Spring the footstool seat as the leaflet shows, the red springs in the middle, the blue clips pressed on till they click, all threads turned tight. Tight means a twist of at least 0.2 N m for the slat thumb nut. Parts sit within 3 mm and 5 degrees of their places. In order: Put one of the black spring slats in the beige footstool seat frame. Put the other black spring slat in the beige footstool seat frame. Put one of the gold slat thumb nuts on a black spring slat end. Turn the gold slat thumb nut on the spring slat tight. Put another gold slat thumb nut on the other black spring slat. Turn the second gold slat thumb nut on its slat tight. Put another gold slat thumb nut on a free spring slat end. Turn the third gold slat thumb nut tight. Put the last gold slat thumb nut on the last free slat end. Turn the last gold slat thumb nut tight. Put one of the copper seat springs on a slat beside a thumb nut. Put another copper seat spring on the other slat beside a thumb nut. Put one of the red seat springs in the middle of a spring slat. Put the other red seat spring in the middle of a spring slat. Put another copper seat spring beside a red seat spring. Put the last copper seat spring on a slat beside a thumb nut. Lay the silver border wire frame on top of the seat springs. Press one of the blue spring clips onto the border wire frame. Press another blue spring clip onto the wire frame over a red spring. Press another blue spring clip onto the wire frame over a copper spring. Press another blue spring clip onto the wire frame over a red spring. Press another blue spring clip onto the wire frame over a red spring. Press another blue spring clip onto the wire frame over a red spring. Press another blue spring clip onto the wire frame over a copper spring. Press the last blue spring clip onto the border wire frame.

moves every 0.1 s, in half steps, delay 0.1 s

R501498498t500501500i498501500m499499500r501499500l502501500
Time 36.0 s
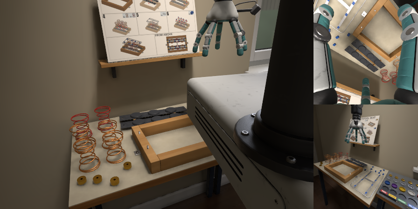C523 R555524425500600500401500487158t500410647i585472647m553573647r447573647l415472647e567411337

Rt500508501i497501500m495493502r505493502l503501500
Rt500531507i496501500m495492502r505492502l504501500
Rt500545506i495502499m494492501r506492501l505502499
Rt500547502i494502500m495493501r505493501l506502500
Rt500549491m495493500r505493500
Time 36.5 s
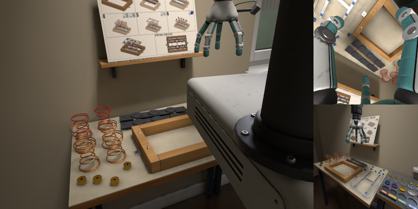C523 R555524425500600500401500487133t500437653i581474647m548565648r452565648l419474647e567411337

Rt500548479m495493499r505493499
Rt500544472m495494499r505494499
Rt500535467m495494498r505494498
Rt500526471m496495499r504495499
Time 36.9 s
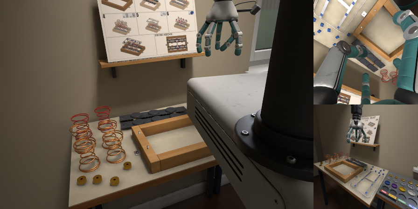C523 R555524425500600500401500487078t500498635i577475647m541556648r459556648l423475647e567411337

Rt500519475i499500500l501500500
Rt500511486
Rt500505494
Rt500502500
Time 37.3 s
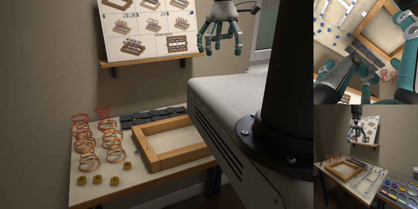C523 R555524425500600500401500487087t500527603i576475647m537552647r463552647l424475647e567411337

Rt500500499
R504498498
R505498496t500500498
hold
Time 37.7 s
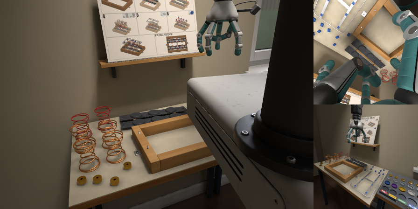C523 R555524425500600500401500487088t500528601i576475647m537552647r463552647l424475647e567411337

hold
hold
hold
R501502498
R501514498e500516500
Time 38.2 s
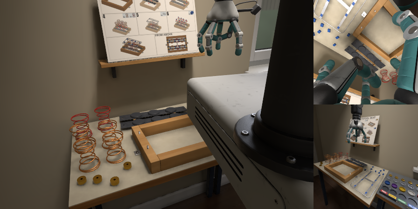C523 R555524425500600500401500487088t500528600i576475647m537552647r463552647l424475647e567411337

R502530497e501534498
R504544498e500544500
R503550500e499544504
R501550498e499542504
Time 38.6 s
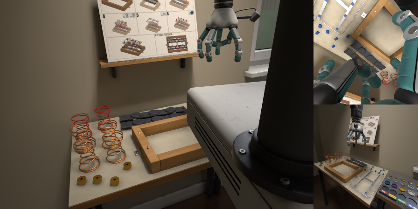C523 R555530425500600500401500487088t500528600i576475647m537552647r463552647l424475647e567417337

R501542498e500540500
R501538498e500540500
R503534500e501540498
R504536498e500540497
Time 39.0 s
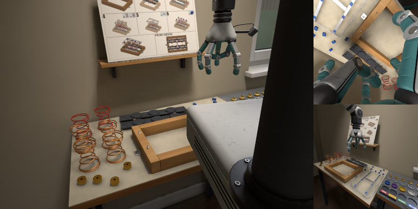C523 R555542425500600500401500487088t500528600i576475647m537552647r463552647l424475647e567428338

R502538497e501540498
R501532498e501540496
R501518498e500532493
hold
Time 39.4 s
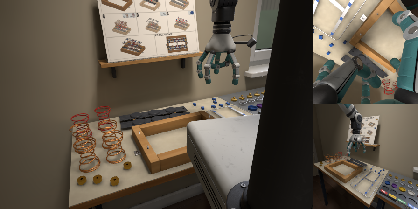C523 R555549425500600500401500487088t500528600i576475647m537552647r463552647l424475647e567436337

hold
hold
hold
hold
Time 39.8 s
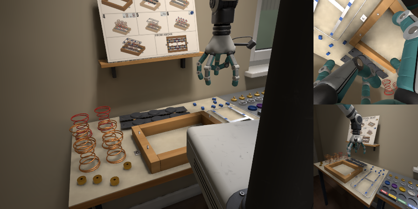C523 R555550425500600500401500487088t500528600i576475647m537552647r463552647l424475647e567437337

R481514506502514501500
R458530514502532501500
R436544520502546501500
R419554525502558501500
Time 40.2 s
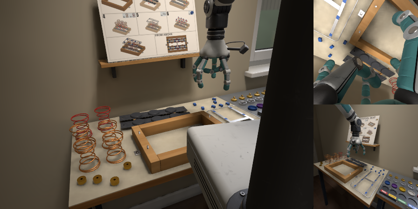C523 R547556427500600501400500508088t500528600i576475647m537552647r463552647l424475647e565438343

R411560529502564501500
R409562530503566502500
R408560527505568504500
R408560527504568505500
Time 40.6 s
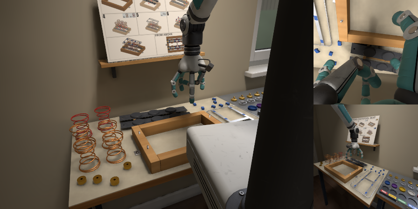C523 R529568433500600502413499549088t500528600i576475647m537552647r463552647l424475647e558443354

R409560530502566504500
R409562530502566504500
R414558526504564505500
R423550523504558505500
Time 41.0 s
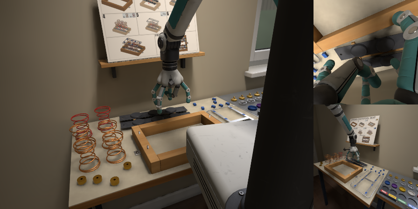C523 R509581440500600503448497585088t500528600i576475647m537552647r463552647l424475647e546452366

R441538519502544504500
R461526513502530504500
R482512507502516501500
hold
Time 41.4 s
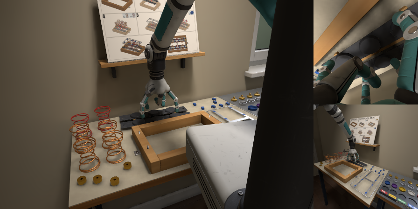C523 R497589444499600505476495597088t500528600i576475647m537552647r463552647l424475647e538462373

hold
R502496497
R501498498
R501502498
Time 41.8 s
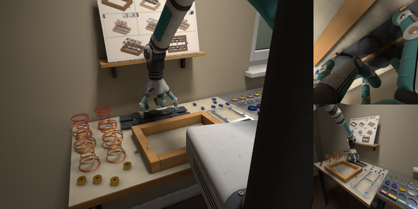C523 R497589444499600505476495597088t500528600i576475647m537552647r463552647l424475647e538462373

R501508498
R501510498500500503500
R503508500
R504508498
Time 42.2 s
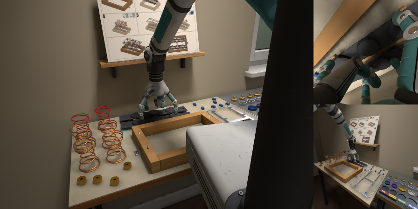C523 R496591444498600505476494597088t500528600i576475647m537552647r463552647l424475647e537462374

R502510497500498500500
R501510498
R503510500
R503508500
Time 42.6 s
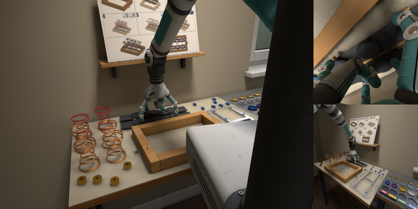C523 R497594444498600505475495597088t500528600i576475647m537552647r463552647l424475647e537464375

R502508497
R502508497
R502510497
R502510497
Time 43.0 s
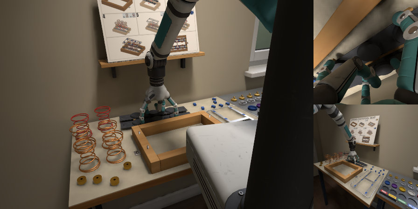C523 R497596444498600505475495597088t500528600i576475647m537552647r463552647l424475647e536464376

R501510498
R501508498
R501508498
R501508498
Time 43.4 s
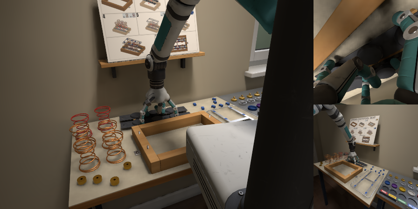C523 R497599444498600505475495597088t500528600i576475647m537552647r463552647l424475647e536466377

R503510500
R503510500
R502510497
hold
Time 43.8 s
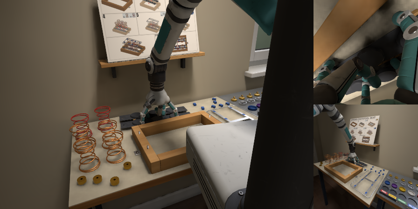C523 R497602444498600505475495597088t500528600i576475647m537552647r463551647l424475647e535467378

R501500498
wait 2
Rm498496500r502497500
Rm489484500r511484500
Rm489484500r511484500
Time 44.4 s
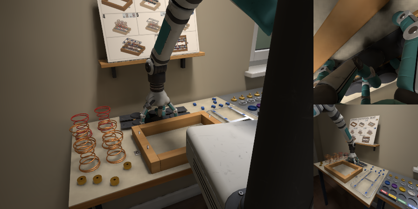C523 R497602444498600505475495597082t500528600i576475647m535548647r465548647l424475647e535468378

Rm489485500r511485500
Rm489484498r511484498
Ri500503500m488483497r511483497l500503500
Ri500506500m489482495r511482495l500506500
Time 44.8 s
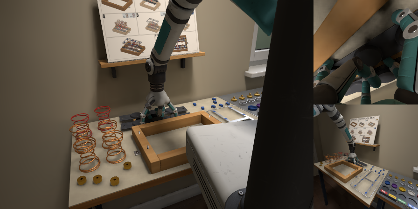C523 R497602444498600505475494597062t500528600i576471646m525537648r475537648l424471646e535467378

Ri500511500m489480493r511480493l500511500
Ri500516500m492479493r509479493l500516500
Ri499518500m494477492r507478492l501518500
hold
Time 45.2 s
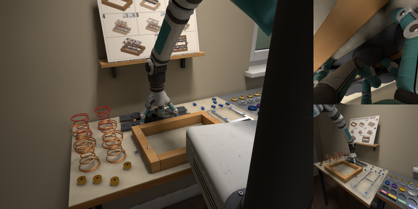C523 R497602444498600505475495597057t500528600i576471645m522535647r478535647l424471645e535468378

hold
R503494500
R501490498i500507501m500493499r500493499l500507501
R501486498i499511503m499489499r500489499l500511503
R501484498i499516503m499485497r500484498l500516503
Ri498518503m498479495r502479496l502518503
R503492500i497519502m497474493r502475493l503519502
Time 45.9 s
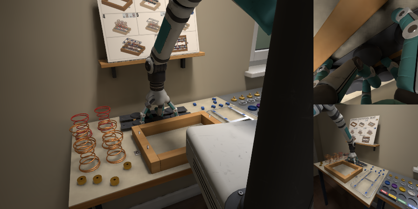C523 R497600444498600505475495597060t500528600i576471647m523536648r477536649l423472647e535467377

Ri496519501m499473492r501473492l505519500
hold
R501490498
R505472504
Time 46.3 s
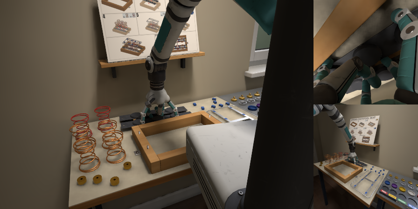C523 R497600444498600505475495597059t500528600i576471647m523535648r477535649l424471647e535466377

R507454510
R513450517
R519456514500498500500
R526462495502496501500
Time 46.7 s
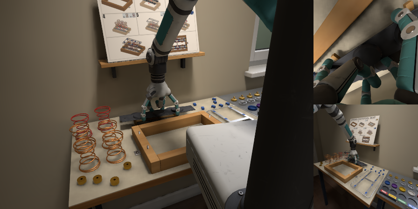C523 R499592446498600505475495597059t500528600i576471647m523535648r477535649l424471647e538464375

R532466466502496501500
R537470440500496500500
R541474424500494500500
R544478416501494498500
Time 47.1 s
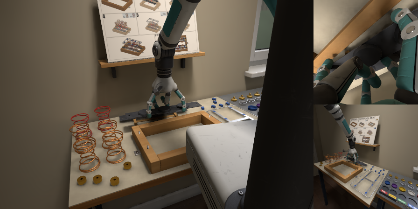C523 R505586438498600506471494596059t500528600i576471647m523535648r477535649l424471647e543456369

R544478413501494498500
R543482415500494500500
R544488413498494499500
R542498412498496499500
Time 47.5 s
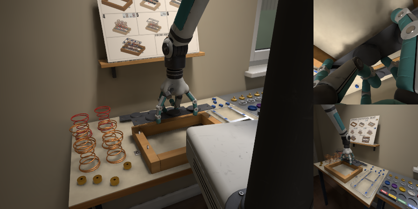C523 R515582419498600507467493594059t500528600i576471647m523535648r477535649l424471647e549446356

R538508414500496500500
R535516419
R531522428
R523518445
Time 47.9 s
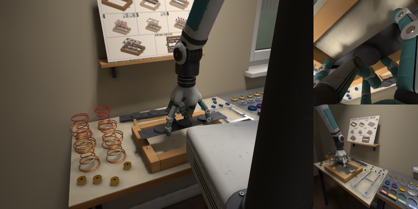C523 R522585401498600507465493593059t500528600i576471647m523535648r477535649l424471647e554441346

R516512462
R510504480
hold
hold
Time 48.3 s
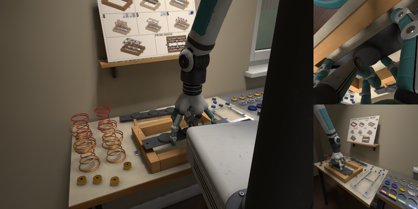C523 R525588394498600506465493593059t500528600i576471647m523535648r477535649l424471647e555440344

R501496498
R501498498
R503502500
R503506500500498503500
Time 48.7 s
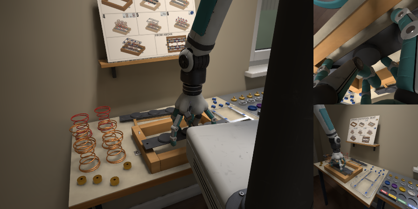C523 R525589394498600506465494593059t500528600i576471647m523535648r477535649l424471647e555440344

R503506500
R501504498502500501500
R501500498
hold
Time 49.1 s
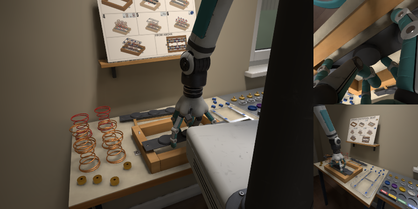C523 R525591395497600507464493593059t500528600i576471647m523535648r477535649l424471647e554440346

hold
R503500500
R503506500502500501500
R501508498
R501506498
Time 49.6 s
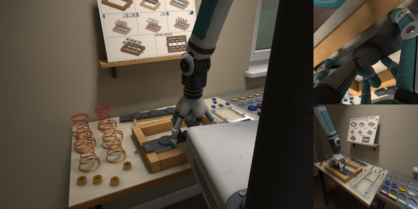C523 R525592395497600507464492593059t500528600i576471647m523535648r477535649l424471647e553441347

R503502500
R503498500
hold
hold
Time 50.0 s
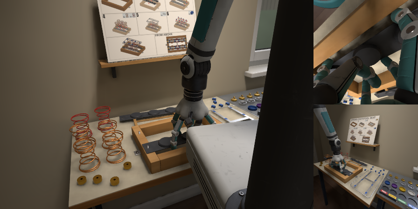C523 R525593395496600507464492593059t500528600i576471647m523535648r477535649l424471647e553441348

Ri511497497m512516500r488516500l489497497
Ri514496496m513518501r487518501l486496496
Ri517495494m514520501r486520501l484495494
Ri517494492m510515499r491514499l484494493
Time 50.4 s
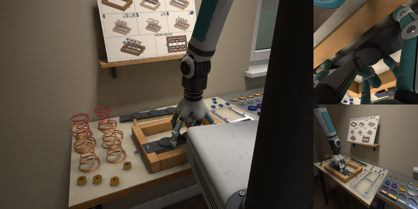C523 R525593395496600507464492593074t500528600i582469646m531543649r469543649l418470645e553441348

Ri515494492m502503499r499501499l486494493
Ri512493493m498497499r503496499l491494495
R504502495i504497498m496495500r505494500l496494498
Ri495502503m497496500l500494500
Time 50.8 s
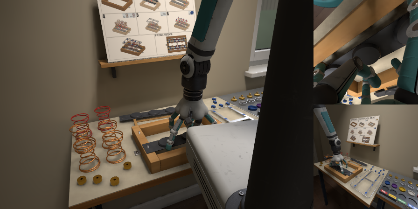C523 R525593395496600508464492593088t500528600i601462637m537553648r464552649l405467640e553441348

Ri491504505l504493501
Ri492503505l507493503
Ri490504505l510492503
Ri488504506l513493503
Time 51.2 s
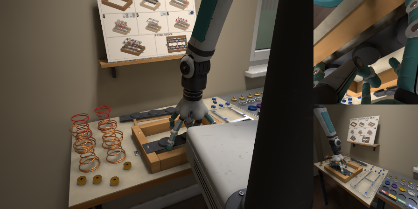C523 R525593395496600508463492593083t500528600i596465641m535550649r467549649l405466641e553441348

R505498494i487503506l508492501
R505484494i486503507l503493498
R506472492i488501506l499494496
R505468494i500499500l493495493
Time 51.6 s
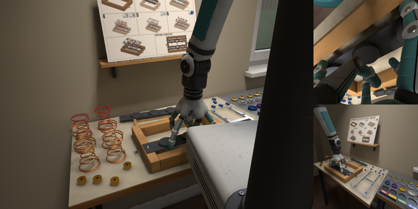C523 R525591395496600507463492592083t500528600i586468646m535550649r467549649l414465645e554441346

R501472498i509499496m501500499r499500499l493505498
R502484501i512501495r498500499l494508501
Ri509501496r498500498l497508502
Ri505501497m501500499
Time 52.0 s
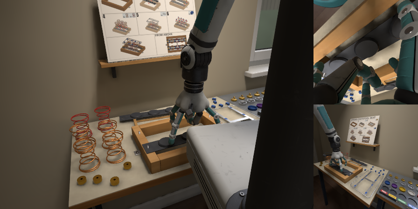C523 R525586395496600507464492593083t500528600i589468645m535550648r466549648l406464640e556439342

Rr499501499
R494496515
R484494538502502501500
R469494562502504501500
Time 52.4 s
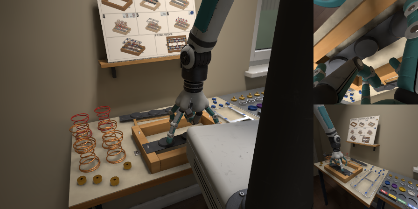C523 R524586397496600507464492593084t500528600i593469642m536550647r465549647l406469642e555440344

R454496580504504501500i501501500
R440500588504506501500
R435502589506506502500
R433502587506506502500
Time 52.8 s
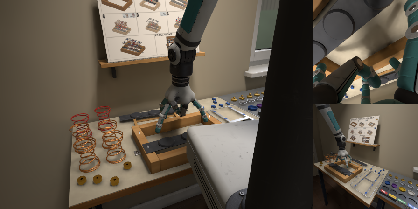C523 R515586412496599509468490594084t500528600i594469642m536550647r465549647l406469642e550444352

R432502586506508502500
R430506588506508502500
R430510588506506502500
R437512583506504502500
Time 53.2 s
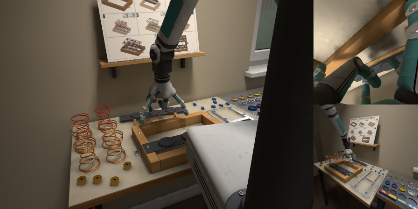C523 R499587432496599513473486595084t500528600i594470642m536550647r465549647l406469642e541453363

R443512577
R455512561503502502500
R468510544
R483504523
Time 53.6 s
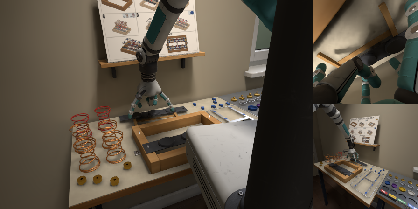C523 R486591450496599516476484596084t500528600i594470642m536550647r465549647l406469642e533466375

R495498506
hold
hold
Ri497500502m504505500r496505500l503501502
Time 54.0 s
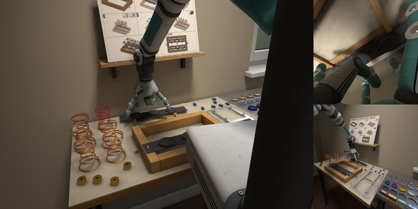C523 R484591452496599516476483596084t500528600i594470642m536550647r465549647l406469642e532466375

Ri490503504m506508501r494508501l511504504
Ri477507509r494508501l523508509
Ri477508508m505507501r495507501l523508508
Ri476508506m505506501r495506501l523508506
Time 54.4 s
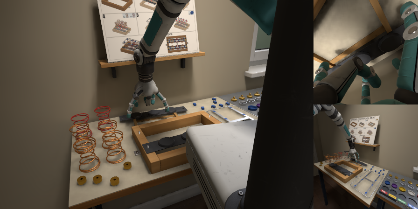C523 R484591452496599516476483595095t500528600i585472646m541556648r460556648l416472646e532466375

Ri476508503m505506500r495506500l524508503
Ri476508502m505507500r495507500l524508502
Ri476508499m505507499r495507499l524508499
Ri476508498m505507499r495507499l523508498
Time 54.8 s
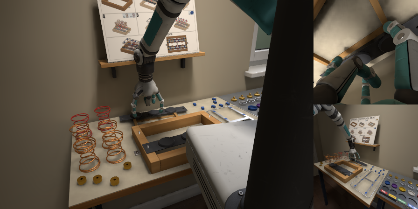C523 R484591452496599516476483595108t500528600i556482653m547564648r454564648l444482652e532466375

Ri477507496m504506499r495506499l523507496
R501498498i478507494m503504499l522507494
Ri478507492r498502499l522507492
Ri479507490l521507490
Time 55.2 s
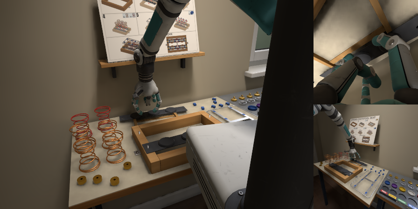C523 R484591452496599516476483595122t500528600i528491649m552572647r447572647l472491649e532466375

Ri480506489l520506489
Ri481506487l519506487
Ri483506486l517506486
Ri483505485l517505485
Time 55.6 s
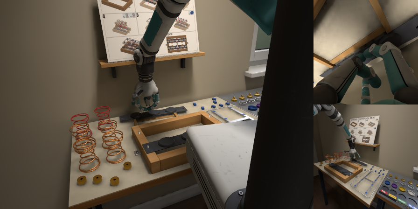C523 R484591452496599516476483595122t500528600i506498638m553572647r447572647l494498638e532466375

Ri483504485l517504485
Ri483502485l517503485
R501502498i483502484l517502484
R500522503
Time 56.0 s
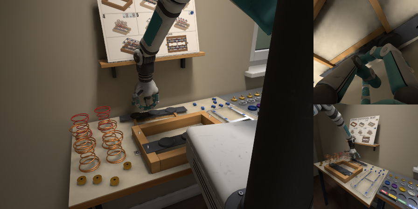C523 R484591452496599516476483595123t500528600i505503636m553572647r447572647l495503635e532466375

R499542504
R501544506i483501484l517501484
R500534503
R501520498
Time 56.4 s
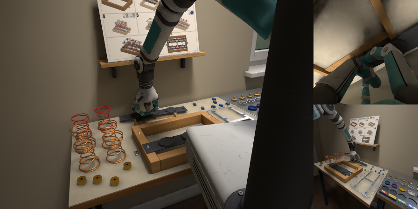C523 R484600454496599516476483596123t500528600i505504635m553572647r447572647l495504634e530472379

R503510492
R505502486l517500484
R506500482i483500484
R508498479
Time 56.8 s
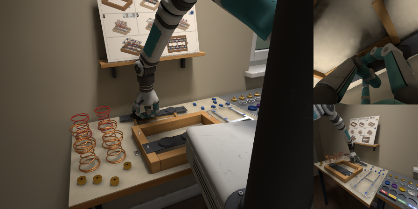C523 R484602452496599516476483595123t500528600i505504634m553574646r447573646l495503633e530472379

R507498478m500498500
R508498476r501499501
R507498478m499497500r502497502l516500485
R508496479m499497501r503494503
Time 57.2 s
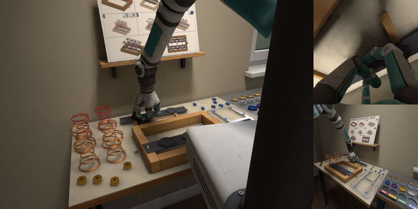C523 R485602447496599517475483595124t500528600i505504633m553572646r446575646l496503633e530469376

R507492483m499499501r504492504
R504474491m500501500r504490504l516500486
R502454497i484500486r503490503
R503448500r500497500
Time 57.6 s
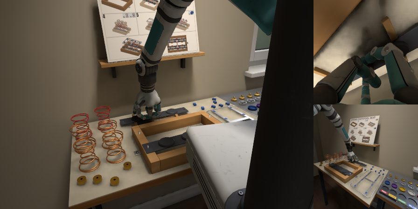C523 R486597445496599516475483595118t500528600i505504633m553572647r450566649l495503633e532465373

R502454501m500501500r498504498
R502472501r497507497
Rr498506498
hold
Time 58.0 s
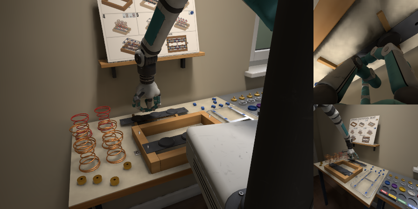C523 R486591445496599516475483595121t500528600i505504633m553573647r448570648l495503633e533462371

hold
R520494510494500498500
R539490524487500498500
R544490528485500497500
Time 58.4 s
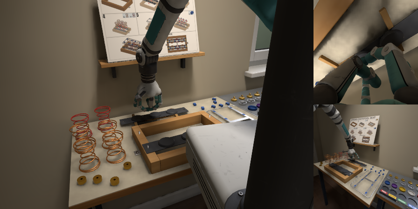C523 R489590447497599513475486596122t500528600i505504633m553573647r447572647l495503633e534463372

R537492520487500498500
R522494511
R509496502498500499500
hold
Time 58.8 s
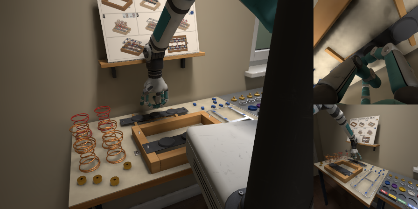C523 R495589451498600505475494597122t500528600i505504633m553573647r447572647l495503633e537465376

R501498498
Ri491498500m498497500r502497500l509498500
Ri517489512l483490512
Rl483490511
Ri520491511l480491511
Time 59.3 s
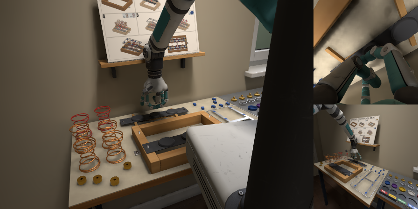C523 R495589450498600506475494597118t500528600i507500638m551570647r449570647l494500638e537465376

Ri521492508l479492508
Ri522493507l478493507
Ri522493504l477492505
Ri521493502l478493503
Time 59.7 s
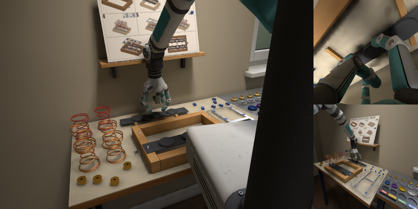C523 R495589450498600506475494597117t500528600i536488651m551570647r450569647l465489650e537465376

Ri519494500l481494500
Ri517494498l483495498
Ri516495497l484495497
Ri516495496l484495496
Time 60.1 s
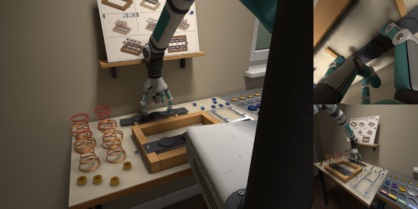C523 R495589450498600506475494597117t500528600i558481651m551570647r450569647l442481651e537465376

Ri516495496l485495496
Rl489496497
Ri506498498
hold
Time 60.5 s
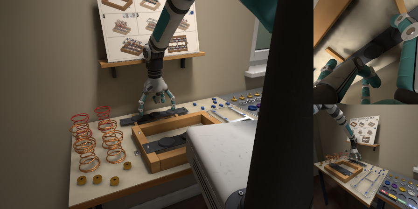C523 R495589450498600506475494597117t500528600i574476648m551570647r450569647l427476648e537465376

hold
hold
hold
hold
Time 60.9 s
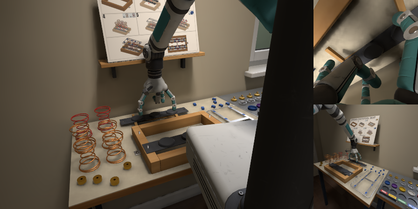C523 R495589450498600506475494597117t500529600i575475647m551570647r450569647l424475647e537465376

hold
R503502500500498500500
R503508500500496500500t500500502
R503510500500494500500t500500503
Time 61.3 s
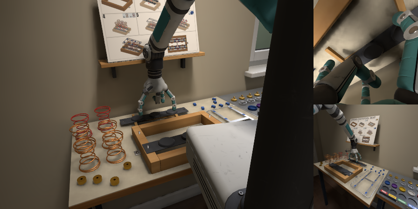C523 R495589450498600505475494597117t500528600i576475647m551570647r450569647l424475647e537465376

R503508500500494500500t500500503
R504508501500494500500t500500502
R504508501500494500500
R503508500500494500500
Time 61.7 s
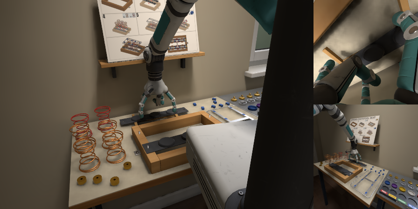C523 R495592451499600505470495595117t500528603i576475647m551570647r450569647l424475647e536466378

R503508500
R503510500
R503510500
R501508498
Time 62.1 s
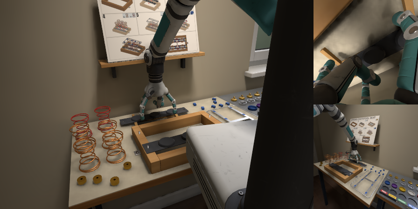C523 R496595451499600505468495595117t500528604i576475647m551570647r450569647l424475647e536468379

R501508498
R501508498
R502510501
R502510501
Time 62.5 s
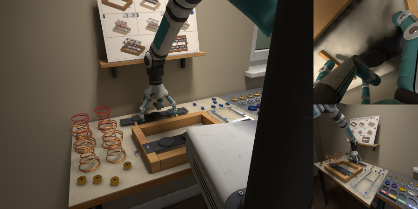C523 R496597451499600505468495595117t500528604i576475647m551570647r450569647l424475647e535469380

R501508498
R501508498
R501508498
R503510500
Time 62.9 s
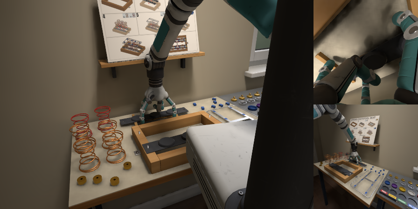C523 R495599451498600505468495595117t500528604i576475647m551570647r450569647l424475647e535470380

R503510500
R501506498
hold
hold
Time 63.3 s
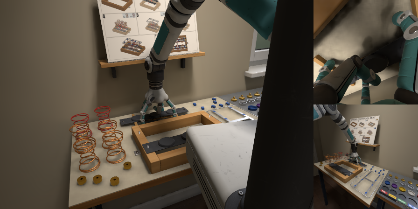C523 R495602451499600505468495595117t500528604i576475647m551570647r450569647l424475647e534472381

hold
Rm495493501r504494500
Rm492489502r508489502
Rm492489502r508489502
Rm491488501r510487502
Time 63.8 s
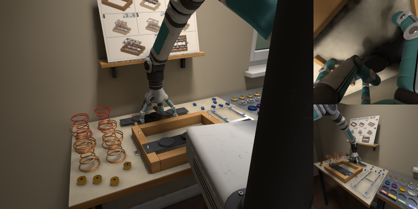C523 R495602451498600505468495595107t500528604i576475647m546563648r454563648l424475647e534472381

Rm490486501r511485501
Rm490485500r511485500
Rm491485499r509487499
Rt500499496m494489498r506491498
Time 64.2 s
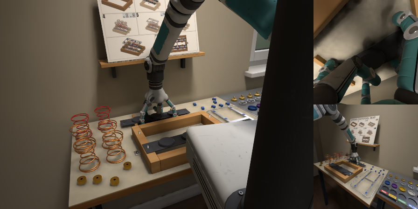C523 R495602451498600505468495595083t500529604i576475647m535549649r465548649l424475647e534472381

Rm497493497r501497497
Rm500499497r497503496
Rm503504496r494507495
Ri501501500m506508497r493508497l500501499
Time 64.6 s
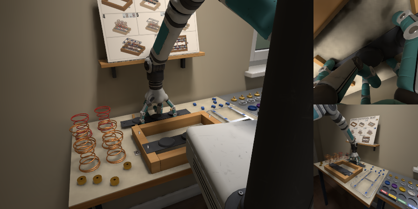C523 R495602451499600505468495595075t500528600i576475647m532543646r467545645l424475647e534472381

R504498498m508511498r497504501l500501500
R504498495m503505502r500500503
R503498492m499500503r502498503
Rm497496503
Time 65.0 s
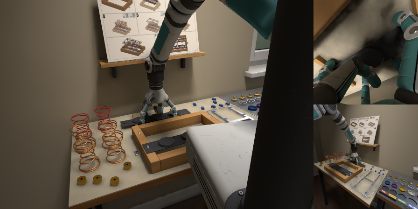C523 R496602451498600505468495595087t500528600i576476647m538552645r463550646l424476647e535471381

R502498497i499500500m497496501
Rr501499500
hold
R502498501
R500498503
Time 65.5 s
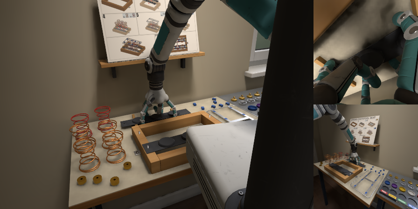C523 R496602450498600505468495595082t500528600i576476647m535548646r465548646l424476647e535471381

hold
hold
Rm497496500r503496500
Rm490486501r510486501
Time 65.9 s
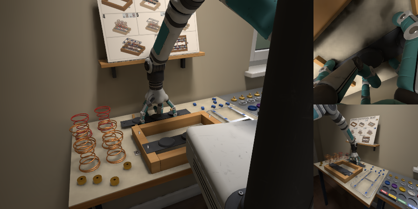C523 R496602451499600505468495595082t500528600i576476647m535548646r465548646l424476647e534472381

hold
Rm490487500r510486500
Ri501501500m490485499r511485498
Ri501503500m490483497r511483496l500503500
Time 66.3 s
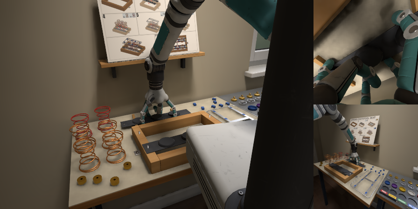C523 R495602451498600505468495595065t500528600i576473646m526539648r474538648l424473647e534471381

Ri501506501m490481496r511481495l500506500
Ri501511501m491479493r509479493l500511500
Ri500516502m492478493r508478493l500516500
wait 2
R501492498
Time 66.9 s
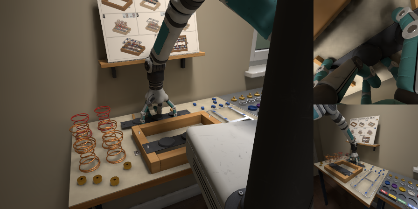C523 R496602451498600505468495595058t500528600i577470647m523535648r478534647l424470646e535471381

R501490498
R501486498i499507500m498494498r501494499l500507501
R503486500i499511499m497490497r501490498l500512502
R503488500i502515498m496485495r502485496l500517502
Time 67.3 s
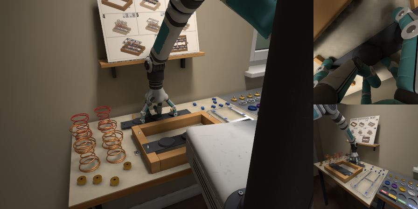C523 R495601451498600505468495595059t500528600i576470647m523535648r477535648l424470646e535471381

Ri502517498m496481494r503480494l502518502
Ri500517499m496477493r504476493l503519502
R500492500i498518500m497475492r503474492l505519501
R501488498
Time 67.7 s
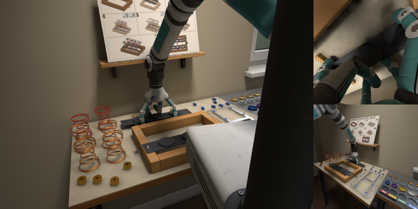C523 R496600451499600505468495595059t500528600i577472645m523536648r477536648l424472647e535470380

R505474494
R511458485
R521448471
R533448455500498500500
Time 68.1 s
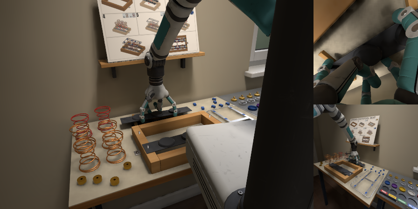C523 R496596450498600505468495595059t500528600i576471645m523535648r477535648l425471647e536467378

R543452442502498501500
R548460431502498501500
R550476425504498501500
R550492425504496501500
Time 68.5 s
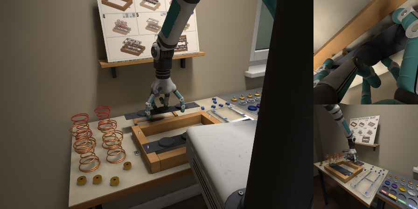C523 R505586438498600506467493594059t500528600i576471645m523535648r477535648l425471647e543455368

R545502429503496502500
R537508436502498501500
R526510447
R517508463
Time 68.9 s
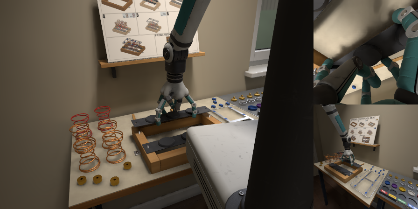C523 R514587421497600509465490593059t500528600i576471645m523535648r477535648l425471647e549447357

R510502480500500500500
hold
hold
hold
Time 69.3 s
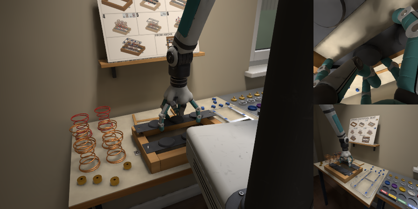C523 R516588418497599509465490593059t500528600i576471645m523535648r477535648l425471647e549446356

R503502500498498499500
R502508501498498496500
R502508501
R501504498
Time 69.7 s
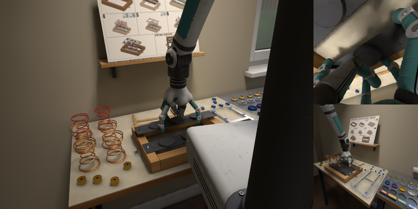C523 R516590418498600508464492593059t500528600i576471645m523535648r477535648l425471647e548447358

hold
hold
hold
R503500500
R503506500
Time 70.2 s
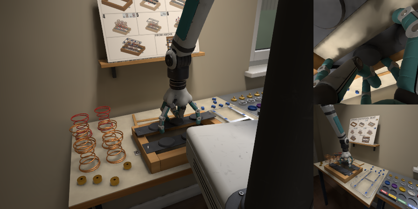C523 R516591418498600508464492593059t500528600i576471645m523535648r477535648l425471647e548447358

R501508498
R501506498500502500500
hold
Ri499506503m497481495r502493498l499506500
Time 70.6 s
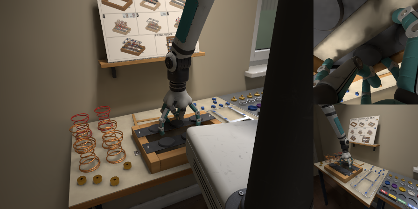C523 R516593418499600508464492593058t500528600i577471645m523535648r477535648l425471647e547448360

Ri498509504m497482495r504488496l499510499
Ri496515505r505484495l499514499
R501498498i502506502m505507500r499496498l492505500
Ri515500496m508511500r495500498l488501498
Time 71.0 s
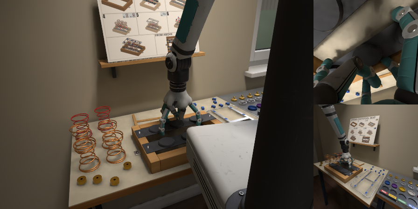C523 R516593418498600508465492593058t500528600i577469647m524534648r478535648l424470646e547448360

Ri524497489m510513499r491504498l488500497
Ri523496489m512514500r488507499l486497495
Ri520493487m514516500r487509501l488494494
Ri502496498m515518501r491509502l493494496
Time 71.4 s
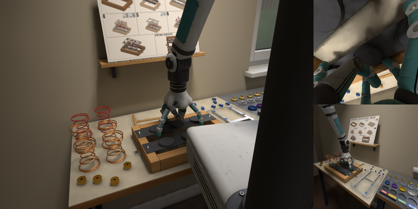C523 R516593417499600508464492593065t500528600i599467638m525537646r471539646l409469642e547449360

Ri492499504m514517501r499506503l499496499
hold
hold
Ri495501502m496499501r509499500l503501502
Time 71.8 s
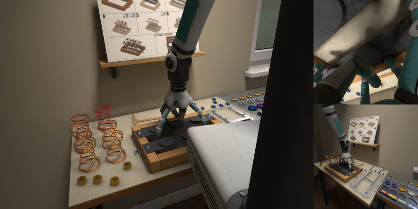C523 R516593417499600508465492593070t500528600i596464639m530540647r468540648l405464640e547448360

Rm491498502r514499500
Ri498500501m488497502r518499498
Rm487500503r514501499
R503498500m491504501r506504499
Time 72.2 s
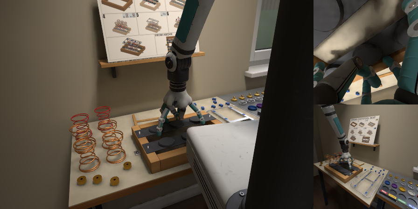C523 R516593418498600509464491593060t500528600i592465641m525536648r479537647l408464642e547448360

R504486498m496508500r493505501
R504474498m503512498r486503501
R503468500i500501500m510507498r488500501
R501474498i501502501m509500498r493499500l499503500
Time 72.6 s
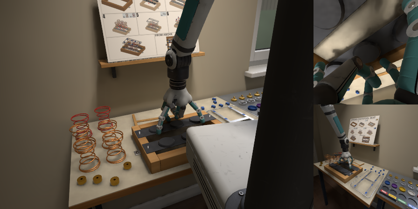C523 R516589418498600508464492593066t500528600i592465641m520544648r477541648l408465642e548446357

Ri502503501m506496499r497499499l499504500
Ri502503500m503496499l499504500
R501498498t500497507i491506505r500497499l509506505
R494496481500490500500t500469537i487506505m499496500r503495500l512506505
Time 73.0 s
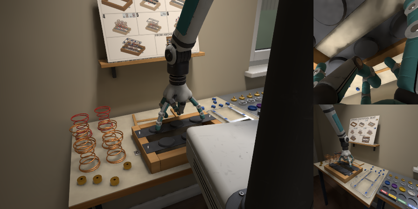C523 R516587418499600508464492593068t500528600i594467642m528541647r472540647l407468642e549446356

R483494453500478497500t500448545i485506504m496494500r505492500l515506504
R467492424500458497500t500453535i487505501m494491500r506491500l513504501
R455492402498440496500i489504500m493490500r507490500l512504500
R448494392496424495500i490504500m493490500r507490500l510503500
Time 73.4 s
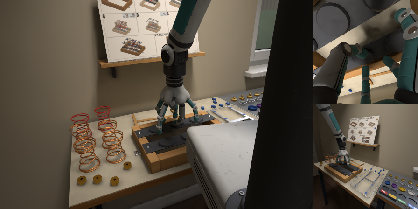C523 R510586406499600508443493582051t500480645i576475647m524534647r477532647l424475647e548443348

R445496390496414495500t500461503i490503500m493490500r507490500l510503500
R443498389496408495500t500456500i489504500m493491500r503495500l511503500
R441500387496404495500t500467498i489504500m497496500r503496500l511504500
R441498387495404496500t500491497i489504500m497496500l511504500
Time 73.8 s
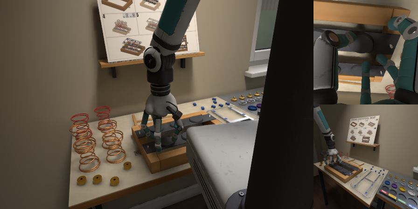C523 R499585385499600505408497539057t500448650i565479647m517524647r484522647l435479647e545441341

R441498387495404496500t500505499i489504500l511504500
R438500395495406496500t500509500i488503500l511504500
R433504406494408498500t500511500i488503500l511504500
R426512438496418499500t500511500i489503500l511504500
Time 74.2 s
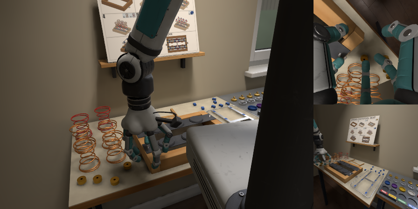C523 R485585361500600503405501469057t500442647i553483647m515521647r485521647l448483647e540441333

R419520478496430499500t500512500i489504500l512503500
R428522507496450499500t500511500i489504500l512503500
R446520520496470502500t500512500i489504500l512503500
R470510517498486503500t500511500i489504500l511504500
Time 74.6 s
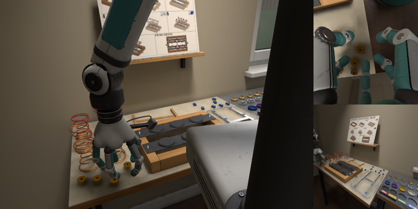C523 R468590355501600500435501424046t500457647i538488647m515520647r485521647l463488647e526448334

R490502507t500511500i488504500l511504500
Rt500511500i495502500l505502500
R503498500502500501500t500506500i495502500l505502500
Rt500506500i496501500l503501500
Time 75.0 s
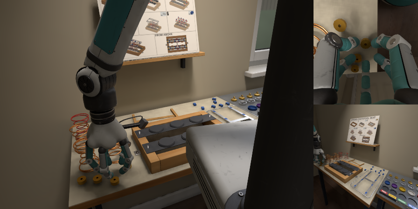C523 R465591356500600499438500421038t500469647i527491647m515520647r485521647l473491647e525449335

R501500498t500505498i491503497m496494497r505493497l509503497
R501512498t500502500i498500500m500500499r500499500l502500500
R501530498m501501500
R501538498r498503501l498499501
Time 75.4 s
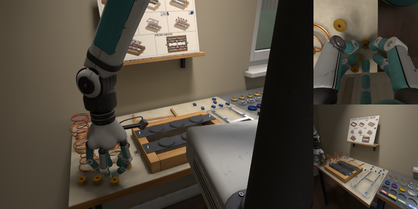C523 R465593356500600500438500421030t500475646i522493646m513518645r487518646l478493646e523450335

R500538500
R500530500
R501524498
R503512500
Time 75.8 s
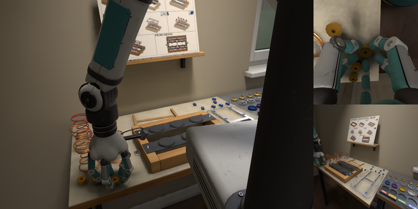C523 R465600356500600500438500421034t500475647i524492647m515520646r485520647l477492647e519453337

R503504500
hold
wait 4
R500496500
hold
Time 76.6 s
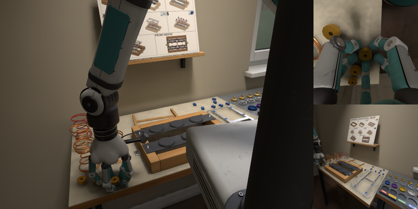C523 R465602356500600500438500421034t500475647i524492647m515520646r485520647l477492647e518454337

R502498501
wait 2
Rt500503500i497501500m499499500r502498500l502501500
Rt500506500i495502500m498496500r503496500l505502500
Ri495502500r503496500
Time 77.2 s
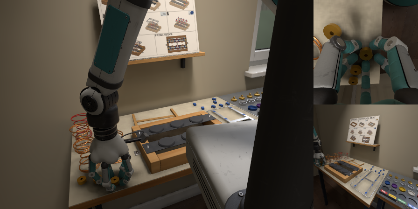C523 R465602357500600500438500421034t500475647i523492647m515520646r486520647l477492647e518454337

Rt500506500i495502500m497496500r503495500l505502500
Rt500506500i494502500m497496500r503495500l505502500
Rt500506500i494502500m497496500r503495500l505502500
Rt500500499i499500499m498498500r500499499l505502500
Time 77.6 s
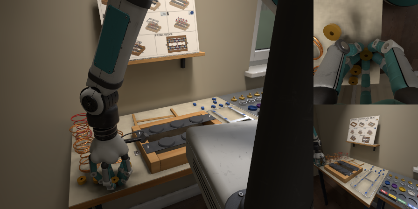C523 R465602357500600500438500421023t500482647i518494647m512516647r489516647l482494647e518454337

Rt500506497i493502496m496495497r505493496l506502497
Rt500512493i485505491m492489492r510486491l514504491
Rt500517490i478507486m487483487r514481486l520506486
Rt500517491i478508486m487483487r514481486l520506486
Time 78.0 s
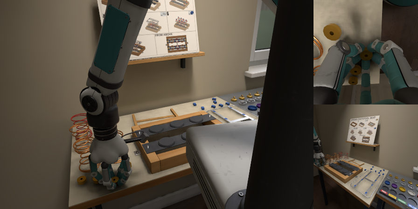C523 R465602357500600500438500421020t500483647i517494647m511515647r489515647l484495647e518454337

Rt500516491l520505487
hold
Rm487483487r514481486l520504488
hold
R505492504500494500500
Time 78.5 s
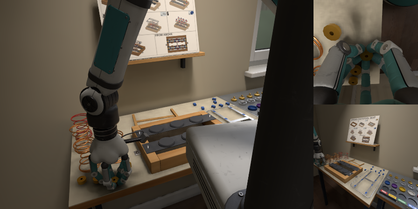C523 R465602357500600500438500421019t500484646i516494647m511515646r489515647l485496646e518454337

R513472512500482500500
R527454527500466500500
R544448545500444500500i479509487l520503488
R553452556500428500500
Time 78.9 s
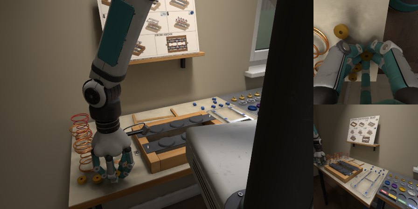C523 R467597360500600500450500413019t500484646i516494647m511514646r489514647l485496646e523451338

R556456559501420498500
R556462556501418498500
R553466554500418500500
R549470551500416500500
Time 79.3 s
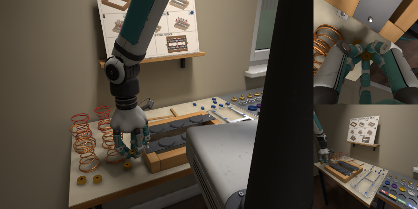C523 R480587373500600500513500401019t500484647i516494647m511515646r489514647l485496646e536444340

R542478544501424498500t500515492i480510487m486483487r515482486l520502488
R528488526501440498500
R515496511500462500500
R505498504500484500500
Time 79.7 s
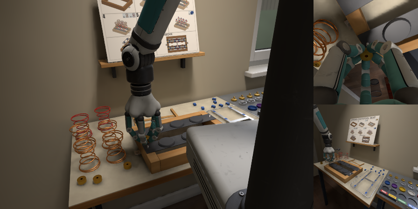C523 R488583381500600500556500417019t500484647i516495647m511515646r489514647l485495646e540443341

hold
hold
hold
R502518497
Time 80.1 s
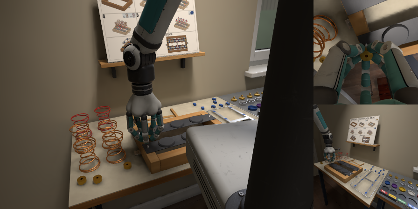C523 R488583382500600500562500422019t500484647i516495647m510515646r489514647l485495646e541443341

R502534497500498500500
R501532498
R502518501502500501500
R503508500
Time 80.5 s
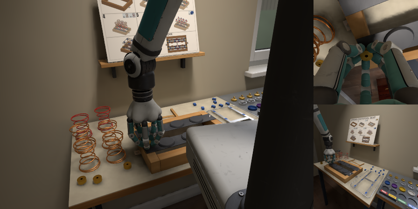C523 R488589381500600500563500422019t500484647i516495647m510515646r489514647l485495646e537445344

hold
hold
R501502498500544500500
R503502500500588500500m488482487l520504488
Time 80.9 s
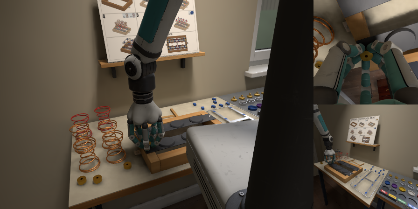C523 R488589382500600500559500420019t500484647i516495647m511515646r489514647l485495646e537445344

R503502500500606500500
R503502500500608500500
R504502498500606500500
R504502498500606500500
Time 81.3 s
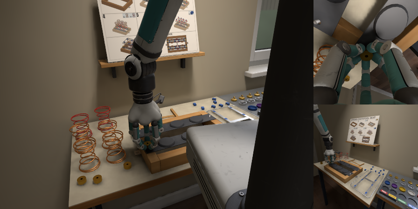C523 R488589382500600500486500401018t500484647i516494647m511514646r490514647l485496646e537445344

R504502498500608500500
R502502497500608500500
R502500497500608500500i480511487m486483487r515483486l520502488
R502500497500608500500
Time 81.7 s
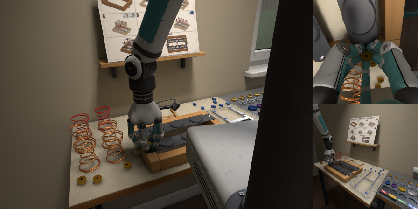C523 R488589382500600500426500433018t500484647i516494647m511514646r490514647l485496646e537445344

R502502497500606500500
R502500497500606500500
R502500497500608500500
R502502497500608500500
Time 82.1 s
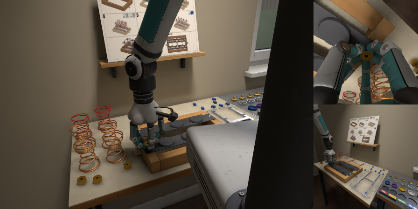C523 R489589382500600500400500506018t500484647i516494647m511514646r490514647l485496646e537445344

R502500497500606500500i480512487
R501500496500606500500
R500500497500608500500
R500500497502608501500
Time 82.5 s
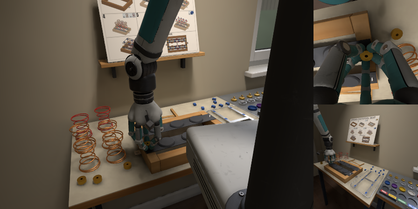C523 R489589381500600500434501576019t500484647i516495647m511514646r490515647l485495646e537445344

R500500497502606501500
R501500498500606500500
R500500500500606500500
R500500500500606500500
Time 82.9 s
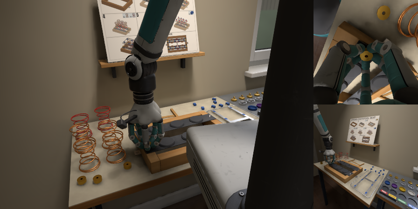C523 R488590381500600500518500598019t500484647i516495647m510515646r489515647l485495646e537445344

R500500500502606501500
R500500500502608501500
R500500500500608500500
R500500500500606500500
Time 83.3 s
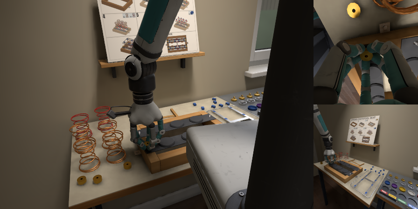C523 R488590381500600500577500564019t500484647i516495647m510515646r489515647l485496646e537445344

R501500498500606500500
R503500500502606501500
R503500500500606500500
R503500500500580500500
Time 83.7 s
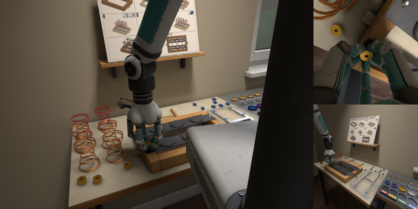C523 R488590381500600500598500480019t500484647i516495647m511515646r490515647l485495646e537445344

R503500500500538500500
hold
hold
R501500498500496500500t500510494i485508491m490487491r511488491l514502492
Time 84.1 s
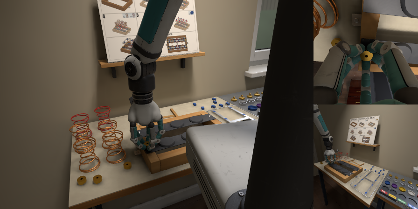C523 R488590381500600500589500454019t500484647i516495647m511515646r490515647l485495646e537445344

R501500498500492500500t500503499i496503498m497496498r503496498l504501498
R501500498500486500500t500499500i501500500m501500500r500501500l499500500
R501500498500476500500
R503500500500444500500t500499500m501500500r500500499
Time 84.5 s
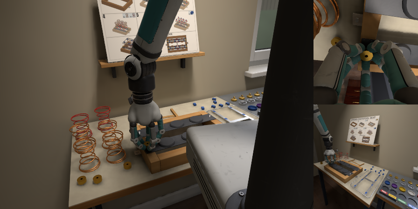C523 R488589381500600500592500461022t500483647i518495647m511516647r488516647l483495647e537445344

R503500500499412502500i500500499m500500499r500500499l499500499
R503500500499398502500t500497499i503499499m502502499r499502499l497499499
R503498500500396500500t500493499i507497499m504505499r496506499l493498499
R501498498500398500500t500494499m504505500r497505500l493498500
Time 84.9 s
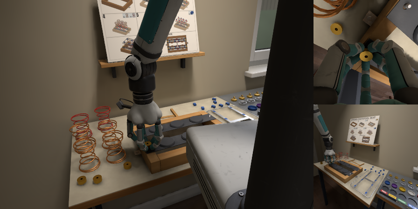C523 R488590381500600500597500524025t500481647i519495647m512517646r488517646l481494646e537445344

R501498498500398500500i503498500m502503501r498502501l496498501
R503498500500396500500t500499500m500500501r500500501l499499501
R503498500499396502500m499498500
R501498498499398502500
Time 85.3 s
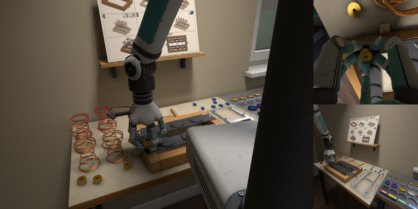C523 R488590381500600500560500580035t500476646i524492646m515521647r485521647l476492647e537445344

R501498498500398500500
R503498500500396500500
R503498500500396500500
R503498500500396500500
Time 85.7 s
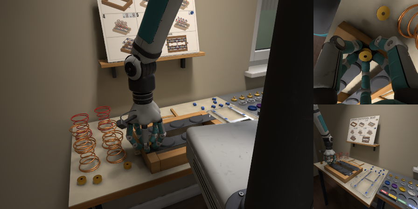C523 R488590381500600500487500599033t500475646i524492646m514520646r486520647l477492647e537445344

R501498498500396500500
R501498498500398500500
R501498498500398500500
R503498500499398502500
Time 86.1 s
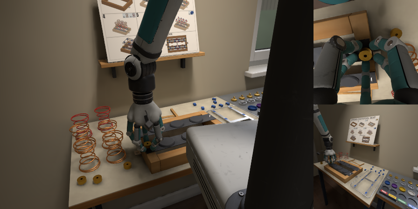C523 R488590381500600500421500561033t500475646i523492646m514520646r486520647l477492647e537445344

R503498500499396502500
R503498500500396500500
R501498498500398500500
R501498498500398500500
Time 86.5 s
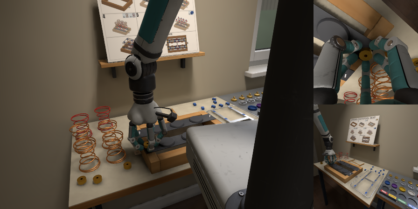C523 R488590381500600500401500488033t500475646i523492646m514520646r486520647l477492647e537445344

R501498498500396500500
R503498500500396500500
R503498500500398500500
R503498500500398500500
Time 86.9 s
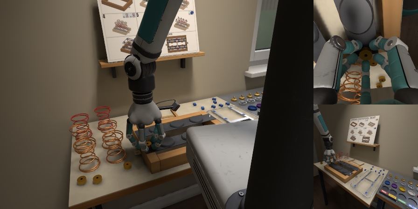C523 R488590381501600500437500422033t500475646i523492646m514520646r486520647l477492647e537445344

R501498498500396503500
R501498498499396502500
R503498500500398500500
R503498500500398500500
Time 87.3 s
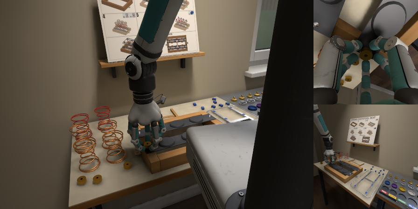C523 R488589381500600500510500401033t500475646i523492646m514520646r486520647l477492647e537445344

R502498497500406500500
R501498498502444501500
R503498500502482501500
R503498500
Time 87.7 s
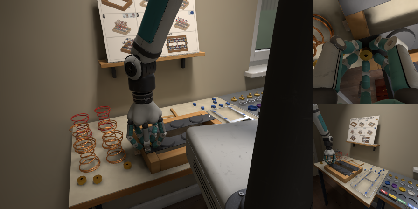C523 R488589381500600500566500425033t500475646i523492646m514520646r486520647l477492647e537445344

R501498498500500500500
Rt500502500i499501500m499499500r502498500l502501500
R502498501500502500500t500504500i496501500m497497500r503495500l505502500
R502498501499506502500t500504500m497497500r503495500
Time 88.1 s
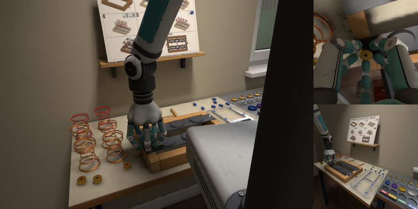C523 R488589381500600500567500426032t500476646i523492646m514519646r486520647l477492647e537445344

R503498500499514502500t500505500i496501500m497496500r503495500l505502500
R502498497500526500500t500504500i496502500m497496500r504495499l505502500
R501498498500558500500t500504500i496502500m497496500r504495499l505502500
R501500498500588500500t500499500i495502500m500499500r501499499l501500499
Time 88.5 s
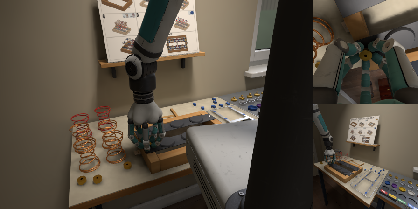C523 R488589381500600500554500416022t500481647i519494647m511516647r490515647l482495647e537445344

R503500500500602500500t500503499i497501499m498497498r502496498l504501498
R503500500500604500500t500509495i490503494m493490493r507489493l512503493
R503498500500602500500t500515492i483506489m489485489r511482488l519506489
R501498498500602500500t500516491i481507487m487483487r513480485l522506486
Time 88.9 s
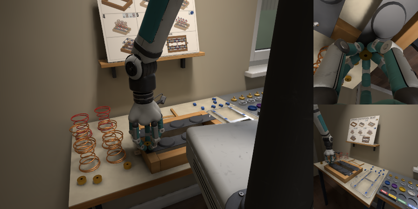C523 R488589381500600500491500400020t500481647i517494647m511514646r491515647l483495647e537445344

R501498498501604498500r512480486
R503496500500604500500m488484488r511480486l521505487
R503496500500604500500m488484489r510480487
R503496500500604500500i482508489
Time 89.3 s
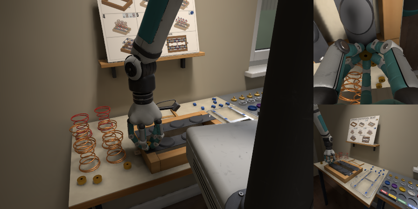C523 R488590381500600500418500443018t500482646i516494646m510514646r492515647l484496646e537445344

R501496498500602500500
R503496500500602500500
R503496500500604500500
R501496498500604500500i482509488m488484488r509479486
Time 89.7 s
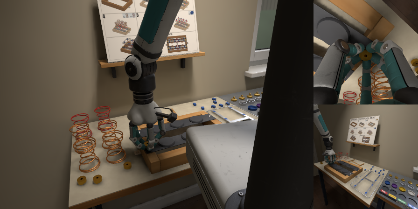C523 R488590381500600500400500507018t500482646i516494646m510514646r492514647l484496646e537445344

R501496498500602500500
R501496498500602500500
R501496498500604500500
R501496498500604500500
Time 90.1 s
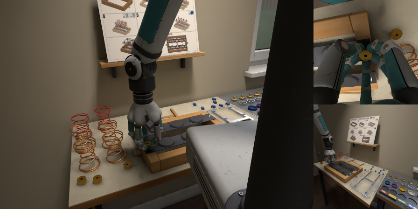C523 R488590381500600500433500575018t500482646i516495646m509514646r491514647l484495646e537445344

R501496498500604500500
R501496498500604500500
R501496498502602501500
R501496498502602501500
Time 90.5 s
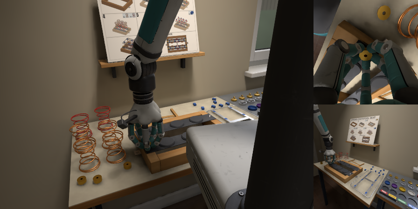C523 R488590381500600500506500600018t500482646i516495646m509514646r491514647l484495646e537445344

R501496498500604500500
R501496498500604500500
R501496498502604501500
R501496498502602501500
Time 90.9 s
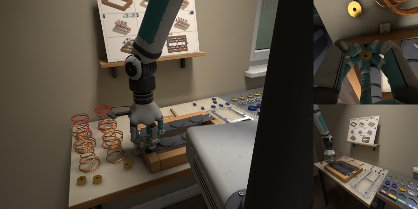C523 R488590381500600500580500560018t500482646i516495646m509514646r491514647l484495646e537445344

R501496498500602500500
R501496498500604500500
R501496498500604500500
R501496498502590501500
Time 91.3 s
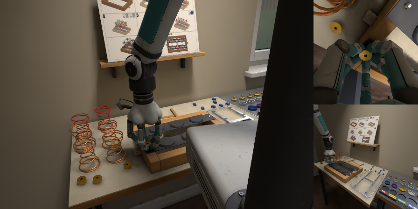C523 R488590381500600500600500496018t500482646i516495646m509514646r491514647l484495646e537445344

R501496498502552501500i482507488m490483489r509479487l520507488
hold
hold
R501496498500498500500t500514493i483507490m491485490r510482488l519506489
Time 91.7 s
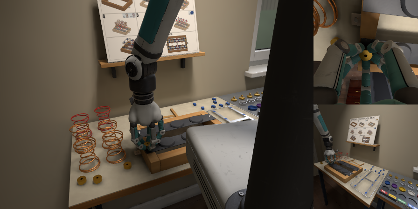C523 R488590381500600500590500455018t500482646i516495646m509514646r491514647l484495646e537445344

R501496498500494500500t500506497i492503496m496493496r504491495l509503496
R501496498500488500500t500499500i500499500m500499500r500499500l500500499
R501496498500476500500m501500500r500501500l499500500
R501498498500444500500i500500499m501500500r500501500
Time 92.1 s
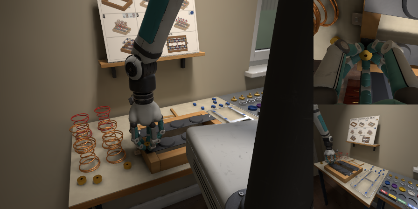C523 R488590381500600500592500462021t500481647i518494647m510515647r490515647l483494647e537445344

R502498501500414500500t500500499i500500499m500500499r500501499l499500499
R503498500500400500500t500498499i501499499m501501499r499501499l498500499
R503498500500398500500t500495500i505498500m503503499r496504499l494499499
R501498498500398500500i505498500m504504499r496505499l494499499
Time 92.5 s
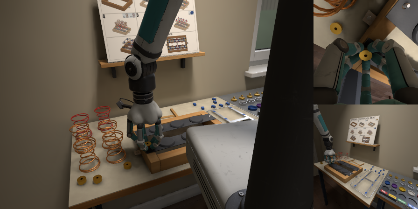C523 R488590381500600500599500515023t500480646i518494646m510517647r489516647l481493647e537445344

R501498498499396502500m503503501r497504500l496499501
R503500500499396502500m502501501r499502501
R503500500500398500500r500500501l500500501
R503498500500398500500r500499500
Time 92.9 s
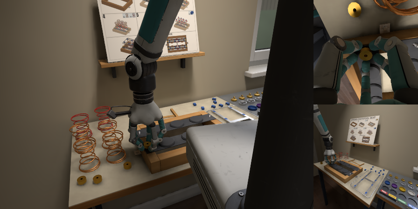C523 R488590381500600500552500585033t500476646i523492646m514520647r486521647l476493647e537445344

R501498498500396500500
R501498498500396500500
R501498498500398500500
R503498500500398500500
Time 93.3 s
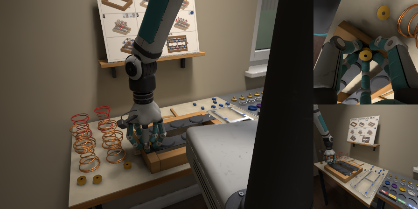C523 R488590381500600500477500597032t500476646i523492646m514520647r486519647l477493647e537445344

R503498500500396500500
R501498498500396500500
R501498498500398500500
R503500500500398500500
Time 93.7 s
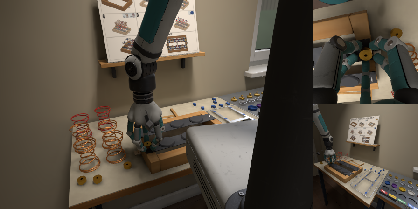C523 R488590381500600500416500554032t500476646i523492646m514520647r486519647l477493647e537445344

R503500500500398500500
R501498498500398500500
R501498498500396500500
R501498498500396500500
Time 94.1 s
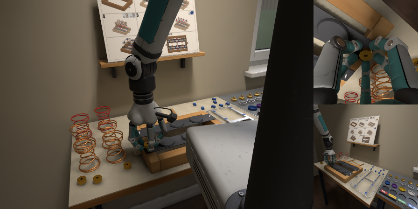C523 R488590381500600500401500489032t500476646i523492646m514520647r486519647l477493647e537445344

R503498500500398500500
R503498500500398500500
R503498500500396500500
R501498498500396500500
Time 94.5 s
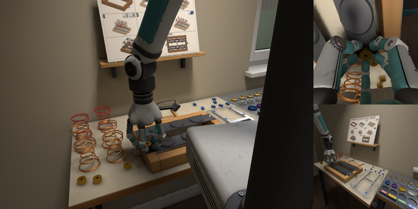C523 R488590381500600500437500423032t500476646i523492646m514520647r486519647l477493647e537445344

R501500498500398500500
R501500498500398500500
R503498500499396502500
R503498500499396502500
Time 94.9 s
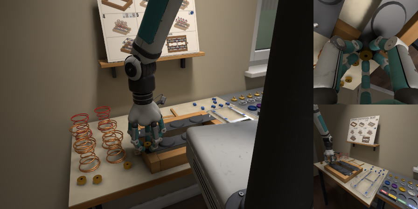C523 R488590381501600500509500400032t500476646i523492646m514520647r486519647l477493647e536445344

R503498500500408500500
R501498498500446500500
R501498498500482500500
hold
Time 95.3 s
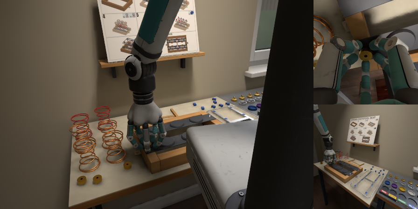C523 R488590381500600500566500425032t500476646i523492646m514520647r486519647l477493647e537445344

hold
R501498498502502501500t500502500i499500501m498498500r501499500l503501500
R501498498502506501500t500505500i496501501m497496500r503496500l505501500
R503498500500512500500m497496500l505501500
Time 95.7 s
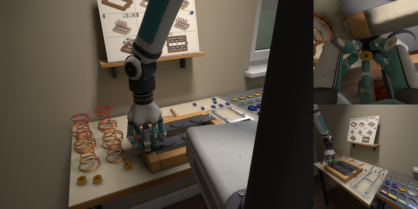C523 R488590381500600501565500424029t500478647i523493647m513518647r486519647l478493647e537445344

R503498500500524500500t500505500i495502500m497495500r503496500l506502500
R501498498500554500500t500505500i494502500m497495500r503496500l506502500
R501498498500586500500t500503500i494502500m499499500r503496500l506502500
R503498500500600500500t500500499i494502499m499500499r500499499l501500499
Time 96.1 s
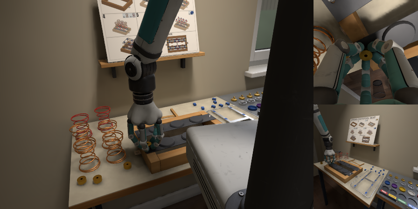C523 R488590381500600500540500408022t500481647i518494648m512515648r489516647l483495648e537445344

R503500500500602500500t500506497i493503495m494493495r504493496l508502495
R501500498500604500500t500511494i486505491m489486491r509487491l516504490
R501498498500604500500t500516491i480508486m486481486r513481486l523506485
R501498498500604500500m487482487
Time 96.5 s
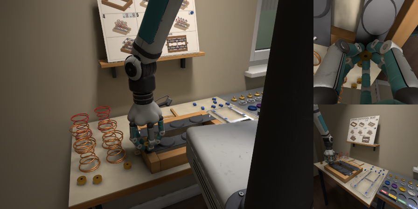C523 R488590381500600500456500410019t500483646i516493647m510513646r490515646l484496647e536445344

R501498498500604500500
R503496500500602500500i481509487
R503496500500602500500
R501496498500604500500
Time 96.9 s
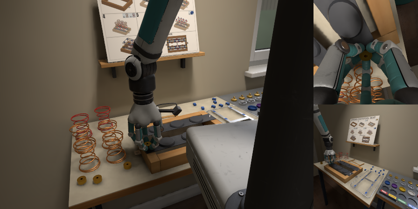C523 R488590381500600499406500467018t500483646i516493646m510513646r491515646l484496646e537445344

R501496498500604500500
R501496498501604498500i481510487r510481487l522504486
R501496498501602498500
R501496498502602501500
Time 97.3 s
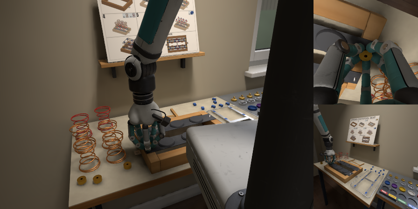C523 R488590381501600500406501534018t500483646i516493646m510513646r490514646l484495646e536445344

R503496500502604501500
R503496500500604500500
R501496498500604500500
R501496498500604500500
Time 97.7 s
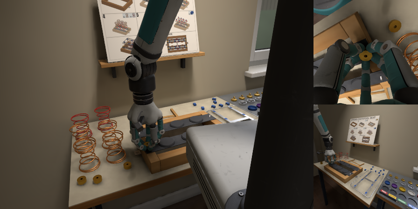C523 R488590381500600500457500590018t500483646i516494646m510513646r490514646l484495646e536445344

R501496498500602500500i482511487m488483488r511481487l522505487
R501496498500602500500
R501496498502604501500
R503496500502604501500
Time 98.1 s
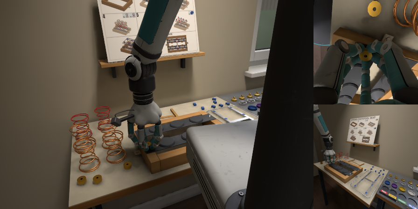C523 R488590381500600500533500595018t500483646i516494646m510513646r490514646l484495647e536446344

R503496500500604500500
R501496498500604500500
R501496498500602500500
R501496498502602501500
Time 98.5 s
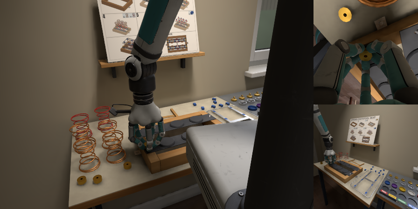C523 R488590381500600500593500536018t500483646i516494646m510514646r490514646l484495647e536445344

R501496498502604501500
R501496498500604500500
R501496498500594500500
R501496498500556500500
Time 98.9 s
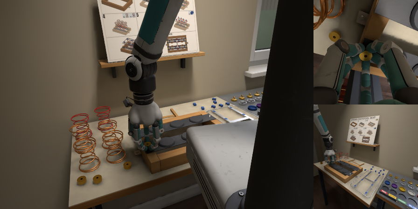C523 R488590381500600500595500469018t500483646i516494646m510514646r490514646l484495647e536445344

hold
hold
Rt499514493i482509489m489483489r510481488
R501496498500498500500t500507497i491505495m495492495r505491495l511502495
R501496498500494500500t500499500i499500500m500499500r501500500l500500501
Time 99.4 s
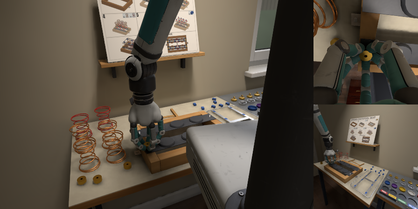C523 R488590381500600500589500455018t500483646i516494646m510514647r489514646l484495647e536445344

R501496498502488501500i501500500m500501500r500501500l499500500
R501496498502476501500
R501498498500446500500t500500499i500500499m500500499r500500499l500500499
R503498500500414500500t500499499i501499499m501500499r499501499l499500499
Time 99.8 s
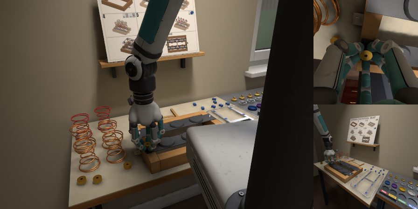C523 R488590381500600500595500469023t500481647i518494647m510516647r489516647l482495647e537445344

R503498500500400500500t500495500i505498499m504503499r497504499l494498499
R503498500500398500500i506498499m505503499r497504500l493498499
R501500498500396500500m503503500l495498500
R501500498500396500500i502500500l498499500
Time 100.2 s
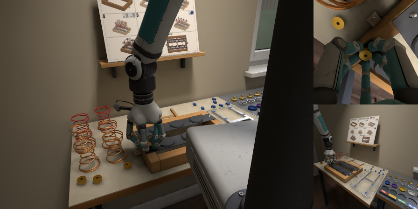C523 R488590381500600500591500542031t500477646i522493646m514519646r486519646l477493646e537445344

R503498500500398500500i500500501
R503498500500398500500l501500500
R503498500500398500500
R501498498498396499500
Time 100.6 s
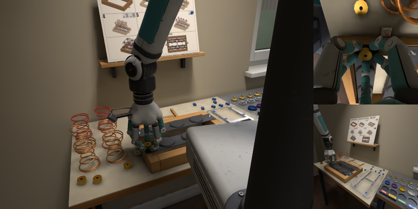C523 R488590381500600500545500589032t500476646i523492646m514520647r486520646l476492646e537445344

R501498498498396499500
R501498498500398500500
R504498498499398502500
R503498500499396502500
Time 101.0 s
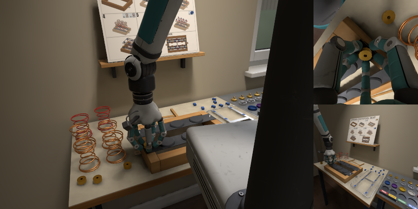C523 R488590381500600500469500595032t500476646i523492647m514520647r486520646l477492646e536445344

R503500500500396500500
R501500498500398500500
R501498498500398500500
R501498498500398500500
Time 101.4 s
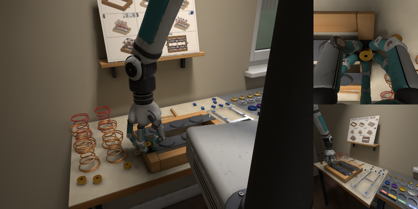C523 R488590381500600499407500537032t500476646i523492647m514520647r486520646l477492646e536445344

R501498498500396500500
R503498500500396500500
R503498500500398500500
R503498500500398500500
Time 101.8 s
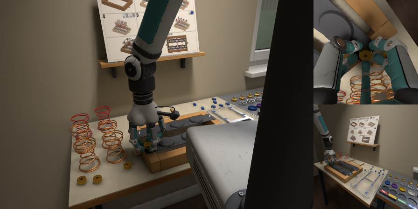C523 R488590381501600500404501470032t500476646i523492647m514520647r486520646l477492646e536445344

R501498498500396500500
R501500498499396502500
R501500498499398502500
R503498500500398500500
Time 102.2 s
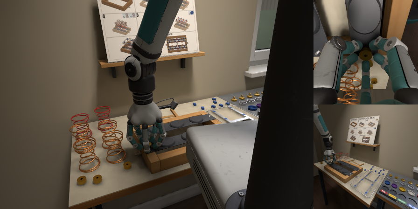C523 R488590381500600500461500408032t500476646i523492647m514520647r486520646l477492646e536446344

R503498500502398501500
R501498498502398501500
R501498498500396500500
R501498498500406500500
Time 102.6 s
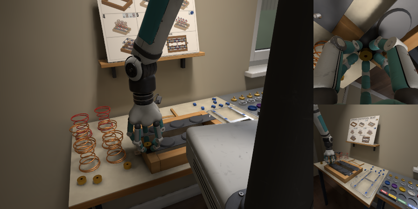C523 R488590381500600501527500404032t500476646i523492647m514520647r486520646l477492646e536445344

R503498500500444500500
R503498500
hold
hold
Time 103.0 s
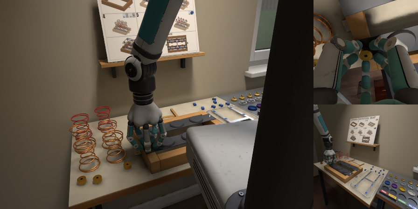C523 R488590381500600500566500425032t500476646i523492647m514520647r486520646l477492646e536445344

R503498500500502500500t500502500i498501500m499499500r501499500l502501500
R503498500500506500500t500505500i495502500m497496500r502496500l504502500
R501498498500512500500
R501498498500524500500t500505500i495502500m497496500r503496500l505501500
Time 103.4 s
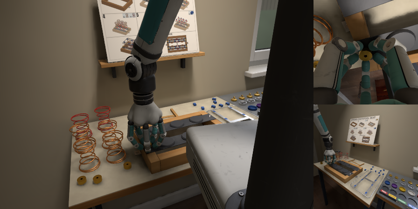C523 R488590381500600500564500423028t500479646i521493647m513518647r487518647l479493647e536445344

R501498498500556500500t500505500i495502500m497496500r503496500l505501500
R503498500500586500500t500499500i495502500m497496500r503496500l505501500
R503500500500600500500t500499500i499500500m500500499r500499500l505502500
R501500498502602501500t500505498i494502497m496495497r503495497l505502497
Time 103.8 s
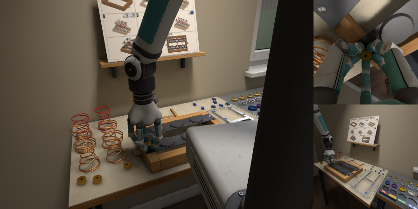C523 R488590381501600500521500402022t500481647i517494648m511515648r489516647l483494647e536445344

R501500498502602501500t500512495i486505492m491488492r508489492l513504492
R501500498500602500500t500516491i479508486m487482487r512482487l520506486
R501498498500604500500t500516491i478508485m487482487r512482487l521506486
R501498498500604500500i479509486
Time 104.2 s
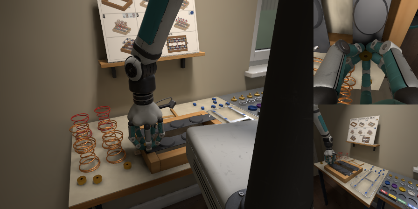C523 R488590381501600500439500421018t500483646i515493646m510514646r491515646l484496646e536446344

R501496498500602500500i480509487r510481488
R501496498500602500500l520505488
R501496498500604500500i480510487
R501496498500604500500
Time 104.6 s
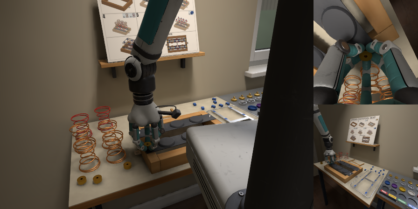C523 R488590381501600500401501487018t500483646i515493646m510513646r491515646l484496646e536446344

R501496498502602501500
R501496498502602501500
R501496498500604500500i481510487r509481488l521504487
R502496501500604500500
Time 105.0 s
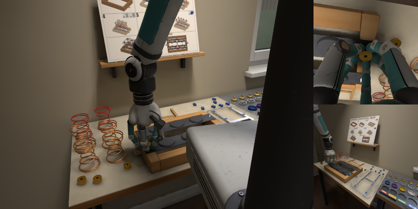C523 R488590381500600500414500552018t500483646i515494646m510514646r491515646l484496646e536445344

R503496500500602500500
R503496500500602500500
R503496500500604500500
R503496500502604501500
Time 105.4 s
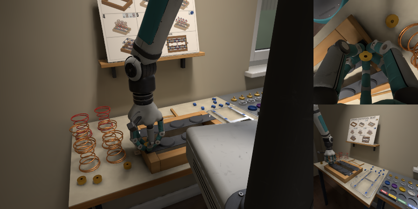C523 R488590381500600499475501597018t500483646i515494646m510514646r490515646l484495646e536446345

R503496500502602501500i481510487r509480487
R503496500500602500500
R503496500500604500500
R501496498500604500500
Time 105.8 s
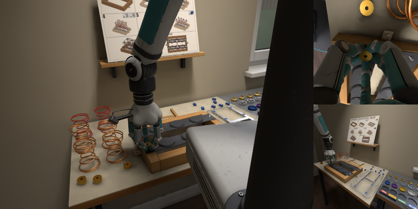C523 R488590381500600500550500587018t500483646i515494646m510514646r490515646l484495646e536446345

R501496498500602500500t500516491l520505488
R503496500500602500500
R503496500502602501500
R502496497502604501500
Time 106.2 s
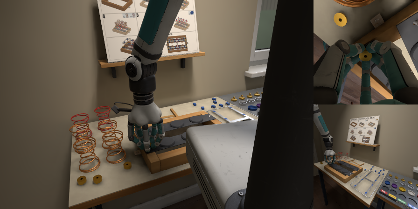C523 R488590382500600500598500518018t500483646i515494646m509514646r490515646l484495647e536445345

R502496497500604500500
R501496498500592500500
R501496498500556500500
hold
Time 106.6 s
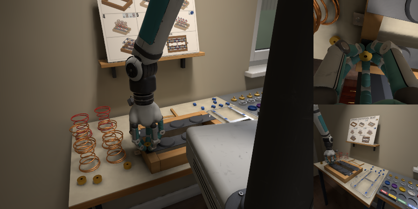C523 R488590382500600500591501458018t500483646i515494646m509514646r490515646l484495647e537445344

hold
Rt500515491i482509488m490483488r509482488l519506488
R501496498500498500500t500507496i491505495m495491495r504491495l510503495
R501496498500494500500t500499500i499500500m499500500r500499500l500500501
R501496498500488500500i501500500m500501500r500501500l499500500
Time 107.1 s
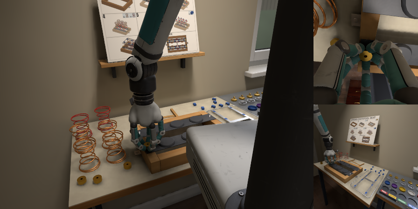C523 R488590382500600500590500456019t500483646i515494647m510514646r490515646l484495647e536445344

R501496498500476500500
R501498498500446500500t500500499i500500499m501500499r500500499l499500499
R504498498500414500500t500499499i501499499m501500499r499501499
R503498500500400500500t500494499i505498499m504502499r497504499l494498499
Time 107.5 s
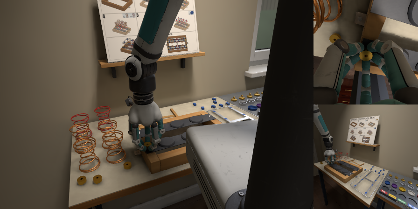C523 R488590381500600500599500486023t500481646i518494647m510517647r489516646l482494647e537445344

R501498498500398500500t500495500i506498499m504503499r497504500l494498499
R501500498500396500500m503503501r498503501l496498500
R503500500500396500500t500499501i502499501r499501501
R503498500500398500500i500500501
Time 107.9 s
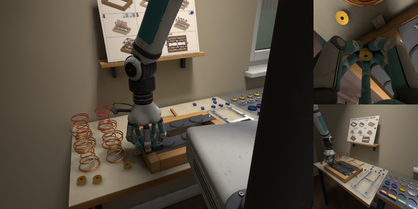C523 R488590381500600500586500551031t500476646i523492646m514519646r486520646l477493646e536445344

R503498500499398502500
R501498498499398502500
R501498498500398500500
R501498498500396500500
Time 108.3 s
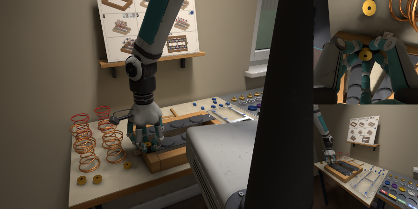C523 R488590381500600500526500596033t500476647i523492647m514520647r486520647l476492647e536445345

R503498500500396500500
R503498500500398500500
R501500498500398500500
R501500498500398500500
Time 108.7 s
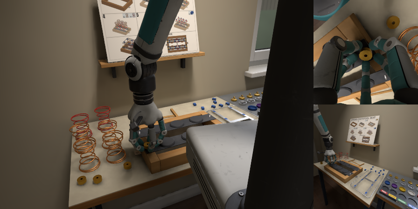C523 R488590381500600500443500582033t500476647i523492647m514520647r486520647l476492647e536446345

R503498500500396500500
R503498500500396500500
R503498500500398500500
R501498498500398500500
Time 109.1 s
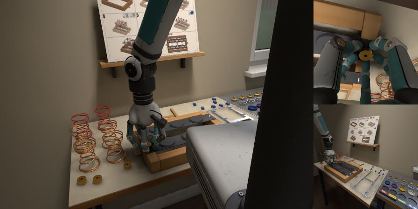C523 R488590381500600500404500528032t500476647i523492647m514520647r486520647l476492647e536446345

R501498498500398500500
R501500498500396500500
R503500500500396500500
R503498500500398500500
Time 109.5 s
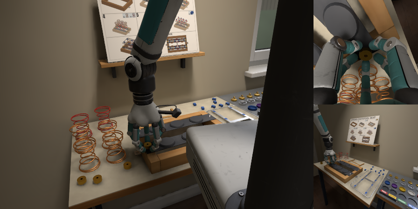C523 R488590381500600500417501444033t500476647i523493647m514520647r486520647l476492647e536446344

R504498498500398500500m501498499
R504500498500396500500m502496499
R507500498500396500500m506493499
R508498499498396499500m510491500
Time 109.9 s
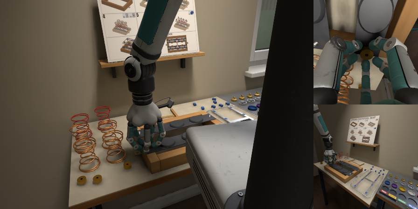C523 R487590381500600501470500405034t500476647i523493647m506527646r486520647l476492647e536446344

R503498500500398500500i501500500
R500500500500398500500m501500500
R501500498500406500500m499501500
R503498500500444500500
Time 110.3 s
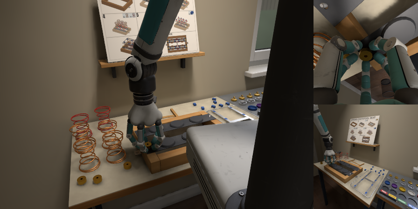C523 R488590381500600500545500411032t500476647i523493647m516518646r486520647l476492647e536446345

hold
R501498498500498500500
hold
Rt500502500i498501500m499499500r501498500l502501500
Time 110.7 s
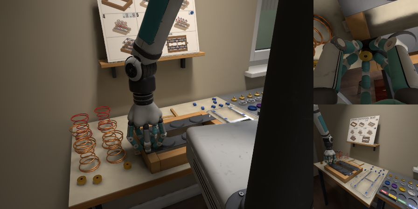C523 R488590381500600500566500425032t500476647i523493647m515519646r486520647l476492647e536446344

R503500500500502500500t500505500i495501500m497497500r503496500l505502500
R503500500500506500500t500505500r503496500
R503498500500514500500t500505500i495501500m497496500r503496500l505502500
R501498498502526501500t500505500i495502500m497496500r503496500l505502500
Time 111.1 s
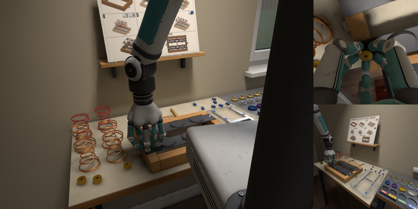C523 R488590381500600500564500423024t500481647i519493647m512517647r488516647l480494647e536446345

R501500498502558501500t500505500i495502500m497496500r503496500l505502500
R503500500500588500500t500502499i497501499m498498499r501497499l503501499
R503500500500602500500t500508496i490504494m492492494r505490494l510503494
R501500498500604500500t500513491i482507488m488485488r510484488l518505488
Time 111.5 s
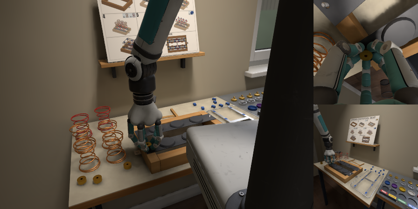C523 R488590382500600500520500402021t500482648i517494648m512515647r490515648l482495648e536446344

R501500498500604500500t500515490i479508486m486483486r512481486l521506486
R501498498500604500500t500515491i480507487r511482487l519507488
R501498498500602500500m487484488
R501498498500602500500m487485488
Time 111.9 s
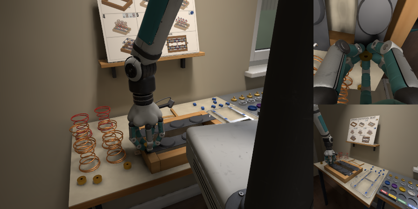C523 R488591381501600500445500417018t500483646i516495646m511514646r490514646l484494646e536446345

R501498498500604500500
R501498498500604500500
R501498498500604500500
R501498498500604500500m486486488r507479487
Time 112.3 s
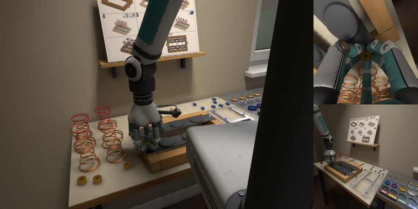C523 R488591381500600500405500470019t500483646i516494646m511513646r494516646l484494646e536446345

R501498498500602500500r505479488
R501498498500602500500
R501498498500604500500
R501498498500604500500r505479488
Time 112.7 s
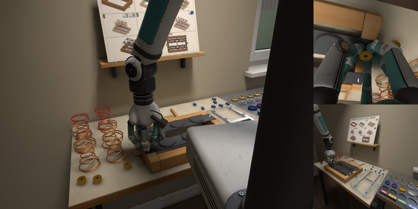C523 R488591381500600500411500545018t500483646i516494646m511514646r493516646l484494646e536446345

R501498498500604500500
R501498498500604500500r504478488
R501498498500604500500
R503498500500602500500
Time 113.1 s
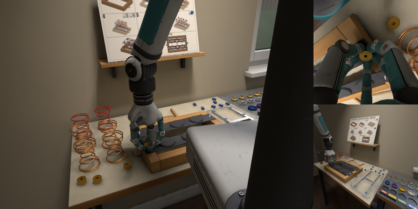C523 R488591381500600500468501595018t500483646i516494646m511514646r493516646l484495646e536446345

R503498500502602501500i481508488r503477488
R501498498502604501500
R501498498500598500500i482511487m484486488l519503488
R503498500500574500500i485514488m485488489r501475487l521499488
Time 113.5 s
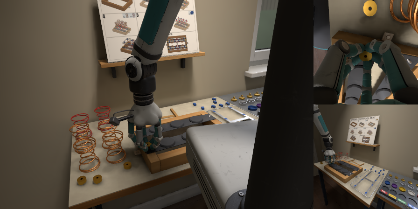C523 R488591381500600500543500590018t500483646i513491646m512512645r494516646l483499646e536446345

R501498498500488500500t501514492i488517489m484490490r498474487l522495488
Ri489519489m484492490l523492488
hold
hold
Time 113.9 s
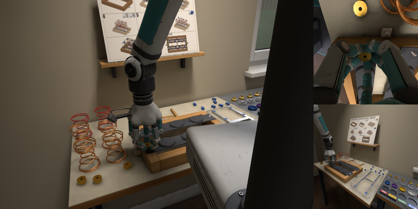C523 R488591382500600500553500585017t500483646i513492645m510512645r493516646l482498646e536446345

hold
R504498498502516501500i488517490l524494487
R504498498502530501500t501519488i483518485m483486486r503470482l529495482
R504498498500534500500i481519484m483485486r503469481l531495481
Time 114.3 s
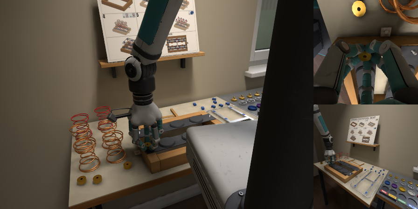C523 R488591382500600500559500581017t500483646i514493645m510512645r493516646l482498646e536446345

R504498498500536500500t501520488m482485486r502468481l531495481
R504498498500536500500i481520484
R504498498500536500500
R504498498500536500500t501520487i482521484m482486486r502468480l531495481
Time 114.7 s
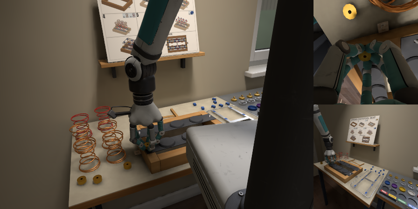C523 R488591382500600500577500564016t500483646i513493645m509512645r493516646l482496646e536446345

R504498498502536501500
R504498498502536501500
R502498497500536500500
R504498498500536500500i482523483l531494480
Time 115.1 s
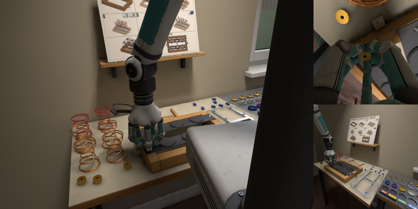C523 R488591382500600500590500544016t500483646i514492645m510512645r494516646l482496646e536446345

R504498498500536500500
R504498498500528500500m481487486l532493480
R502498497500520500500i481512486m481489487r500469482
R496498499502516501500t501523486i480496488m488488490r500473485l532497479
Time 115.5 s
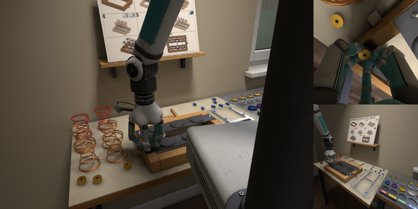C523 R489591381500600499597500525015t500480647i511512640m500514643r489507643l485494645e536446345

R495496506502514501500t500524485i484489493m500481489r518492489l523502485
R501498506500512500500t500519488i487486496m506484494r519500493l516521486
R501500506500514500500
R501500506502520501500
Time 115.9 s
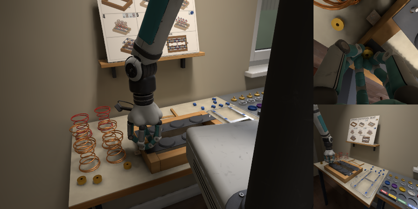C523 R488590381500600500599500515014t500484646i506515636m490510636r486494638l492485643e536445344

R502500507502526501500
R502502507502518501500t500519489i485487494m506485495
Ri485488493
hold
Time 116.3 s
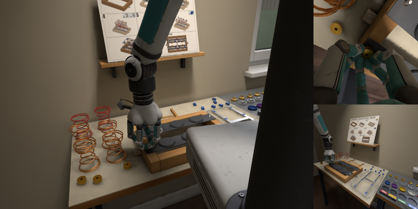C523 R488590381500600500600500501013t500484646i507514637m491510637r486496639l491486644e536445344

Rt500519488
R502500501500500500500
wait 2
R502500504
R503498500500500500500
hold
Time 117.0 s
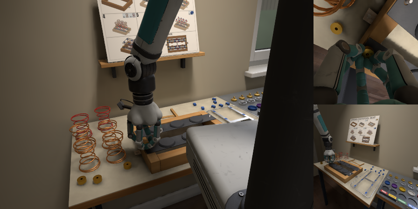C523 R488590380501600500600499501013t500484646i508514637m492510637r487496639l491487644e536445344

R502500501l516518485
Rt500517489i483488492m504484493r516496491l515518485
R503498500500500500500l514519485
Rm505484493r515496491
Rt500516489i483488491l513519485
Rm505484493l512519485
Rt500515490m506484493r514496492
R503500502t500508495i492498495m504491497r505496496l505510493
R502502507500500503500t500499500i501500500m503499500r497500500l495503500
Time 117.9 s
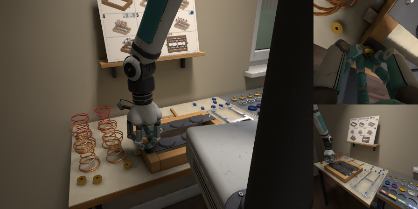C523 R488590380501600499600499501011t500485645i509514638m493510638r488497638l492487643e536445344

R503502510502502504500t500497500i503500500m504500500r496501500l493503501
Rt500497500i504500501m505501501r496501500l493503501
Rt500498500i504499501r498501500
Rm505501502l496502500
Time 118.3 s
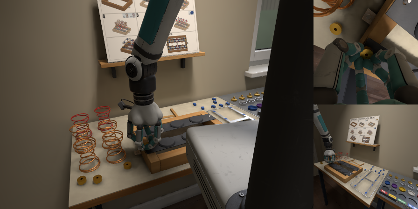C523 R489590381500600500600500500018t500480645i512514638m492511636r483498639l486486643e537445344

Rt500497500i504498501m508504504r498502500l495501501
Rt500494500i508489505m514511508r497511503l490504502
Rt500494501i510488507m522512511r496513505l489505503
Rt500497501i509488506m523512511r500515506l491506502
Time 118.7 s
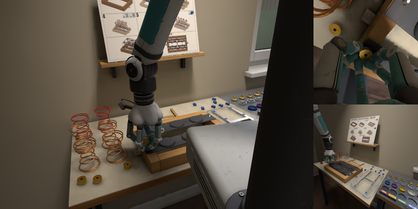C523 R489590381500600500600500500025t500476646i517508641m499517640r480505641l478489645e537445344

R500492500500494500500i505489504m518504506r500510504
R497476498500484500500t500501500i502491502m506499501r503508502l499502500
R488470493500464500500m499496499r503505501
R478478489500438500500i501496501r503503501l502500501
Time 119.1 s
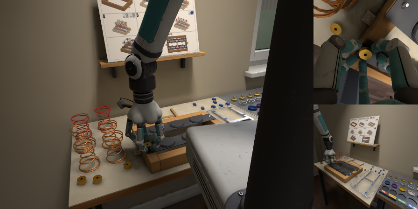C523 R488588382500600500600500506039t500474647i523496645m519524648r480517646l472494646e538445344

R470488483500418500500r502502501
R462494477500408500500l502499500
R452496467499402502500r501500500
R441500452499400502500r501500500
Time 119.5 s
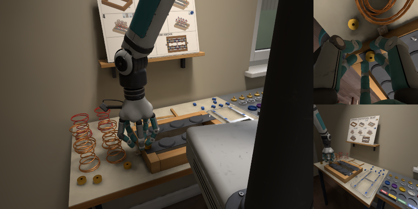C523 R480585377500600500575500566036t500475646i524492646m516521647r483520647l474493647e535445341

R430502436502400501500m499500500r501500500l501500500
R422504423500400500500r501500500
R421506425499402502500l501500500
R427514441499406502500r501500500l501499500
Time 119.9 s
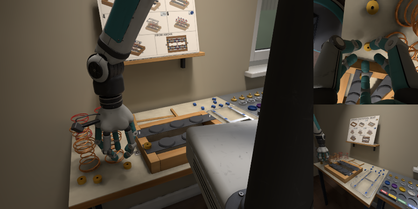C523 R466586365500600500518500598035t500475646i524492646m515521647r484520647l475493647e528447337

R440518466499418502500
R462520494499438502500
R483516510499462502500
R496508509500484500500
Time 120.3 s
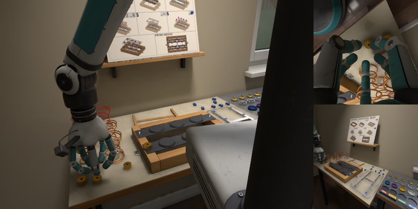C523 R452590357500600500459500591035t500475646i524492646m515521647r485520647l476492647e519453335

hold
hold
R503516500
R500534500500500500500
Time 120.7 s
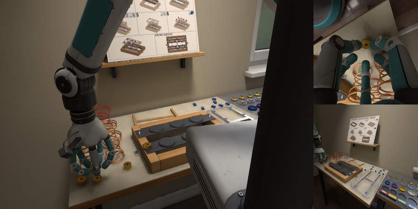C523 R452591359500600500452500588035t500475646i524492646m515521647r485520647l476492647e518454336

R499540502
R502536501
R503530500
R503522500
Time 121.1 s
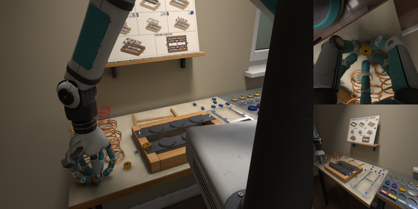C523 R451599359500600500452500588035t500475646i524492646m515521647r485520647l476492647e513458338

hold
R501502498
R501498498
hold
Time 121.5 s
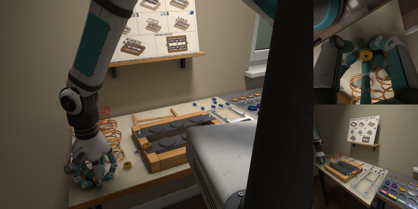C523 R452602359500600500452500588035t500475646i524492646m515521647r485520647l476492647e512460338

Rt500501500i499500500m499498500r501498500l502501500
Rt500504500i496501500m497496500r503496500l505502500
Rt500504500m497496500r503496500
Rt500504500i496501500m497495500r503496500l505502500
Rt500504500i495501500m497495500r503495500l505502500
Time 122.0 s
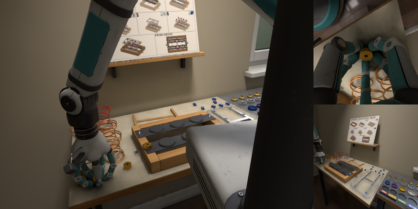C523 R451602359500600500452500588026t500479646i521493646m512517647r488517647l480494647e512460338

Rt500504500i496501500m497495500r503496500l505502500
Rt500504500i495502500m498497500r504495500l505502500
Rt500501500i499501499m498498499r502498499l503501499
Rt500505497i491503495m493491494r506492494l510503494
Rt500511494i483505490m489485489r511486489l517505489
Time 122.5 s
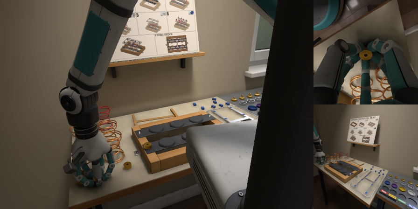C523 R451602359500600500452500588020t500481647i519494647m511515648r490514648l483495648e512459338

Rt500515492i479507487m486481486r513482486l522507486
Rt500514492m486483486l521507487
Rr512484488l520506487
Ri480506488m486484487
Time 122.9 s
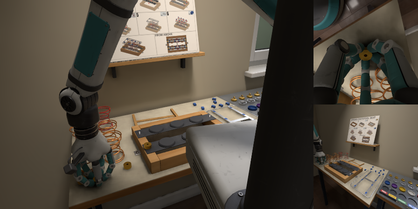C523 R452602359500600500452500588017t500482646i517495646m510513646r490512646l484495646e512460338

hold
R503494500500496500500
R507478500500482500500
R513462499500462500500
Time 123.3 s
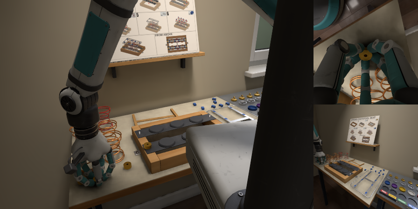C523 R452602359500600500451500587017t500482646i517495646m510513646r490512646l484495646e512459338

R524456498500438500500
R531456498500418500500
R533456499500408500500i480505488r513485488l521505487
R534456500500404500500
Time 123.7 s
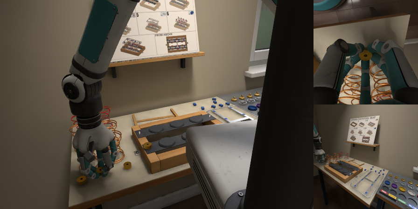C523 R456594359500600500419500559017t500482646i517495646m510513646r490512646l484495646e519453337

R537458507500402500500
R541464515498402499500
R543472529498406499500
R544478542500410500500
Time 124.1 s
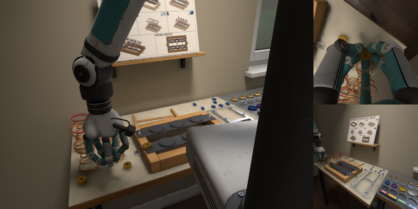C523 R465584361500600499402500481017t500482646i517495646m510513646r490512646l484495646e530446336

R547486557501414498500
R551492570501416498500i479504487l521504487
R549498576500418500500
R540498577500418500500
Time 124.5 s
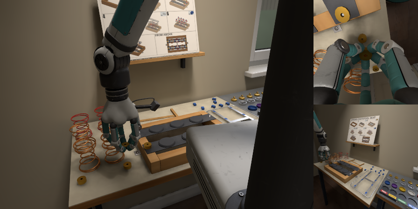C523 R474582372501600500428500431017t500482646i517495646m510513646r490512646l484495646e534445339

R534500575500418500500
R522500571500416500500
R511500570502412501500
R500502567503410500500
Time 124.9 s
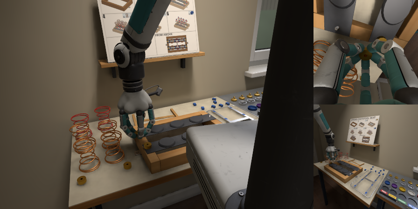C523 R481582389500600499481499402017t500482646i517494646m510513646r490512646l484495646e536446345

R492502561503412500500
R492502548500428500500
R494500535500450500500
R497498518502472501500t500515492i479504488m486485488r513486489
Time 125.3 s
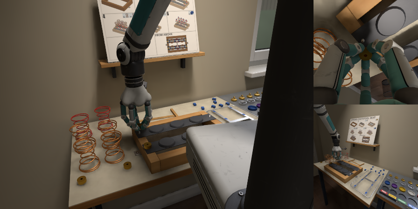C523 R480583402501600500542499409017t500482646i517494646m510513646r490512646l484495646e534450352

R499498504
hold
hold
hold
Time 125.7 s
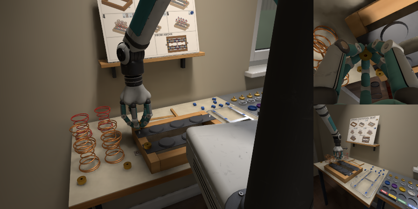C523 R479583405500600500553500415017t500482646i517494646m510513646r490512646l484495646e533451354

R502514497500498500500
R504530495
R504528495499498502500
R502518497
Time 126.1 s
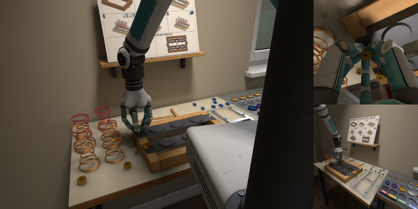C523 R479588404501600500554500416017t500482646i517494646m510513646r490512646l484495646e532452355

hold
R503500500
hold
hold
R501498498500544500500
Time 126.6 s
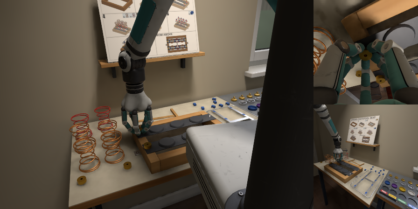C523 R479589404500600500554500416017t500482646i517494646m510513646r490513646l484495646e531453356

R501498498500588500500t500515491i479503487l521503487
R503498500500604500500
R504498498500606500500
R504498498500606500500
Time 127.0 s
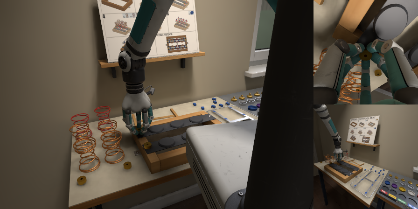C523 R479590404500600500485500401017t500482646i517494646m510513646r490513646l484495647e531453356

R504498498500606500500
R504498498500606500500
R504498498498606499500
R504498498498606499500
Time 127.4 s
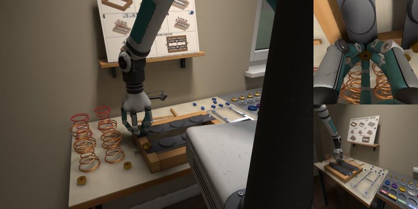C523 R479590405500600500425500434017t500483646i517494646m510513646r490513646l484495647e531453356

R504498498500606500500
R505498496501606498500
R505498496498606499500
R505498496498606499500
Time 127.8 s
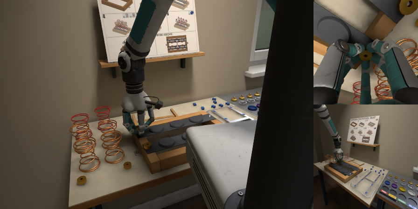C523 R479590405500600500400500507017t500483646i517494646m510513646r490513646l484495647e531453356

R505498496500606500500
R504498495500606500500
R504498495500606500500i480504488m486485488l522502487
R504498495500606500500
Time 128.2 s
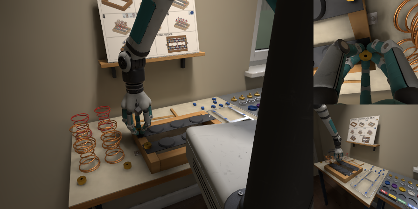C523 R479590405500600500436500576017t500483646i517494646m510513647r490513646l484495646e531453356

R504498495500606500500
R504498495498606499500
R504496495498606499500
R504496495500606500500
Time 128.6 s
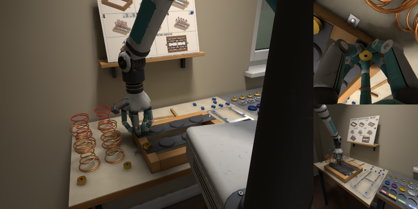C523 R479590405500600500510500600017t500483646i517494646m510513647r490513646l484495646e531453356

R504498495502606501500
R502496497500606500500
R502496497499606502500
R502498497500606500500
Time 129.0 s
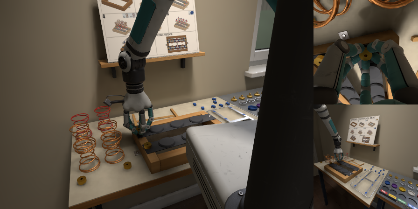C523 R479590405500600500584500554017t500483646i517494646m510513647r490513646l484495646e531453356

R501496496500606500500
R501496496500606500500
R502496497500606500500
R502496497500604500500
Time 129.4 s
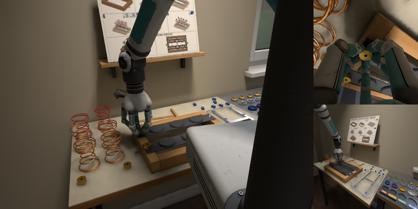C523 R479590405500600500599500488017t500483646i517494646m510513647r490513646l484495646e531453356

R501496498500578500500
R501496498500536500500
hold
hold
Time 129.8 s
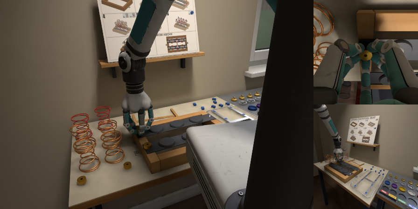C523 R479590405500600500584500445017t500482646i517494646m510513647r490513646l484495646e531453356

R501496498502498501500t500511494i485503492m489489492r509489493l516502492
R501496498502494501500t500503498i496501498m497497498r503497498l505501498
R501496498500488500500t500499500i501500500m501500500r500501500l499500500
R501498498500476500500
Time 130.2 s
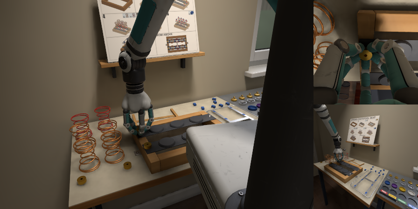C523 R479590405500600500585500448019t500482646i518494646m510514647r490513647l483494647e531453356

R501498498500444500500t500499500m500500499r500501500
R502498497500414500500i500499499m500500499r500501499l499500499
R501498498500400500500t500497499i502498499m502502499r499503499l497499499
R503498500500398500500t500496499i504498499m503503499r498504499l496498500
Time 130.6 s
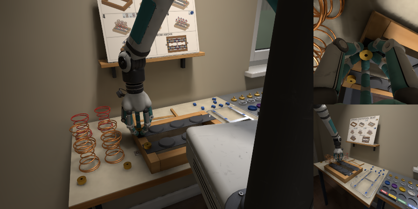C523 R479590404500600500600500503023t500479646i520493646m512516647r489515646l482494646e531453356

R503498500500398500500m503503500r498503500
R501498498500396500500t500499500i501500500l497499500
R501498498499396502500t500500501i500500501m501502500r498502500
R504498498499398502500t500500501i500500501l498500500
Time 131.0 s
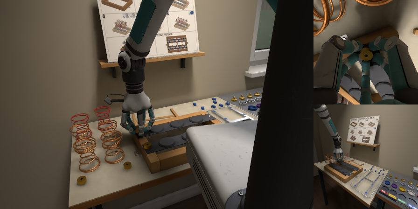C523 R479590404500600500575500566030t500476645i523492646m514518647r487518646l478493646e531453356

R504498498500398500500m500501500
R501498498500396500500
R501498498500396500500
R503498500500398500500
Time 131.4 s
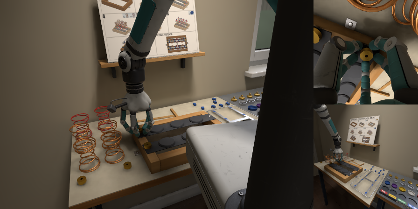C523 R479590404500600500498500600032t500476646i523492646m514520646r486519646l477493646e531453356

R501498498500398500500
R501498498500396500500
R501498498500396500500
R503498500500398500500
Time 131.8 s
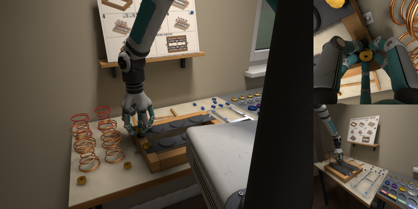C523 R479590404500600500436500577032t500476646i523492646m514520646r486519646l477493646e531453356

R503498500500398500500
R501498498500396500500
R501498498500396500500
R501498498500398500500
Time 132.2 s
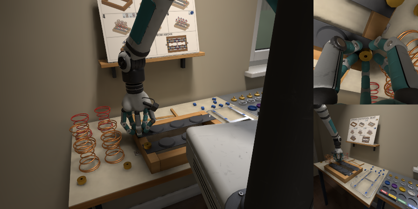C523 R479590405501600500400501500032t500476646i523492646m514520646r486519646l477493646e531453356

R502496497500398500500
R502496497500396500500
R503498500499396502500
R503498500499398502500
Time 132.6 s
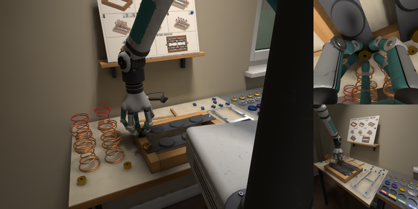C523 R479589404500600500422500437032t500476646i523492646m514520646r486519646l477493646e531453356

R501498498500398500500
R501498498502396501500
R501498498502396501500
R503498500500398500500
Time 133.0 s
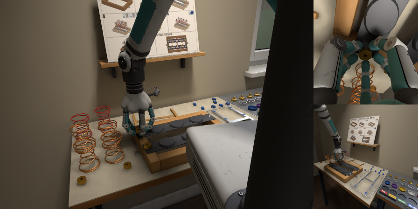C523 R479590404500600500489500401032t500476646i523492646m514520646r486519646l477493646e531453356

R503498500500398500500
R501498498500408500500
R502498497500444500500
hold
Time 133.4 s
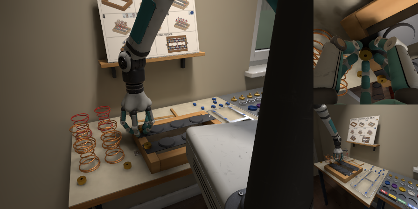C523 R479590404500600500557500418032t500476646i523492646m514520646r486519646l477493646e531453356

hold
Rr500501500
Rt500503500i497501500m498497500r502498500l503501500
R501498498500506500500t500505500i496502500m497496500r502497500l504501500
R501498498500512500500i496502500l504501500
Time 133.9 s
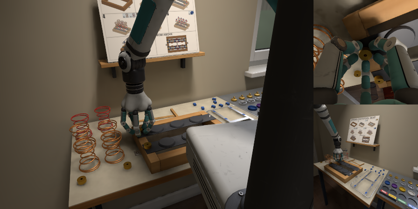C523 R479590404500600500557500418028t500479646i521493647m513518647r487518646l479493646e531453356

R503498500500524500500t500505500i495502500m497496500r502497500l504501500
R503498500500556500500t500499500i495502500m497496500r503497500l504501500
R502498497500586500500i499500500m497496500r503497500l504501500
R502498497502600501500m499499500r503497501l500499500
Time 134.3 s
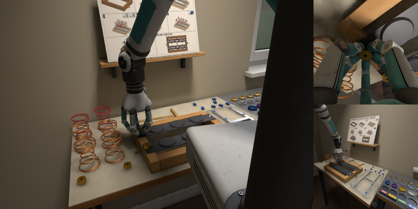C523 R479590405500600500529500404022t500480647i518494647m511514647r489516646l481494647e531453356

R501498498502602501500i501500499r502496500l500499499
R503498500500602500500t500501500i498501499m498499499r500499500l503500499
R503498500500604500500t500506497i491503496m493492495r504493495l510503495
R502498501500604500500t500512494i483506491m489486490r509486490l518506491
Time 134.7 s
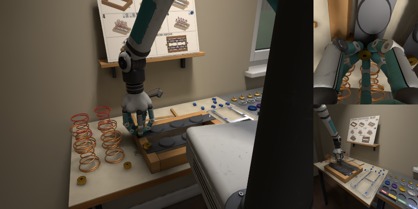C523 R479590404500600500455500411021t500479647i518494647m510514647r491515648l481494647e531453356

R503496500500602500500t500515492i479507487m487482486r512481486l523507486
R503496500500602500500t500513493
R503496500500604500500r510481487
R503496500500604500500l523505487
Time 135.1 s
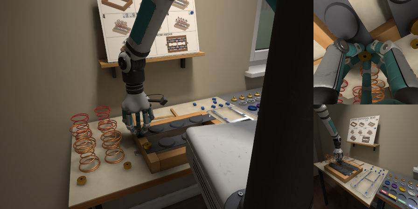C523 R479590404500600500405500468017t500482645i515495646m509512646r492515646l482496646e531453356

R503496500500604500500i481507488
R503496500500602500500
R506496499500602500500
R506496499500604500500
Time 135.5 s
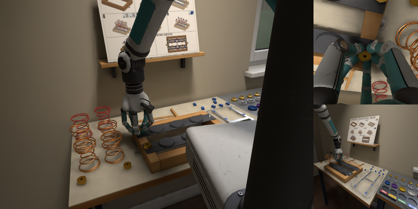C523 R479590405500600500415500552017t500482645i515494646m509512646r492515646l482496647e531453356

R506496499500604500500
R507496498498604499500i481508488m487482487r508480487
R505496496498604499500
R505496496500602500500
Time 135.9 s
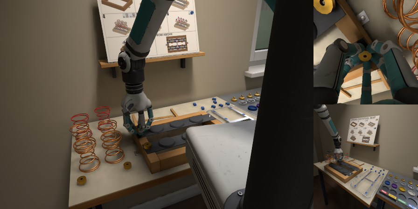C523 R479590405500600500467500594017t500482645i516495646m509512646r492515646l483496647e531453356

R505496496500602500500
R506496495500604500500
R506496495500604500500
R505496494500602500500t500511494i481509487m486482486l522505486
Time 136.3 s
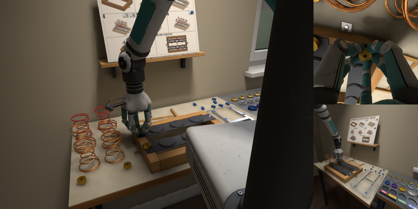C523 R479590405500600500543500590017t500482645i516495646m509512646r492515646l483496647e531453356

R504494495498602499500
R504494495498604499500
R504496495500604500500
R502494494500602500500
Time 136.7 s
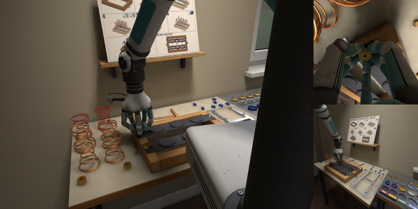C523 R479590405500600500597500525017t500482645i516495646m509512646r492515646l483495647e531453356

R502494494500602500500
R502496494500604500500
R502494494500594500500
R501494496500556500500i480508487r507481488
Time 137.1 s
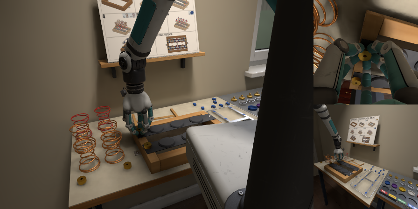C523 R480590405500600500588500453017t500482646i516495646m509512646r492514646l483495647e531453356

hold
R501494496500502500500
hold
R501498498
hold
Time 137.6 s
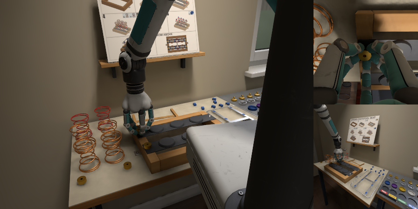C523 R480590405500600500584500445017t500482646i516495646m509512646r492514646l483495647e531453356

hold
hold
R501498498500500500500
Ri480507487m488483487r508482489l523507486
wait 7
R500496497500498500500t500506497i490504494m494491494r504490495l512504494
R501494496500494500500t500499500i499500500m500499500r500499500l501500500
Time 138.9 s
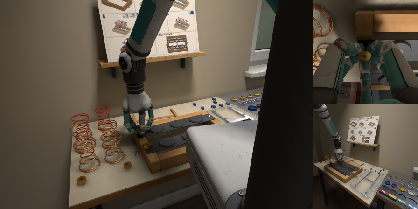C523 R480590405500600500584500445017t500482646i515495646m508512646r491514646l482495647e531453356

R501494496500488500500i501500500m500501500r500501500l499500500
R500496497500476500500r500501500
R500496497500444500500t500500499i500500499m500500499r499501499l499500499
R502498497499414502500t500499499m500500499
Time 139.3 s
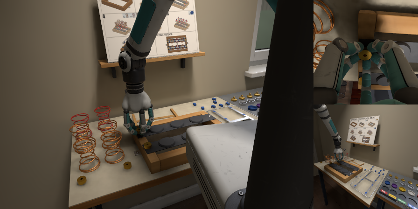C523 R480590405500600500589500454021t500480646i518495647m510515647r491516647l481494647e531453356

R502498497499400502500t500496500i503498500m502501499r497503500l496499500
R501498498502396501500i502498499m503501499r498503500
R501498498502396501500t500498500i502498499m503501499
R501498498500398500500t500501500i501499499m501501499
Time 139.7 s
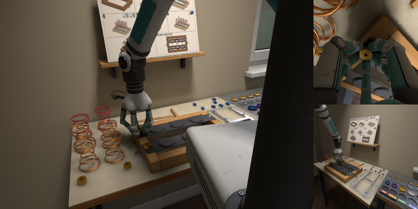C523 R479590404500600500597500523027t500477646i520493646m511516646r489518646l479493647e531453356

R503498500500398500500
R503498500500396500500i499500500m499499500
R503498500500396500500i501500501m501501501r498501500
R501498498500396500500t500499501m502502501
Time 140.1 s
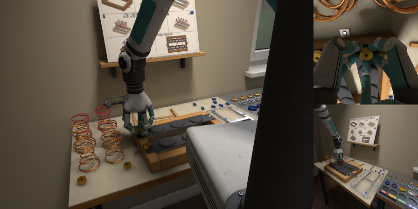C523 R480590404500600500553500585027t500477646i521493646m512517646r488519646l477493647e531453356

R501498498500398500500
R501498498500398500500i501500500m502502500
R501498498500396500500t500499500r499500500
R501498498500396500500i501500500
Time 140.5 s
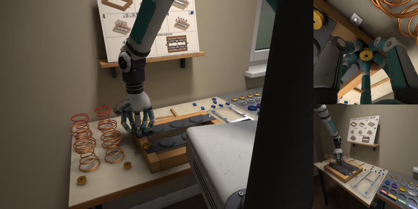C523 R479590405500600500479500598031t500476647i522493646m514519647r487520646l477493647e531453356

R503498500500398500500
R503498500500398500500
R502498497500396500500
R502498497500396500500
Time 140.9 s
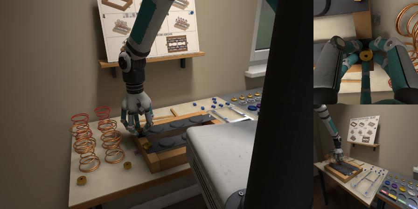C523 R479590405500600500416500555032t500476647i523493646m514520646r486519646l477493647e531453356

R501498498500398500500
R503498500500398500500
R503498500500396500500
R501498498500396500500
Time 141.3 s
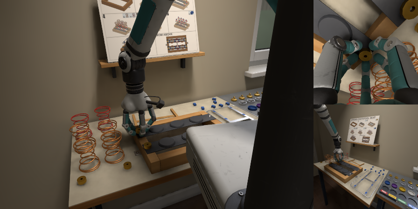C523 R479590405500600500402500480032t500476647i523493646m514520646r486519646l477493647e531453356

R501498498500398500500
R501498498500398500500
R501498498502396501500
R501498498502396501500
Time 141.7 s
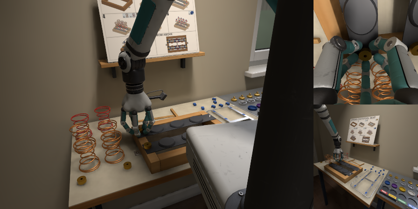C523 R479590405500600500452500412032t500476647i523493646m514520646r486519646l477493647e531453356

R504498498500398500500
R504498498500398500500
R503498500500396500500
R501498498500406500500
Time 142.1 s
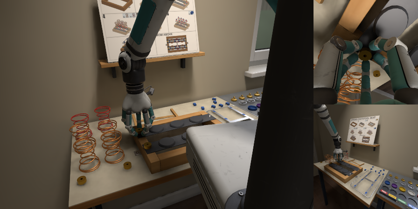C523 R480590404500600500518500402032t500476647i523493646m514520646r486519646l477493647e531453356

R501498498500444500500
hold
hold
Rl501500499
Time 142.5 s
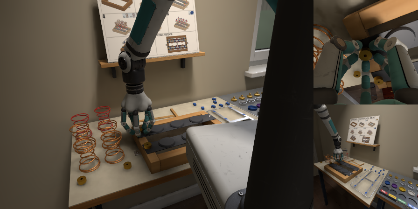C523 R479590405500600500559500419032t500476647i523493646m514520646r486519646l477493647e531453356

R501498498500502500500t500504500i497501500m498497500r502497500l505501499
R501498498500506500500t500505500i496501500m497496500l505501500
R503498500500512500500t500505500i496501500r503496500
R503498500500524500500t500505500i496501500m497496500r503496500l504501500
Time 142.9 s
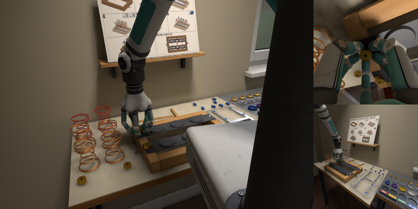C523 R479590405500600500555500416025t500480647i520494646m512517647r488517646l481494647e531453356

R501498498500554500500t500503500i496502500m497496500r503496500l501500500
R502498497502586501500t500499500i496502500m497496500r503496500
R504498498502600501500t500502499i499500499m499499499r500499499l502501499
R504498498500604500500t500509496i492503495m494492495r505493495l510503495
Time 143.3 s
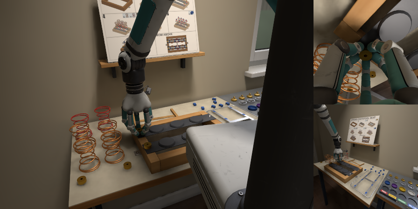C523 R480590404500600501502501400021t500480647i517494647m511514647r490515647l481494647e531453356

R501498498500604500500t500515492i485505490m491487490r509486490l518506489
R501498498500602500500t500517491i481507488m488484488r512481487l523506486
R501496498500602500500r510481487l522505487
R503496500500604500500l522504487
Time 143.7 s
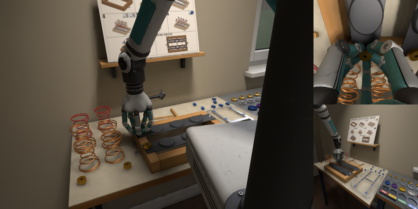C523 R479590404500600500439500421018t500483646i515494645m510513646r492515646l483496646e531453356

R503496500500604500500r509480488
R503496500500604500500
R503496500500604500500
R503496500500604500500i483507490r508479487l522503487
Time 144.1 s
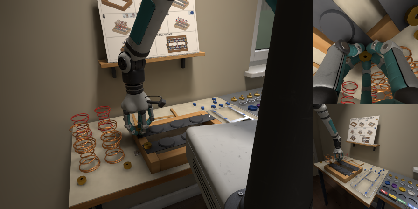C523 R479590404500600500400500497018t500483646i515494645m509513646r492515646l483496646e530453356

R503496500500602500500
R504496498500602500500
R504496498500604500500
R504496498500604500500
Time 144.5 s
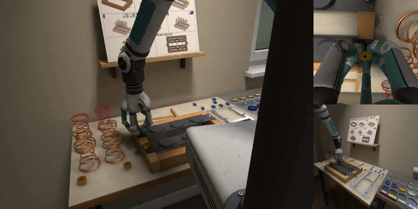C523 R479590405500600500426500568018t500483646i515495646m509513646r491515646l483495646e530453356

R506496499500604500500
R506496499500604500500r507479487
R505496496500602500500
R505496496500602500500
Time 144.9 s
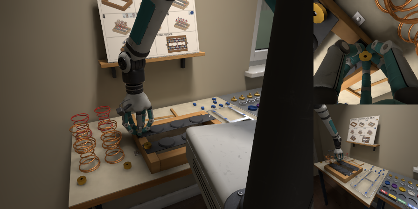C523 R479590405500600500486500599018t500483647i515495646m509513646r491515646l483495646e530453356

R505496496500604500500
R505496496500604500500i483507489m489485489r507478486
R505496496500604500500
R505496496498604499500
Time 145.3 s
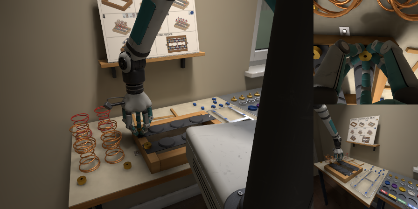C523 R479590405500600500559500581018t500483647i515495646m509513646r491514646l483495646e531453356

R504496495498602499500
R504496495500602500500
R504496495500604500500
R504496495500604500500
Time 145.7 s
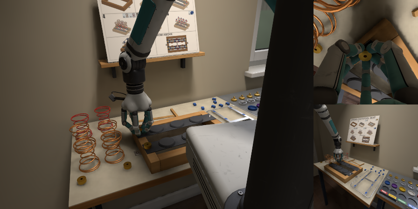C523 R479590405499600500600501506018t500483647i515495646m509513646r491514646l483495646e531453356

R504496495500604500500
R501494496500594500500m490486490r506478487l522504487
R501494496500556500500
hold
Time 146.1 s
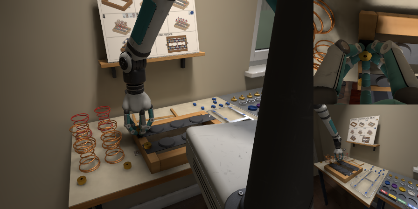C523 R480590405499600500584501446018t500482647i515495646m509513646r490514646l483494646e531453356

hold
R501498498500500500500
hold
hold
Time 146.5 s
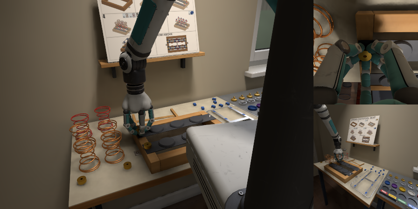C523 R480590405499600500583501445018t500482647i515495646m509513646r490514646l483494646e531453356

hold
Rm492486491
R501498498500500500500
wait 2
Ri484506490r506478486
Rt500511494i489504494m495491494r506486492l515503492
R501496496500496500500t500503499i497501499m499498499r501496499l504501499
R501494496500492500500t500499500i501500500m500501500r500501500l499500500
R501496496500486500500r499500500
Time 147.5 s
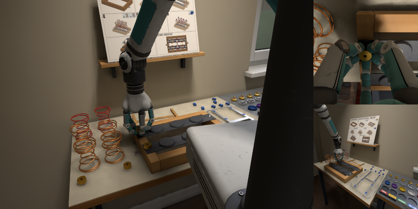C523 R480590405500600500585501447020t500481647i517494646m510514646r490515647l482494647e531453356

R501496496500470500500t500499499i500500499m500500499r499500499
R502496497500438500500i500500499m500500499r499500499l499500499
R501498498500410500500t500497499i502499499m502502499r498503499l497499499
R501498498500398500500t500495500i504498500m504504500r497504501l495498500
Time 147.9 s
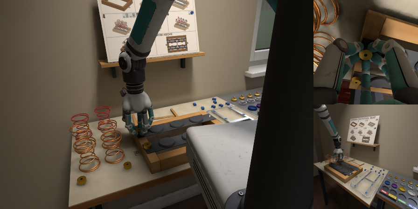C523 R480590404500600500598500478023t500480647i519495646m510516646r489515646l481494646e531453356

R501498498500396500500t500496500i505497500m505504500r497504501
R503498500500396500500m503503501l498499501
R503498500500398500500i502499500
R503498500500398500500
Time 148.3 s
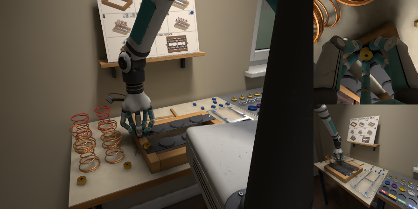C523 R479590405500600500579500561033t500475647i524492646m515520646r486519647l477492647e531453356

R501498498500396500500i499501500
R501498498500396500500
R501498498500398500500
R503498500500398500500
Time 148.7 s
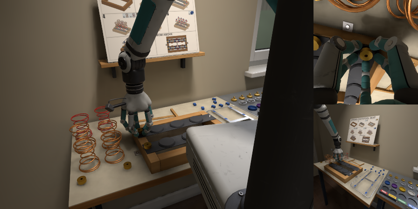C523 R479590405500600500523500597033t500475647i523493646m515520647r486520647l477492647e531453356

R503498500500396500500
R502498497500396500500
R502498497500398500500
R501498498500398500500
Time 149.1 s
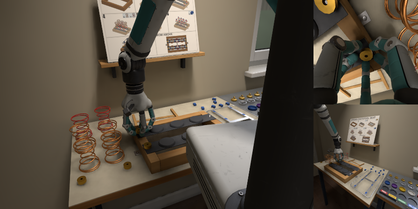C523 R479590404500600500448500585033t500475647i523493646m515520647r486520647l477492647e531453356

R503498500500398500500
R503498500500396500500
R501498498500396500500
R501498498500398500500
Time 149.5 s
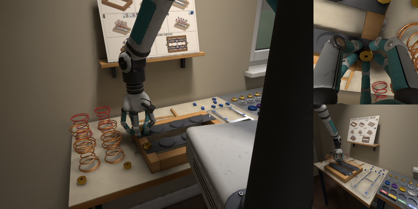C523 R479590405500600500401500515033t500475647i523493646m515520647r486520647l477492647e531453356

R501498498500398500500
R501498498500396500500
R501498498500396500500
R504498498500398500500
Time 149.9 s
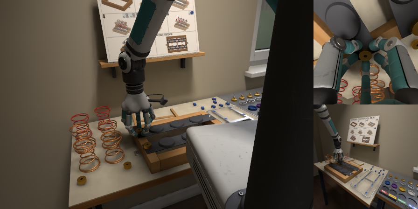C523 R479590405500600500414500450033t500475647i523493646m515520647r486520647l477492647e531453356

R504498498500398500500
R501498498500398500500
R501498498500396500500
R501498498500396500500
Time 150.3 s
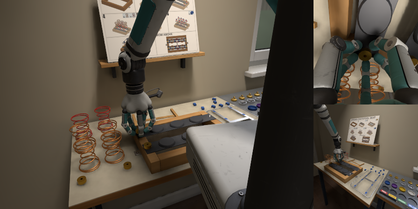C523 R479590405500600500473500404033t500475647i523493646m515520647r486520647l477492647e531453356

R503498500502398501500
R503498500500398503500
R501498498500412500500
R501498498500452500500
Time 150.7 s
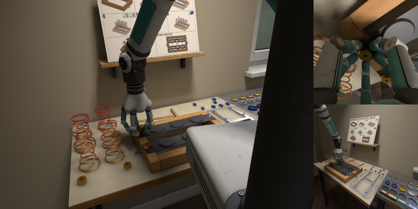C523 R480590405500600500547500412033t500475647i523493646m515520647r486520647l477492647e531453356

hold
hold
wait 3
R502498497
hold
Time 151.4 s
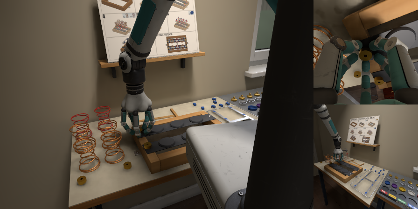C523 R479590405500600500558500419033t500475647i523493646m515520647r486520647l477492647e531453356

hold
hold
R503498500500502500500t500503500i498500501m498498500r502497500l503501500
R503498500500506500500t500505500i496501501m497496500r503496500l505502500
R501498498500512500500t500505500i496501500m497496500r503495500l505502500
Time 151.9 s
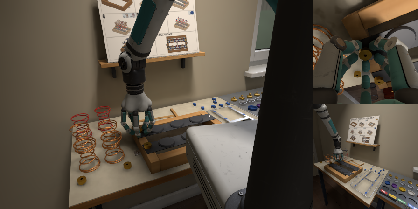C523 R480590404500600500558500418032t500476647i523493646m514520647r486519647l478492647e531453356

R501498498500522500500t500505500i494502500m497496500r503495500l506502500
R501498498500554500500t500505500i494502500m497496500r503495500l506502500
R501498498500586500500t500500499m497496500r504495500l501500499
R502498497500600500500t500502499i497501499m499498499r502498499l504501498
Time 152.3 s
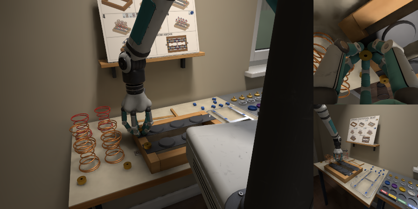C523 R479590405500600500530500404021t500481647i518494648m511516647r490514648l482495648e531453356

R501500498500604500500t500508495i489504493m494492494r506491493l512504493
R501500498500604500500t500515493i482507489m490486490r510485489l520506489
R501498498500602500500t500517491i478508486m487483487r513482486l523507486
R503496500500602500500
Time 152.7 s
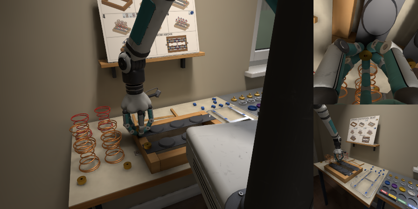C523 R479590405500600500454500411018t500482646i517494647m510514646r491513647l484495647e530453356

R503496500500604500500m489483488r511482487
R503496500500604500500i479507486
R503496500500604500500r511481487
R503496500500604500500
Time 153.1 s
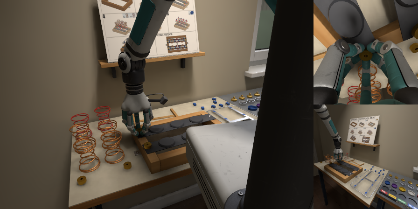C523 R479590405500600500409500459018t500482646i517495647m510514646r491514647l484495647e530454356

R503496500500602500500
R503496500500602500500
R503496500500604500500
R503496500500604500500
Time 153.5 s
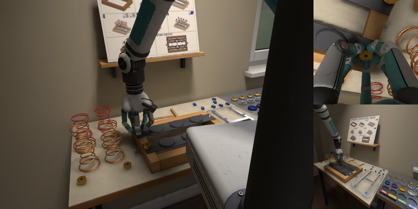C523 R479590405500600500406500535018t500482646i517495647m510514646r491513647l484495647e530454356

R503496500500604500500r510480486l521506487
R503496500500604500500
R503496500500602500500
R503496500500602500500
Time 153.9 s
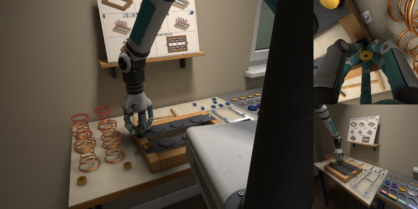C523 R479590405500600499467501594018t500482646i517494647m510514646r491513646l484495647e530454357

R504496498503604500500
R504496498503604500500
R504496498500602500500
R504496498500602500500
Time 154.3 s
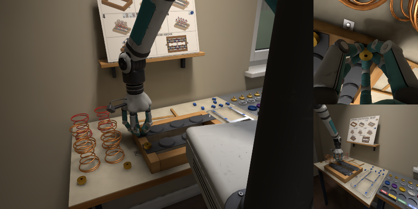C523 R480590405500600500534500594018t500482646i517494647m510514646r491513646l484495647e530454356

R504496498500604500500t500515492i479512486m489482488r509480487l520506488
R504496498500604500500i480516486
R504496498500604500500i482521486
R504496498501604498500
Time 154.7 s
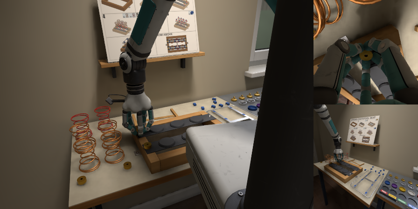C523 R480590405499600499590501544018t500482646i514487646m510514646r491513646l485495647e531453356

R504496498501604498500i483521486m490481487
R504496498500604500500
R504496498500594500500i483521486r509479486l521505488
R504496498500556500500
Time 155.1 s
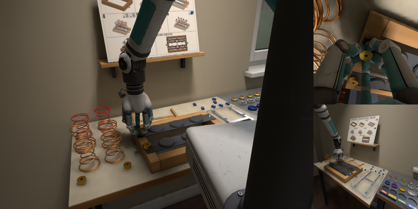C523 R479590405499600500595501468018t500483646i515489646m510515646r491513647l484495647e531453356

Ri483522485r509479486l521505487
hold
Rm492480487l521508486
Rt500511494i486505492m494486492r508486491l515507491
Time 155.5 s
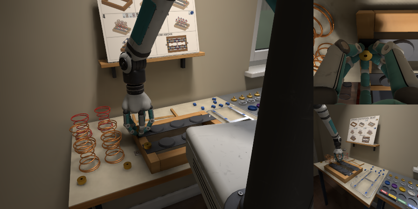C523 R479590405499600500584501445018t500482646i517501646m509515646r489511647l485492647e531453356

R504496498500496500500t500503499i496498499m499495498r504497498l504504498
R504496498500494500500t500499500i501496501m501500500r501502500l499502500
R504496498501488498500i501496501
R502498497501472498500t500500499i501496500m501501499l500501499
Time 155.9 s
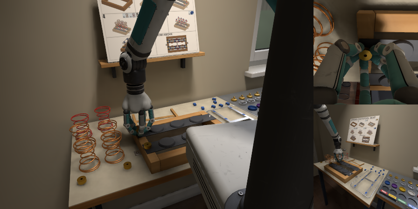C523 R480590405499600500585501447020t500481647i518501646m509515646r488512647l483491648e531453356

R502498497500440500500t500500499m501501500r500501500l500501499
R501498498498412499500t500497499i503497500m502503500r498503500l497500499
R501498498500400500500t500495499i505495499m504504500r496507499l493500499
R501498498500398500500t500495500i504494500r498506500l494500500
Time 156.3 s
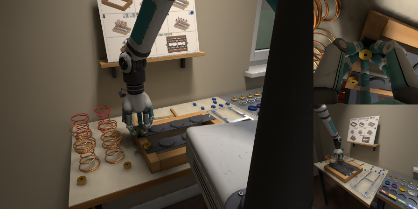C523 R480590404500600500599500486024t500479647i520498647m510516646r487514647l482492647e531453356

R503498500500398500500t500498500i502496500m503502500
R501498498500396500500l499501500
R501498498499396502500t500501500
R501498498499398502500
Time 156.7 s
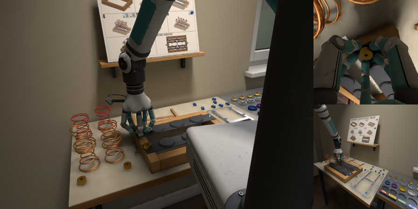C523 R480590404500600500581500559033t500475646i523493646m514519646r485519647l477492647e531453356

R503498500500398500500
R503498500500396500500
R501496498500396500500
R501498498500398500500
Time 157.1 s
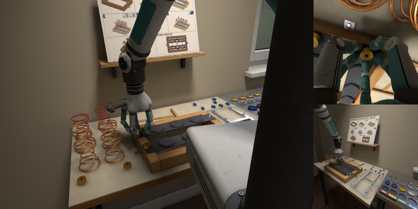C523 R480590404500600500516500599032t500475646i523492646m514520646r486519647l477493647e531453356

R501498498500398500500
R501498498500396500500
R501498498500396500500
R503498500500398500500
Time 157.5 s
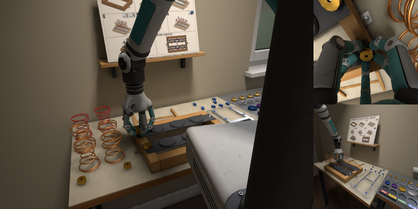C523 R479590404500600500442500581032t500476646i523492646m514520646r486519647l477493647e530453356

R503498500500398500500
R501498498500396500500
R501498498500396500500
R501498498500398500500
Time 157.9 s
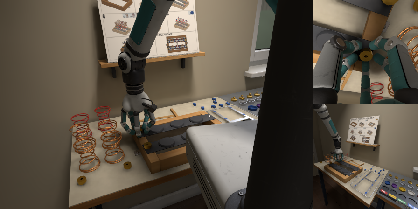C523 R479590405501600500402501517032t500476646i523492646m514520646r486519647l477493647e530453356

R501496498500398500500
R501496498500398500500
R503498500500396500500
R503498500499396502500
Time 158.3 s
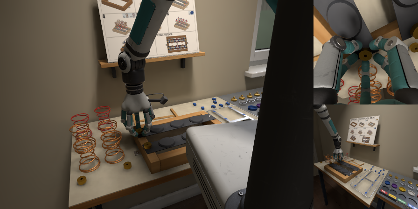C523 R479590405500600500417501444032t500476646i523492646m514520646r486519647l477493647e530453356

R501498498499398502500
R501498498500398500500
R501498498502396501500
R501498498502396501500
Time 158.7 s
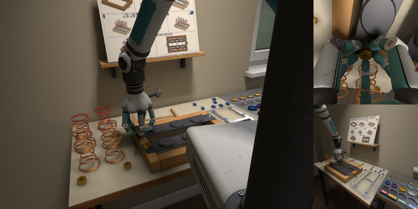C523 R479590405500600500490500400032t500476646i523492646m514520646r486519647l477493647e530453356

R503498500500398500500
R503498500500410500500
R501498498500448500500
R502498497
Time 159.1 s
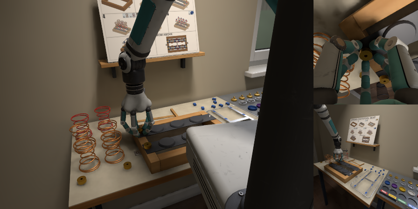C523 R479590405500600500556500417032t500476646i523492646m514520646r486519647l477493647e530453356

hold
hold
R503498500500502500500t500502500i498500500m499499500r502498500l503501500
R503498500500506500500t500505500i496501500m498497500r504496500l505501500
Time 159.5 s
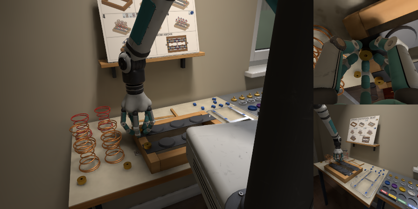C523 R479590405500600500558500418032t500476646i523492646m514520646r486519647l477493647e530453356

R501498498500512500500
R501498498500524500500t500505500i496502500m498497500r503495499l505502499
R501498498500556500500t500505500i496502500m498497500r503495499l505502499
R501496498502586501500t500503500i496502500m498497500r500499499l505502500
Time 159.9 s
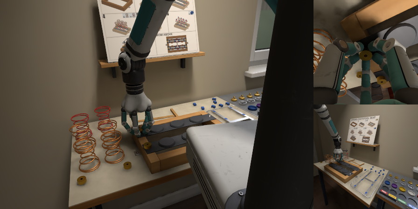C523 R479590405500600500549500413024t500480647i520493646m512517646r489516647l481494647e530454356

R503496500502600501500t500499500i500499500m498497500l500499500
R504498498500602500500t500502499i497501499m499499500r502498499l502500499
R504498498500604500500t500509496i490504494m494493495r507491495l511502494
R501498498500604500500t500514493i483506490m490488491r511485491l520505489
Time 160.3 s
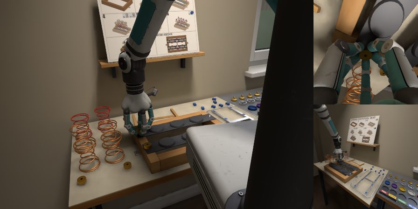C523 R479590405500600500472500404021t500481647i518494647m512515647r489515647l481495647e531453356

R501498498500602500500t500516491i480506487m487484487r513482487l523506485
R501498498500602500500i481505488m487485488l522505486
R502496497500604500500
R502496497500604500500i481505489m487486489
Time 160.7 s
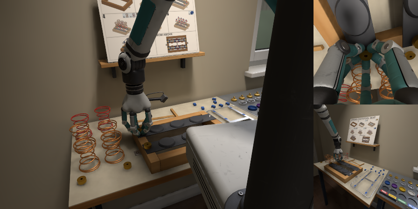C523 R479590405500600500418500443018t500483646i517495646m511513645r491514646l483496646e530454356

R502496497500604500500
R502496497500602500500
R501496498500602500500
R501496498500604500500
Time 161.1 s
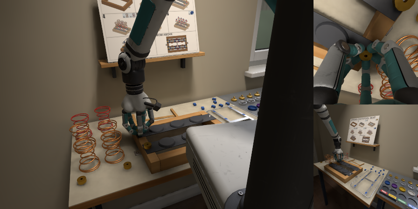C523 R479590405501600500403500526018t500483646i516495646m511513646r491514646l483496646e530454356

R501496498500604500500
R501496498500602500500i481504489m486487489r511483488l522504487
R501496498500602500500
R501496498502604501500
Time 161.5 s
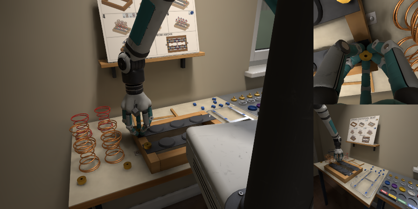C523 R479590405501600500449501586018t500483646i516495646m511513646r491514646l483496646e530454356

R501496498502604501500
R501496498500604500500
R501496498500604500500
R501496498502604501500i481504489l523503486
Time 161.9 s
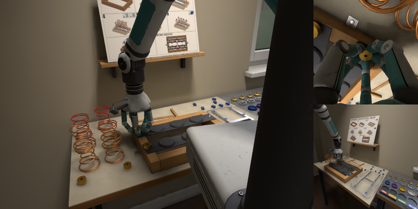C523 R479590405501600500515500599018t500483646i516495646m511514646r491514646l483496646e530454356

R501496498502602501500
R501496498500602500500
R501496498500604500500
R501496498502604501500m484488488r510482488l522504486
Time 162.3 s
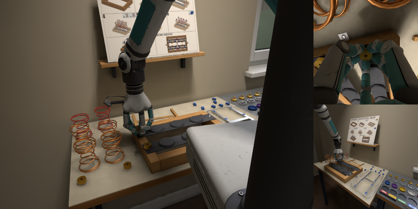C523 R479590405500600499585500552018t500483646i516493646m513513646r492515646l484495646e530454356

R503496500502604501500i482507489m482489488r507480488
R503496500500604500500i485509490m481489488r505478488l522501487
R501496498500604500500t500514492i489513492m485491491r500478490l521497488
R502496497500594500500t500515491i489516491m483490490r499476488l523495487
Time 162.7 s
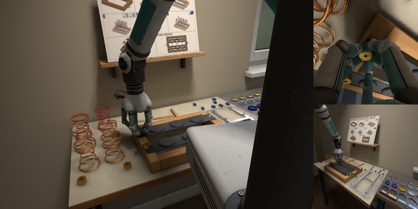C523 R479591405500600500599500487018t500483646i512488645m512512645r497517645l483500646e530454356

R502496497500558500500i490518492m482492490r497474489l524492487
Ri491520491m480493490r494473488l524489487
R503498500500486500500t501515491i492522491m479494490l524487487
Rt501516491i492523491m478495490l524486487
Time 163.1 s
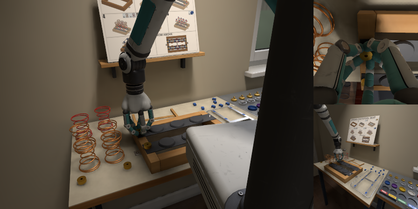C523 R479591405500600500585500447019t500483646i512487645m514510645r499517645l484502645e530454356

hold
R503498500500504500500t501516491i490523490m477494489
Ri489522489r506480487
R501498498500502500500t500508496i494511495m491494495r504490494l513498494
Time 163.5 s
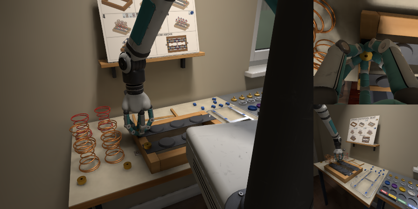C523 R479591405500600499589500454018t500484646i513489645m512512645r487511646l484498646e530454356

R501498498500500500500t500499500i500499500m501499500r501500500l501501500
R502498497500494500500m502499500r501501500l500501500
R504498498502488501500t500499500i501500500m501500500l500499500
R503500500502464501500r500500499l500499499
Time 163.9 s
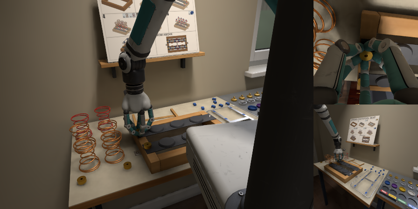C523 R479590405500600499590500457021t500482647i514487646m514513646r487513647l482499646e531453356

R503498500500430500500t500499499i501501499m500501499r499501499l499499499
R501498498500406500500t500495499i505500499m503504499r497504499l496498499
R501498498500398500500t500494499i508502500m503507500r497507500l495496500
R501496498500398500500t500495500i508503501m502507500r499507500l495495500
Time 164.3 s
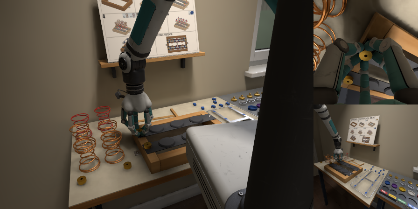C523 R479591405500600500599500511026t500479646i517488645m515515645r485515646l480497645e530454356

R503496500500398500500t500498501i505503502m500504501r500504501l498496501
R503496500500398500500i502502501m498501501r501501501
R501498498500398500500
R501498498500398500500i500501500
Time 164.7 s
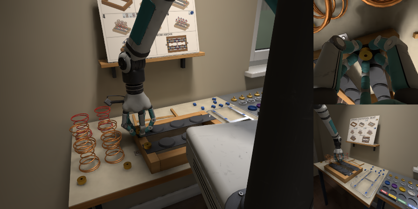C523 R479590405501600500571500571035t500475647i523491646m516520646r485520646l477493646e530454356

R502498497500398500500
R502496497500398500500
R503496500500398500500
R503498500500400500500
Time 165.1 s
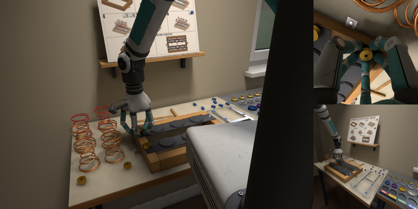C523 R479590405501600500502500600033t500475647i523492646m514520646r485520647l477492646e530453356

R501498498500400500500
R501498498500420500500
R503498500500460500500
hold
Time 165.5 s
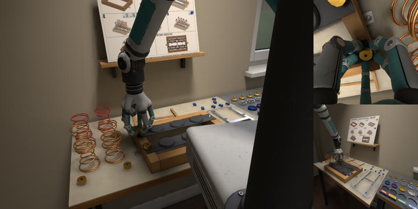C523 R479590405501600501437500578033t500475647i523492646m514520646r485520647l477492646e530453356

hold
hold
R501496498500504500500t500504500i497501500m498498500r503497500l503501500
R501496498500506500500t500505500i496502500m497496500r503496500l504501500
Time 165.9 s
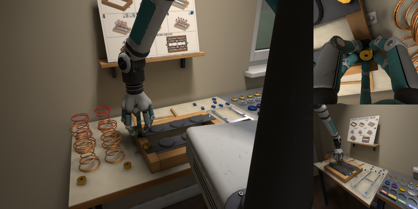C523 R479590405501600501434500575033t500475647i523492646m514520646r485520647l477492646e530453356

R501498498500512500500t500505500i496502500r503496500
R502498497500524500500t500506500i496502500m497496500r503495500l504501500
R502498497502556501500t500505500i495501500m497496500r503495500l504502500
R501498498502586501500t500506499i495501500m497496500r501499499l504502500
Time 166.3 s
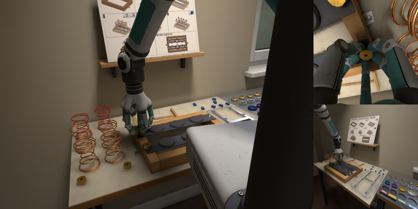C523 R479590405501600501453500588021t500482647i519494647m511516647r489515648l482494647e530453356

R503498500500602500500t500500499i500500499m500500499l502501500
R503498500500604500500t500507496i493503495m494493495r506491494l508501495
R503498500500604500500t500513493i486506491m487487489r510484490l515503491
R501498498500606500500t500518491i480508488m485483487r513479487l519505488
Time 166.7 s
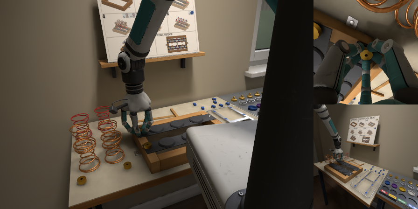C523 R480590405501600500528500596019t500483647i517492646m512514646r491515646l484496645e530454356

R500496500502606501500t500516491i481511488l518502489
R502496501502600501500i484514489m482487488r509480488l519498490
R502496501502576501500i486518489m479490488r505478488l519493490
R502496501500552500500i487520489m476493488r502476488l519492490
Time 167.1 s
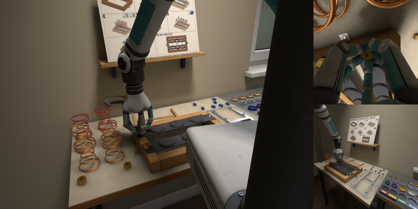C523 R479590404501600500580500560018t500484647i513489645m516508645r497517646l484499645e530454356

R504496498500540500500i488517490m477495489r501475487l521493489
R505496496500536500500i489517491m476497490r500473487l522494488
R502498497500488500500t501515491i490518491r499472487l523493488
Rt501515491i491519491m475498490r497471487l524491488
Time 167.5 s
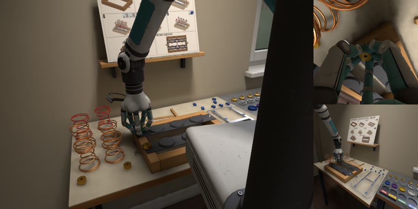C523 R479590405501600499592500539017t500485646i512491645m515507645r497518646l482498646e530454356

hold
hold
hold
R505498496500516500500t501517489i488518489m473496487r501468482l530497481
R505498496500530500500t501519488i485518487m471494485r501465479l532499478
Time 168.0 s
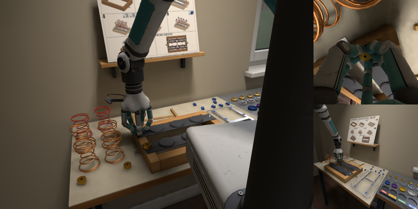C523 R479590405501600499587500549017t500485646i513494645m514508645r495517647l482494647e530454357

R506498495500534500500t501519488i485513488m474492484r503464478l524513482
R505498494500534500500t501521487i486501492m481486485l523518482
R505498494500536500500t501521487i487496494m483485485l521519483
R505498494499536502500t501521487i486495494l521520482
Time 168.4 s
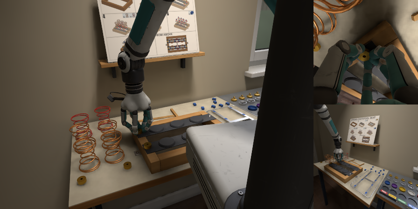C523 R479590406501600500597499526017t500484646i513506642m506514645r495517647l487486645e530454356

R505498494499536502500t502521486i486495493m483485485l521521481
R505500494498536499500t502521487i478499486m484485487r501465479l522521482
R503500492498536499500t502521487i481500488m484486486l524520481
R504500491498536499500t502519488
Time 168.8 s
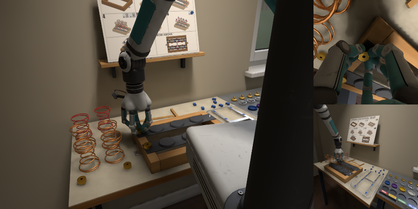C523 R479590406500600500600500501015t500485646i512502642m507512645r496517646l482489647e530454357

R505500489500536500500t502518489l527519480
R505500489500536500500t502518489i480501487m484487487
R505500489498534499500t502518488i482502488l528518479
R505500489498534499500t502518489m482488487
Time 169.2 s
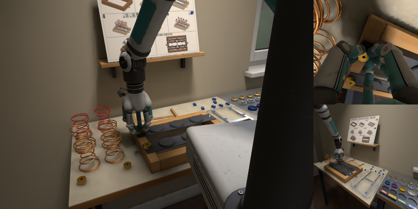C523 R479590406499600500598501478014t500486645i511500643m509511645r499518646l480492647e531454357

R504500488500534497500t502517489
R504498488500532497500t502517489i481503487m482489487
R504498488498522499500t502518488i483504488m485482483r495465481l528518478
Rt502518489i483505488
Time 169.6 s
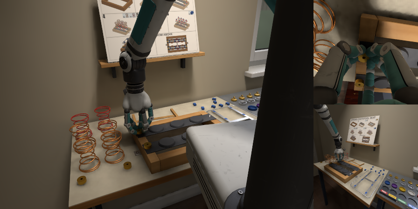C523 R479590406500600500590500456014t500486645i510498642m510510645r501517645l480493647e531454357

Rt502517489i484506488m484483484r494466482
Rt502517489i482505487r493466483
R501498498500500500500t502517489
Rt502517489
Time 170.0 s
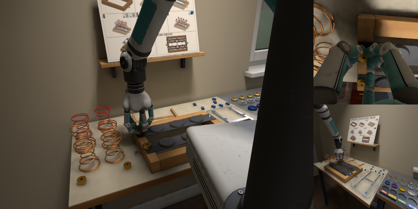C523 R480590407499600500588501452013t500487645i510497642m510508644r502517645l480494647e531454357

Rt502516490r493467483l530516477
Rt502515491l531516477
R501498498500500500500t502515491i484506489
Rt502514491l531516476
Rt503514491l532516476
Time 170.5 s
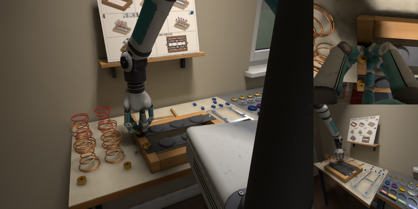C523 R480590407498600500587501451010t500488644i508497641m509507643r501516645l478494647e531454357

Rt500513491i486506489
R501498498500500500500m485485485r493467483l532516475
Ri487506489m484485485
Rt500512492
Ri488506489m484485486r492467483l533517475
Rt500511492m483485485
R501498496t500506496i495503495m488492493r495480492l520510488
R501498488500498497500t500499500i503500500m495499499r497498500l502501499
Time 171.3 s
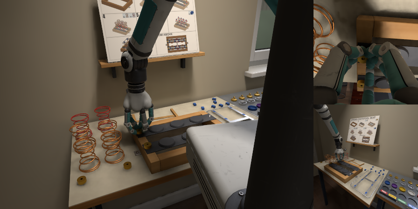C523 R480590407498600500587501451010t500489644i507497640m508507643r501516645l478494647e531454357

R500498483t500498500i505500501m496500500r497500500l499500500
R501498486500498497500t500499500m495501499r497500500
Rt500500499i504501500r496499500l499501500
Rt500501499m494501498r497499500l499501500
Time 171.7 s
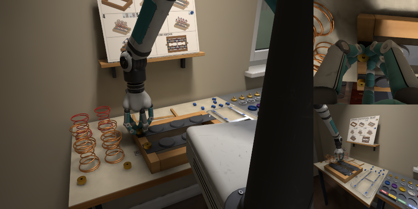C523 R480590406499600500588500452016t500484645i511495641m511508645r500519645l477492648e531454357

Rt500498499i505500500m496503497r496501500l496499500
R502500494t500493499i510497503m500508498r491504500l495498499
Rt500492500i512496505m501510499r489505501l498498499
Rt500493501m503510500r490501501l500499499
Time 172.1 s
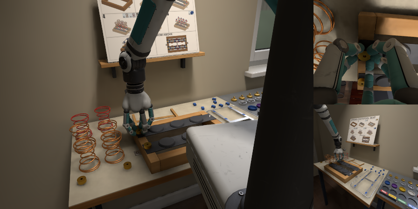C523 R480590405500600499588500452022t500481645i517495641m511513645r495520645l474493647e531454356

R501486496500498500500t500497502i504499503m503506502r494499501l502500500
R497462488500494500500m502501502l503501500
R488442466500484500500i499500501
R475432437502468501500
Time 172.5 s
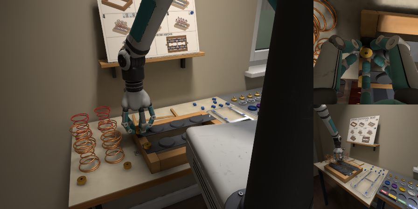C523 R479587404500600499589500454035t500474647i525492646m513522646r486521646l474492647e532452355

R462442410502448501500m500499500r500499500
R453470391502426501500
R449496383503410500500i499500500m501500500
R450512382503404500500
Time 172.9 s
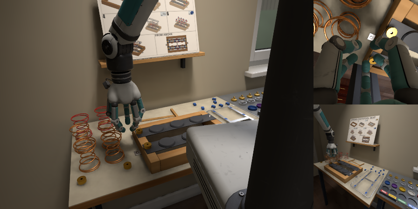C523 R471576386499600501600501491034t500474647i525492647m514521646r485520646l476492647e535446343

R450520382503402500500
R452522383503402500500
R449524393503402500500
R448526415501404498500
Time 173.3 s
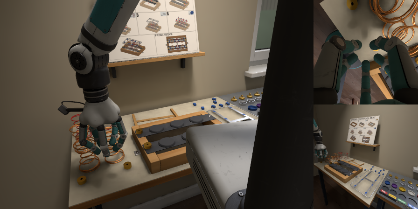C523 R459580361499600504580499560034t500474647i524492647m514521647r485520646l476492647e529446333

R444530454501410498500
R440534503501420498500
R447534535501432498500
R460528545501450498500
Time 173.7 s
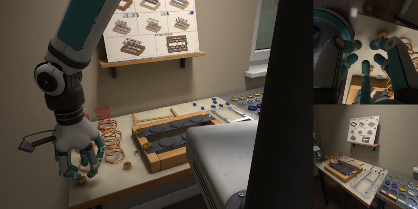C523 R445587352498600505518495598034t500474647i524492646m514521647r485520646l476492647e516454332

R475518534500470500500
R491506516500486500500
hold
hold
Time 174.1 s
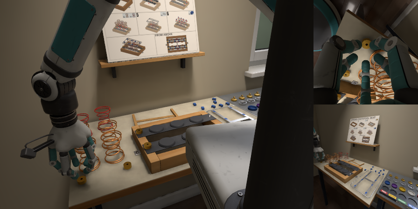C523 R440591357499600505498495600034t500474647i524492646m514521647r485520646l476492647e513458335

R501498498
R500506500
R500524503
R502536504
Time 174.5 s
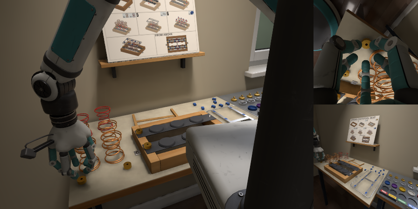C523 R440591357498600505498495600034t500474647i524492646m514521647r485520646l476492647e512458335

R500540503
R502532501
R502526501
R502516501
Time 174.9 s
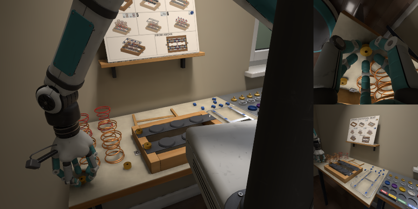C523 R440600358499600505498495600034t500474647i524492646m514521647r485520646l476492647e508462336

hold
R501500498
R501498498
hold
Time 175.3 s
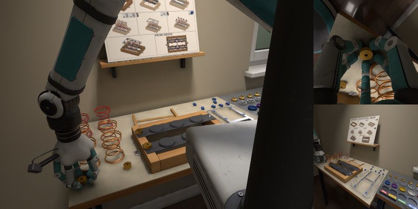C523 R440602358498600505498495600034t500475647i524492646m514521647r485520646l476492647e507464337

Rt500503500i497501500m499497500r501498500l503501500
Rt500505500i495501500m498496500r503496500l505501500
Rt500505500
Rt500505500i495501500m497496500r503496500l505502500
Rt500505500i495502500m497496500r503496500l505502500
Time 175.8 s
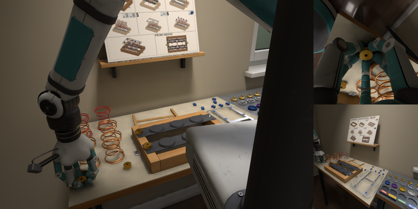C523 R440602358498600505498495600026t500479647i520493647m513517647r488517646l480493647e507464336

Rt500505500i495502500m497496500r503496500l505502500
Rt500501500i500501500r503496500l501500500
Rt500505497i492503495m495494496r504494496l508503495
Rt500511493i484505490m491487491r509488491l516505490
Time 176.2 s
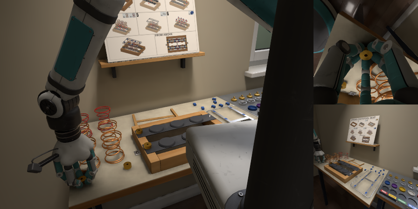C523 R440602358498600505498495600020t500482647i518494647m511515647r489514647l482494647e507463336

Rt500516491i478507486m487482486r513483486l522507486
Ri479506487
Rt500514492m487484488r512484488
Rr512485488
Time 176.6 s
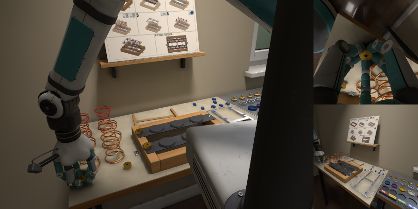C523 R440602358498600505498495600017t500483646i517495646m510513646r490513646l483495646e507464336

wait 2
R513478492500492500500
R530456483500482500500
R557444473500466500500
R582446473500450497500i479504488m487485488l521505488
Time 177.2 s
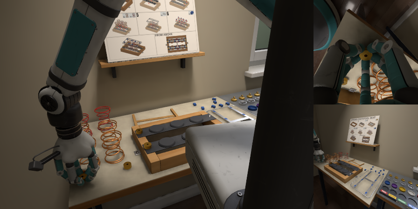C523 R444596356498600505489495599017t500483646i517495646m511513646r490513646l483495646e514456334

R596458494498434496500
R605470520498424496500
R604482537498422496500
R598488545499422494500
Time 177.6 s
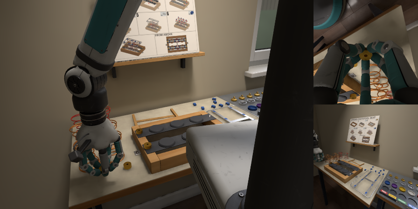C523 R462589355498600503448496585017t500483646i517495646m510513646r490513646l483495647e526448333

R593492549499424494500
R593492549500424497500
R595492550500424497500
R593492549500426497500
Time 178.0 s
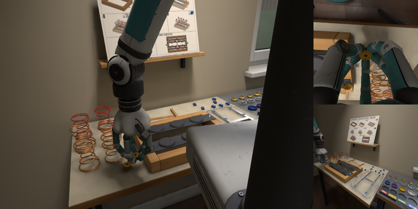C523 R483587365499600501410498543017t500483646i517495646m510513646r490513646l483495647e538442336

R592492548500428497500
R590492546498428499500
R588492545498428499500i479504488r512486489l521504487
R586492546500430497500
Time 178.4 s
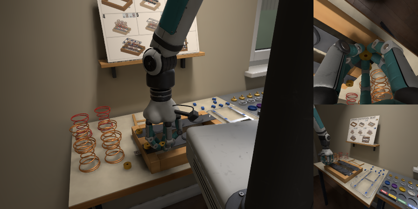C523 R506585377499600499402499482017t500483646i517495646m510513646r490513646l483495647e551439337

R586494546500430497500
R587492547498430499500
R588492545500430500500
R588492545500430500500
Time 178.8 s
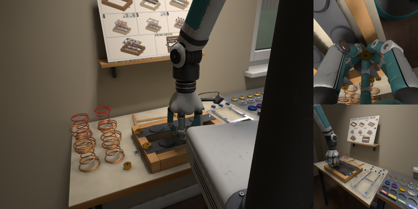C523 R522584385500600498420499441017t500483646i517494646m510513646r490513646l484494646e556438338

R589492548498430499500
R593494553497430500500
R596496555497436500500t500515491i479503487m487486488l521505487
R592498560500450500500
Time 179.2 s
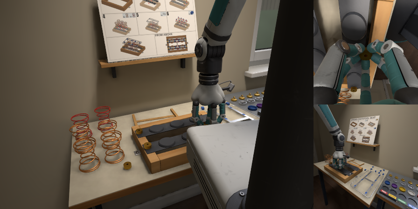C523 R541583395500600496460496408017t500483646i517494646m510513646r490513646l484494646e562438341

R582500560500468500500
R562502551498484499500
R540502534500494497500
R518500516
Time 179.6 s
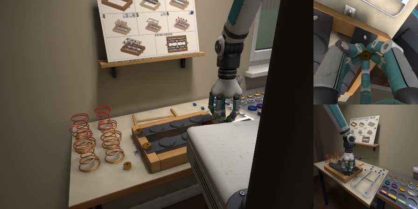C523 R559583407500600495485495401017t500483646i517494646m510513646r490513646l484494646e566440348

hold
R503498500
hold
R501504498
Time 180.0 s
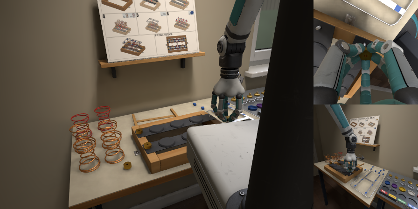C523 R561583409501600495486495401017t500483646i517494646m510513646r490513646l484494646e567440350

R500520497500496500500
R500530497
R501528498502498501500
R501516498
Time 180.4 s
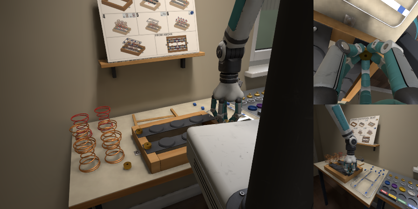C523 R561588409502600495488495401017t500483646i517494646m510513646r490513646l484494646e566442353

R502506497
hold
R502500497
Ri479502487m487487489
R502500497498514499500
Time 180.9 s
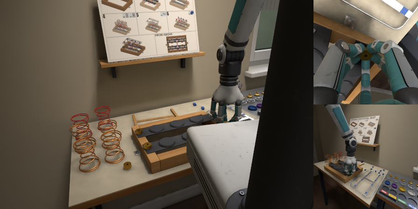C523 R561589409501600496488496401017t500483646i517494646m510513646r490513646l484494646e566442355

R502500497498556499500
R504500498500594500500
R504500498500610500500
R504500498500612500500
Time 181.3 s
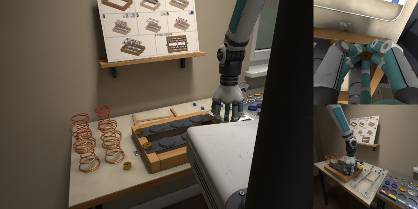C523 R561589409500600496452496412018t500483646i516493646m510514646r490513646l484494646e567443355

R504500498500612500500
R505498496500612500500
R505498496500610500500
R505500496500608500500
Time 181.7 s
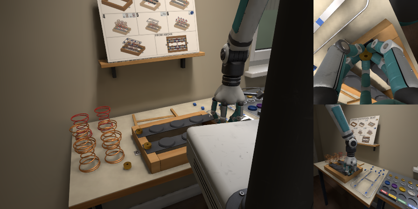C523 R561589409496600498401496486018t500484646i516494646m510514646r490514646l484495646e568442354

R505498496499604502500i480504488m486486489l522505486
R505498496499602502500
R504500495500602500500
R502498497500600500500m486485488r511483488l521504487
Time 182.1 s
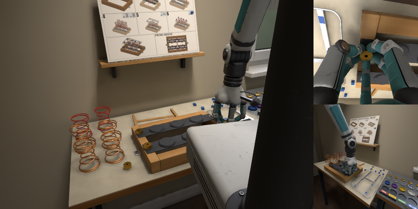C523 R561589409495600501414496552018t500484646i517494646m511514646r491514646l484495646e568442353

R502498497500596500500
R505498496500594500500
R505498496500594500500
R504498495500594500500
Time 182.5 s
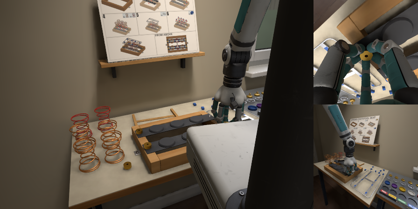C523 R561589409498600504479495598018t500484646i517494646m511514646r491514646l484495646e567441352

R504498495500594500500
R504498495500594500500
R504498495500594500500
R504498495500594500500
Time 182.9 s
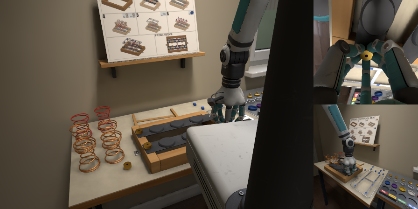C523 R561589409501600505547495588018t500484646i517494646m512514646r491514646l484495646e566441351

R504498495500594500500i479504488m484486488r510484489
R502498497500594500500
R502498497500594500500
R502498497500596500500
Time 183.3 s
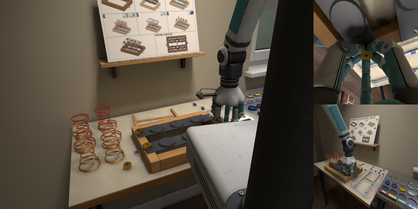C523 R561589409503600504589495545018t500484646i517494646m511514646r491514646l484495646e566441352

R502498497500600500500
R502498497500602500500
R502498497500602500500
R504498498500604500500
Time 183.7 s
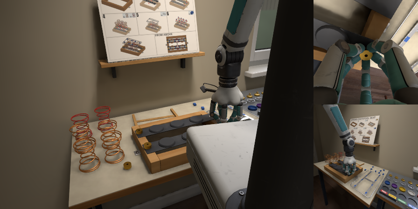C523 R561590409505600501596496474018t500483646i517494646m511514646r491513646l484494646e565442353

R504498498500608500500
R502498497500610500500
R502498497500590500500
R502498497498548499500
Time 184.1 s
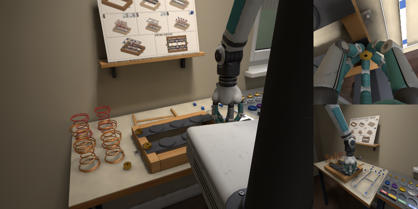C523 R561590409504600498549496413017t500483646i517494646m510514646r490513646l484494646e566442354

hold
R502498497500502500500
hold
hold
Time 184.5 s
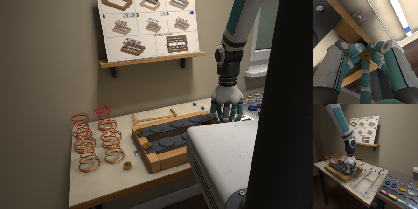C523 R561590409503600497530496405017t500483646i517494646m510514646r490513646l484494646e566442355

R502498497499498502500t500508496i488503494m492492495r506492495l512503494
R502498497499494502500t500501500i499500500m499499500r501499500l501500500
R502498497498488499500t500499500i501500500m500501500r500501500l499500500
R502498497498476499500r500501500
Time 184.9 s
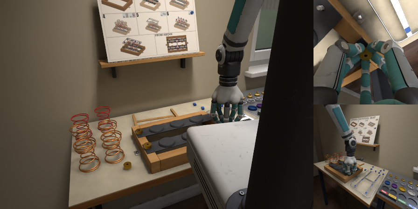C523 R561589409503600497533496406020t500482647i518494647m511514647r489514646l483493647e566442355

R502500497500442500500t500500499i500500499m501501499r500501499l500500499
R502500497502408501500t500500499i500499499l500500499
R501498496502394501500t500497499i504498499m503503500r498504499l496499499
R501498498502394501500t500497499
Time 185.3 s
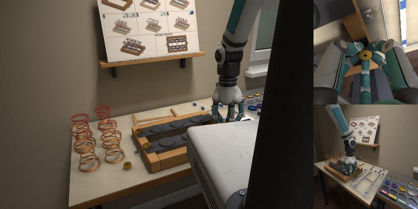C523 R561590409504600498567496426023t500480647i519494646m511515646r488515646l482493646e565442354

R503498500500396500500i504498500r498503500l497499500
R503498500500398500500i502500501m501502500r499502501l498500501
R501498498500400503500t500499501
R501498498500404503500r499501501
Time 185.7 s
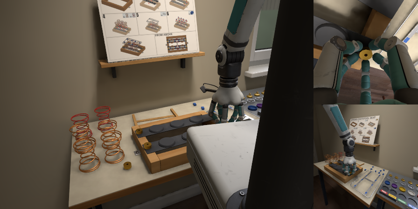C523 R561589409504600502600496496029t500477646i523492646m513518646r487518645l478492646e566442353

R503498500502408501500l499500500
R503498500502408501500m501501501
R502500497500408500500r500501500
R502500497500408500500
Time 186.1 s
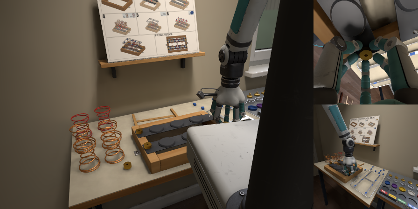C523 R561589409501600504579497562031t500476647i523492647m514519646r486519646l477492647e566441352

R503498500500406500500
R503498500502406501500
R501498498502408501500
R501498498500408500500
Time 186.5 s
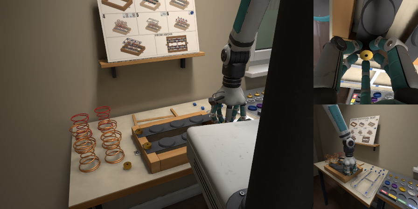C523 R561589409497600504512496599032t500476647i523492647m515519647r486520646l477492647e567441352

R503498500500406500500
R503500500502404501500
R503500500502402501500
R501498498500400500500
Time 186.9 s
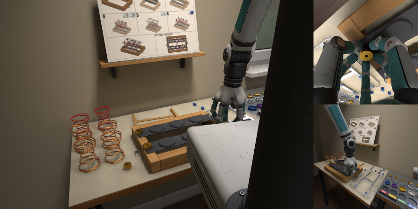C523 R561590409495600502444496583032t500476647i523492647m515519647r486520646l477492647e568442353

R501498498500398500500
R501498498502394501500
R501500498502392501500
R501500498500392500500
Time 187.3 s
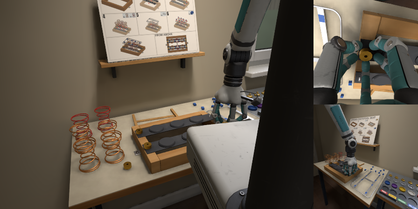C523 R561589409495600498402495519032t500476647i523492647m515519647r486520646l477492647e568442354

R500498500500390500500
R500498500502388501500
R503498500502388501500
R503498500502390501500
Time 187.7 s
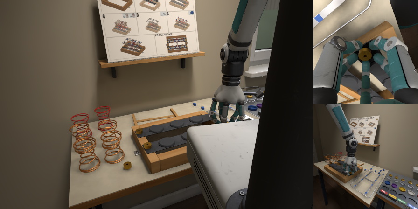C523 R561590409497600495414495449032t500476647i523492647m515519647r486520646l477492647e567443355

R501498498500390500500
R500498497500390500500
R501498498502414501500
R502498497502458501500
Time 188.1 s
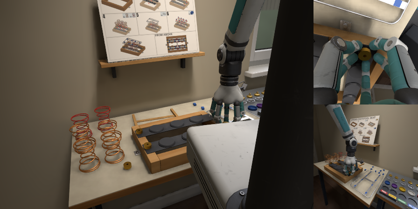C523 R561589409501600495480495402032t500476647i523492647m515519647r486520646l477492647e566443355

hold
hold
hold
R503500500500502500500t500504500i497501500m497497500r502498500l503501500
R503500500500506500500t500505500i495502500m496496500r502496500l504502500
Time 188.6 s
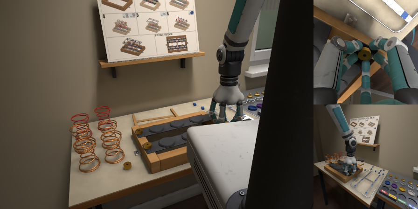C523 R561589409502600496498496400032t500476647i523492647m515519647r486520646l477492647e566443355

R501498498500512500500t500505500m496496500r502496500l505502500
R501498498500524500500t500506500i495502500m496495500r503496500l505502500
R501498498500558500500t500500499i495502500m497495500r503496500l505502500
R501498496500592500500t500500499i495501500m497495500r503496500l500500499
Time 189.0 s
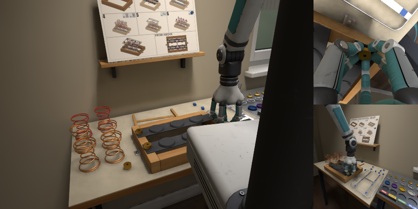C523 R561590409502600495488495401023t500480647i519494647m511515647r488516647l480494647e566443355

R501498496500608500500t500503499i498500499m499498499r500498499l503500499
R501500498500610500500t500510497i492503495m494493495r504493496l511502495
R500500500500612500500t500516493i485505490m490488490r509487491l520504490
R500498500500612500500t500518490i480506487m487483486r512482487l524505486
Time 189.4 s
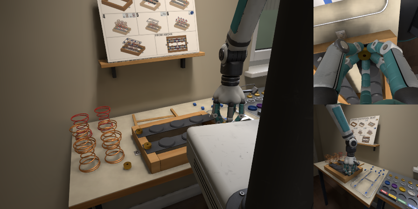C523 R561590409498600495424495436019t500481647i516495647m509512647r490515647l481495647e567443355

R500498500500608500500l523504486
R500498500500606500500
R500496500502604501500i481504488m486485487r510483488l522503487
R500496500502602501500
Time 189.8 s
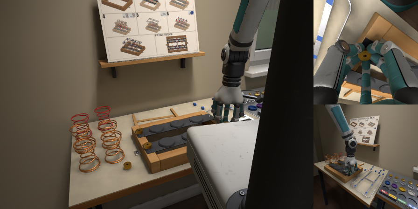C523 R560590409495600499403496522017t500482647i516496646m510511646r491514646l482496647e568442353

R500498500500600500500
R500496500500598500500
R502496501500596500500l523502487
R502496501500594500500
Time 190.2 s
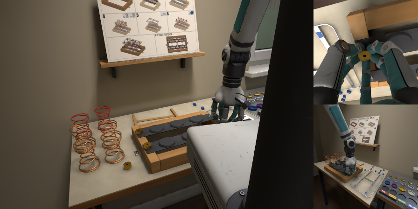C523 R560590409496600502436496577017t500482647i515496646m509512646r491514646l482496647e567442353

R502496501502592501500
R503496500502592501500
R503496500500592500500
R503496500500592500500i481503488m485486487r510483488l523501486
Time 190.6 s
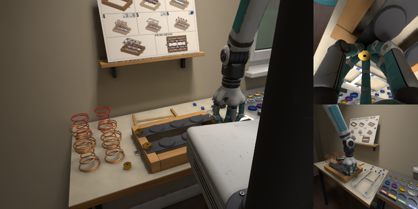C523 R560590410499600505509495599017t500482647i515496646m509512646r491514646l482496647e567441352

R503496500502594501500
R503496500502594501500
R503496500500592500500
R503496500500592500500
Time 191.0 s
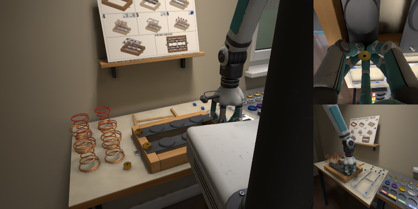C523 R561590410502600505565495576017t500482647i515496646m508512646r490514646l482495647e566441352

R504496498501594498500
R504496498501596498500i481502489m487486488r510483488
R504496498502598501500
R502496497502600501500
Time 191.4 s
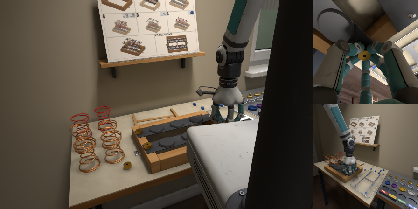C523 R561590410505600502599495516017t500482647i515496646m508512646r490514646l482495647e565442353

R502496497500602500500
R502496497500606500500
R502496497501610498500
R502496497501610498500
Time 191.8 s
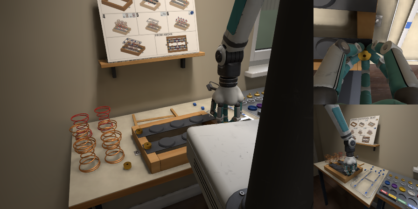C523 R561590409504600498575496434017t500482647i515496646m508512646r490514646l482495647e566442354

R501496498500594500500
R501496498500552500500i481501489
hold
Rt500516491i483500491m488488490r510485489l522502487
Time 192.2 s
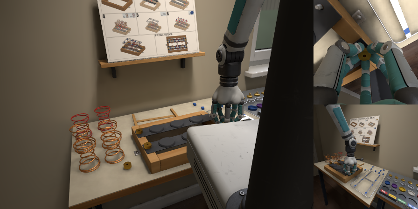C523 R561590409503600496531496405017t500482647i515495646m508512646r490514646l482495647e566443355

Rt500513494i487499494m491492494r507489493l518501491
Rt500508496i492499496m494495496r505493496l511500495
R501496498498496499500t500501499i498500499m499499499r501498499l502500499
R501496498498492499500t500500499i500500499m500500499r499500500l500500499
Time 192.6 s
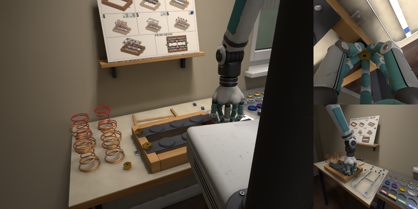C523 R561590409503600496531496405018t500481647i516495646m509512647r490514646l481495647e566443355

R501496498500486500500t500499500l500500499
R501498498502468501500i500499499m500500499r500500499l500500499
R501498498502430501500t500499500i501499500m501501500r500500499l499500500
R501498498500402500500t500496499i503498500m503503500r498503499l496499500
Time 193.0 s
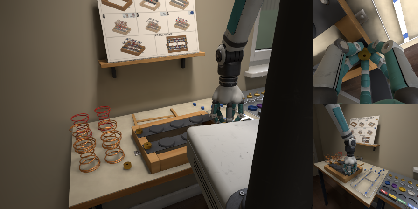C523 R561590409504600497550496413022t500479648i518495646m509514646r488515647l480494647e566442355

R502498497500394500500t500495499i506498500m506507500r497505500l495498500
R502500497499396502500i505498501
R501500498500398503500t500499500m503504501l499499500
R501498498502398501500l501500500
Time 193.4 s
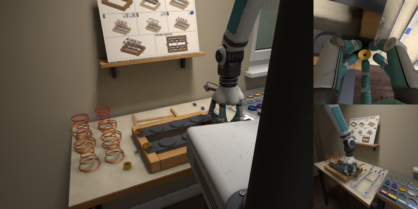C523 R561590409504600500596496474033t500475647i522493646m514520646r486519646l475492647e566442353

R501498498502402501500t500501500
R501498498500406500500m500499500
R503498500500408500500r501500500
R501498498502408501500
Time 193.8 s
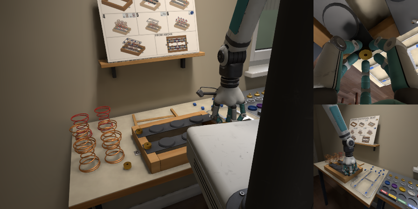C523 R561590409503600504589496545033t500475647i523493647m515520647r485520646l477493647e566441352

R502500497502408501500
R502500497500410500500
R503498500500412500500
R502498501499410502500
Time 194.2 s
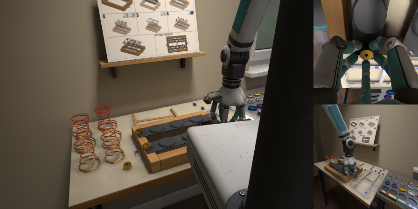C523 R561590409499600505541496591033t500475647i523493647m515520647r486520646l477493647e567441352

R501498498499408502500
R501500498502406501500
R503500500502406501500
R503498500502404501500
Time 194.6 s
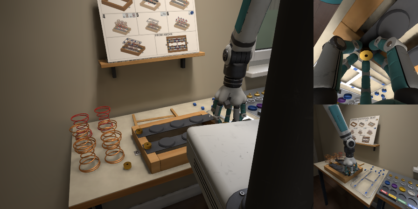C523 R561590409495600503465496594033t500475647i523493647m515520647r486520646l477493647e568442353

R500498500502402501500
R500498500500400500500
R501500498500398500500
R501500498502396501500
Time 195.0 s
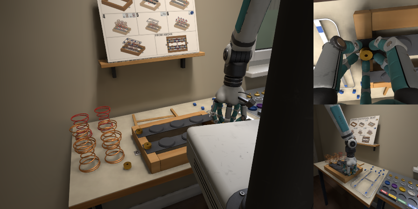C523 R561590409494600499410495544033t500475647i523493647m515520647r486520646l477493647e568442354

R501498498502394501500
R500498500502390501500
R500498500500388500500
R501498498500390500500
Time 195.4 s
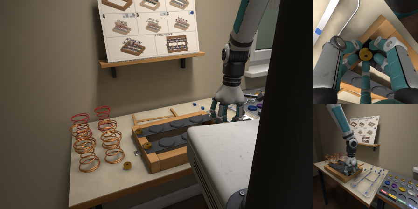C523 R561590409496600495407495465033t500475647i523493647m515520647r486520646l477493647e567443356

R501498498502390501500
R501500498502390501500
R501500498502390501500
R501498498502392501500
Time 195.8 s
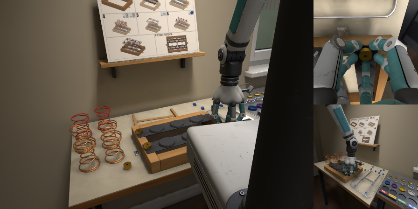C523 R561590409500600494463495407033t500475647i523493647m515520647r486520646l477493647e566443356

R501498498500422500500
R501498498500466500500
hold
hold
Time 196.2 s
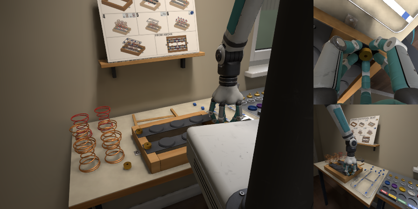C523 R561590409502600495498495400033t500475647i523493647m515520647r486520646l477493647e566443356

R501498498500504500500t500503500i497501500m498497500r501498501l503501500
R501498498500506500500t500505500i495502500m496495500r502496501l505501500
R501500498500512500500t500505500i494502500r503496500l505501500
R503500500500524500500t500505500i494502500m496495500r504495500l505502500
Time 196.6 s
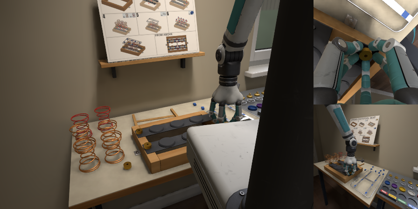C523 R561590409502600495495495400027t500479647i520494647m513517647r487518647l479493647e566443356

R503498500500558500500t500505500i494502500m496495500r504495500l505502500
R502498497500592500500t500500499i494502499m499499499r502497499l505502499
R502498497502608501500t500504498i494502496m496495496r503494496l505501497
R501500498500610500500t500509494i487505491m491488491r507487491l513503492
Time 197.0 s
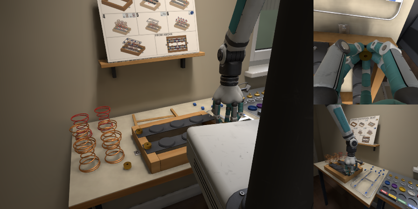C523 R561590409499600494446495416022t500481647i516494648m511515648r490516648l482495648e566443356

R501500498500610500500t500515492i481508486m487483487r511482487l520505487
R503498500500612500500t500515492i479509486m487482487r512481487l522506487
R503496500500612500500r511481487
R501496498500610500500i480509487r510480487l521505487
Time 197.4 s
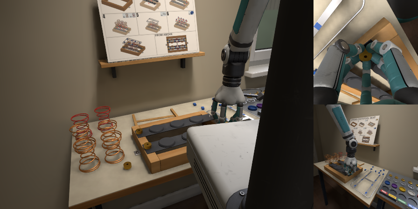C523 R561590409495600497401495484018t500483646i515494646m510513646r491516646l483496646e567443355

R501496498500606500500i480510487
R503496500500602500500
R503496500500600500500
R503496500500598500500
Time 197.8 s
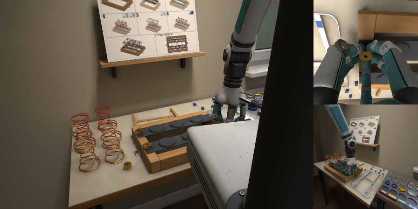C523 R561590409495600501419495558018t500483646i515494646m510513646r491515646l483495646e568442354

R503496500500594500500
R503496500501592498500
R503496500501592498500i480511486r509479487l521504487
R503496500500590500500
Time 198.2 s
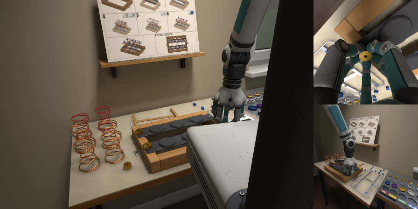C523 R561590409498600504485495599018t500483646i515494647m510513646r491515646l483495646e567441352

R503496500502590501500
R503496500502590501500
R503496500500588500500
R503496500500588500500
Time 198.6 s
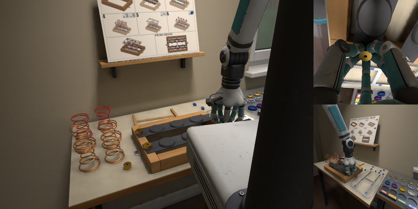C523 R560590409500600505543495590018t500483646i515494646m510513646r491515646l483495646e567441352

R503496500500590500500
R504496498500592500500
R504496498501592498500i481512487m489483489r509480488
R504496498501594498500
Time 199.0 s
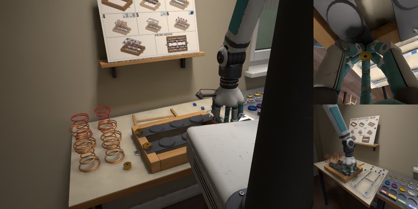C523 R561590409503600504590495543018t500483646i515494646m509513646r490514646l483494646e566442353

R504496498500596500500
R503496500500598500500
R501496498500602500500
R502496497500606500500
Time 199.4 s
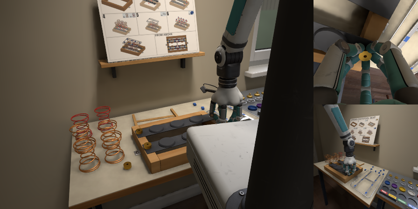C523 R561590410505600501596495472018t500483646i515495646m509513647r490514647l483494646e565442354

R504496498500610500500m489482488r509479486l522506486
R501496498500610500500
R501496498500596500500
R501496498500556500500
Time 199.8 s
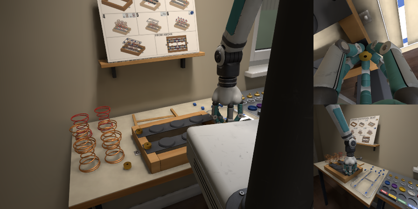C523 R561590409504600497546495411018t500483646i515495647m509513647r489514647l483494646e565443355

hold
hold
R501496498500498500500t500513493i482509488m491484489r510482488l520506488
R501496498500494500500t500506497i492504495m496492496r504491495l509503495
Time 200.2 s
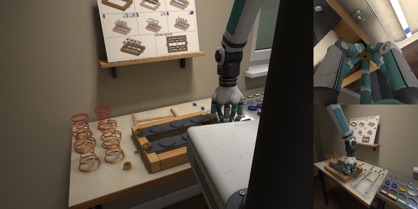C523 R561590409504600496531495405018t500483646i515495647m509513647r489514647l483494646e566443356

R501496498500488500500t500499500i501500500m500500501r500500501l501500500
R501496498500476500500m501500500r500501500l499500500
R501496498500442500500m501500500
R501498498502408501500t500500499i500500499m501500499r500500499l500500499
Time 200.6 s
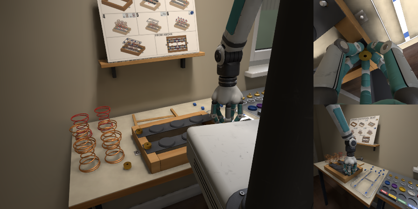C523 R561590409505600497553495415022t500480647i517494647m510515648r489516648l481493647e565443355

R501498498502394501500t500499499i501499499m501501499r499501499l499500499
R502498497500394500500t500494499i506498499m504504498r496505499l495499499
R502498497500398500500t500494500i507497500m504505499l495499499
R502500497500400503500t500497501i506498500m503504500r498504500l496500500
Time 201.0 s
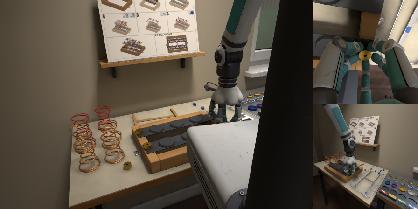C523 R561590409505600501597495477030t500476646i521493646m513518646r486519646l478492646e565442353

R501500498500404503500i503499501r500501501l499500501
R501498498500406500500r501500500
R501498498500408500500i499500500
R503498500502410501500
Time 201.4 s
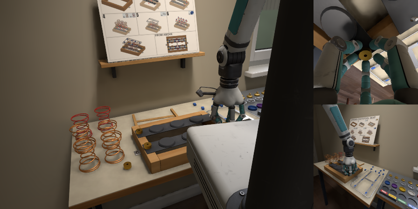C523 R561590409503600504592496539033t500476647i524492647m514520647r486520647l477492647e566442353

R504498498502410501500
R502500497500412500500
R501500498499412502500
R503498500500410503500
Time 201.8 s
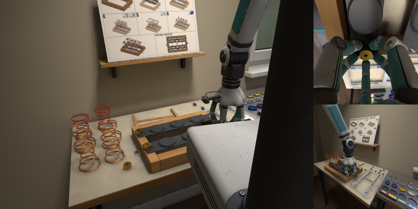C523 R561590409499600505548496588032t500476647i523492646m514520647r486520646l477492647e567441352

R503498500502410501500
R501498498502412501500
R501500498500410500500
R503500500500408500500
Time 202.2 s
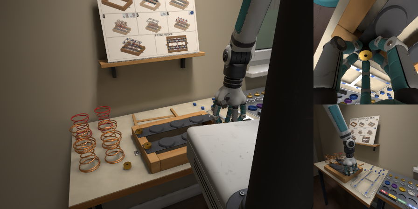C523 R561590409495600504483496598032t500476647i523492646m514520647r486520646l477492647e568441352

R503498500502406501500
R501498498502404501500
R501498498500400500500
R500500500500396500500
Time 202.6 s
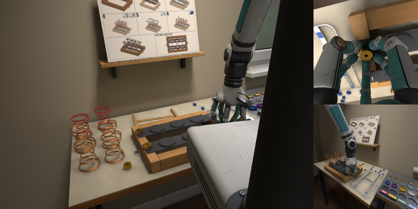C523 R561590409494600500423495563032t500476647i523492646m514520647r486520646l477492647e568442354

R500500500502394501500
R501498498502392501500
R501498498502392501500
R501498498500390500500
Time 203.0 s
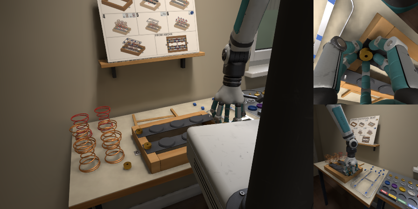C523 R561590409495600496401495488032t500476647i523492646m514520647r486520646l477488647e568443355

R498500499500388500500l500505499
R497500498500388503500l499511499
R495498496500388503500l496515500
R497498498502388501500l495513500
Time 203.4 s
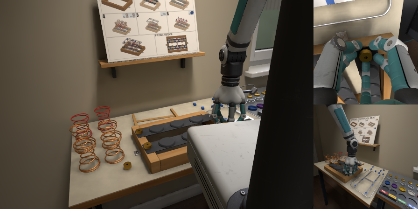C523 R561590409499600493442494419032t500476647i523492646m514520647r486520646l479489646e567443357

R501498498502396501500l498502500
R501498498500436500500l500498500
R494500498500476500500t500504498l500497501
Rt500505498l501498500
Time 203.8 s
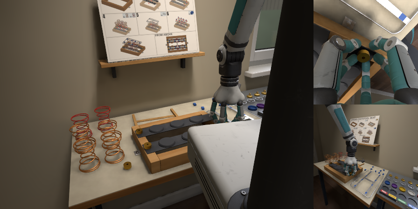C523 R562590410503600494497494400035t500473648i523492646m514520647r486520646l476494646e566443356

R492498497500498503500t500505498l502498500
Rt500506497
hold
Rt500507498i499501500m499498500r500499500l500499500
R490498497500500503500t500508498i496502500m497496500r502496500
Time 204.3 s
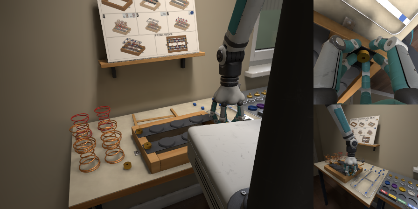C523 R562590410503600494498494400035t500472648i523492646m514520647r486520646l476493646e566443356

R490498497500504503500t500508499
R491498496500510503500t500509498i495502500m497496500r500499500
R492500494500522503500t500509498i495502500m497495500
R493500492499560502500t500511498i495501500r499500499
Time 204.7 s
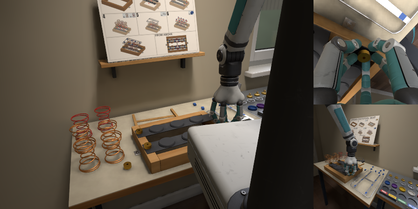C523 R562590410502600495491495401030t500474649i519494647m511516647r487519647l476492647e566443356

R494500491499598502500i495501500m497495500
R498500493499616502500t500505498i495502500m499500499
R500500493500620500500t500506496i494503496m495495496r503496498l504502498
R499500494500618500500t500511494i486506491m491489492r508489494l512504494
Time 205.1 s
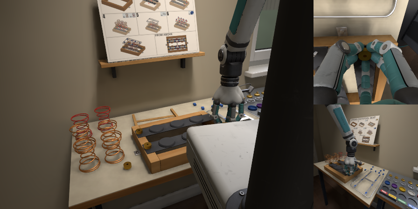C523 R561590409498600494428495431024t500480648i516494648m511513647r486519646l476492646e567443356

R498500493502616501500t500516491i481508486m487483487r512484489l519507490
R496498495502614501500t500517491i481507487m488483488r511486490l518506490
R496496495499612502500m489484488
R496496495499610502500
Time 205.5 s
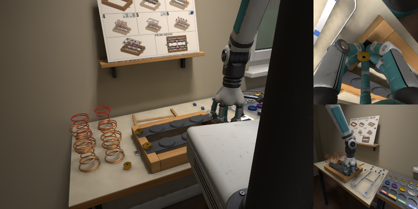C523 R560591408495600498400495497018t500482647i513496645m508511646r489515644l480493645e567442354

R496498492499606502500r508487492l515504492
R493498490499594502500m483484486r507486491l514504492
R498500493500468500500t500522488i476507485
R495500489497436500500r504489493l508504495
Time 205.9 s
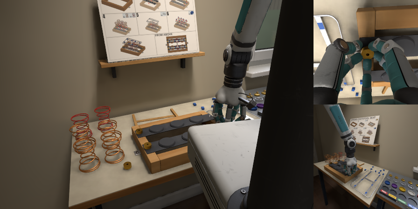C523 R562590410496600504422494562023t500476649i522495648m518511648r494512642l489495641e568441353

Rt500521489i475505486m481482485r508488492l509505494
R498500496t500519490i478505488m484482486r512488491l513507492
Ri478506486m484484486r511489492l513506492
R501498498500500500500
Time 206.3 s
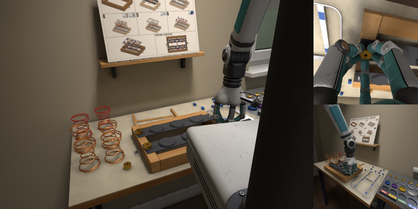C523 R561590409496600502408495538017t500483647i517495647m512511647r489512643l484493643e567442353

hold
Ri478506486l512506493
Rm484483486r511489491
R501498498500500500500
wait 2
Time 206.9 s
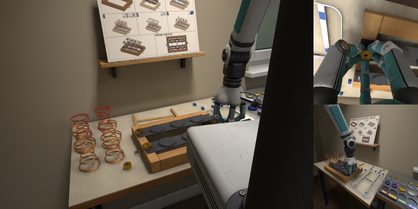C523 R561590409496600502407496537017t500483646i517496647m512511647r489512643l484493643e567442353

hold
R501500498499500502500t500511494i483505490m487487490r508491494l509505495
Rt500504498i494502497m496495497r503497498l503502498
R501500498499492502500t500499500i501500500m500501500r500501500l500500501
R500500497499478502500l499500500
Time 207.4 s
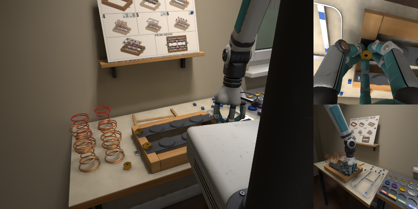C523 R561590409495600502407495536019t500482647i518496648m513512648r489513644l484493643e568442353

R500502497498442499500t500499500m500500499r500501500l499500500
R501502498498408499500i500499499m501500499
R501500498497394498500t500497500i502498500m502502500r499502500l498500500
R501500498500390497500t500496500i504497500m503504500r498503500l496499500
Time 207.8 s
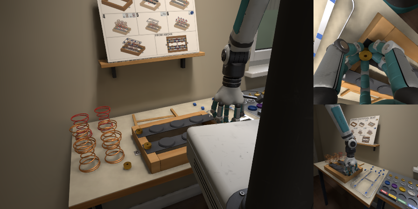C523 R561590409497600497403496477023t500480647i519496647m514514647r487514644l482492643e567443355

R501500498500390497500t500496499r498503499
R501498498500390497500m501502500r499502500l499500500
R501498498498390499500t500500499r500499500l501500500
R501500498498398499500t500499500i502499499m500502499r500501501l499500501
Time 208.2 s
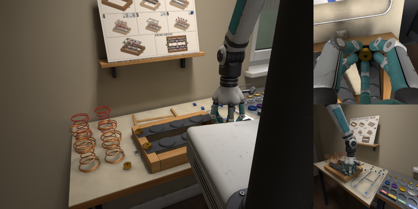C523 R561590409501600496443497418030t500476646i523494647m516517647r486517644l479492643e566443356

R501500498500436497500i501499500m500503500r500501502l498500503
Rt500499501m499503500
Ri500499500l499501501
Rl501501500
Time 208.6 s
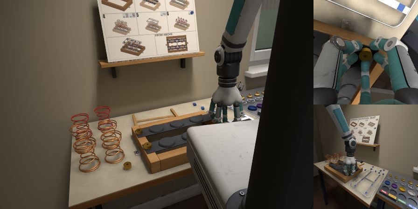C523 R561590409504600496478497402031t500476646i524493647m515519647r486518646l477492646e565443356

Rt500501501i497500500m498498500r501501501l500501501
R502500497499502502500t500504501i495501500m496496500r503498501l503501501
R502500497499506502500t500505500i495502500m496495500
R502500497500512500500t500506500i494502500m496495500r503496500l504502500
R501500498500524500500t500506500i494502500m496495500r504495500l505502500
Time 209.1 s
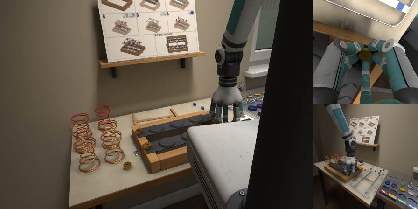C523 R561590409503600496475497403024t500480647i519494647m511516647r488517647l480493647e565443355

R501500498500560500500t500500499i494502499m499498499l505502500
R502502497500596500500t500499499i499500499r501499500l505502500
R502502497500612500500t500506497i494502496m495493496r503495496l505501497
R504502498499616502500t500513494i486506492m490488492r507489492l512502493
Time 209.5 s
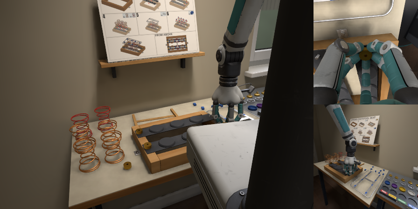C523 R560590409501600495431497428022t500480647i517493648m511515647r490515648l482496647e566443356

R504502498499616502500t500518491i479509487m486482488r511482487l519503488
R502500497500614500500t500518490i478509486m486481486r512480486l521503487
R501500498498614499500t500517491i479509487m487481487
R501500498500614500500t500517491i480509487
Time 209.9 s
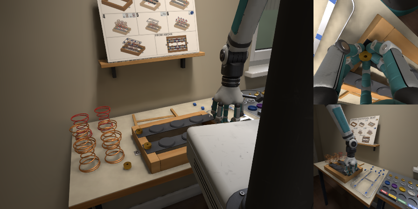C523 R561590409497600496400497506018t500483647i515494646m509513647r491515646l483496646e567443356

R502500497500612500500r511480487l521502488
R502500497500610500500
R501500498500606500500
R501500498502602501500i480510487r510479486l522501487
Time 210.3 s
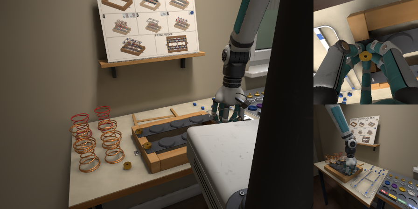C523 R561590409495600500445497584018t500483647i515494647m509513647r491515647l483496646e567442354

R502500497502598501500
R502500497499596502500
R501500498500596500500
R502500497500594500500
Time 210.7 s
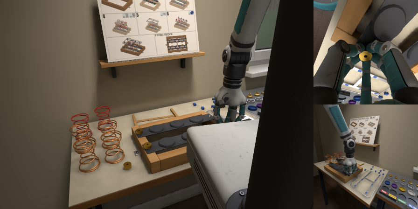C523 R561590409497600503515497599018t500483647i515494647m509514647r491515647l483496646e567442353

R502500497502592501500i480510487r509478486
R502500497502590501500
R502500497500588500500
R502500497500588500500
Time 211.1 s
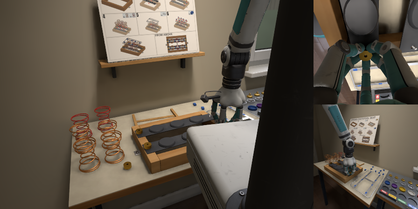C523 R561590409499600505568497573018t500483647i515495647m509514647r491514647l484495646e567441352

R502500497501590498500
R502500497501592498500m489480486l521502488
R502500497500592500500
R501500498500594500500
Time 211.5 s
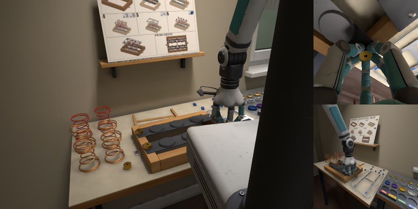C523 R561590409502600504600497505018t500483647i516496647m509514647r490514647l484494646e566442352

R501500498500596500500i479509486m489479486l520504488
R502500497501598498500
R501500498500598497500
R501500498498600499500i478507486m491478486r511480486l519507488
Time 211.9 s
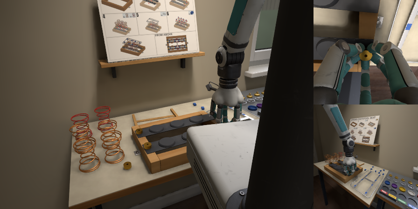C523 R561590409505600501578497437018t500483647i517497647m508515647r489513647l485492646e565442354

R503500500500602500500
R504500498501574498500i477505486m492477486r512481486l518509488
R502500497500532497500
Rm493476486r513482486l518510488
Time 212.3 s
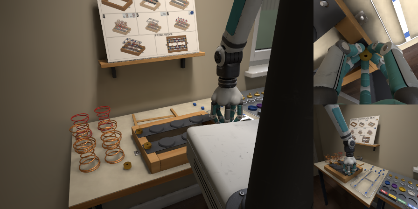C523 R561590409505600499537497407018t500483647i516497647m508515647r489513646l485493646e565442354

hold
R501498498500500500500
Ri477505485l517510488
hold
Ri476504485m493475485
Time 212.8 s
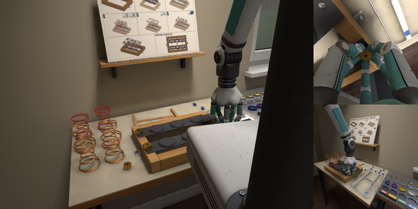C523 R560590409505600499536497407018t500483647i517496647m509515648r490513646l485494646e565442354

hold
R502498497500498500500t500508496i487502494m495488494r506490494l509505495
R502500497500496500500t500501500i500501500m499500500r500499500l501500500
R502500497497490500500t500499500i501500500m500501500r499500500l499500500
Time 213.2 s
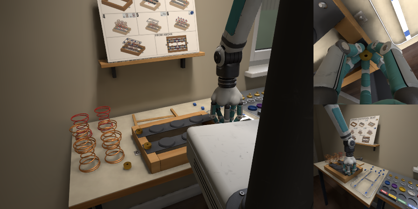C523 R560590409505600500537498407018t500482647i517496648m509515648r490513647l484494646e565442354

R502500497497484500500r500501500
R502502497500462500500t500499499i500500499m501500499r500501499l499500499
R502502497500428500500i501500499m501500499r500501499
R502500497500404500500t500495500i505498499m504503499r497504499l496499499
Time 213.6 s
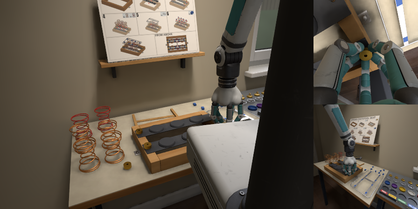C523 R561590409505600500556497417022t500481647i518496648m510517648r489515647l482492646e565442354

R502500497499400502500t500493500i507496499m506505499r497505500l493500500
R502500497499404502500t500493500m504504499
R501500498502408501500t500494500i502498500m502502500l497500501
R501500498502408501500l500501501
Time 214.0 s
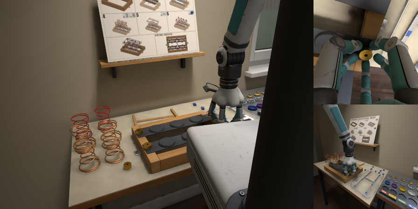C523 R561590409503600504599498484034t500474646i525492646m514520646r486519647l477492646e566442353

R501500498500408500500t500499500m500499499r501499499l500501500
R503500500500408500500t500507498i491503496m495492496r506492496l507503497
R503500500499410502500t500513495i484505491m490486491r511486491l514505492
R503498500499410502500t500515493i481506489m489484490r512484489l517506490
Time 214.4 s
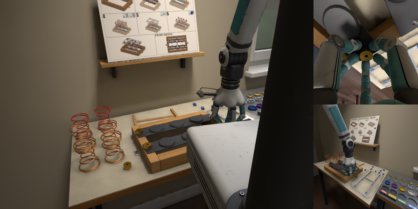C523 R561591409500600505586498551023t500479644i518494644m511516644r489514644l483494644e567442353

R501498498502408501500t500510495i486504492r509488491
R501496498502408501500t500502499i493502496m495493496r505494496l506503497
R501496498500408500500t500501500i493502497
R500496497500408500500i493502497m496493497r505495497l505503498
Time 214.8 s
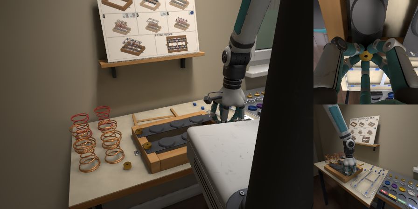C523 R561591409496600503534498594020t500482643i517494643m510515644r489513643l484494643e567442353

R500498497499406502500t500501500i494502497m497494497l505503497
R501498498499404502500t500499500i496501498m498496498r504497498l503503498
R501498498500400503500t500498501i499500500m499498499r503499499l500502500
R500498497502398501500t500497501i501500500m500499500r501501500l498501500
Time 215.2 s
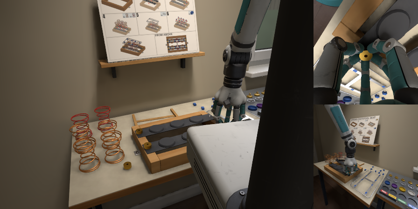C523 R561590409494600500473498596021t500481644i518494644m510515644r489513644l483494644e568442354

R500498497500396500500t500497502i502499501m501501501r500502501l497500501
R500498497500392500500t500496503i505498503m504504503r497506503l495499503
R501498498500390503500t500497502r497506502l495499503
R501500498500390503500m503503501r497506502
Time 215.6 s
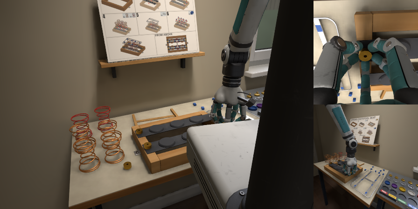C523 R560590409495600496412498548028t500477646i521493646m512518646r487517646l479493646e567443355

R501500498500388500500r499502500l499500500
R501498498500386500500i501500500
R501500498502386501500
R498500499502386501500l501508499
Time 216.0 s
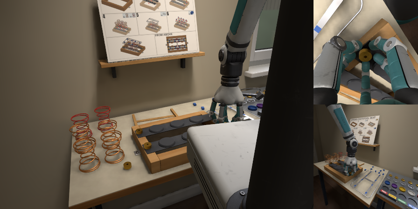C523 R561590409499600493406497466032t500476647i523492647m514519646r486520646l477484647e567443356

R497498498500402500500l499512500
R494498498499446502500r500501501l497517500
Rl494516501
Rl496507500
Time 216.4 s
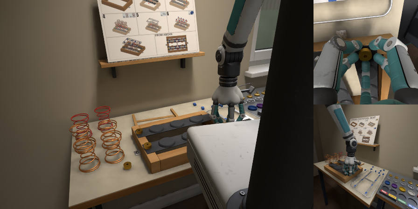C523 R560590409502600494438496421033t500476647i523492647m514519646r486520647l478495646e566443356

hold
Rt500503500i497501500m499498500r501498500l502499501
R502500497500502500500t500505500i495502500m497497500r503496500l504496501
R502500497500508500500t500505500i495502500m497497500l505496501
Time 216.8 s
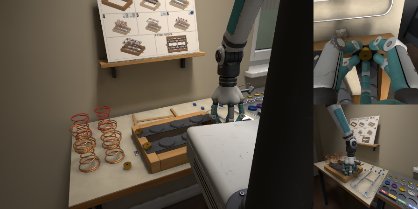C523 R560590409502600494438496422031t500477647i522493647m514519646r486519647l478498646e566443356

R503500500500514500500t500505500i494502500m497496500r503496500l505497501
R503500500500534500500t500500499i494502500m497496500r503495500l504499501
R504500498500572500500t500500499i499500499m497496500l505498500
R502500497500602500500m497496500r503495500l501497500
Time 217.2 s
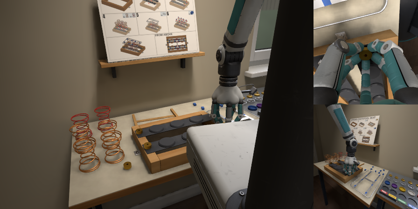C523 R560590409501600494424496436022t500480647i518494648m511515647r490515647l482498647e566443356

R504502498500614500500t500505499i491503496m497495497r504495497l507498497
R504502498498618499500t500511495i483506491m492490492r508489491l515501492
R504502498498618499500t500516492i477508487m488484487r512483486l522503487
R505500496500616500500m487484487l523503486
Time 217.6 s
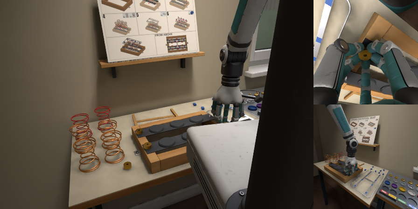C523 R560590409496600495401497514018t500481646i516495647m510513646r491513647l482498646e567443356

R504500495500614500500i478506487l522502488
R504500495500610500500i478505487r512483487
R504498495500606500500l521501488
R502498494500602500500m487485488
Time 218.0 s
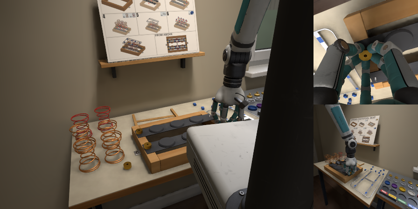C523 R561590409494600500444497583017t500482646i516496647m510513646r491513646l483499646e568442354

R501500496500598500500
R501500496500596500500
R501498496500594500500
R501498496499592502500
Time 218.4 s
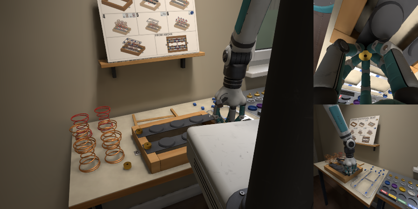C523 R561590409496600504513497599017t500482646i516496647m510513646r491513646l483499646e568442353

R501498496500590500500
R501498496500588500500
R501498496502590501500t500514492i477504486
R501498496502590501500
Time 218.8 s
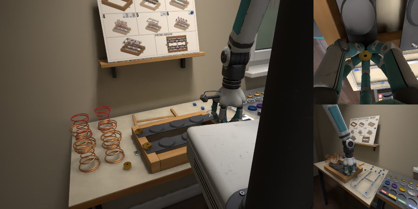C523 R561590409499600506572497570017t500482646i516496647m510513646r491513646l483499646e567441352

R501498496500590500500
R500498497500590500500
R500498497500590500500m486486488r512484488
R500498497500592500500
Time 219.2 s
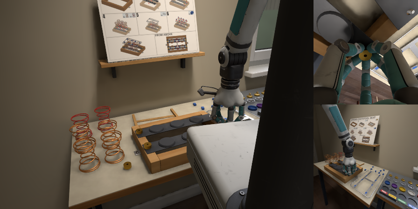C523 R561590409502600505599497510017t500482646i516495647m510513646r491513646l483499646e566441352

R500498497500594500500
R500498497501596498500
R500498497501600498500m484487488r510483488l521499488
R500498500500604500500
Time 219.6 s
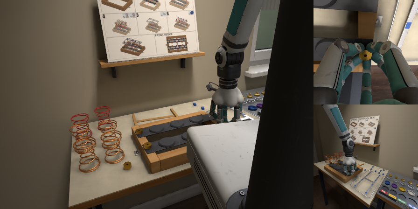C523 R561590409506600503582497443018t500482646i516493647m512513646r493514646l483501645e565442353

R503498500499604502500i478508485r507482488l521497489
R504498501498576503500i479511486r505481489l521494490
R503498500499536502500t500515492i482515487m486488489r503480489l522489490
Ri484517488r501479489l524486489
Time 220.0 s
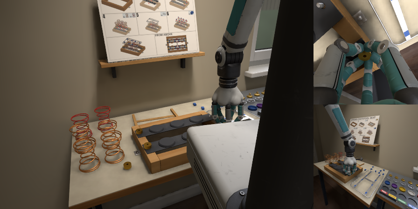C523 R561591409504600498534497406016t500482646i512489645m510511645r496515645l482505645e565443355

Ri485519488m485490489r500478489l524485488
hold
Ri485521488r499477489l525484488
Rt500511494i487511491m490492493r499483493l519492491
R501498498500500500500t500503498i497504498m496498498r500495498l506500498
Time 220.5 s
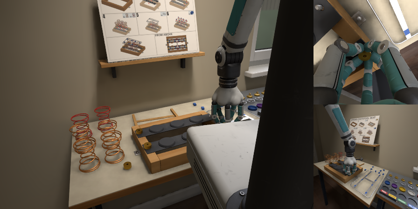C523 R561590409504600499533497406017t500482646i512489646m510511645r496516646l482501646e565443355

R500498497500496500500t500499500i500499500m499500500r500500499l500503500
R500498497500490497500i501500500m500501500r499500500l499503500
R500500497501478496500t500499499l499503499
R500500497501450498500t500499499i501500499m500500499r499500499l499502499
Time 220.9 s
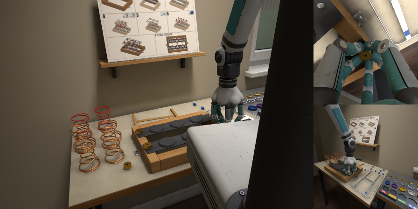C523 R561590409505600499537497407020t500481646i514488647m512513646r496518646l481501646e565442355

R502500497500422503500t500496500i503499499m501502499r497502499l496502499
R502500497501412506500t500494501i507500499m502505499r493504500l494496500
R501498498502412504500i508502500m503506500r492503501l496492501
R501498498500412503500t500496501i507504500r494501501l498491501
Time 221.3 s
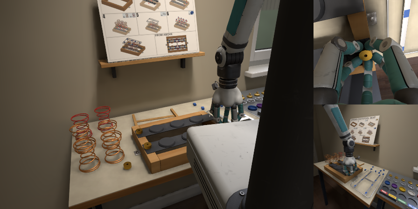C523 R561591409504600502577498436026t500477646i517488646m513515646r493519645l478503645e565442354

R503498500500412503500i503504501m501502501r496500501l500494501
R504500498500414503500t500500501l500496501
R502500497500418503500t500502500i499502500m499499500r500498500l502498500
R501500498500448503500t500508497i491504496m494492496r506491496l510502496
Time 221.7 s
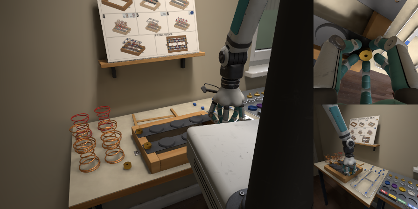C523 R561590409500600504600500497034t500474647i523492647m515520646r486519646l477494646e566442353

R503500500502480501500t500513493i483506491m489486491r510486491l517505491
Rt500499500i502499501m501502501r498502501l497499501
Rr495506503
Rt500496503i502499502m501502502r498503502l497500502
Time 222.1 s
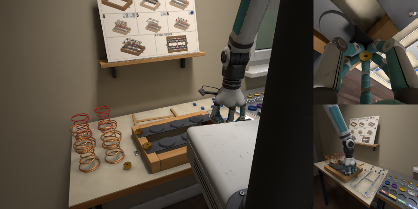C523 R561591409498600504598501521020t500481644i518494644m511515644r490514644l483494644e567442353

R501498498500502500500t500507497i489504495m493491495r507490495l511504495
R501498498500506500500t500516492i477507487m486481487r514481487l522508487
R501498498500512500500t500518490i475508484m485479484r516479484l525508484
R501498498500518500500t500514492
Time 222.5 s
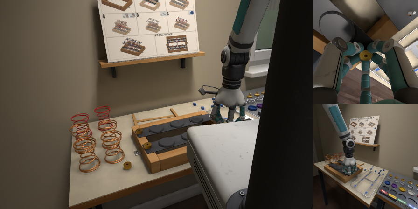C523 R561591409499600504598501517018t500482644i517494644m511514644r490513644l484494644e567442353

R501498498500526500500r513482486l521508486
R501496498500530500500i478508485m485482485
R500496500500532500500i478509485m484483485r511481486
R500498500502534501500r510480486l521505486
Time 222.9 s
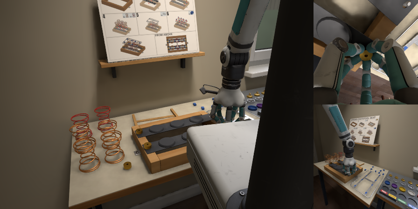C523 R561591409499600504600501498018t500483644i516493644m512513644r493514644l485496644e567442353

R500496500502536501500i479511485r508479486l521503487
R500496500500536500500
R501498498500534500500i480514485m483484485r506478486l521500487
R501496498500534500500i482515485r505477485l522498486
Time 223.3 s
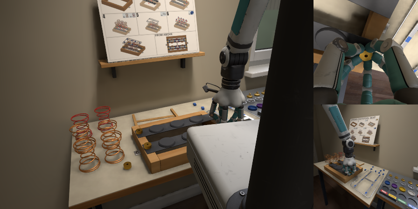C523 R561591409500600505597501475018t500483644i515491644m512512644r495515644l484499644e566442353

R501496498500534500500i483517485m482486486l523497486
R501496498500534500500i483518485r504476485l523496486
R501496498500534500500
R501496498500536500500i483519485m482487486r503475485l524495486
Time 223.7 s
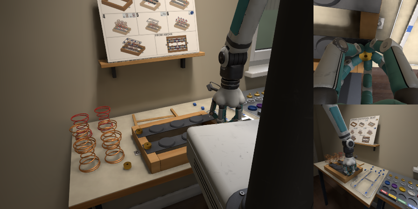C523 R561591409501600504586501450017t500483644i514490644m512512644r495515644l484498644e566442353

R501496498500536500500i484520485r502474485l524494486
R501496498500534500500
R501496498500526500500i484522485m481488486r501474485
R501496498502518501500
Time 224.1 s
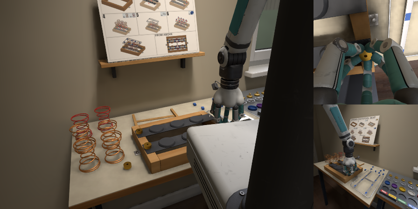C523 R561591409502600503573501432017t500483644i514491644m511512644r495515644l484496644e566442353

R501496498502514501500i484522485r500473485
R500496497501514498500i484522485r500472485l525496485
R500498497501514498500
R500498497500514500500i484522484m483487487r499472484l525496485
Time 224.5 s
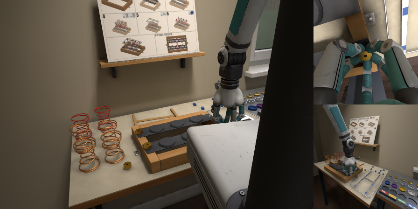C523 R561591409503600504566501425017t500483644i515493644m510513644r494515644l484495644e566442353

R501498498500514500500
R501498498500514500500
R500498497500514500500
R500498497500514500500
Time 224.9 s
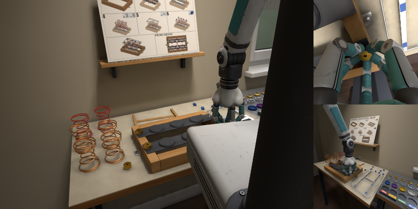C523 R561591409503600504559501419017t500483644i516493644m509513644r493515644l484494644e566442353

R500498497500514500500
R500498497500514500500
hold
R500496500502506501500t501515491i483508488m486487488l525500484
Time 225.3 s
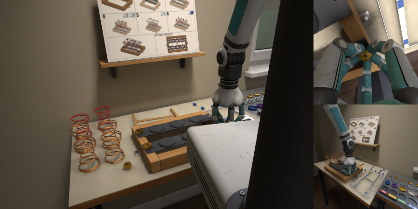C523 R561591409503600503552501414017t500481645i516507641m507514643r491511643l485493644e566442353

Rt501517490i486490495m498486493r507487491l523503485
Rt500515491i491487499m507486497r515501496l512516490
R503498500500500500500i490488498m502483492r516500495
R503500500l513515490
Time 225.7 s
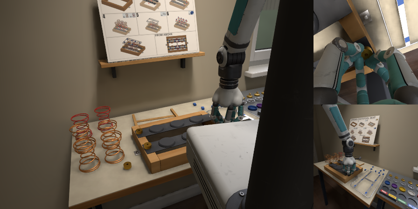C523 R560590409503600503550501414016t500481644i508513636m497515640r486498638l490487642e566442353

Rl513514490
hold
Rt500513492i491492497m500488494r511497495l513509491
R504500501t500506497i496495499m501497499r505499498l505505496
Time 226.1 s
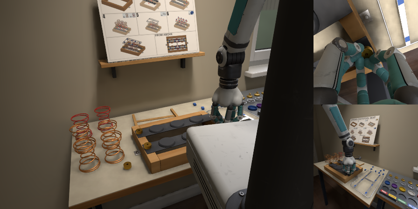C523 R560590409503600503550501413014t500481644i509513636m493511637r486498638l490487642e565442353

R505500504t500499500i500499500m502502502r499500500l499500500
Ri501500500m502503502r499501500
Rt500499500i502499500l499500500
Rt500498500i505496502m506505504r499506502l496501500
Rt500497500i505496502m508506504r499507502
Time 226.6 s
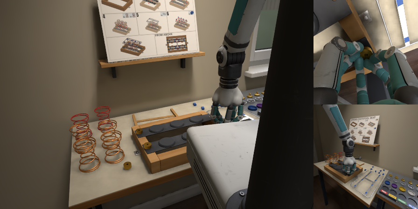C523 R560590409503600503550501413019t500479645i511513636m492513637r484499638l487486643e566442353

Rt500493501i514493506m514513507r494514505l491500502
Rt500489502i520485508m524516509r494524507l486501503
Rt500486501i527482508m524515507r491529506l483501503
Rt500486501i518483505m518510504r495522504l483500502
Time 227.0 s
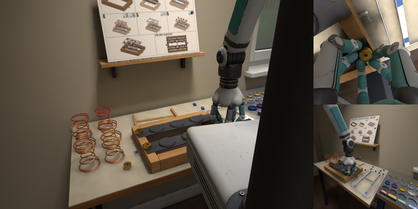C523 R561590409503600503550501414039t500470646i526502643m509526644r480517644l477487645e566442353

Rt500487500i512488502m512508501r495514501l484498501
Rt500488500i508492500m508507500r496509500l482497500
Rt500490500i508495500m507507500r496507500l478496501
Rt500495500l477496501
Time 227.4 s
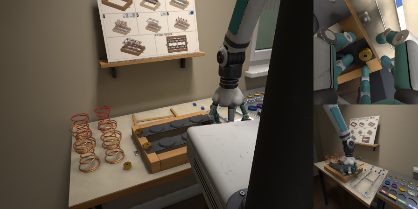C523 R561590409503600503550501414070t500456647i541487646m524535646r474534646l467488645e566442353

Rl476495502
Rl474495502
R490490493500496500500l475495503
R480474490498490499500l474495503
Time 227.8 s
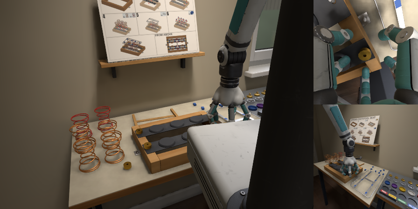C523 R561589410503600503550502414081t500451647i547485646m529539647r472539646l460486643e566441352

R453470486500476497500l480496502
R423478480498458499500l505501500
R397484474497442500500l515503500
R383484471497434500500l516503500
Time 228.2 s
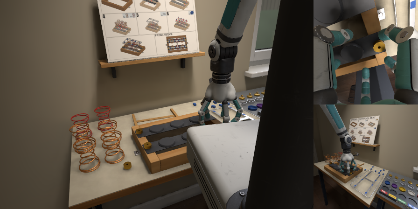C523 R551585407503600503565500424081t500451647i547485646m529539647r472539646l437482647e563440347

R376482469497430500500
R374484469496428502500
R375484470496428502500
R375484470496428502500
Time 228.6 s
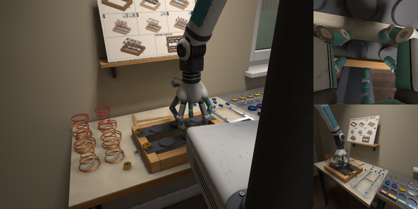C523 R520581400503600502596498473081t500451647i547485646m529539647r472539646l452484647e553440344

R374484469496430502500
R374484469496430502500
R375482470496428502500
R375482470498428503500
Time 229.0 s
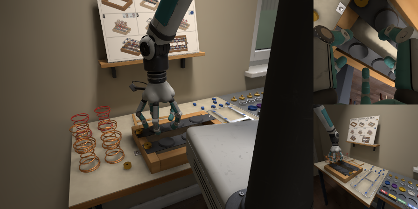C523 R496578395502600501598498519081t500451647i547485646m529539647r472539646l453484647e545442344

R377484472498432503500
R384484472498434503500
R405486477498446503500
R433490483498462503500
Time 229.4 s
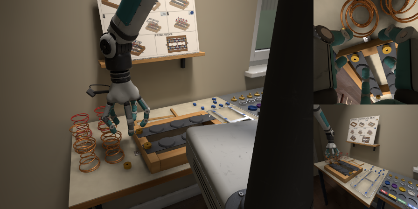C523 R469575389501600500575499566081t500451647i547485646m529539647r472539646l453484647e533447344

R463494490499478502500
hold
hold
hold
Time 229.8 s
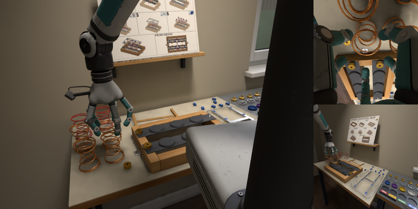C523 R459574386501600500561500579081t500451647i547485646m529539647r472539646l453484647e528449344

R498520499500500503500
R494540498
R496542499
R498528499
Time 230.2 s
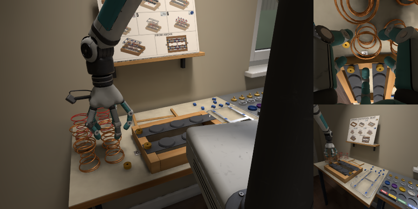C523 R458580386500600500561500579081t500451647i547485646m529539647r472539646l453484647e525452346

R503514500
hold
hold
hold
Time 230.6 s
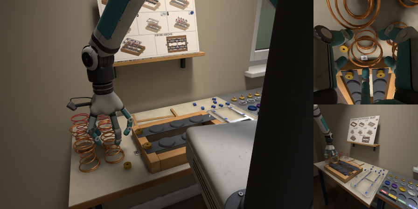C523 R458583387500600500561500579081t500451647i547485646m529539647r472539646l453484647e524453347

Rt500504500i497501500m498497500r502498500l504501500
Rt500505500i496501500m497496500r503496500l505502500
Rt500505500i496501500l505502500
Rt500505500i496501500m497496500r503496500l505502500
Rt500505500i496502500m497496500r502497500l505502500
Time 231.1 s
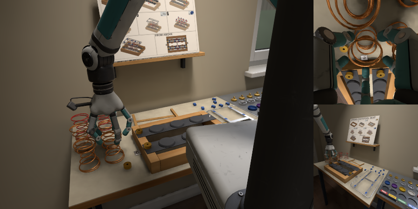C523 R458583387500600500561500579073t500456647i543486646m526536647r474536646l457486647e524453347

Rt500505500i496502500m497496500r502497500l505502500
Rt500505500i496502500m497496500r502497500l505502500
Rt500500499i496501500m499500500r500501500l501500500
Rt500500499i499500500
Rt500505499i496501499m496495498r503496499l506502498
Rt500509499i492502498m494491497r506491498l512504497
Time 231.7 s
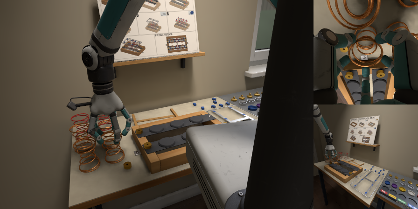C523 R458583387500600500561500579067t500459646i539488647m524534647r475535646l460487647e524453346

Rt500510498i490503497m493489496r507489497l514504496
Ri490503497r506490497
Rl512504496
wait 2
R505482486
R511466471
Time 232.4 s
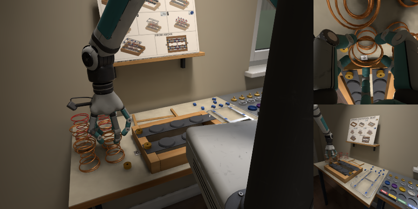C523 R458583387500600500561500579064t500461647i538488646m524532646r477533646l462488647e524453346

R514460451
R511466431499498502500
R486476418
R458488412499498502500
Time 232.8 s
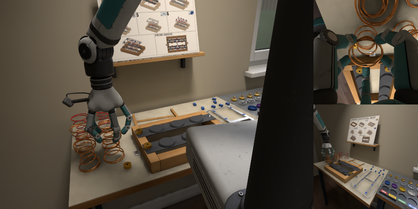C523 R460575374499600500561501579064t500461647i538488646m524532646r477533646l462488647e530447338

R446502415
R450512426499500502500
R465516442
R480514460
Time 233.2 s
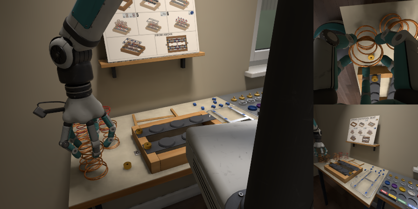C523 R450576359498600499560501580064t500461647i538488646m524532646r477533646l462488647e525448334

R493508480
R499500494499498502500
hold
hold
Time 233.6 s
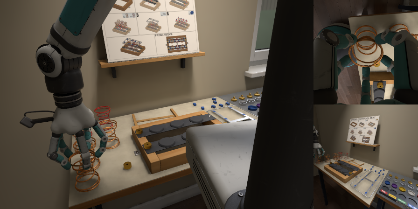C523 R447578353498600499560502580064t500461647i538488646m524532646r477533646l462488647e523449332

R503510500
R501520498500500497500
R501520498
R500514500
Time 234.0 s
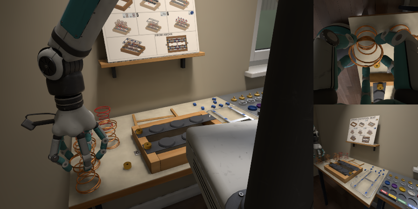C523 R447581353499600499560502580064t500461647i538488646m524532646r477533646l462488647e521451333

R503506500
R503502500
hold
hold
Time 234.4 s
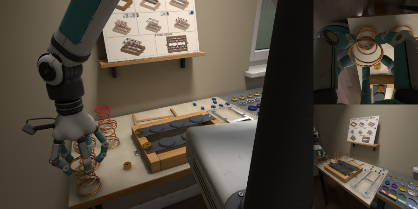C523 R446583353499600499560502580064t500460647i538488646m524532646r476533646l462488647e520451333

Rt500506498i493503498m494493498r504492498l508503498
Rt500502499i498501499m498498499r501497499l503501499
Rt500499500i501500500m501500500r500501500l499500500
Rm501501500r500501500
Rt500499500i501500500r500501500
Rt500499500m501501500r499501500l499500500
Rt500497500i503499500m502502500r498502500l497499500
Rt500494500i507498500m503505500r496505500l494498500
Ri506498500r497504500l495498500
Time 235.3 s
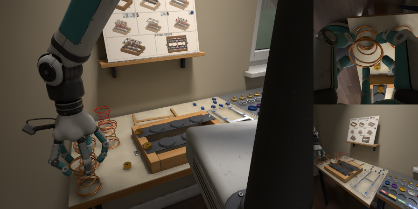C523 R446583353499600499560502580071t500457647i541487646m526535646r475536646l459487647e520452333

Ri503499500m501502500r498502500l497499499
Rr499500500
Rr500499500
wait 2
R504480501502492501500t500504499i497500500m498497500r502497500l503501500
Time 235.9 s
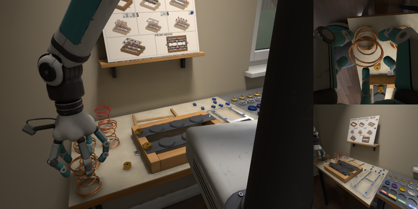C523 R446583353499600499560502580078t500453647i545486646m528538646r472538646l455486646e520452333

R506464502502478501500t500508499i494502500m496495500r504495500l506502500
R510468503500454500500t500511500i491503500m494492500r505492500l509503500
R517482507500432500500t500511500i489503500m493491500r506491500l511503500
R527490520502418501500t500511500i489503500m493491500r507490500l511503500
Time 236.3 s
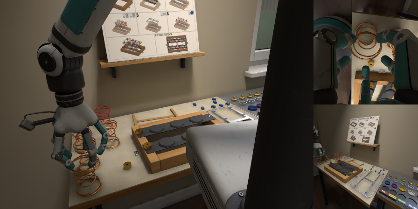C523 R448577354499600499531501595060t500463647i537488646m522531647r477531647l463488646e524449332

R540494530503410500500t500511500i489503500m493490500r507490500l511503500
R550496537501408498500t500505500i490503500m496494500r506492500l510503500
R554496542500410500500t500505500i496502500m497496500r503496500l504501500
R557502544500410500500i496502500m498497500r502497500l504502500
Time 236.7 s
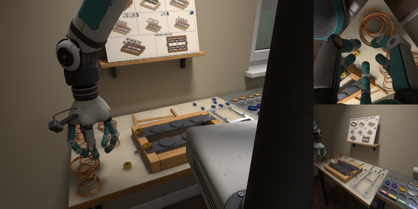C523 R457577361499600499472500596040t500472647i527491647m517523647r484522647l473491646e528447334

R557506544501410498500t500503499i497501499m497496498r502497498l503501499
R552522541501412498500t500501500i499500500m499499500r501499500l501500500
R545544533501412498500t500501500i499500500m499499500r501499500l501500500
R534556525503428500500t500504499i495502498m497496498r503496498l505502498
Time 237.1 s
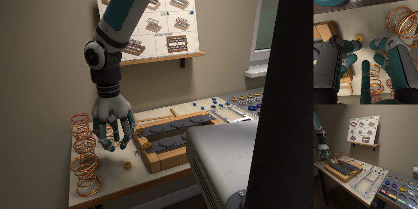C523 R469582371500600499414501551034t500475646i524492646m515520646r485520646l476492646e532446338

R518556513502452501500t500499500i499500500m500499500r500499500l499500500
R506540502500474500500t500499501m501501501r499501501l500500501
Rt500498501
R501500498
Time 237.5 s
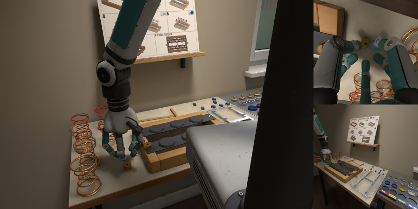C523 R471591373501600500404501529033t500475647i523492646m515520647r485520647l476492647e528449342

hold
hold
R503518500
R503536500
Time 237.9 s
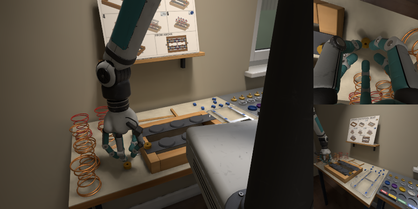C523 R471591373500600500405500530034t500475647i523492646m515520647r485520647l476492647e528449342

R501542498502498501500
R501536498
R503528500
R503520500
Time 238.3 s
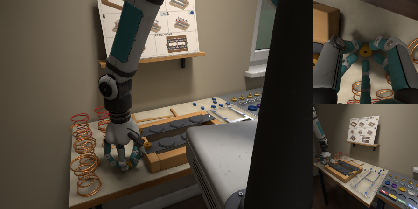C523 R471600373500600500404500529034t500475647i523492646m515520647r485520647l476492647e523453344

R503512500
R501502498
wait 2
Rt500502500i499500501m498498500r502498500l502501500
Rt500505500i496501501m496496500r504496500l505502500
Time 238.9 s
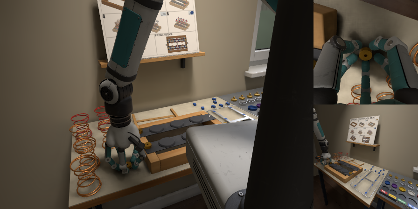C523 R471602373500600501404500529034t500475647i523492646m515520647r485520647l476492647e521454345

Rt500505500i496502500m496495500r504495500l505502500
Rt500505500i495502500m496495500r504495500l506502500
Rt500505500i494502500m497495500r503495500l506502500
Rt500505500i495502500m496495500r504495500l506502500
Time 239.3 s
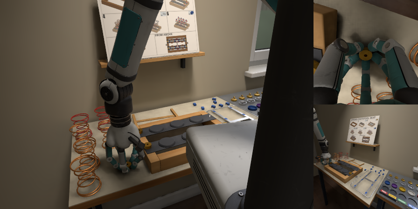C523 R471602373500600501404500529021t500481647i519494647m511515647r489515648l482494647e521454345

Rt500502499i497501498m498497498r502497498l503501498
Rt500507496i490503494m494491494r507491494l510503494
Rt500512492i483506489m489485488r511485488l518505488
Rt500516490i479507486m487482485r513481485l522507486
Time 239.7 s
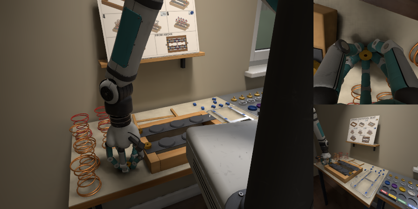C523 R472602373500600501404500529019t500482647i518494647m510514647r490514647l483495647e521454345

Rt500515491i479507487m487483486r513482486l521506487
Rm487483487r513483487
Ri480507488m487484488
Rr513484487l521505487
hold
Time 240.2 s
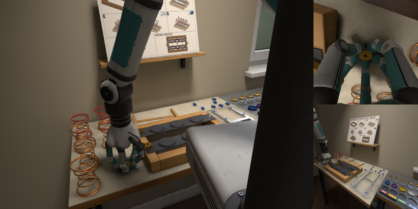C523 R471602373500600501404500529017t500482646i517494646m510513646r490513646l484495646e521454345

R503494500
R502472507500496500500
R505448516500492500500
R512426531500482500500
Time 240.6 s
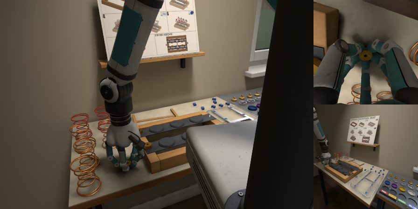C523 R472598374500600501404500527017t500483646i517494646m510513646r490513646l484495646e525452344

R523416547500470500500
R545430560500458500500
R569454568500450500500
R588478570500444500500
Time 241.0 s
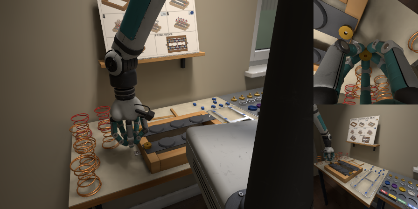C523 R479583385500600500400500502017t500483646i517494646m510513646r490513646l484495646e537445344

R596492568501442498500r514484488l521504487
R600498566501440498500
R600500566501440498500
R601500569501440498500
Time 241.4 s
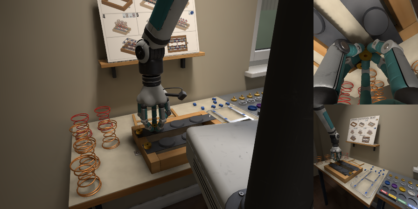C523 R497582398499600500407499464017t500483646i517494646m510513646r490513646l484495646e544444347

R601500569501440498500
R602498567501440498500
R600498566503440500500
R600500566503440500500
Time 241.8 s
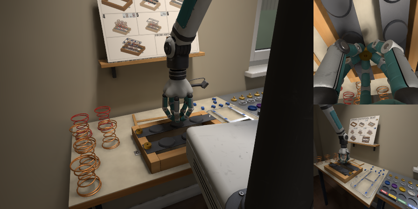C523 R519582413500600500431499427017t500483646i517494646m510513646r490513647l484495646e552444353

R600500566501442498500
R598502559501444498500
R591504552501448498500
R573504536501458498500
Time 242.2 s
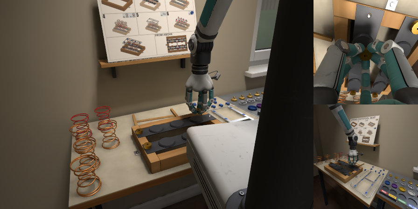C523 R543582428499600500473500404017t500483646i517494646m510513646r490513647l484495646e561446361

R552504521501470498500
R526502509i480506488m486484488r515484487l521503487
hold
hold
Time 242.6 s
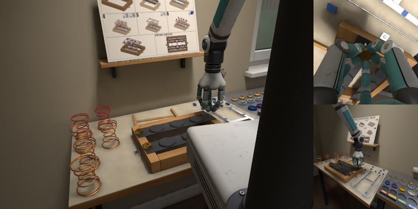C523 R552583433500600500491500400017t500483646i517494646m510513646r490513647l484495646e563447363

R501498498
R501500498500498500500
R501516498
R501532498500498500500
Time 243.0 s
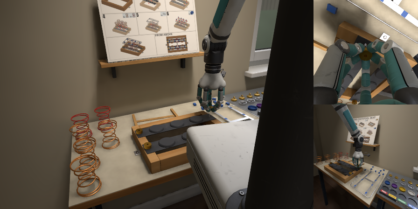C523 R552583432500600500491500400017t500483646i517494646m510513647r490513647l484495646e563447363

R501530498500498500500
R503518500
R501508498
hold
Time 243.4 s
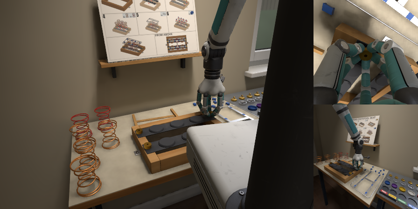C523 R552589433500600500493500400017t500483646i517494646m510513647r490513647l484495646e562449367

hold
R503500500500544500500
R503500500500588500500
R504498498502604501500
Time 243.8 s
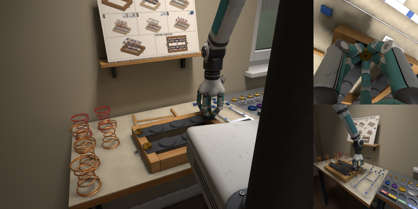C523 R552590433500600500471500404017t500483646i517494646m510513647r490513647l484495646e562450367

R504498498502606501500
R504500498500608500500
R504498498500608500500
R504498498500606500500
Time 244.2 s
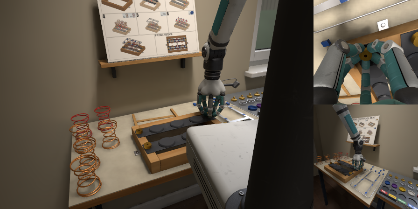C523 R552590433500600500416500445017t500483646i517494646m510513647r490514647l484495646e562449367

R502500497500606500500
R504498495500606500500t500514492m486484487r515484487l521502488
R504498495500606500500
R504498495498606499500
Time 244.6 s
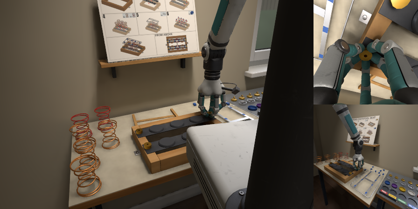C523 R552590433500600501402500522018t500483646i517494646m510513647r490514647l484495646e562449367

R504498495498606499500
R502498494500606500500
R502498494500606500500
R501498496499606502500
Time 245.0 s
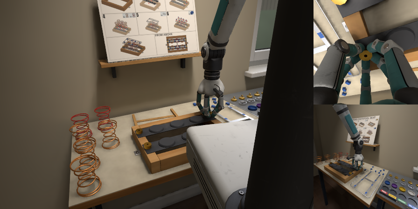C523 R552590433501600500447500585018t500483646i517494646m510513647r490514647l484495646e562449367

R501498496499606502500
R501498496500606500500
R501498496500606500500
R501498496500606500500
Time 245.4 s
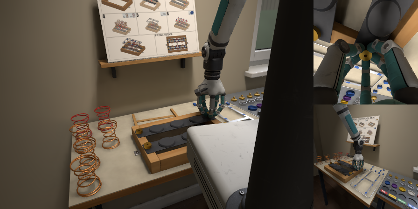C523 R552590433500600500524500597018t500483646i517494646m510513647r490514647l484495646e562449367

R500498497500608500500
R500498497500606500500
R500498497499606502500
R500498497499606502500
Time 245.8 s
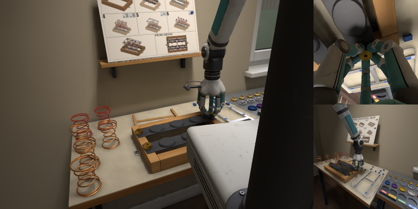C523 R552590433500600500586500551018t500483646i517494646m510513647r490514647l484495646e562450367

R500498497500606500500
R498498499500606500500
R500498500500606500500
R500498500500606500500
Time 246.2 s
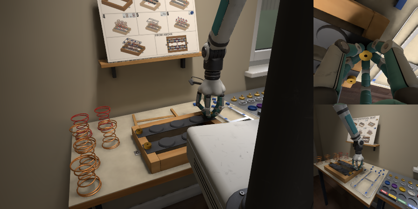C523 R552590433500600499593500464018t500483646i517494646m510513647r490514647l484495646e562450367

R500498500500606500500
R501498498503606500500
R501498498503578500500
R500498500500536500500
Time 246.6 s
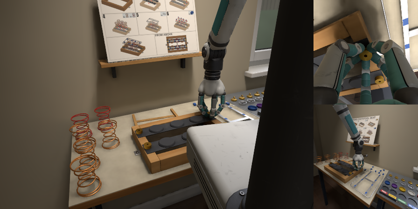C523 R552590432500600500542500409017t500483646i517494646m510513647r491513647l484495646e562449367

Ri480508488l521501488
hold
Ri481507488r514485487l520502488
Rt500507497i490503495m493492495r507492495l510501495
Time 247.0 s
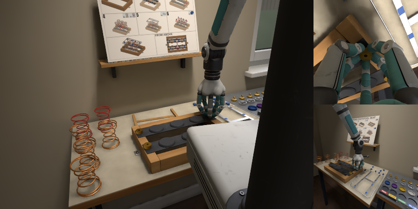C523 R552590432500600500534500406018t500483646i517495646m510513647r490514647l484495646e562450367

R503498500502496501500t500499500i500499500m500499500r500500501l500501500
R503498500502490501500m500501500r500501500l499500500
R501498498500482500500i501500500
R500500500500458500500t500500499i501500499m500500499r500501499l500499499
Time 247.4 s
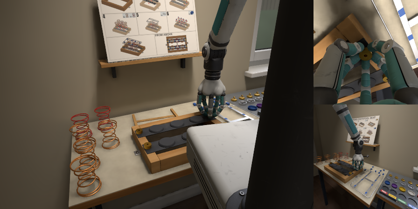C523 R552590433500600500540500409022t500481646i519494647m510515647r489515647l482495647e562449367

R501500498500424500500t500499499i501499499m501501499r500501499l499499499
R503498500500402500500t500495500i504498500m504503499r498504499l495498500
R503498500500398500500t500494500m505504499r497505499
R502498497500398500500t500496501m504504500r497504500
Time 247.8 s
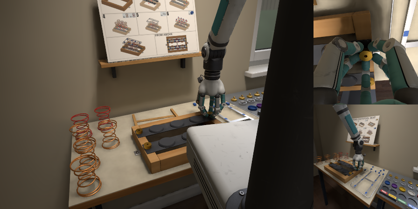C523 R552590433500600500583500444027t500478646i521493646m512517646r488517646l480493646e562450367

R502498497499396502500m502502500
R501498498499396502500l499500500
R501498498500398500500m499500500
R501498498500398500500
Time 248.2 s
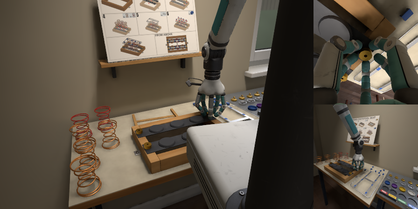C523 R552590433500600499598500518033t500475647i523492647m515520646r486520646l477492647e562450367

R501498498500396500500
R501498498500396500500
R502498497499398502500
R502498497499398502500
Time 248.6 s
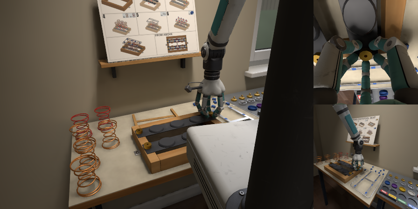C523 R551590433501600500557500582033t500475647i523492647m514520646r486520646l477493647e562450367

R503498500500396500500
R501498498502396501500
R501498498500398500500
R501498498500398500500
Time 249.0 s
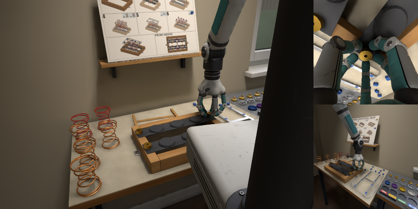C523 R552590432500600500483500599033t500475647i523492647m514520646r486520646l477493647e562449367

R501498498500396500500
R503498500500396500500
R503498500500398500500
R501498498500398500500
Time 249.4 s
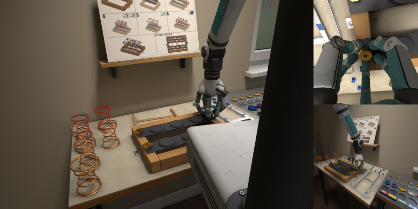C523 R552589433501600500419500558033t500475647i523492647m514520646r486520646l477493647e562449367

R502498497500396500500
R501498498500396500500
R501498498500398500500
R501498498500398500500
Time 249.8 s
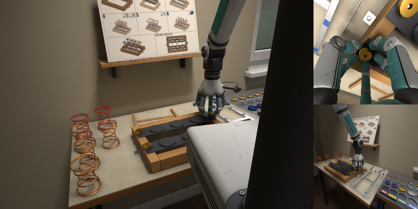C523 R552589432501600500401501485033t500475647i523492647m514520646r486520646l477493647e562449367

R501498498499398502500
R503498500499396502500
R503498500502396501500
R502498497502398501500
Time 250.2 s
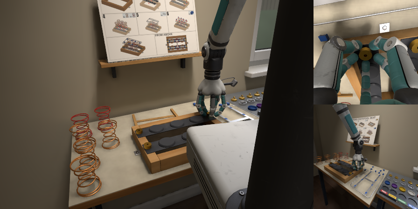C523 R552589433500600500440500420033t500475647i523492647m514520646r486520646l477493647e562449367

R502498497500398500500
R501498498500428500500
R501498498500470500500
R501498498
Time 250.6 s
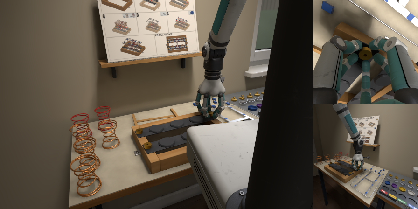C523 R552589432500600500497500400033t500475647i523492647m514520646r486520646l477493647e562449367

hold
Rt500501500i499501500
Rt500505500i496502500m498497500r502497500l504501500
R501498498500504500500t500505500i495502500m498496500r503496500
R501498498500510500500t500505500i495502500m498496500l505502500
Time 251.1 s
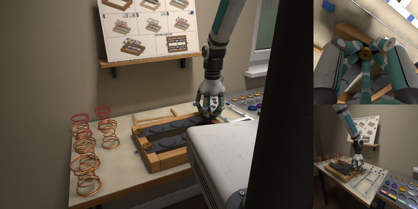C523 R552589432500600500497500400030t500478647i521493647m513519646r486519647l478493647e562449367

R503498500500518500500t500506500i495502500m498496500r503496500l505502500
R503498500500544500500t500500499i495502500m497496500r503496500l505502500
R502500497500578500500i499500499r503496500l505502500
R501500496500598500500t500503499i497501499m499499500r500498499l502500499
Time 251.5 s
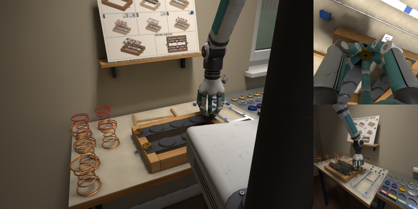C523 R552589432500600500463500407022t500480647i517494648m511515647r490515647l482495648e562449367

R502500497500604500500t500509497i490504495m495494496r505492495l510502495
R503500500500604500500t500515494i482507490m491488491r509486490l517505489
R501498498500602500500t500517491i478508485m488483487r512482486l523507485
R501498498500602500500i479508486
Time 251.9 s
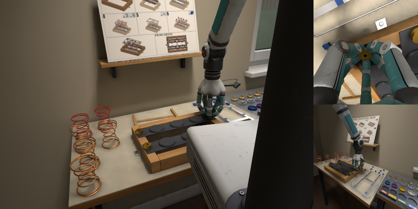C523 R552589432500600500408500460018t500483647i515494647m509514646r491515646l483496647e562449367

R501498498500604500500m489484488r511481487l522505486
R501496498500604500500
R501496498500604500500r510481487
R502496497500604500500
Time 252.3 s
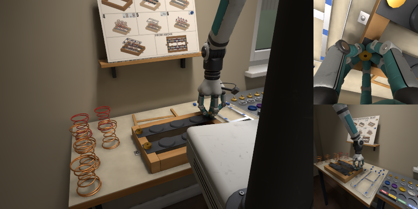C523 R552590432500600500404500527018t500483646i515494646m509513646r492515646l483496647e562449367

R502496497500602500500
R502496497500602500500i480509487r509481488
R502496497500604500500
R502496497500604500500
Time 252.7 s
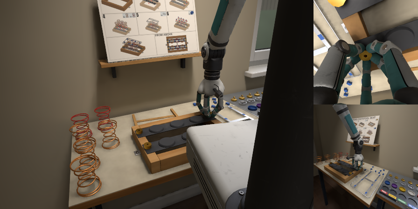C523 R551590432500600500459500591018t500483646i515494646m509514646r491515646l483496647e562449367

R504496498500604500500
R504496498500604500500
R502496497500604500500
R502496497500602500500t500516491i480509487r509480487l521505487
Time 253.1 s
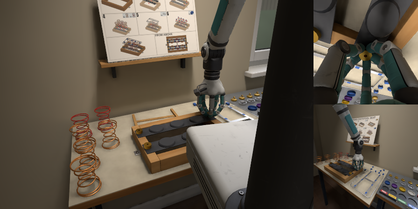C523 R551590433500600500535500594018t500483646i515494646m509514646r491515646l483496647e562449367

R502496497500602500500
R504496495500604500500
R504496495500604500500r508481488
R504496495500604500500
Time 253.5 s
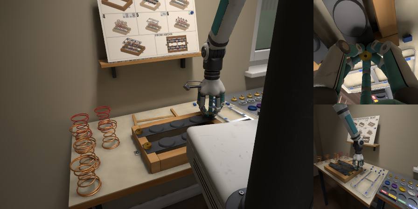C523 R551590433500600500586500551018t500483646i515495647m509514646r491515646l483496647e562450367

R504496495500604500500r508480487
R504496495500604500500
R504496495500602500500
R502496494500602500500
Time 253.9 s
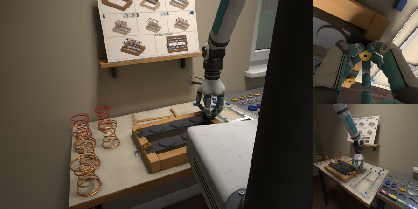C523 R552590433500600500594500467018t500483646i515495647m509514646r491515646l483496647e562449367

R501496496500604500500
R501496496500604500500
R501496496500600500500
R501496496500568500500
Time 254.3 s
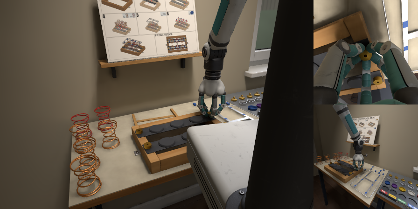C523 R552590433500600500553501415018t500483647i515494647m509514646r491515646l483496647e562449367

R501496496500528500500t500517490i480510487m489485489r508480488
hold
hold
R501498498500500500500
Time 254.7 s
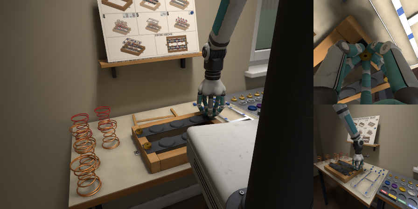C523 R552590433500600501533501406018t500483647i515495647m509514646r491515646l483496647e562449367

Ri480510486m490484489l520506488
Rr508481489
hold
R501498498500500500500
Rt499517490r508480488
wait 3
R500496497500496500500t500510495i489505494m495491495r504489494l512504494
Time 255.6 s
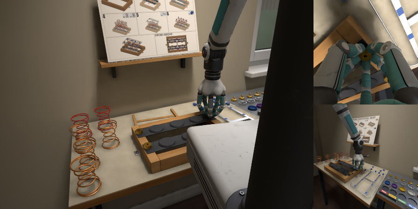C523 R552590433500600501533501405018t500484646i515495646m509514646r490515646l483496647e562449367

R499496494500492500500t500501500i499501500m499499500r501499500l501500500
R499496494499486502500t500499500i501500500m500501500r500501500l499500500
R501496496497476500500r500501500
R501498496500446500500t500500499i500500499m500500499r499501499l499500499
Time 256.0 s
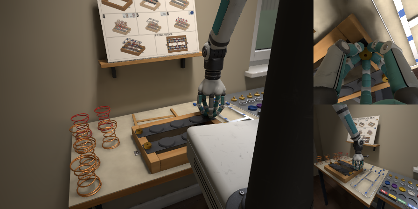C523 R552589433500600500543500410022t500481647i518494648m510516646r490516647l481495647e562449367

R500498497500414500500t500500499i500500499m501500499
R501498498500398500500t500497499i503498499m503503499r497503500l496499499
R501498498500396500500t500495499i505497499m505505500l495498500
R501500498500398500500m505504500r497503500l496498500
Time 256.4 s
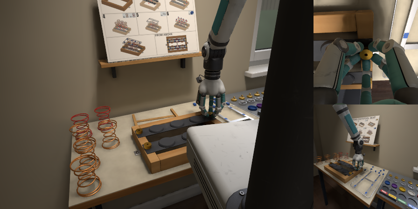C523 R552589432500600500587500450026t500479646i520494647m511517646r489518646l480495646e562449367

R501498498500398500500t500498500i503499500m503502501r498501500
R503498500500396500500i501500500
R503498500499396502500l500499500
R501500498499398502500
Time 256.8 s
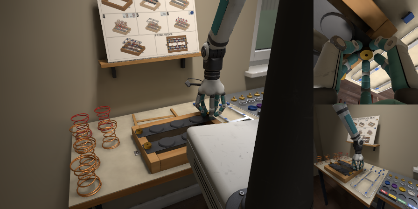C523 R552589432500600500597500526033t500476646i524492646m515520646r486519646l477493646e562449367

R501498498500398500500
R502498497500396500500
R501498498500396500500
R503500500499398502500
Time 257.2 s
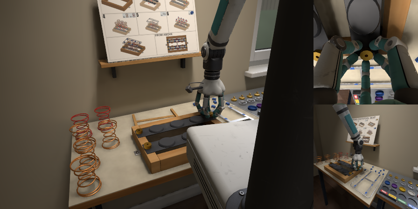C523 R552589432501600500551500586033t500476646i524492646m515520646r486519646l477493647e562449367

R503498500499398502500
R501498498502396501500
R501498498502396501500
R501498498500398500500
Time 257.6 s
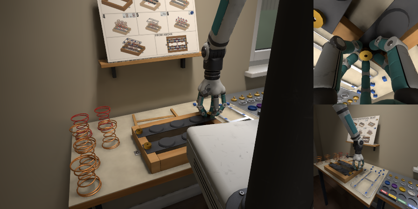C523 R551590432500600500476500597033t500476646i524492646m515520646r486519646l477493647e562449367

R501498498500398500500
R501500498500396500500
R503498500500396500500
R503498500500396500500
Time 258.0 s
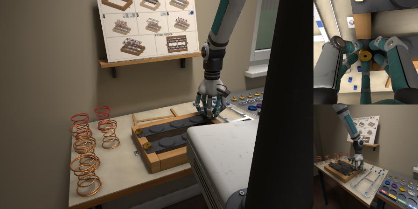C523 R552590432500600500415500552033t500476646i524492646m515520646r486519646l477493647e562449367

R501498498500398500500
R501498498500398500500
R501498498500396500500
R501498498500396500500
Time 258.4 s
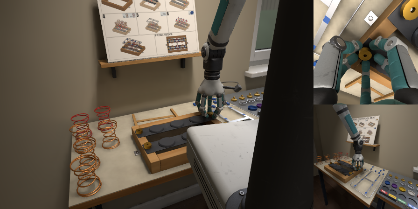C523 R552590432500600500403500478033t500476646i524492646m515520646r486519646l477493647e562449367

R502500497502398501500
R502500497502398501500
R503498500500396500500
R502498501500396500500
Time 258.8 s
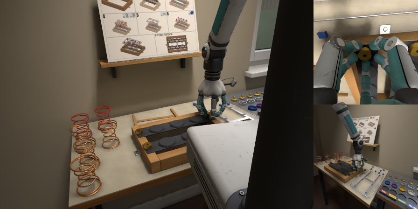C523 R552590432500600500455500411033t500476646i524492646m515520646r486519646l477493647e562449367

R501498498500408500500
R501498498500444500500
R501498498
hold
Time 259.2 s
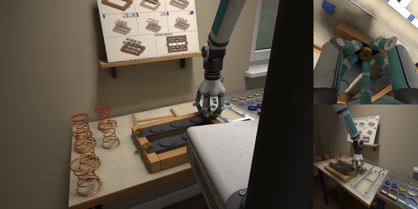C523 R552590432500600500498500400033t500476646i524492646m515520646r486519646l477493647e562449367

hold
R501498498500502500500t500501500i498500500m499499500r501499500l502501500
R501498498500506500500t500504500i495501500m497496500r502496500l505501500
R501498498500512500500t500504500
R503498500500524500500t500504500i495502500m497496500r503496500l505502500
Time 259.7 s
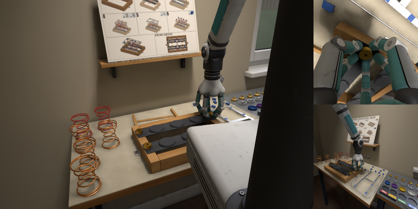C523 R551590432500600500496500400030t500477646i522493647m514519647r487518646l479493647e562449367

R503498500500556500500t500504500i495502500m497496500r503496500l505502500
R502498497500586500500t500505500i495502500m497496500r503496500l505502500
R502500497502600501500t500499500i499500500m497496500r500499500l501500500
R502500497500602500500t500502498i497502498m498498498r502497498l504501498
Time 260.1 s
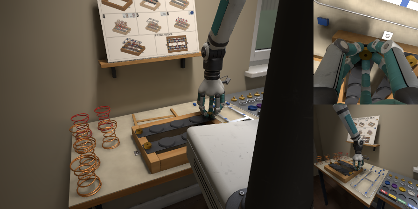C523 R552589433500600500449500414021t500481648i518494648m511515647r490515647l483495648e562449367

R502500497500604500500t500508495i489504493m494492494r507490494l512504493
R501500498500604500500t500514493i482507489m490487490r511484489l521506488
R501498498500604500500t500516492i479508487m489484488r512481486l524506485
R501498498500602500500i480508488r511481487
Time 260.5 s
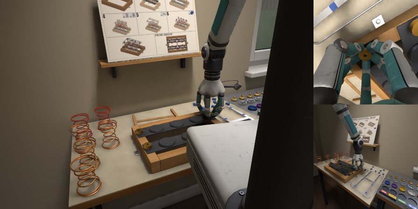C523 R551590432500600500403500475018t500482646i516494646m509513646r491515646l483496647e562449367

R501496498500602500500m489485489l524505485
R502496497500604500500i481508488l523504486
R502498497500604500500r510480487
R502496497500604500500
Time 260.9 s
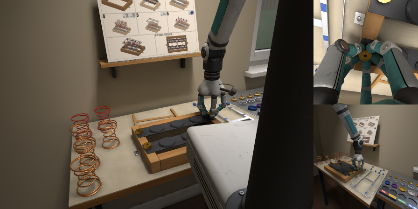C523 R551590432501600500413500550018t500483646i515494646m509513646r491515646l483496647e562449367

R502496497500604500500
R502496497500602500500
R502496497500602500500
R502496497500604500500r509479487l524504485
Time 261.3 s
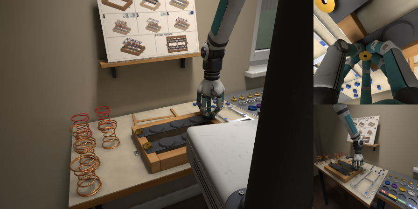C523 R551590433501600500464500593018t500483646i515494646m509513646r491515646l483496647e562450367

R504496495500604500500
R504496495499604502500
R504496495499604502500
R504496495500602500500
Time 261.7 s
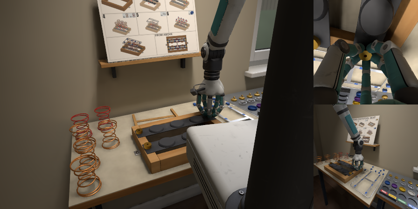C523 R551590433500600500540500592018t500483646i515495646m509514646r491515647l483496647e562450367

R502496494500602500500
R502496494500604500500i481508488r509478486l524504485
R502496494500604500500
R501496496500604500500
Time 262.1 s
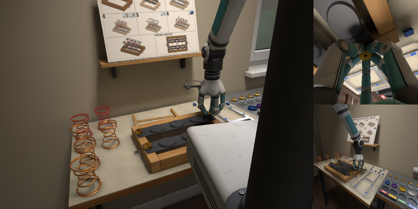C523 R552590433500600500596500528018t500483646i516494646m509513646r491514646l483495647e562450367

R501496496500604500500
R501496496500602500500
R501496496500602500500
R501496496500604500500
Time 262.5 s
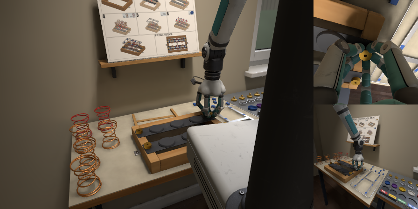C523 R552590433500600500592500462018t500482646i516494646m509513646r491514646l483495647e562450367

R501496496500604500500m490485490r508478486
R500496497500594500500
R500496497500556500500
hold
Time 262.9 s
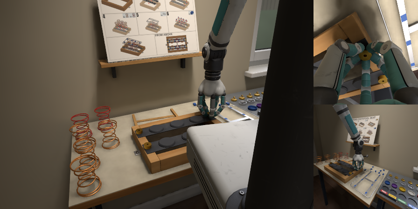C523 R552590433500600500541500409018t500482646i516494646m509513646r490514646l483495647e562450367

R500496497500502500500
hold
hold
R500496497500496500500t500510495i486506492m493490494r507485491l517503491
R500496497500494500500t500503499i496502498m498497498r502495498l505501498
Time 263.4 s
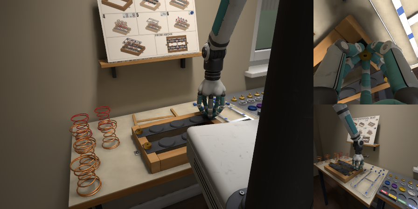C523 R552590432500600500533500406018t500482646i516494646m509513646r490514646l483495647e562450367

R500496497500488500500t500499500i501500500m501500500r500501500l499500500
R500496497500476500500
R500498497499442502500t500500499m500500499r499501499
R500498497499412502500t500500499i500500499m500500499l499500499
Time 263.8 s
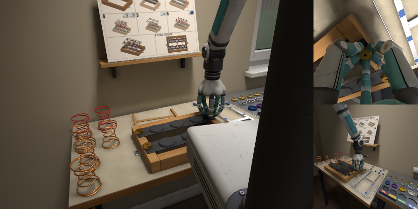C523 R552590432500600500542500409021t500480647i518494647m510515647r490515647l482494648e562449367

R501498498502400501500t500497499i502498499m502502499r498503500l497499499
R501498498502396501500t500495500i504497499m504504500r496504501l494498500
R501498498500396500500t500496500i504497499m505504500l495498500
R500498500500396500500m503503500l497499500
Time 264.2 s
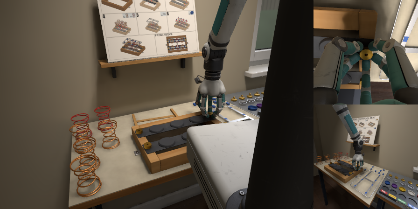C523 R552590432500600500595500468029t500476646i521492646m512518646r487518647l478493647e562449367

R502498501500398500500i501500500m501501500r499501500
R503498500500398500500
R502500497500396500500
R502500497500396500500
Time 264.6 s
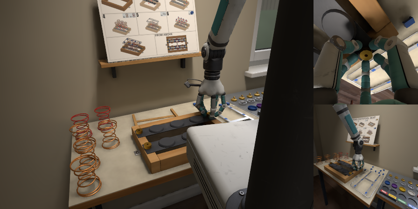C523 R552590432500600500590500544032t500475646i523492646m514520646r486519647l477493646e562449367

R501498498499398502500
R503498500499398502500
R503498500500396500500
R501498498500396500500
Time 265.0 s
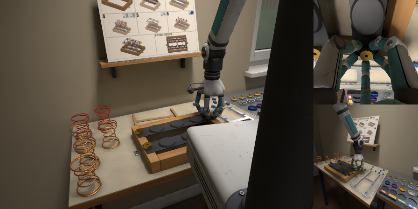C523 R552590432500600499543500590032t500475646i523492646m514520646r486519647l477493646e562450367

R501498498500398500500
R501498498500398500500
R501498498500396500500
R501498498500396500500
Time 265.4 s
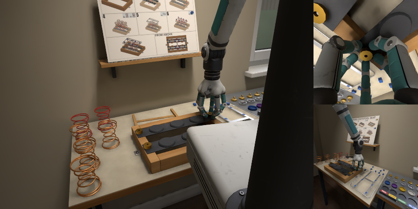C523 R552590432501600500458500591032t500475646i523492646m514520646r486519647l477493646e562450367

R501500498500398500500
R501500498500398500500
R503498500500396500500
R503498500499396502500
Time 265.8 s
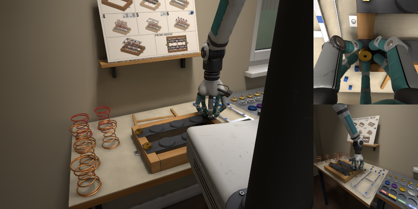C523 R551590432501600500406501535032t500475646i523492646m514520646r486519647l477493646e562450367

R501498498499398502500
R502498497502398501500
R502498497502396501500
R501498498500396500500
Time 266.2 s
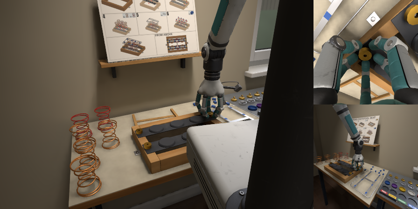C523 R552590432500600500405500468032t500475646i523492646m514520646r486519647l477493646e562449367

R500498500500398500500
R501498498500398500500
R503500500500396500500
R503500500500406500500
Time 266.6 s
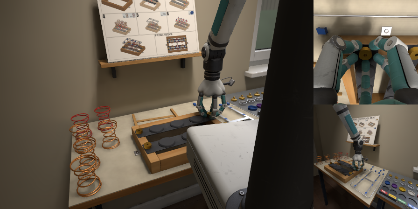C523 R552590432500600500463500407032t500475646i523492646m514520646r486519647l477493646e562450367

R501498498502444501500
hold
hold
Ri501500500m501501500r501499499
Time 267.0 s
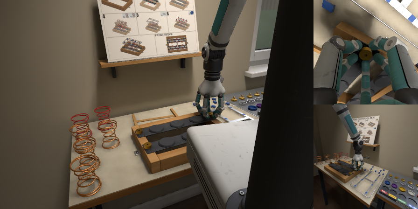C523 R551590432500600500498500400032t500475646i523492646m514520646r486519647l477493646e562449367

R503498500500502500500t500503500i497501500m499498500r503496499l503501500
R503498500500506500500t500504500i496502500m498497500r503496500l504501500
R501498498500512500500t500504500l505501500
R501498498500524500500t500504500i496502500m498497500r503497500l505501500
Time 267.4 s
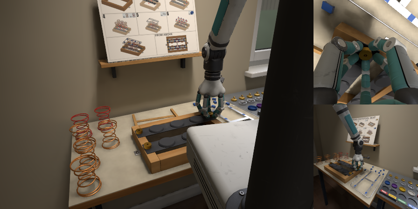C523 R552590432500600500494500400027t500478646i521493646m513518646r488516647l479493647e562449367

R501498498500554500500t500504500i496501500m498497500r503496500l505502500
R501498498500586500500t500499500i496501500m498497500r503496500l505502500
R502500497500600500500t500499500i499500500m497497501r500499500l501500500
R502500497500604500500i500500499m497497500
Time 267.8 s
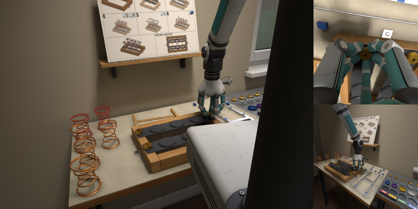C523 R551590432500600500449500414022t500479647i518493647m511515646r491515648l483495648e562449367

R504500498500604500500m497496500
R503500500500604500500i500501500m497495500
R503498500500604500500t500505497i493503497m496494496r505491495l510503495
R503498500500602500500t500511494i485505492m491488490r510485490l518505490
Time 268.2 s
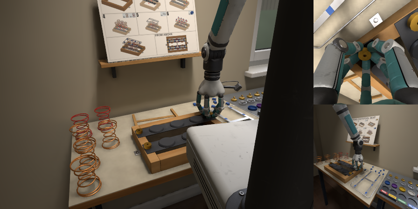C523 R551590432500600500401500485020t500480646i517494646m510512648r490515647l481495648e562450367

R503498500500602500500t500515492i479507487m486483485r514480485l525507485
R504498498500604500500i481506488l524505486
R504496498500604500500
R504496498500604500500l523503487
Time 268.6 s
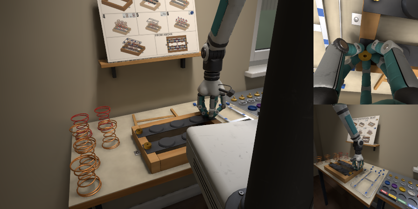C523 R551590433500600500413500550017t500482645i516495645m510511646r491514646l482497647e562450367

R504496495500604500500
R504496495500604500500m485485487
R504496495500602500500
R504496495500602500500
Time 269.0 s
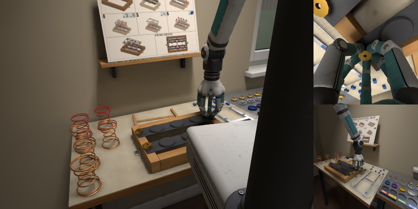C523 R551590433500600500474500596017t500482645i516495645m510511646r492515646l482497647e562450367

R504496495500604500500i481506488m485486487l523502486
R504496495499604502500
R502496494499604502500
R502496494500604500500m484485486r512480486
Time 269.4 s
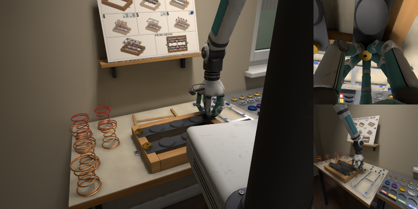C523 R552590433500600500549500587017t500482645i516495645m511512646r492515646l483497647e562450367

R502496494500602500500
R502496494500602500500
R501496496499604502500
R499496494499604502500
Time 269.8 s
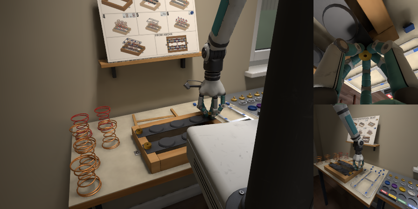C523 R552590433500600500598500518017t500482645i516495645m510512646r492514646l483497647e562450367

R499496494500604500500
R499496494500604500500i481506488m483486487l523501486
R499496494500602500500
R500496497500602500500
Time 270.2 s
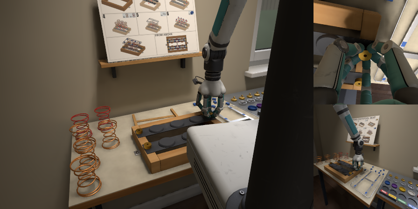C523 R552590433500600500588500452017t500482645i516495646m510512646r492514646l483496647e562450367

R500496497500604500500
R500496497500594500500
R498496499500556500500r513482487l523503486
hold
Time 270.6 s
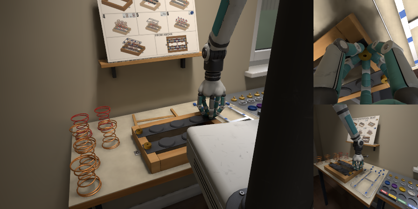C523 R552590432500600500534500406017t500482645i516495645m510512646r491514646l483496647e562450367

hold
Rt500512493m486486488r512483487l522503487
Rt500506497i491503495m492494495r506491495l511501495
R498496499500494500500t500499500i499500500m499500500r500499500l501500500
R498496499500486500500i501500500m500501500r499500500l499500500
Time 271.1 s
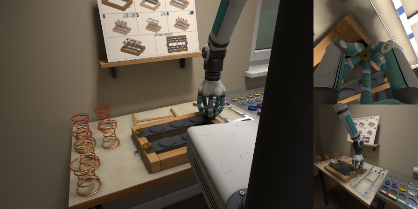C523 R552590432500600500533500406018t500481646i517495646m510512647r491514647l483496647e562450367

R500496497500474500500r500500499
R501498498500444500500t500499499i500500499m500500499r500500499l499500499
R501498498499414502500i500499499m500501499r499501499l499499499
R500498500499398502500t500496500i502498499m502503499r498503500l496499500
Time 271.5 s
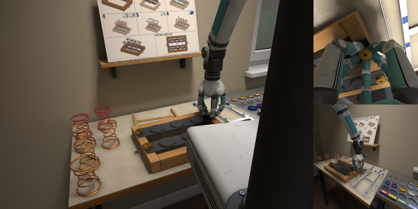C523 R552590432500600500561500421022t500479646i520496646m511514647r490515647l481495647e562450367

R501498498502396501500i502497499r498503500
R501498498502396501500t500498500m502502499
R501498498500398500500t500501500i501500500m501500500
R501498498500398500500i500500501m501501500r499501500l499499500
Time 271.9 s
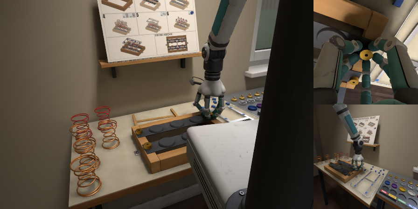C523 R552590432500600500600500496028t500476645i521493645m513517646r488518647l478494647e562450367

R501498498500396500500t500500501i501500501m501502501r498502500
R503498500500396500500l499498500
R503498500499396502500
R501500498499398502500m501501500
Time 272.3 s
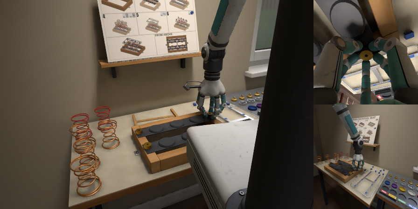C523 R552590432500600500574500568031t500476646i522493646m514518647r486520647l477493647e562450367

R501500498500398500500
R501498498500396500500m500501500
R501498498500396500500i501499500
R501498498500398500500
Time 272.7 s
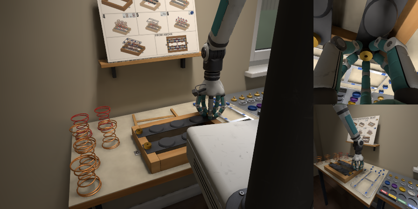C523 R552590432500600500515500599032t500476646i522493646m514519647r486520647l477493647e562450367

R502498497500398500500
R502498497500396500500
R503498500500396500500
R502498501500396500500
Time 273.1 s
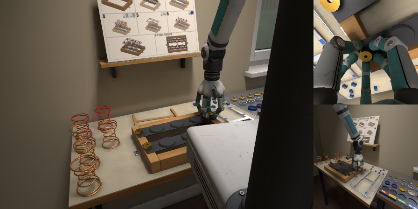C523 R552590432501600500433501575032t500476646i523492646m514519647r486520647l477493647e562450367

R501500498500398500500
R501500498500398500500
R501498498499396502500
R503498500499396502500
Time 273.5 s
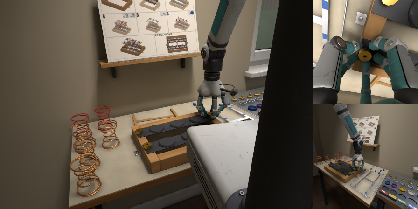C523 R551590432501600500401501516032t500476646i523492646m514519647r486520647l477493647e562450367

R503498500500398500500
R501498498502398501500
R500498497502396501500
R502498497500396500500
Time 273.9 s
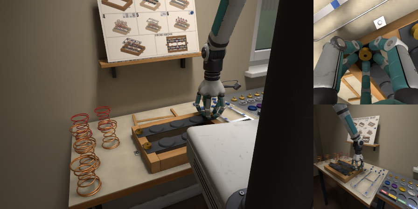C523 R551590432500600500418500442032t500476646i523492646m514519647r486520647l477493647e562450367

R501498498500396500500
R503498500500398500500
R503500500500408500500
R501500498500444500500
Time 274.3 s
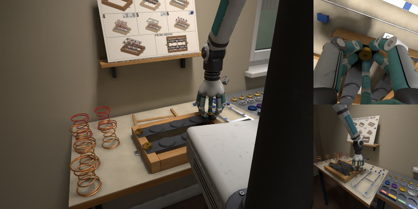C523 R552590432500600500489500401032t500476646i523492646m514519647r486520647l477492647e562450367

R501498498t500499500
hold
hold
Rt500502500i499501500m499498500r501498500l502501500
R501498498502504501500t500505500i496501500m497496500r502495500l505502500
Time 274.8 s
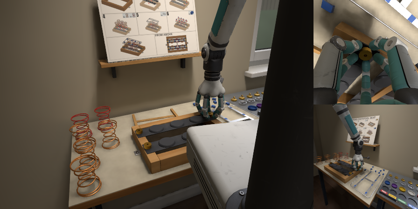C523 R552590432500600500497500400032t500475646i523492646m514519647r486520647l477492647e562450367

R501498498502512501500r503495500
R501498498500524500500t500505500i496501500m497496500r503495500l506502500
R501498498500556500500t500505500i496502500m497496500r503496500l506502500
R501498498500586500500t500499500i496502501m497496500r503496500l506502500
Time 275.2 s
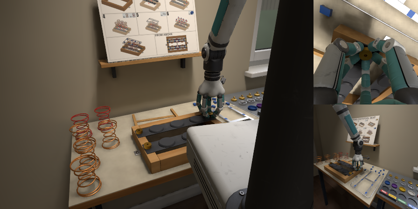C523 R551590432500600500482500402022t500480647i519493646m511515647r489515647l482494647e562450367

R502498497500600500500i501500500m499499499r504495499l501500499
R502500497500602500500t500506497i494502496m495495496r504494496l508501495
R504500498500604500500t500513494i486504491m491488491r508488491l516503490
R504500498500604500500t500518491i480507487m487483487r512483486l524505485
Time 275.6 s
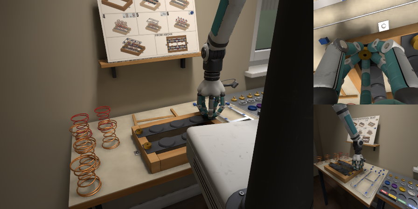C523 R551590432500600501420501440019t500480647i518494646m510513646r491513647l482496647e562450367

R504498498500604500500i481506489
R504498498500602500500i482505490r512483487
R504498498500602500500i482504490m487484488
R504498495499604502500
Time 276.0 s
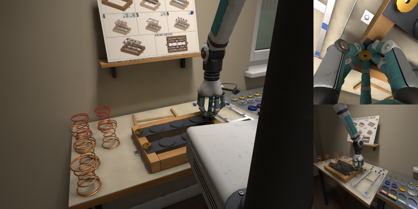C523 R551590433501600501403500522017t500482646i516496645m510513646r491513646l483497647e562450367

R504498495499604502500
R504498495500604500500
R504498495500602500500
R504498495500602500500
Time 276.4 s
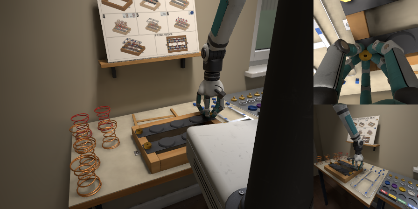C523 R551590433500600501439500579017t500482646i516496645m510513646r491513646l483498647e562450367

R504498495497604500500
R502498494499604502500
R502498494500604500500
R502498494500604500500i482503489m486484487l523502487
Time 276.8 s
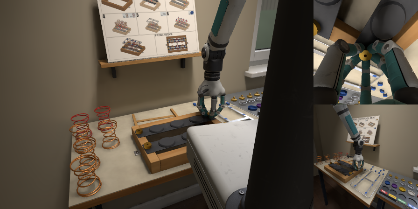C523 R552590433500600500512500599017t500482646i517496645m510513646r491513646l483498646e562450367

R502498494500602500500
R501498496500602500500
R499498494499604502500
R499498494499604502500
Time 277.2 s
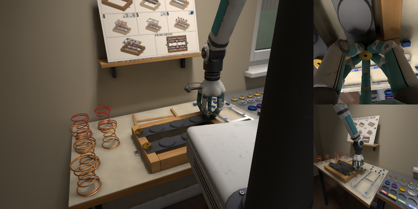C523 R552590433500600500583500555017t500482646i517496646m511513646r492513646l483498646e562450368

R501498496500604500500
R500496497500604500500
R500496497500602500500t500516491m483486487r509481487l522499488
R498496499500584500500i482507489r507481488l522497489
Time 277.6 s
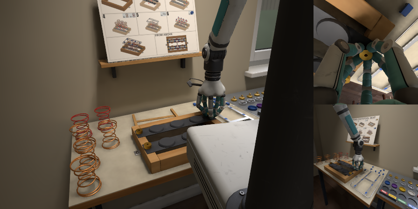C523 R552590432500600500598500481018t500482647i517491646m511513646r496515645l485501646e562450367

R500496500500556500500t500517490i482510488m483485486r504480488l521494489
R501496498500540500500i484513489m483485487r502479489l522493489
R500496497500536500500i485515489m482486487r501478488l523493488
R500496497500536500500i486517490r499477489l523492488
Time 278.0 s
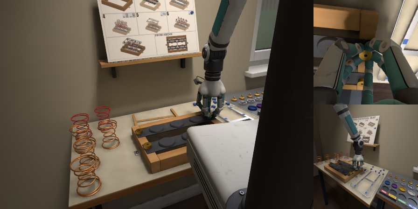C523 R552591432500600500587500451017t500482646i514489645m512511646r498516645l484501646e562450367

R501498498500490500500i487519489m481488487r498476488l523491487
hold
Ri487520489r497475488l524492487
hold
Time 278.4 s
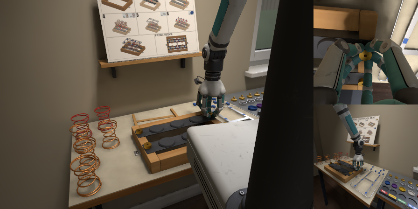C523 R552591433500600500588500453017t500482646i515492645m510512646r496515646l484497647e562450368

hold
R502498497500498500500t500510495i490509494m490491493r502485493l515498493
R501498496500494500500t500502499i498502499m498498499r500497499l503500499
R501498496500488500500t500499500i500499500m500501500r500501500l500501500
R501498498500480500500i501500500m500501500r499500500l499500500
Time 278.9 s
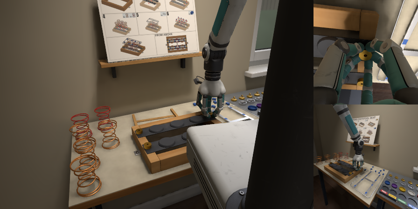C523 R552590432500600500590500456019t500481647i516491646m511513647r496516646l483497647e562450368

R501498498500458500500t500499499r499500499
R501498498500436500500i501500499m500500499r499500499l499499499
R501498496500428500500t500496499i504499499m502503499r497503499l496499499
R501498498500432500500t500495500i506500500m504505499r493504500l494497499
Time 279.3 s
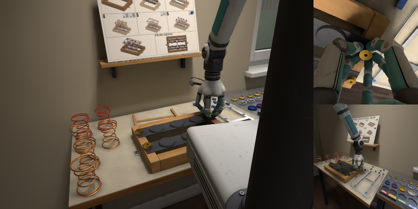C523 R552590432500600499600500490023t500480646i518491646m512515647r494517646l481497647e562450368

R501498498502458501500i507501501m504505500r492503501l495496500
R501498498502484501500t500499501i504501501m502503500r494501501l498497500
Ri501501501m500501501
Ri499501500
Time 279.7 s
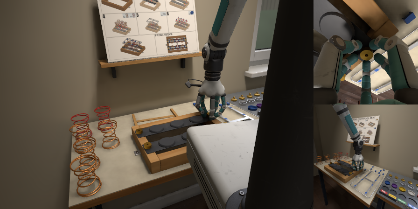C523 R552590432500600500599500517033t500475647i524491646m515520646r487520646l477493646e562450367

R501498498500502500500t500502500r500499500l501500500
R501498498500504500500t500505500i496502500m497497500r502496500l504501500
R503498500500506500500t500505500i495502500m497496500
R503498500500512500500t500505500m497496500r502496500l504501500
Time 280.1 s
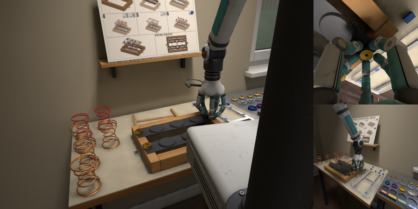C523 R552590432500600500599500515028t500479647i522493647m514519647r487518646l478493646e562450367

R501498498500518500500t500505500i495502500m497495500r502496500l504501500
R501498498500526500500t500501500i495502500m497495500r502496500l504501500
R501498498500532500500i500500499m499499499r503496500l504501500
R501500498500534500500i500500499r501500500l505501500
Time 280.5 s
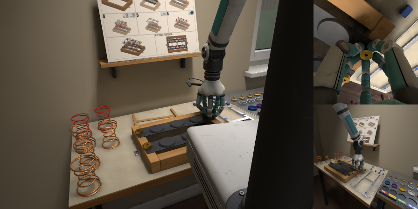C523 R552590432500600500600500499021t500481648i518494648m512515648r489515647l482494647e562450367

R501500498500532500500t500507497i492503496m494493496r504495497l506502497
R501498498500532500500t500515493i482507490m488484490r509486490l514504491
R503498500500534500500t500517491i478508488m486481487r511482487l518505488
R503498500500534500500t500517490i478509487m486481486r510481486l519504488
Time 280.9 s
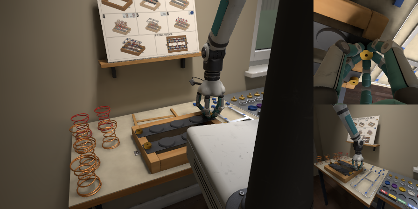C523 R552590432500600500596500471019t500482647i516493646m511514647r492515646l485496646e562450367

R504498498500534500500t500519489i477510485m484480484r510478485l521504486
R502498497500534500500t500521488i476513483m483479483r511475483l524503484
R502496497500534500500t500521487i476515482m482479482r511474481l526502482
R502496497500534500500i477516482m481480482r510473481
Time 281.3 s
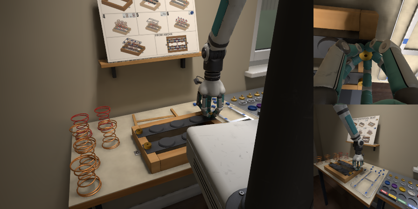C523 R552590432500600500587500450017t500483647i514490646m512511646r494516646l484498646e562450367

R501496498500534500500i477518482m480481482r508473481l526499483
R501496498500534500500i478520482m478482482r507472481l526497483
R501496498500534500500i478521482m477483482l526495483
R504496498500536500500i479523482m476484482r510475482l526494484
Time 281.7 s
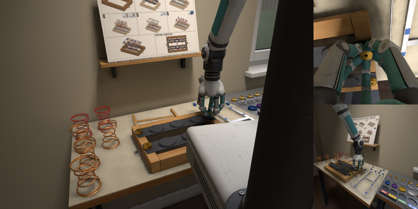C523 R551590432500600500572500430017t500483646i514489646m514510646r492513645l485500645e562450367

R504496498500534500500m475484482l526492484
R504496498500526500500i479524481m474485482l527491484
R504496498500518500500
R504496498500514500500i480525481l528491483
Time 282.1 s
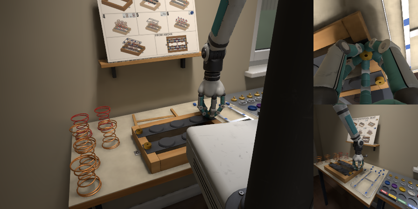C523 R551590432500600500555500416017t500483647i514489646m513511646r490512645l484498645e562450367

R504496498500512500500
R504496498500512500500i480526481m474485482l528490482
R504496498500512500500
R504496498500508500500
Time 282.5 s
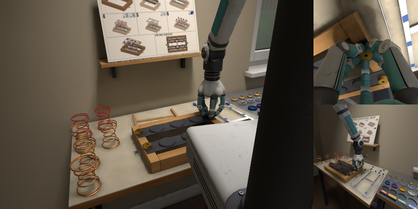C523 R551590432500600500549500413017t500483646i514490646m513511646r490512645l484496645e562450367

hold
Rt500521487i480526481m474485482r513477482l529491482
hold
R501498498500500500500
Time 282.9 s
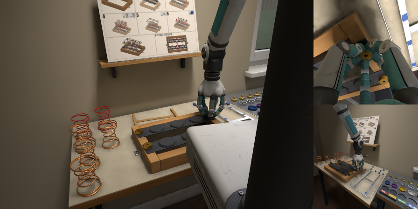C523 R552590432500600500548500412017t500483646i515491646m512512647r489511645l484495645e562450367

hold
hold
Rm475482480r516478481l525500483
Rt500517490i482521484m478479480r517476481l516520486
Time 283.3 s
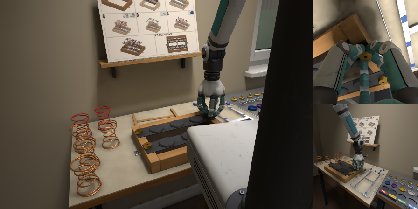C523 R552590433500600500548500412018t500485646i514494646m509514647r486512646l492485643e562450368

Rt500516490i482519485m481479481r517478482l517518486
Rt500508496i490507494m489490492r509488493l508508494
R503498492500504500500t500499500i500499500m499500500r500499500l499498500
R503496492t500498500m499500500r499500500l498499500
Rt500498500i501501500m499501500l497500500
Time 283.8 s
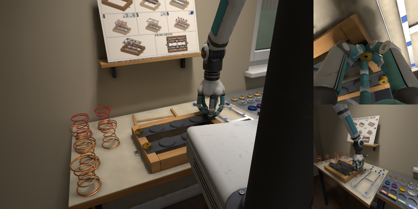C523 R552590433500600500547500412019t500484646i514492646m510515647r486513647l491486643e562450367

Rm499501499r499501499l497500499
Rt500499499i501502499m500502499
Rt500495499i505502499m503505499r497504500l494500500
Rt500493499i507502499m504505499r499505501l492502502
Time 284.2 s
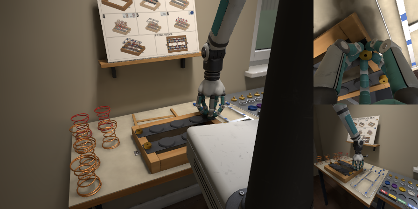C523 R552590433500600500547500411023t500481647i517491647m510517647r485514646l486484643e562450367

Rt500495500i507502499m503503500r500505501l491506503
Rm502501500l494507502
R502488497500494500500i501500501r501502500l496505502
R503472492499484502500l498503501
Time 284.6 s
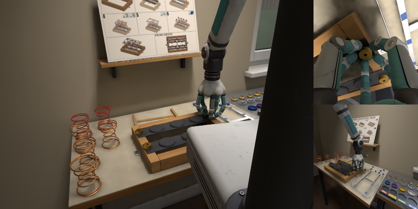C523 R552590432500600500547500412033t500475646i523493646m514520646r485518647l478490646e562450367

R507466488499464502500t500501500
R509474482500440500500l500501500
R511480475500424500500
R511484471500414500500l501500500
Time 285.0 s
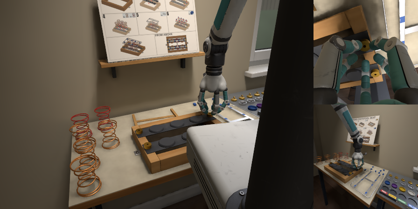C523 R553584429500600500574500433033t500476646i523493647m514520646r485519647l476493646e564446361

R514486471500410500500
R514486468500408500500
R514490463499408502500
R518492459499408502500
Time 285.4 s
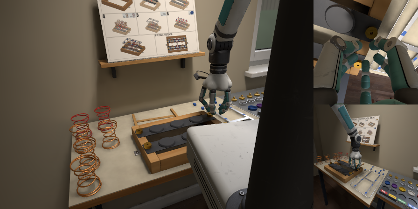C523 R555582424500600500599500485032t500476646i523493647m514520646r485519647l477493646e565443356

R520500455500412500500
R521510451500418500500
R518516456500432500500
R514520463500450500500
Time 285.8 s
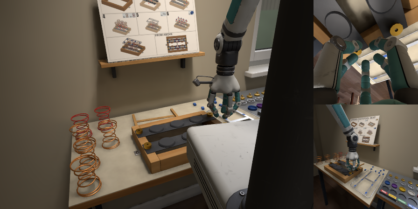C523 R559583413500600500584500555032t500476646i523493647m514520646r485519647l477493646e567440349

R509516477500470500500
R505506489500488500500
hold
hold
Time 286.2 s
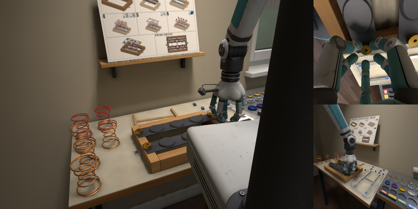C523 R560585409500600500572500570032t500476646i523493647m514520646r485519647l477493646e567440349

R503502500
R503512500
R502522501
R502522501
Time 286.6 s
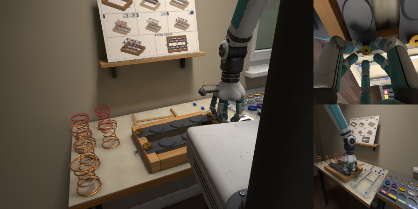C523 R561586409500600500572500569032t500476646i523493647m514520646r485519647l477493646e567441350

R501516498500498500500
R501506498
hold
hold
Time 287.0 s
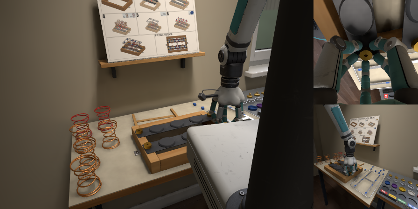C523 R561590409500600500571500570032t500476646i523493647m514520646r485519647l477493646e566442354

hold
R501498498500504500500t500503500i496501500m498497500r502497500l503501500
R501500498500506500500t500504500i495501500m498496500r503496500l504501500
R501500498500512500500t500504500i495501500m498496500r503496500l505501500
R501498498500518500500t500504500i495502500m497496500r504496500l505501500
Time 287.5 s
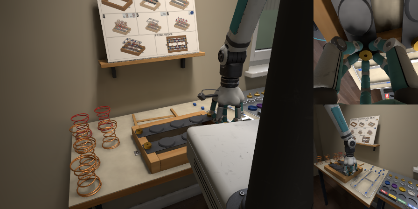C523 R561590409500600500573500568028t500478646i521493647m513518647r487518647l479493647e566442354

R501498498500522500500t500504500i495502500m497496500r504496500l505502500
R503498500500526500500t500504501i497501500m497496500r501499500l505502500
R503498500500526500500t500500499i497501498m499499499r502497498l501501499
R501500498502526501500t500506496i489505493m494492494r507489493l510503494
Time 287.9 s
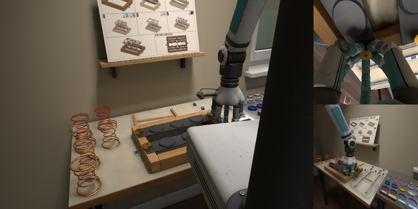C523 R561590409500600500583500556021t500482647i517493648m511515647r489516648l482495647e566442354

R501500498502526501500t500512492i480509487m488486488r512482488l519505488
R502498497500526500500t500516491i476511484m485481485r515478484l525505484
R501498498500526500500m484483486r514479485l524503485
R501496498500528500500i477512484r512480485l524502485
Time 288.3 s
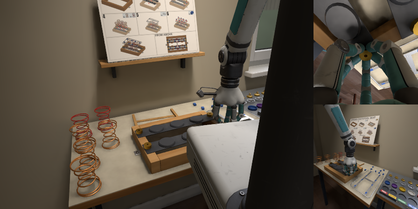C523 R561590409500600500592500538018t500483645i516492647m512512646r491514646l483497646e566442354

R501496498500528500500i477513484m482485486r511479485l524500486
R501496498500526500500m481486486l524498486
R503496500500526500500i477514484m480487486r509478486
R503496500500528500500i478514484m479487486r508477486l525497486
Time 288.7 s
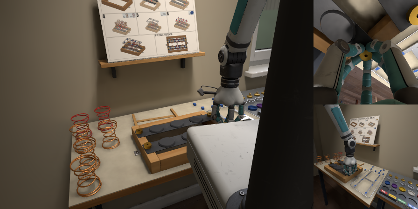C523 R561590409500600500598500517018t500483645i515492647m514511646r494515646l483498646e566442354

R503496500502528501500
R503498500502526501500m478488486r506476485l522504486
R502498497500518500500i480515485m477489486r506475485l522505486
Ri482515486m477490487r505474485l523505485
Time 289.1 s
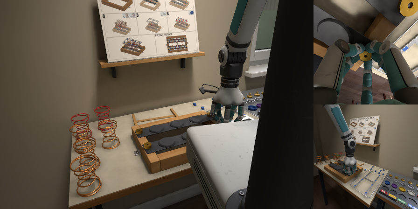C523 R560590410500600500600500500018t500483645i513493646m513510645r494516646l484493646e566442354

hold
Rm477491486r504473484
R501498498500500500500
Rt501514492i483516487m476492487r503472484
hold
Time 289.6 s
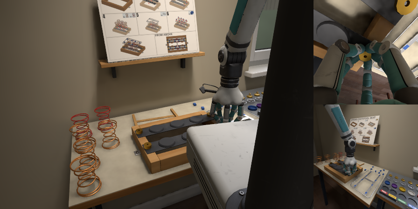C523 R560590410500600500600500498017t500484645i513493646m513510645r493517647l483493646e566442354

R502498497t501513492i485515487m476492486r503471483l525503484
Rt501511493i486512489m482490488r508476485l522503487
R504498495t500505497i494505496m493496496r503490495l510501495
Rt500499500i500499500m501500500r501500500l501500500
R505498494m500501500r499500500l499500500
R504498495i500501500r498500500
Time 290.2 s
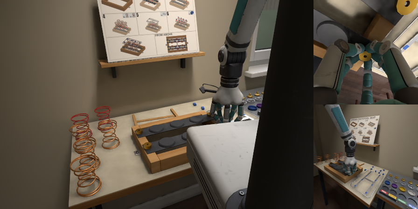C523 R560590410500600500600500498020t500482646i514493646m514510646r494518647l482493647e566442354

Rt500500499i500501500m499502500r498500500l499500500
Rt500499499i501501499m499503499r498502499l498499499
Rt500495500i506500499m501507500r495504500l495499500
Rt500494501i508500499m500508500r495503500l496499500
Ri509500500m500507501r496501500
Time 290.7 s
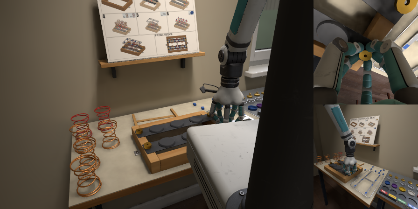C523 R561590409500600500600500497025t500480645i517492646m515513646r491519646l480492646e566442354

R501496498t500498501i505500501m500504501r498499500l499500500
R495480496500496500500i501500501m500501501
R488460493500490500500r499499500
R463456483500470500500
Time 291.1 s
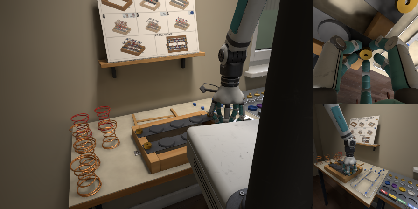C523 R560587409500600500600500500033t500475647i524492646m515520647r487520647l477492647e566440350

R434464471500446500500
R411476462500428500500
R398488457499418502500
R392496455499412502500
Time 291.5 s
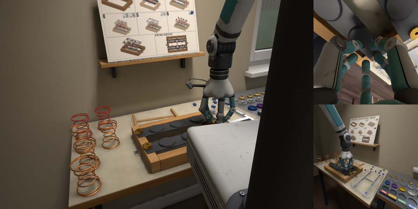C523 R544581403501600500591499541033t500475647i523492647m515520647r486520647l477492647e562438342

R392498455499410502500
R392498455499410502500
R392500455499410502500
R390500457499410502500
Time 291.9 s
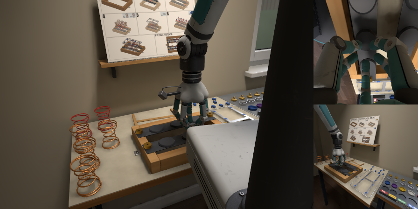C523 R523580395501600500553499585033t500475647i523492647m515520647r486520647l477492647e556438340

R390500457498410503500
R395502457498416503500
R404508462499422502500
R430516471499442502500
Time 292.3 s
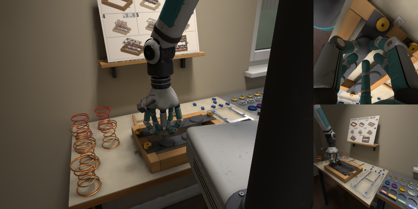C523 R499581385501600500489500599033t500475647i523492647m515520647r486520647l477492647e547440340

R459524482499466502500
R483520493500484503500
hold
hold
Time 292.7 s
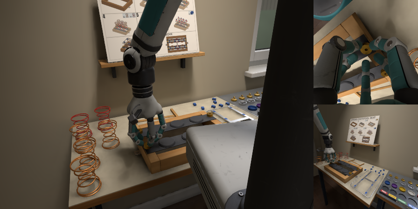C523 R488585381501600500460500592033t500475647i523492647m515520647r486520647l477492647e539443342

hold
R503510500
R503522500
R502524501
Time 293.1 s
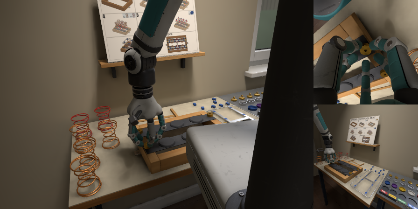C523 R488586381500600500460500592033t500475647i523492647m515520647r486520647l477492647e539444342

R500516500
R501508498499500502500
hold
hold
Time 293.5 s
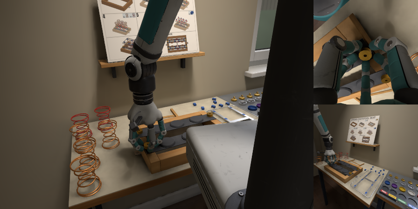C523 R488590381500600499460500592033t500475647i523492647m515520647r486520647l477492647e536446345

hold
R503498500500502500500t500504500i497501500m497497500r502497500l503502500
R503498500500504500500t500505500i495502500m496496500r503496500l505502500
R501498498500512500500t500505500m496496500r503496500
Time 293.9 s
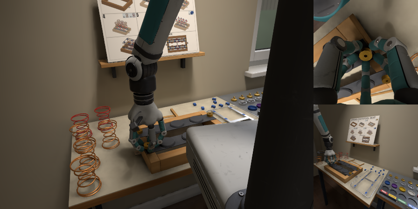C523 R488590381500600499461500592030t500477647i522493647m514518647r487519647l478493647e536446345

R501498498500518500500t500505500i495502500m496495500r503495500l505502500
R501498498500522500500t500505500i495502500m497495500r503495500l505502500
R503498500500526500500t500505500i495501500m499499500r500499500l501500500
R503500500500526500500t500504498i495501498m496495497r503495497l506501497
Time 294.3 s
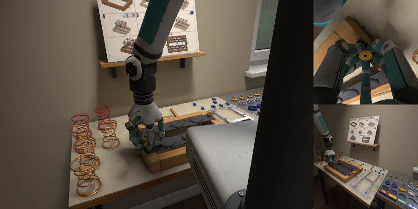C523 R488590381500600499474500597021t500482647i517494647m511514648r489515648l481495648e537445345

R501500498500526500500t500510494i487504492m489488491r509487491l515504491
R501500498500526500500t500516490i479508486m484481485r514480486l523506486
R503498500500528500500t500517489i478509484m482480482r514479483l524507484
R503498500500528500500i479509485m481481483r513479484l523506485
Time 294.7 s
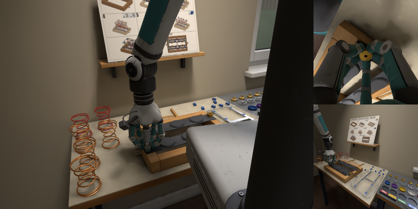C523 R488590381500600499497501600018t500483646i515494646m513512647r492515647l484496646e536445345

R500498500500526500500m480483484r511478485l522505486
R500496500500526500500i480510485m479484484r510478485l522504486
R503496500500528500500i481511486m478485484r509477485l523502486
R503496500502528501500
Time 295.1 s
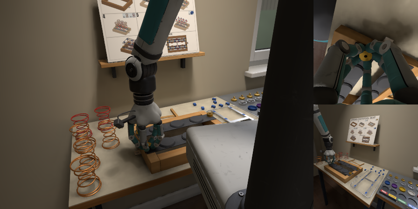C523 R488590381500600499514501599018t500484646i514492645m514510646r493516646l483498646e536446345

R503496500500526500500i483514487m477487485r508476485l524500486
R503496500500526500500i483515487m476487485r507475485l525498486
R503496500500528500500i484517487m476487484r506475485l525497486
R504496498500528500500m477487484r504474485l525496486
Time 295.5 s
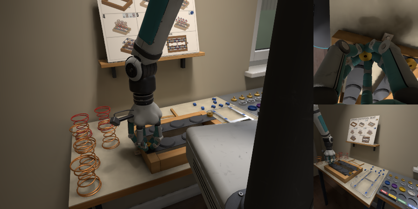C523 R488590381500600500533500594017t500483646i513490645m511512646r495516646l483499646e536446345

R502496497500526500500i484519486r503474485l525495485
R502496497500516500500i485520486r502473485l525494485
hold
R504496498500504500500i485522486r500471484l526493485
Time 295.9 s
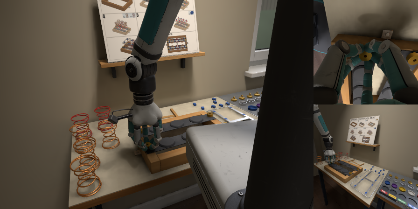C523 R488590381500600500545500589017t500484646i513491645m510512646r495516646l483498646e536446345

hold
Rt501516490i486523486r499471484l527492485
Rt500513493i487515489m487487489r502477488l521498489
Rt500504498i496505497m494496497r501493497l507499497
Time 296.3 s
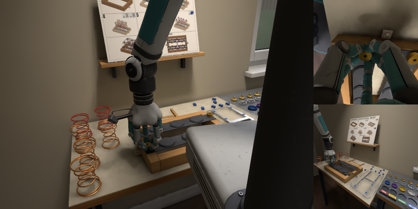C523 R488590382500600500546500589017t500483646i514491645m510512646r495516646l483496646e536446345

Rt500499500i500499500m500501500r500501500l500501500
Rm500501500l499501500
Rt500499500i500501500r499500500l499500500
R501498498i501501499m499501499r498500499
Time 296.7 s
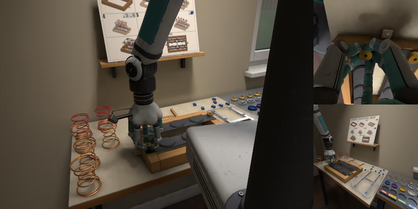C523 R488590381500600500547500588022t500481647i515489646m512514647r495519646l481498647e537445344

Rt500497499i503500499m500502499r497501499l497498499
Rt500494500i508500500m503507499r492504500l494497500
Rt500490500i513500500m506511499r489508500l491495500
Rt500489500i513500501m507511500r488508500l489494500
Rt500488500i513499501m507510501r490508501l489494500
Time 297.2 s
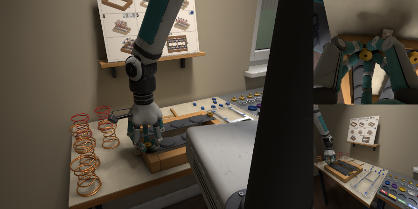C523 R488590381500600500547500588037t500474646i524490645m516521646r487523646l475494646e536445344

Rt500488500i512498501m507509501r492508501l489495500
Rt500488501i512497501m507509501r493508501l488495501
Rt500489500i512497500m507510500r492510500l488496500
Rt500490500i510497500m506509500r490513500l490496500
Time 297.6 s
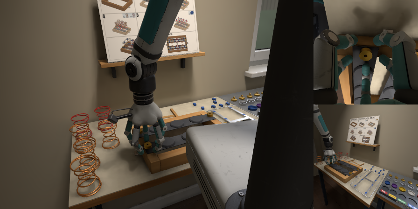C523 R488590381500600500547500588059t500461647i536488647m523531647r479529646l463488646e536445344

Ri507498500r489515501
Rr489515501l497499500
Rr489515502
R506498499r489515502
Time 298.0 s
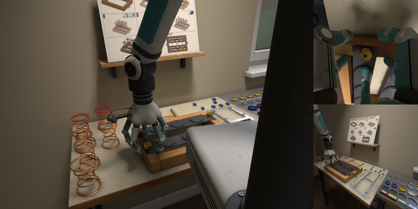C523 R488590381500600500547500588077t500451647i546485647m528539647r475534644l454485646e536445344

R501482496r489515502
R493466490r489515502
R469458472502504501500r499501501
R446462455500506500500r505493500
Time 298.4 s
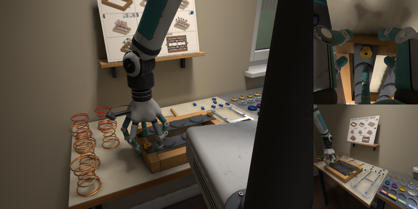C523 R487586380500600500547500588089t500451647i546485647m529539647r465548646l454485646e538444342

R427468441500510500500r507491500
R416472436499516502500
R413474433499518502500
R413476433500516500500
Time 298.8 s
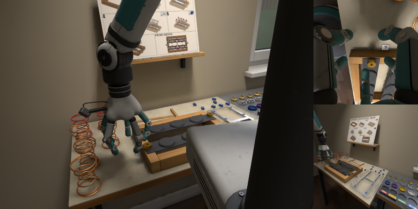C523 R469578367500600500555500583083t500451647i546485647m529539647r470541647l454485646e534444335

R415480440500514500500
R421484452499512502500
R438488467499508502500
R458492479499504502500
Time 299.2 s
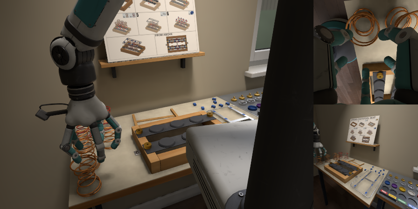C523 R453575356500600501563499578082t500451647i546485647m529539647r471540647l454485646e527447332

R480496490
hold
hold
hold
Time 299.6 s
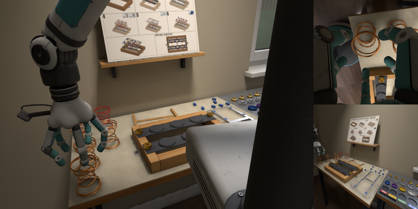C523 R447574353500600500564500577082t500451647i546485647m529539647r471540647l454485646e524448331

hold
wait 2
R502498501
hold
hold
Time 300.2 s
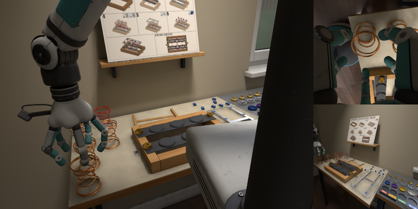C523 R447574354500600500564500577082t500451647i546485647m529539647r471540647l454485646e524448331

hold
R503520500
R503542500498500499500
R501542498
R500530500
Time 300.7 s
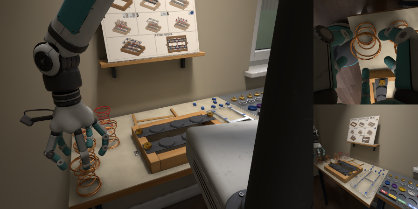C523 R447579354500600500564500577082t500451647i546485647m529539647r471540647l454485646e522450332

R503514500
hold
hold
hold
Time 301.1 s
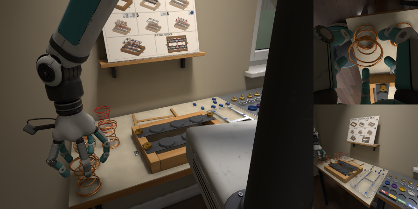C523 R447583354500600499564500577082t500451647i546485647m529539647r471540647l454485646e520452333

Rt500502500i498501500m499498500r501499500l501500500
Rt500505500i495502500m497496500r503496500l504501500
hold
Rt500505500i495501500m497496500r503496500l504502500
Rt500505500i495501500m497496500r503496500l504502500
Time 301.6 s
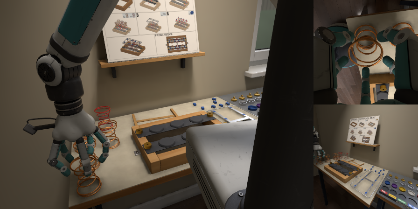C523 R447583354500600499564500577074t500455647i542487647m526536647r473537647l457486646e520452333

Rt500505500i495501500m497496500r503496500l504501500
Rt500505500i495502500m497496500r503496500l504501500
Rt500501500i499500500m497496500r503496500l504501500
Rt500503499i496501499m498497499r502497499l504501499
Rt500506498i491503497m495493497r505493497l508503498
Rt500509497i488504496m493491496r507491496l511504497
hold
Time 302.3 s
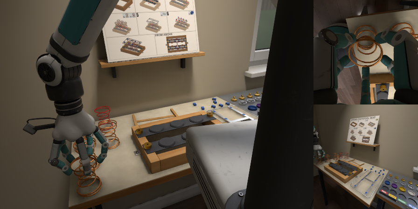C523 R447583354500600499564500577065t500459647i538487647m524532647r476533647l461487647e520452333

hold
R513480509
R529460521i489503497r506491497
R555448540
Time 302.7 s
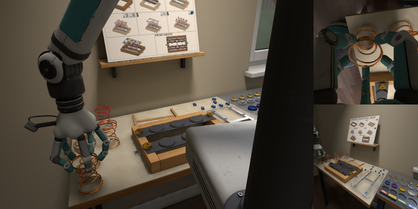C523 R448580355500600499564500577064t500460646i538488646m523532646r476533646l461487647e521451333

R577448557
R589446565
R592448570
R595454573
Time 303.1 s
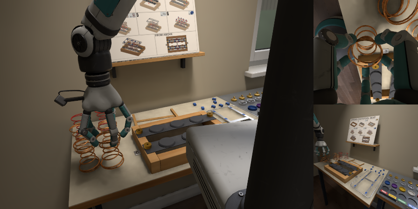C523 R467568369500600499564501577064t500460646i538488646m523532646r476533646l461487647e539442334

R596464575
R598478577
R600490581
R600496581
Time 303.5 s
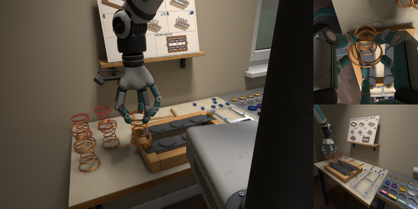C523 R486563384500600499564501577064t500460646i538488646m523532646r476533646l461487647e549439334

R600498581
R600498581502500501500
R601498582
R601500582
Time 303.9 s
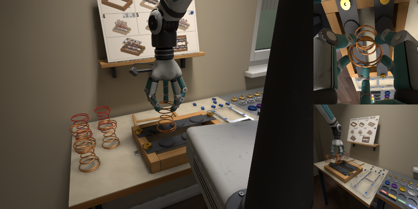C523 R507563401499600499564502577064t500460646i538488646m523532646r476533646l461487647e556438337

R598500582
R592502580i489502497l510504497
R583504576
R564504562
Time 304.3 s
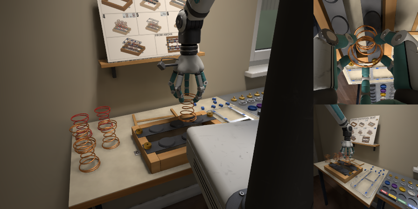C523 R528563419499600499564502577064t500460646i537488646m523532646r476533646l461488647e559439343

R542504544
R522502521
R508498506
hold
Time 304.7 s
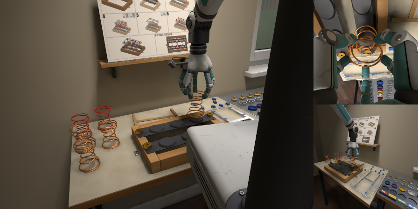C523 R536564427499600499564501577064t500460646i537488646m523532646r476533646l461488646e561441349

hold
R503516500
R502534501500500497500
R502534501
R501522498
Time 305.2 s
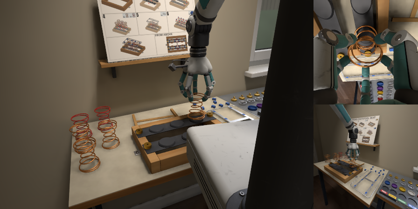C523 R536568427500600499564501577064t500460646i537488646m523532646r476533646l461488646e560442352

R502510497
hold
R501500498
hold
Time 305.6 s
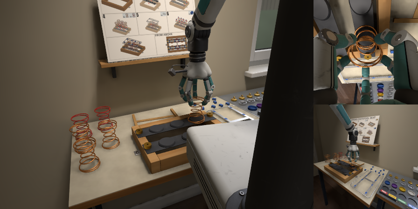C523 R536571427500600499564500577064t500460646i537488646m523532646r476533646l461488646e559442353

Rt500506499i492501498m495494498r504493498l508502498
Rt500502499i497501499m498498499r502498499l503501499
Rt500499500i501500500m500501500r500501500l499500500
hold
Rt500499500m501500500r500501500
Rt500499500i501499500m501501500r499500500l499500500
Rt500497500i503499500m502502500r498502500l497499500
Rt500495500i506498500m504505500r497504500l495498500
Rm503504500l496498500
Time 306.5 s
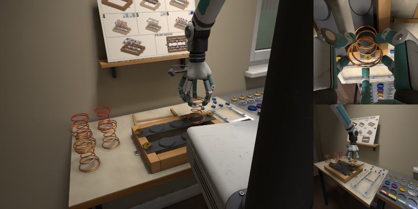C523 R536571427501600499564500577069t500457646i540487646m525534646r474535646l458487647e559443353

Rr499502500l498499500
hold
hold
R498474496t500498500i502500500m501502500r499501500l499500500
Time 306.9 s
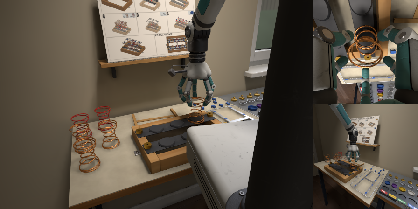C523 R536571427501600499564500577078t500453646i545485647m528538647r472538646l455485647e559443353

R489450495
R473448490
R452464484l499499500
R424486482500502500500
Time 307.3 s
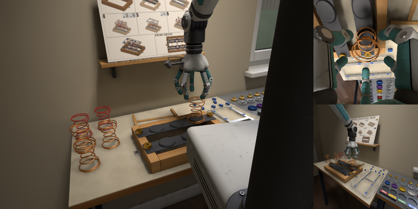C523 R531563426501600499564500577081t500452646i546485646m528539647r472539646l454485647e559441349

R401502479
R391512477500502500500
R388516477500502503500
R386516476500502503500
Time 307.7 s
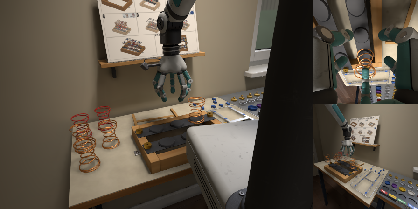C523 R506564421501600500565500576081t500451646i546485646m529539647r472539646l454485647e550443350

R386516476
R386516476500502503500
R388518477500504503500
R387518474
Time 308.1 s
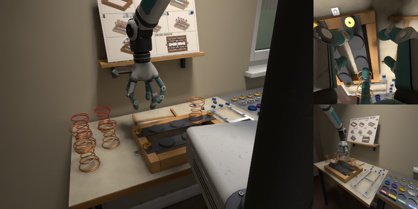C523 R480568416501600500567500574081t500451646i546485646m529539647r472539646l454485647e538449354

R390518471
R396518466
R407518464
R430514471502502501500
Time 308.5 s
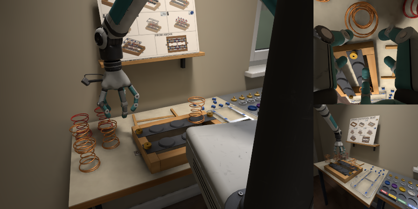C523 R457573410500600500567500574081t500451646i546485646m529539647r472539646l454485647e525456355

R454508481
R478502489
R495498496499500502500
hold
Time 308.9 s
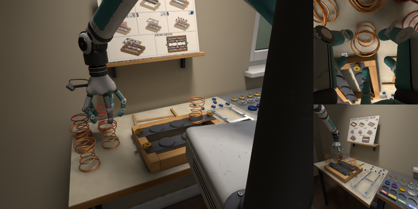C523 R450574407500600500568499573081t500451646i546485646m529539647r472539646l454485647e521459355

hold
R502520497
R502540497
R502542497
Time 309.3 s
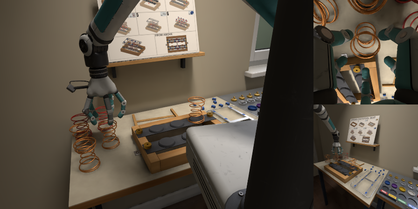C523 R450577407500600500568500573081t500451646i546485646m529539647r472539646l454485647e520460355

R504528498
R504514498
hold
R501498498
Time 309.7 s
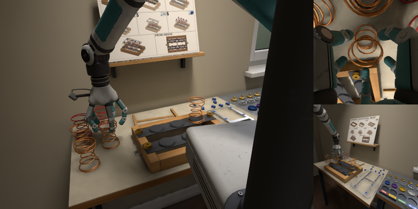C523 R451583407500600500568500573081t500451646i546485646m529539647r472539646l454485647e518462357

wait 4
R502496497
hold
hold
hold
Rt500503500i497501500m498497500r502497500l503501500
Rt500505500i495501500m497496500r503496500l505502500
hold
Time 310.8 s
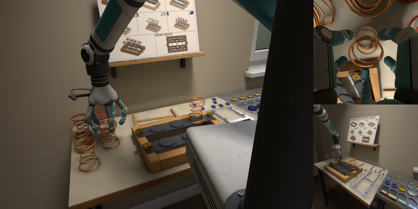C523 R450583407500600500568500573080t500452646i546485646m528539647r472539646l454485647e518462357

Rt500505500i495501500m497496500r503496500l505502500
Rt500505500i495502500m497496500r503496500l505502500
Rt500505500m497496500r503496500l505502500
Rt500505500i495502500m497496500r503496500l505502500
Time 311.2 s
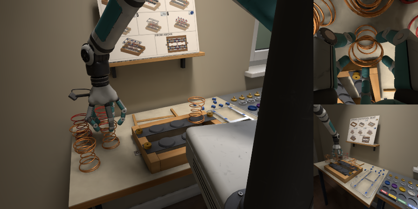C523 R450583407500600500568500573068t500458646i540487647m525534647r475534646l460487647e518462357

Rt500501499i498501499m499498499r501499499l502501499
Rt500504499i493502498m496494498r504495498l506502498
Rt500508497i489503496m493490496r507490496l511503496
hold
Ri489504497r506491497
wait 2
R509470494r507492497
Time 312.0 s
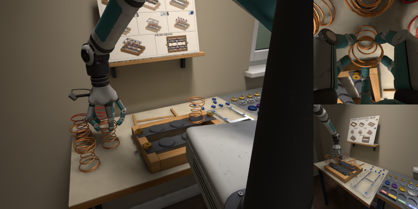C523 R450583407500600500568500573064t500460646i539487646m523533646r476532646l462488646e518462357

R518440489
R537418480
R558414475
R587432480499498502500
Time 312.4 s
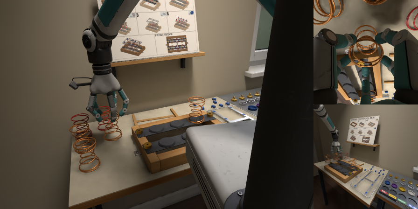C523 R458568403500600500568500573064t500460646i539487646m523533646r477532646l462488646e528452350

R611460487
R624482494500500500500
R627494499
R629498500
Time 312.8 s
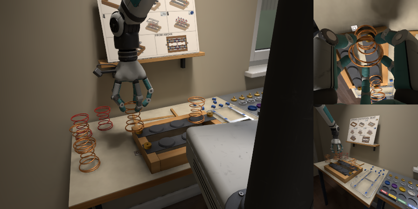C523 R483563401498600500567501574064t500460646i539487646m523533646r477532646l462488646e545442343

R629498500
R628498498m495490497
R627498499
R629498500
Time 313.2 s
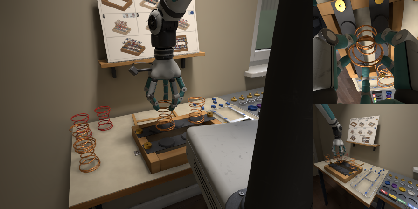C523 R511563401498600500567501574064t500460646i539487646m524533646r477532646l462488646e558437335

R629498500500500500500
R623500501
R612502503
R586504508501500498500
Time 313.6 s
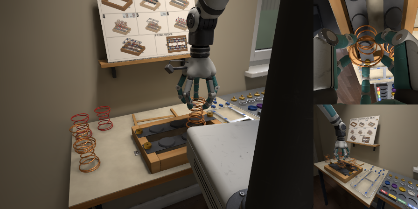C523 R534563401497600500567502574064t500460646i539487646m524533646r477532646l462488646e565435329

R559504511
R531502508
hold
hold
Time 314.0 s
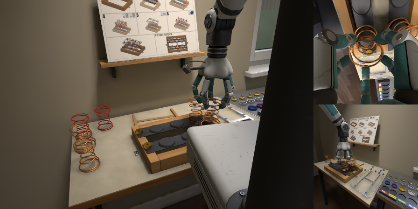C523 R545564403498600500567501574064t500460646i539487646m524533646r477532646l462488646e567435328

hold
hold
Ri490505497r506491497
R502500501
hold
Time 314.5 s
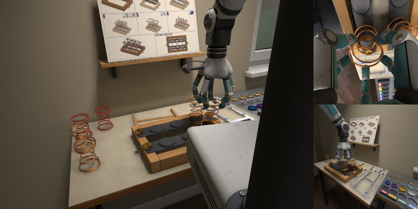C523 R545564403498600500567501574064t500460646i539487646m524533646r477532646l462488646e567435328

hold
hold
R503516500501500498500
R503532500500500497500
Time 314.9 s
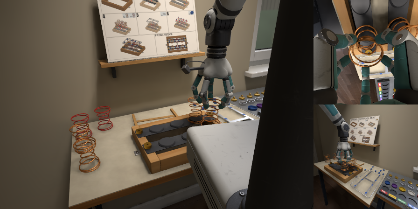C523 R545566403499600501567500574064t500460646i539488646m524533646r477532646l462488646e567435329

R501532498
R500522500
R501510498
hold
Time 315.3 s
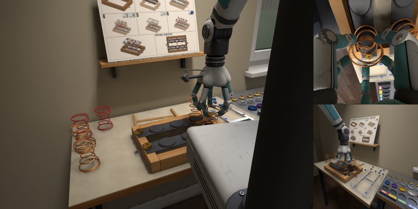C523 R545571403500600500567500574064t500460646i539488646m524533646r477532646l462488646e565436334

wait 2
R503500500t500505499i492503498m496492498r505494498l507503498
Rt500502499i497501499m499497499r502498499l502501499
Rt500499500i501500500m500501500r500501500l499500500
Rm500501500
Rt500499500i501500500m500501500r499501500
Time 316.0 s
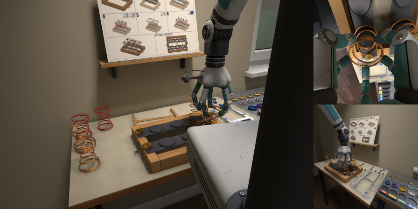C523 R545571403500600500567500574066t500459646i540487646m524534646r476533646l461488646e565436334

Rt500499500i501500500m501501500l499499500
Rt500497500i503499500m502502500r498502500l497499500
Rt500495500i504499500m503504500r497504500l494498500
Rm502503500
Ri502499500l497499500
hold
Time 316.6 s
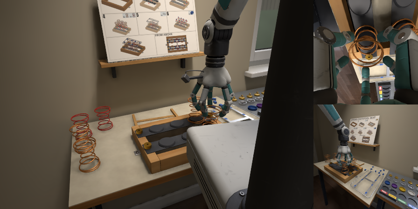C523 R545571403500600500567500574076t500454646i544486646m527537647r473537646l457486646e565436334

hold
R502476501t500498500i502499500m501502500r499502500l498499500
R496458505
R478466509500498500500
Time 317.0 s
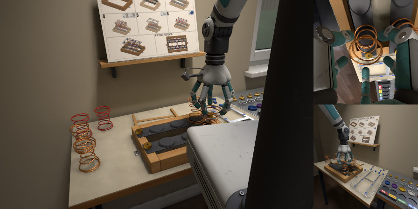C523 R545568404500600500567500574079t500452646i545485646m528539646r472538646l455485646e566436333

R456486512500496500500m501501500
R428496517500496500500
R402498515500496500500
R387498516500494500500
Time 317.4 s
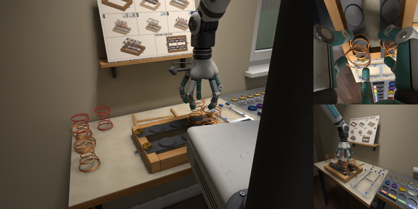C523 R529565407500600500565500576081t500452646i546485646m528540646r472539646l454485646e562437336

R379498516500494500500
R377498516500494503500
R378498514500494503500
R379498516500494503500
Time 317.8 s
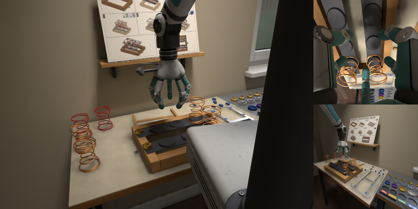C523 R506565411501600500562500579081t500452646i546485646m529540646r472539646l454485646e554440343

R378498517500492503500
R377498516499492502500
R378498514499494502500
R379498516502494501500
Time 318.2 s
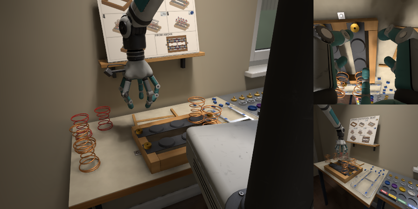C523 R475565415501600499557500582081t500452646i546485646m529540646r472539646l454485646e536449353

R379498516502494501500
R378498514500494503500
R379500516500494503500
R382502515500494503500
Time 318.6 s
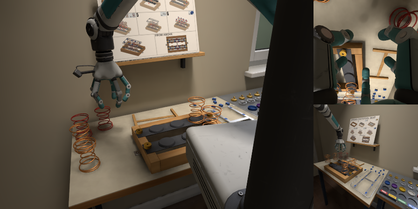C523 R448565419501600500553500584081t500452646i546485646m529540646r472539646l454485646e520462359

R387506516502494501500
R401516517502494501500
R417526516500496503500
R431530516500496503500
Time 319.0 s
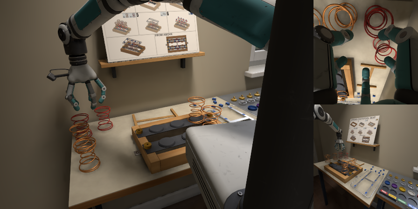C523 R425569423501600500550500587081t500452646i546485646m529540646r472539646l454485646e506483365

R446528513
R464522508
R485508504
hold
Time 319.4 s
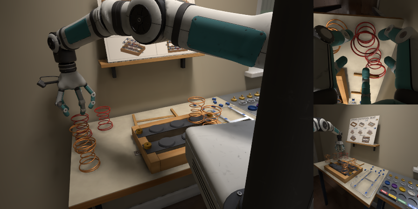C523 R417574425501600500549500587081t500452646i546485646m529540646r472539646l454485646e500498367

R504496498
R504498498500498500500
hold
hold
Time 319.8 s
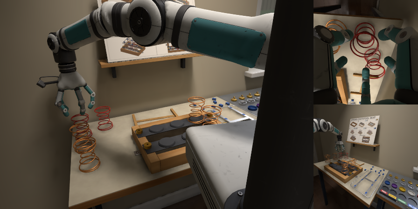C523 R417574425500600500548500588081t500452646i546485646m529540646r472539646l454485646e500499367

R506518495
R509538494502500501500
R508540496
R504528498
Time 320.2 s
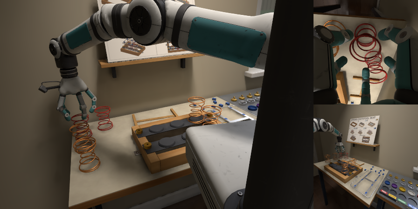C523 R417581425500600500548500588081t500452646i546485646m529540646r472539646l454485646e500498367

R502516497
hold
hold
hold
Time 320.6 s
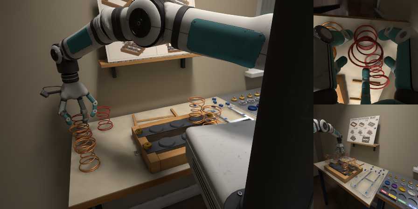C523 R417583425500600500548500588081t500452646i546485646m529540646r472539646l454485646e500499367

R503496500
hold
Rt500503500i497501500m498497500r501497500l503501500
Rt500504500i495502500m497496500r502496500l504502500
Rt500505500
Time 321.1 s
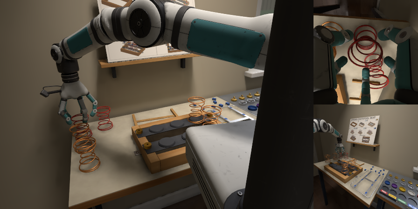C523 R417583425500600500548500588077t500454646i544486646m527538647r472538646l456485646e500499367

Rt500504500i495502500m497496500r503497500l504502500
Rt500504500i495501500m497496500r503497500l504501500
Rt500504500i495501500m497496500r503497500l504501500
Rt500504500i495501500m497496500r502497500l504501500
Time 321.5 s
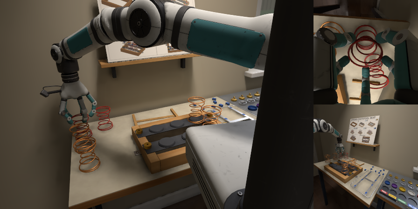C523 R417583425500600500548500588068t500458646i539487647m524534646r475535646l459487646e500499367

Rt500499500i500501500m500499500r502496500l499500500
Rt500502499i496501499m498496499r502497499l504501499
Rt500506498i491503497m495493497r505493497l509503497
Rt500509498i489503497m493491497r506492497l511503497
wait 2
Ri490503497
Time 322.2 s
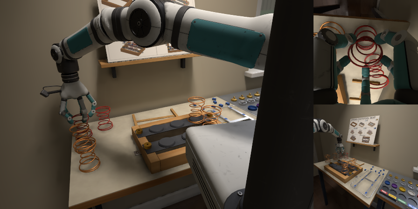C523 R417583425500600500548500588064t500459646i537488646m523532646r476533646l461488646e500499367

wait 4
R504496495
hold
hold
hold
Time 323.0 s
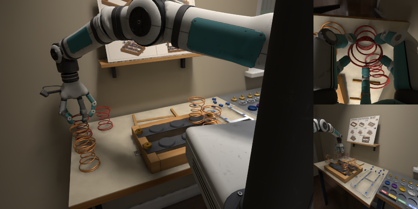C523 R417583424500600500548500588064t500459646i537488646m523532646r476533646l461488646e500499367

R504466498
R504432498500498500500
R507400498499494502500
R515388496499492502500
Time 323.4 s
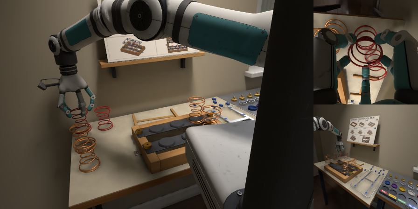C523 R418574424500600500547500588064t500459646i537488646m523532646r476533646l461488646e501496367

R538406493500490500500
R563438489500488500500
R581468488500488500500
R591490485500488500500
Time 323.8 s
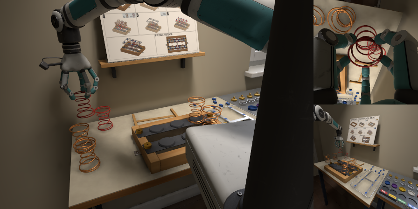C523 R427557423499600500540500592064t500459646i537488646m523532646r476533646l461488646e508480364

R599504483500486500500
R613506481500484500500
R625506478498484499500
R633508478498484499500
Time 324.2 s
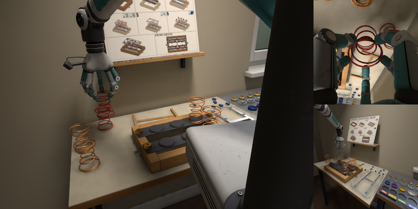C523 R453558419499600500528500596064t500459646i537488646m523532646r476533646l461488646e526457357

R633510478498484499500
R633510478500482500500
R633510478500482500500
R633508478498484499500
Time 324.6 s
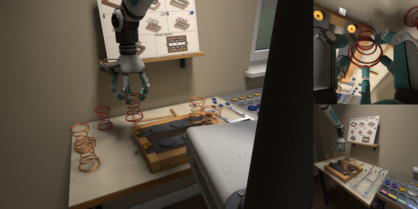C523 R478560415498600500517501599064t500459646i537488646m523532646r476533646l461488646e538447351

R629508483498484499500
R624510500500482497500i490502497m495492497l510502498
R613510519501484498500
R582508530500488500500
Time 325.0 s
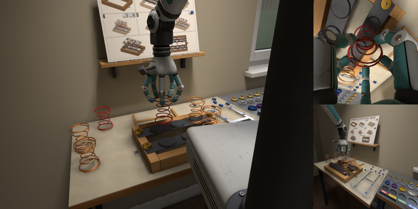C523 R506563413498600499504501600064t500459646i537487646m523532646r476533646l461487646e552441345

R551504532498490499500
R525502521
hold
R503498500
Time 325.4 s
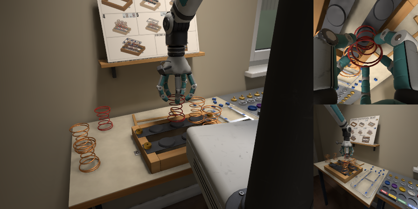C523 R515564418498600498498502600064t500459646i537487646m523532646r476533646l461487646e555441347

hold
hold
Rl511501497
hold
R501498498
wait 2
R503516500
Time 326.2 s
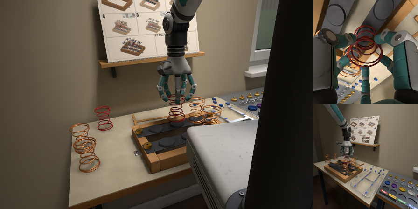C523 R515564419499600499498501600064t500459647i537487646m523532646r476532646l461487646e555441347

R504532501501500498500
R504534501
R503522500
R503510500
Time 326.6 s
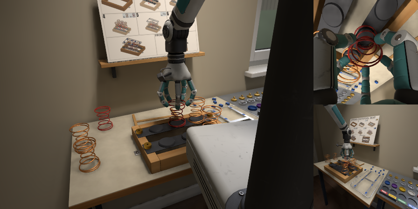C523 R515570419499600499498501600064t500459647i537487646m523532646r476532646l461487646e553442350

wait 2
R502500497t500504499i495501499m497496499r503496499l505501499
Rt500499500i499500500m500499500r500499500l501500500
Ri501500500m500501500r500501500l499500500
Rm500501500r499501500
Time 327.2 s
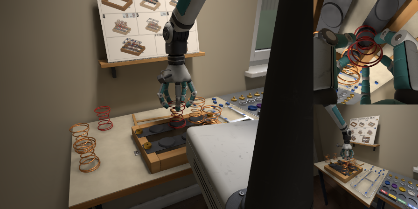C523 R515571419499600499498501600067t500458647i539487647m524533646r476534646l459487646e553443351

Rt500499500i501500500m501501500l499500500
Rm501501500r499501500l499499500
Rt500495500i505498500m503504500r497504500l495498500
Rt500496500i505498500m503504500
Ri505499500m503504500l497499500
hold
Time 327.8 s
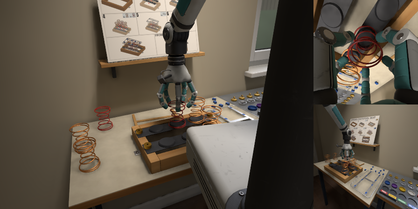C523 R516571419499600499498501600074t500454647i542486647m526536646r473536646l456485646e553443351

hold
hold
R501476498t500498500i502499500m501502500r499502500l498500500
R498458499501500498500
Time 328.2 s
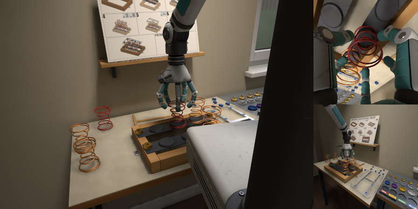C523 R516571419499600499498501600078t500453647i545485647m528538646r472538646l455485646e553443351

R481466499505500496500
R458484499506502495500i501500500
R426494500505502494500
R398498500506500492500
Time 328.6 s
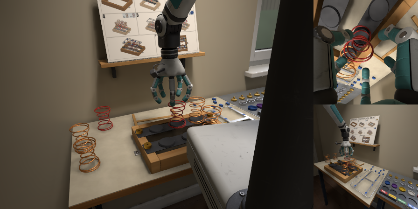C523 R506565419503600503499498600081t500451647i546485647m528539646r471539646l453485646e550443349

R381498500508500493500
R374498499508502493500
R372498498508502493500
R372498498508500493500
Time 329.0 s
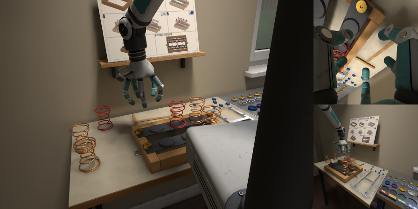C523 R479565420510599508499492600081t500451647i546485647m528540646r471539646l453485646e535450354

R374498499508500493500
R374498499509500494500
R372498498509502494500
R377500502508502493500
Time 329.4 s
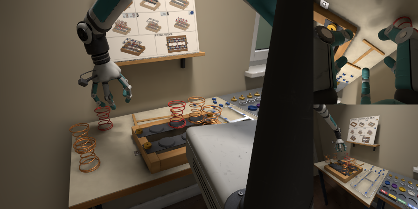C523 R454565420515598513499487599081t500451647i546485647m528540646r471539646l453485646e522459356

R399510515506500495500
R424520533505500496500
R457532558504500498500
R488544578
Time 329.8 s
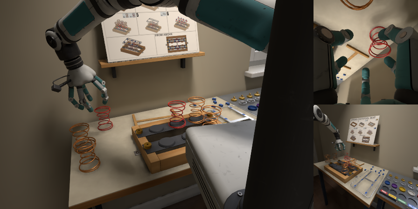C523 R434569426521597516499484599081t500451647i546485647m528540646r471539646l453485646e505479360

R506542576
R509530556
R506514529503500502500
R504504508
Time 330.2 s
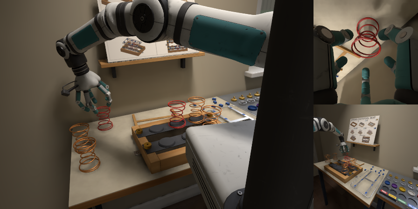C523 R434577440520596517499483599081t500451647i546485647m528540646r471539646l453485646e502498369

hold
hold
hold
R509518502
R515536503
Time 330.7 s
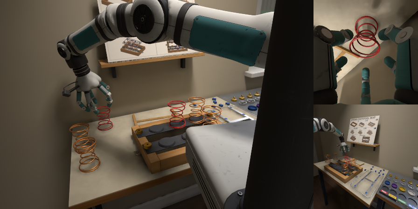C523 R434578441520596517499482598081t500451647i546485647m528540646r471539646l453485646e502498369

R515538503
R507526500499500502500
R493508490489500512500
R479490477481500523500
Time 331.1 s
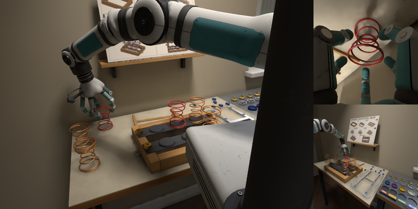C523 R436585441520597517500483598081t500451647i546485647m528540646r471539646l453485646e502499370

R478482476478500526500
R484484481478500523500
R493490490485500517500
hold
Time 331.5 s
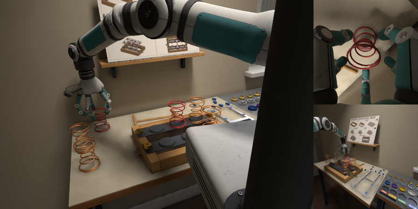C523 R431583437502600501501499600082t500451647i546485647m528540646r471540646l453485646e506495373

hold
hold
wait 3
R504496498
hold
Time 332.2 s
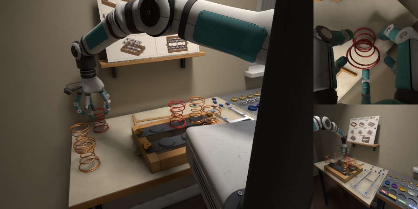C523 R430583437500600500501500600082t500451647i546485647m528540646r471540646l453485646e506494373

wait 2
Rt500504500i497501500m498497500r502498500l503501500
Rt500505500i495502500m497496500r503496500l505501500
Rt500505500
Rt500505500i495502500m497496500r502496500l505501500
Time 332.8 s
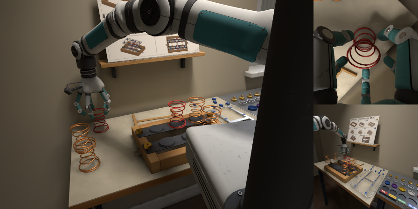C523 R430583437500600500501500600075t500455647i544486647m527537646r473538646l456485646e506494373

Rt500505500i495501500m497496500r502496500l504502500
Rt500505500i495501500m497496500r502496500l504502500
Rt500505500i495501500m498496500r503496500l504502500
Rt500501500i495502500m501500500r500501500l500501500
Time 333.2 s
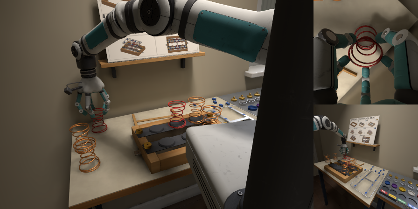C523 R430583437500600500501500600067t500460647i539487647m524534647r475535646l460487647e506494373

Rt500502499i498501499m499498499r501498499l502501499
Rt500505498i494502498m495494498r504494498l507502498
Rt500509497i490503496m492490496r507489496l512504496
Rr507489497l512504497
Ri490503497m493491497
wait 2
R499478482
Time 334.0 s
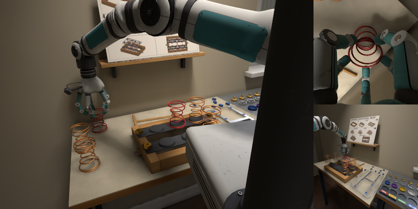C523 R430583437500600500501500600064t500461646i536488646m523532646r475534646l461487646e506494373

R497458463
R501450441
R512454427
R543460432
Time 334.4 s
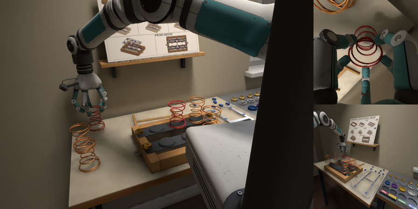C523 R430576430500600500501500600064t500461646i536488646m523532646r476534646l461487646e507485368

R573466445
R599468456
R612470459497502500500
R620470459
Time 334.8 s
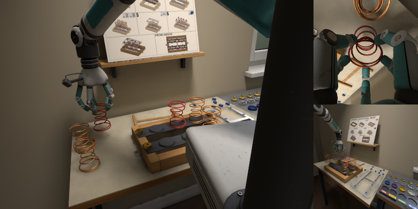C523 R447568416499600500502500600064t500461646i536488646m523532646r476534646l461487646e522460357

R623472461
R622472463
R620472462
R620474462
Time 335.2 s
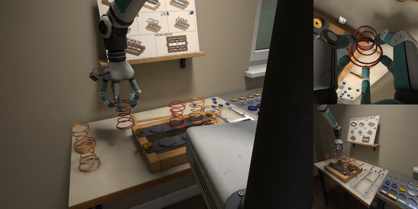C523 R469563408499600500502500600064t500461646i536488646m523532646r476534646l461487646e535448350

R622478463498500499500
R624488467
R626500471
R622510476
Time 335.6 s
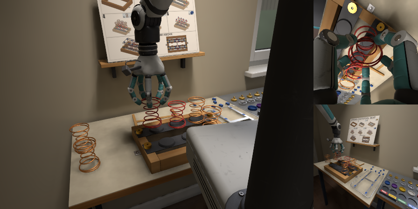C523 R495559400498600499502501600064t500461646i536488646m523532646r476534646l461487646e553439338

R615518478
R593518484500502500500m492492497r505490497l511505497
R568512488
R539506494
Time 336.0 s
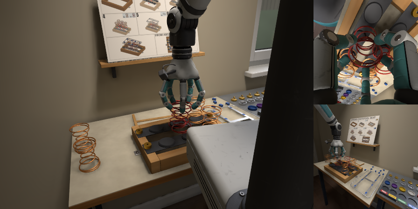C523 R519563395498600499503501600064t500461646i536488646m523532646r475534646l461487646e563436329

hold
hold
hold
hold
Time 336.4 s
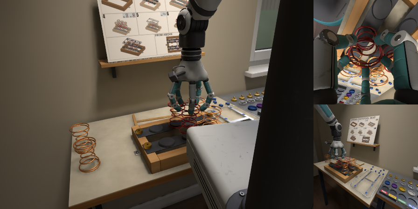C523 R524564395498600499503501600064t500461646i536488646m523533646r475534646l461487646e565435328

hold
R502500501
hold
hold
hold
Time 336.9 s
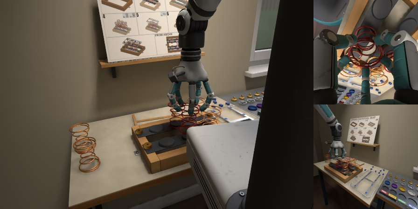C523 R524564395498600499503501600064t500461646i536488646m523533646r475534646l461487646e564435328

R503514500500500497500
R503532500i491503498m493491497r506490497l511506497
R502532501
R503522500
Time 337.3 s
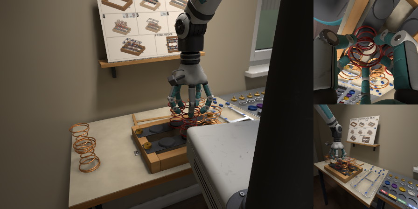C523 R524567395500600499503501600064t500461646i536488646m523533646r475534646l461487646e563436331

R504510498
hold
hold
hold
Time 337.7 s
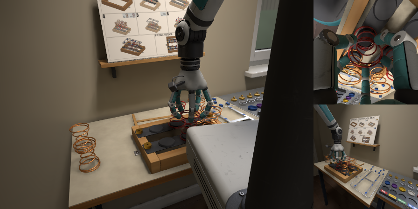C523 R524571395500600499503501600064t500461646i536488647m523533646r475534646l461487646e561436333

hold
Rt500505499i495502498m496495498r504494498l507504498
Rt500501500i499500500m499499500r501499500l501501500
Rt500499500i501500500m500501500r499500500l499500500
Rm500501500r499500500
Rt500499500i501500500m500501500r499500500l499500500
Rt500499500m501501500r500501500l499500500
Rt500496500i504499500m502503500r498503500l496499500
Rt500494500i507498500m504504500r497505500l495498500
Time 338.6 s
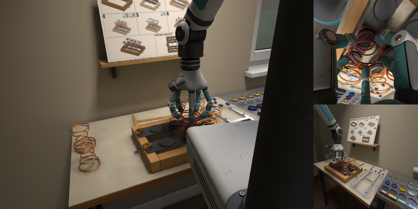C523 R524571395500600499503501600068t500459647i538488647m524534647r474535646l459486647e561436333

Rm503503500r497504500l496499500
Rr499502500l499500500
Rr501500500
Rr501499500
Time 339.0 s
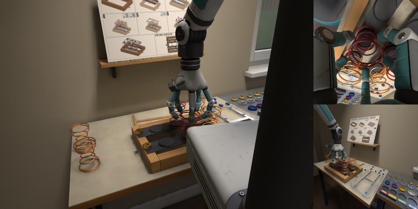C523 R524571395500600499503501600079t500453647i545486647m527538647r471539646l455485647e561436333

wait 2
R498476499t500498500i502499500m502502500r499501500l498499500
R494456498
R479460492t500498500
R461478486500498500500
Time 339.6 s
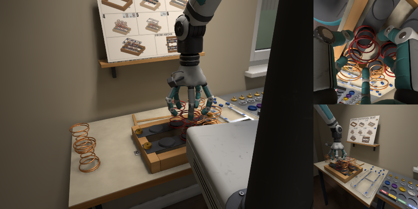C523 R523566395500600499503501600080t500452647i546485647m528539647r472539646l454485647e563436330

R431494482
R408502477
R393508473
R387510471
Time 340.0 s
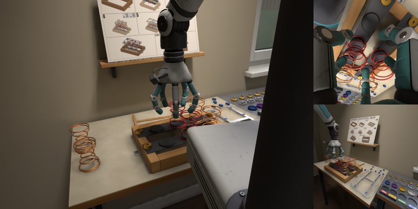C523 R506564391500600499502501600082t500451647i547485647m529540647r471540646l453485647e556437333

R385510470
R384510469502498501500
R384510469
R384510472
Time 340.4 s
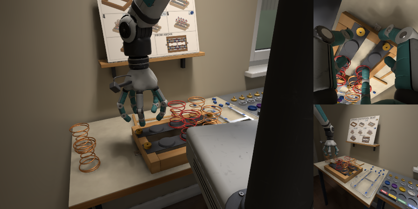C523 R480567384501600500501500600082t500451647i547485647m529540647r471540646l453485647e542441338

R385512475
R385516475
R391522479
R400522484
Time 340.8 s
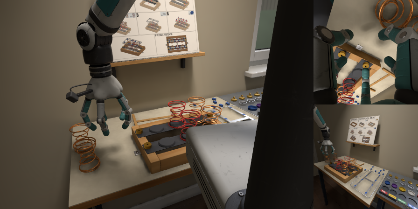C523 R458569380501600500501500600082t500451647i547485647m529540647r471540646l453485647e530447340

R424518489
R449512492500498503500
R476504495
hold
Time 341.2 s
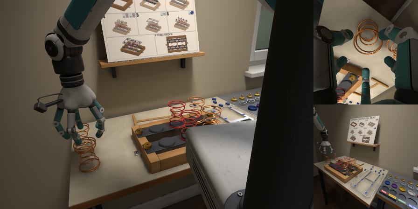C523 R440574377501600500501500600082t500451647i547485647m529540647r471540646l453485647e518455342

hold
hold
R503520500
R503540500
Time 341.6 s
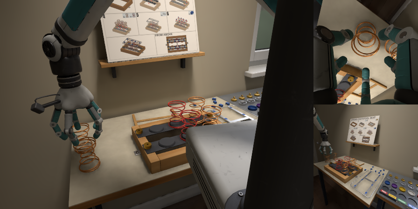C523 R439574377500600500500500600082t500451647i547485647m529540647r471540646l453485647e518456342

R503542500
R503530500
R503514500
hold
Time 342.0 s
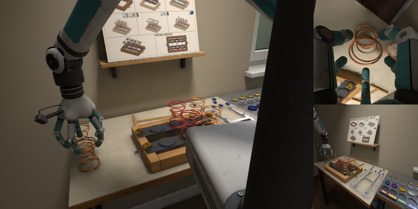C523 R439583377500600500500500600082t500451647i547485647m529540647r471540646l453485647e514459344

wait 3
Rt500504500i496501500m498497500r502497500l504501500
Rt500505500i495502500m497496500r503496500l505502500
Rt500505500
Rt500505500i495502500m497496500r503496500l505502500
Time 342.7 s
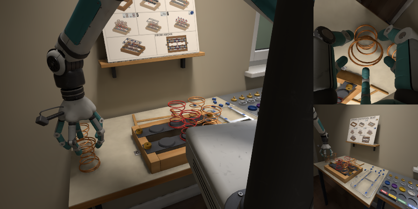C523 R439583377500600500500500600075t500455647i543486647m527537647r473537646l456486647e514459344

Rt500505500i495501500m497496500r503496500l505502500
Rt500505500i495501500m497496500r503496500l505502500
Rt500506500i495501500m497496500r503496500l505501500
Rt500502499i497501499m498498499r501498499l503501499
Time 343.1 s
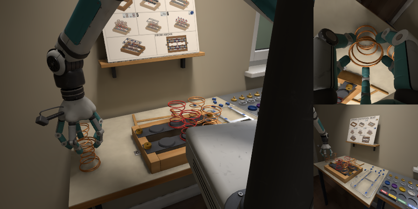C523 R439583377500600500500500600066t500460647i539488647m524534647r476534647l461488647e514459344

Rt500505498i492502498m496494498r504494498l507502498
Rt500508497i488504496m493490496r507490496l512503496
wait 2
R514478505
R528460513
R550448527
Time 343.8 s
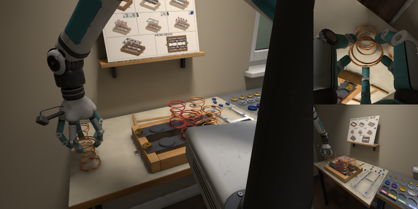C523 R441580378500600500500500600064t500460647i538488647m524533646r476533646l462488647e518456343

R570446539
R583444549
R588446552
R591454555500502500500
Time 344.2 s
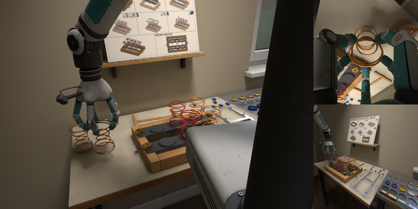C523 R456569387499600500500500600064t500460647i538488647m524533646r476533646l462488647e531448343

R593466559
R594478562
R595490563500500500500
R592500558
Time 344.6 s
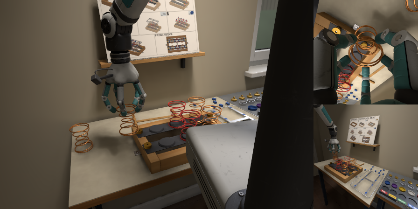C523 R477563400499600499501501600064t500460647i538488647m524533646r476533646l462488647e542443344

R586502548500502500500
R568502533
R547502520
R524500508
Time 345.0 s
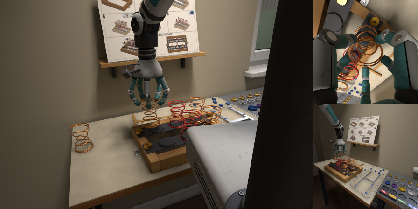C523 R492563409498600499502501600064t500460647i538488647m524533646r476533646l462488647e547442346

R509500502
hold
hold
R503516500500500497500
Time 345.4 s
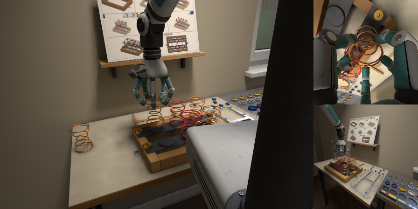C523 R495564411499600499502501600064t500460647i538488647m524533646r476533646l462488647e548442346

R503532500
R503532500
R503522500
R501510498
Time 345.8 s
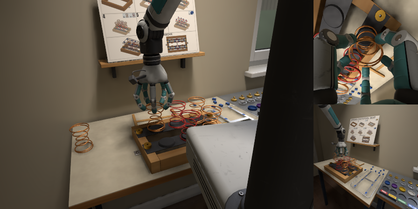C523 R495569411500600499502501600064t500460647i538488647m524533646r476533646l462488647e546444349

R502502497
hold
hold
Rt500506498i492502497m496494498r504494498l509502497
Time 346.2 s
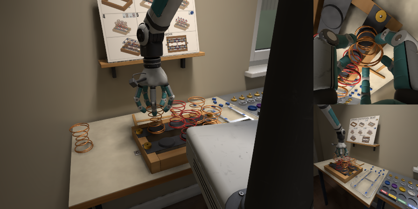C523 R495571411500600499502501600067t500459647i539487647m524534646r475534646l460488647e545444350

Rt500502499i497501499m499498499r501498499l503501499
Rt500499500i501500500m500501500r500501500l499500500
hold
Rt500499500i501500500m500501500r500501500l499500500
Rt500499500m501501500r499501500
Rt500497500i503499500m502502500r498502500l497499500
Rt500495500i505498500m503504500r497504500l495498500
Rl496498500
Rr499502500
hold
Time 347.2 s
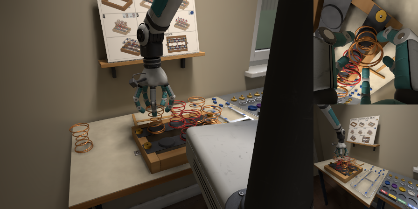C523 R495571411500600499502501600076t500454647i544486647m527537646r473537646l456486647e545444350

hold
R498474496t500498500i502500500m501501500r499501500l498499500
R493448492i502499500
R479434485t500498500m501501500
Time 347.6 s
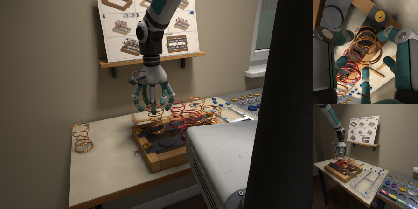C523 R494566410500600499502501600079t500452647i546485647m528539646r472539646l454485647e547443347

R459440478l499500500
R431464479
R410494484
R397518489
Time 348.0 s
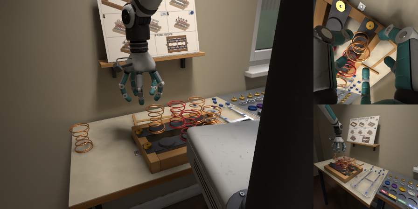C523 R480558406500600499502501600081t500451647i546485647m528539646r472539646l454485647e543443346

R392528492
R390532494502498501500
R389532493
R389532493
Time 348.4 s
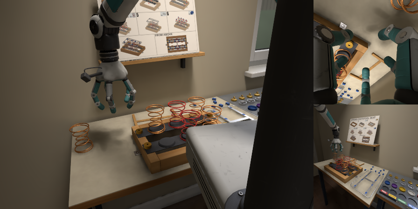C523 R458564406501600499501501600081t500451647i546485647m528539646r472539646l454485647e531450350

R390532494
R396530493
R406526490
R429520488
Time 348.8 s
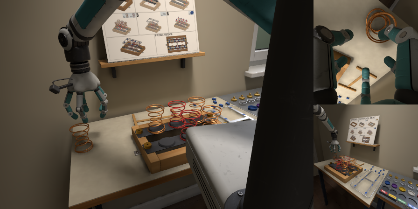C523 R432572404501600499501501600081t500451647i546485647m528539646r472539646l454485647e511468355

R454512488
R478504493
hold
hold
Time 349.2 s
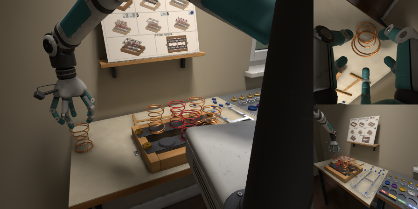C523 R425574403500600500501500600081t500451647i546485647m528539646r472539646l454485647e507473355

R504496498
hold
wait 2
R501496498
hold
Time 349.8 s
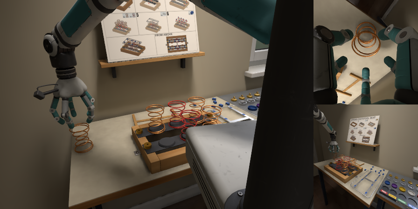C523 R425574403500600500501500600081t500451647i546485647m528539646r472539646l454485647e507472355

hold
hold
R504520498500498500500
R504540498
R501542498
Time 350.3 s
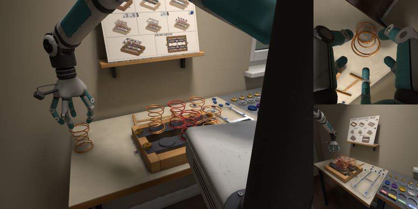C523 R426577403500600500500500600081t500451647i546485647m528539646r472539646l454485647e506474356

R501530498
R501514498
hold
hold
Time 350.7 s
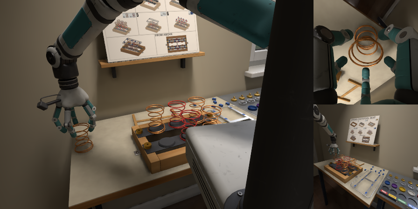C523 R425583403500600500500500600081t500451647i546485647m528539646r472539646l454485647e505476356

Rt500502500i498501500m499499500r500499500l502501500
Rt500505500i495502500m497496500r502496500l505502500
Rt500505500
Rt500505500i495502500r503497500l505501500
Rt500505500i495502500m498497500r503497500l505501500
Rt500505500i495502500m498497500r503497500l505501500
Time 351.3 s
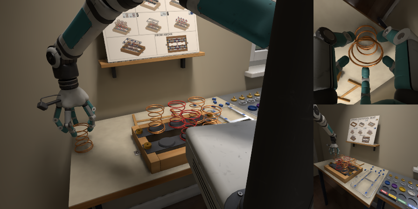C523 R425583403500600500500500600071t500457647i541487647m526535646r474535646l459487647e505476356

Rt500505500i495501500m498497500r502497500l505502500
Rt500501500i499500500m498497501r499500501l501500500
Rt500503499i496501499m498498500r502498500l504501499
Rt500506498i491503497m495494498r505493498l509503497
Rt500509497i488504496m494491496r508490496l513504496
hold
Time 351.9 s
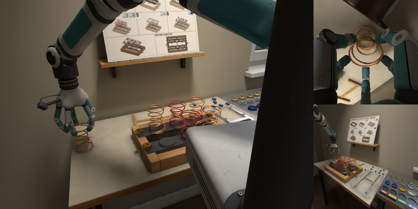C523 R425583403500600500500500600065t500460647i538488647m524533647r476534647l461488647e505476356

Rr506491497
Rm494492497l511503497
hold
R504494498
R515478496
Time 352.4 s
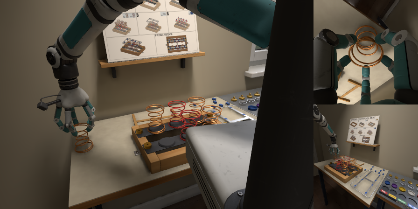C523 R425583403500600500500500600064t500461646i538488646m524533646r476533646l462488647e505476356

R532462494
R562454491
R587454487
R602452483
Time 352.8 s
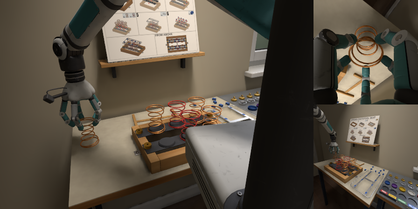C523 R437574401500600500500500600064t500461646i538488646m524533646r476533646l462488647e514463353

R607452482
R610458482
R613464481500498500500
R615474478
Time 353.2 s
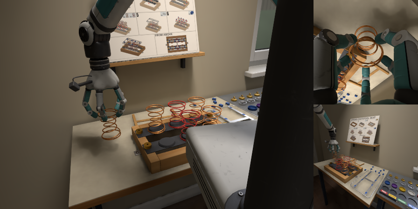C523 R458567397499600500500500600064t500461646i538488646m524533646r476533646l462488647e527452348

R617482476
R617488479498500499500
R615490478
R609494476
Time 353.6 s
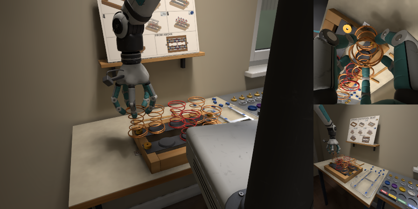C523 R483563393499600499499501600064t500461646i538488646m524533646r476533646l462488647e544441340

R599498476
R577502480498500499500
R552504484
R525502489
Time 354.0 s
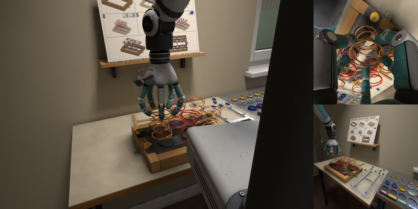C523 R502564388498600499499501600064t500461646i538488646m524533646r476533646l462488647e557437332

hold
hold
hold
hold
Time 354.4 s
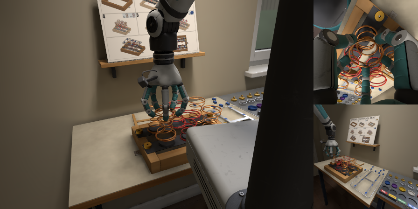C523 R504564387499600499499501600064t500461646i538488646m524533646r476533646l462488647e559436331

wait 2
R502500501
Rt500507498r505490497
R503498500
hold
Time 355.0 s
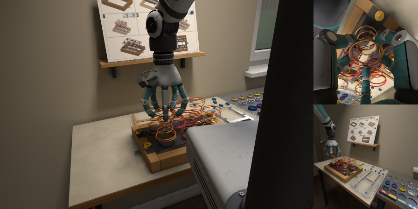C523 R504564387499600499499501600064t500461646i538488646m524533646r476533646l462487647e558436331

hold
R503516500
R503534500501500498500
R503534500
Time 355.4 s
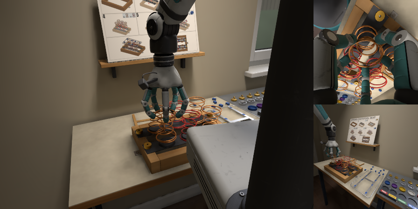C523 R504568387500600499499501600064t500461646i538488646m524533646r476533646l462487647e556437333

R501522498
R501510498
hold
hold
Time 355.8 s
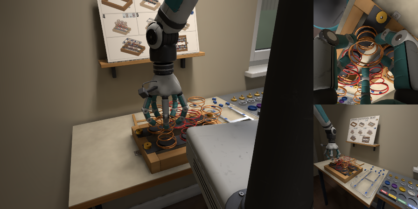C523 R504571387500600499499501600064t500461646i538488646m524533646r476533646l462487647e555437335

R503500500t500506499i492502498m495494498r505493498l509503498
Rt500502499i497501499m498498499r502498499l503501499
Rt500499500i501500500m501500500r499500500l499500500
Rm501501500r499500500
Rt500499500i501500500r499500500l499500500
Rt500499500m500501500r499501500l499500500
Rt500497500i503499500m502502500r498503500l497499500
Rt500494500i505498500m503504500r497505500l495498500
Rt500495500r498504500
Rr499502500l498499500
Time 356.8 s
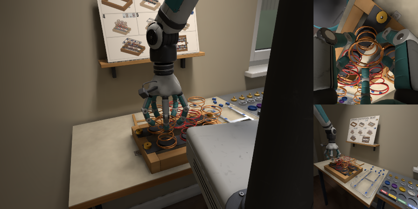C523 R504571387500600499499501600075t500455647i543487647m527537646r473537646l457486647e555438335

hold
hold
R500472503500502500500t500498500i502499500m501501500r499501500l498500500
R500446510500508500500t500495500i505498500m503504500r497504500l495499500
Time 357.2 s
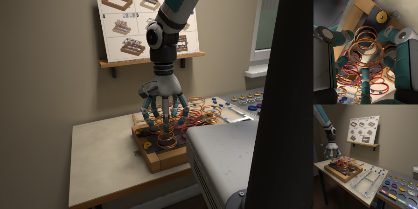C523 R504569387500600499500501600079t500453647i545486647m528538646r472538646l455485647e556437334

R505442521502518501500t500492500i508497500m505507500r495507500l492497500
R516454532500528500500t500490500i510497500m506509500r494509500l490497500
R545470543500540500500t500489500i511496500m507510500r493509500l489496500
R578484550500550500500t500488500i511496500m507510500r493510500l488496500
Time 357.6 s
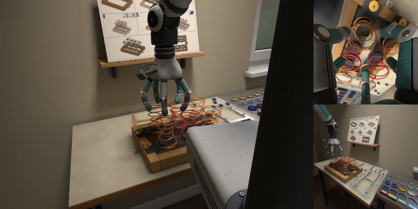C523 R506560393500600499516501599096t500444647i553483647m533545646r467545646l447483647e559436331

R601492552500556500500t500488500i512496500m507510500r493510500l488496500
R610496553501560498500t500491500i509497500m506508500r494508500l491497500
R613500553501560498500i506498500
R610500553501558498500
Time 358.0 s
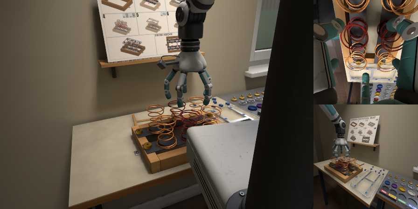C523 R531558406499600499560501580124t500430647i566478647m541557646r459557647l434478647e565436331

R610504553501556498500
R610510556500554497500
R607524557500544497500
R600542556501532498500
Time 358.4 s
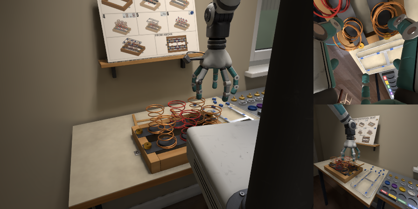C523 R551560416499600499585501553126t500429647i567478647m542558646r458557647l433478647e566436335

R590558556501520498500
R585568557501512498500
R583574556502508497500
R581574555502508497500
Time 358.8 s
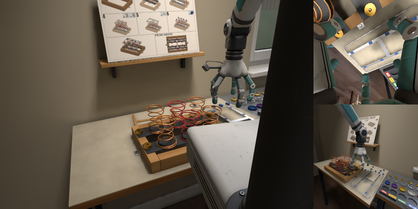C523 R571573428499600499592501540126t500429647i567478647m542558646r458557647l433478647e570441351

R576570551503506500500
R570564547503506500500
R556550536
R538534526501502498500
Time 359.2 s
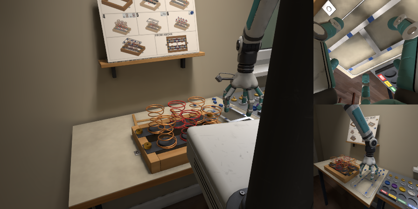C523 R588589440499600500594501535126t500429647i567478647m542558646r458557647l433478647e578452371

R521516513
R505504504
hold
hold
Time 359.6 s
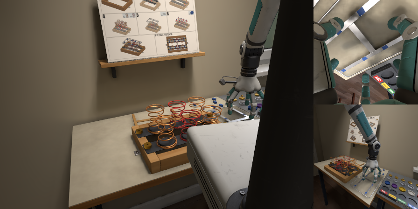C523 R590591442500600500594500535126t500429647i567478647m542558646r458557647l433478647e579454373

hold
hold
hold
R500498497
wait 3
R501516498
R501532498
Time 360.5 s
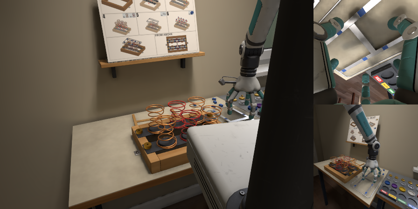C523 R590591442500600500594500535126t500429647i567478647m542558646r458557647l433478647e579454373

R503538500
R501532498
R501526498
R501518498
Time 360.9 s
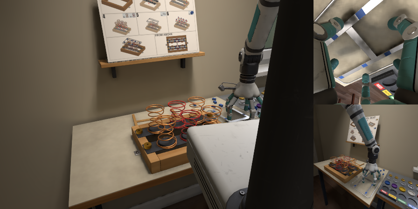C523 R590598442500600500594500535126t500429647i567478647m542558646r458557647l433478647e580458377

R501510498
hold
hold
hold
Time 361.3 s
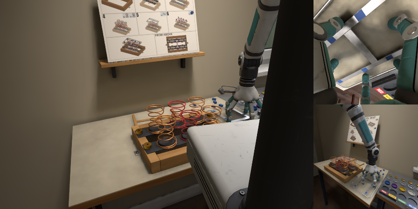C523 R590601442500600500594500535125t500429647i567478647m541557646r458557647l433478647e580459379

Rt500502500i497501500m498497500r502497500l502501500
Ri494502500m496494500r504494500l505502500
Ri491503500m494491500r506492500l509503500
Rt500501500i490504500m493490500r507491500l510503500
Ri489504500m493490500r507491500l510503500
Ri489504500m500501500r500501500l510503500
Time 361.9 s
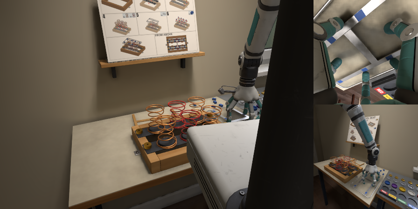C523 R590601442500600500594500535113t500429647i558481647m536549646r464550646l442481647e580459379

Rt500505500i497501499m498497500r502497500l503501499
Rt500508500i496501499m496494499r504494499l505502499
Rt500510500i494502499m493490499r507490499l506502499
Rt500512500i492503499m492489499r507489499l508503499
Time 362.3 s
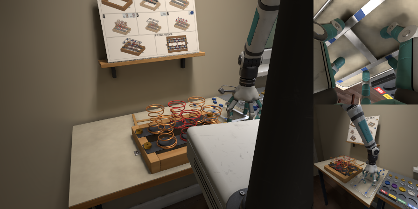C523 R590601442500600500594500535105t500433646i550484646m533547646r467547646l449484646e580459379

Rt500509500i492502499m493489499r507490499l508502499
Rt500510500i494502499m493489499r506489499l507502499
Rt500512500i495501499m493488498r507489498l506502499
Rt500513500i495502499m493488498r507488498l505502499
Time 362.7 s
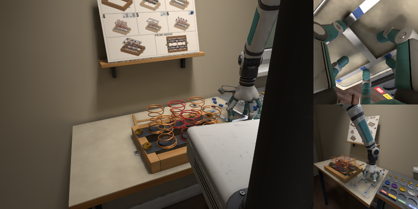C523 R590601442500600500594500535098t500434646i542486645m530544646r470544646l458486645e580459379

Rt500515499i495502499m493487497r508487497l504502499
Rt500516499i495502499m492486497r508486497l504501499
Rt500517499i496501499m492485497r508485497l504501499
Rt500518499i496501499m491484497r508485497l504501499
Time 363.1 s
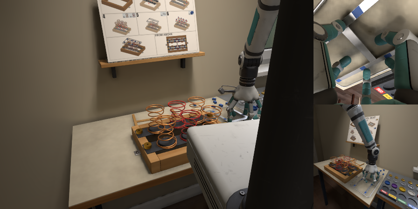C523 R590601442500600500594500535097t500433646i536488644m528543646r472543646l463488644e580459379

Rt500520499i496501499m491483496r509484496l504501499
Rt500521499i496501499m491483496r509483496l504501499
Rt500522499i496501499m490482495r509482495l505501499
Rt500523499i496501499m490481495r509481495l505502499
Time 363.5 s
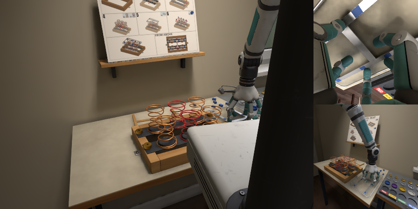C523 R590601442500600500594500535095t500432646i532490643m526542646r474542646l467489643e580459379

R500500497
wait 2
R501500498
hold
R500486497499498502500
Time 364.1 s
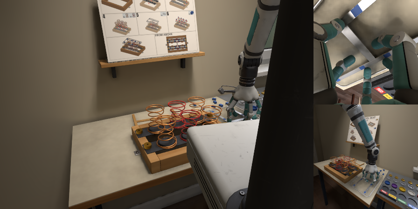C523 R590601442500600500594500535093t500431646i529490642m523541646r476541646l471491642e580459379

R495462496499496502500
R488432493502490501500
R475406489502484501500
R468388486500480500500
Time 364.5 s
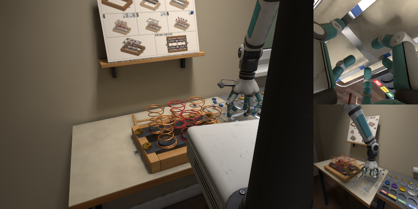C523 R588591441500600500592500540092t500431646i529490642m523541646r476541646l471491642e579455374

R465380484500478500500
R457388481499470502500
R443408476499462502500
R429436468500452500500
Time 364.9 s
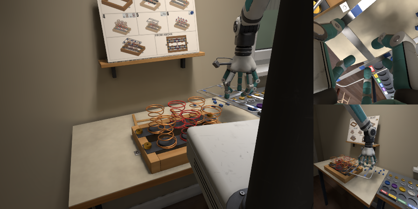C523 R579567437500600500582500558092t500431646i529490642m523541646r476541646l471491642e574444358

R417464461500442500500
R408484457499438502500
R406494456499436502500
R406496456499434502500
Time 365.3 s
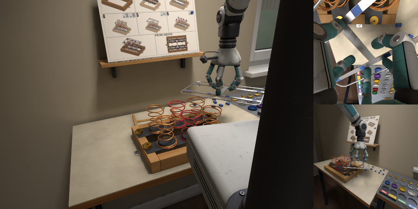C523 R558561428500600500544500590092t500431646i529490642m523541646r476541646l471491642e567439345

R406498453499434502500
R406498453500436500500
R406498453500436500500
R408498457499440502500
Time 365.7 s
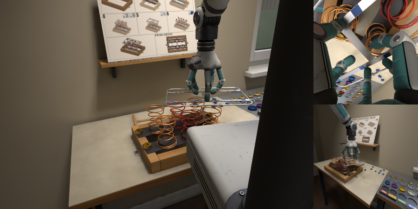C523 R539561419501600501501499600092t500431646i529490642m523541646r476541646l471491642e564438341

R412500460499448502500
R428502467499462502500
R446502475499478502500
R469500485499490502500
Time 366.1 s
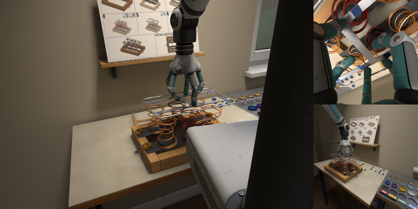C523 R520562411501600500466500594092t500431646i529490642m523541646r476541646l471491642e559438340

hold
hold
hold
hold
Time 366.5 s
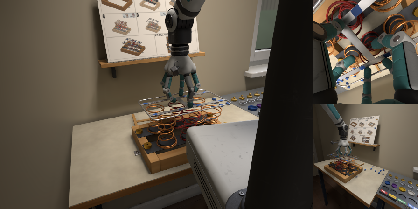C523 R518562411500600500464500593092t500431646i529490642m523541646r476541646l471491642e558438340

R501496498
R501500498
R502512501500498500500
R500524503
R500522503
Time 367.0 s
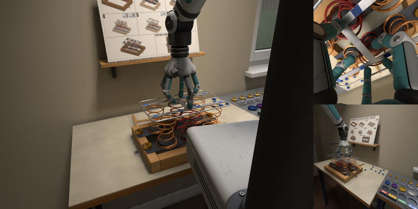C523 R518564411500600500464500593092t500431646i529490642m523541646r476541646l471491642e558438341

R503514500
R504506498502500501500
hold
hold
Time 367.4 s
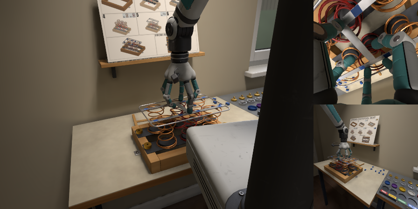C523 R518568411500600500464500593092t500431646i529490642m523541646r476541646l471491642e556439343

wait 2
R501496498
Rt500491499m505506500r495506500
Rt500489498m505507500r495507500
Rt500487498i499501500
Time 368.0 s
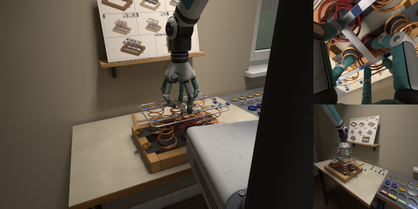C523 R518568411500600501464499593094t500430646i529490642m524541646r475541646l471491642e556439343

Rt500493499m505505500r496505500
R501500498t500503501m503499500r497499500
Rt500507502m502497501r498497501
Rt500507502m501497501
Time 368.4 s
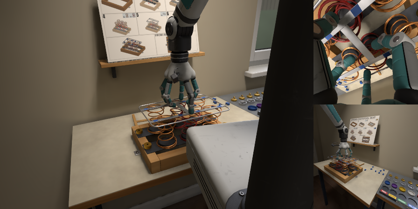C523 R518568411500600500464500593109t500422645i528491642m530546646r470546646l471491642e556439343

Rt500504501m501498501r499498501
Rm501498500
Rt500499500
Rt500498500r500499500
Rt500496500
Rt500495500
hold
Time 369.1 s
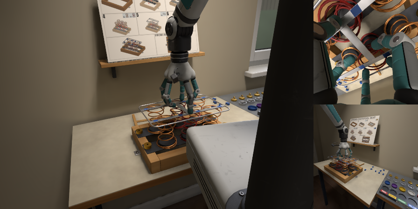C523 R518568411500600500464500593105t500425647i528491642m531543647r469543647l471491642e556439343

Rt500501500
R506498499t500505500
hold
Rt500504500
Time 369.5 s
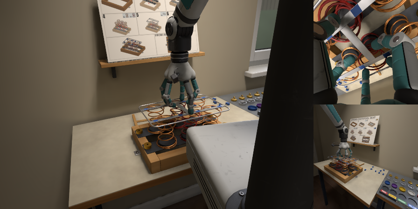C523 R518568411500600500464500593106t500424647i528491642m531543647r469543647l471491642e556439343

hold
hold
R501490498
R501480498
hold
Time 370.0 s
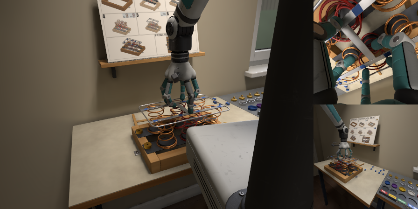C523 R518566411500600501464500593103t500428647i528491642m531543647r469543647l471491642e557439342

R502494497
hold
hold
R511488513t500508500i506498505m499499500r501498500l494498505
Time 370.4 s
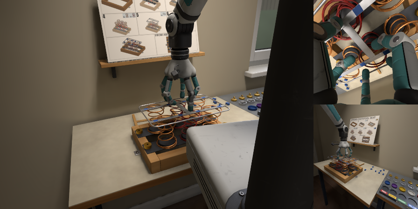C523 R518565411500600500464500593103t500428647i528491642m531543647r469543647l471491642e557439341

R523478529t500511500i503499505m497496500r503496500l497499505
R541480552500498500500t500513500i499500504m495493500r505493500l502500504
R557488574t500512500i492502501m493491500r506491500l508502501
R569494588500496500500t500512500i490503500m493490500r507490500l510503500
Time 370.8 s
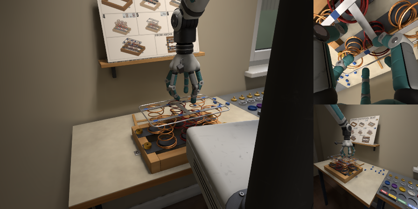C523 R524562420500600500463500593088t500440647i531490647m528539647r472539647l469490647e558439343

R578496592500492500500t500511500i494502500m493490500r507490500l506502500
R583500593500492500500t500511500i494502500m493490500r507490500l506502500
R584506592501492498500t500511500m493490500r507490500
R582520590501494498500t500512500m493490500r507490500
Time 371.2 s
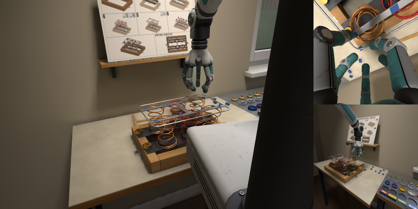C523 R541562440499600500458500591060t500454647i522493647m520527647r480527647l478492647e561443355

R579534588501496498500t500512500m493491500
R574548585501496498500t500511499m496495499r504495499l501501499
R571558582t500511499m497497499r503496499
R571562579t500511500
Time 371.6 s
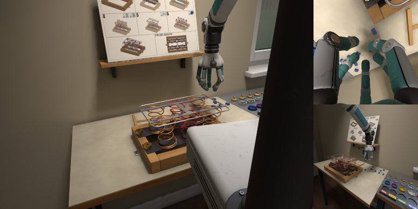C523 R560572462500600499455501589034t500469646i520493647m513518646r486518647l480494647e566456376

R571562579t500501500i497501498m498498499r502497499l503501499
R566558576t500505497i490503494m494491495r507491495l510503495
R561554569t500502500i500500499m500500501r500500501l499500500
R547542554i503499501r499502501l497499501
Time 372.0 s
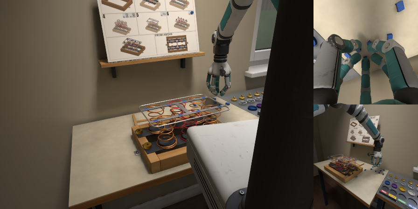C523 R573584476500600499455501589023t500475645i515495644m510514644r490513644l485495644e571467387

R533528536t500501502m503504503
R515512516t500501499i499500500m499499499r501499499l501500500
R505502504t500508496i489504495m493490494r507490494l511503495
Rt500501500i500500501m500499499r501499500l501500500
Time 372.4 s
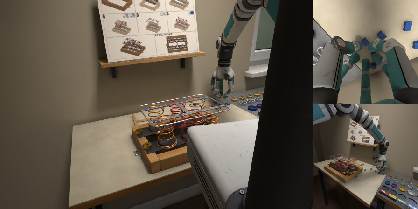C523 R579589483500600499455501589025t500477646i518494645m511516646r489515646l482494646e574477394

R498498499t500506498i494502497m496494497r504495497l507502497
Rt500509496i489503493m493491493r507491493l511504493
Rt500499501i505498502m504505502r496505502l494498502
Rt500495503m506508504
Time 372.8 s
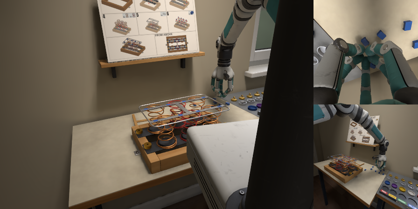C523 R579589484501600500455500589009t500485643i510496642m507509642r493509642l490496642e574477394

R498498499m506508505r494508505
hold
hold
hold
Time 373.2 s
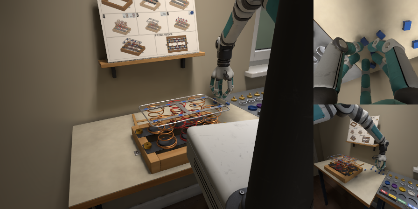C523 R579589484501600500455500589025t500479646i519493646m512517647r488517647l480493646e574477394

R503518500
R504538501
R503548500500502503500
R503542500
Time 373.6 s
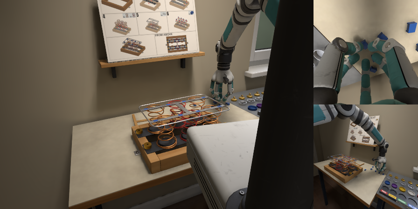C523 R579595484500600500455501589026t500479646i519493646m512517647r488517647l480493646e574480396

R502532497500500500500
R500522497
R498512499
hold
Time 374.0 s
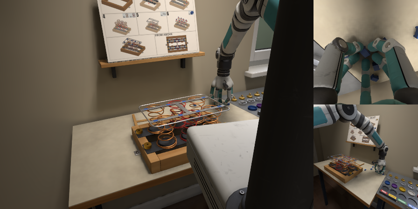C523 R579602484500600499455500590026t500479646i519493646m512517647r488517647l480493646e575484398

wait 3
Rt500501500i499501500m499498500r501498500l500500501
Rt500505500i496502500m497496500r503496500l504501500
hold
Rt500505500i496501500m496496500r503496500l505502500
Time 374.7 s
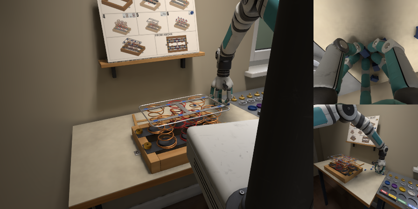C523 R579602484500600500455500590021t500482647i518494647m511515647r489515647l482494647e574484398

Rt500499500i495501500m498497500r501499500l504502500
Rt500499499i495501500m499499499l504502500
Rt500500499i495502500m500500499l505502500
Ri499501500m498498499r502498499l501500500
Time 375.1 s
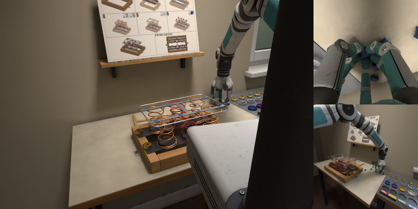C523 R579602484500600500455500590020t500481647i513496647m510514647r490514648l486496647e574484398

Rt500505499i495502497m495494497r505494497l505501497
Rt500508497i491503494m492490494r507490494l510503494
hold
Rt500507496
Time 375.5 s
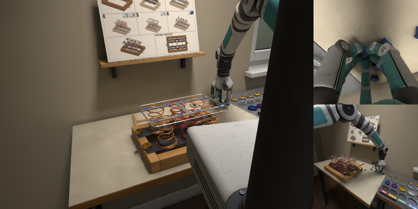C523 R579602484500600500455500590016t500482647i512496646m509512647r491513647l486496647e574484398

Ri492502495m494491495r506492495l509503495
Rm495491495
hold
R501494496
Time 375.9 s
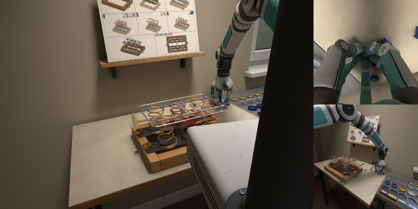C523 R579602484500600500455500590016t500482646i512496646m509512647r491513647l487496647e574484398

R493476485
R483452473
R466434448
R455428427
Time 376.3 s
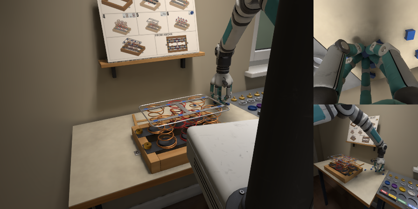C523 R576595480500600500456500590016t500482646i512496646m509512647r491513647l487496647e574479395

R447424416500502500500
R444422414i493501496r505492495
R444424411
R443428409499504502500
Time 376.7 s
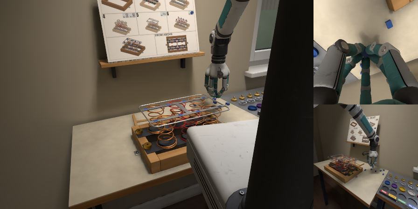C523 R563577460500600501456499590016t500482647i512496646m509512647r491512647l487496647e567456376

R443432406497506500500
R444436404497508500500
R446440408497508500500
R448446415499506502500
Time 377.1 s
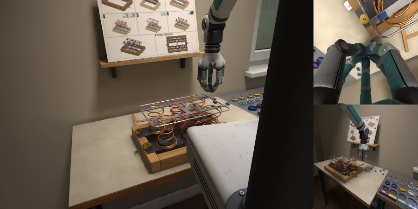C523 R550563440500600500461500592016t500482647i512496646m509512647r491512647l487496647e564443356

R456458435500506500500
R468470456
R483484480497502500500
hold
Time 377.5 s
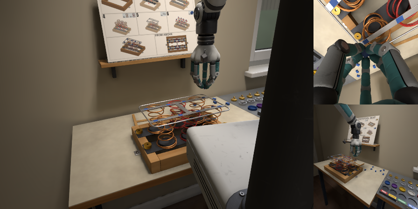C523 R543557430500600501464499593016t500482647i512496646m509512647r491512647l487496647e563439346

Rt500508496m494491494r504492495l508502495
hold
hold
hold
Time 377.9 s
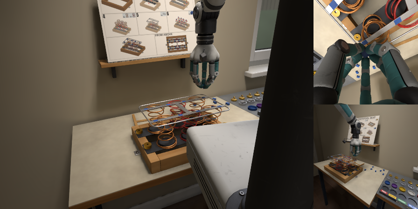C523 R543557430500600500464500593016t500482647i512496646m509512647r491512646l487495646e563439346

R504498498
hold
R504498498
hold
Ri494501497r504492496l508502496
hold
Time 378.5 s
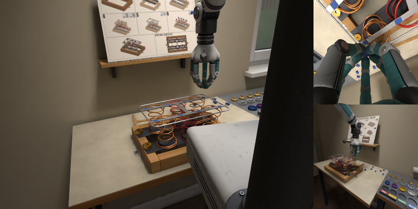C523 R543557430500600500464500593016t500482647i512496646m509512647r491512646l487495646e563439346

R503510500500502500500
R504530501502506501500
R504540501
R504536501
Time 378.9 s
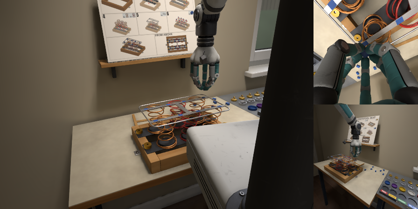C523 R543560430500600500466500594016t500482647i512496646m509512647r490512647l486495646e563440348

R503524500
R502514497
R502506497
R501504498
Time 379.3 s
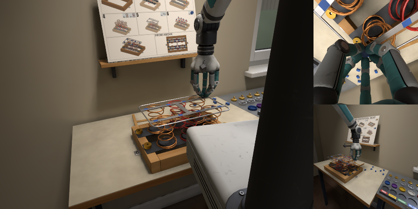C523 R543566430500600500467500594016t500482647i512496646m509512647r490512647l486495646e562441351

hold
hold
Rt500509495i494500497m496491495r503493496
hold
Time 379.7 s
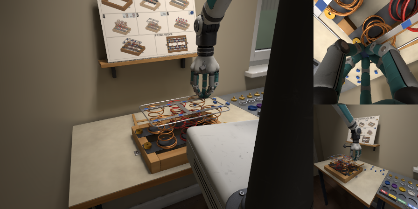C523 R543567430500600500467500594015t500482647i512496646m508511646r491511646l486495647e562441352

hold
Rt500505498i497500499m498496498r501497498l504502498
Rt500500501i500501500m499500500r500499500l501500500
Rt500499500i501500500m500501500r500501500l499500500
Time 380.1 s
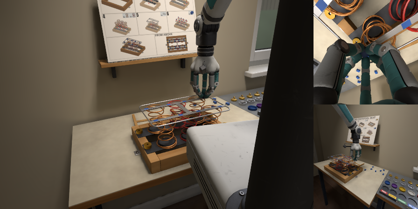C523 R543567430500600500467500594015t500482647i512496646m509511646r491512646l486495647e562441352

Rr500501500
Rt500499499i501499499m501501499r499501499l499500499
Ri501499500
Rt500497500i503499500m502503500r498502500l497499500
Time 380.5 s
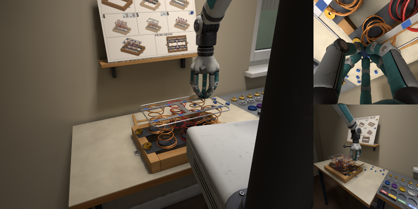C523 R543567430500600500467500594019t500480647i513496646m510512646r491513646l484494647e562441352

Ri503499500l497499500
Ri504499500m502503500r498503500l497499500
Rt500501500i504498501m501502500
R502492497i504499501r499502500l498500500
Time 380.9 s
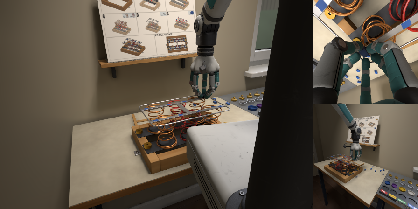C523 R543567430500600500467500594024t500477647i516495646m511515646r489515646l482493647e562441352

R504482495m501501501l499500500
R502480494
hold
Rm500501500
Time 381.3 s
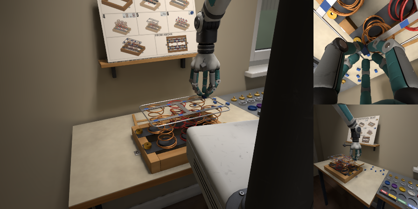C523 R543564429500600500467500594025t500479647i520494647m512516647r488517646l480493647e563441350

R503498500
hold
Rt500504500i496501500m497497500r501498500l503501500
Rt500508500i493502500m495494500r503495500l507502500
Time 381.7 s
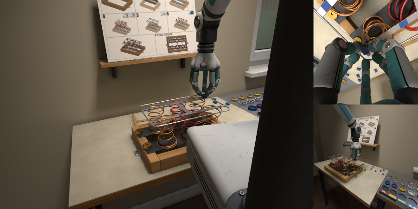C523 R543564430500600500467500594026t500479647i520494647m512517647r488517646l480493647e563441350

Rt500506500i495501500m495493500r506492500l510503500
Rt500506500i494502500r503496500l505502500
Rt500505500i495502500m497496500r503496500l505502500
Rt500503498i496501498m498496498r502498498l504502498
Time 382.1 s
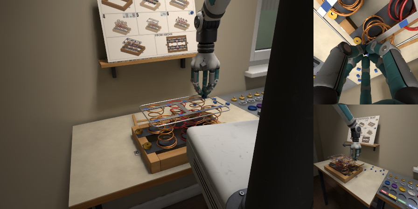C523 R543564430500600500467500594010t500487647i513496647m507510647r492511647l488496647e563441350

Rt500506496i491503495m495492495r505493495l509503495
Rt500501500i498500500m499499500r501498500l502500500
R504502498t500503499i495502498m497496498r502497499l505501498
R504508498t500503499
R504510498t500501500i499501500m500499500r501499500l501500500
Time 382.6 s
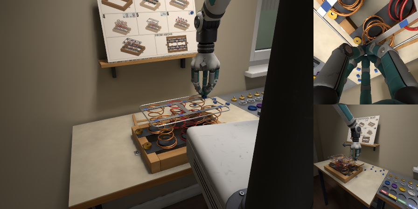C523 R544564430500600500467500594007t500488647i511496647m507509647r493510647l489497647e563441350

R504510498498496499500
R504512498498490499500
R504512498498486499500i498501499l501500499
R505516496500488500500
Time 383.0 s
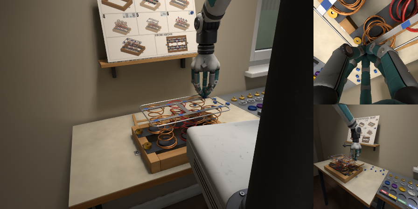C523 R544565430500600500463500593006t500489647i512496648m507508647r494509646l489496648e562441351

R502522497m499501500r501499500
R504526495t500502499
Rr501500501
R504518495
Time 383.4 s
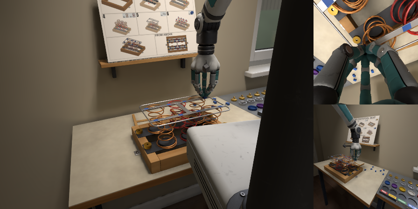C523 R544565430500600501459499591005t500488647i512495648m506507646r493508646l489495647e562441351

R504506495m499502501r501501501
R504500495t500503498r501501501
Rt500502499
Rm499500500
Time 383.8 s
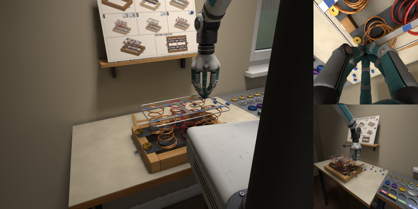C523 R544565430500600501459500591006t500489647i512496648m507509647r494509647l488496647e563441350

Rt500501500
hold
R503496500t500498499i502500499m501503500r498503500l498500499
R501486498t500494499i505498499m504506500r495507500l495498499
R505476506t500491500i508497499m505508500r494508500l492497500
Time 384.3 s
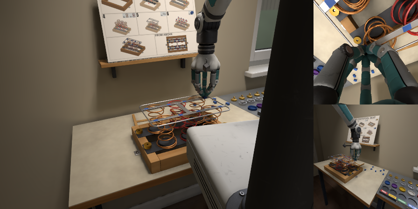C523 R544565430500600500458500591008t500488647i512496648m507509647r493510647l488496647e563441350

R513474522t500493500i507498500r495506500l493498500
R526482549500504500500t500496500m503504500
R538498577500508500500r499501500
R548520597500512500500
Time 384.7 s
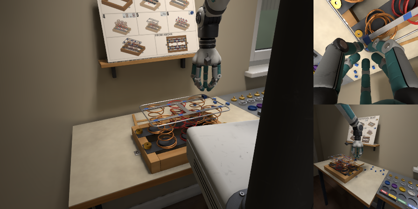C523 R547560435500600500460500591025t500480647i519494647m512516647r488517647l481494647e563441352

R554542602500518500500
R555558600500522500500
R557562599502522501500
R555562600503520500500
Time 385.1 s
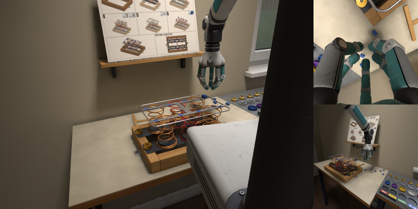C523 R558568457500600499471501596026t500479646i520494647m512517647r488517647l480494647e565452371

R551560602503516500500
R546556603503512500500
R541550602503510500500
R534542589
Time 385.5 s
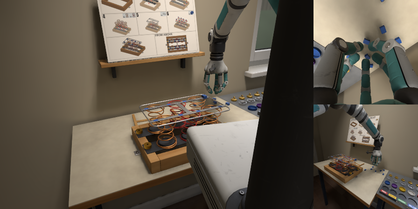C523 R570583482500600499484501599026t500479646i520494647m512517647r488517647l480494647e571476394

R525530568503502500500
R515516541
hold
hold
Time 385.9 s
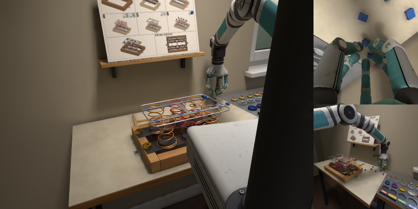C523 R575589495500600499486501599026t500479646i520494647m512517647r488517647l480494647e572488400

R500498497
hold
hold
hold
hold
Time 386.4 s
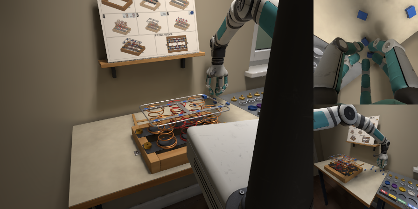C523 R574589495500600500486500599026t500479646i520494647m512517647r488517647l480494647e572488400

R498498499
hold
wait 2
R504520501
R506540502500498500500
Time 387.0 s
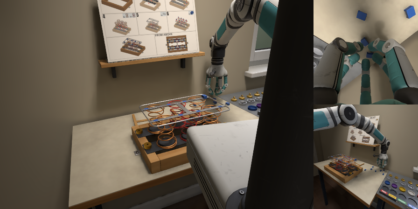C523 R574589495500600500486500599026t500479646i520494647m512517647r488517647l480494647e572490400

R504546501
R503540500
R501532498500500500500
R502524497
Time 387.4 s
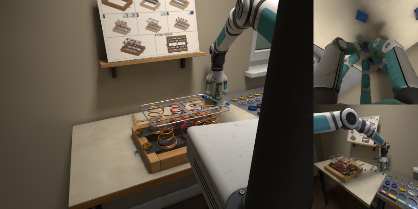C523 R575598496500600500485500599026t500479646i520494647m512517647r488517647l480494647e572494402

R501512498
hold
hold
hold
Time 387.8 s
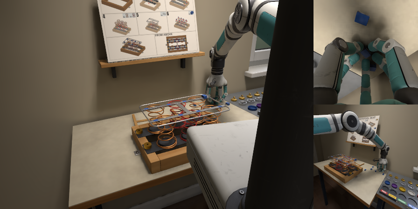C523 R575602496500600500485500599026t500479646i520494647m512517647r488517647l480494647e572496403

Rt500503500i496501500m498497500r502497500l503501500
Rt500505500i494502500m497496500r503496500l505501500
Rm497496500r503495500
Rt500505500i494502500m497496500r503495500l505501500
Rt500500499i494502500m500500499r501499500l505502500
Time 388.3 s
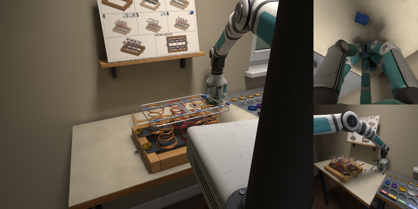C523 R575602496500600500485500599019t500483647i515495647m510514647r490514648l485495647e572496403

Rt500500499i498500499m500500499l505502500
Rl505502500
Rt500504499i493502497m496495498r505494497l504501498
Rt500508497i488504494m494491495r507490494l508502494
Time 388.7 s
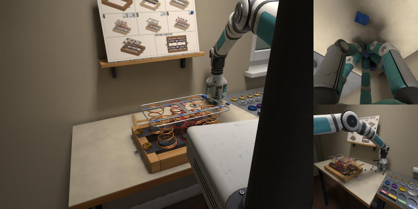C523 R575602496500600500485500599019t500482647i514495648m511515647r490514648l488496648e572496403

Rt500506497i490503495m495493496r505492495l506501495
Rm496494497r505493496
Ri491503495
Rt500506498
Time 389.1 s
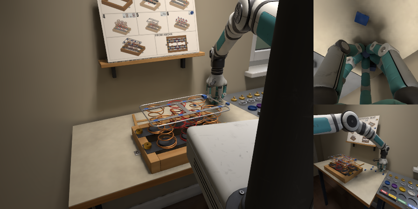C523 R575602496500600500485500599017t500483646i513496647m509513647r490513647l487496646e572496403

hold
hold
R499470487
R500442473
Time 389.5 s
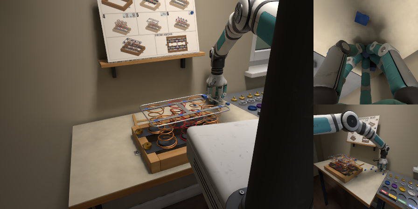C523 R575600495500600499485501599017t500483647i513496647m509514647r490513647l487496646e572494402

R500414453500498500500
R500404433
R491400421500496500500t500506497i490503495m496493496r506492495l508501496
R478408415t500507497m496492496r506491495
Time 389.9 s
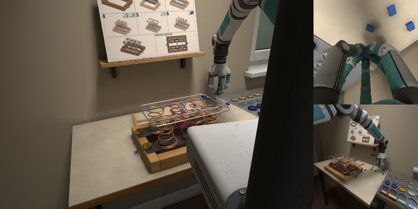C523 R574581482500600500483500599017t500483647i513496647m509514647r490513647l487496646e572472390

R456428408497494500500t500508496i488504494m495492495r507490494l509501495
R436448405497492500500r507491494
R421462405499492502500
R417468404500492500500
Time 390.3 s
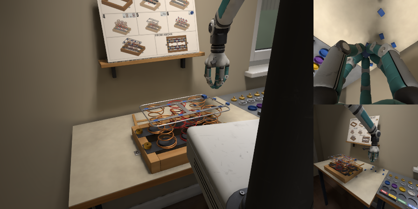C523 R561568462500600500479500598016t500483647i513496648m509513646r491512647l488496646e567454374

R416470406498492499500
R416472406497492500500
R417472407499492502500
R417472407499490502500
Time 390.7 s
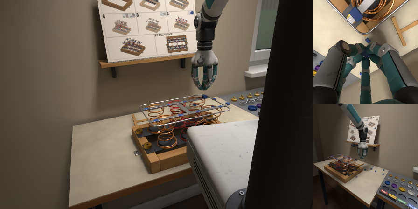C523 R544563444501600500473500596016t500483647i513496648m509513646r491512647l488496646e562446362

R419472411499490502500
R424476417499492502500
R440482436499494502500i488504493m496492496r506491495
R460488456497496500500
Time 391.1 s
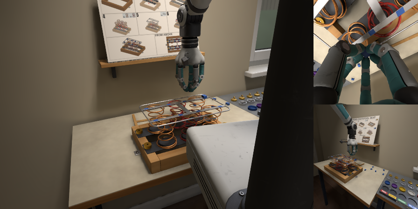C523 R526558425500600501467499594016t500483647i513496648m509513646r491512647l488496646e559440345

R481492479497498500500t500507496i489504494m497493497r505493496l508500496
R495496494t500506497i491503495m498495497r505494496l506500497
Rm498494497
hold
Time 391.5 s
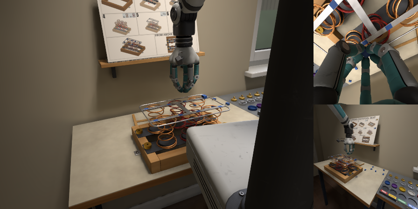C523 R523557422500600500466500594017t500483647i513496648m510513647r490513647l488496646e558439344

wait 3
R503498500
hold
hold
R504518498502496501500
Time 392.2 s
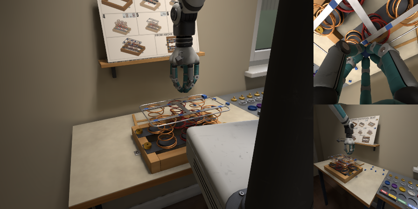C523 R523557422500600500466501594017t500483647i513496648m510513647r491513647l488496646e558439344

R503538500502494501500
R503542500
R501532498
R502518497
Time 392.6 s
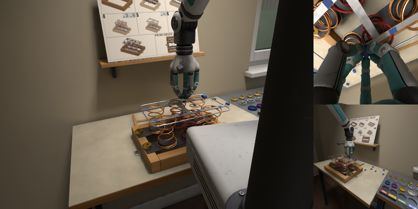C523 R523565422500600500463500593017t500483647i513496648m510513647r491513647l488496646e557441348

R502510497i490503494m497495497r504494497
R503504500
R503502500
hold
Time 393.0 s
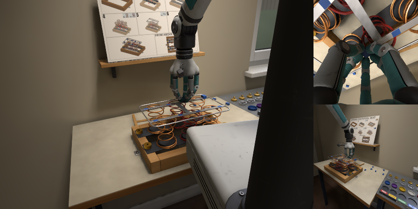C523 R523567422500600500463500593017t500483647i513496647m510513647r490513648l487496646e556441349

hold
Rt500505497i492502496m498496498r504495497l505500497
Rt500502499i497501499m499498499r501498499l502500499
Rt500499500i501500500m501500500r500501500l499500500
Rm501501500
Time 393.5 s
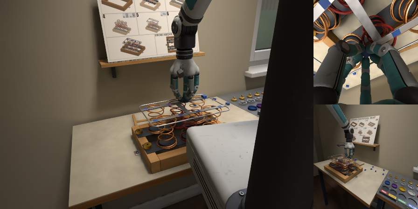C523 R523567422500600500463500593018t500483647i514496648m510514647r490513648l487496646e556441349

Rt500499500i501500500r500501500
Rt500499500i501500500m501501500r499501500l499499500
Rt500497500i503499500m502502500r498502500l497499500
Rt500496500i505498500m502503500r497503500l496498500
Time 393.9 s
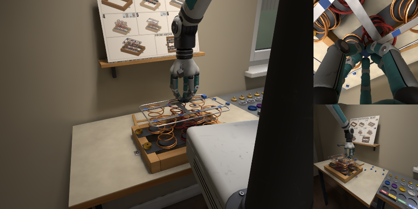C523 R523567422500600500463500593021t500481647i515496648m511515647r489514648l486496647e556441349

Rt500497500i506498500
Rt500499500i504499500m500501500
Ri501500500
R502486497
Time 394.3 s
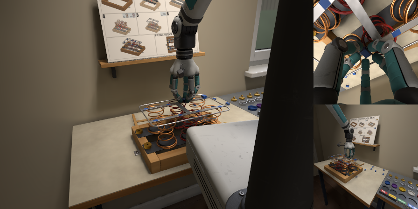C523 R523567422500600500463500593027t500478647i519494647m512517647r487517648l482494647e556441349

R504476495
R505482496i501499500r500501499l498500500
R504494498r501500499
Rt500501500
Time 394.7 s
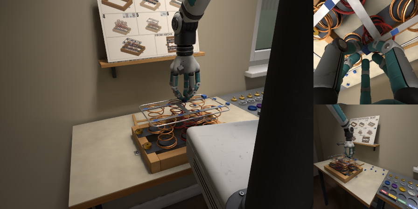C523 R524564422500600500463500593027t500478647i519494647m512517647r487517648l482494647e557440347

hold
Rt500503500i497501500m499498500r502498500l502500500
Rt500506500i494502500m497495500r504495500l505502500
Rt500506500l509503500
Rt500506499i493502499m497495500r504495499l505502500
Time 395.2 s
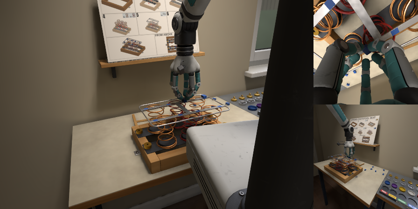C523 R524564422500600500463500593023t500481647i518494647m511516647r489516647l482494647e557440347

Rt500506499i494502499m497495499r504494499l506502499
Rt500502499i497501499m499498499r501498499l502501499
Rt500504498i494502497m496495497r504495497l507502497
Rt500501500i498501500m499499500r501499500l501500500
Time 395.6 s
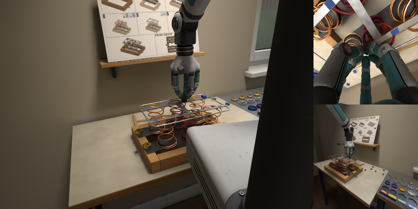C523 R524564422500600500463500593009t500488647i511497647m508510647r493510647l489496647e557440347

Rt500501500i498501499m499499499r501498499l502500499
Rt500502499i496501498m498497498r502496498l504501498
Rt500503498i495502497
R501504498500498500500m497496498
R498510499
R498512499500502500500
R501512498500508500500
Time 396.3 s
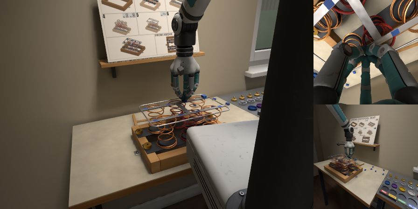C523 R523565422500600500463500593006t500488646i510496646m506509646r493509646l490496646e557441348

R501512498500514500500t500503499
R502514497500516500500
R502518497500510500500
R502524497
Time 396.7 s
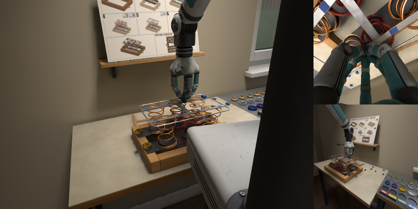C523 R523565422500600501471499596006t500488646i509496645m506508645r494508645l489496646e557441348

Rt500506497i494504497m496495497r505494497l508503495
R504522498i493504496m496495496r505494496l509503494
R504512498
R502502497l509503495
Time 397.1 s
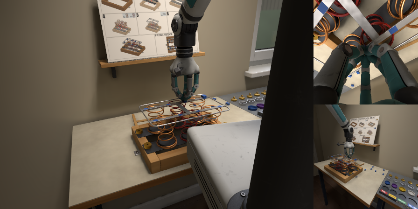C523 R523565422500600501472499596005t500489646i509496645m506508645r494508645l489496646e557441348

R502500497
hold
hold
R501488498t500504497i494502497m496496497r503496497l507502496
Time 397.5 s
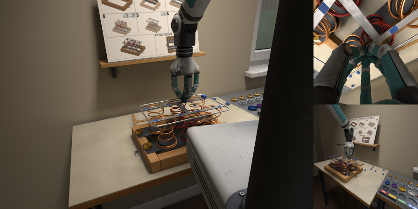C523 R523565422500600501472499596005t500489646i509497645m506508645r494508645l490497646e557441348

R504478501t500498499i501500499m500501499r499501499l500500498
R513472509t500492500i508498501m504507501r495507501l493498500
R525476523t500491501i510497501m506508502r494509502l490497501
R546486546500498500500
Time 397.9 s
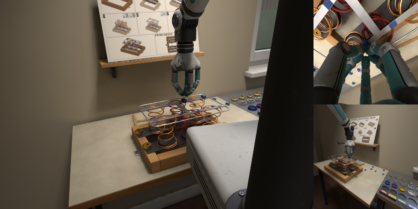C523 R526561425500600501472499596017t500483646i515495646m509513646r491513645l485495646e558440347

R563498566t500496501m503504501
R576510578498496499500
R583518583501494498500
R584522584501494498500
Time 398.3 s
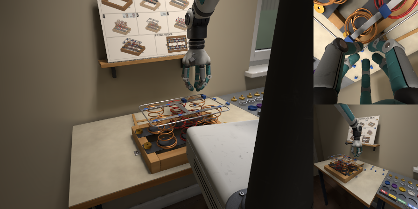C523 R539562439500600500469500595026t500479647i519494646m512517647r488517647l480493647e560443354

R586522583501494498500
R586524583501494498500
R586526583501494498500
R584532582501496498500
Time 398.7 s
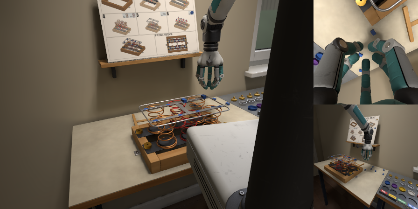C523 R560568460501600499465501594026t500479647i520494646m512517647r488517647l480493647e566453372

R581542579503496500500
R579552575
R577558571501498498500
R572558568
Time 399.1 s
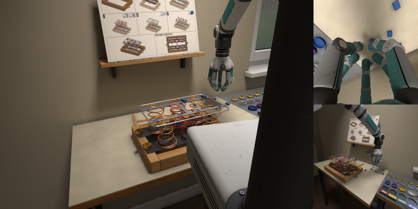C523 R577579476501600499463501593026t500479647i520494646m512517647r488517647l480493647e573467387

R564554562
R550540547
R535526530
R517512515
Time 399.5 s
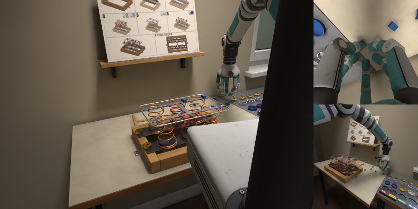C523 R588588487501600499462501593026t500479647i520494646m512517647r488517647l480493647e577479395

hold
hold
hold
R501498498
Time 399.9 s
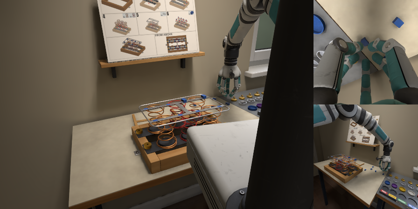C523 R589589488502600500462501593026t500479647i520494646m512517647r488517647l480493647e578482396

hold
R503510500
R504528501503502500500
R504542501503504500500
R503544500
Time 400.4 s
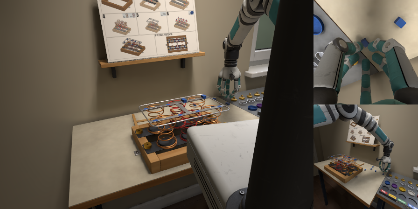C523 R589593488502600501463500593026t500479647i520494646m512517647r488517647l480493647e579484398

R500538500
R501530498
R501518498
hold
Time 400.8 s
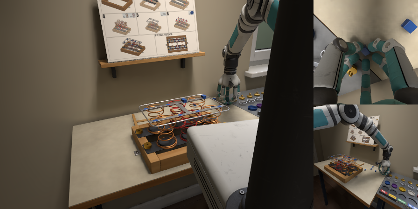C523 R590601488502600501464500593026t500479647i520494646m512517647r488517647l480493647e579488400

hold
R500498497
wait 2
Rt500502500i499500500m499499500r501498500l502501500
Rt500506500i496501500m497496500r503495500l505502500
hold
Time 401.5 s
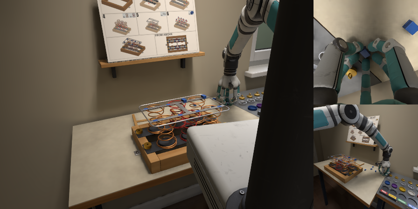C523 R590602488502600501464500593025t500480647i519494646m512517647r488517647l480494647e579488400

Rt500506500i496502500m497496500r503495500l505502500
Rt500500499i495502500m500499499r501499499l506502499
Rt500500499m500500499l506502500
Ri495502500l506502500
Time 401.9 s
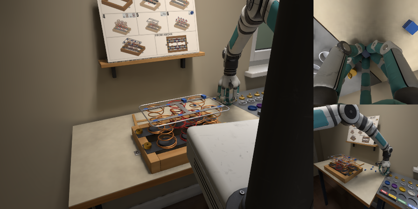C523 R590602488502600501464500593019t500483648i515495647m511515647r490514648l486496647e579488399

Rt500505498i497501498m497496498r503495498l503501498
Rt500508497i492502495m494492496r506491495l507502494
Rt500509496i491502494m493491495r507490494l509502493
hold
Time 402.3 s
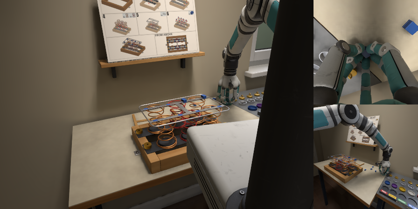C523 R590602488502600501464500593018t500484647i514496647m510514647r490514647l487497647e579488400

hold
R495478486r506491495
R488456469l508502496
R475440442
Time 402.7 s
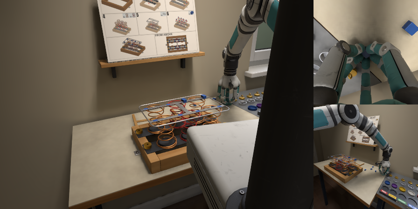C523 R589601487502600501464500593017t500484647i514496646m510514646r491513647l488497646e579486399

R465438422
R459436410
R458438405
R457442399
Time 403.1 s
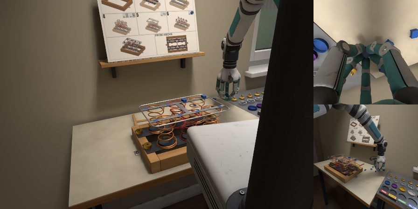C523 R582588472502600502464499593017t500484647i513496646m510514646r491513647l488497646e575467387

R456448398497502500500
R454454397
R454458394m495492495l508501496
R454458394
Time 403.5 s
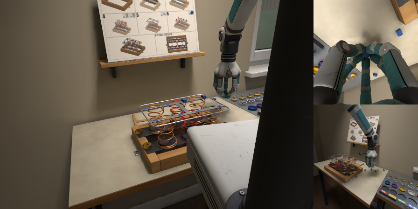C523 R571575448502600501465499594016t500484647i513496646m510513646r491513647l488497646e569447364

R454454394
R454452397
R456450398
R459452403
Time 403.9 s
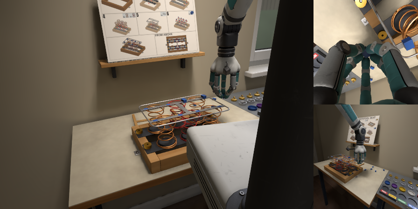C523 R562567428502600502465499594016t500484647i513496646m510513646r491513647l488496646e567440348

R464458411
R471466431
R480476453t500509495l507501496
R489488477
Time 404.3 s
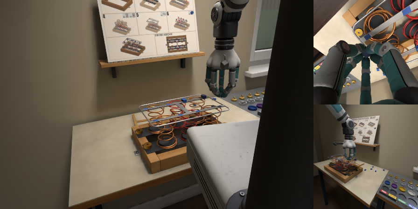C523 R553558408502600502465499594016t500484647i513496646m510513646r491513647l488496646e569435325

R498496493
hold
hold
hold
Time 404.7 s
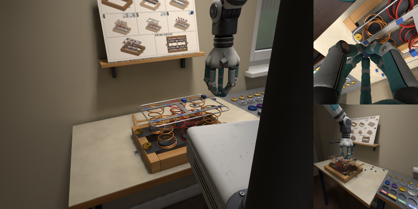C523 R552557406502600501465500594016t500484647i513496646m510513646r491513647l488496646e569435325

R504518501499502502500
R504538501499504502500
R504542501i492502496m495492495r506490494l507500497
R503532500
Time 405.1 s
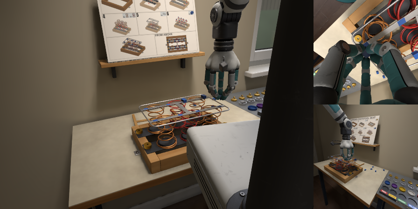C523 R552561406501600500466500594016t500484647i513496646m510513646r491513647l488496646e568435328

R503518500
R503508500
R503504500
R501504498
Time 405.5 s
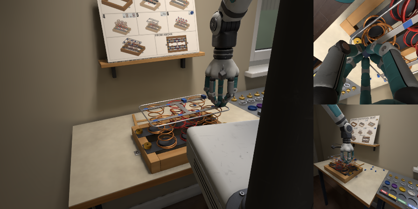C523 R553566406501600500466500594016t500484647i513495647m510513646r490512647l488496647e567436332

hold
hold
hold
Rt500505498i496501498m498496498r503495497l503501498
Rt500501500i499500500m500499500r500499500l501500500
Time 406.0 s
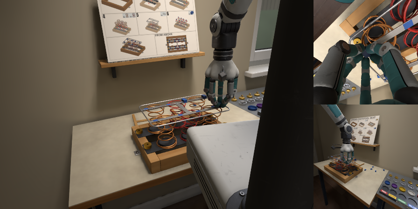C523 R552567406501600500466500594016t500483647i514495647m510513646r490512647l488496647e567436332

Rt500499500i501500500m500501500r500501500l499500500
Rm500501500r499501500
Rt500499499i501500499m500501499l499499499
Rm501501499r499501499
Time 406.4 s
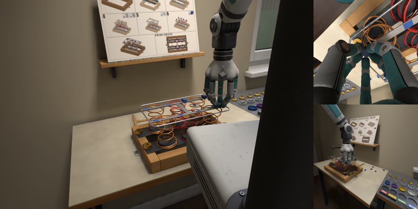C523 R552567406501600500466500594020t500482647i515495647m510514647r490514647l486496647e567436332

Rt500496500i504499500m503503500r498503500l496498500
Rt500496500r498503500
Rt500498500i504498500m501502500l496499500
Rl496499500
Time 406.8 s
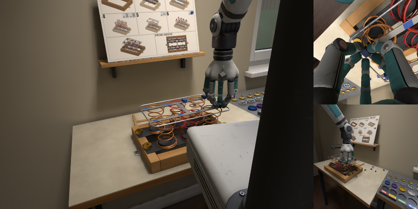C523 R552567406501600500466500594025t500479647i518494647m512517646r488516647l484494647e567436332

R501492498m499500500
R501482498500500503500i501500500
R502480497
hold
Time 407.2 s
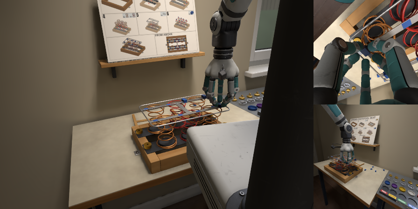C523 R552565406501600500466500594027t500478647i520493646m512517646r487517647l480493647e567436331

R501496498499500502500
hold
hold
Rt500504500i497501500m499498500r503497500l503501500
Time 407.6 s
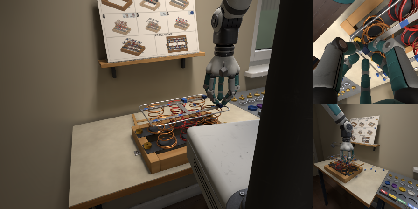C523 R552564406500600500466500594027t500478647i520493646m512517646r487517647l480493647e568435330

Rt500508500i494502500m497495500r505494500l507502500
Rt500508500i491503500m495492500r504496500l510503500
Ri495502500m497496500r504495499l505502500
Rt500505500i495502500m497496500r503495500l505502500
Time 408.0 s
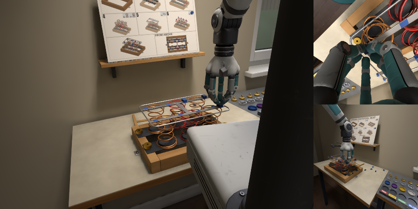C523 R552564406500600500466500594014t500486647i514495647m509512647r491513647l486495647e568435330

Rt500502499i497501499m499498499r502497499l503501499
Rt500506497i493502496m496494496r504494496l508503495
Rt500501499i498500499m498498500r501498499l502501499
R503502500t500503499i496501498m498497499r503496498l505501498
R503508500t500503499i496501498m498497498l505501498
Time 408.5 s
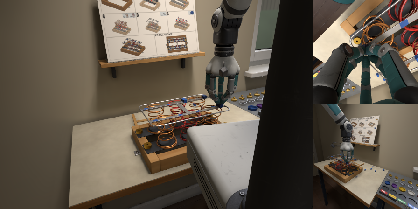C523 R552564406500600500466500594007t500489646i511497646m507510646r493509646l489497647e568435330

R501512498
R501514498t500501500i499500500m499499500r500499500l501500500
R502518497t500502499i497501499m498498499r502498499l504502498
R502522497t500505497i493502496m495494496r504494496l508503495
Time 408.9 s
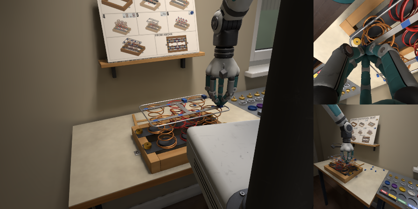C523 R552565406500600500466500594006t500489646i511496646m507509646r494508646l489496647e568436331

R502524497t500507496i491503494m495493495r505493495l510504494
Ri491503495
R502516497m495494497
R502504497
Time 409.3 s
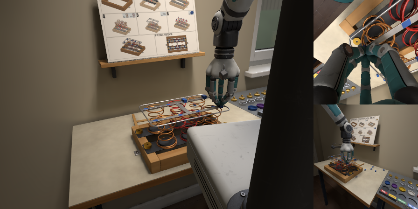C523 R552566406500600501466499594004t500489646i510496646m506508645r494507645l490496646e567436332

R504498495
hold
R502500497
Rm495494496
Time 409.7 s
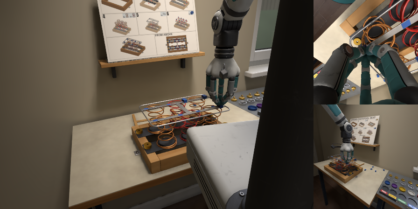C523 R553565406500600500466500594004t500490646i510497646m506508646r494508645l490497646e568436331

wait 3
R501488498
R502478501t500503498i495502496m497496497r503496497l507502496
R504474518502502501500t500497499i502500498m501502499r499502499l499500498
R507478538502504501500t500490501i509498501m506508501r495508501l491497500
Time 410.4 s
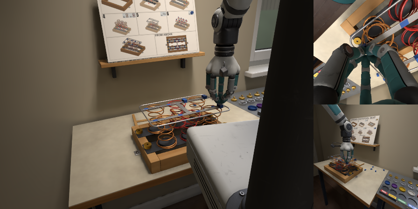C523 R552563406500600500466500594004t500490646i510497646m506508646r494508645l490497646e568435329

R512490568504512501500t500490501i510497501m507508501r495509501l490497500
R518504597508520503500m505507501
R523520614511528505500i504498501r497504501l496499501
R524532619512532507500
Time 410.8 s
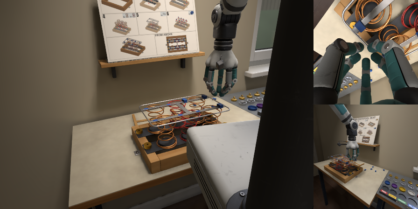C523 R555561420498600503475497597023t500480647i519494646m512515646r490516646l482494646e567437338

R516544616511528505500
R504556612508518503500
R495564611506510502500
R491568607
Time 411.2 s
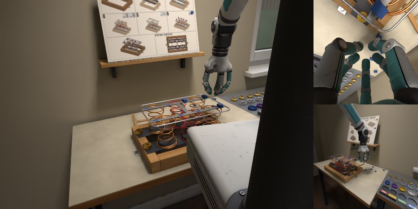C523 R558570446496599510494490599026t500479647i520493647m513517646r488517646l480494647e567445360

R490566602
R490560594504502501500
R493548574
R493532550
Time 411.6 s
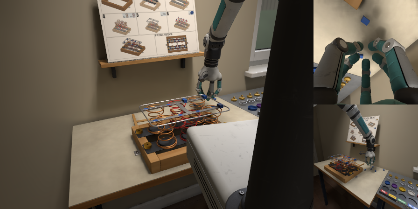C523 R556586471496599511497489599026t500479647i520493647m513517646r488517646l480494647e565464384

R497514525502500501500
hold
hold
hold
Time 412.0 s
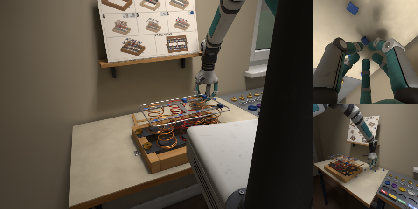C523 R555589476495599512497488599026t500479647i520493647m513517646r488517646l480494647e565467386

R499520502500504500500
R499540504500506500500
R499546504
R499540504502502501500
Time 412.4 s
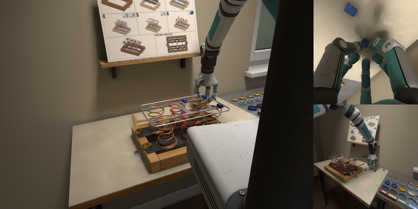C523 R555594476496599512499488599026t500479647i520493647m513517646r488517646l480494647e564469389

R500532503
R502522501
R500510500
hold
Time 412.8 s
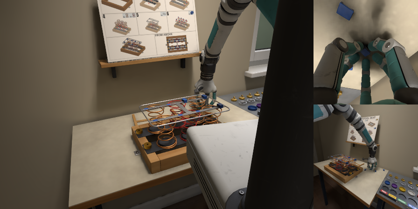C523 R554601478495599512500488599026t500479647i520493647m513517646r488517646l480494647e564474392

hold
hold
Rt500503500i496502500m498498500r502497500l504501500
Rt500505500i495502500m497496500r502496500l505502500
Rt500505500i494502500r503496500l505502500
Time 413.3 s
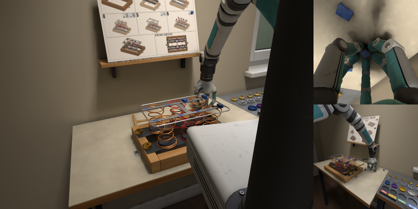C523 R554602478495599512500488599022t500482647i518494647m512516647r489515647l482494647e564474392

Rt500505500i494502499m497496500r503496500l505502500
Rt500499500i494502500m500499500r500500499l505502500
Ri494502499m500500499r500500499l506502499
Rt500503499i498501499m498497499r502497499l502500499
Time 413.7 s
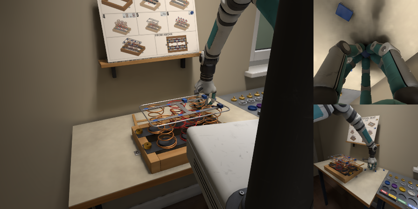C523 R554602478495599512500488599020t500483647i514496648m511515647r490515647l486496648e564474392

Rt500507497i494502495m495493496r505492496l506501496
Rt500509496i490503493m493490494r507489494l510503493
Rr507490494
Rm494492495
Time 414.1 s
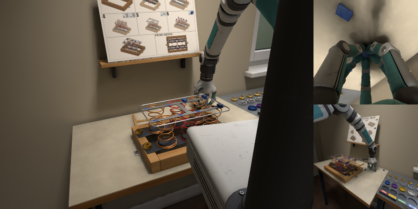C523 R554602478495599512500488599017t500484647i513496646m510514646r490514647l487496646e564474392

Rl509503495
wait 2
R492476487
R480452473
R459434455500498500500
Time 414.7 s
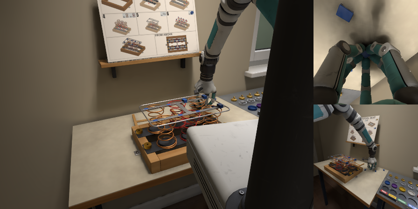C523 R553599476495599512500488599017t500484647i513496646m510514646r490514647l487496646e563470389

R442428437t500508496i491502495m494491495l509502495
R434424431500498500500
R433424429500498500500
R432424427
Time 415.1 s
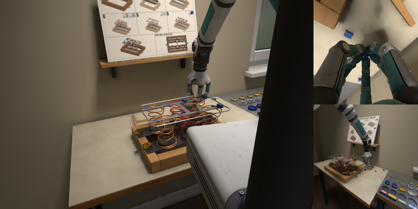C523 R542585465495599513499487599017t500484647i513496646m510513646r490514647l487496646e559459379

R432424427497496500500
R434428421497490500500
R440434413500486500500
R445444403500480500500
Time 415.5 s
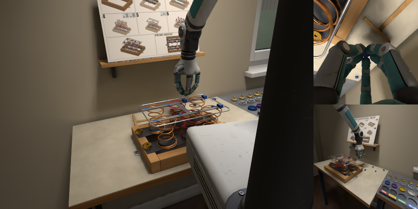C523 R525568446495599512494488599017t500484647i513496646m510513647r490514647l487496646e555445358

R449454398497472500500
R453464398497470500500
R458470405499472502500t500509496i492502496r506490494l508502496
R465480427499478502500
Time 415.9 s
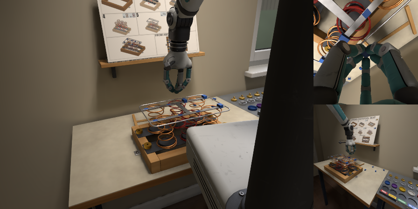C523 R514559427494599511477488597017t500484647i513496646m510513647r490514647l487496646e557440345

R471492451499486502500
R485498477
hold
hold
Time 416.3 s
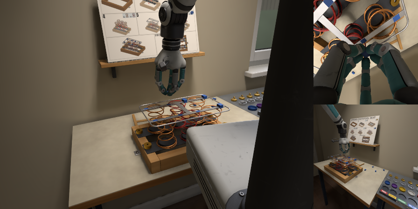C523 R508557416492599511467487593017t500484647i513496647m510513647r490513647l487496647e558438338

hold
R500520500497500500500
R500540500
R501542498500502500500
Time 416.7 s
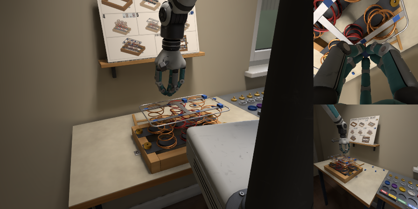C523 R508560416492599509467489594017t500484647i513496647m510513647r490513647l487496647e556439341

R501530498
R501518498
R503510500
R503504500
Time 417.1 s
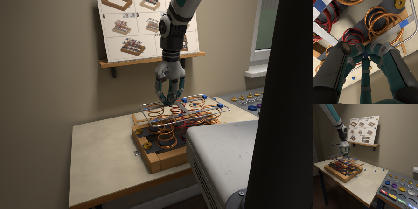C523 R508566416492599509467489594017t500484647i513496647m510513647r490513647l487496647e555439343

R501502498t500510495i492501496r507490494l508501496
R502500497
hold
hold
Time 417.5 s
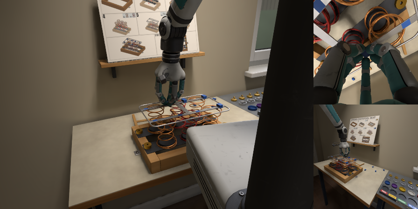C523 R508567416492599509467488594017t500484647i513496647m510513647r490513647l487496647e554440343

Rt500508496i494501497m496493496r505492495l506501497
Rt500503499i498500499m498498499r502497499l502500499
Rt500499500i501500500m500501500r500501500l499500500
hold
Rt500499500i501500500m500501500r499501500l499500500
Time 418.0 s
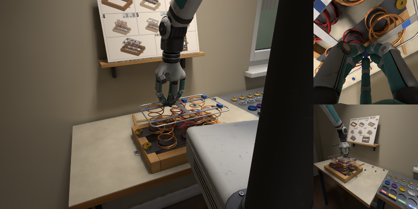C523 R508567416492599509467488594018t500483648i514496647m510514647r490514647l487496647e555440343

Rt500499500m501501500l499499500
Rt500497500i503499500m502502500r498502500l497499500
Rt500496499i505498499m503504499r497503499l493497499
Rt500497499m502503499r498503499l493498500
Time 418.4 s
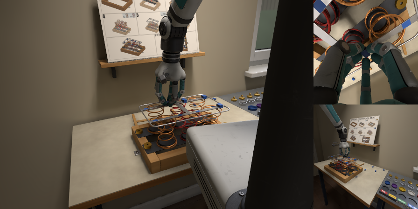C523 R508567416492599509467488594023t500481648i516495647m512516647r489516647l485495647e555440343

Rm501501500r499501500l496499501
Rm499499500l499500501
R503488500497500498500
R502480501494500495500
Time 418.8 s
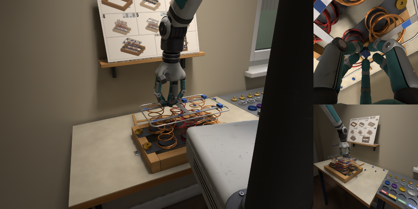C523 R508567416492599509467489594027t500478647i520494646m513517646r487518647l480494647e555440343

R500484500490500490500t500501500
R500492500485500487500
R502496501489500492500
R503498500495500496500
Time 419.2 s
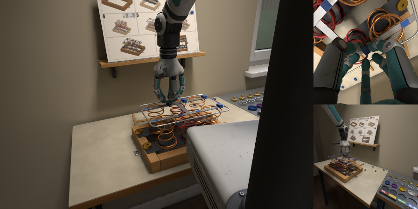C523 R508564416499600500467499594026t500479647i520494646m512517646r487517647l480494647e552441347

hold
hold
R501498498t500502500i499500500r502498499l502501499
Rt500505500i496501500m497497500r504495499l505502499
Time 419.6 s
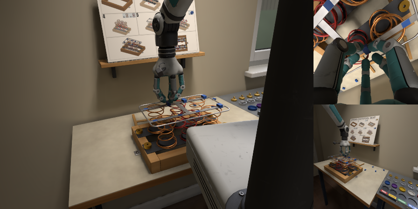C523 R508564416500600499467501594025t500480647i520494646m512517646r487517647l480494647e552441347

Rt500506500i492502500m495494500r505493500l505501500
Rt500505500i491503500m494492500r503496500l504501500
Rt500505500i495502500m497496500r503496500l504501500
Rt500505500i496501500m498496500r503496500l505502500
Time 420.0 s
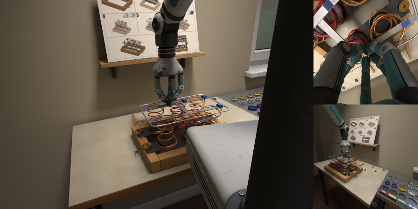C523 R508564416500600499467501594011t500486647i512496647m507511647r492512647l485495647e552441347

Rr502497500
Rt500503499i494502498m497495498r503496498l504501498
R501500498t500501499i498501499m499499499r501498499l503501499
R501504498
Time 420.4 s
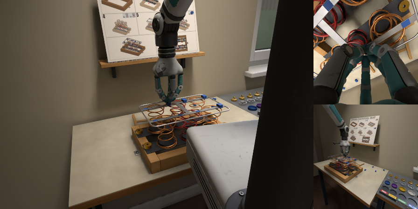C523 R508564416500600499467501594007t500489647i511497647m507509647r493509647l488496647e552441347

R501510498502498501500t500501500
R500510497
R501512496500496500500m499499500
R502514497500492500500
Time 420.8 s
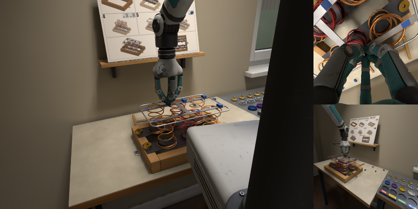C523 R507565416500600500466500594007t500489647i511496647m507509646r493509647l488496647e552441347

R502516497500490500500
R502522497r502499499
R502526497t500502499
R502526497
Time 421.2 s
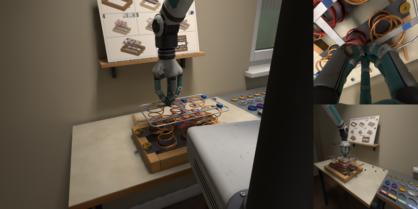C523 R507565416499600501461498592006t500488647i511496647m506509646r493509646l488496647e552441347

Rr503499500
R502514497
R502504497t500503499
R502504497r504499500
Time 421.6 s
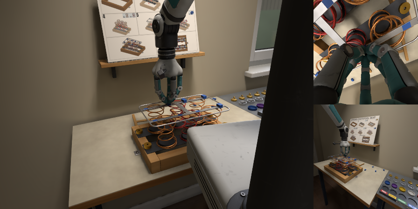C523 R507565416500600501461499592007t500489647i511496647m506509647r493509647l488496647e552441347

R502504497
Rr504498499
hold
R502506497t500503498
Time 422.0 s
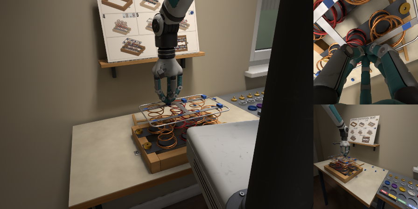C523 R507565416500600501461499592006t500489647i512497647m507509647r493509648l488496647e552441347

R502514497r504498498
R502520497
R502528497
R502534497
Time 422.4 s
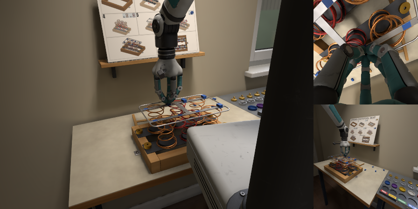C523 R507565416499600502461498592006t500489647i512496647m507508646r493508647l488496647e552441347

hold
R504530495
R502518494
R502504494t500504498i498501499m498502501
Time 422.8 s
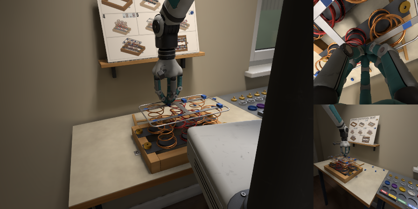C523 R507565417499600502461498592005t500489647i512496647m507507646r493507646l488495647e551441347

R504502495t500503499r504501499l502501499
Rt500501500r504500499
R502504497m499500500r504500499
Rr501500500
R502502497t500499499i500500499m501502500r499502500l500500499
R502492497t500496499i503499499m503504500r497504500l497499499
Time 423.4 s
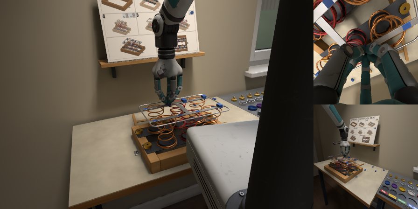C523 R507565416500600501461499592006t500488647i512496647m506509647r494508647l488496647e552441347

R504480501t500492499i507498499m505507500r495507500l494498499
R512474511500498500500t500492500i507498500m505507500r495507500l493498500
R523476522500496500500
R542484544500490500500
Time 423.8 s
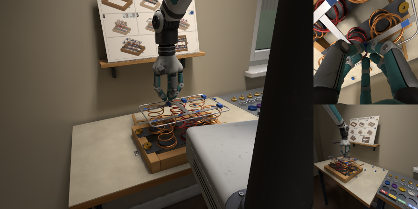C523 R508562417500600500460500592019t500482646i517494646m510514646r490514646l484494646e553441346

R560490564502484501500
R572496578502476501500i501500500l499500500
R579500585504470501500
R580512586504470501500
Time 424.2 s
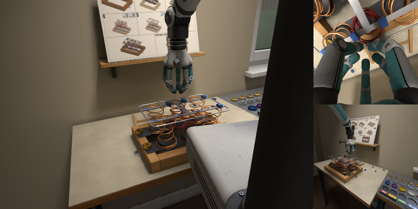C523 R520559430499600501450499586026t500479647i519494647m512517647r488517647l481494647e556442351

R578526582503476500500
R576540578503486500500
R576550576503494500500
R575554573
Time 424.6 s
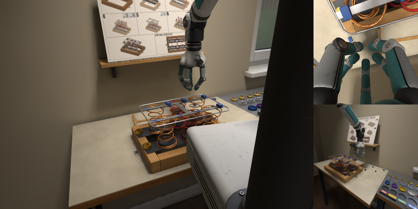C523 R539566451498600502435497576026t500479647i520494647m512517647r488517647l480494647e560450367

R575554573503498500500
R574556572
R574556572
R569552568501498498500
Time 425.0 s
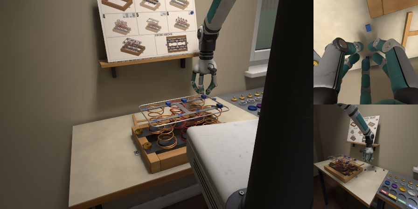C523 R553577465498600503434497575026t500479647i520494647m512517647r488517647l480494647e564458378

R562546561
R548536546
R534524532503500500500
R518510516
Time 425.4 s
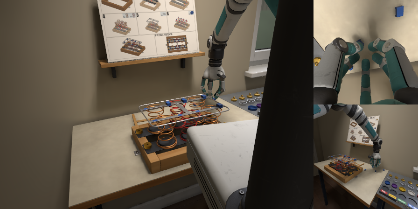C523 R567588479498600502433497574026t500479647i520494647m512517647r488517647l480494647e570472391

hold
hold
hold
hold
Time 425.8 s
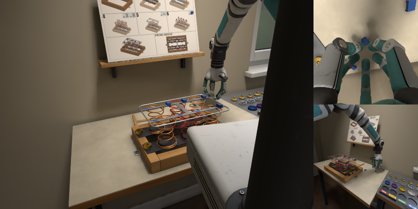C523 R569589480499600503433497574026t500479647i520494647m512517647r488517647l480494647e570473391

hold
R500520500500502500500
R500540503500506500500
R500546503
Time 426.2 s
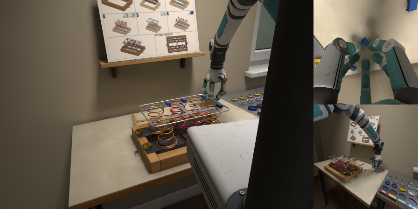C523 R569592480499600503434497575026t500479647i520494647m512517647r488517647l480494647e570474392

R500540500
R501534498
R501524498
hold
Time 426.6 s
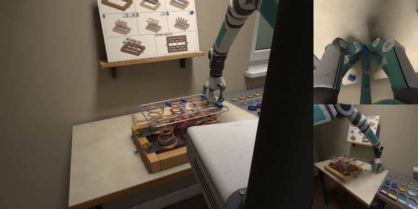C523 R569602481499600503435497576026t500479647i520494647m512517647r488517647l480494647e570480396

R501500498
R501498498
hold
Rt500502500i498500500m499499500r501498500l502501500
Rt500505500i495501500m497496500r503496500l505502500
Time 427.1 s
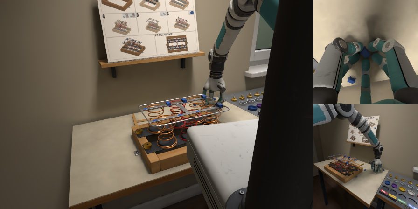C523 R569602481499600503435497576026t500479647i520494647m512517647r488517647l480494647e570480396

Rr503496500
Rt500505500i495502500m497496500r503496500l505502500
Rt500500499i495502500m499499500r501499500l506502500
Rt500500499i495502499
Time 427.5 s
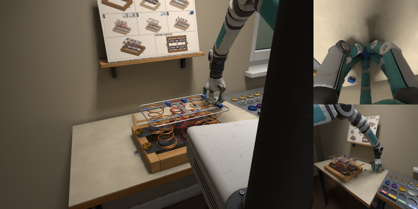C523 R569602481499600503435497576019t500483647i515495647m511514648r490514648l485496647e570480396

Ri496501499l506502499
Rt500505498i496501497m496495497r504494497l505501497
Rt500508497i491503495m493491494r507490494l509502494
Rt500508497i490503494m493490494r507490494
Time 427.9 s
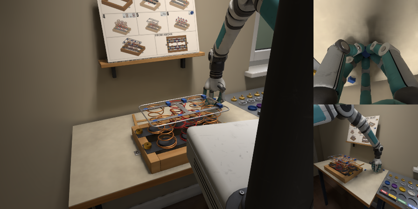C523 R569602481499600503435497576017t500483646i514496647m510514647r490513647l487496647e570480396

Rl509503494
hold
Rr506492495
Rl509502495
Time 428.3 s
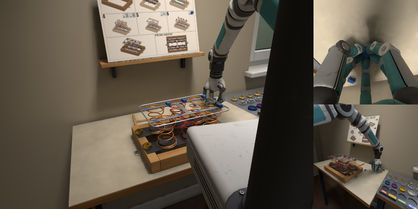C523 R569602481499600503435497576017t500484647i513496647m510513647r491513647l488497646e570480396

hold
R501494496
R499474484
R495450469
R491432441500502500500
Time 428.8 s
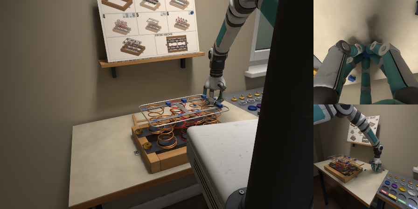C523 R568597478499600504435496576017t500484647i513496647m510513647r491513647l488496646e569474392

R486422418
R484418407500502500500
R486416405500504500500
R484418404
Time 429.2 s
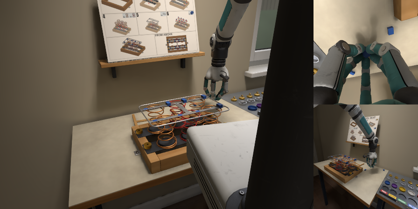C523 R565580459499600505437496577017t500484647i513496647m510513647r491513647l488496646e568455375

R478420402497504500500
R466432398497508500500
R454444397497514500500
R441458397497518500500
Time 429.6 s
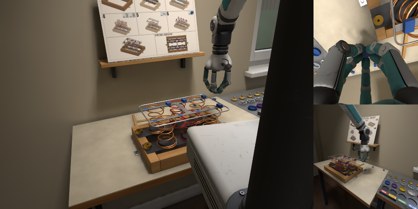C523 R558566440499600504440496580017t500484647i513496647m510513647r491513647l488496646e567444359

R434466397497520500500
R431472397499520502500
R431474397499520502500
R436478398499520502500
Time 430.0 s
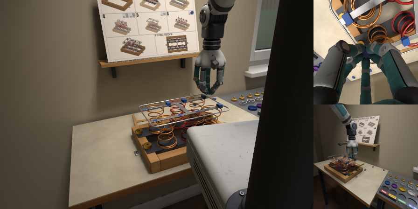C523 R544559418500600504453496588017t500484647i513496647m510513647r491513647l488496646e565437338

R441484405499520502500
R457492424497514500500
R475498447497510500500
R487502473m495492495l509501495
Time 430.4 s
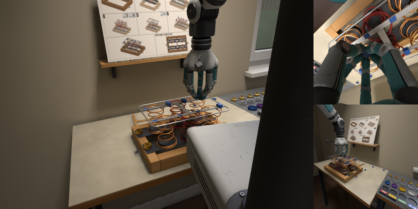C523 R533557400501600504464496593017t500484647i513496647m510513647r491513647l488496646e568435324

R496500492
hold
hold
R503520500499500502500
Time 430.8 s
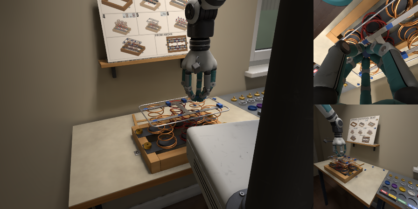C523 R531557398500600504465497594017t500484647i513496647m510513647r491513647l488496647e568435322

R504540501
R504542501
R503530500
R503518500
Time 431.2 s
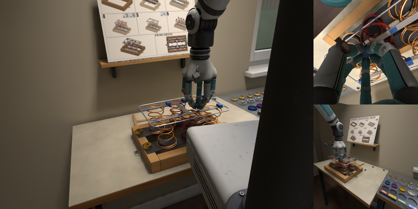C523 R532564398500600503465497594017t500484647i513496647m510513647r491513647l488496647e566435326

R503510500
hold
R501502498
hold
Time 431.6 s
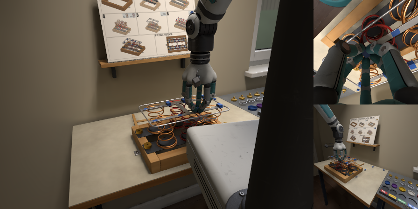C523 R532567398500600503465497594017t500484647i513496647m510513647r491513647l488496647e565435329

R503500500
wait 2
Rt500506497i492503495m496494497r504494496l507501496
Rt500502499i497501499m499498499r501498499l502500499
Rt500499500i501500500m500501500r500501500l499500500
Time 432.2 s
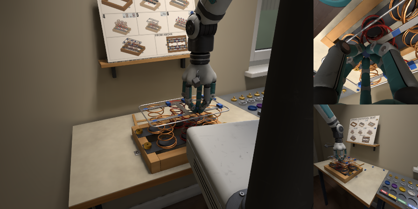C523 R532567398500600503465497594017t500483647i513495647m510513647r491513647l488496647e565435329

hold
Rt500499500m500501500r500501500l499500500
Rt500499500i501500500m501501500r499501500
Rt500497500i503499500m502502500r498502500l497499500
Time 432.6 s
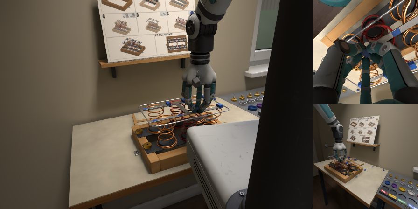C523 R532567398500600503465497594020t500482647i515495647m511515647r490514647l486496647e565435329

Rt500496500i504498500m502503500r498503500l496498500
Rt500497500m502502500l496498500
Rt500499500i503499500m500501500l496498500
hold
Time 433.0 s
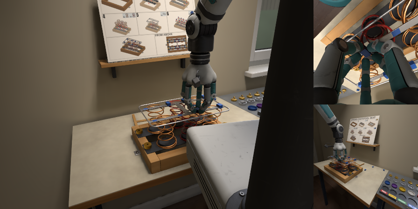C523 R532567398500600503465497594027t500478647i518493647m513517647r488517647l482494647e565435329

R501488498497500500500
R501478498493500500500
R501482498
R501494498497500500500
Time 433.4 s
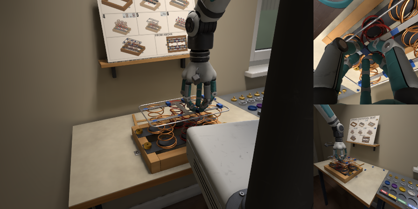C523 R531564398500600500465500594027t500478647i520493647m512517647r488517647l480493647e565435328

hold
hold
R503498500t500503500i497501500m499498500r502497500l502501500
Rt500507500i494502500m497495500r504494500l505502500
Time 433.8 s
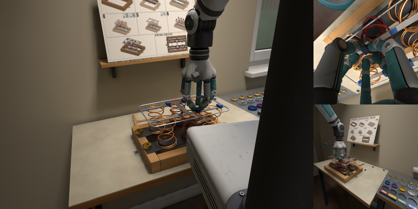C523 R531564398500600500465500594026t500479647i520493647m512517647r488517647l480493647e565435328

hold
Rt500506499i494502499m496495499r504494499l505502500
Rt500506499i494502499m496495499r503495499l506502499
Rt500502499i498501499m499498499r501498499l502501499
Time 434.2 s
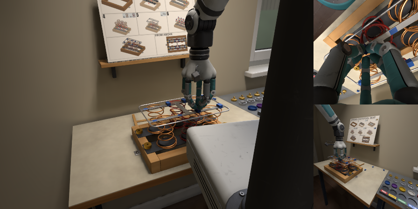C523 R531564398500600500465500594011t500487647i513496647m508511647r492511647l486496647e565435328

Rt500504498i494502497m497495497r504495497l506502497
Rt500501500i498501500m499499500r501499500l501500500
Rt500501500i498501499m499499499r501498499l502500499
Rt500502499i496501498m498497498r502497498l504501498
R503500500t500503498i495501497m497496497r503496497
R504506498m497496498l504502498
R502512497
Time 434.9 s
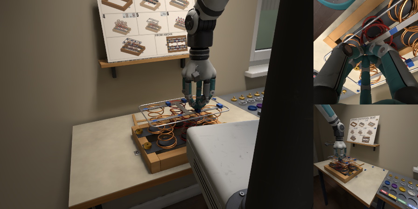C523 R531564398500600500465500594006t500489646i511497646m507510646r494508646l489496646e565435328

R501512498500502500500
R502510497500504500500
R502512497500504500500t500505498i492503496m495494497r505494497l508503496
R502516497500506500500t500506497i492503495m495494496r505494496
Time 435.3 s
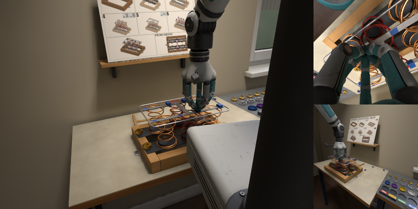C523 R531565398500600500467500594005t500489646i510496646m507508645r494507645l489496646e565435329

R502522497
R502526497
R504526495
R504524495
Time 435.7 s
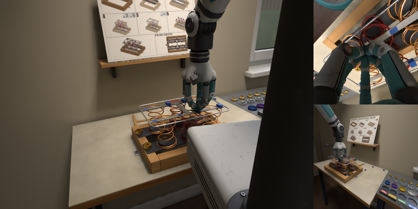C523 R531566398499600501469499595003t500489646i510496646m506507644r494506644l489496646e565435330

R504512495
R504500495
R502498497
Rl508503495
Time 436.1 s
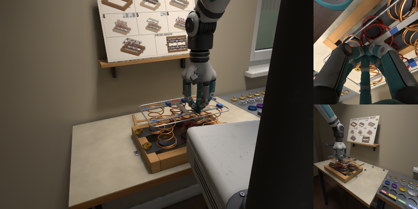C523 R531565398500600501469499595004t500490646i510497645m506508645r494507645l489496646e565436329

Rr505494496
hold
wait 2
R503488500
R506478499t500502499i496501498m497497498r503497498l505502497
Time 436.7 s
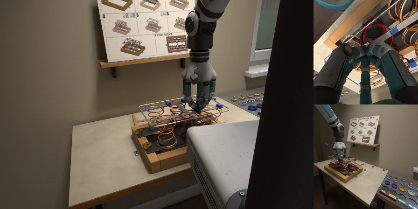C523 R531565398500600500469500595004t500490645i510497645m506508645r494507645l490496646e565435328

R519474501500498503500t500499500i501500500m500501500r499501500l500501500
R536476504499494504500t500497501i503499501m502502501r497504501l497500501
R555486523498486509500m502502501
R564498547501480513500l499500500
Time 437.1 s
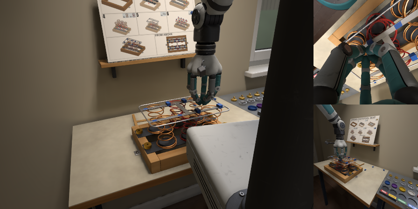C523 R538560400496600500464499593010t500487646i512496646m508510646r492510646l487496647e568435325

R561508579501470518500
R555514605502462521500m499500500
R551518617505460521500
R547520619507460520500
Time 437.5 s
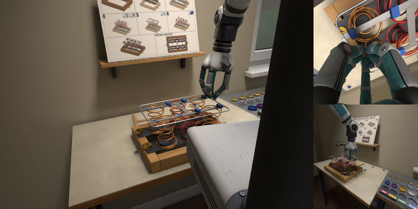C523 R549562417483599498445493583011t500487647i513496647m508511647r492511646l487496647e568437336

R547518619509460522500
R548518617509460522500
R544520616512460521500
R536524616515460521500
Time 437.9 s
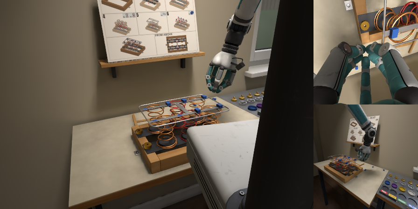C523 R559567444468595496426478563011t500487647i513496647m507511646r492511646l487496647e572446361

R515534615517458517500
R488546611519456514500
R464556600521454508500
R445562591524454505500
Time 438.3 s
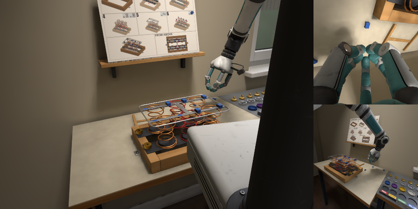C523 R560575469458591494414462533011t500487647i513496646m507511646r492511646l487496647e577463383

R438562584523456502500
R442556576520460503500
R455542558516470502500
R469530539512480501500
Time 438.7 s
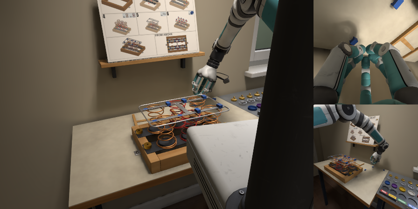C523 R548589488458590494410458496011t500487647i513496646m507511646r492511646l487496647e572488400

R483512520509490502500
R494502505
hold
hold
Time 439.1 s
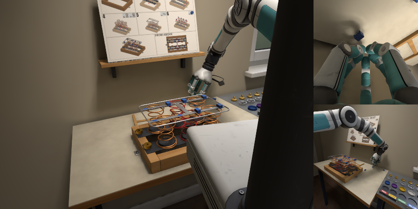C523 R545591491457590495410457491011t500487647i513496646m507511646r492511646l487496647e571491401

R488518496501500498500
R478534496
R481536496
R494526498501500498500
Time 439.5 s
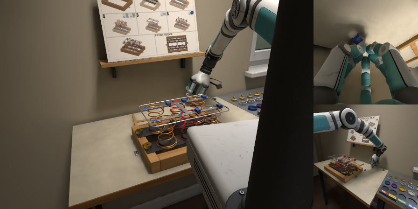C523 R542596491458591496410458491011t500487647i513496646m507511646r492511646l487496647e570493402

R516514499502500491500
R532504501502500484500
R542500504503500480500
R546500504503500480500t500498501
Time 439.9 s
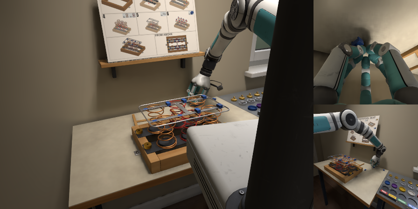C523 R548599491468595497406468490011t500487646i513496646m507511646r492511646l487496647e569494402

R548500503501500481500
R548498503502500484500
R545498503501500488500
R538498503
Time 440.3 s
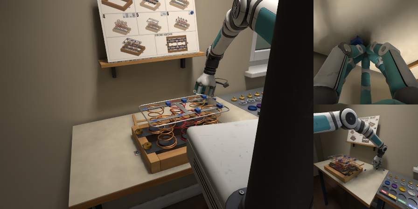C523 R557600492478598498403478490011t500486647i513496646m507511646r492511646l487496647e570493402

R522500501
R508498499
hold
R501498498501500498500
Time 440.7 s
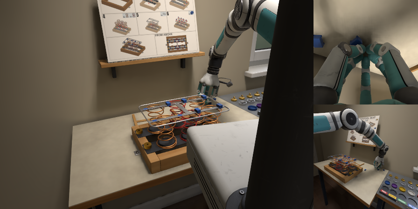C523 R561600493479598498403479490011t500486647i513496646m507511646r492511646l487496647e572494402

R501498498
hold
hold
hold
R504486498496516499500t500497500i504499500m503503500r498503500l497499500
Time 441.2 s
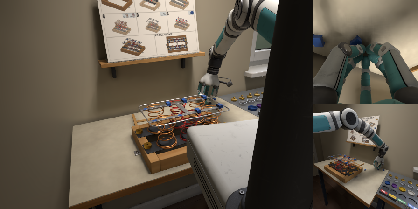C523 R561600493480598498403480490011t500486647i513496646m507511646r492511646l487496647e572493402

R506476499492536497500t500493500i507498500m505506500r496506500l493498500
R507472500492558494500
R506476499489574492500l495498500
R508478499487582491500
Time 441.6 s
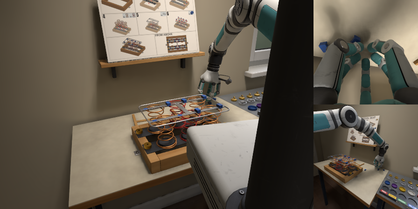C523 R562595493483598499404483523023t500480647i518494646m511516646r488516646l482494646e571491401

R510482500488586489500
R512484501491588488500
R512484501492586487500
R510484500495582486500
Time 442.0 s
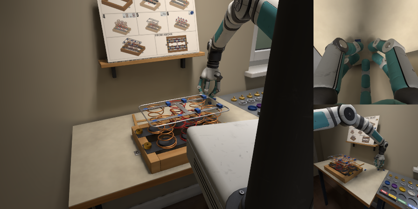C523 R564592493490600499437494577026t500479647i520494646m512517646r488517646l480494646e570488400

R510486500498576489500
R507488500499558492500
R506492499498540496500
R504496498500522497500
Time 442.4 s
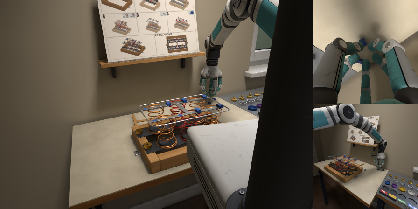C523 R566590494498600500481499598026t500479647i520494646m512517646r488517646l480493646e569487399

hold
hold
hold
R506518499500496500500
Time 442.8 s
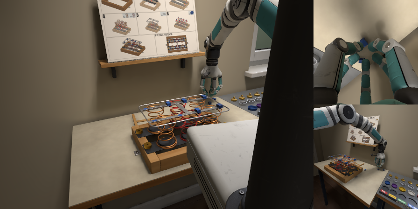C523 R566589494499600500487499599026t500479647i520494647m512517646r488517646l480493646e569487399

R509538502499492502500
R507546500
R503540500
R500532497
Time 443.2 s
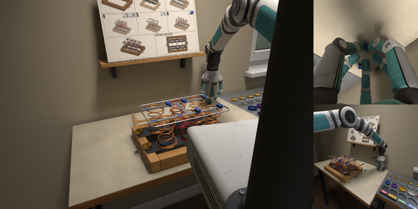C523 R568598494498600499484500599026t500479647i520494647m512517646r488517646l480493646e569492402

R500522497
R501512498
hold
R501498498
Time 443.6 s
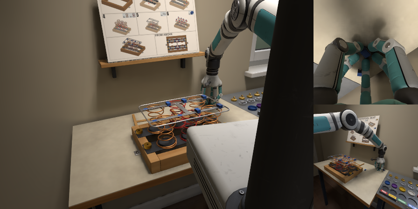C523 R567602494498600500484500599026t500479647i520494647m512517646r488517646l480493646e569494402

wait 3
Rt500504500i497501500m498497500r502498500l503501500
Rt500505500i495501500m497496500r503497500l504501500
Rt500505500r503496500l504501500
Rt500506500i495502500m497496500r503496500l505501500
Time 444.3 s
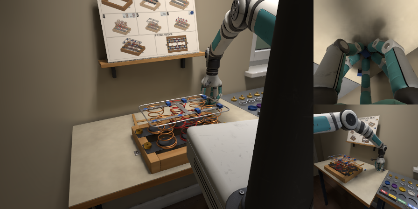C523 R567602494498600500484500599022t500482647i518494647m511515647r489516646l482494646e569494402

Rt500500499i495502500m500500499r503496500l504502500
Rt500500499i495502500m500500499r499500500l505502500
Ri499500500l505502500
Rt500502499i497501498m499499499r502497498l501500499
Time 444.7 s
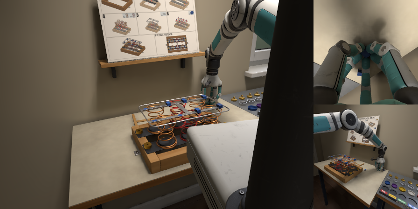C523 R567602494498600500484500599019t500482647i514496648m511515647r490514648l486496647e569494402

Rt500506497i493502496m496495497r506493496l505501496
Rt500508497i490503494m495492496r507491495l507502495
Rt500506497i492502495m496494497r505493496l506502496
Ri492502496l506501497
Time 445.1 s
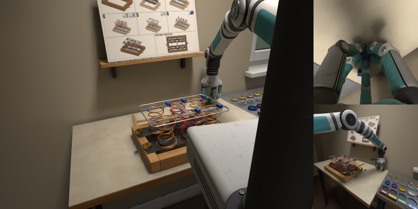C523 R567602494498600500484500599017t500483647i513496647m510514646r491513647l487496646e569494402

hold
hold
R502472487
R507442470500498500500
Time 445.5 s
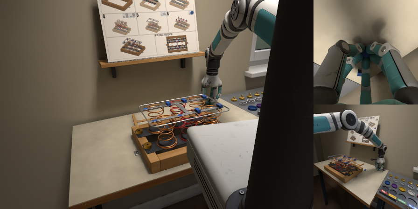C523 R567602494498600500484500599017t500483647i513496647m510514646r491513647l487496646e569494402

R512418449t500506497i491502495r505493496l507501496
R515410429500498500500
R515404419t500507497m496494497r505492496
R514402416500498500500i490502495m496493496r506491495l508502496
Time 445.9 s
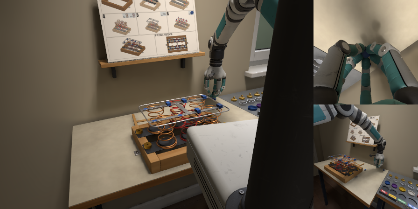C523 R569587484498600500483499598017t500483647i513496647m510514646r491513647l487496646e570476393

R502410410i489502495
R483424401497496500500
R456446398497494500500t500508496
R436466398498494499500
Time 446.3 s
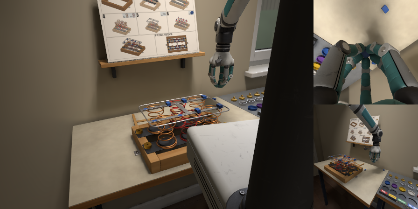C523 R568566462498600501480499598017t500483647i513496647m510513646r491513647l487496646e569451370

R424478397498494499500
R421482398499494502500
R424484397499494502500
R423484399497494500500
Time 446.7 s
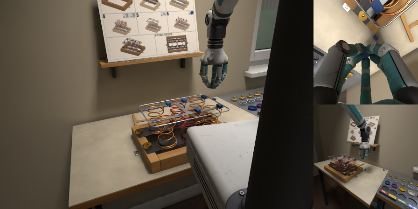C523 R553562442498600501476499597017t500483647i513496647m510513646r491513647l487496646e565444357

R423484399497494500500
R423484399499494502500
R423484399499494502500i489502494m496494497l509501496
R425484400499494502500
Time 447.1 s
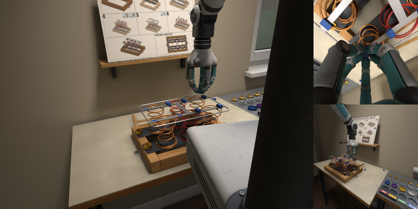C523 R536559421498600501472499596017t500483647i513496647m510513646r491513647l487496646e563438341

R428488402499494502500
R436492408499494502500
R453496426497494500500
R472500447
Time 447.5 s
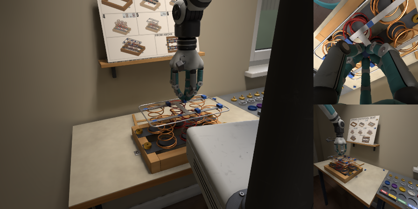C523 R519557398498600501467499594017t500483647i513496647m510513646r491513647l487496646e565435326

R487502473499498502500
hold
hold
hold
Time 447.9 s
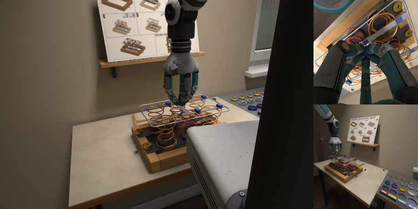C523 R516557392498600500466499594017t500483647i513496647m510513646r491513647l487496646e565435325

hold
hold
R501520498
R501540498500502500500
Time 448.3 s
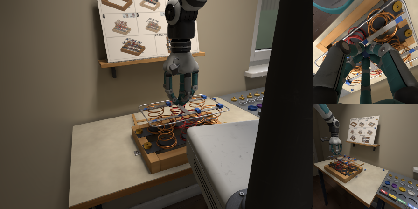C523 R516557393498600500466499594017t500483647i513496647m510513646r491513647l487496646e565435325

R500540500
R502530501
R503518500
R504510498
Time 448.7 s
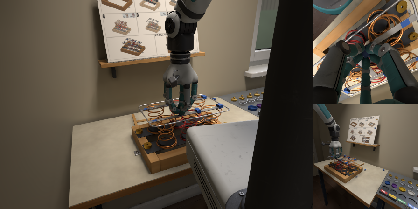C523 R516566393498600500467499594017t500483647i513496647m510513646r491513647l487496646e562436330

R501504498
R501502498m497494497r505491496l509501495
hold
R503500500
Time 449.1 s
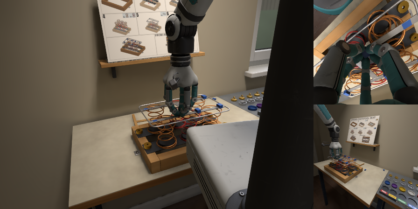C523 R516567393498600500467499594017t500483647i513496647m510513646r490513647l487496646e561436331

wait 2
Rt500506497i491501495m498496498r504494496l507501496
Rt500502499i497500499m499499499r501498499l502500499
Rt500499500i501500500m500501500r500501500l499500500
hold
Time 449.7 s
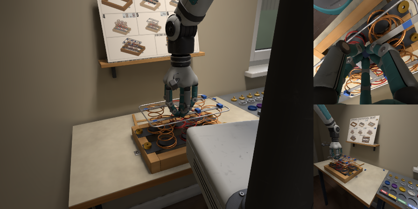C523 R516567393498600500467499594017t500483647i513496647m510513646r490513647l487495647e561436331

Rt500499500i501500500m501501500r499501500l499500500
hold
Rt500497500i503499500m502502500r498502500l497499500
Rt500496500i505498500m503503500r497503500l496498500
Rm502502500
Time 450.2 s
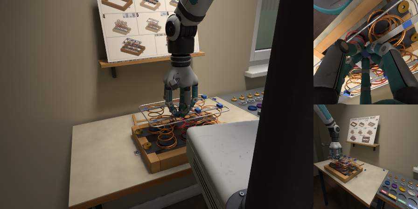C523 R516567393498600500467499594023t500480647i516495648m511515647r489515648l485495647e561436331

Rt500499500i504498500m500501500l496499500
R501496498t500501499i503499499r500501499
R501486498500500497500
R500478497i501500499
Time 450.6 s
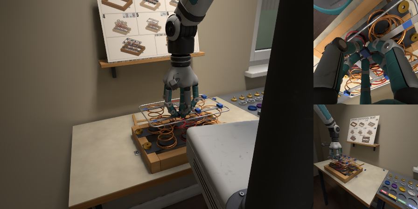C523 R516567393498600500467499594027t500478647i520493647m512517647r487517647l481494647e561436331

R501484496500500497500
hold
hold
hold
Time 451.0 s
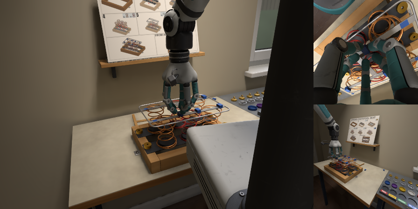C523 R516564392500600500467500594026t500479646i521493646m512517647r487517647l480494647e562436330

R503498500i499500500
Rt500501500m499499500r501499500l502501500
Rt500505500i496501500m497496500r503496500l505502500
Rt500508500i493503500m495493500r505493500l508503500
Rt500508500i490503500m497496500r503496500l505502500
Rt500505500i495502500m497495500r504495500l506502500
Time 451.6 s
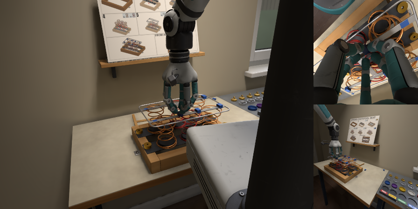C523 R516564392500600500467500594016t500484647i516495647m509513647r490513647l485495647e562436329

Rt500504500i495502500m498496500r503496500
Rt500503498i496501497m497495497r504495497l506502497
Rt500501500i498500500m499498499r501498499l502500499
Rt500501500i498500500r501499500
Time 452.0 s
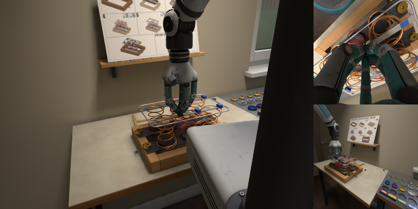C523 R516564392500600500467500594008t500488646i512496647m507509646r493510647l489496647e562436330

R501506498r501499500l501500500
R501512498m499499500
R503514500
R504518498
R504522498t500502499
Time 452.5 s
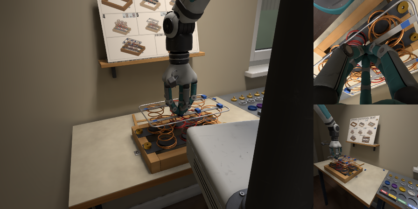C523 R516565392500600500467500594007t500488647i512496648m507510647r494509646l488496647e561436330

R505528496499500502500
Rt500503499m498500500
R505524496t500504499r500500502
R505514496m497500500
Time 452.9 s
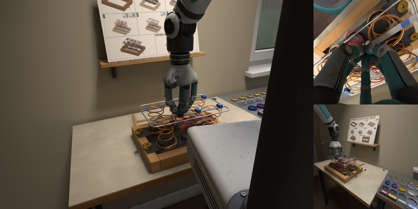C523 R516565393499600501467499594007t500488647i512495648m508508647r494508645l488496647e561436331

R504502495
R504500495498500499500t500504498r500501502
Rt500502499i498501499m498499499
R504502498t500501499m499499499
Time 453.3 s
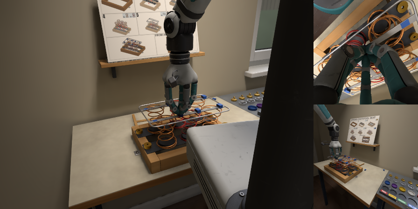C523 R516565392500600500467500594006t500489647i512496648m507510648r494508647l488496648e562436330

Rr499500501
Rt500499500i499500499m499500499r498501501l501500499
R504492498t500498500i501499499m500501499r497503501l499500499
R504480501r496503500
R509474514502498501500t500499499i501500499r498502499
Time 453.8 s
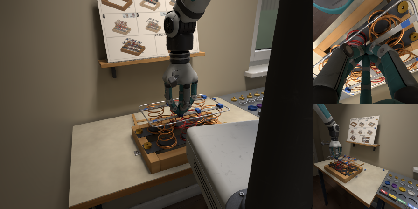C523 R516564392500600500467500594009t500487647i512496647m508511647r493510648l487496647e563436329

R518476533502494504500
R531484565507490508500
R545492590510484510500r501500500
R556498606514478515500
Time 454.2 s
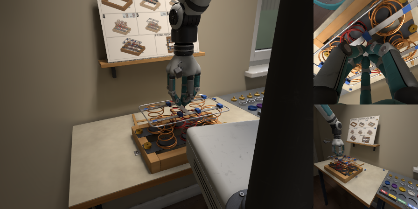C523 R520560400497600502463497593011t500487646i513496647m508511647r491511647l487496647e564436329

R564502612519472519500
R568502610524470518500
R565504607525472516500
R565506607525472516500
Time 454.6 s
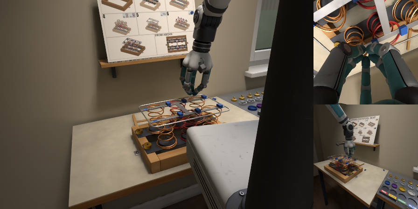C523 R532560424483598513447480582011t500487646i513496647m508511647r492511647l487496647e565437338

R565508610527472515500
R565518610523476512500
R563528611520482510500
R558540610514490505500
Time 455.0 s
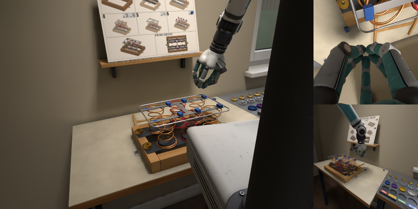C523 R548563451467591525435459564011t500487646i513496647m508511647r492511647l487496647e570444358

R556550606508494503500
R553554604
R553556604504498501500
R551556602504498501500
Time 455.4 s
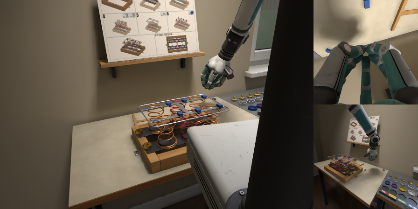C523 R559573472464589528433455559011t500487646i513496647m508511647r492511647l487496647e575454374

R550556604504498501500
R550552601504498501500
R546550593
R537540572504500501500
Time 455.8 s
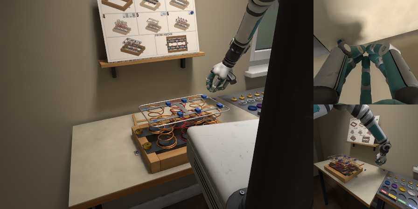C523 R570585495463588529432453556011t500487646i513496647m508511647r492511647l487496647e581474391

R523528549
R511512525
R501502508
hold
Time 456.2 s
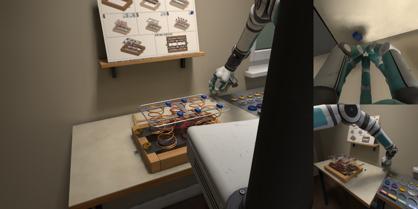C523 R576591507462588530432452555011t500487646i513496647m508511647r492511647l487496647e584488399

hold
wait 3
R498498499
hold
hold
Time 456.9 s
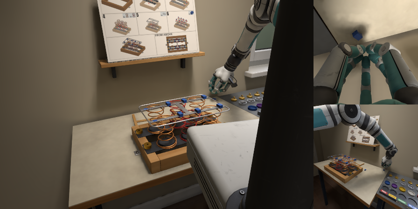C523 R576591507463588531432452555011t500487646i513496647m508511647r492511647l487496647e584488399

hold
R490518507502498504500
R481536516504498505500
R485538514
R494524505500500497500
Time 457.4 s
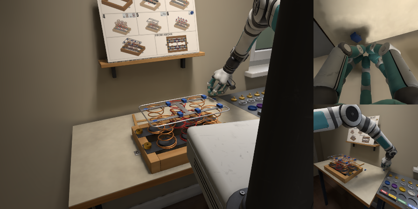C523 R574596509461587531433450554011t500487646i513496647m508511647r492511647l487496647e584493401

R504512495491500486500
R510504490479500475500
R511504488475500469500t500498501
R510502490479500472500
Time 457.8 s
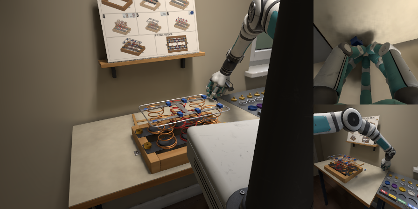C523 R574599509472593522427464558010t500489645i513496646m508511647r492511647l487496647e580498403

R506500492486500482500t500497502
Rt500497502
Rt500497502
Rt500499500
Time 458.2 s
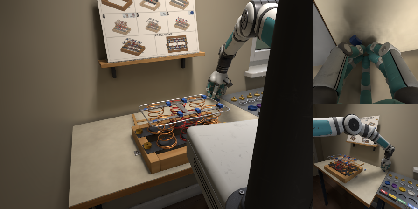C523 R576600507482597514424477561011t500486647i513496646m508511647r492511647l487496647e578501404

Rt500501500
Rt500501499
R501494498500500497500t500499499i501499500m501501500r499501500l499499500
R510472493496498492500t500495500i505498500m503504500r497504500l495498500
R516450485489498485500t500493500i507498500m504506500r495506500l493497500
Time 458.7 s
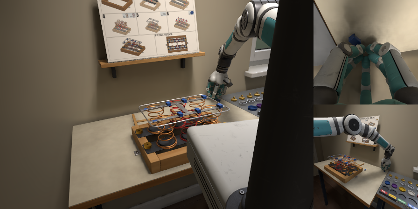C523 R576599507484598513423479561012t500485646i513496646m508511647r492512647l487496646e578500404

R519446484482496477500i506498500r496505500
R515458486481496476500
R509478492487498483500
R504492495495500494500
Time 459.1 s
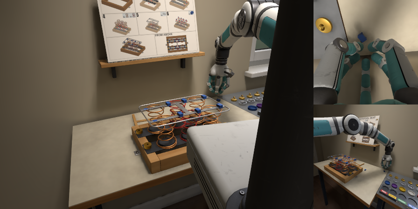C523 R580589504498600501420498560025t500479647i520494646m512516647r488517647l480493646e575502404

hold
hold
R503518492
R507538490
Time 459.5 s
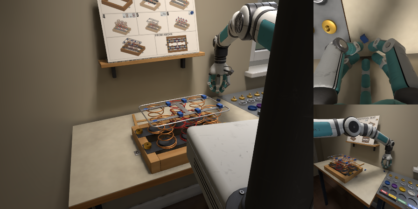C523 R580589504500600500420500560026t500479647i520494646m512517647r488517647l480493647e575503405

R507546490
R504542495501500498500
R501534496
R500522497
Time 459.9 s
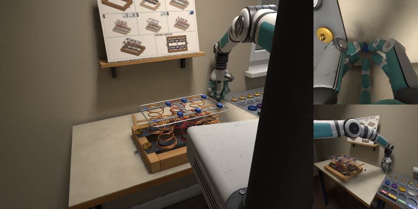C523 R581600503500600500420500560026t500479647i520494646m512517647r488517647l480493647e575506405

R501510498
R501502498
hold
hold
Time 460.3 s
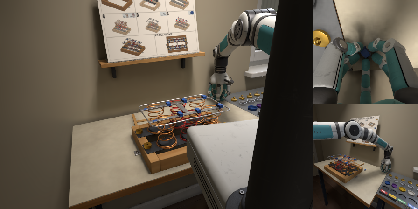C523 R581602503500600500420500560026t500479647i520494646m512517647r488517647l480493647e575507406

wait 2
Rt500504500i497501500m498497500r502497500l503501500
Rt500505500i496501500m497496500r503496500l505502500
Rt500505500i496501500m497495500r503495500
Rt500505500i495501500m497495500r503495500l505502500
Rt500500499i495502500m500499499r500499499l505502500
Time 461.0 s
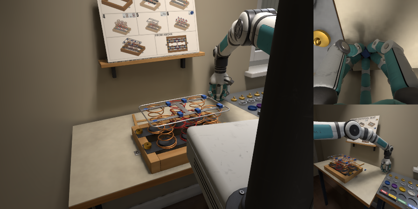C523 R581602503500600500420500560019t500483647i517495647m510514648r490514647l484495647e575507406

Rt500500499i495502500l505502500
Ri495502500l501500500
Rt500505498i497501497m496494497r504495497l504501497
Rt500508496i492502494m493490495r507491495l509502494
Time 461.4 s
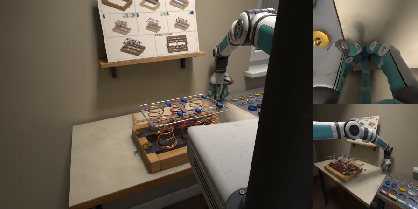C523 R581602503500600500420500560020t500482647i514496648m511514647r489514647l486496648e575507406

Rt500509497i492502494m492490495r508490495l511503494
Rl510503495
Rm493492495r506492496
Rt500508496
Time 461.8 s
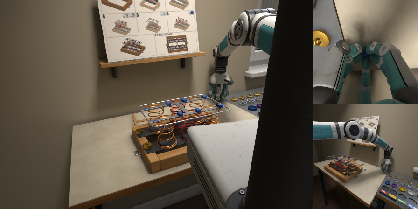C523 R581602503500600500420500560016t500483647i513496646m509513647r491513647l487496647e575507406

hold
hold
R503472485
R507442473
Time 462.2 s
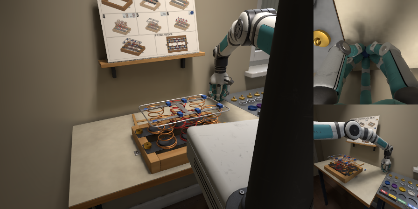C523 R581602502500600500420500560016t500483647i513496646m509513647r491513647l487496647e575504405

R513418455
R513412438
R500410426499502502500
R478416415497504500500
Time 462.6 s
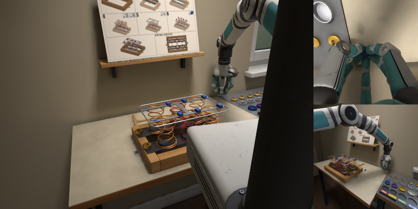C523 R583584492500600501420500561016t500483647i513496646m509513647r491513647l487496647e576479395

R448436409498504499500
R418456412498506499500
R402470413497508500500i492501496m494492495r505491495l510502494
R398474415499508502500
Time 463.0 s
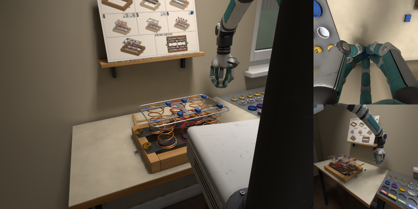C523 R573573475501600501423500563016t500483647i513496646m509513647r491513647l487496647e571464384

R400476417499508502500
R400476417499508502500
R400476417499508502500
R400476417499508502500
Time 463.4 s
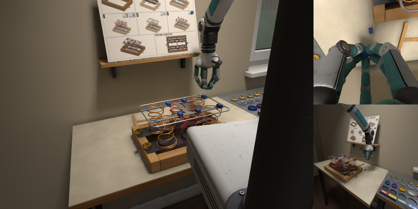C523 R550568457500600501427500568016t500483647i513496646m509513647r491513647l487496647e563452371

R402476418499508502500
R402476418499508502500
R402474418499508502500
R402474418497508500500
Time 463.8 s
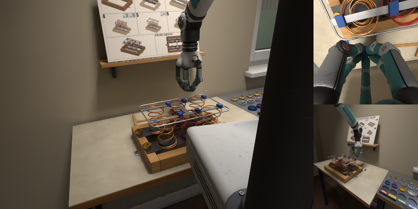C523 R528563439500600501431500572016t500483647i513496646m509513647r491513647l487496647e556445358

R400476419497508500500
R399478418499510502500
R401482422499522502500
R405488427499538502500
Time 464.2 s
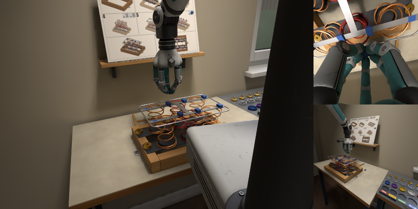C523 R506558422500600500436500577016t500483647i513496646m509513647r491513647l487496647e552442348

R420494444499544502500
R441498459499540502500t500509495i491500495r505492495
R468500476499526502500
R489500492500512500500
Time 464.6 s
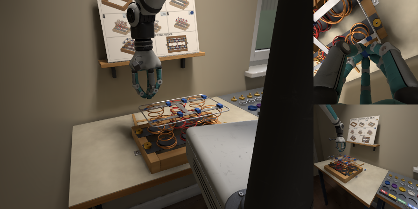C523 R488557409500600500461500592016t500483647i513496646m509513647r491513647l487496647e547442344

hold
R503498500500500503500
hold
hold
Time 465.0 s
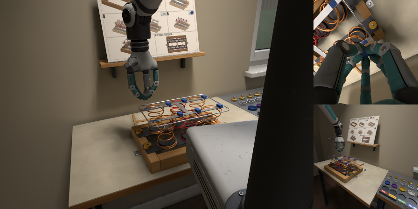C523 R486557408500600500466500594016t500483647i513495646m509512647r491512647l487496647e546442344

hold
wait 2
R506498499
hold
hold
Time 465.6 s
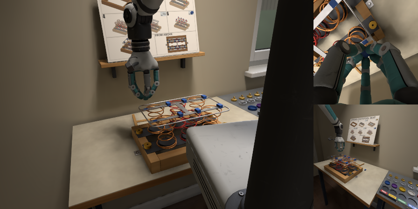C523 R487557408500600500466500594016t500483647i513495646m509512647r491512647l487496647e546442344

hold
R502520497
R504540498500500497500
R503542500
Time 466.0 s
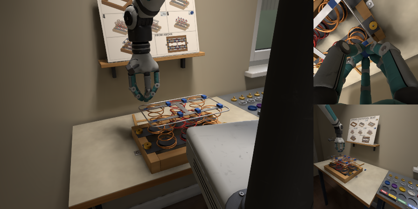C523 R487562408500600500466500594016t500483647i513495646m509512647r491512647l487496647e545443346

R501530498
R502518497
R502508497
R503504500
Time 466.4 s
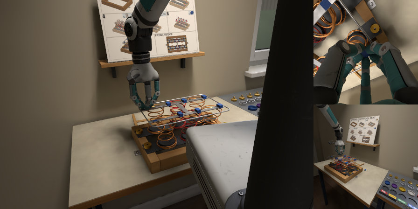C523 R487567408501600500466501594016t500483647i513495646m509512647r491512647l487496647e543444348

R503502500
hold
R501498498
hold
Ri492501496m495493496r505493496l511502494
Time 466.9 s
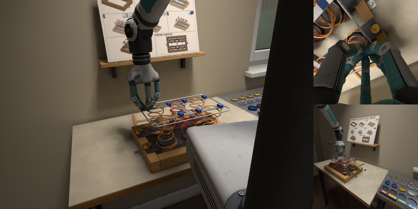C523 R487567408501600500466500594016t500483647i513495646m509512647r491512647l487496647e543444348

Rt500507497i494500497m496495497r504494497l508501496
Rt500502499i498500499m499498499r501498499l503500499
Rt500499500i501500500m500501500r499500500l499500500
Rr500501500
Rt500499500m500501500r500501500
Ri501499500m501501500r499501500l499500500
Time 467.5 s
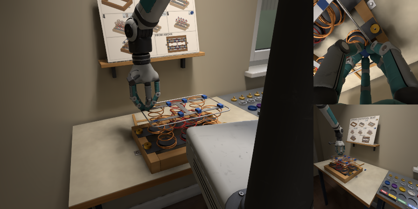C523 R487567408501600500466500594019t500481647i514495647m510513647r490513647l486495647e543444348

Rt500497499i503499499m502503499r498502499l497499499
Rt500496499i504498499r497503499l496498499
Ri503499500m502503500r498503500
Rt500499500i503499501l496499500
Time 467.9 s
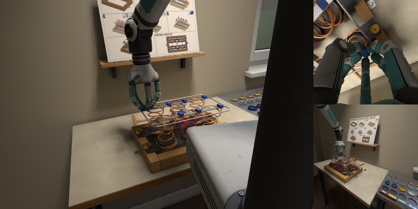C523 R487567408501600500466500594024t500479647i516494646m511515647r489515646l484495646e543444348

Rt500501500
R502488497t500502500i502500501
R502478494
R501482496i501500500
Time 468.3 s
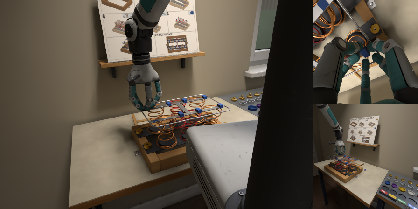C523 R487566408501600500466500594027t500478647i519494647m513517647r487517647l480494646e544444347

R502492497
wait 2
Rt500502500i499501500m498498499r502498499l501500500
Rt500505500i495502500m496495499r503496499l504501500
Rt500508500i492503500m497495500r503496500l507502500
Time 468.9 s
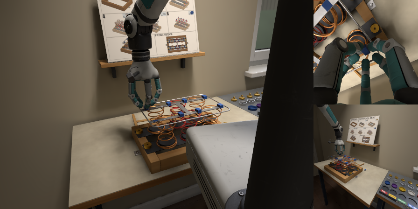C523 R487564408501600500466500594026t500479647i520494646m512517647r488517647l480494646e544443347

Rt500505500i495501500m497496500r503496500l509503500
Rt500505500i495501500m497496500r503496500l504501500
Rt500504500i496501500m497496500r503496500l505502500
Rt500501499i498501499m499499499r501499499l502500499
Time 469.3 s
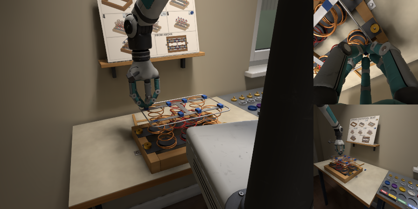C523 R487564408501600500466500594012t500487647i513496647m508511647r491512647l487496647e544443347

Rt500505498i493502497m496495497r504495497l507502497
Rt500502500i498501500m499498500r501498500l502500500
R501504498t500501499i497501499m499498499r501498499l502501499
R503510500t500503498i495502497m497496498r502496498l505501498
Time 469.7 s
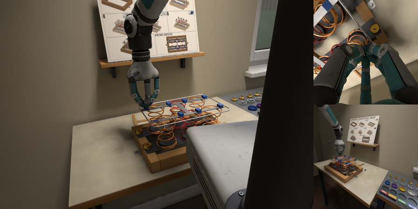C523 R487564408501600500466500594008t500489647i511496647m507510647r493510647l489497647e544443347

R504514498t500501500i499500500m499499500r501498500l501500500
R504518498500500503500t500501500i498501499m499499500r501499500l501500499
R505524496t500504498i494502497m497496498r503496498l506502497
R505528496t500508496i489504494m494493495r506493495l510504494
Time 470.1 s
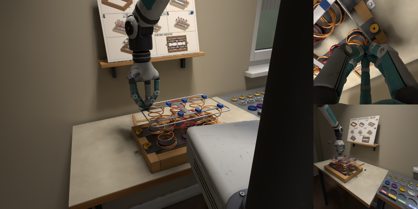C523 R487565408499600501466499594006t500488647i511496647m506508646r493508646l489496647e544443347

R505528496
R504526495m495494496
R504514495
R505502496
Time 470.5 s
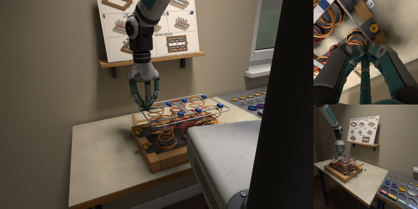C523 R487565408499600501466499594004t500489646i509497647m505508645r494508645l489497646e544444347

R505500496
hold
hold
R502490497t500505497i492503495m496494496r504495496l509503495
R506478499t500502498i496501497m498498498r502498498l504501497
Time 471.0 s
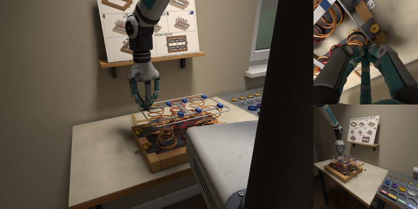C523 R487565408499600500466499594004t500490646i510497647m506508645r494508645l490497646e544443347

R515472511499498502500t500498500i501500500m501502501r499501501l499500500
R527476527496494505500t500497500i503499500m502503501r499502501l497499500
R546486556493486512500r499502501
R561496579489478522500t500499500
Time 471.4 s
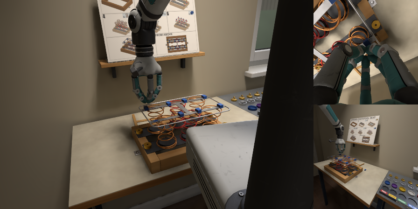C523 R490561411498600499464500593009t500487647i512496647m507510646r493510646l488496647e547442346

R567506591486472529500
R563512593487470535500
R564520595488468536500
R572528595492468538500
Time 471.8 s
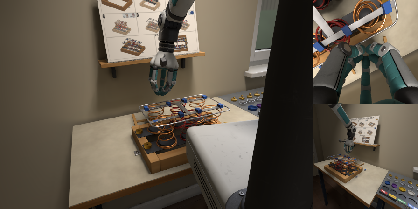C523 R502562429479597487447499585011t500486646i513496647m508511647r492511647l487496646e552446359

R583542586494474532500
R593554569497482520500
R598564549501490513500
R600568539501494508500
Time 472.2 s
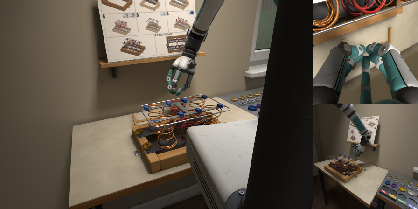C523 R519571448461589476433490573011t500486646i513496647m508511647r492511647l487496646e559459378

R597568537
R593566536500498503500
R579556528500498503500
R559540518
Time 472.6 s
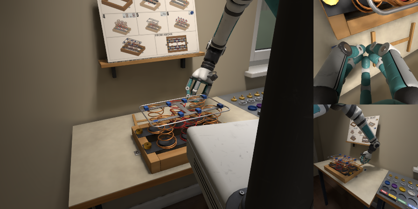C523 R540585456457587475431487571011t500486646i513496647m508511647r492511647l487496646e569471390

R535520510
hold
R501500498500498500500
hold
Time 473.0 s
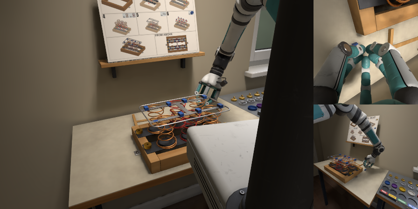C523 R549591459457587474431486571011t500486646i513496647m508511647r492511647l487496646e573476393

hold
R492508494
R481526486501500498500
R479534485
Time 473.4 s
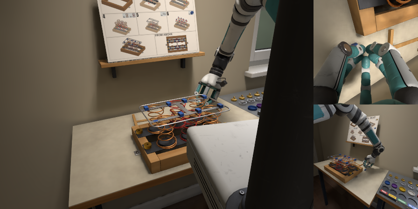C523 R548592459457586474430486570011t500486646i513496647m508511647r492511647l487496646e572476394

R487530491
R504518501504502498500
R522508507508504493500
R533500509511508485500l499500501
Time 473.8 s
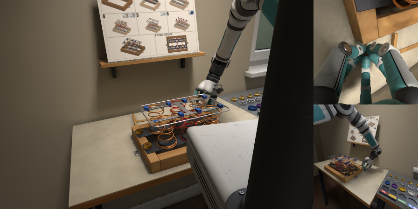C523 R546599458459588476430486570011t500486646i513496647m508511647r492511647l488496645e571477394

R535500510513512479500
R533500512513514475500
R530500510512516477500l497499502
R522500507507512483500
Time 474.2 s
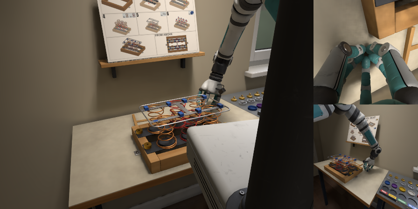C523 R553599460469594486434490575011t500486647i513496647m508511647r492511647l489497646e571473392

R510500503504506491500
Rl497499502
hold
Rl497499501
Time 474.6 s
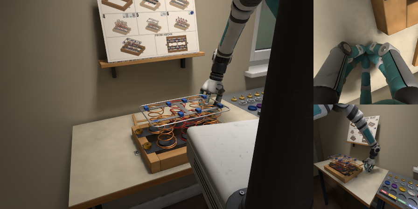C523 R556600461476597491438492578011t500486647i513496647m508511647r492511647l487496647e570471390

Rl499499500
Rl501500499
R500498497
hold
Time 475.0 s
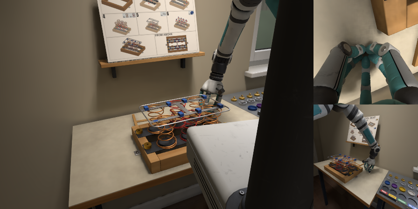C523 R556600461476597491438492578011t500486647i513496647m508511647r492511647l486495647e570471390

hold
R503496500
R506484502499508494500t500496500i504499500m502503500r498503500l497499500
R510470503499518487500t500493500i507498500m505506500r496506500l493498500
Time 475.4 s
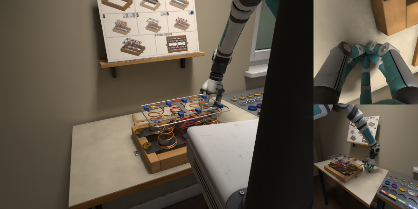C523 R556599462478597491440493579012t500486647i513496647m508511647r492512647l486495647e570471390

R515460503504530478500
R518460506507536470500t500496500m503504500r497504500
R514466505507532473500
R509476504507524480500
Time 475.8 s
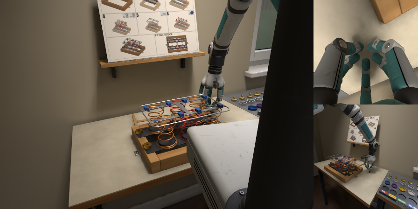C523 R559591463495600498459499591025t500479647i519494647m512517646r488517647l480494647e567464385

R507488500504514488500
R504494501
hold
hold
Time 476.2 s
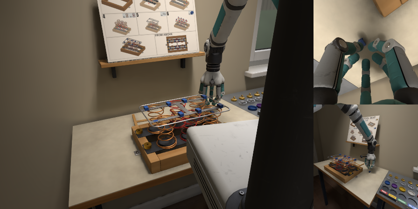C523 R560589464500600500465500594026t500479646i520494647m512517646r488517647l480493647e566463384

R508518499500508500500
R516538502500514500500
R513546502500510500500
R507542500
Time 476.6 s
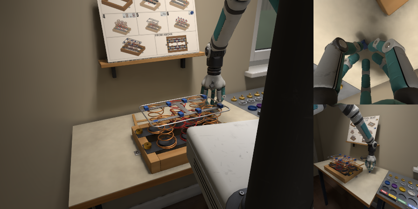C523 R562596464500600500471500596026t500479646i520494647m512517646r488517647l480493647e566467387

R504534498500502500500
R502524497
R502512497
R501502498
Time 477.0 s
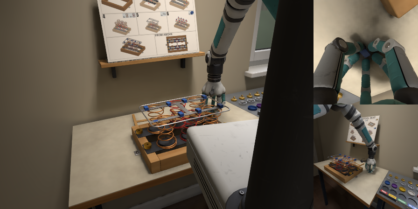C523 R563602464500600500472500596026t500479647i520494647m512517646r488517647l480493647e567470389

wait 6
Rt500503500i497501500m498498500r502497500l504501500
Rt500505500i495501500m497496500r503496500l505502500
Rt500505500r503496500l506502500
Rt500505500i495502500m497496500r503495500l506502499
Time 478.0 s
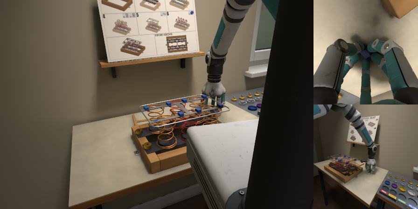C523 R563602464500600500472500596020t500482647i517494647m511515647r490515647l483494647e567470389

Rt500500499i495502500m500500499r500499500l506502500
R501498498t500499499i495502499m500500499l506502499
Rt500504498i497501498m498496498r503496497l503501498
Rt500508497i494502495m494492496r506492495l506502495
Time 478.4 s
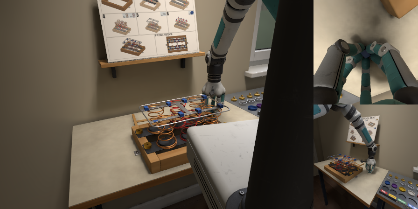C523 R563602464500600500472500596020t500482647i514496648m511515647r490514648l487496648e567470389

Rt500509497i490503494m493490495r507490494l509503494
hold
hold
Rt500508496
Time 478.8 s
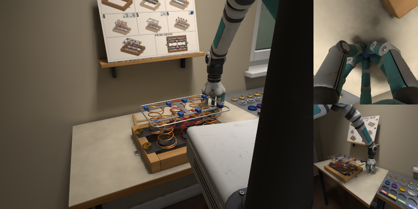C523 R563602464500600500472500596017t500484647i513496646m510513647r491513647l487496646e567470389

Rl509502495
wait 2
R498472493
R491444481
R484420464
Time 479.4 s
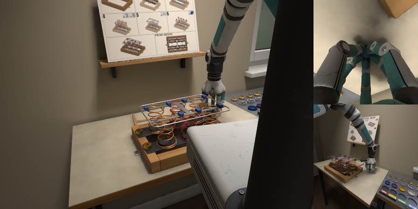C523 R562598463500600500472500596017t500484647i513496647m509513647r491513647l487496646e566468388

R477408451
R471398444500498500500t500509496i491503495l508502496
R471396441
R471396441
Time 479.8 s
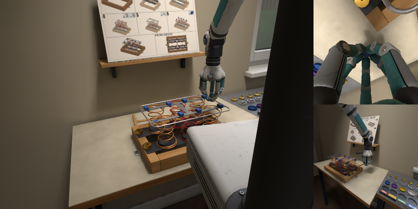C523 R556575451500600501471499596017t500484647i513496647m509514647r491513647l487496646e565451370

R468402439
R455418430
R442438420497498500500
R430464413
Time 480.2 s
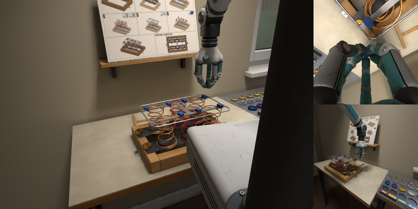C523 R546557436500600501471500596017t500484647i513496647m509514647r491513647l487496647e563441351

R421486412499498502500t500509495i492502495m494490494r505490495
R418496412499496502500
R419498411
R418500410499498502500
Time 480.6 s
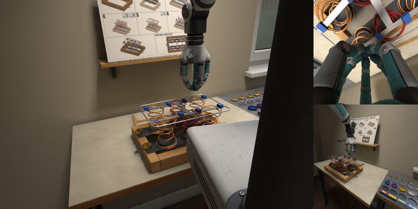C523 R530556420500600500469500595016t500484647i513496646m509513647r490513647l487496647e562438341

R418500410499496502500
R418498412
R420498414499498502500t500510495i492502496l507501496
R423502416499498502500
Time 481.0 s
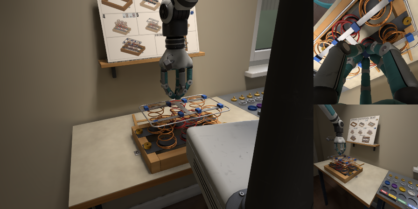C523 R512556401500600500467500594016t500484647i513496646m509513647r490513647l487496647e561436332

R428502422499496502500
R444504441
R461506462
R481504481
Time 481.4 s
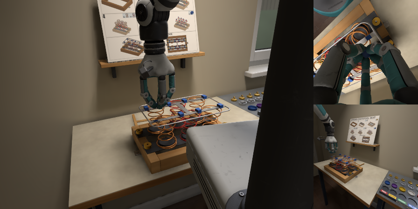C523 R497557386500600500465500594016t500484647i513496646m509513647r490513647l487496646e559436329

hold
hold
hold
Ri493501497
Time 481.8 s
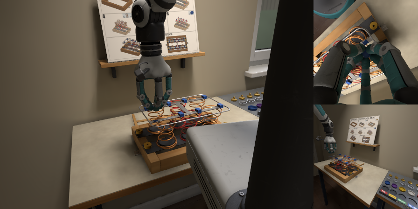C523 R496557385500600500465500594016t500484647i513496646m509513647r490513647l487496646e558436329

hold
R503510500
R503530500
R503540500
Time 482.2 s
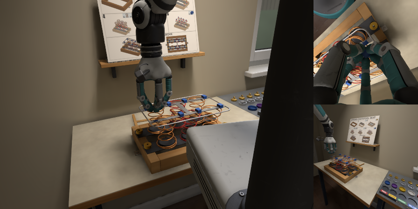C523 R496559385500600500465500594016t500484647i513496647m509513647r490513647l487496646e558436329

R503536500
R503526500
R501514498
R501506498
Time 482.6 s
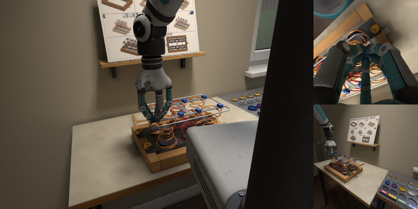C523 R496566385500600500465500594016t500484647i513496647m509513647r490513647l487496646e554437333

R503504500
hold
hold
hold
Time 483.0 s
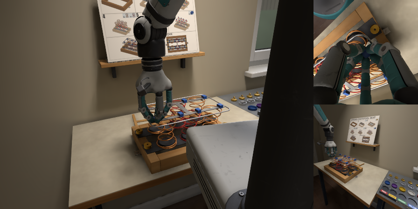C523 R496567385500600500465500594016t500484647i513495647m509513647r490513647l487496646e553438333

hold
hold
R502500497
Rm494489494r506491495
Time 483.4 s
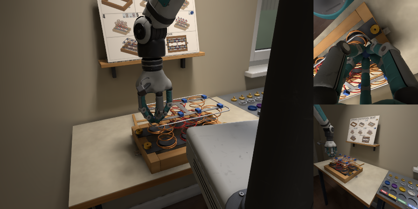C523 R496567385500600500465500594016t500484647i513496647m509513647r490513647l487496646e553437333

hold
hold
hold
Rt500505497i496501498m497494496r503495497l503501498
Rt500501500i499500500m499500500r500499500l501500500
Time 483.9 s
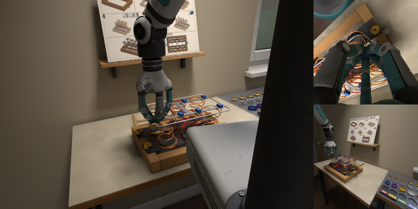C523 R496567384500600500465500594016t500484647i513495647m510513647r491513647l487496646e554437333

Rt500499500i501500500m500501500r500501500l499500500
Rm501501500r500501500
Rt500499500i501499500r500501500l499500500
Rt500499500i502499500m501501500r499501500l499499500
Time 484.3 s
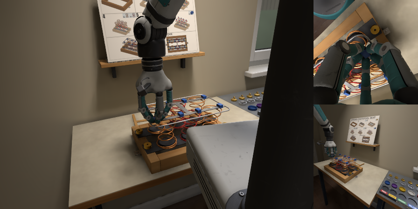C523 R496567384500600500465500594020t500482647i514495647m511515647r490515648l486496647e554437333

Rt500495500i506498500m503504500r497504500l495498500
Rt500496499i507498500m503503500r497503499l493497500
Rt500498499i507498500m502502500r498502499l492497500
Ri506498500m500500499l493498500
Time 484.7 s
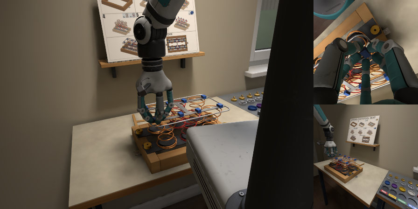C523 R496567384500600500465500594028t500478647i519494646m513518647r487517647l481494646e553437333

R501492498m499499500l495498500
R501480498l500500501
R501478498i500500501l502501500
Ri498501500l503501500
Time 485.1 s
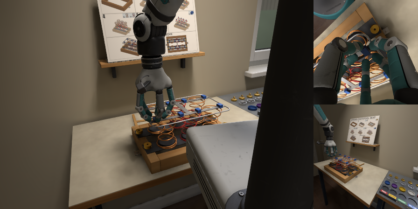C523 R496565384500600500465500594027t500478647i523492646m512517647r487518647l477492647e554437332

R501496498i497501500
hold
hold
Rt500503500i498501500m498497500r502497500l503501500
Rt500507500i495502500m497496500r504494500l506502500
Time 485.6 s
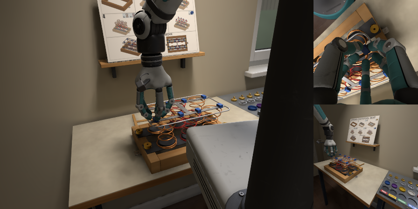C523 R496564384500600500465500594026t500479647i520493646m512516647r487517647l480493646e555437332

Rt500510500i492503500m497495500r506492500l509503500
Rt500505500i495501500m496495500r503496500l505502500
Rt500505500i495501500m496495500r504495500l505502500
Rt500501499i498500499m498498499r501498499l502501499
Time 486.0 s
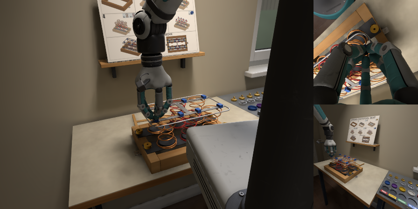C523 R496564384500600500465500594012t500487647i514495647m509512647r492511647l487496647e555437332

Rt500505498i494502497m496495496r504494496l506502497
Rt500502500i499501500m499498500r501498500l502500500
R503502500t500501500i499500500m499499500r501499500l501500500
R503508500t500502499i496501498m497496498r503496498l504501498
R503512500501500498500t500501500i497501500m499499500r501499500l502501500
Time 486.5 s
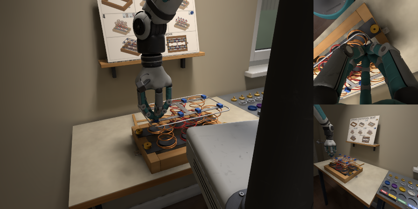C523 R496565384500600500465500594006t500489647i512496646m507509647r493509647l488496647e555437332

R504512498501504498500m499500500r501499500
R502514497500508500500t500502499i497501498m498498498r502497498l504501498
R502518497498508499500t500506497i492503495m495493496r505493496l510503495
R504522498498508499500m495494496r505494496l509503495
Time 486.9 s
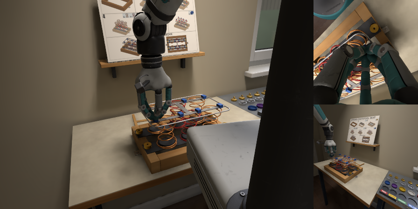C523 R496565384500600501469499595004t500490646i511496646m506508646r494508646l489496647e554437333

R504528498t500506497i492503496m494493496r506493496l509503495
R505528496t500507496i492503495r506493495l509503494
R505530496i491504495
R505522496m494493496
R505508496
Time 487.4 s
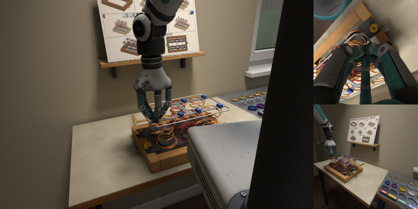C523 R496565385500600501471499596003t500489646i511496646m506507645r494507645l490496646e554437333

R505502496l509504495
R505502496
hold
R504502498
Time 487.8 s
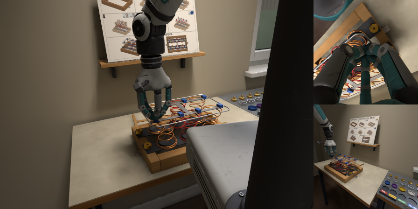C523 R496565384500600501471499596003t500490646i510496646m506507646r494507646l490496646e554437332

hold
R504496498t500499500i499501499m499499499r502499499l502501498
R504486498t500468509i528491508m518525509r483525509l472491508
R505466494t500438507i563480505m539555505r461555506l437480505
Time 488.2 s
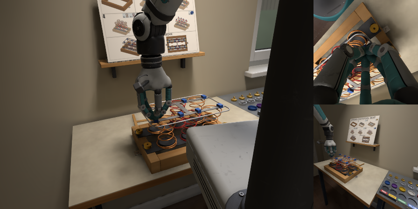C523 R496565384500600500471500596005t500489647i512496647m506508647r494508646l489496647e555437332

R505446486t500429500i571478499m545562499r455562499l429477499
R511426475t500449492
R514408463
R516412462t500491496i509497496l490497496
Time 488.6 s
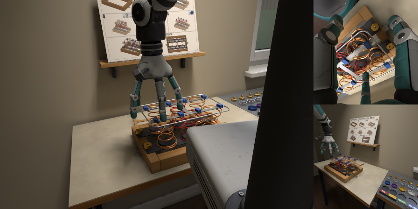C523 R497552380500600500471500596153t500415649i580474649m550568649r451568649l420474649e565435322

R514432471m502503498
R507458483
hold
hold
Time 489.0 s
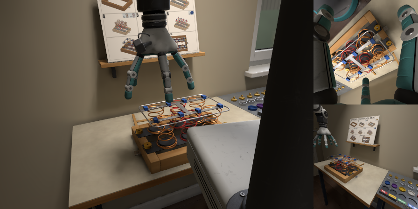C523 R499539375500600501471499596158t500410647i585473647m553572647r447573647l415472647e572435317

R503500500
hold
hold
hold
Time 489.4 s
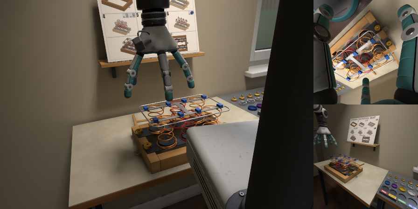C523 R499539375500600500471500596158t500410647i585473647m553572647r447573647l415472647e572435317

hold
hold
hold
hold
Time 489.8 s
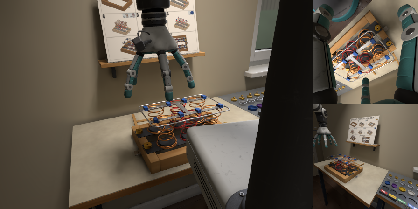C523 R499539375501600500471500596158t500410647i585473647m553572647r447573647l415472647e572435317

hold
hold
hold
hold
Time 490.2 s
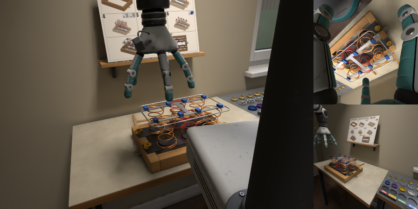C523 R499539375500600500471500596158t500410647i585473647m553572647r447573647l415472647e572435317

done
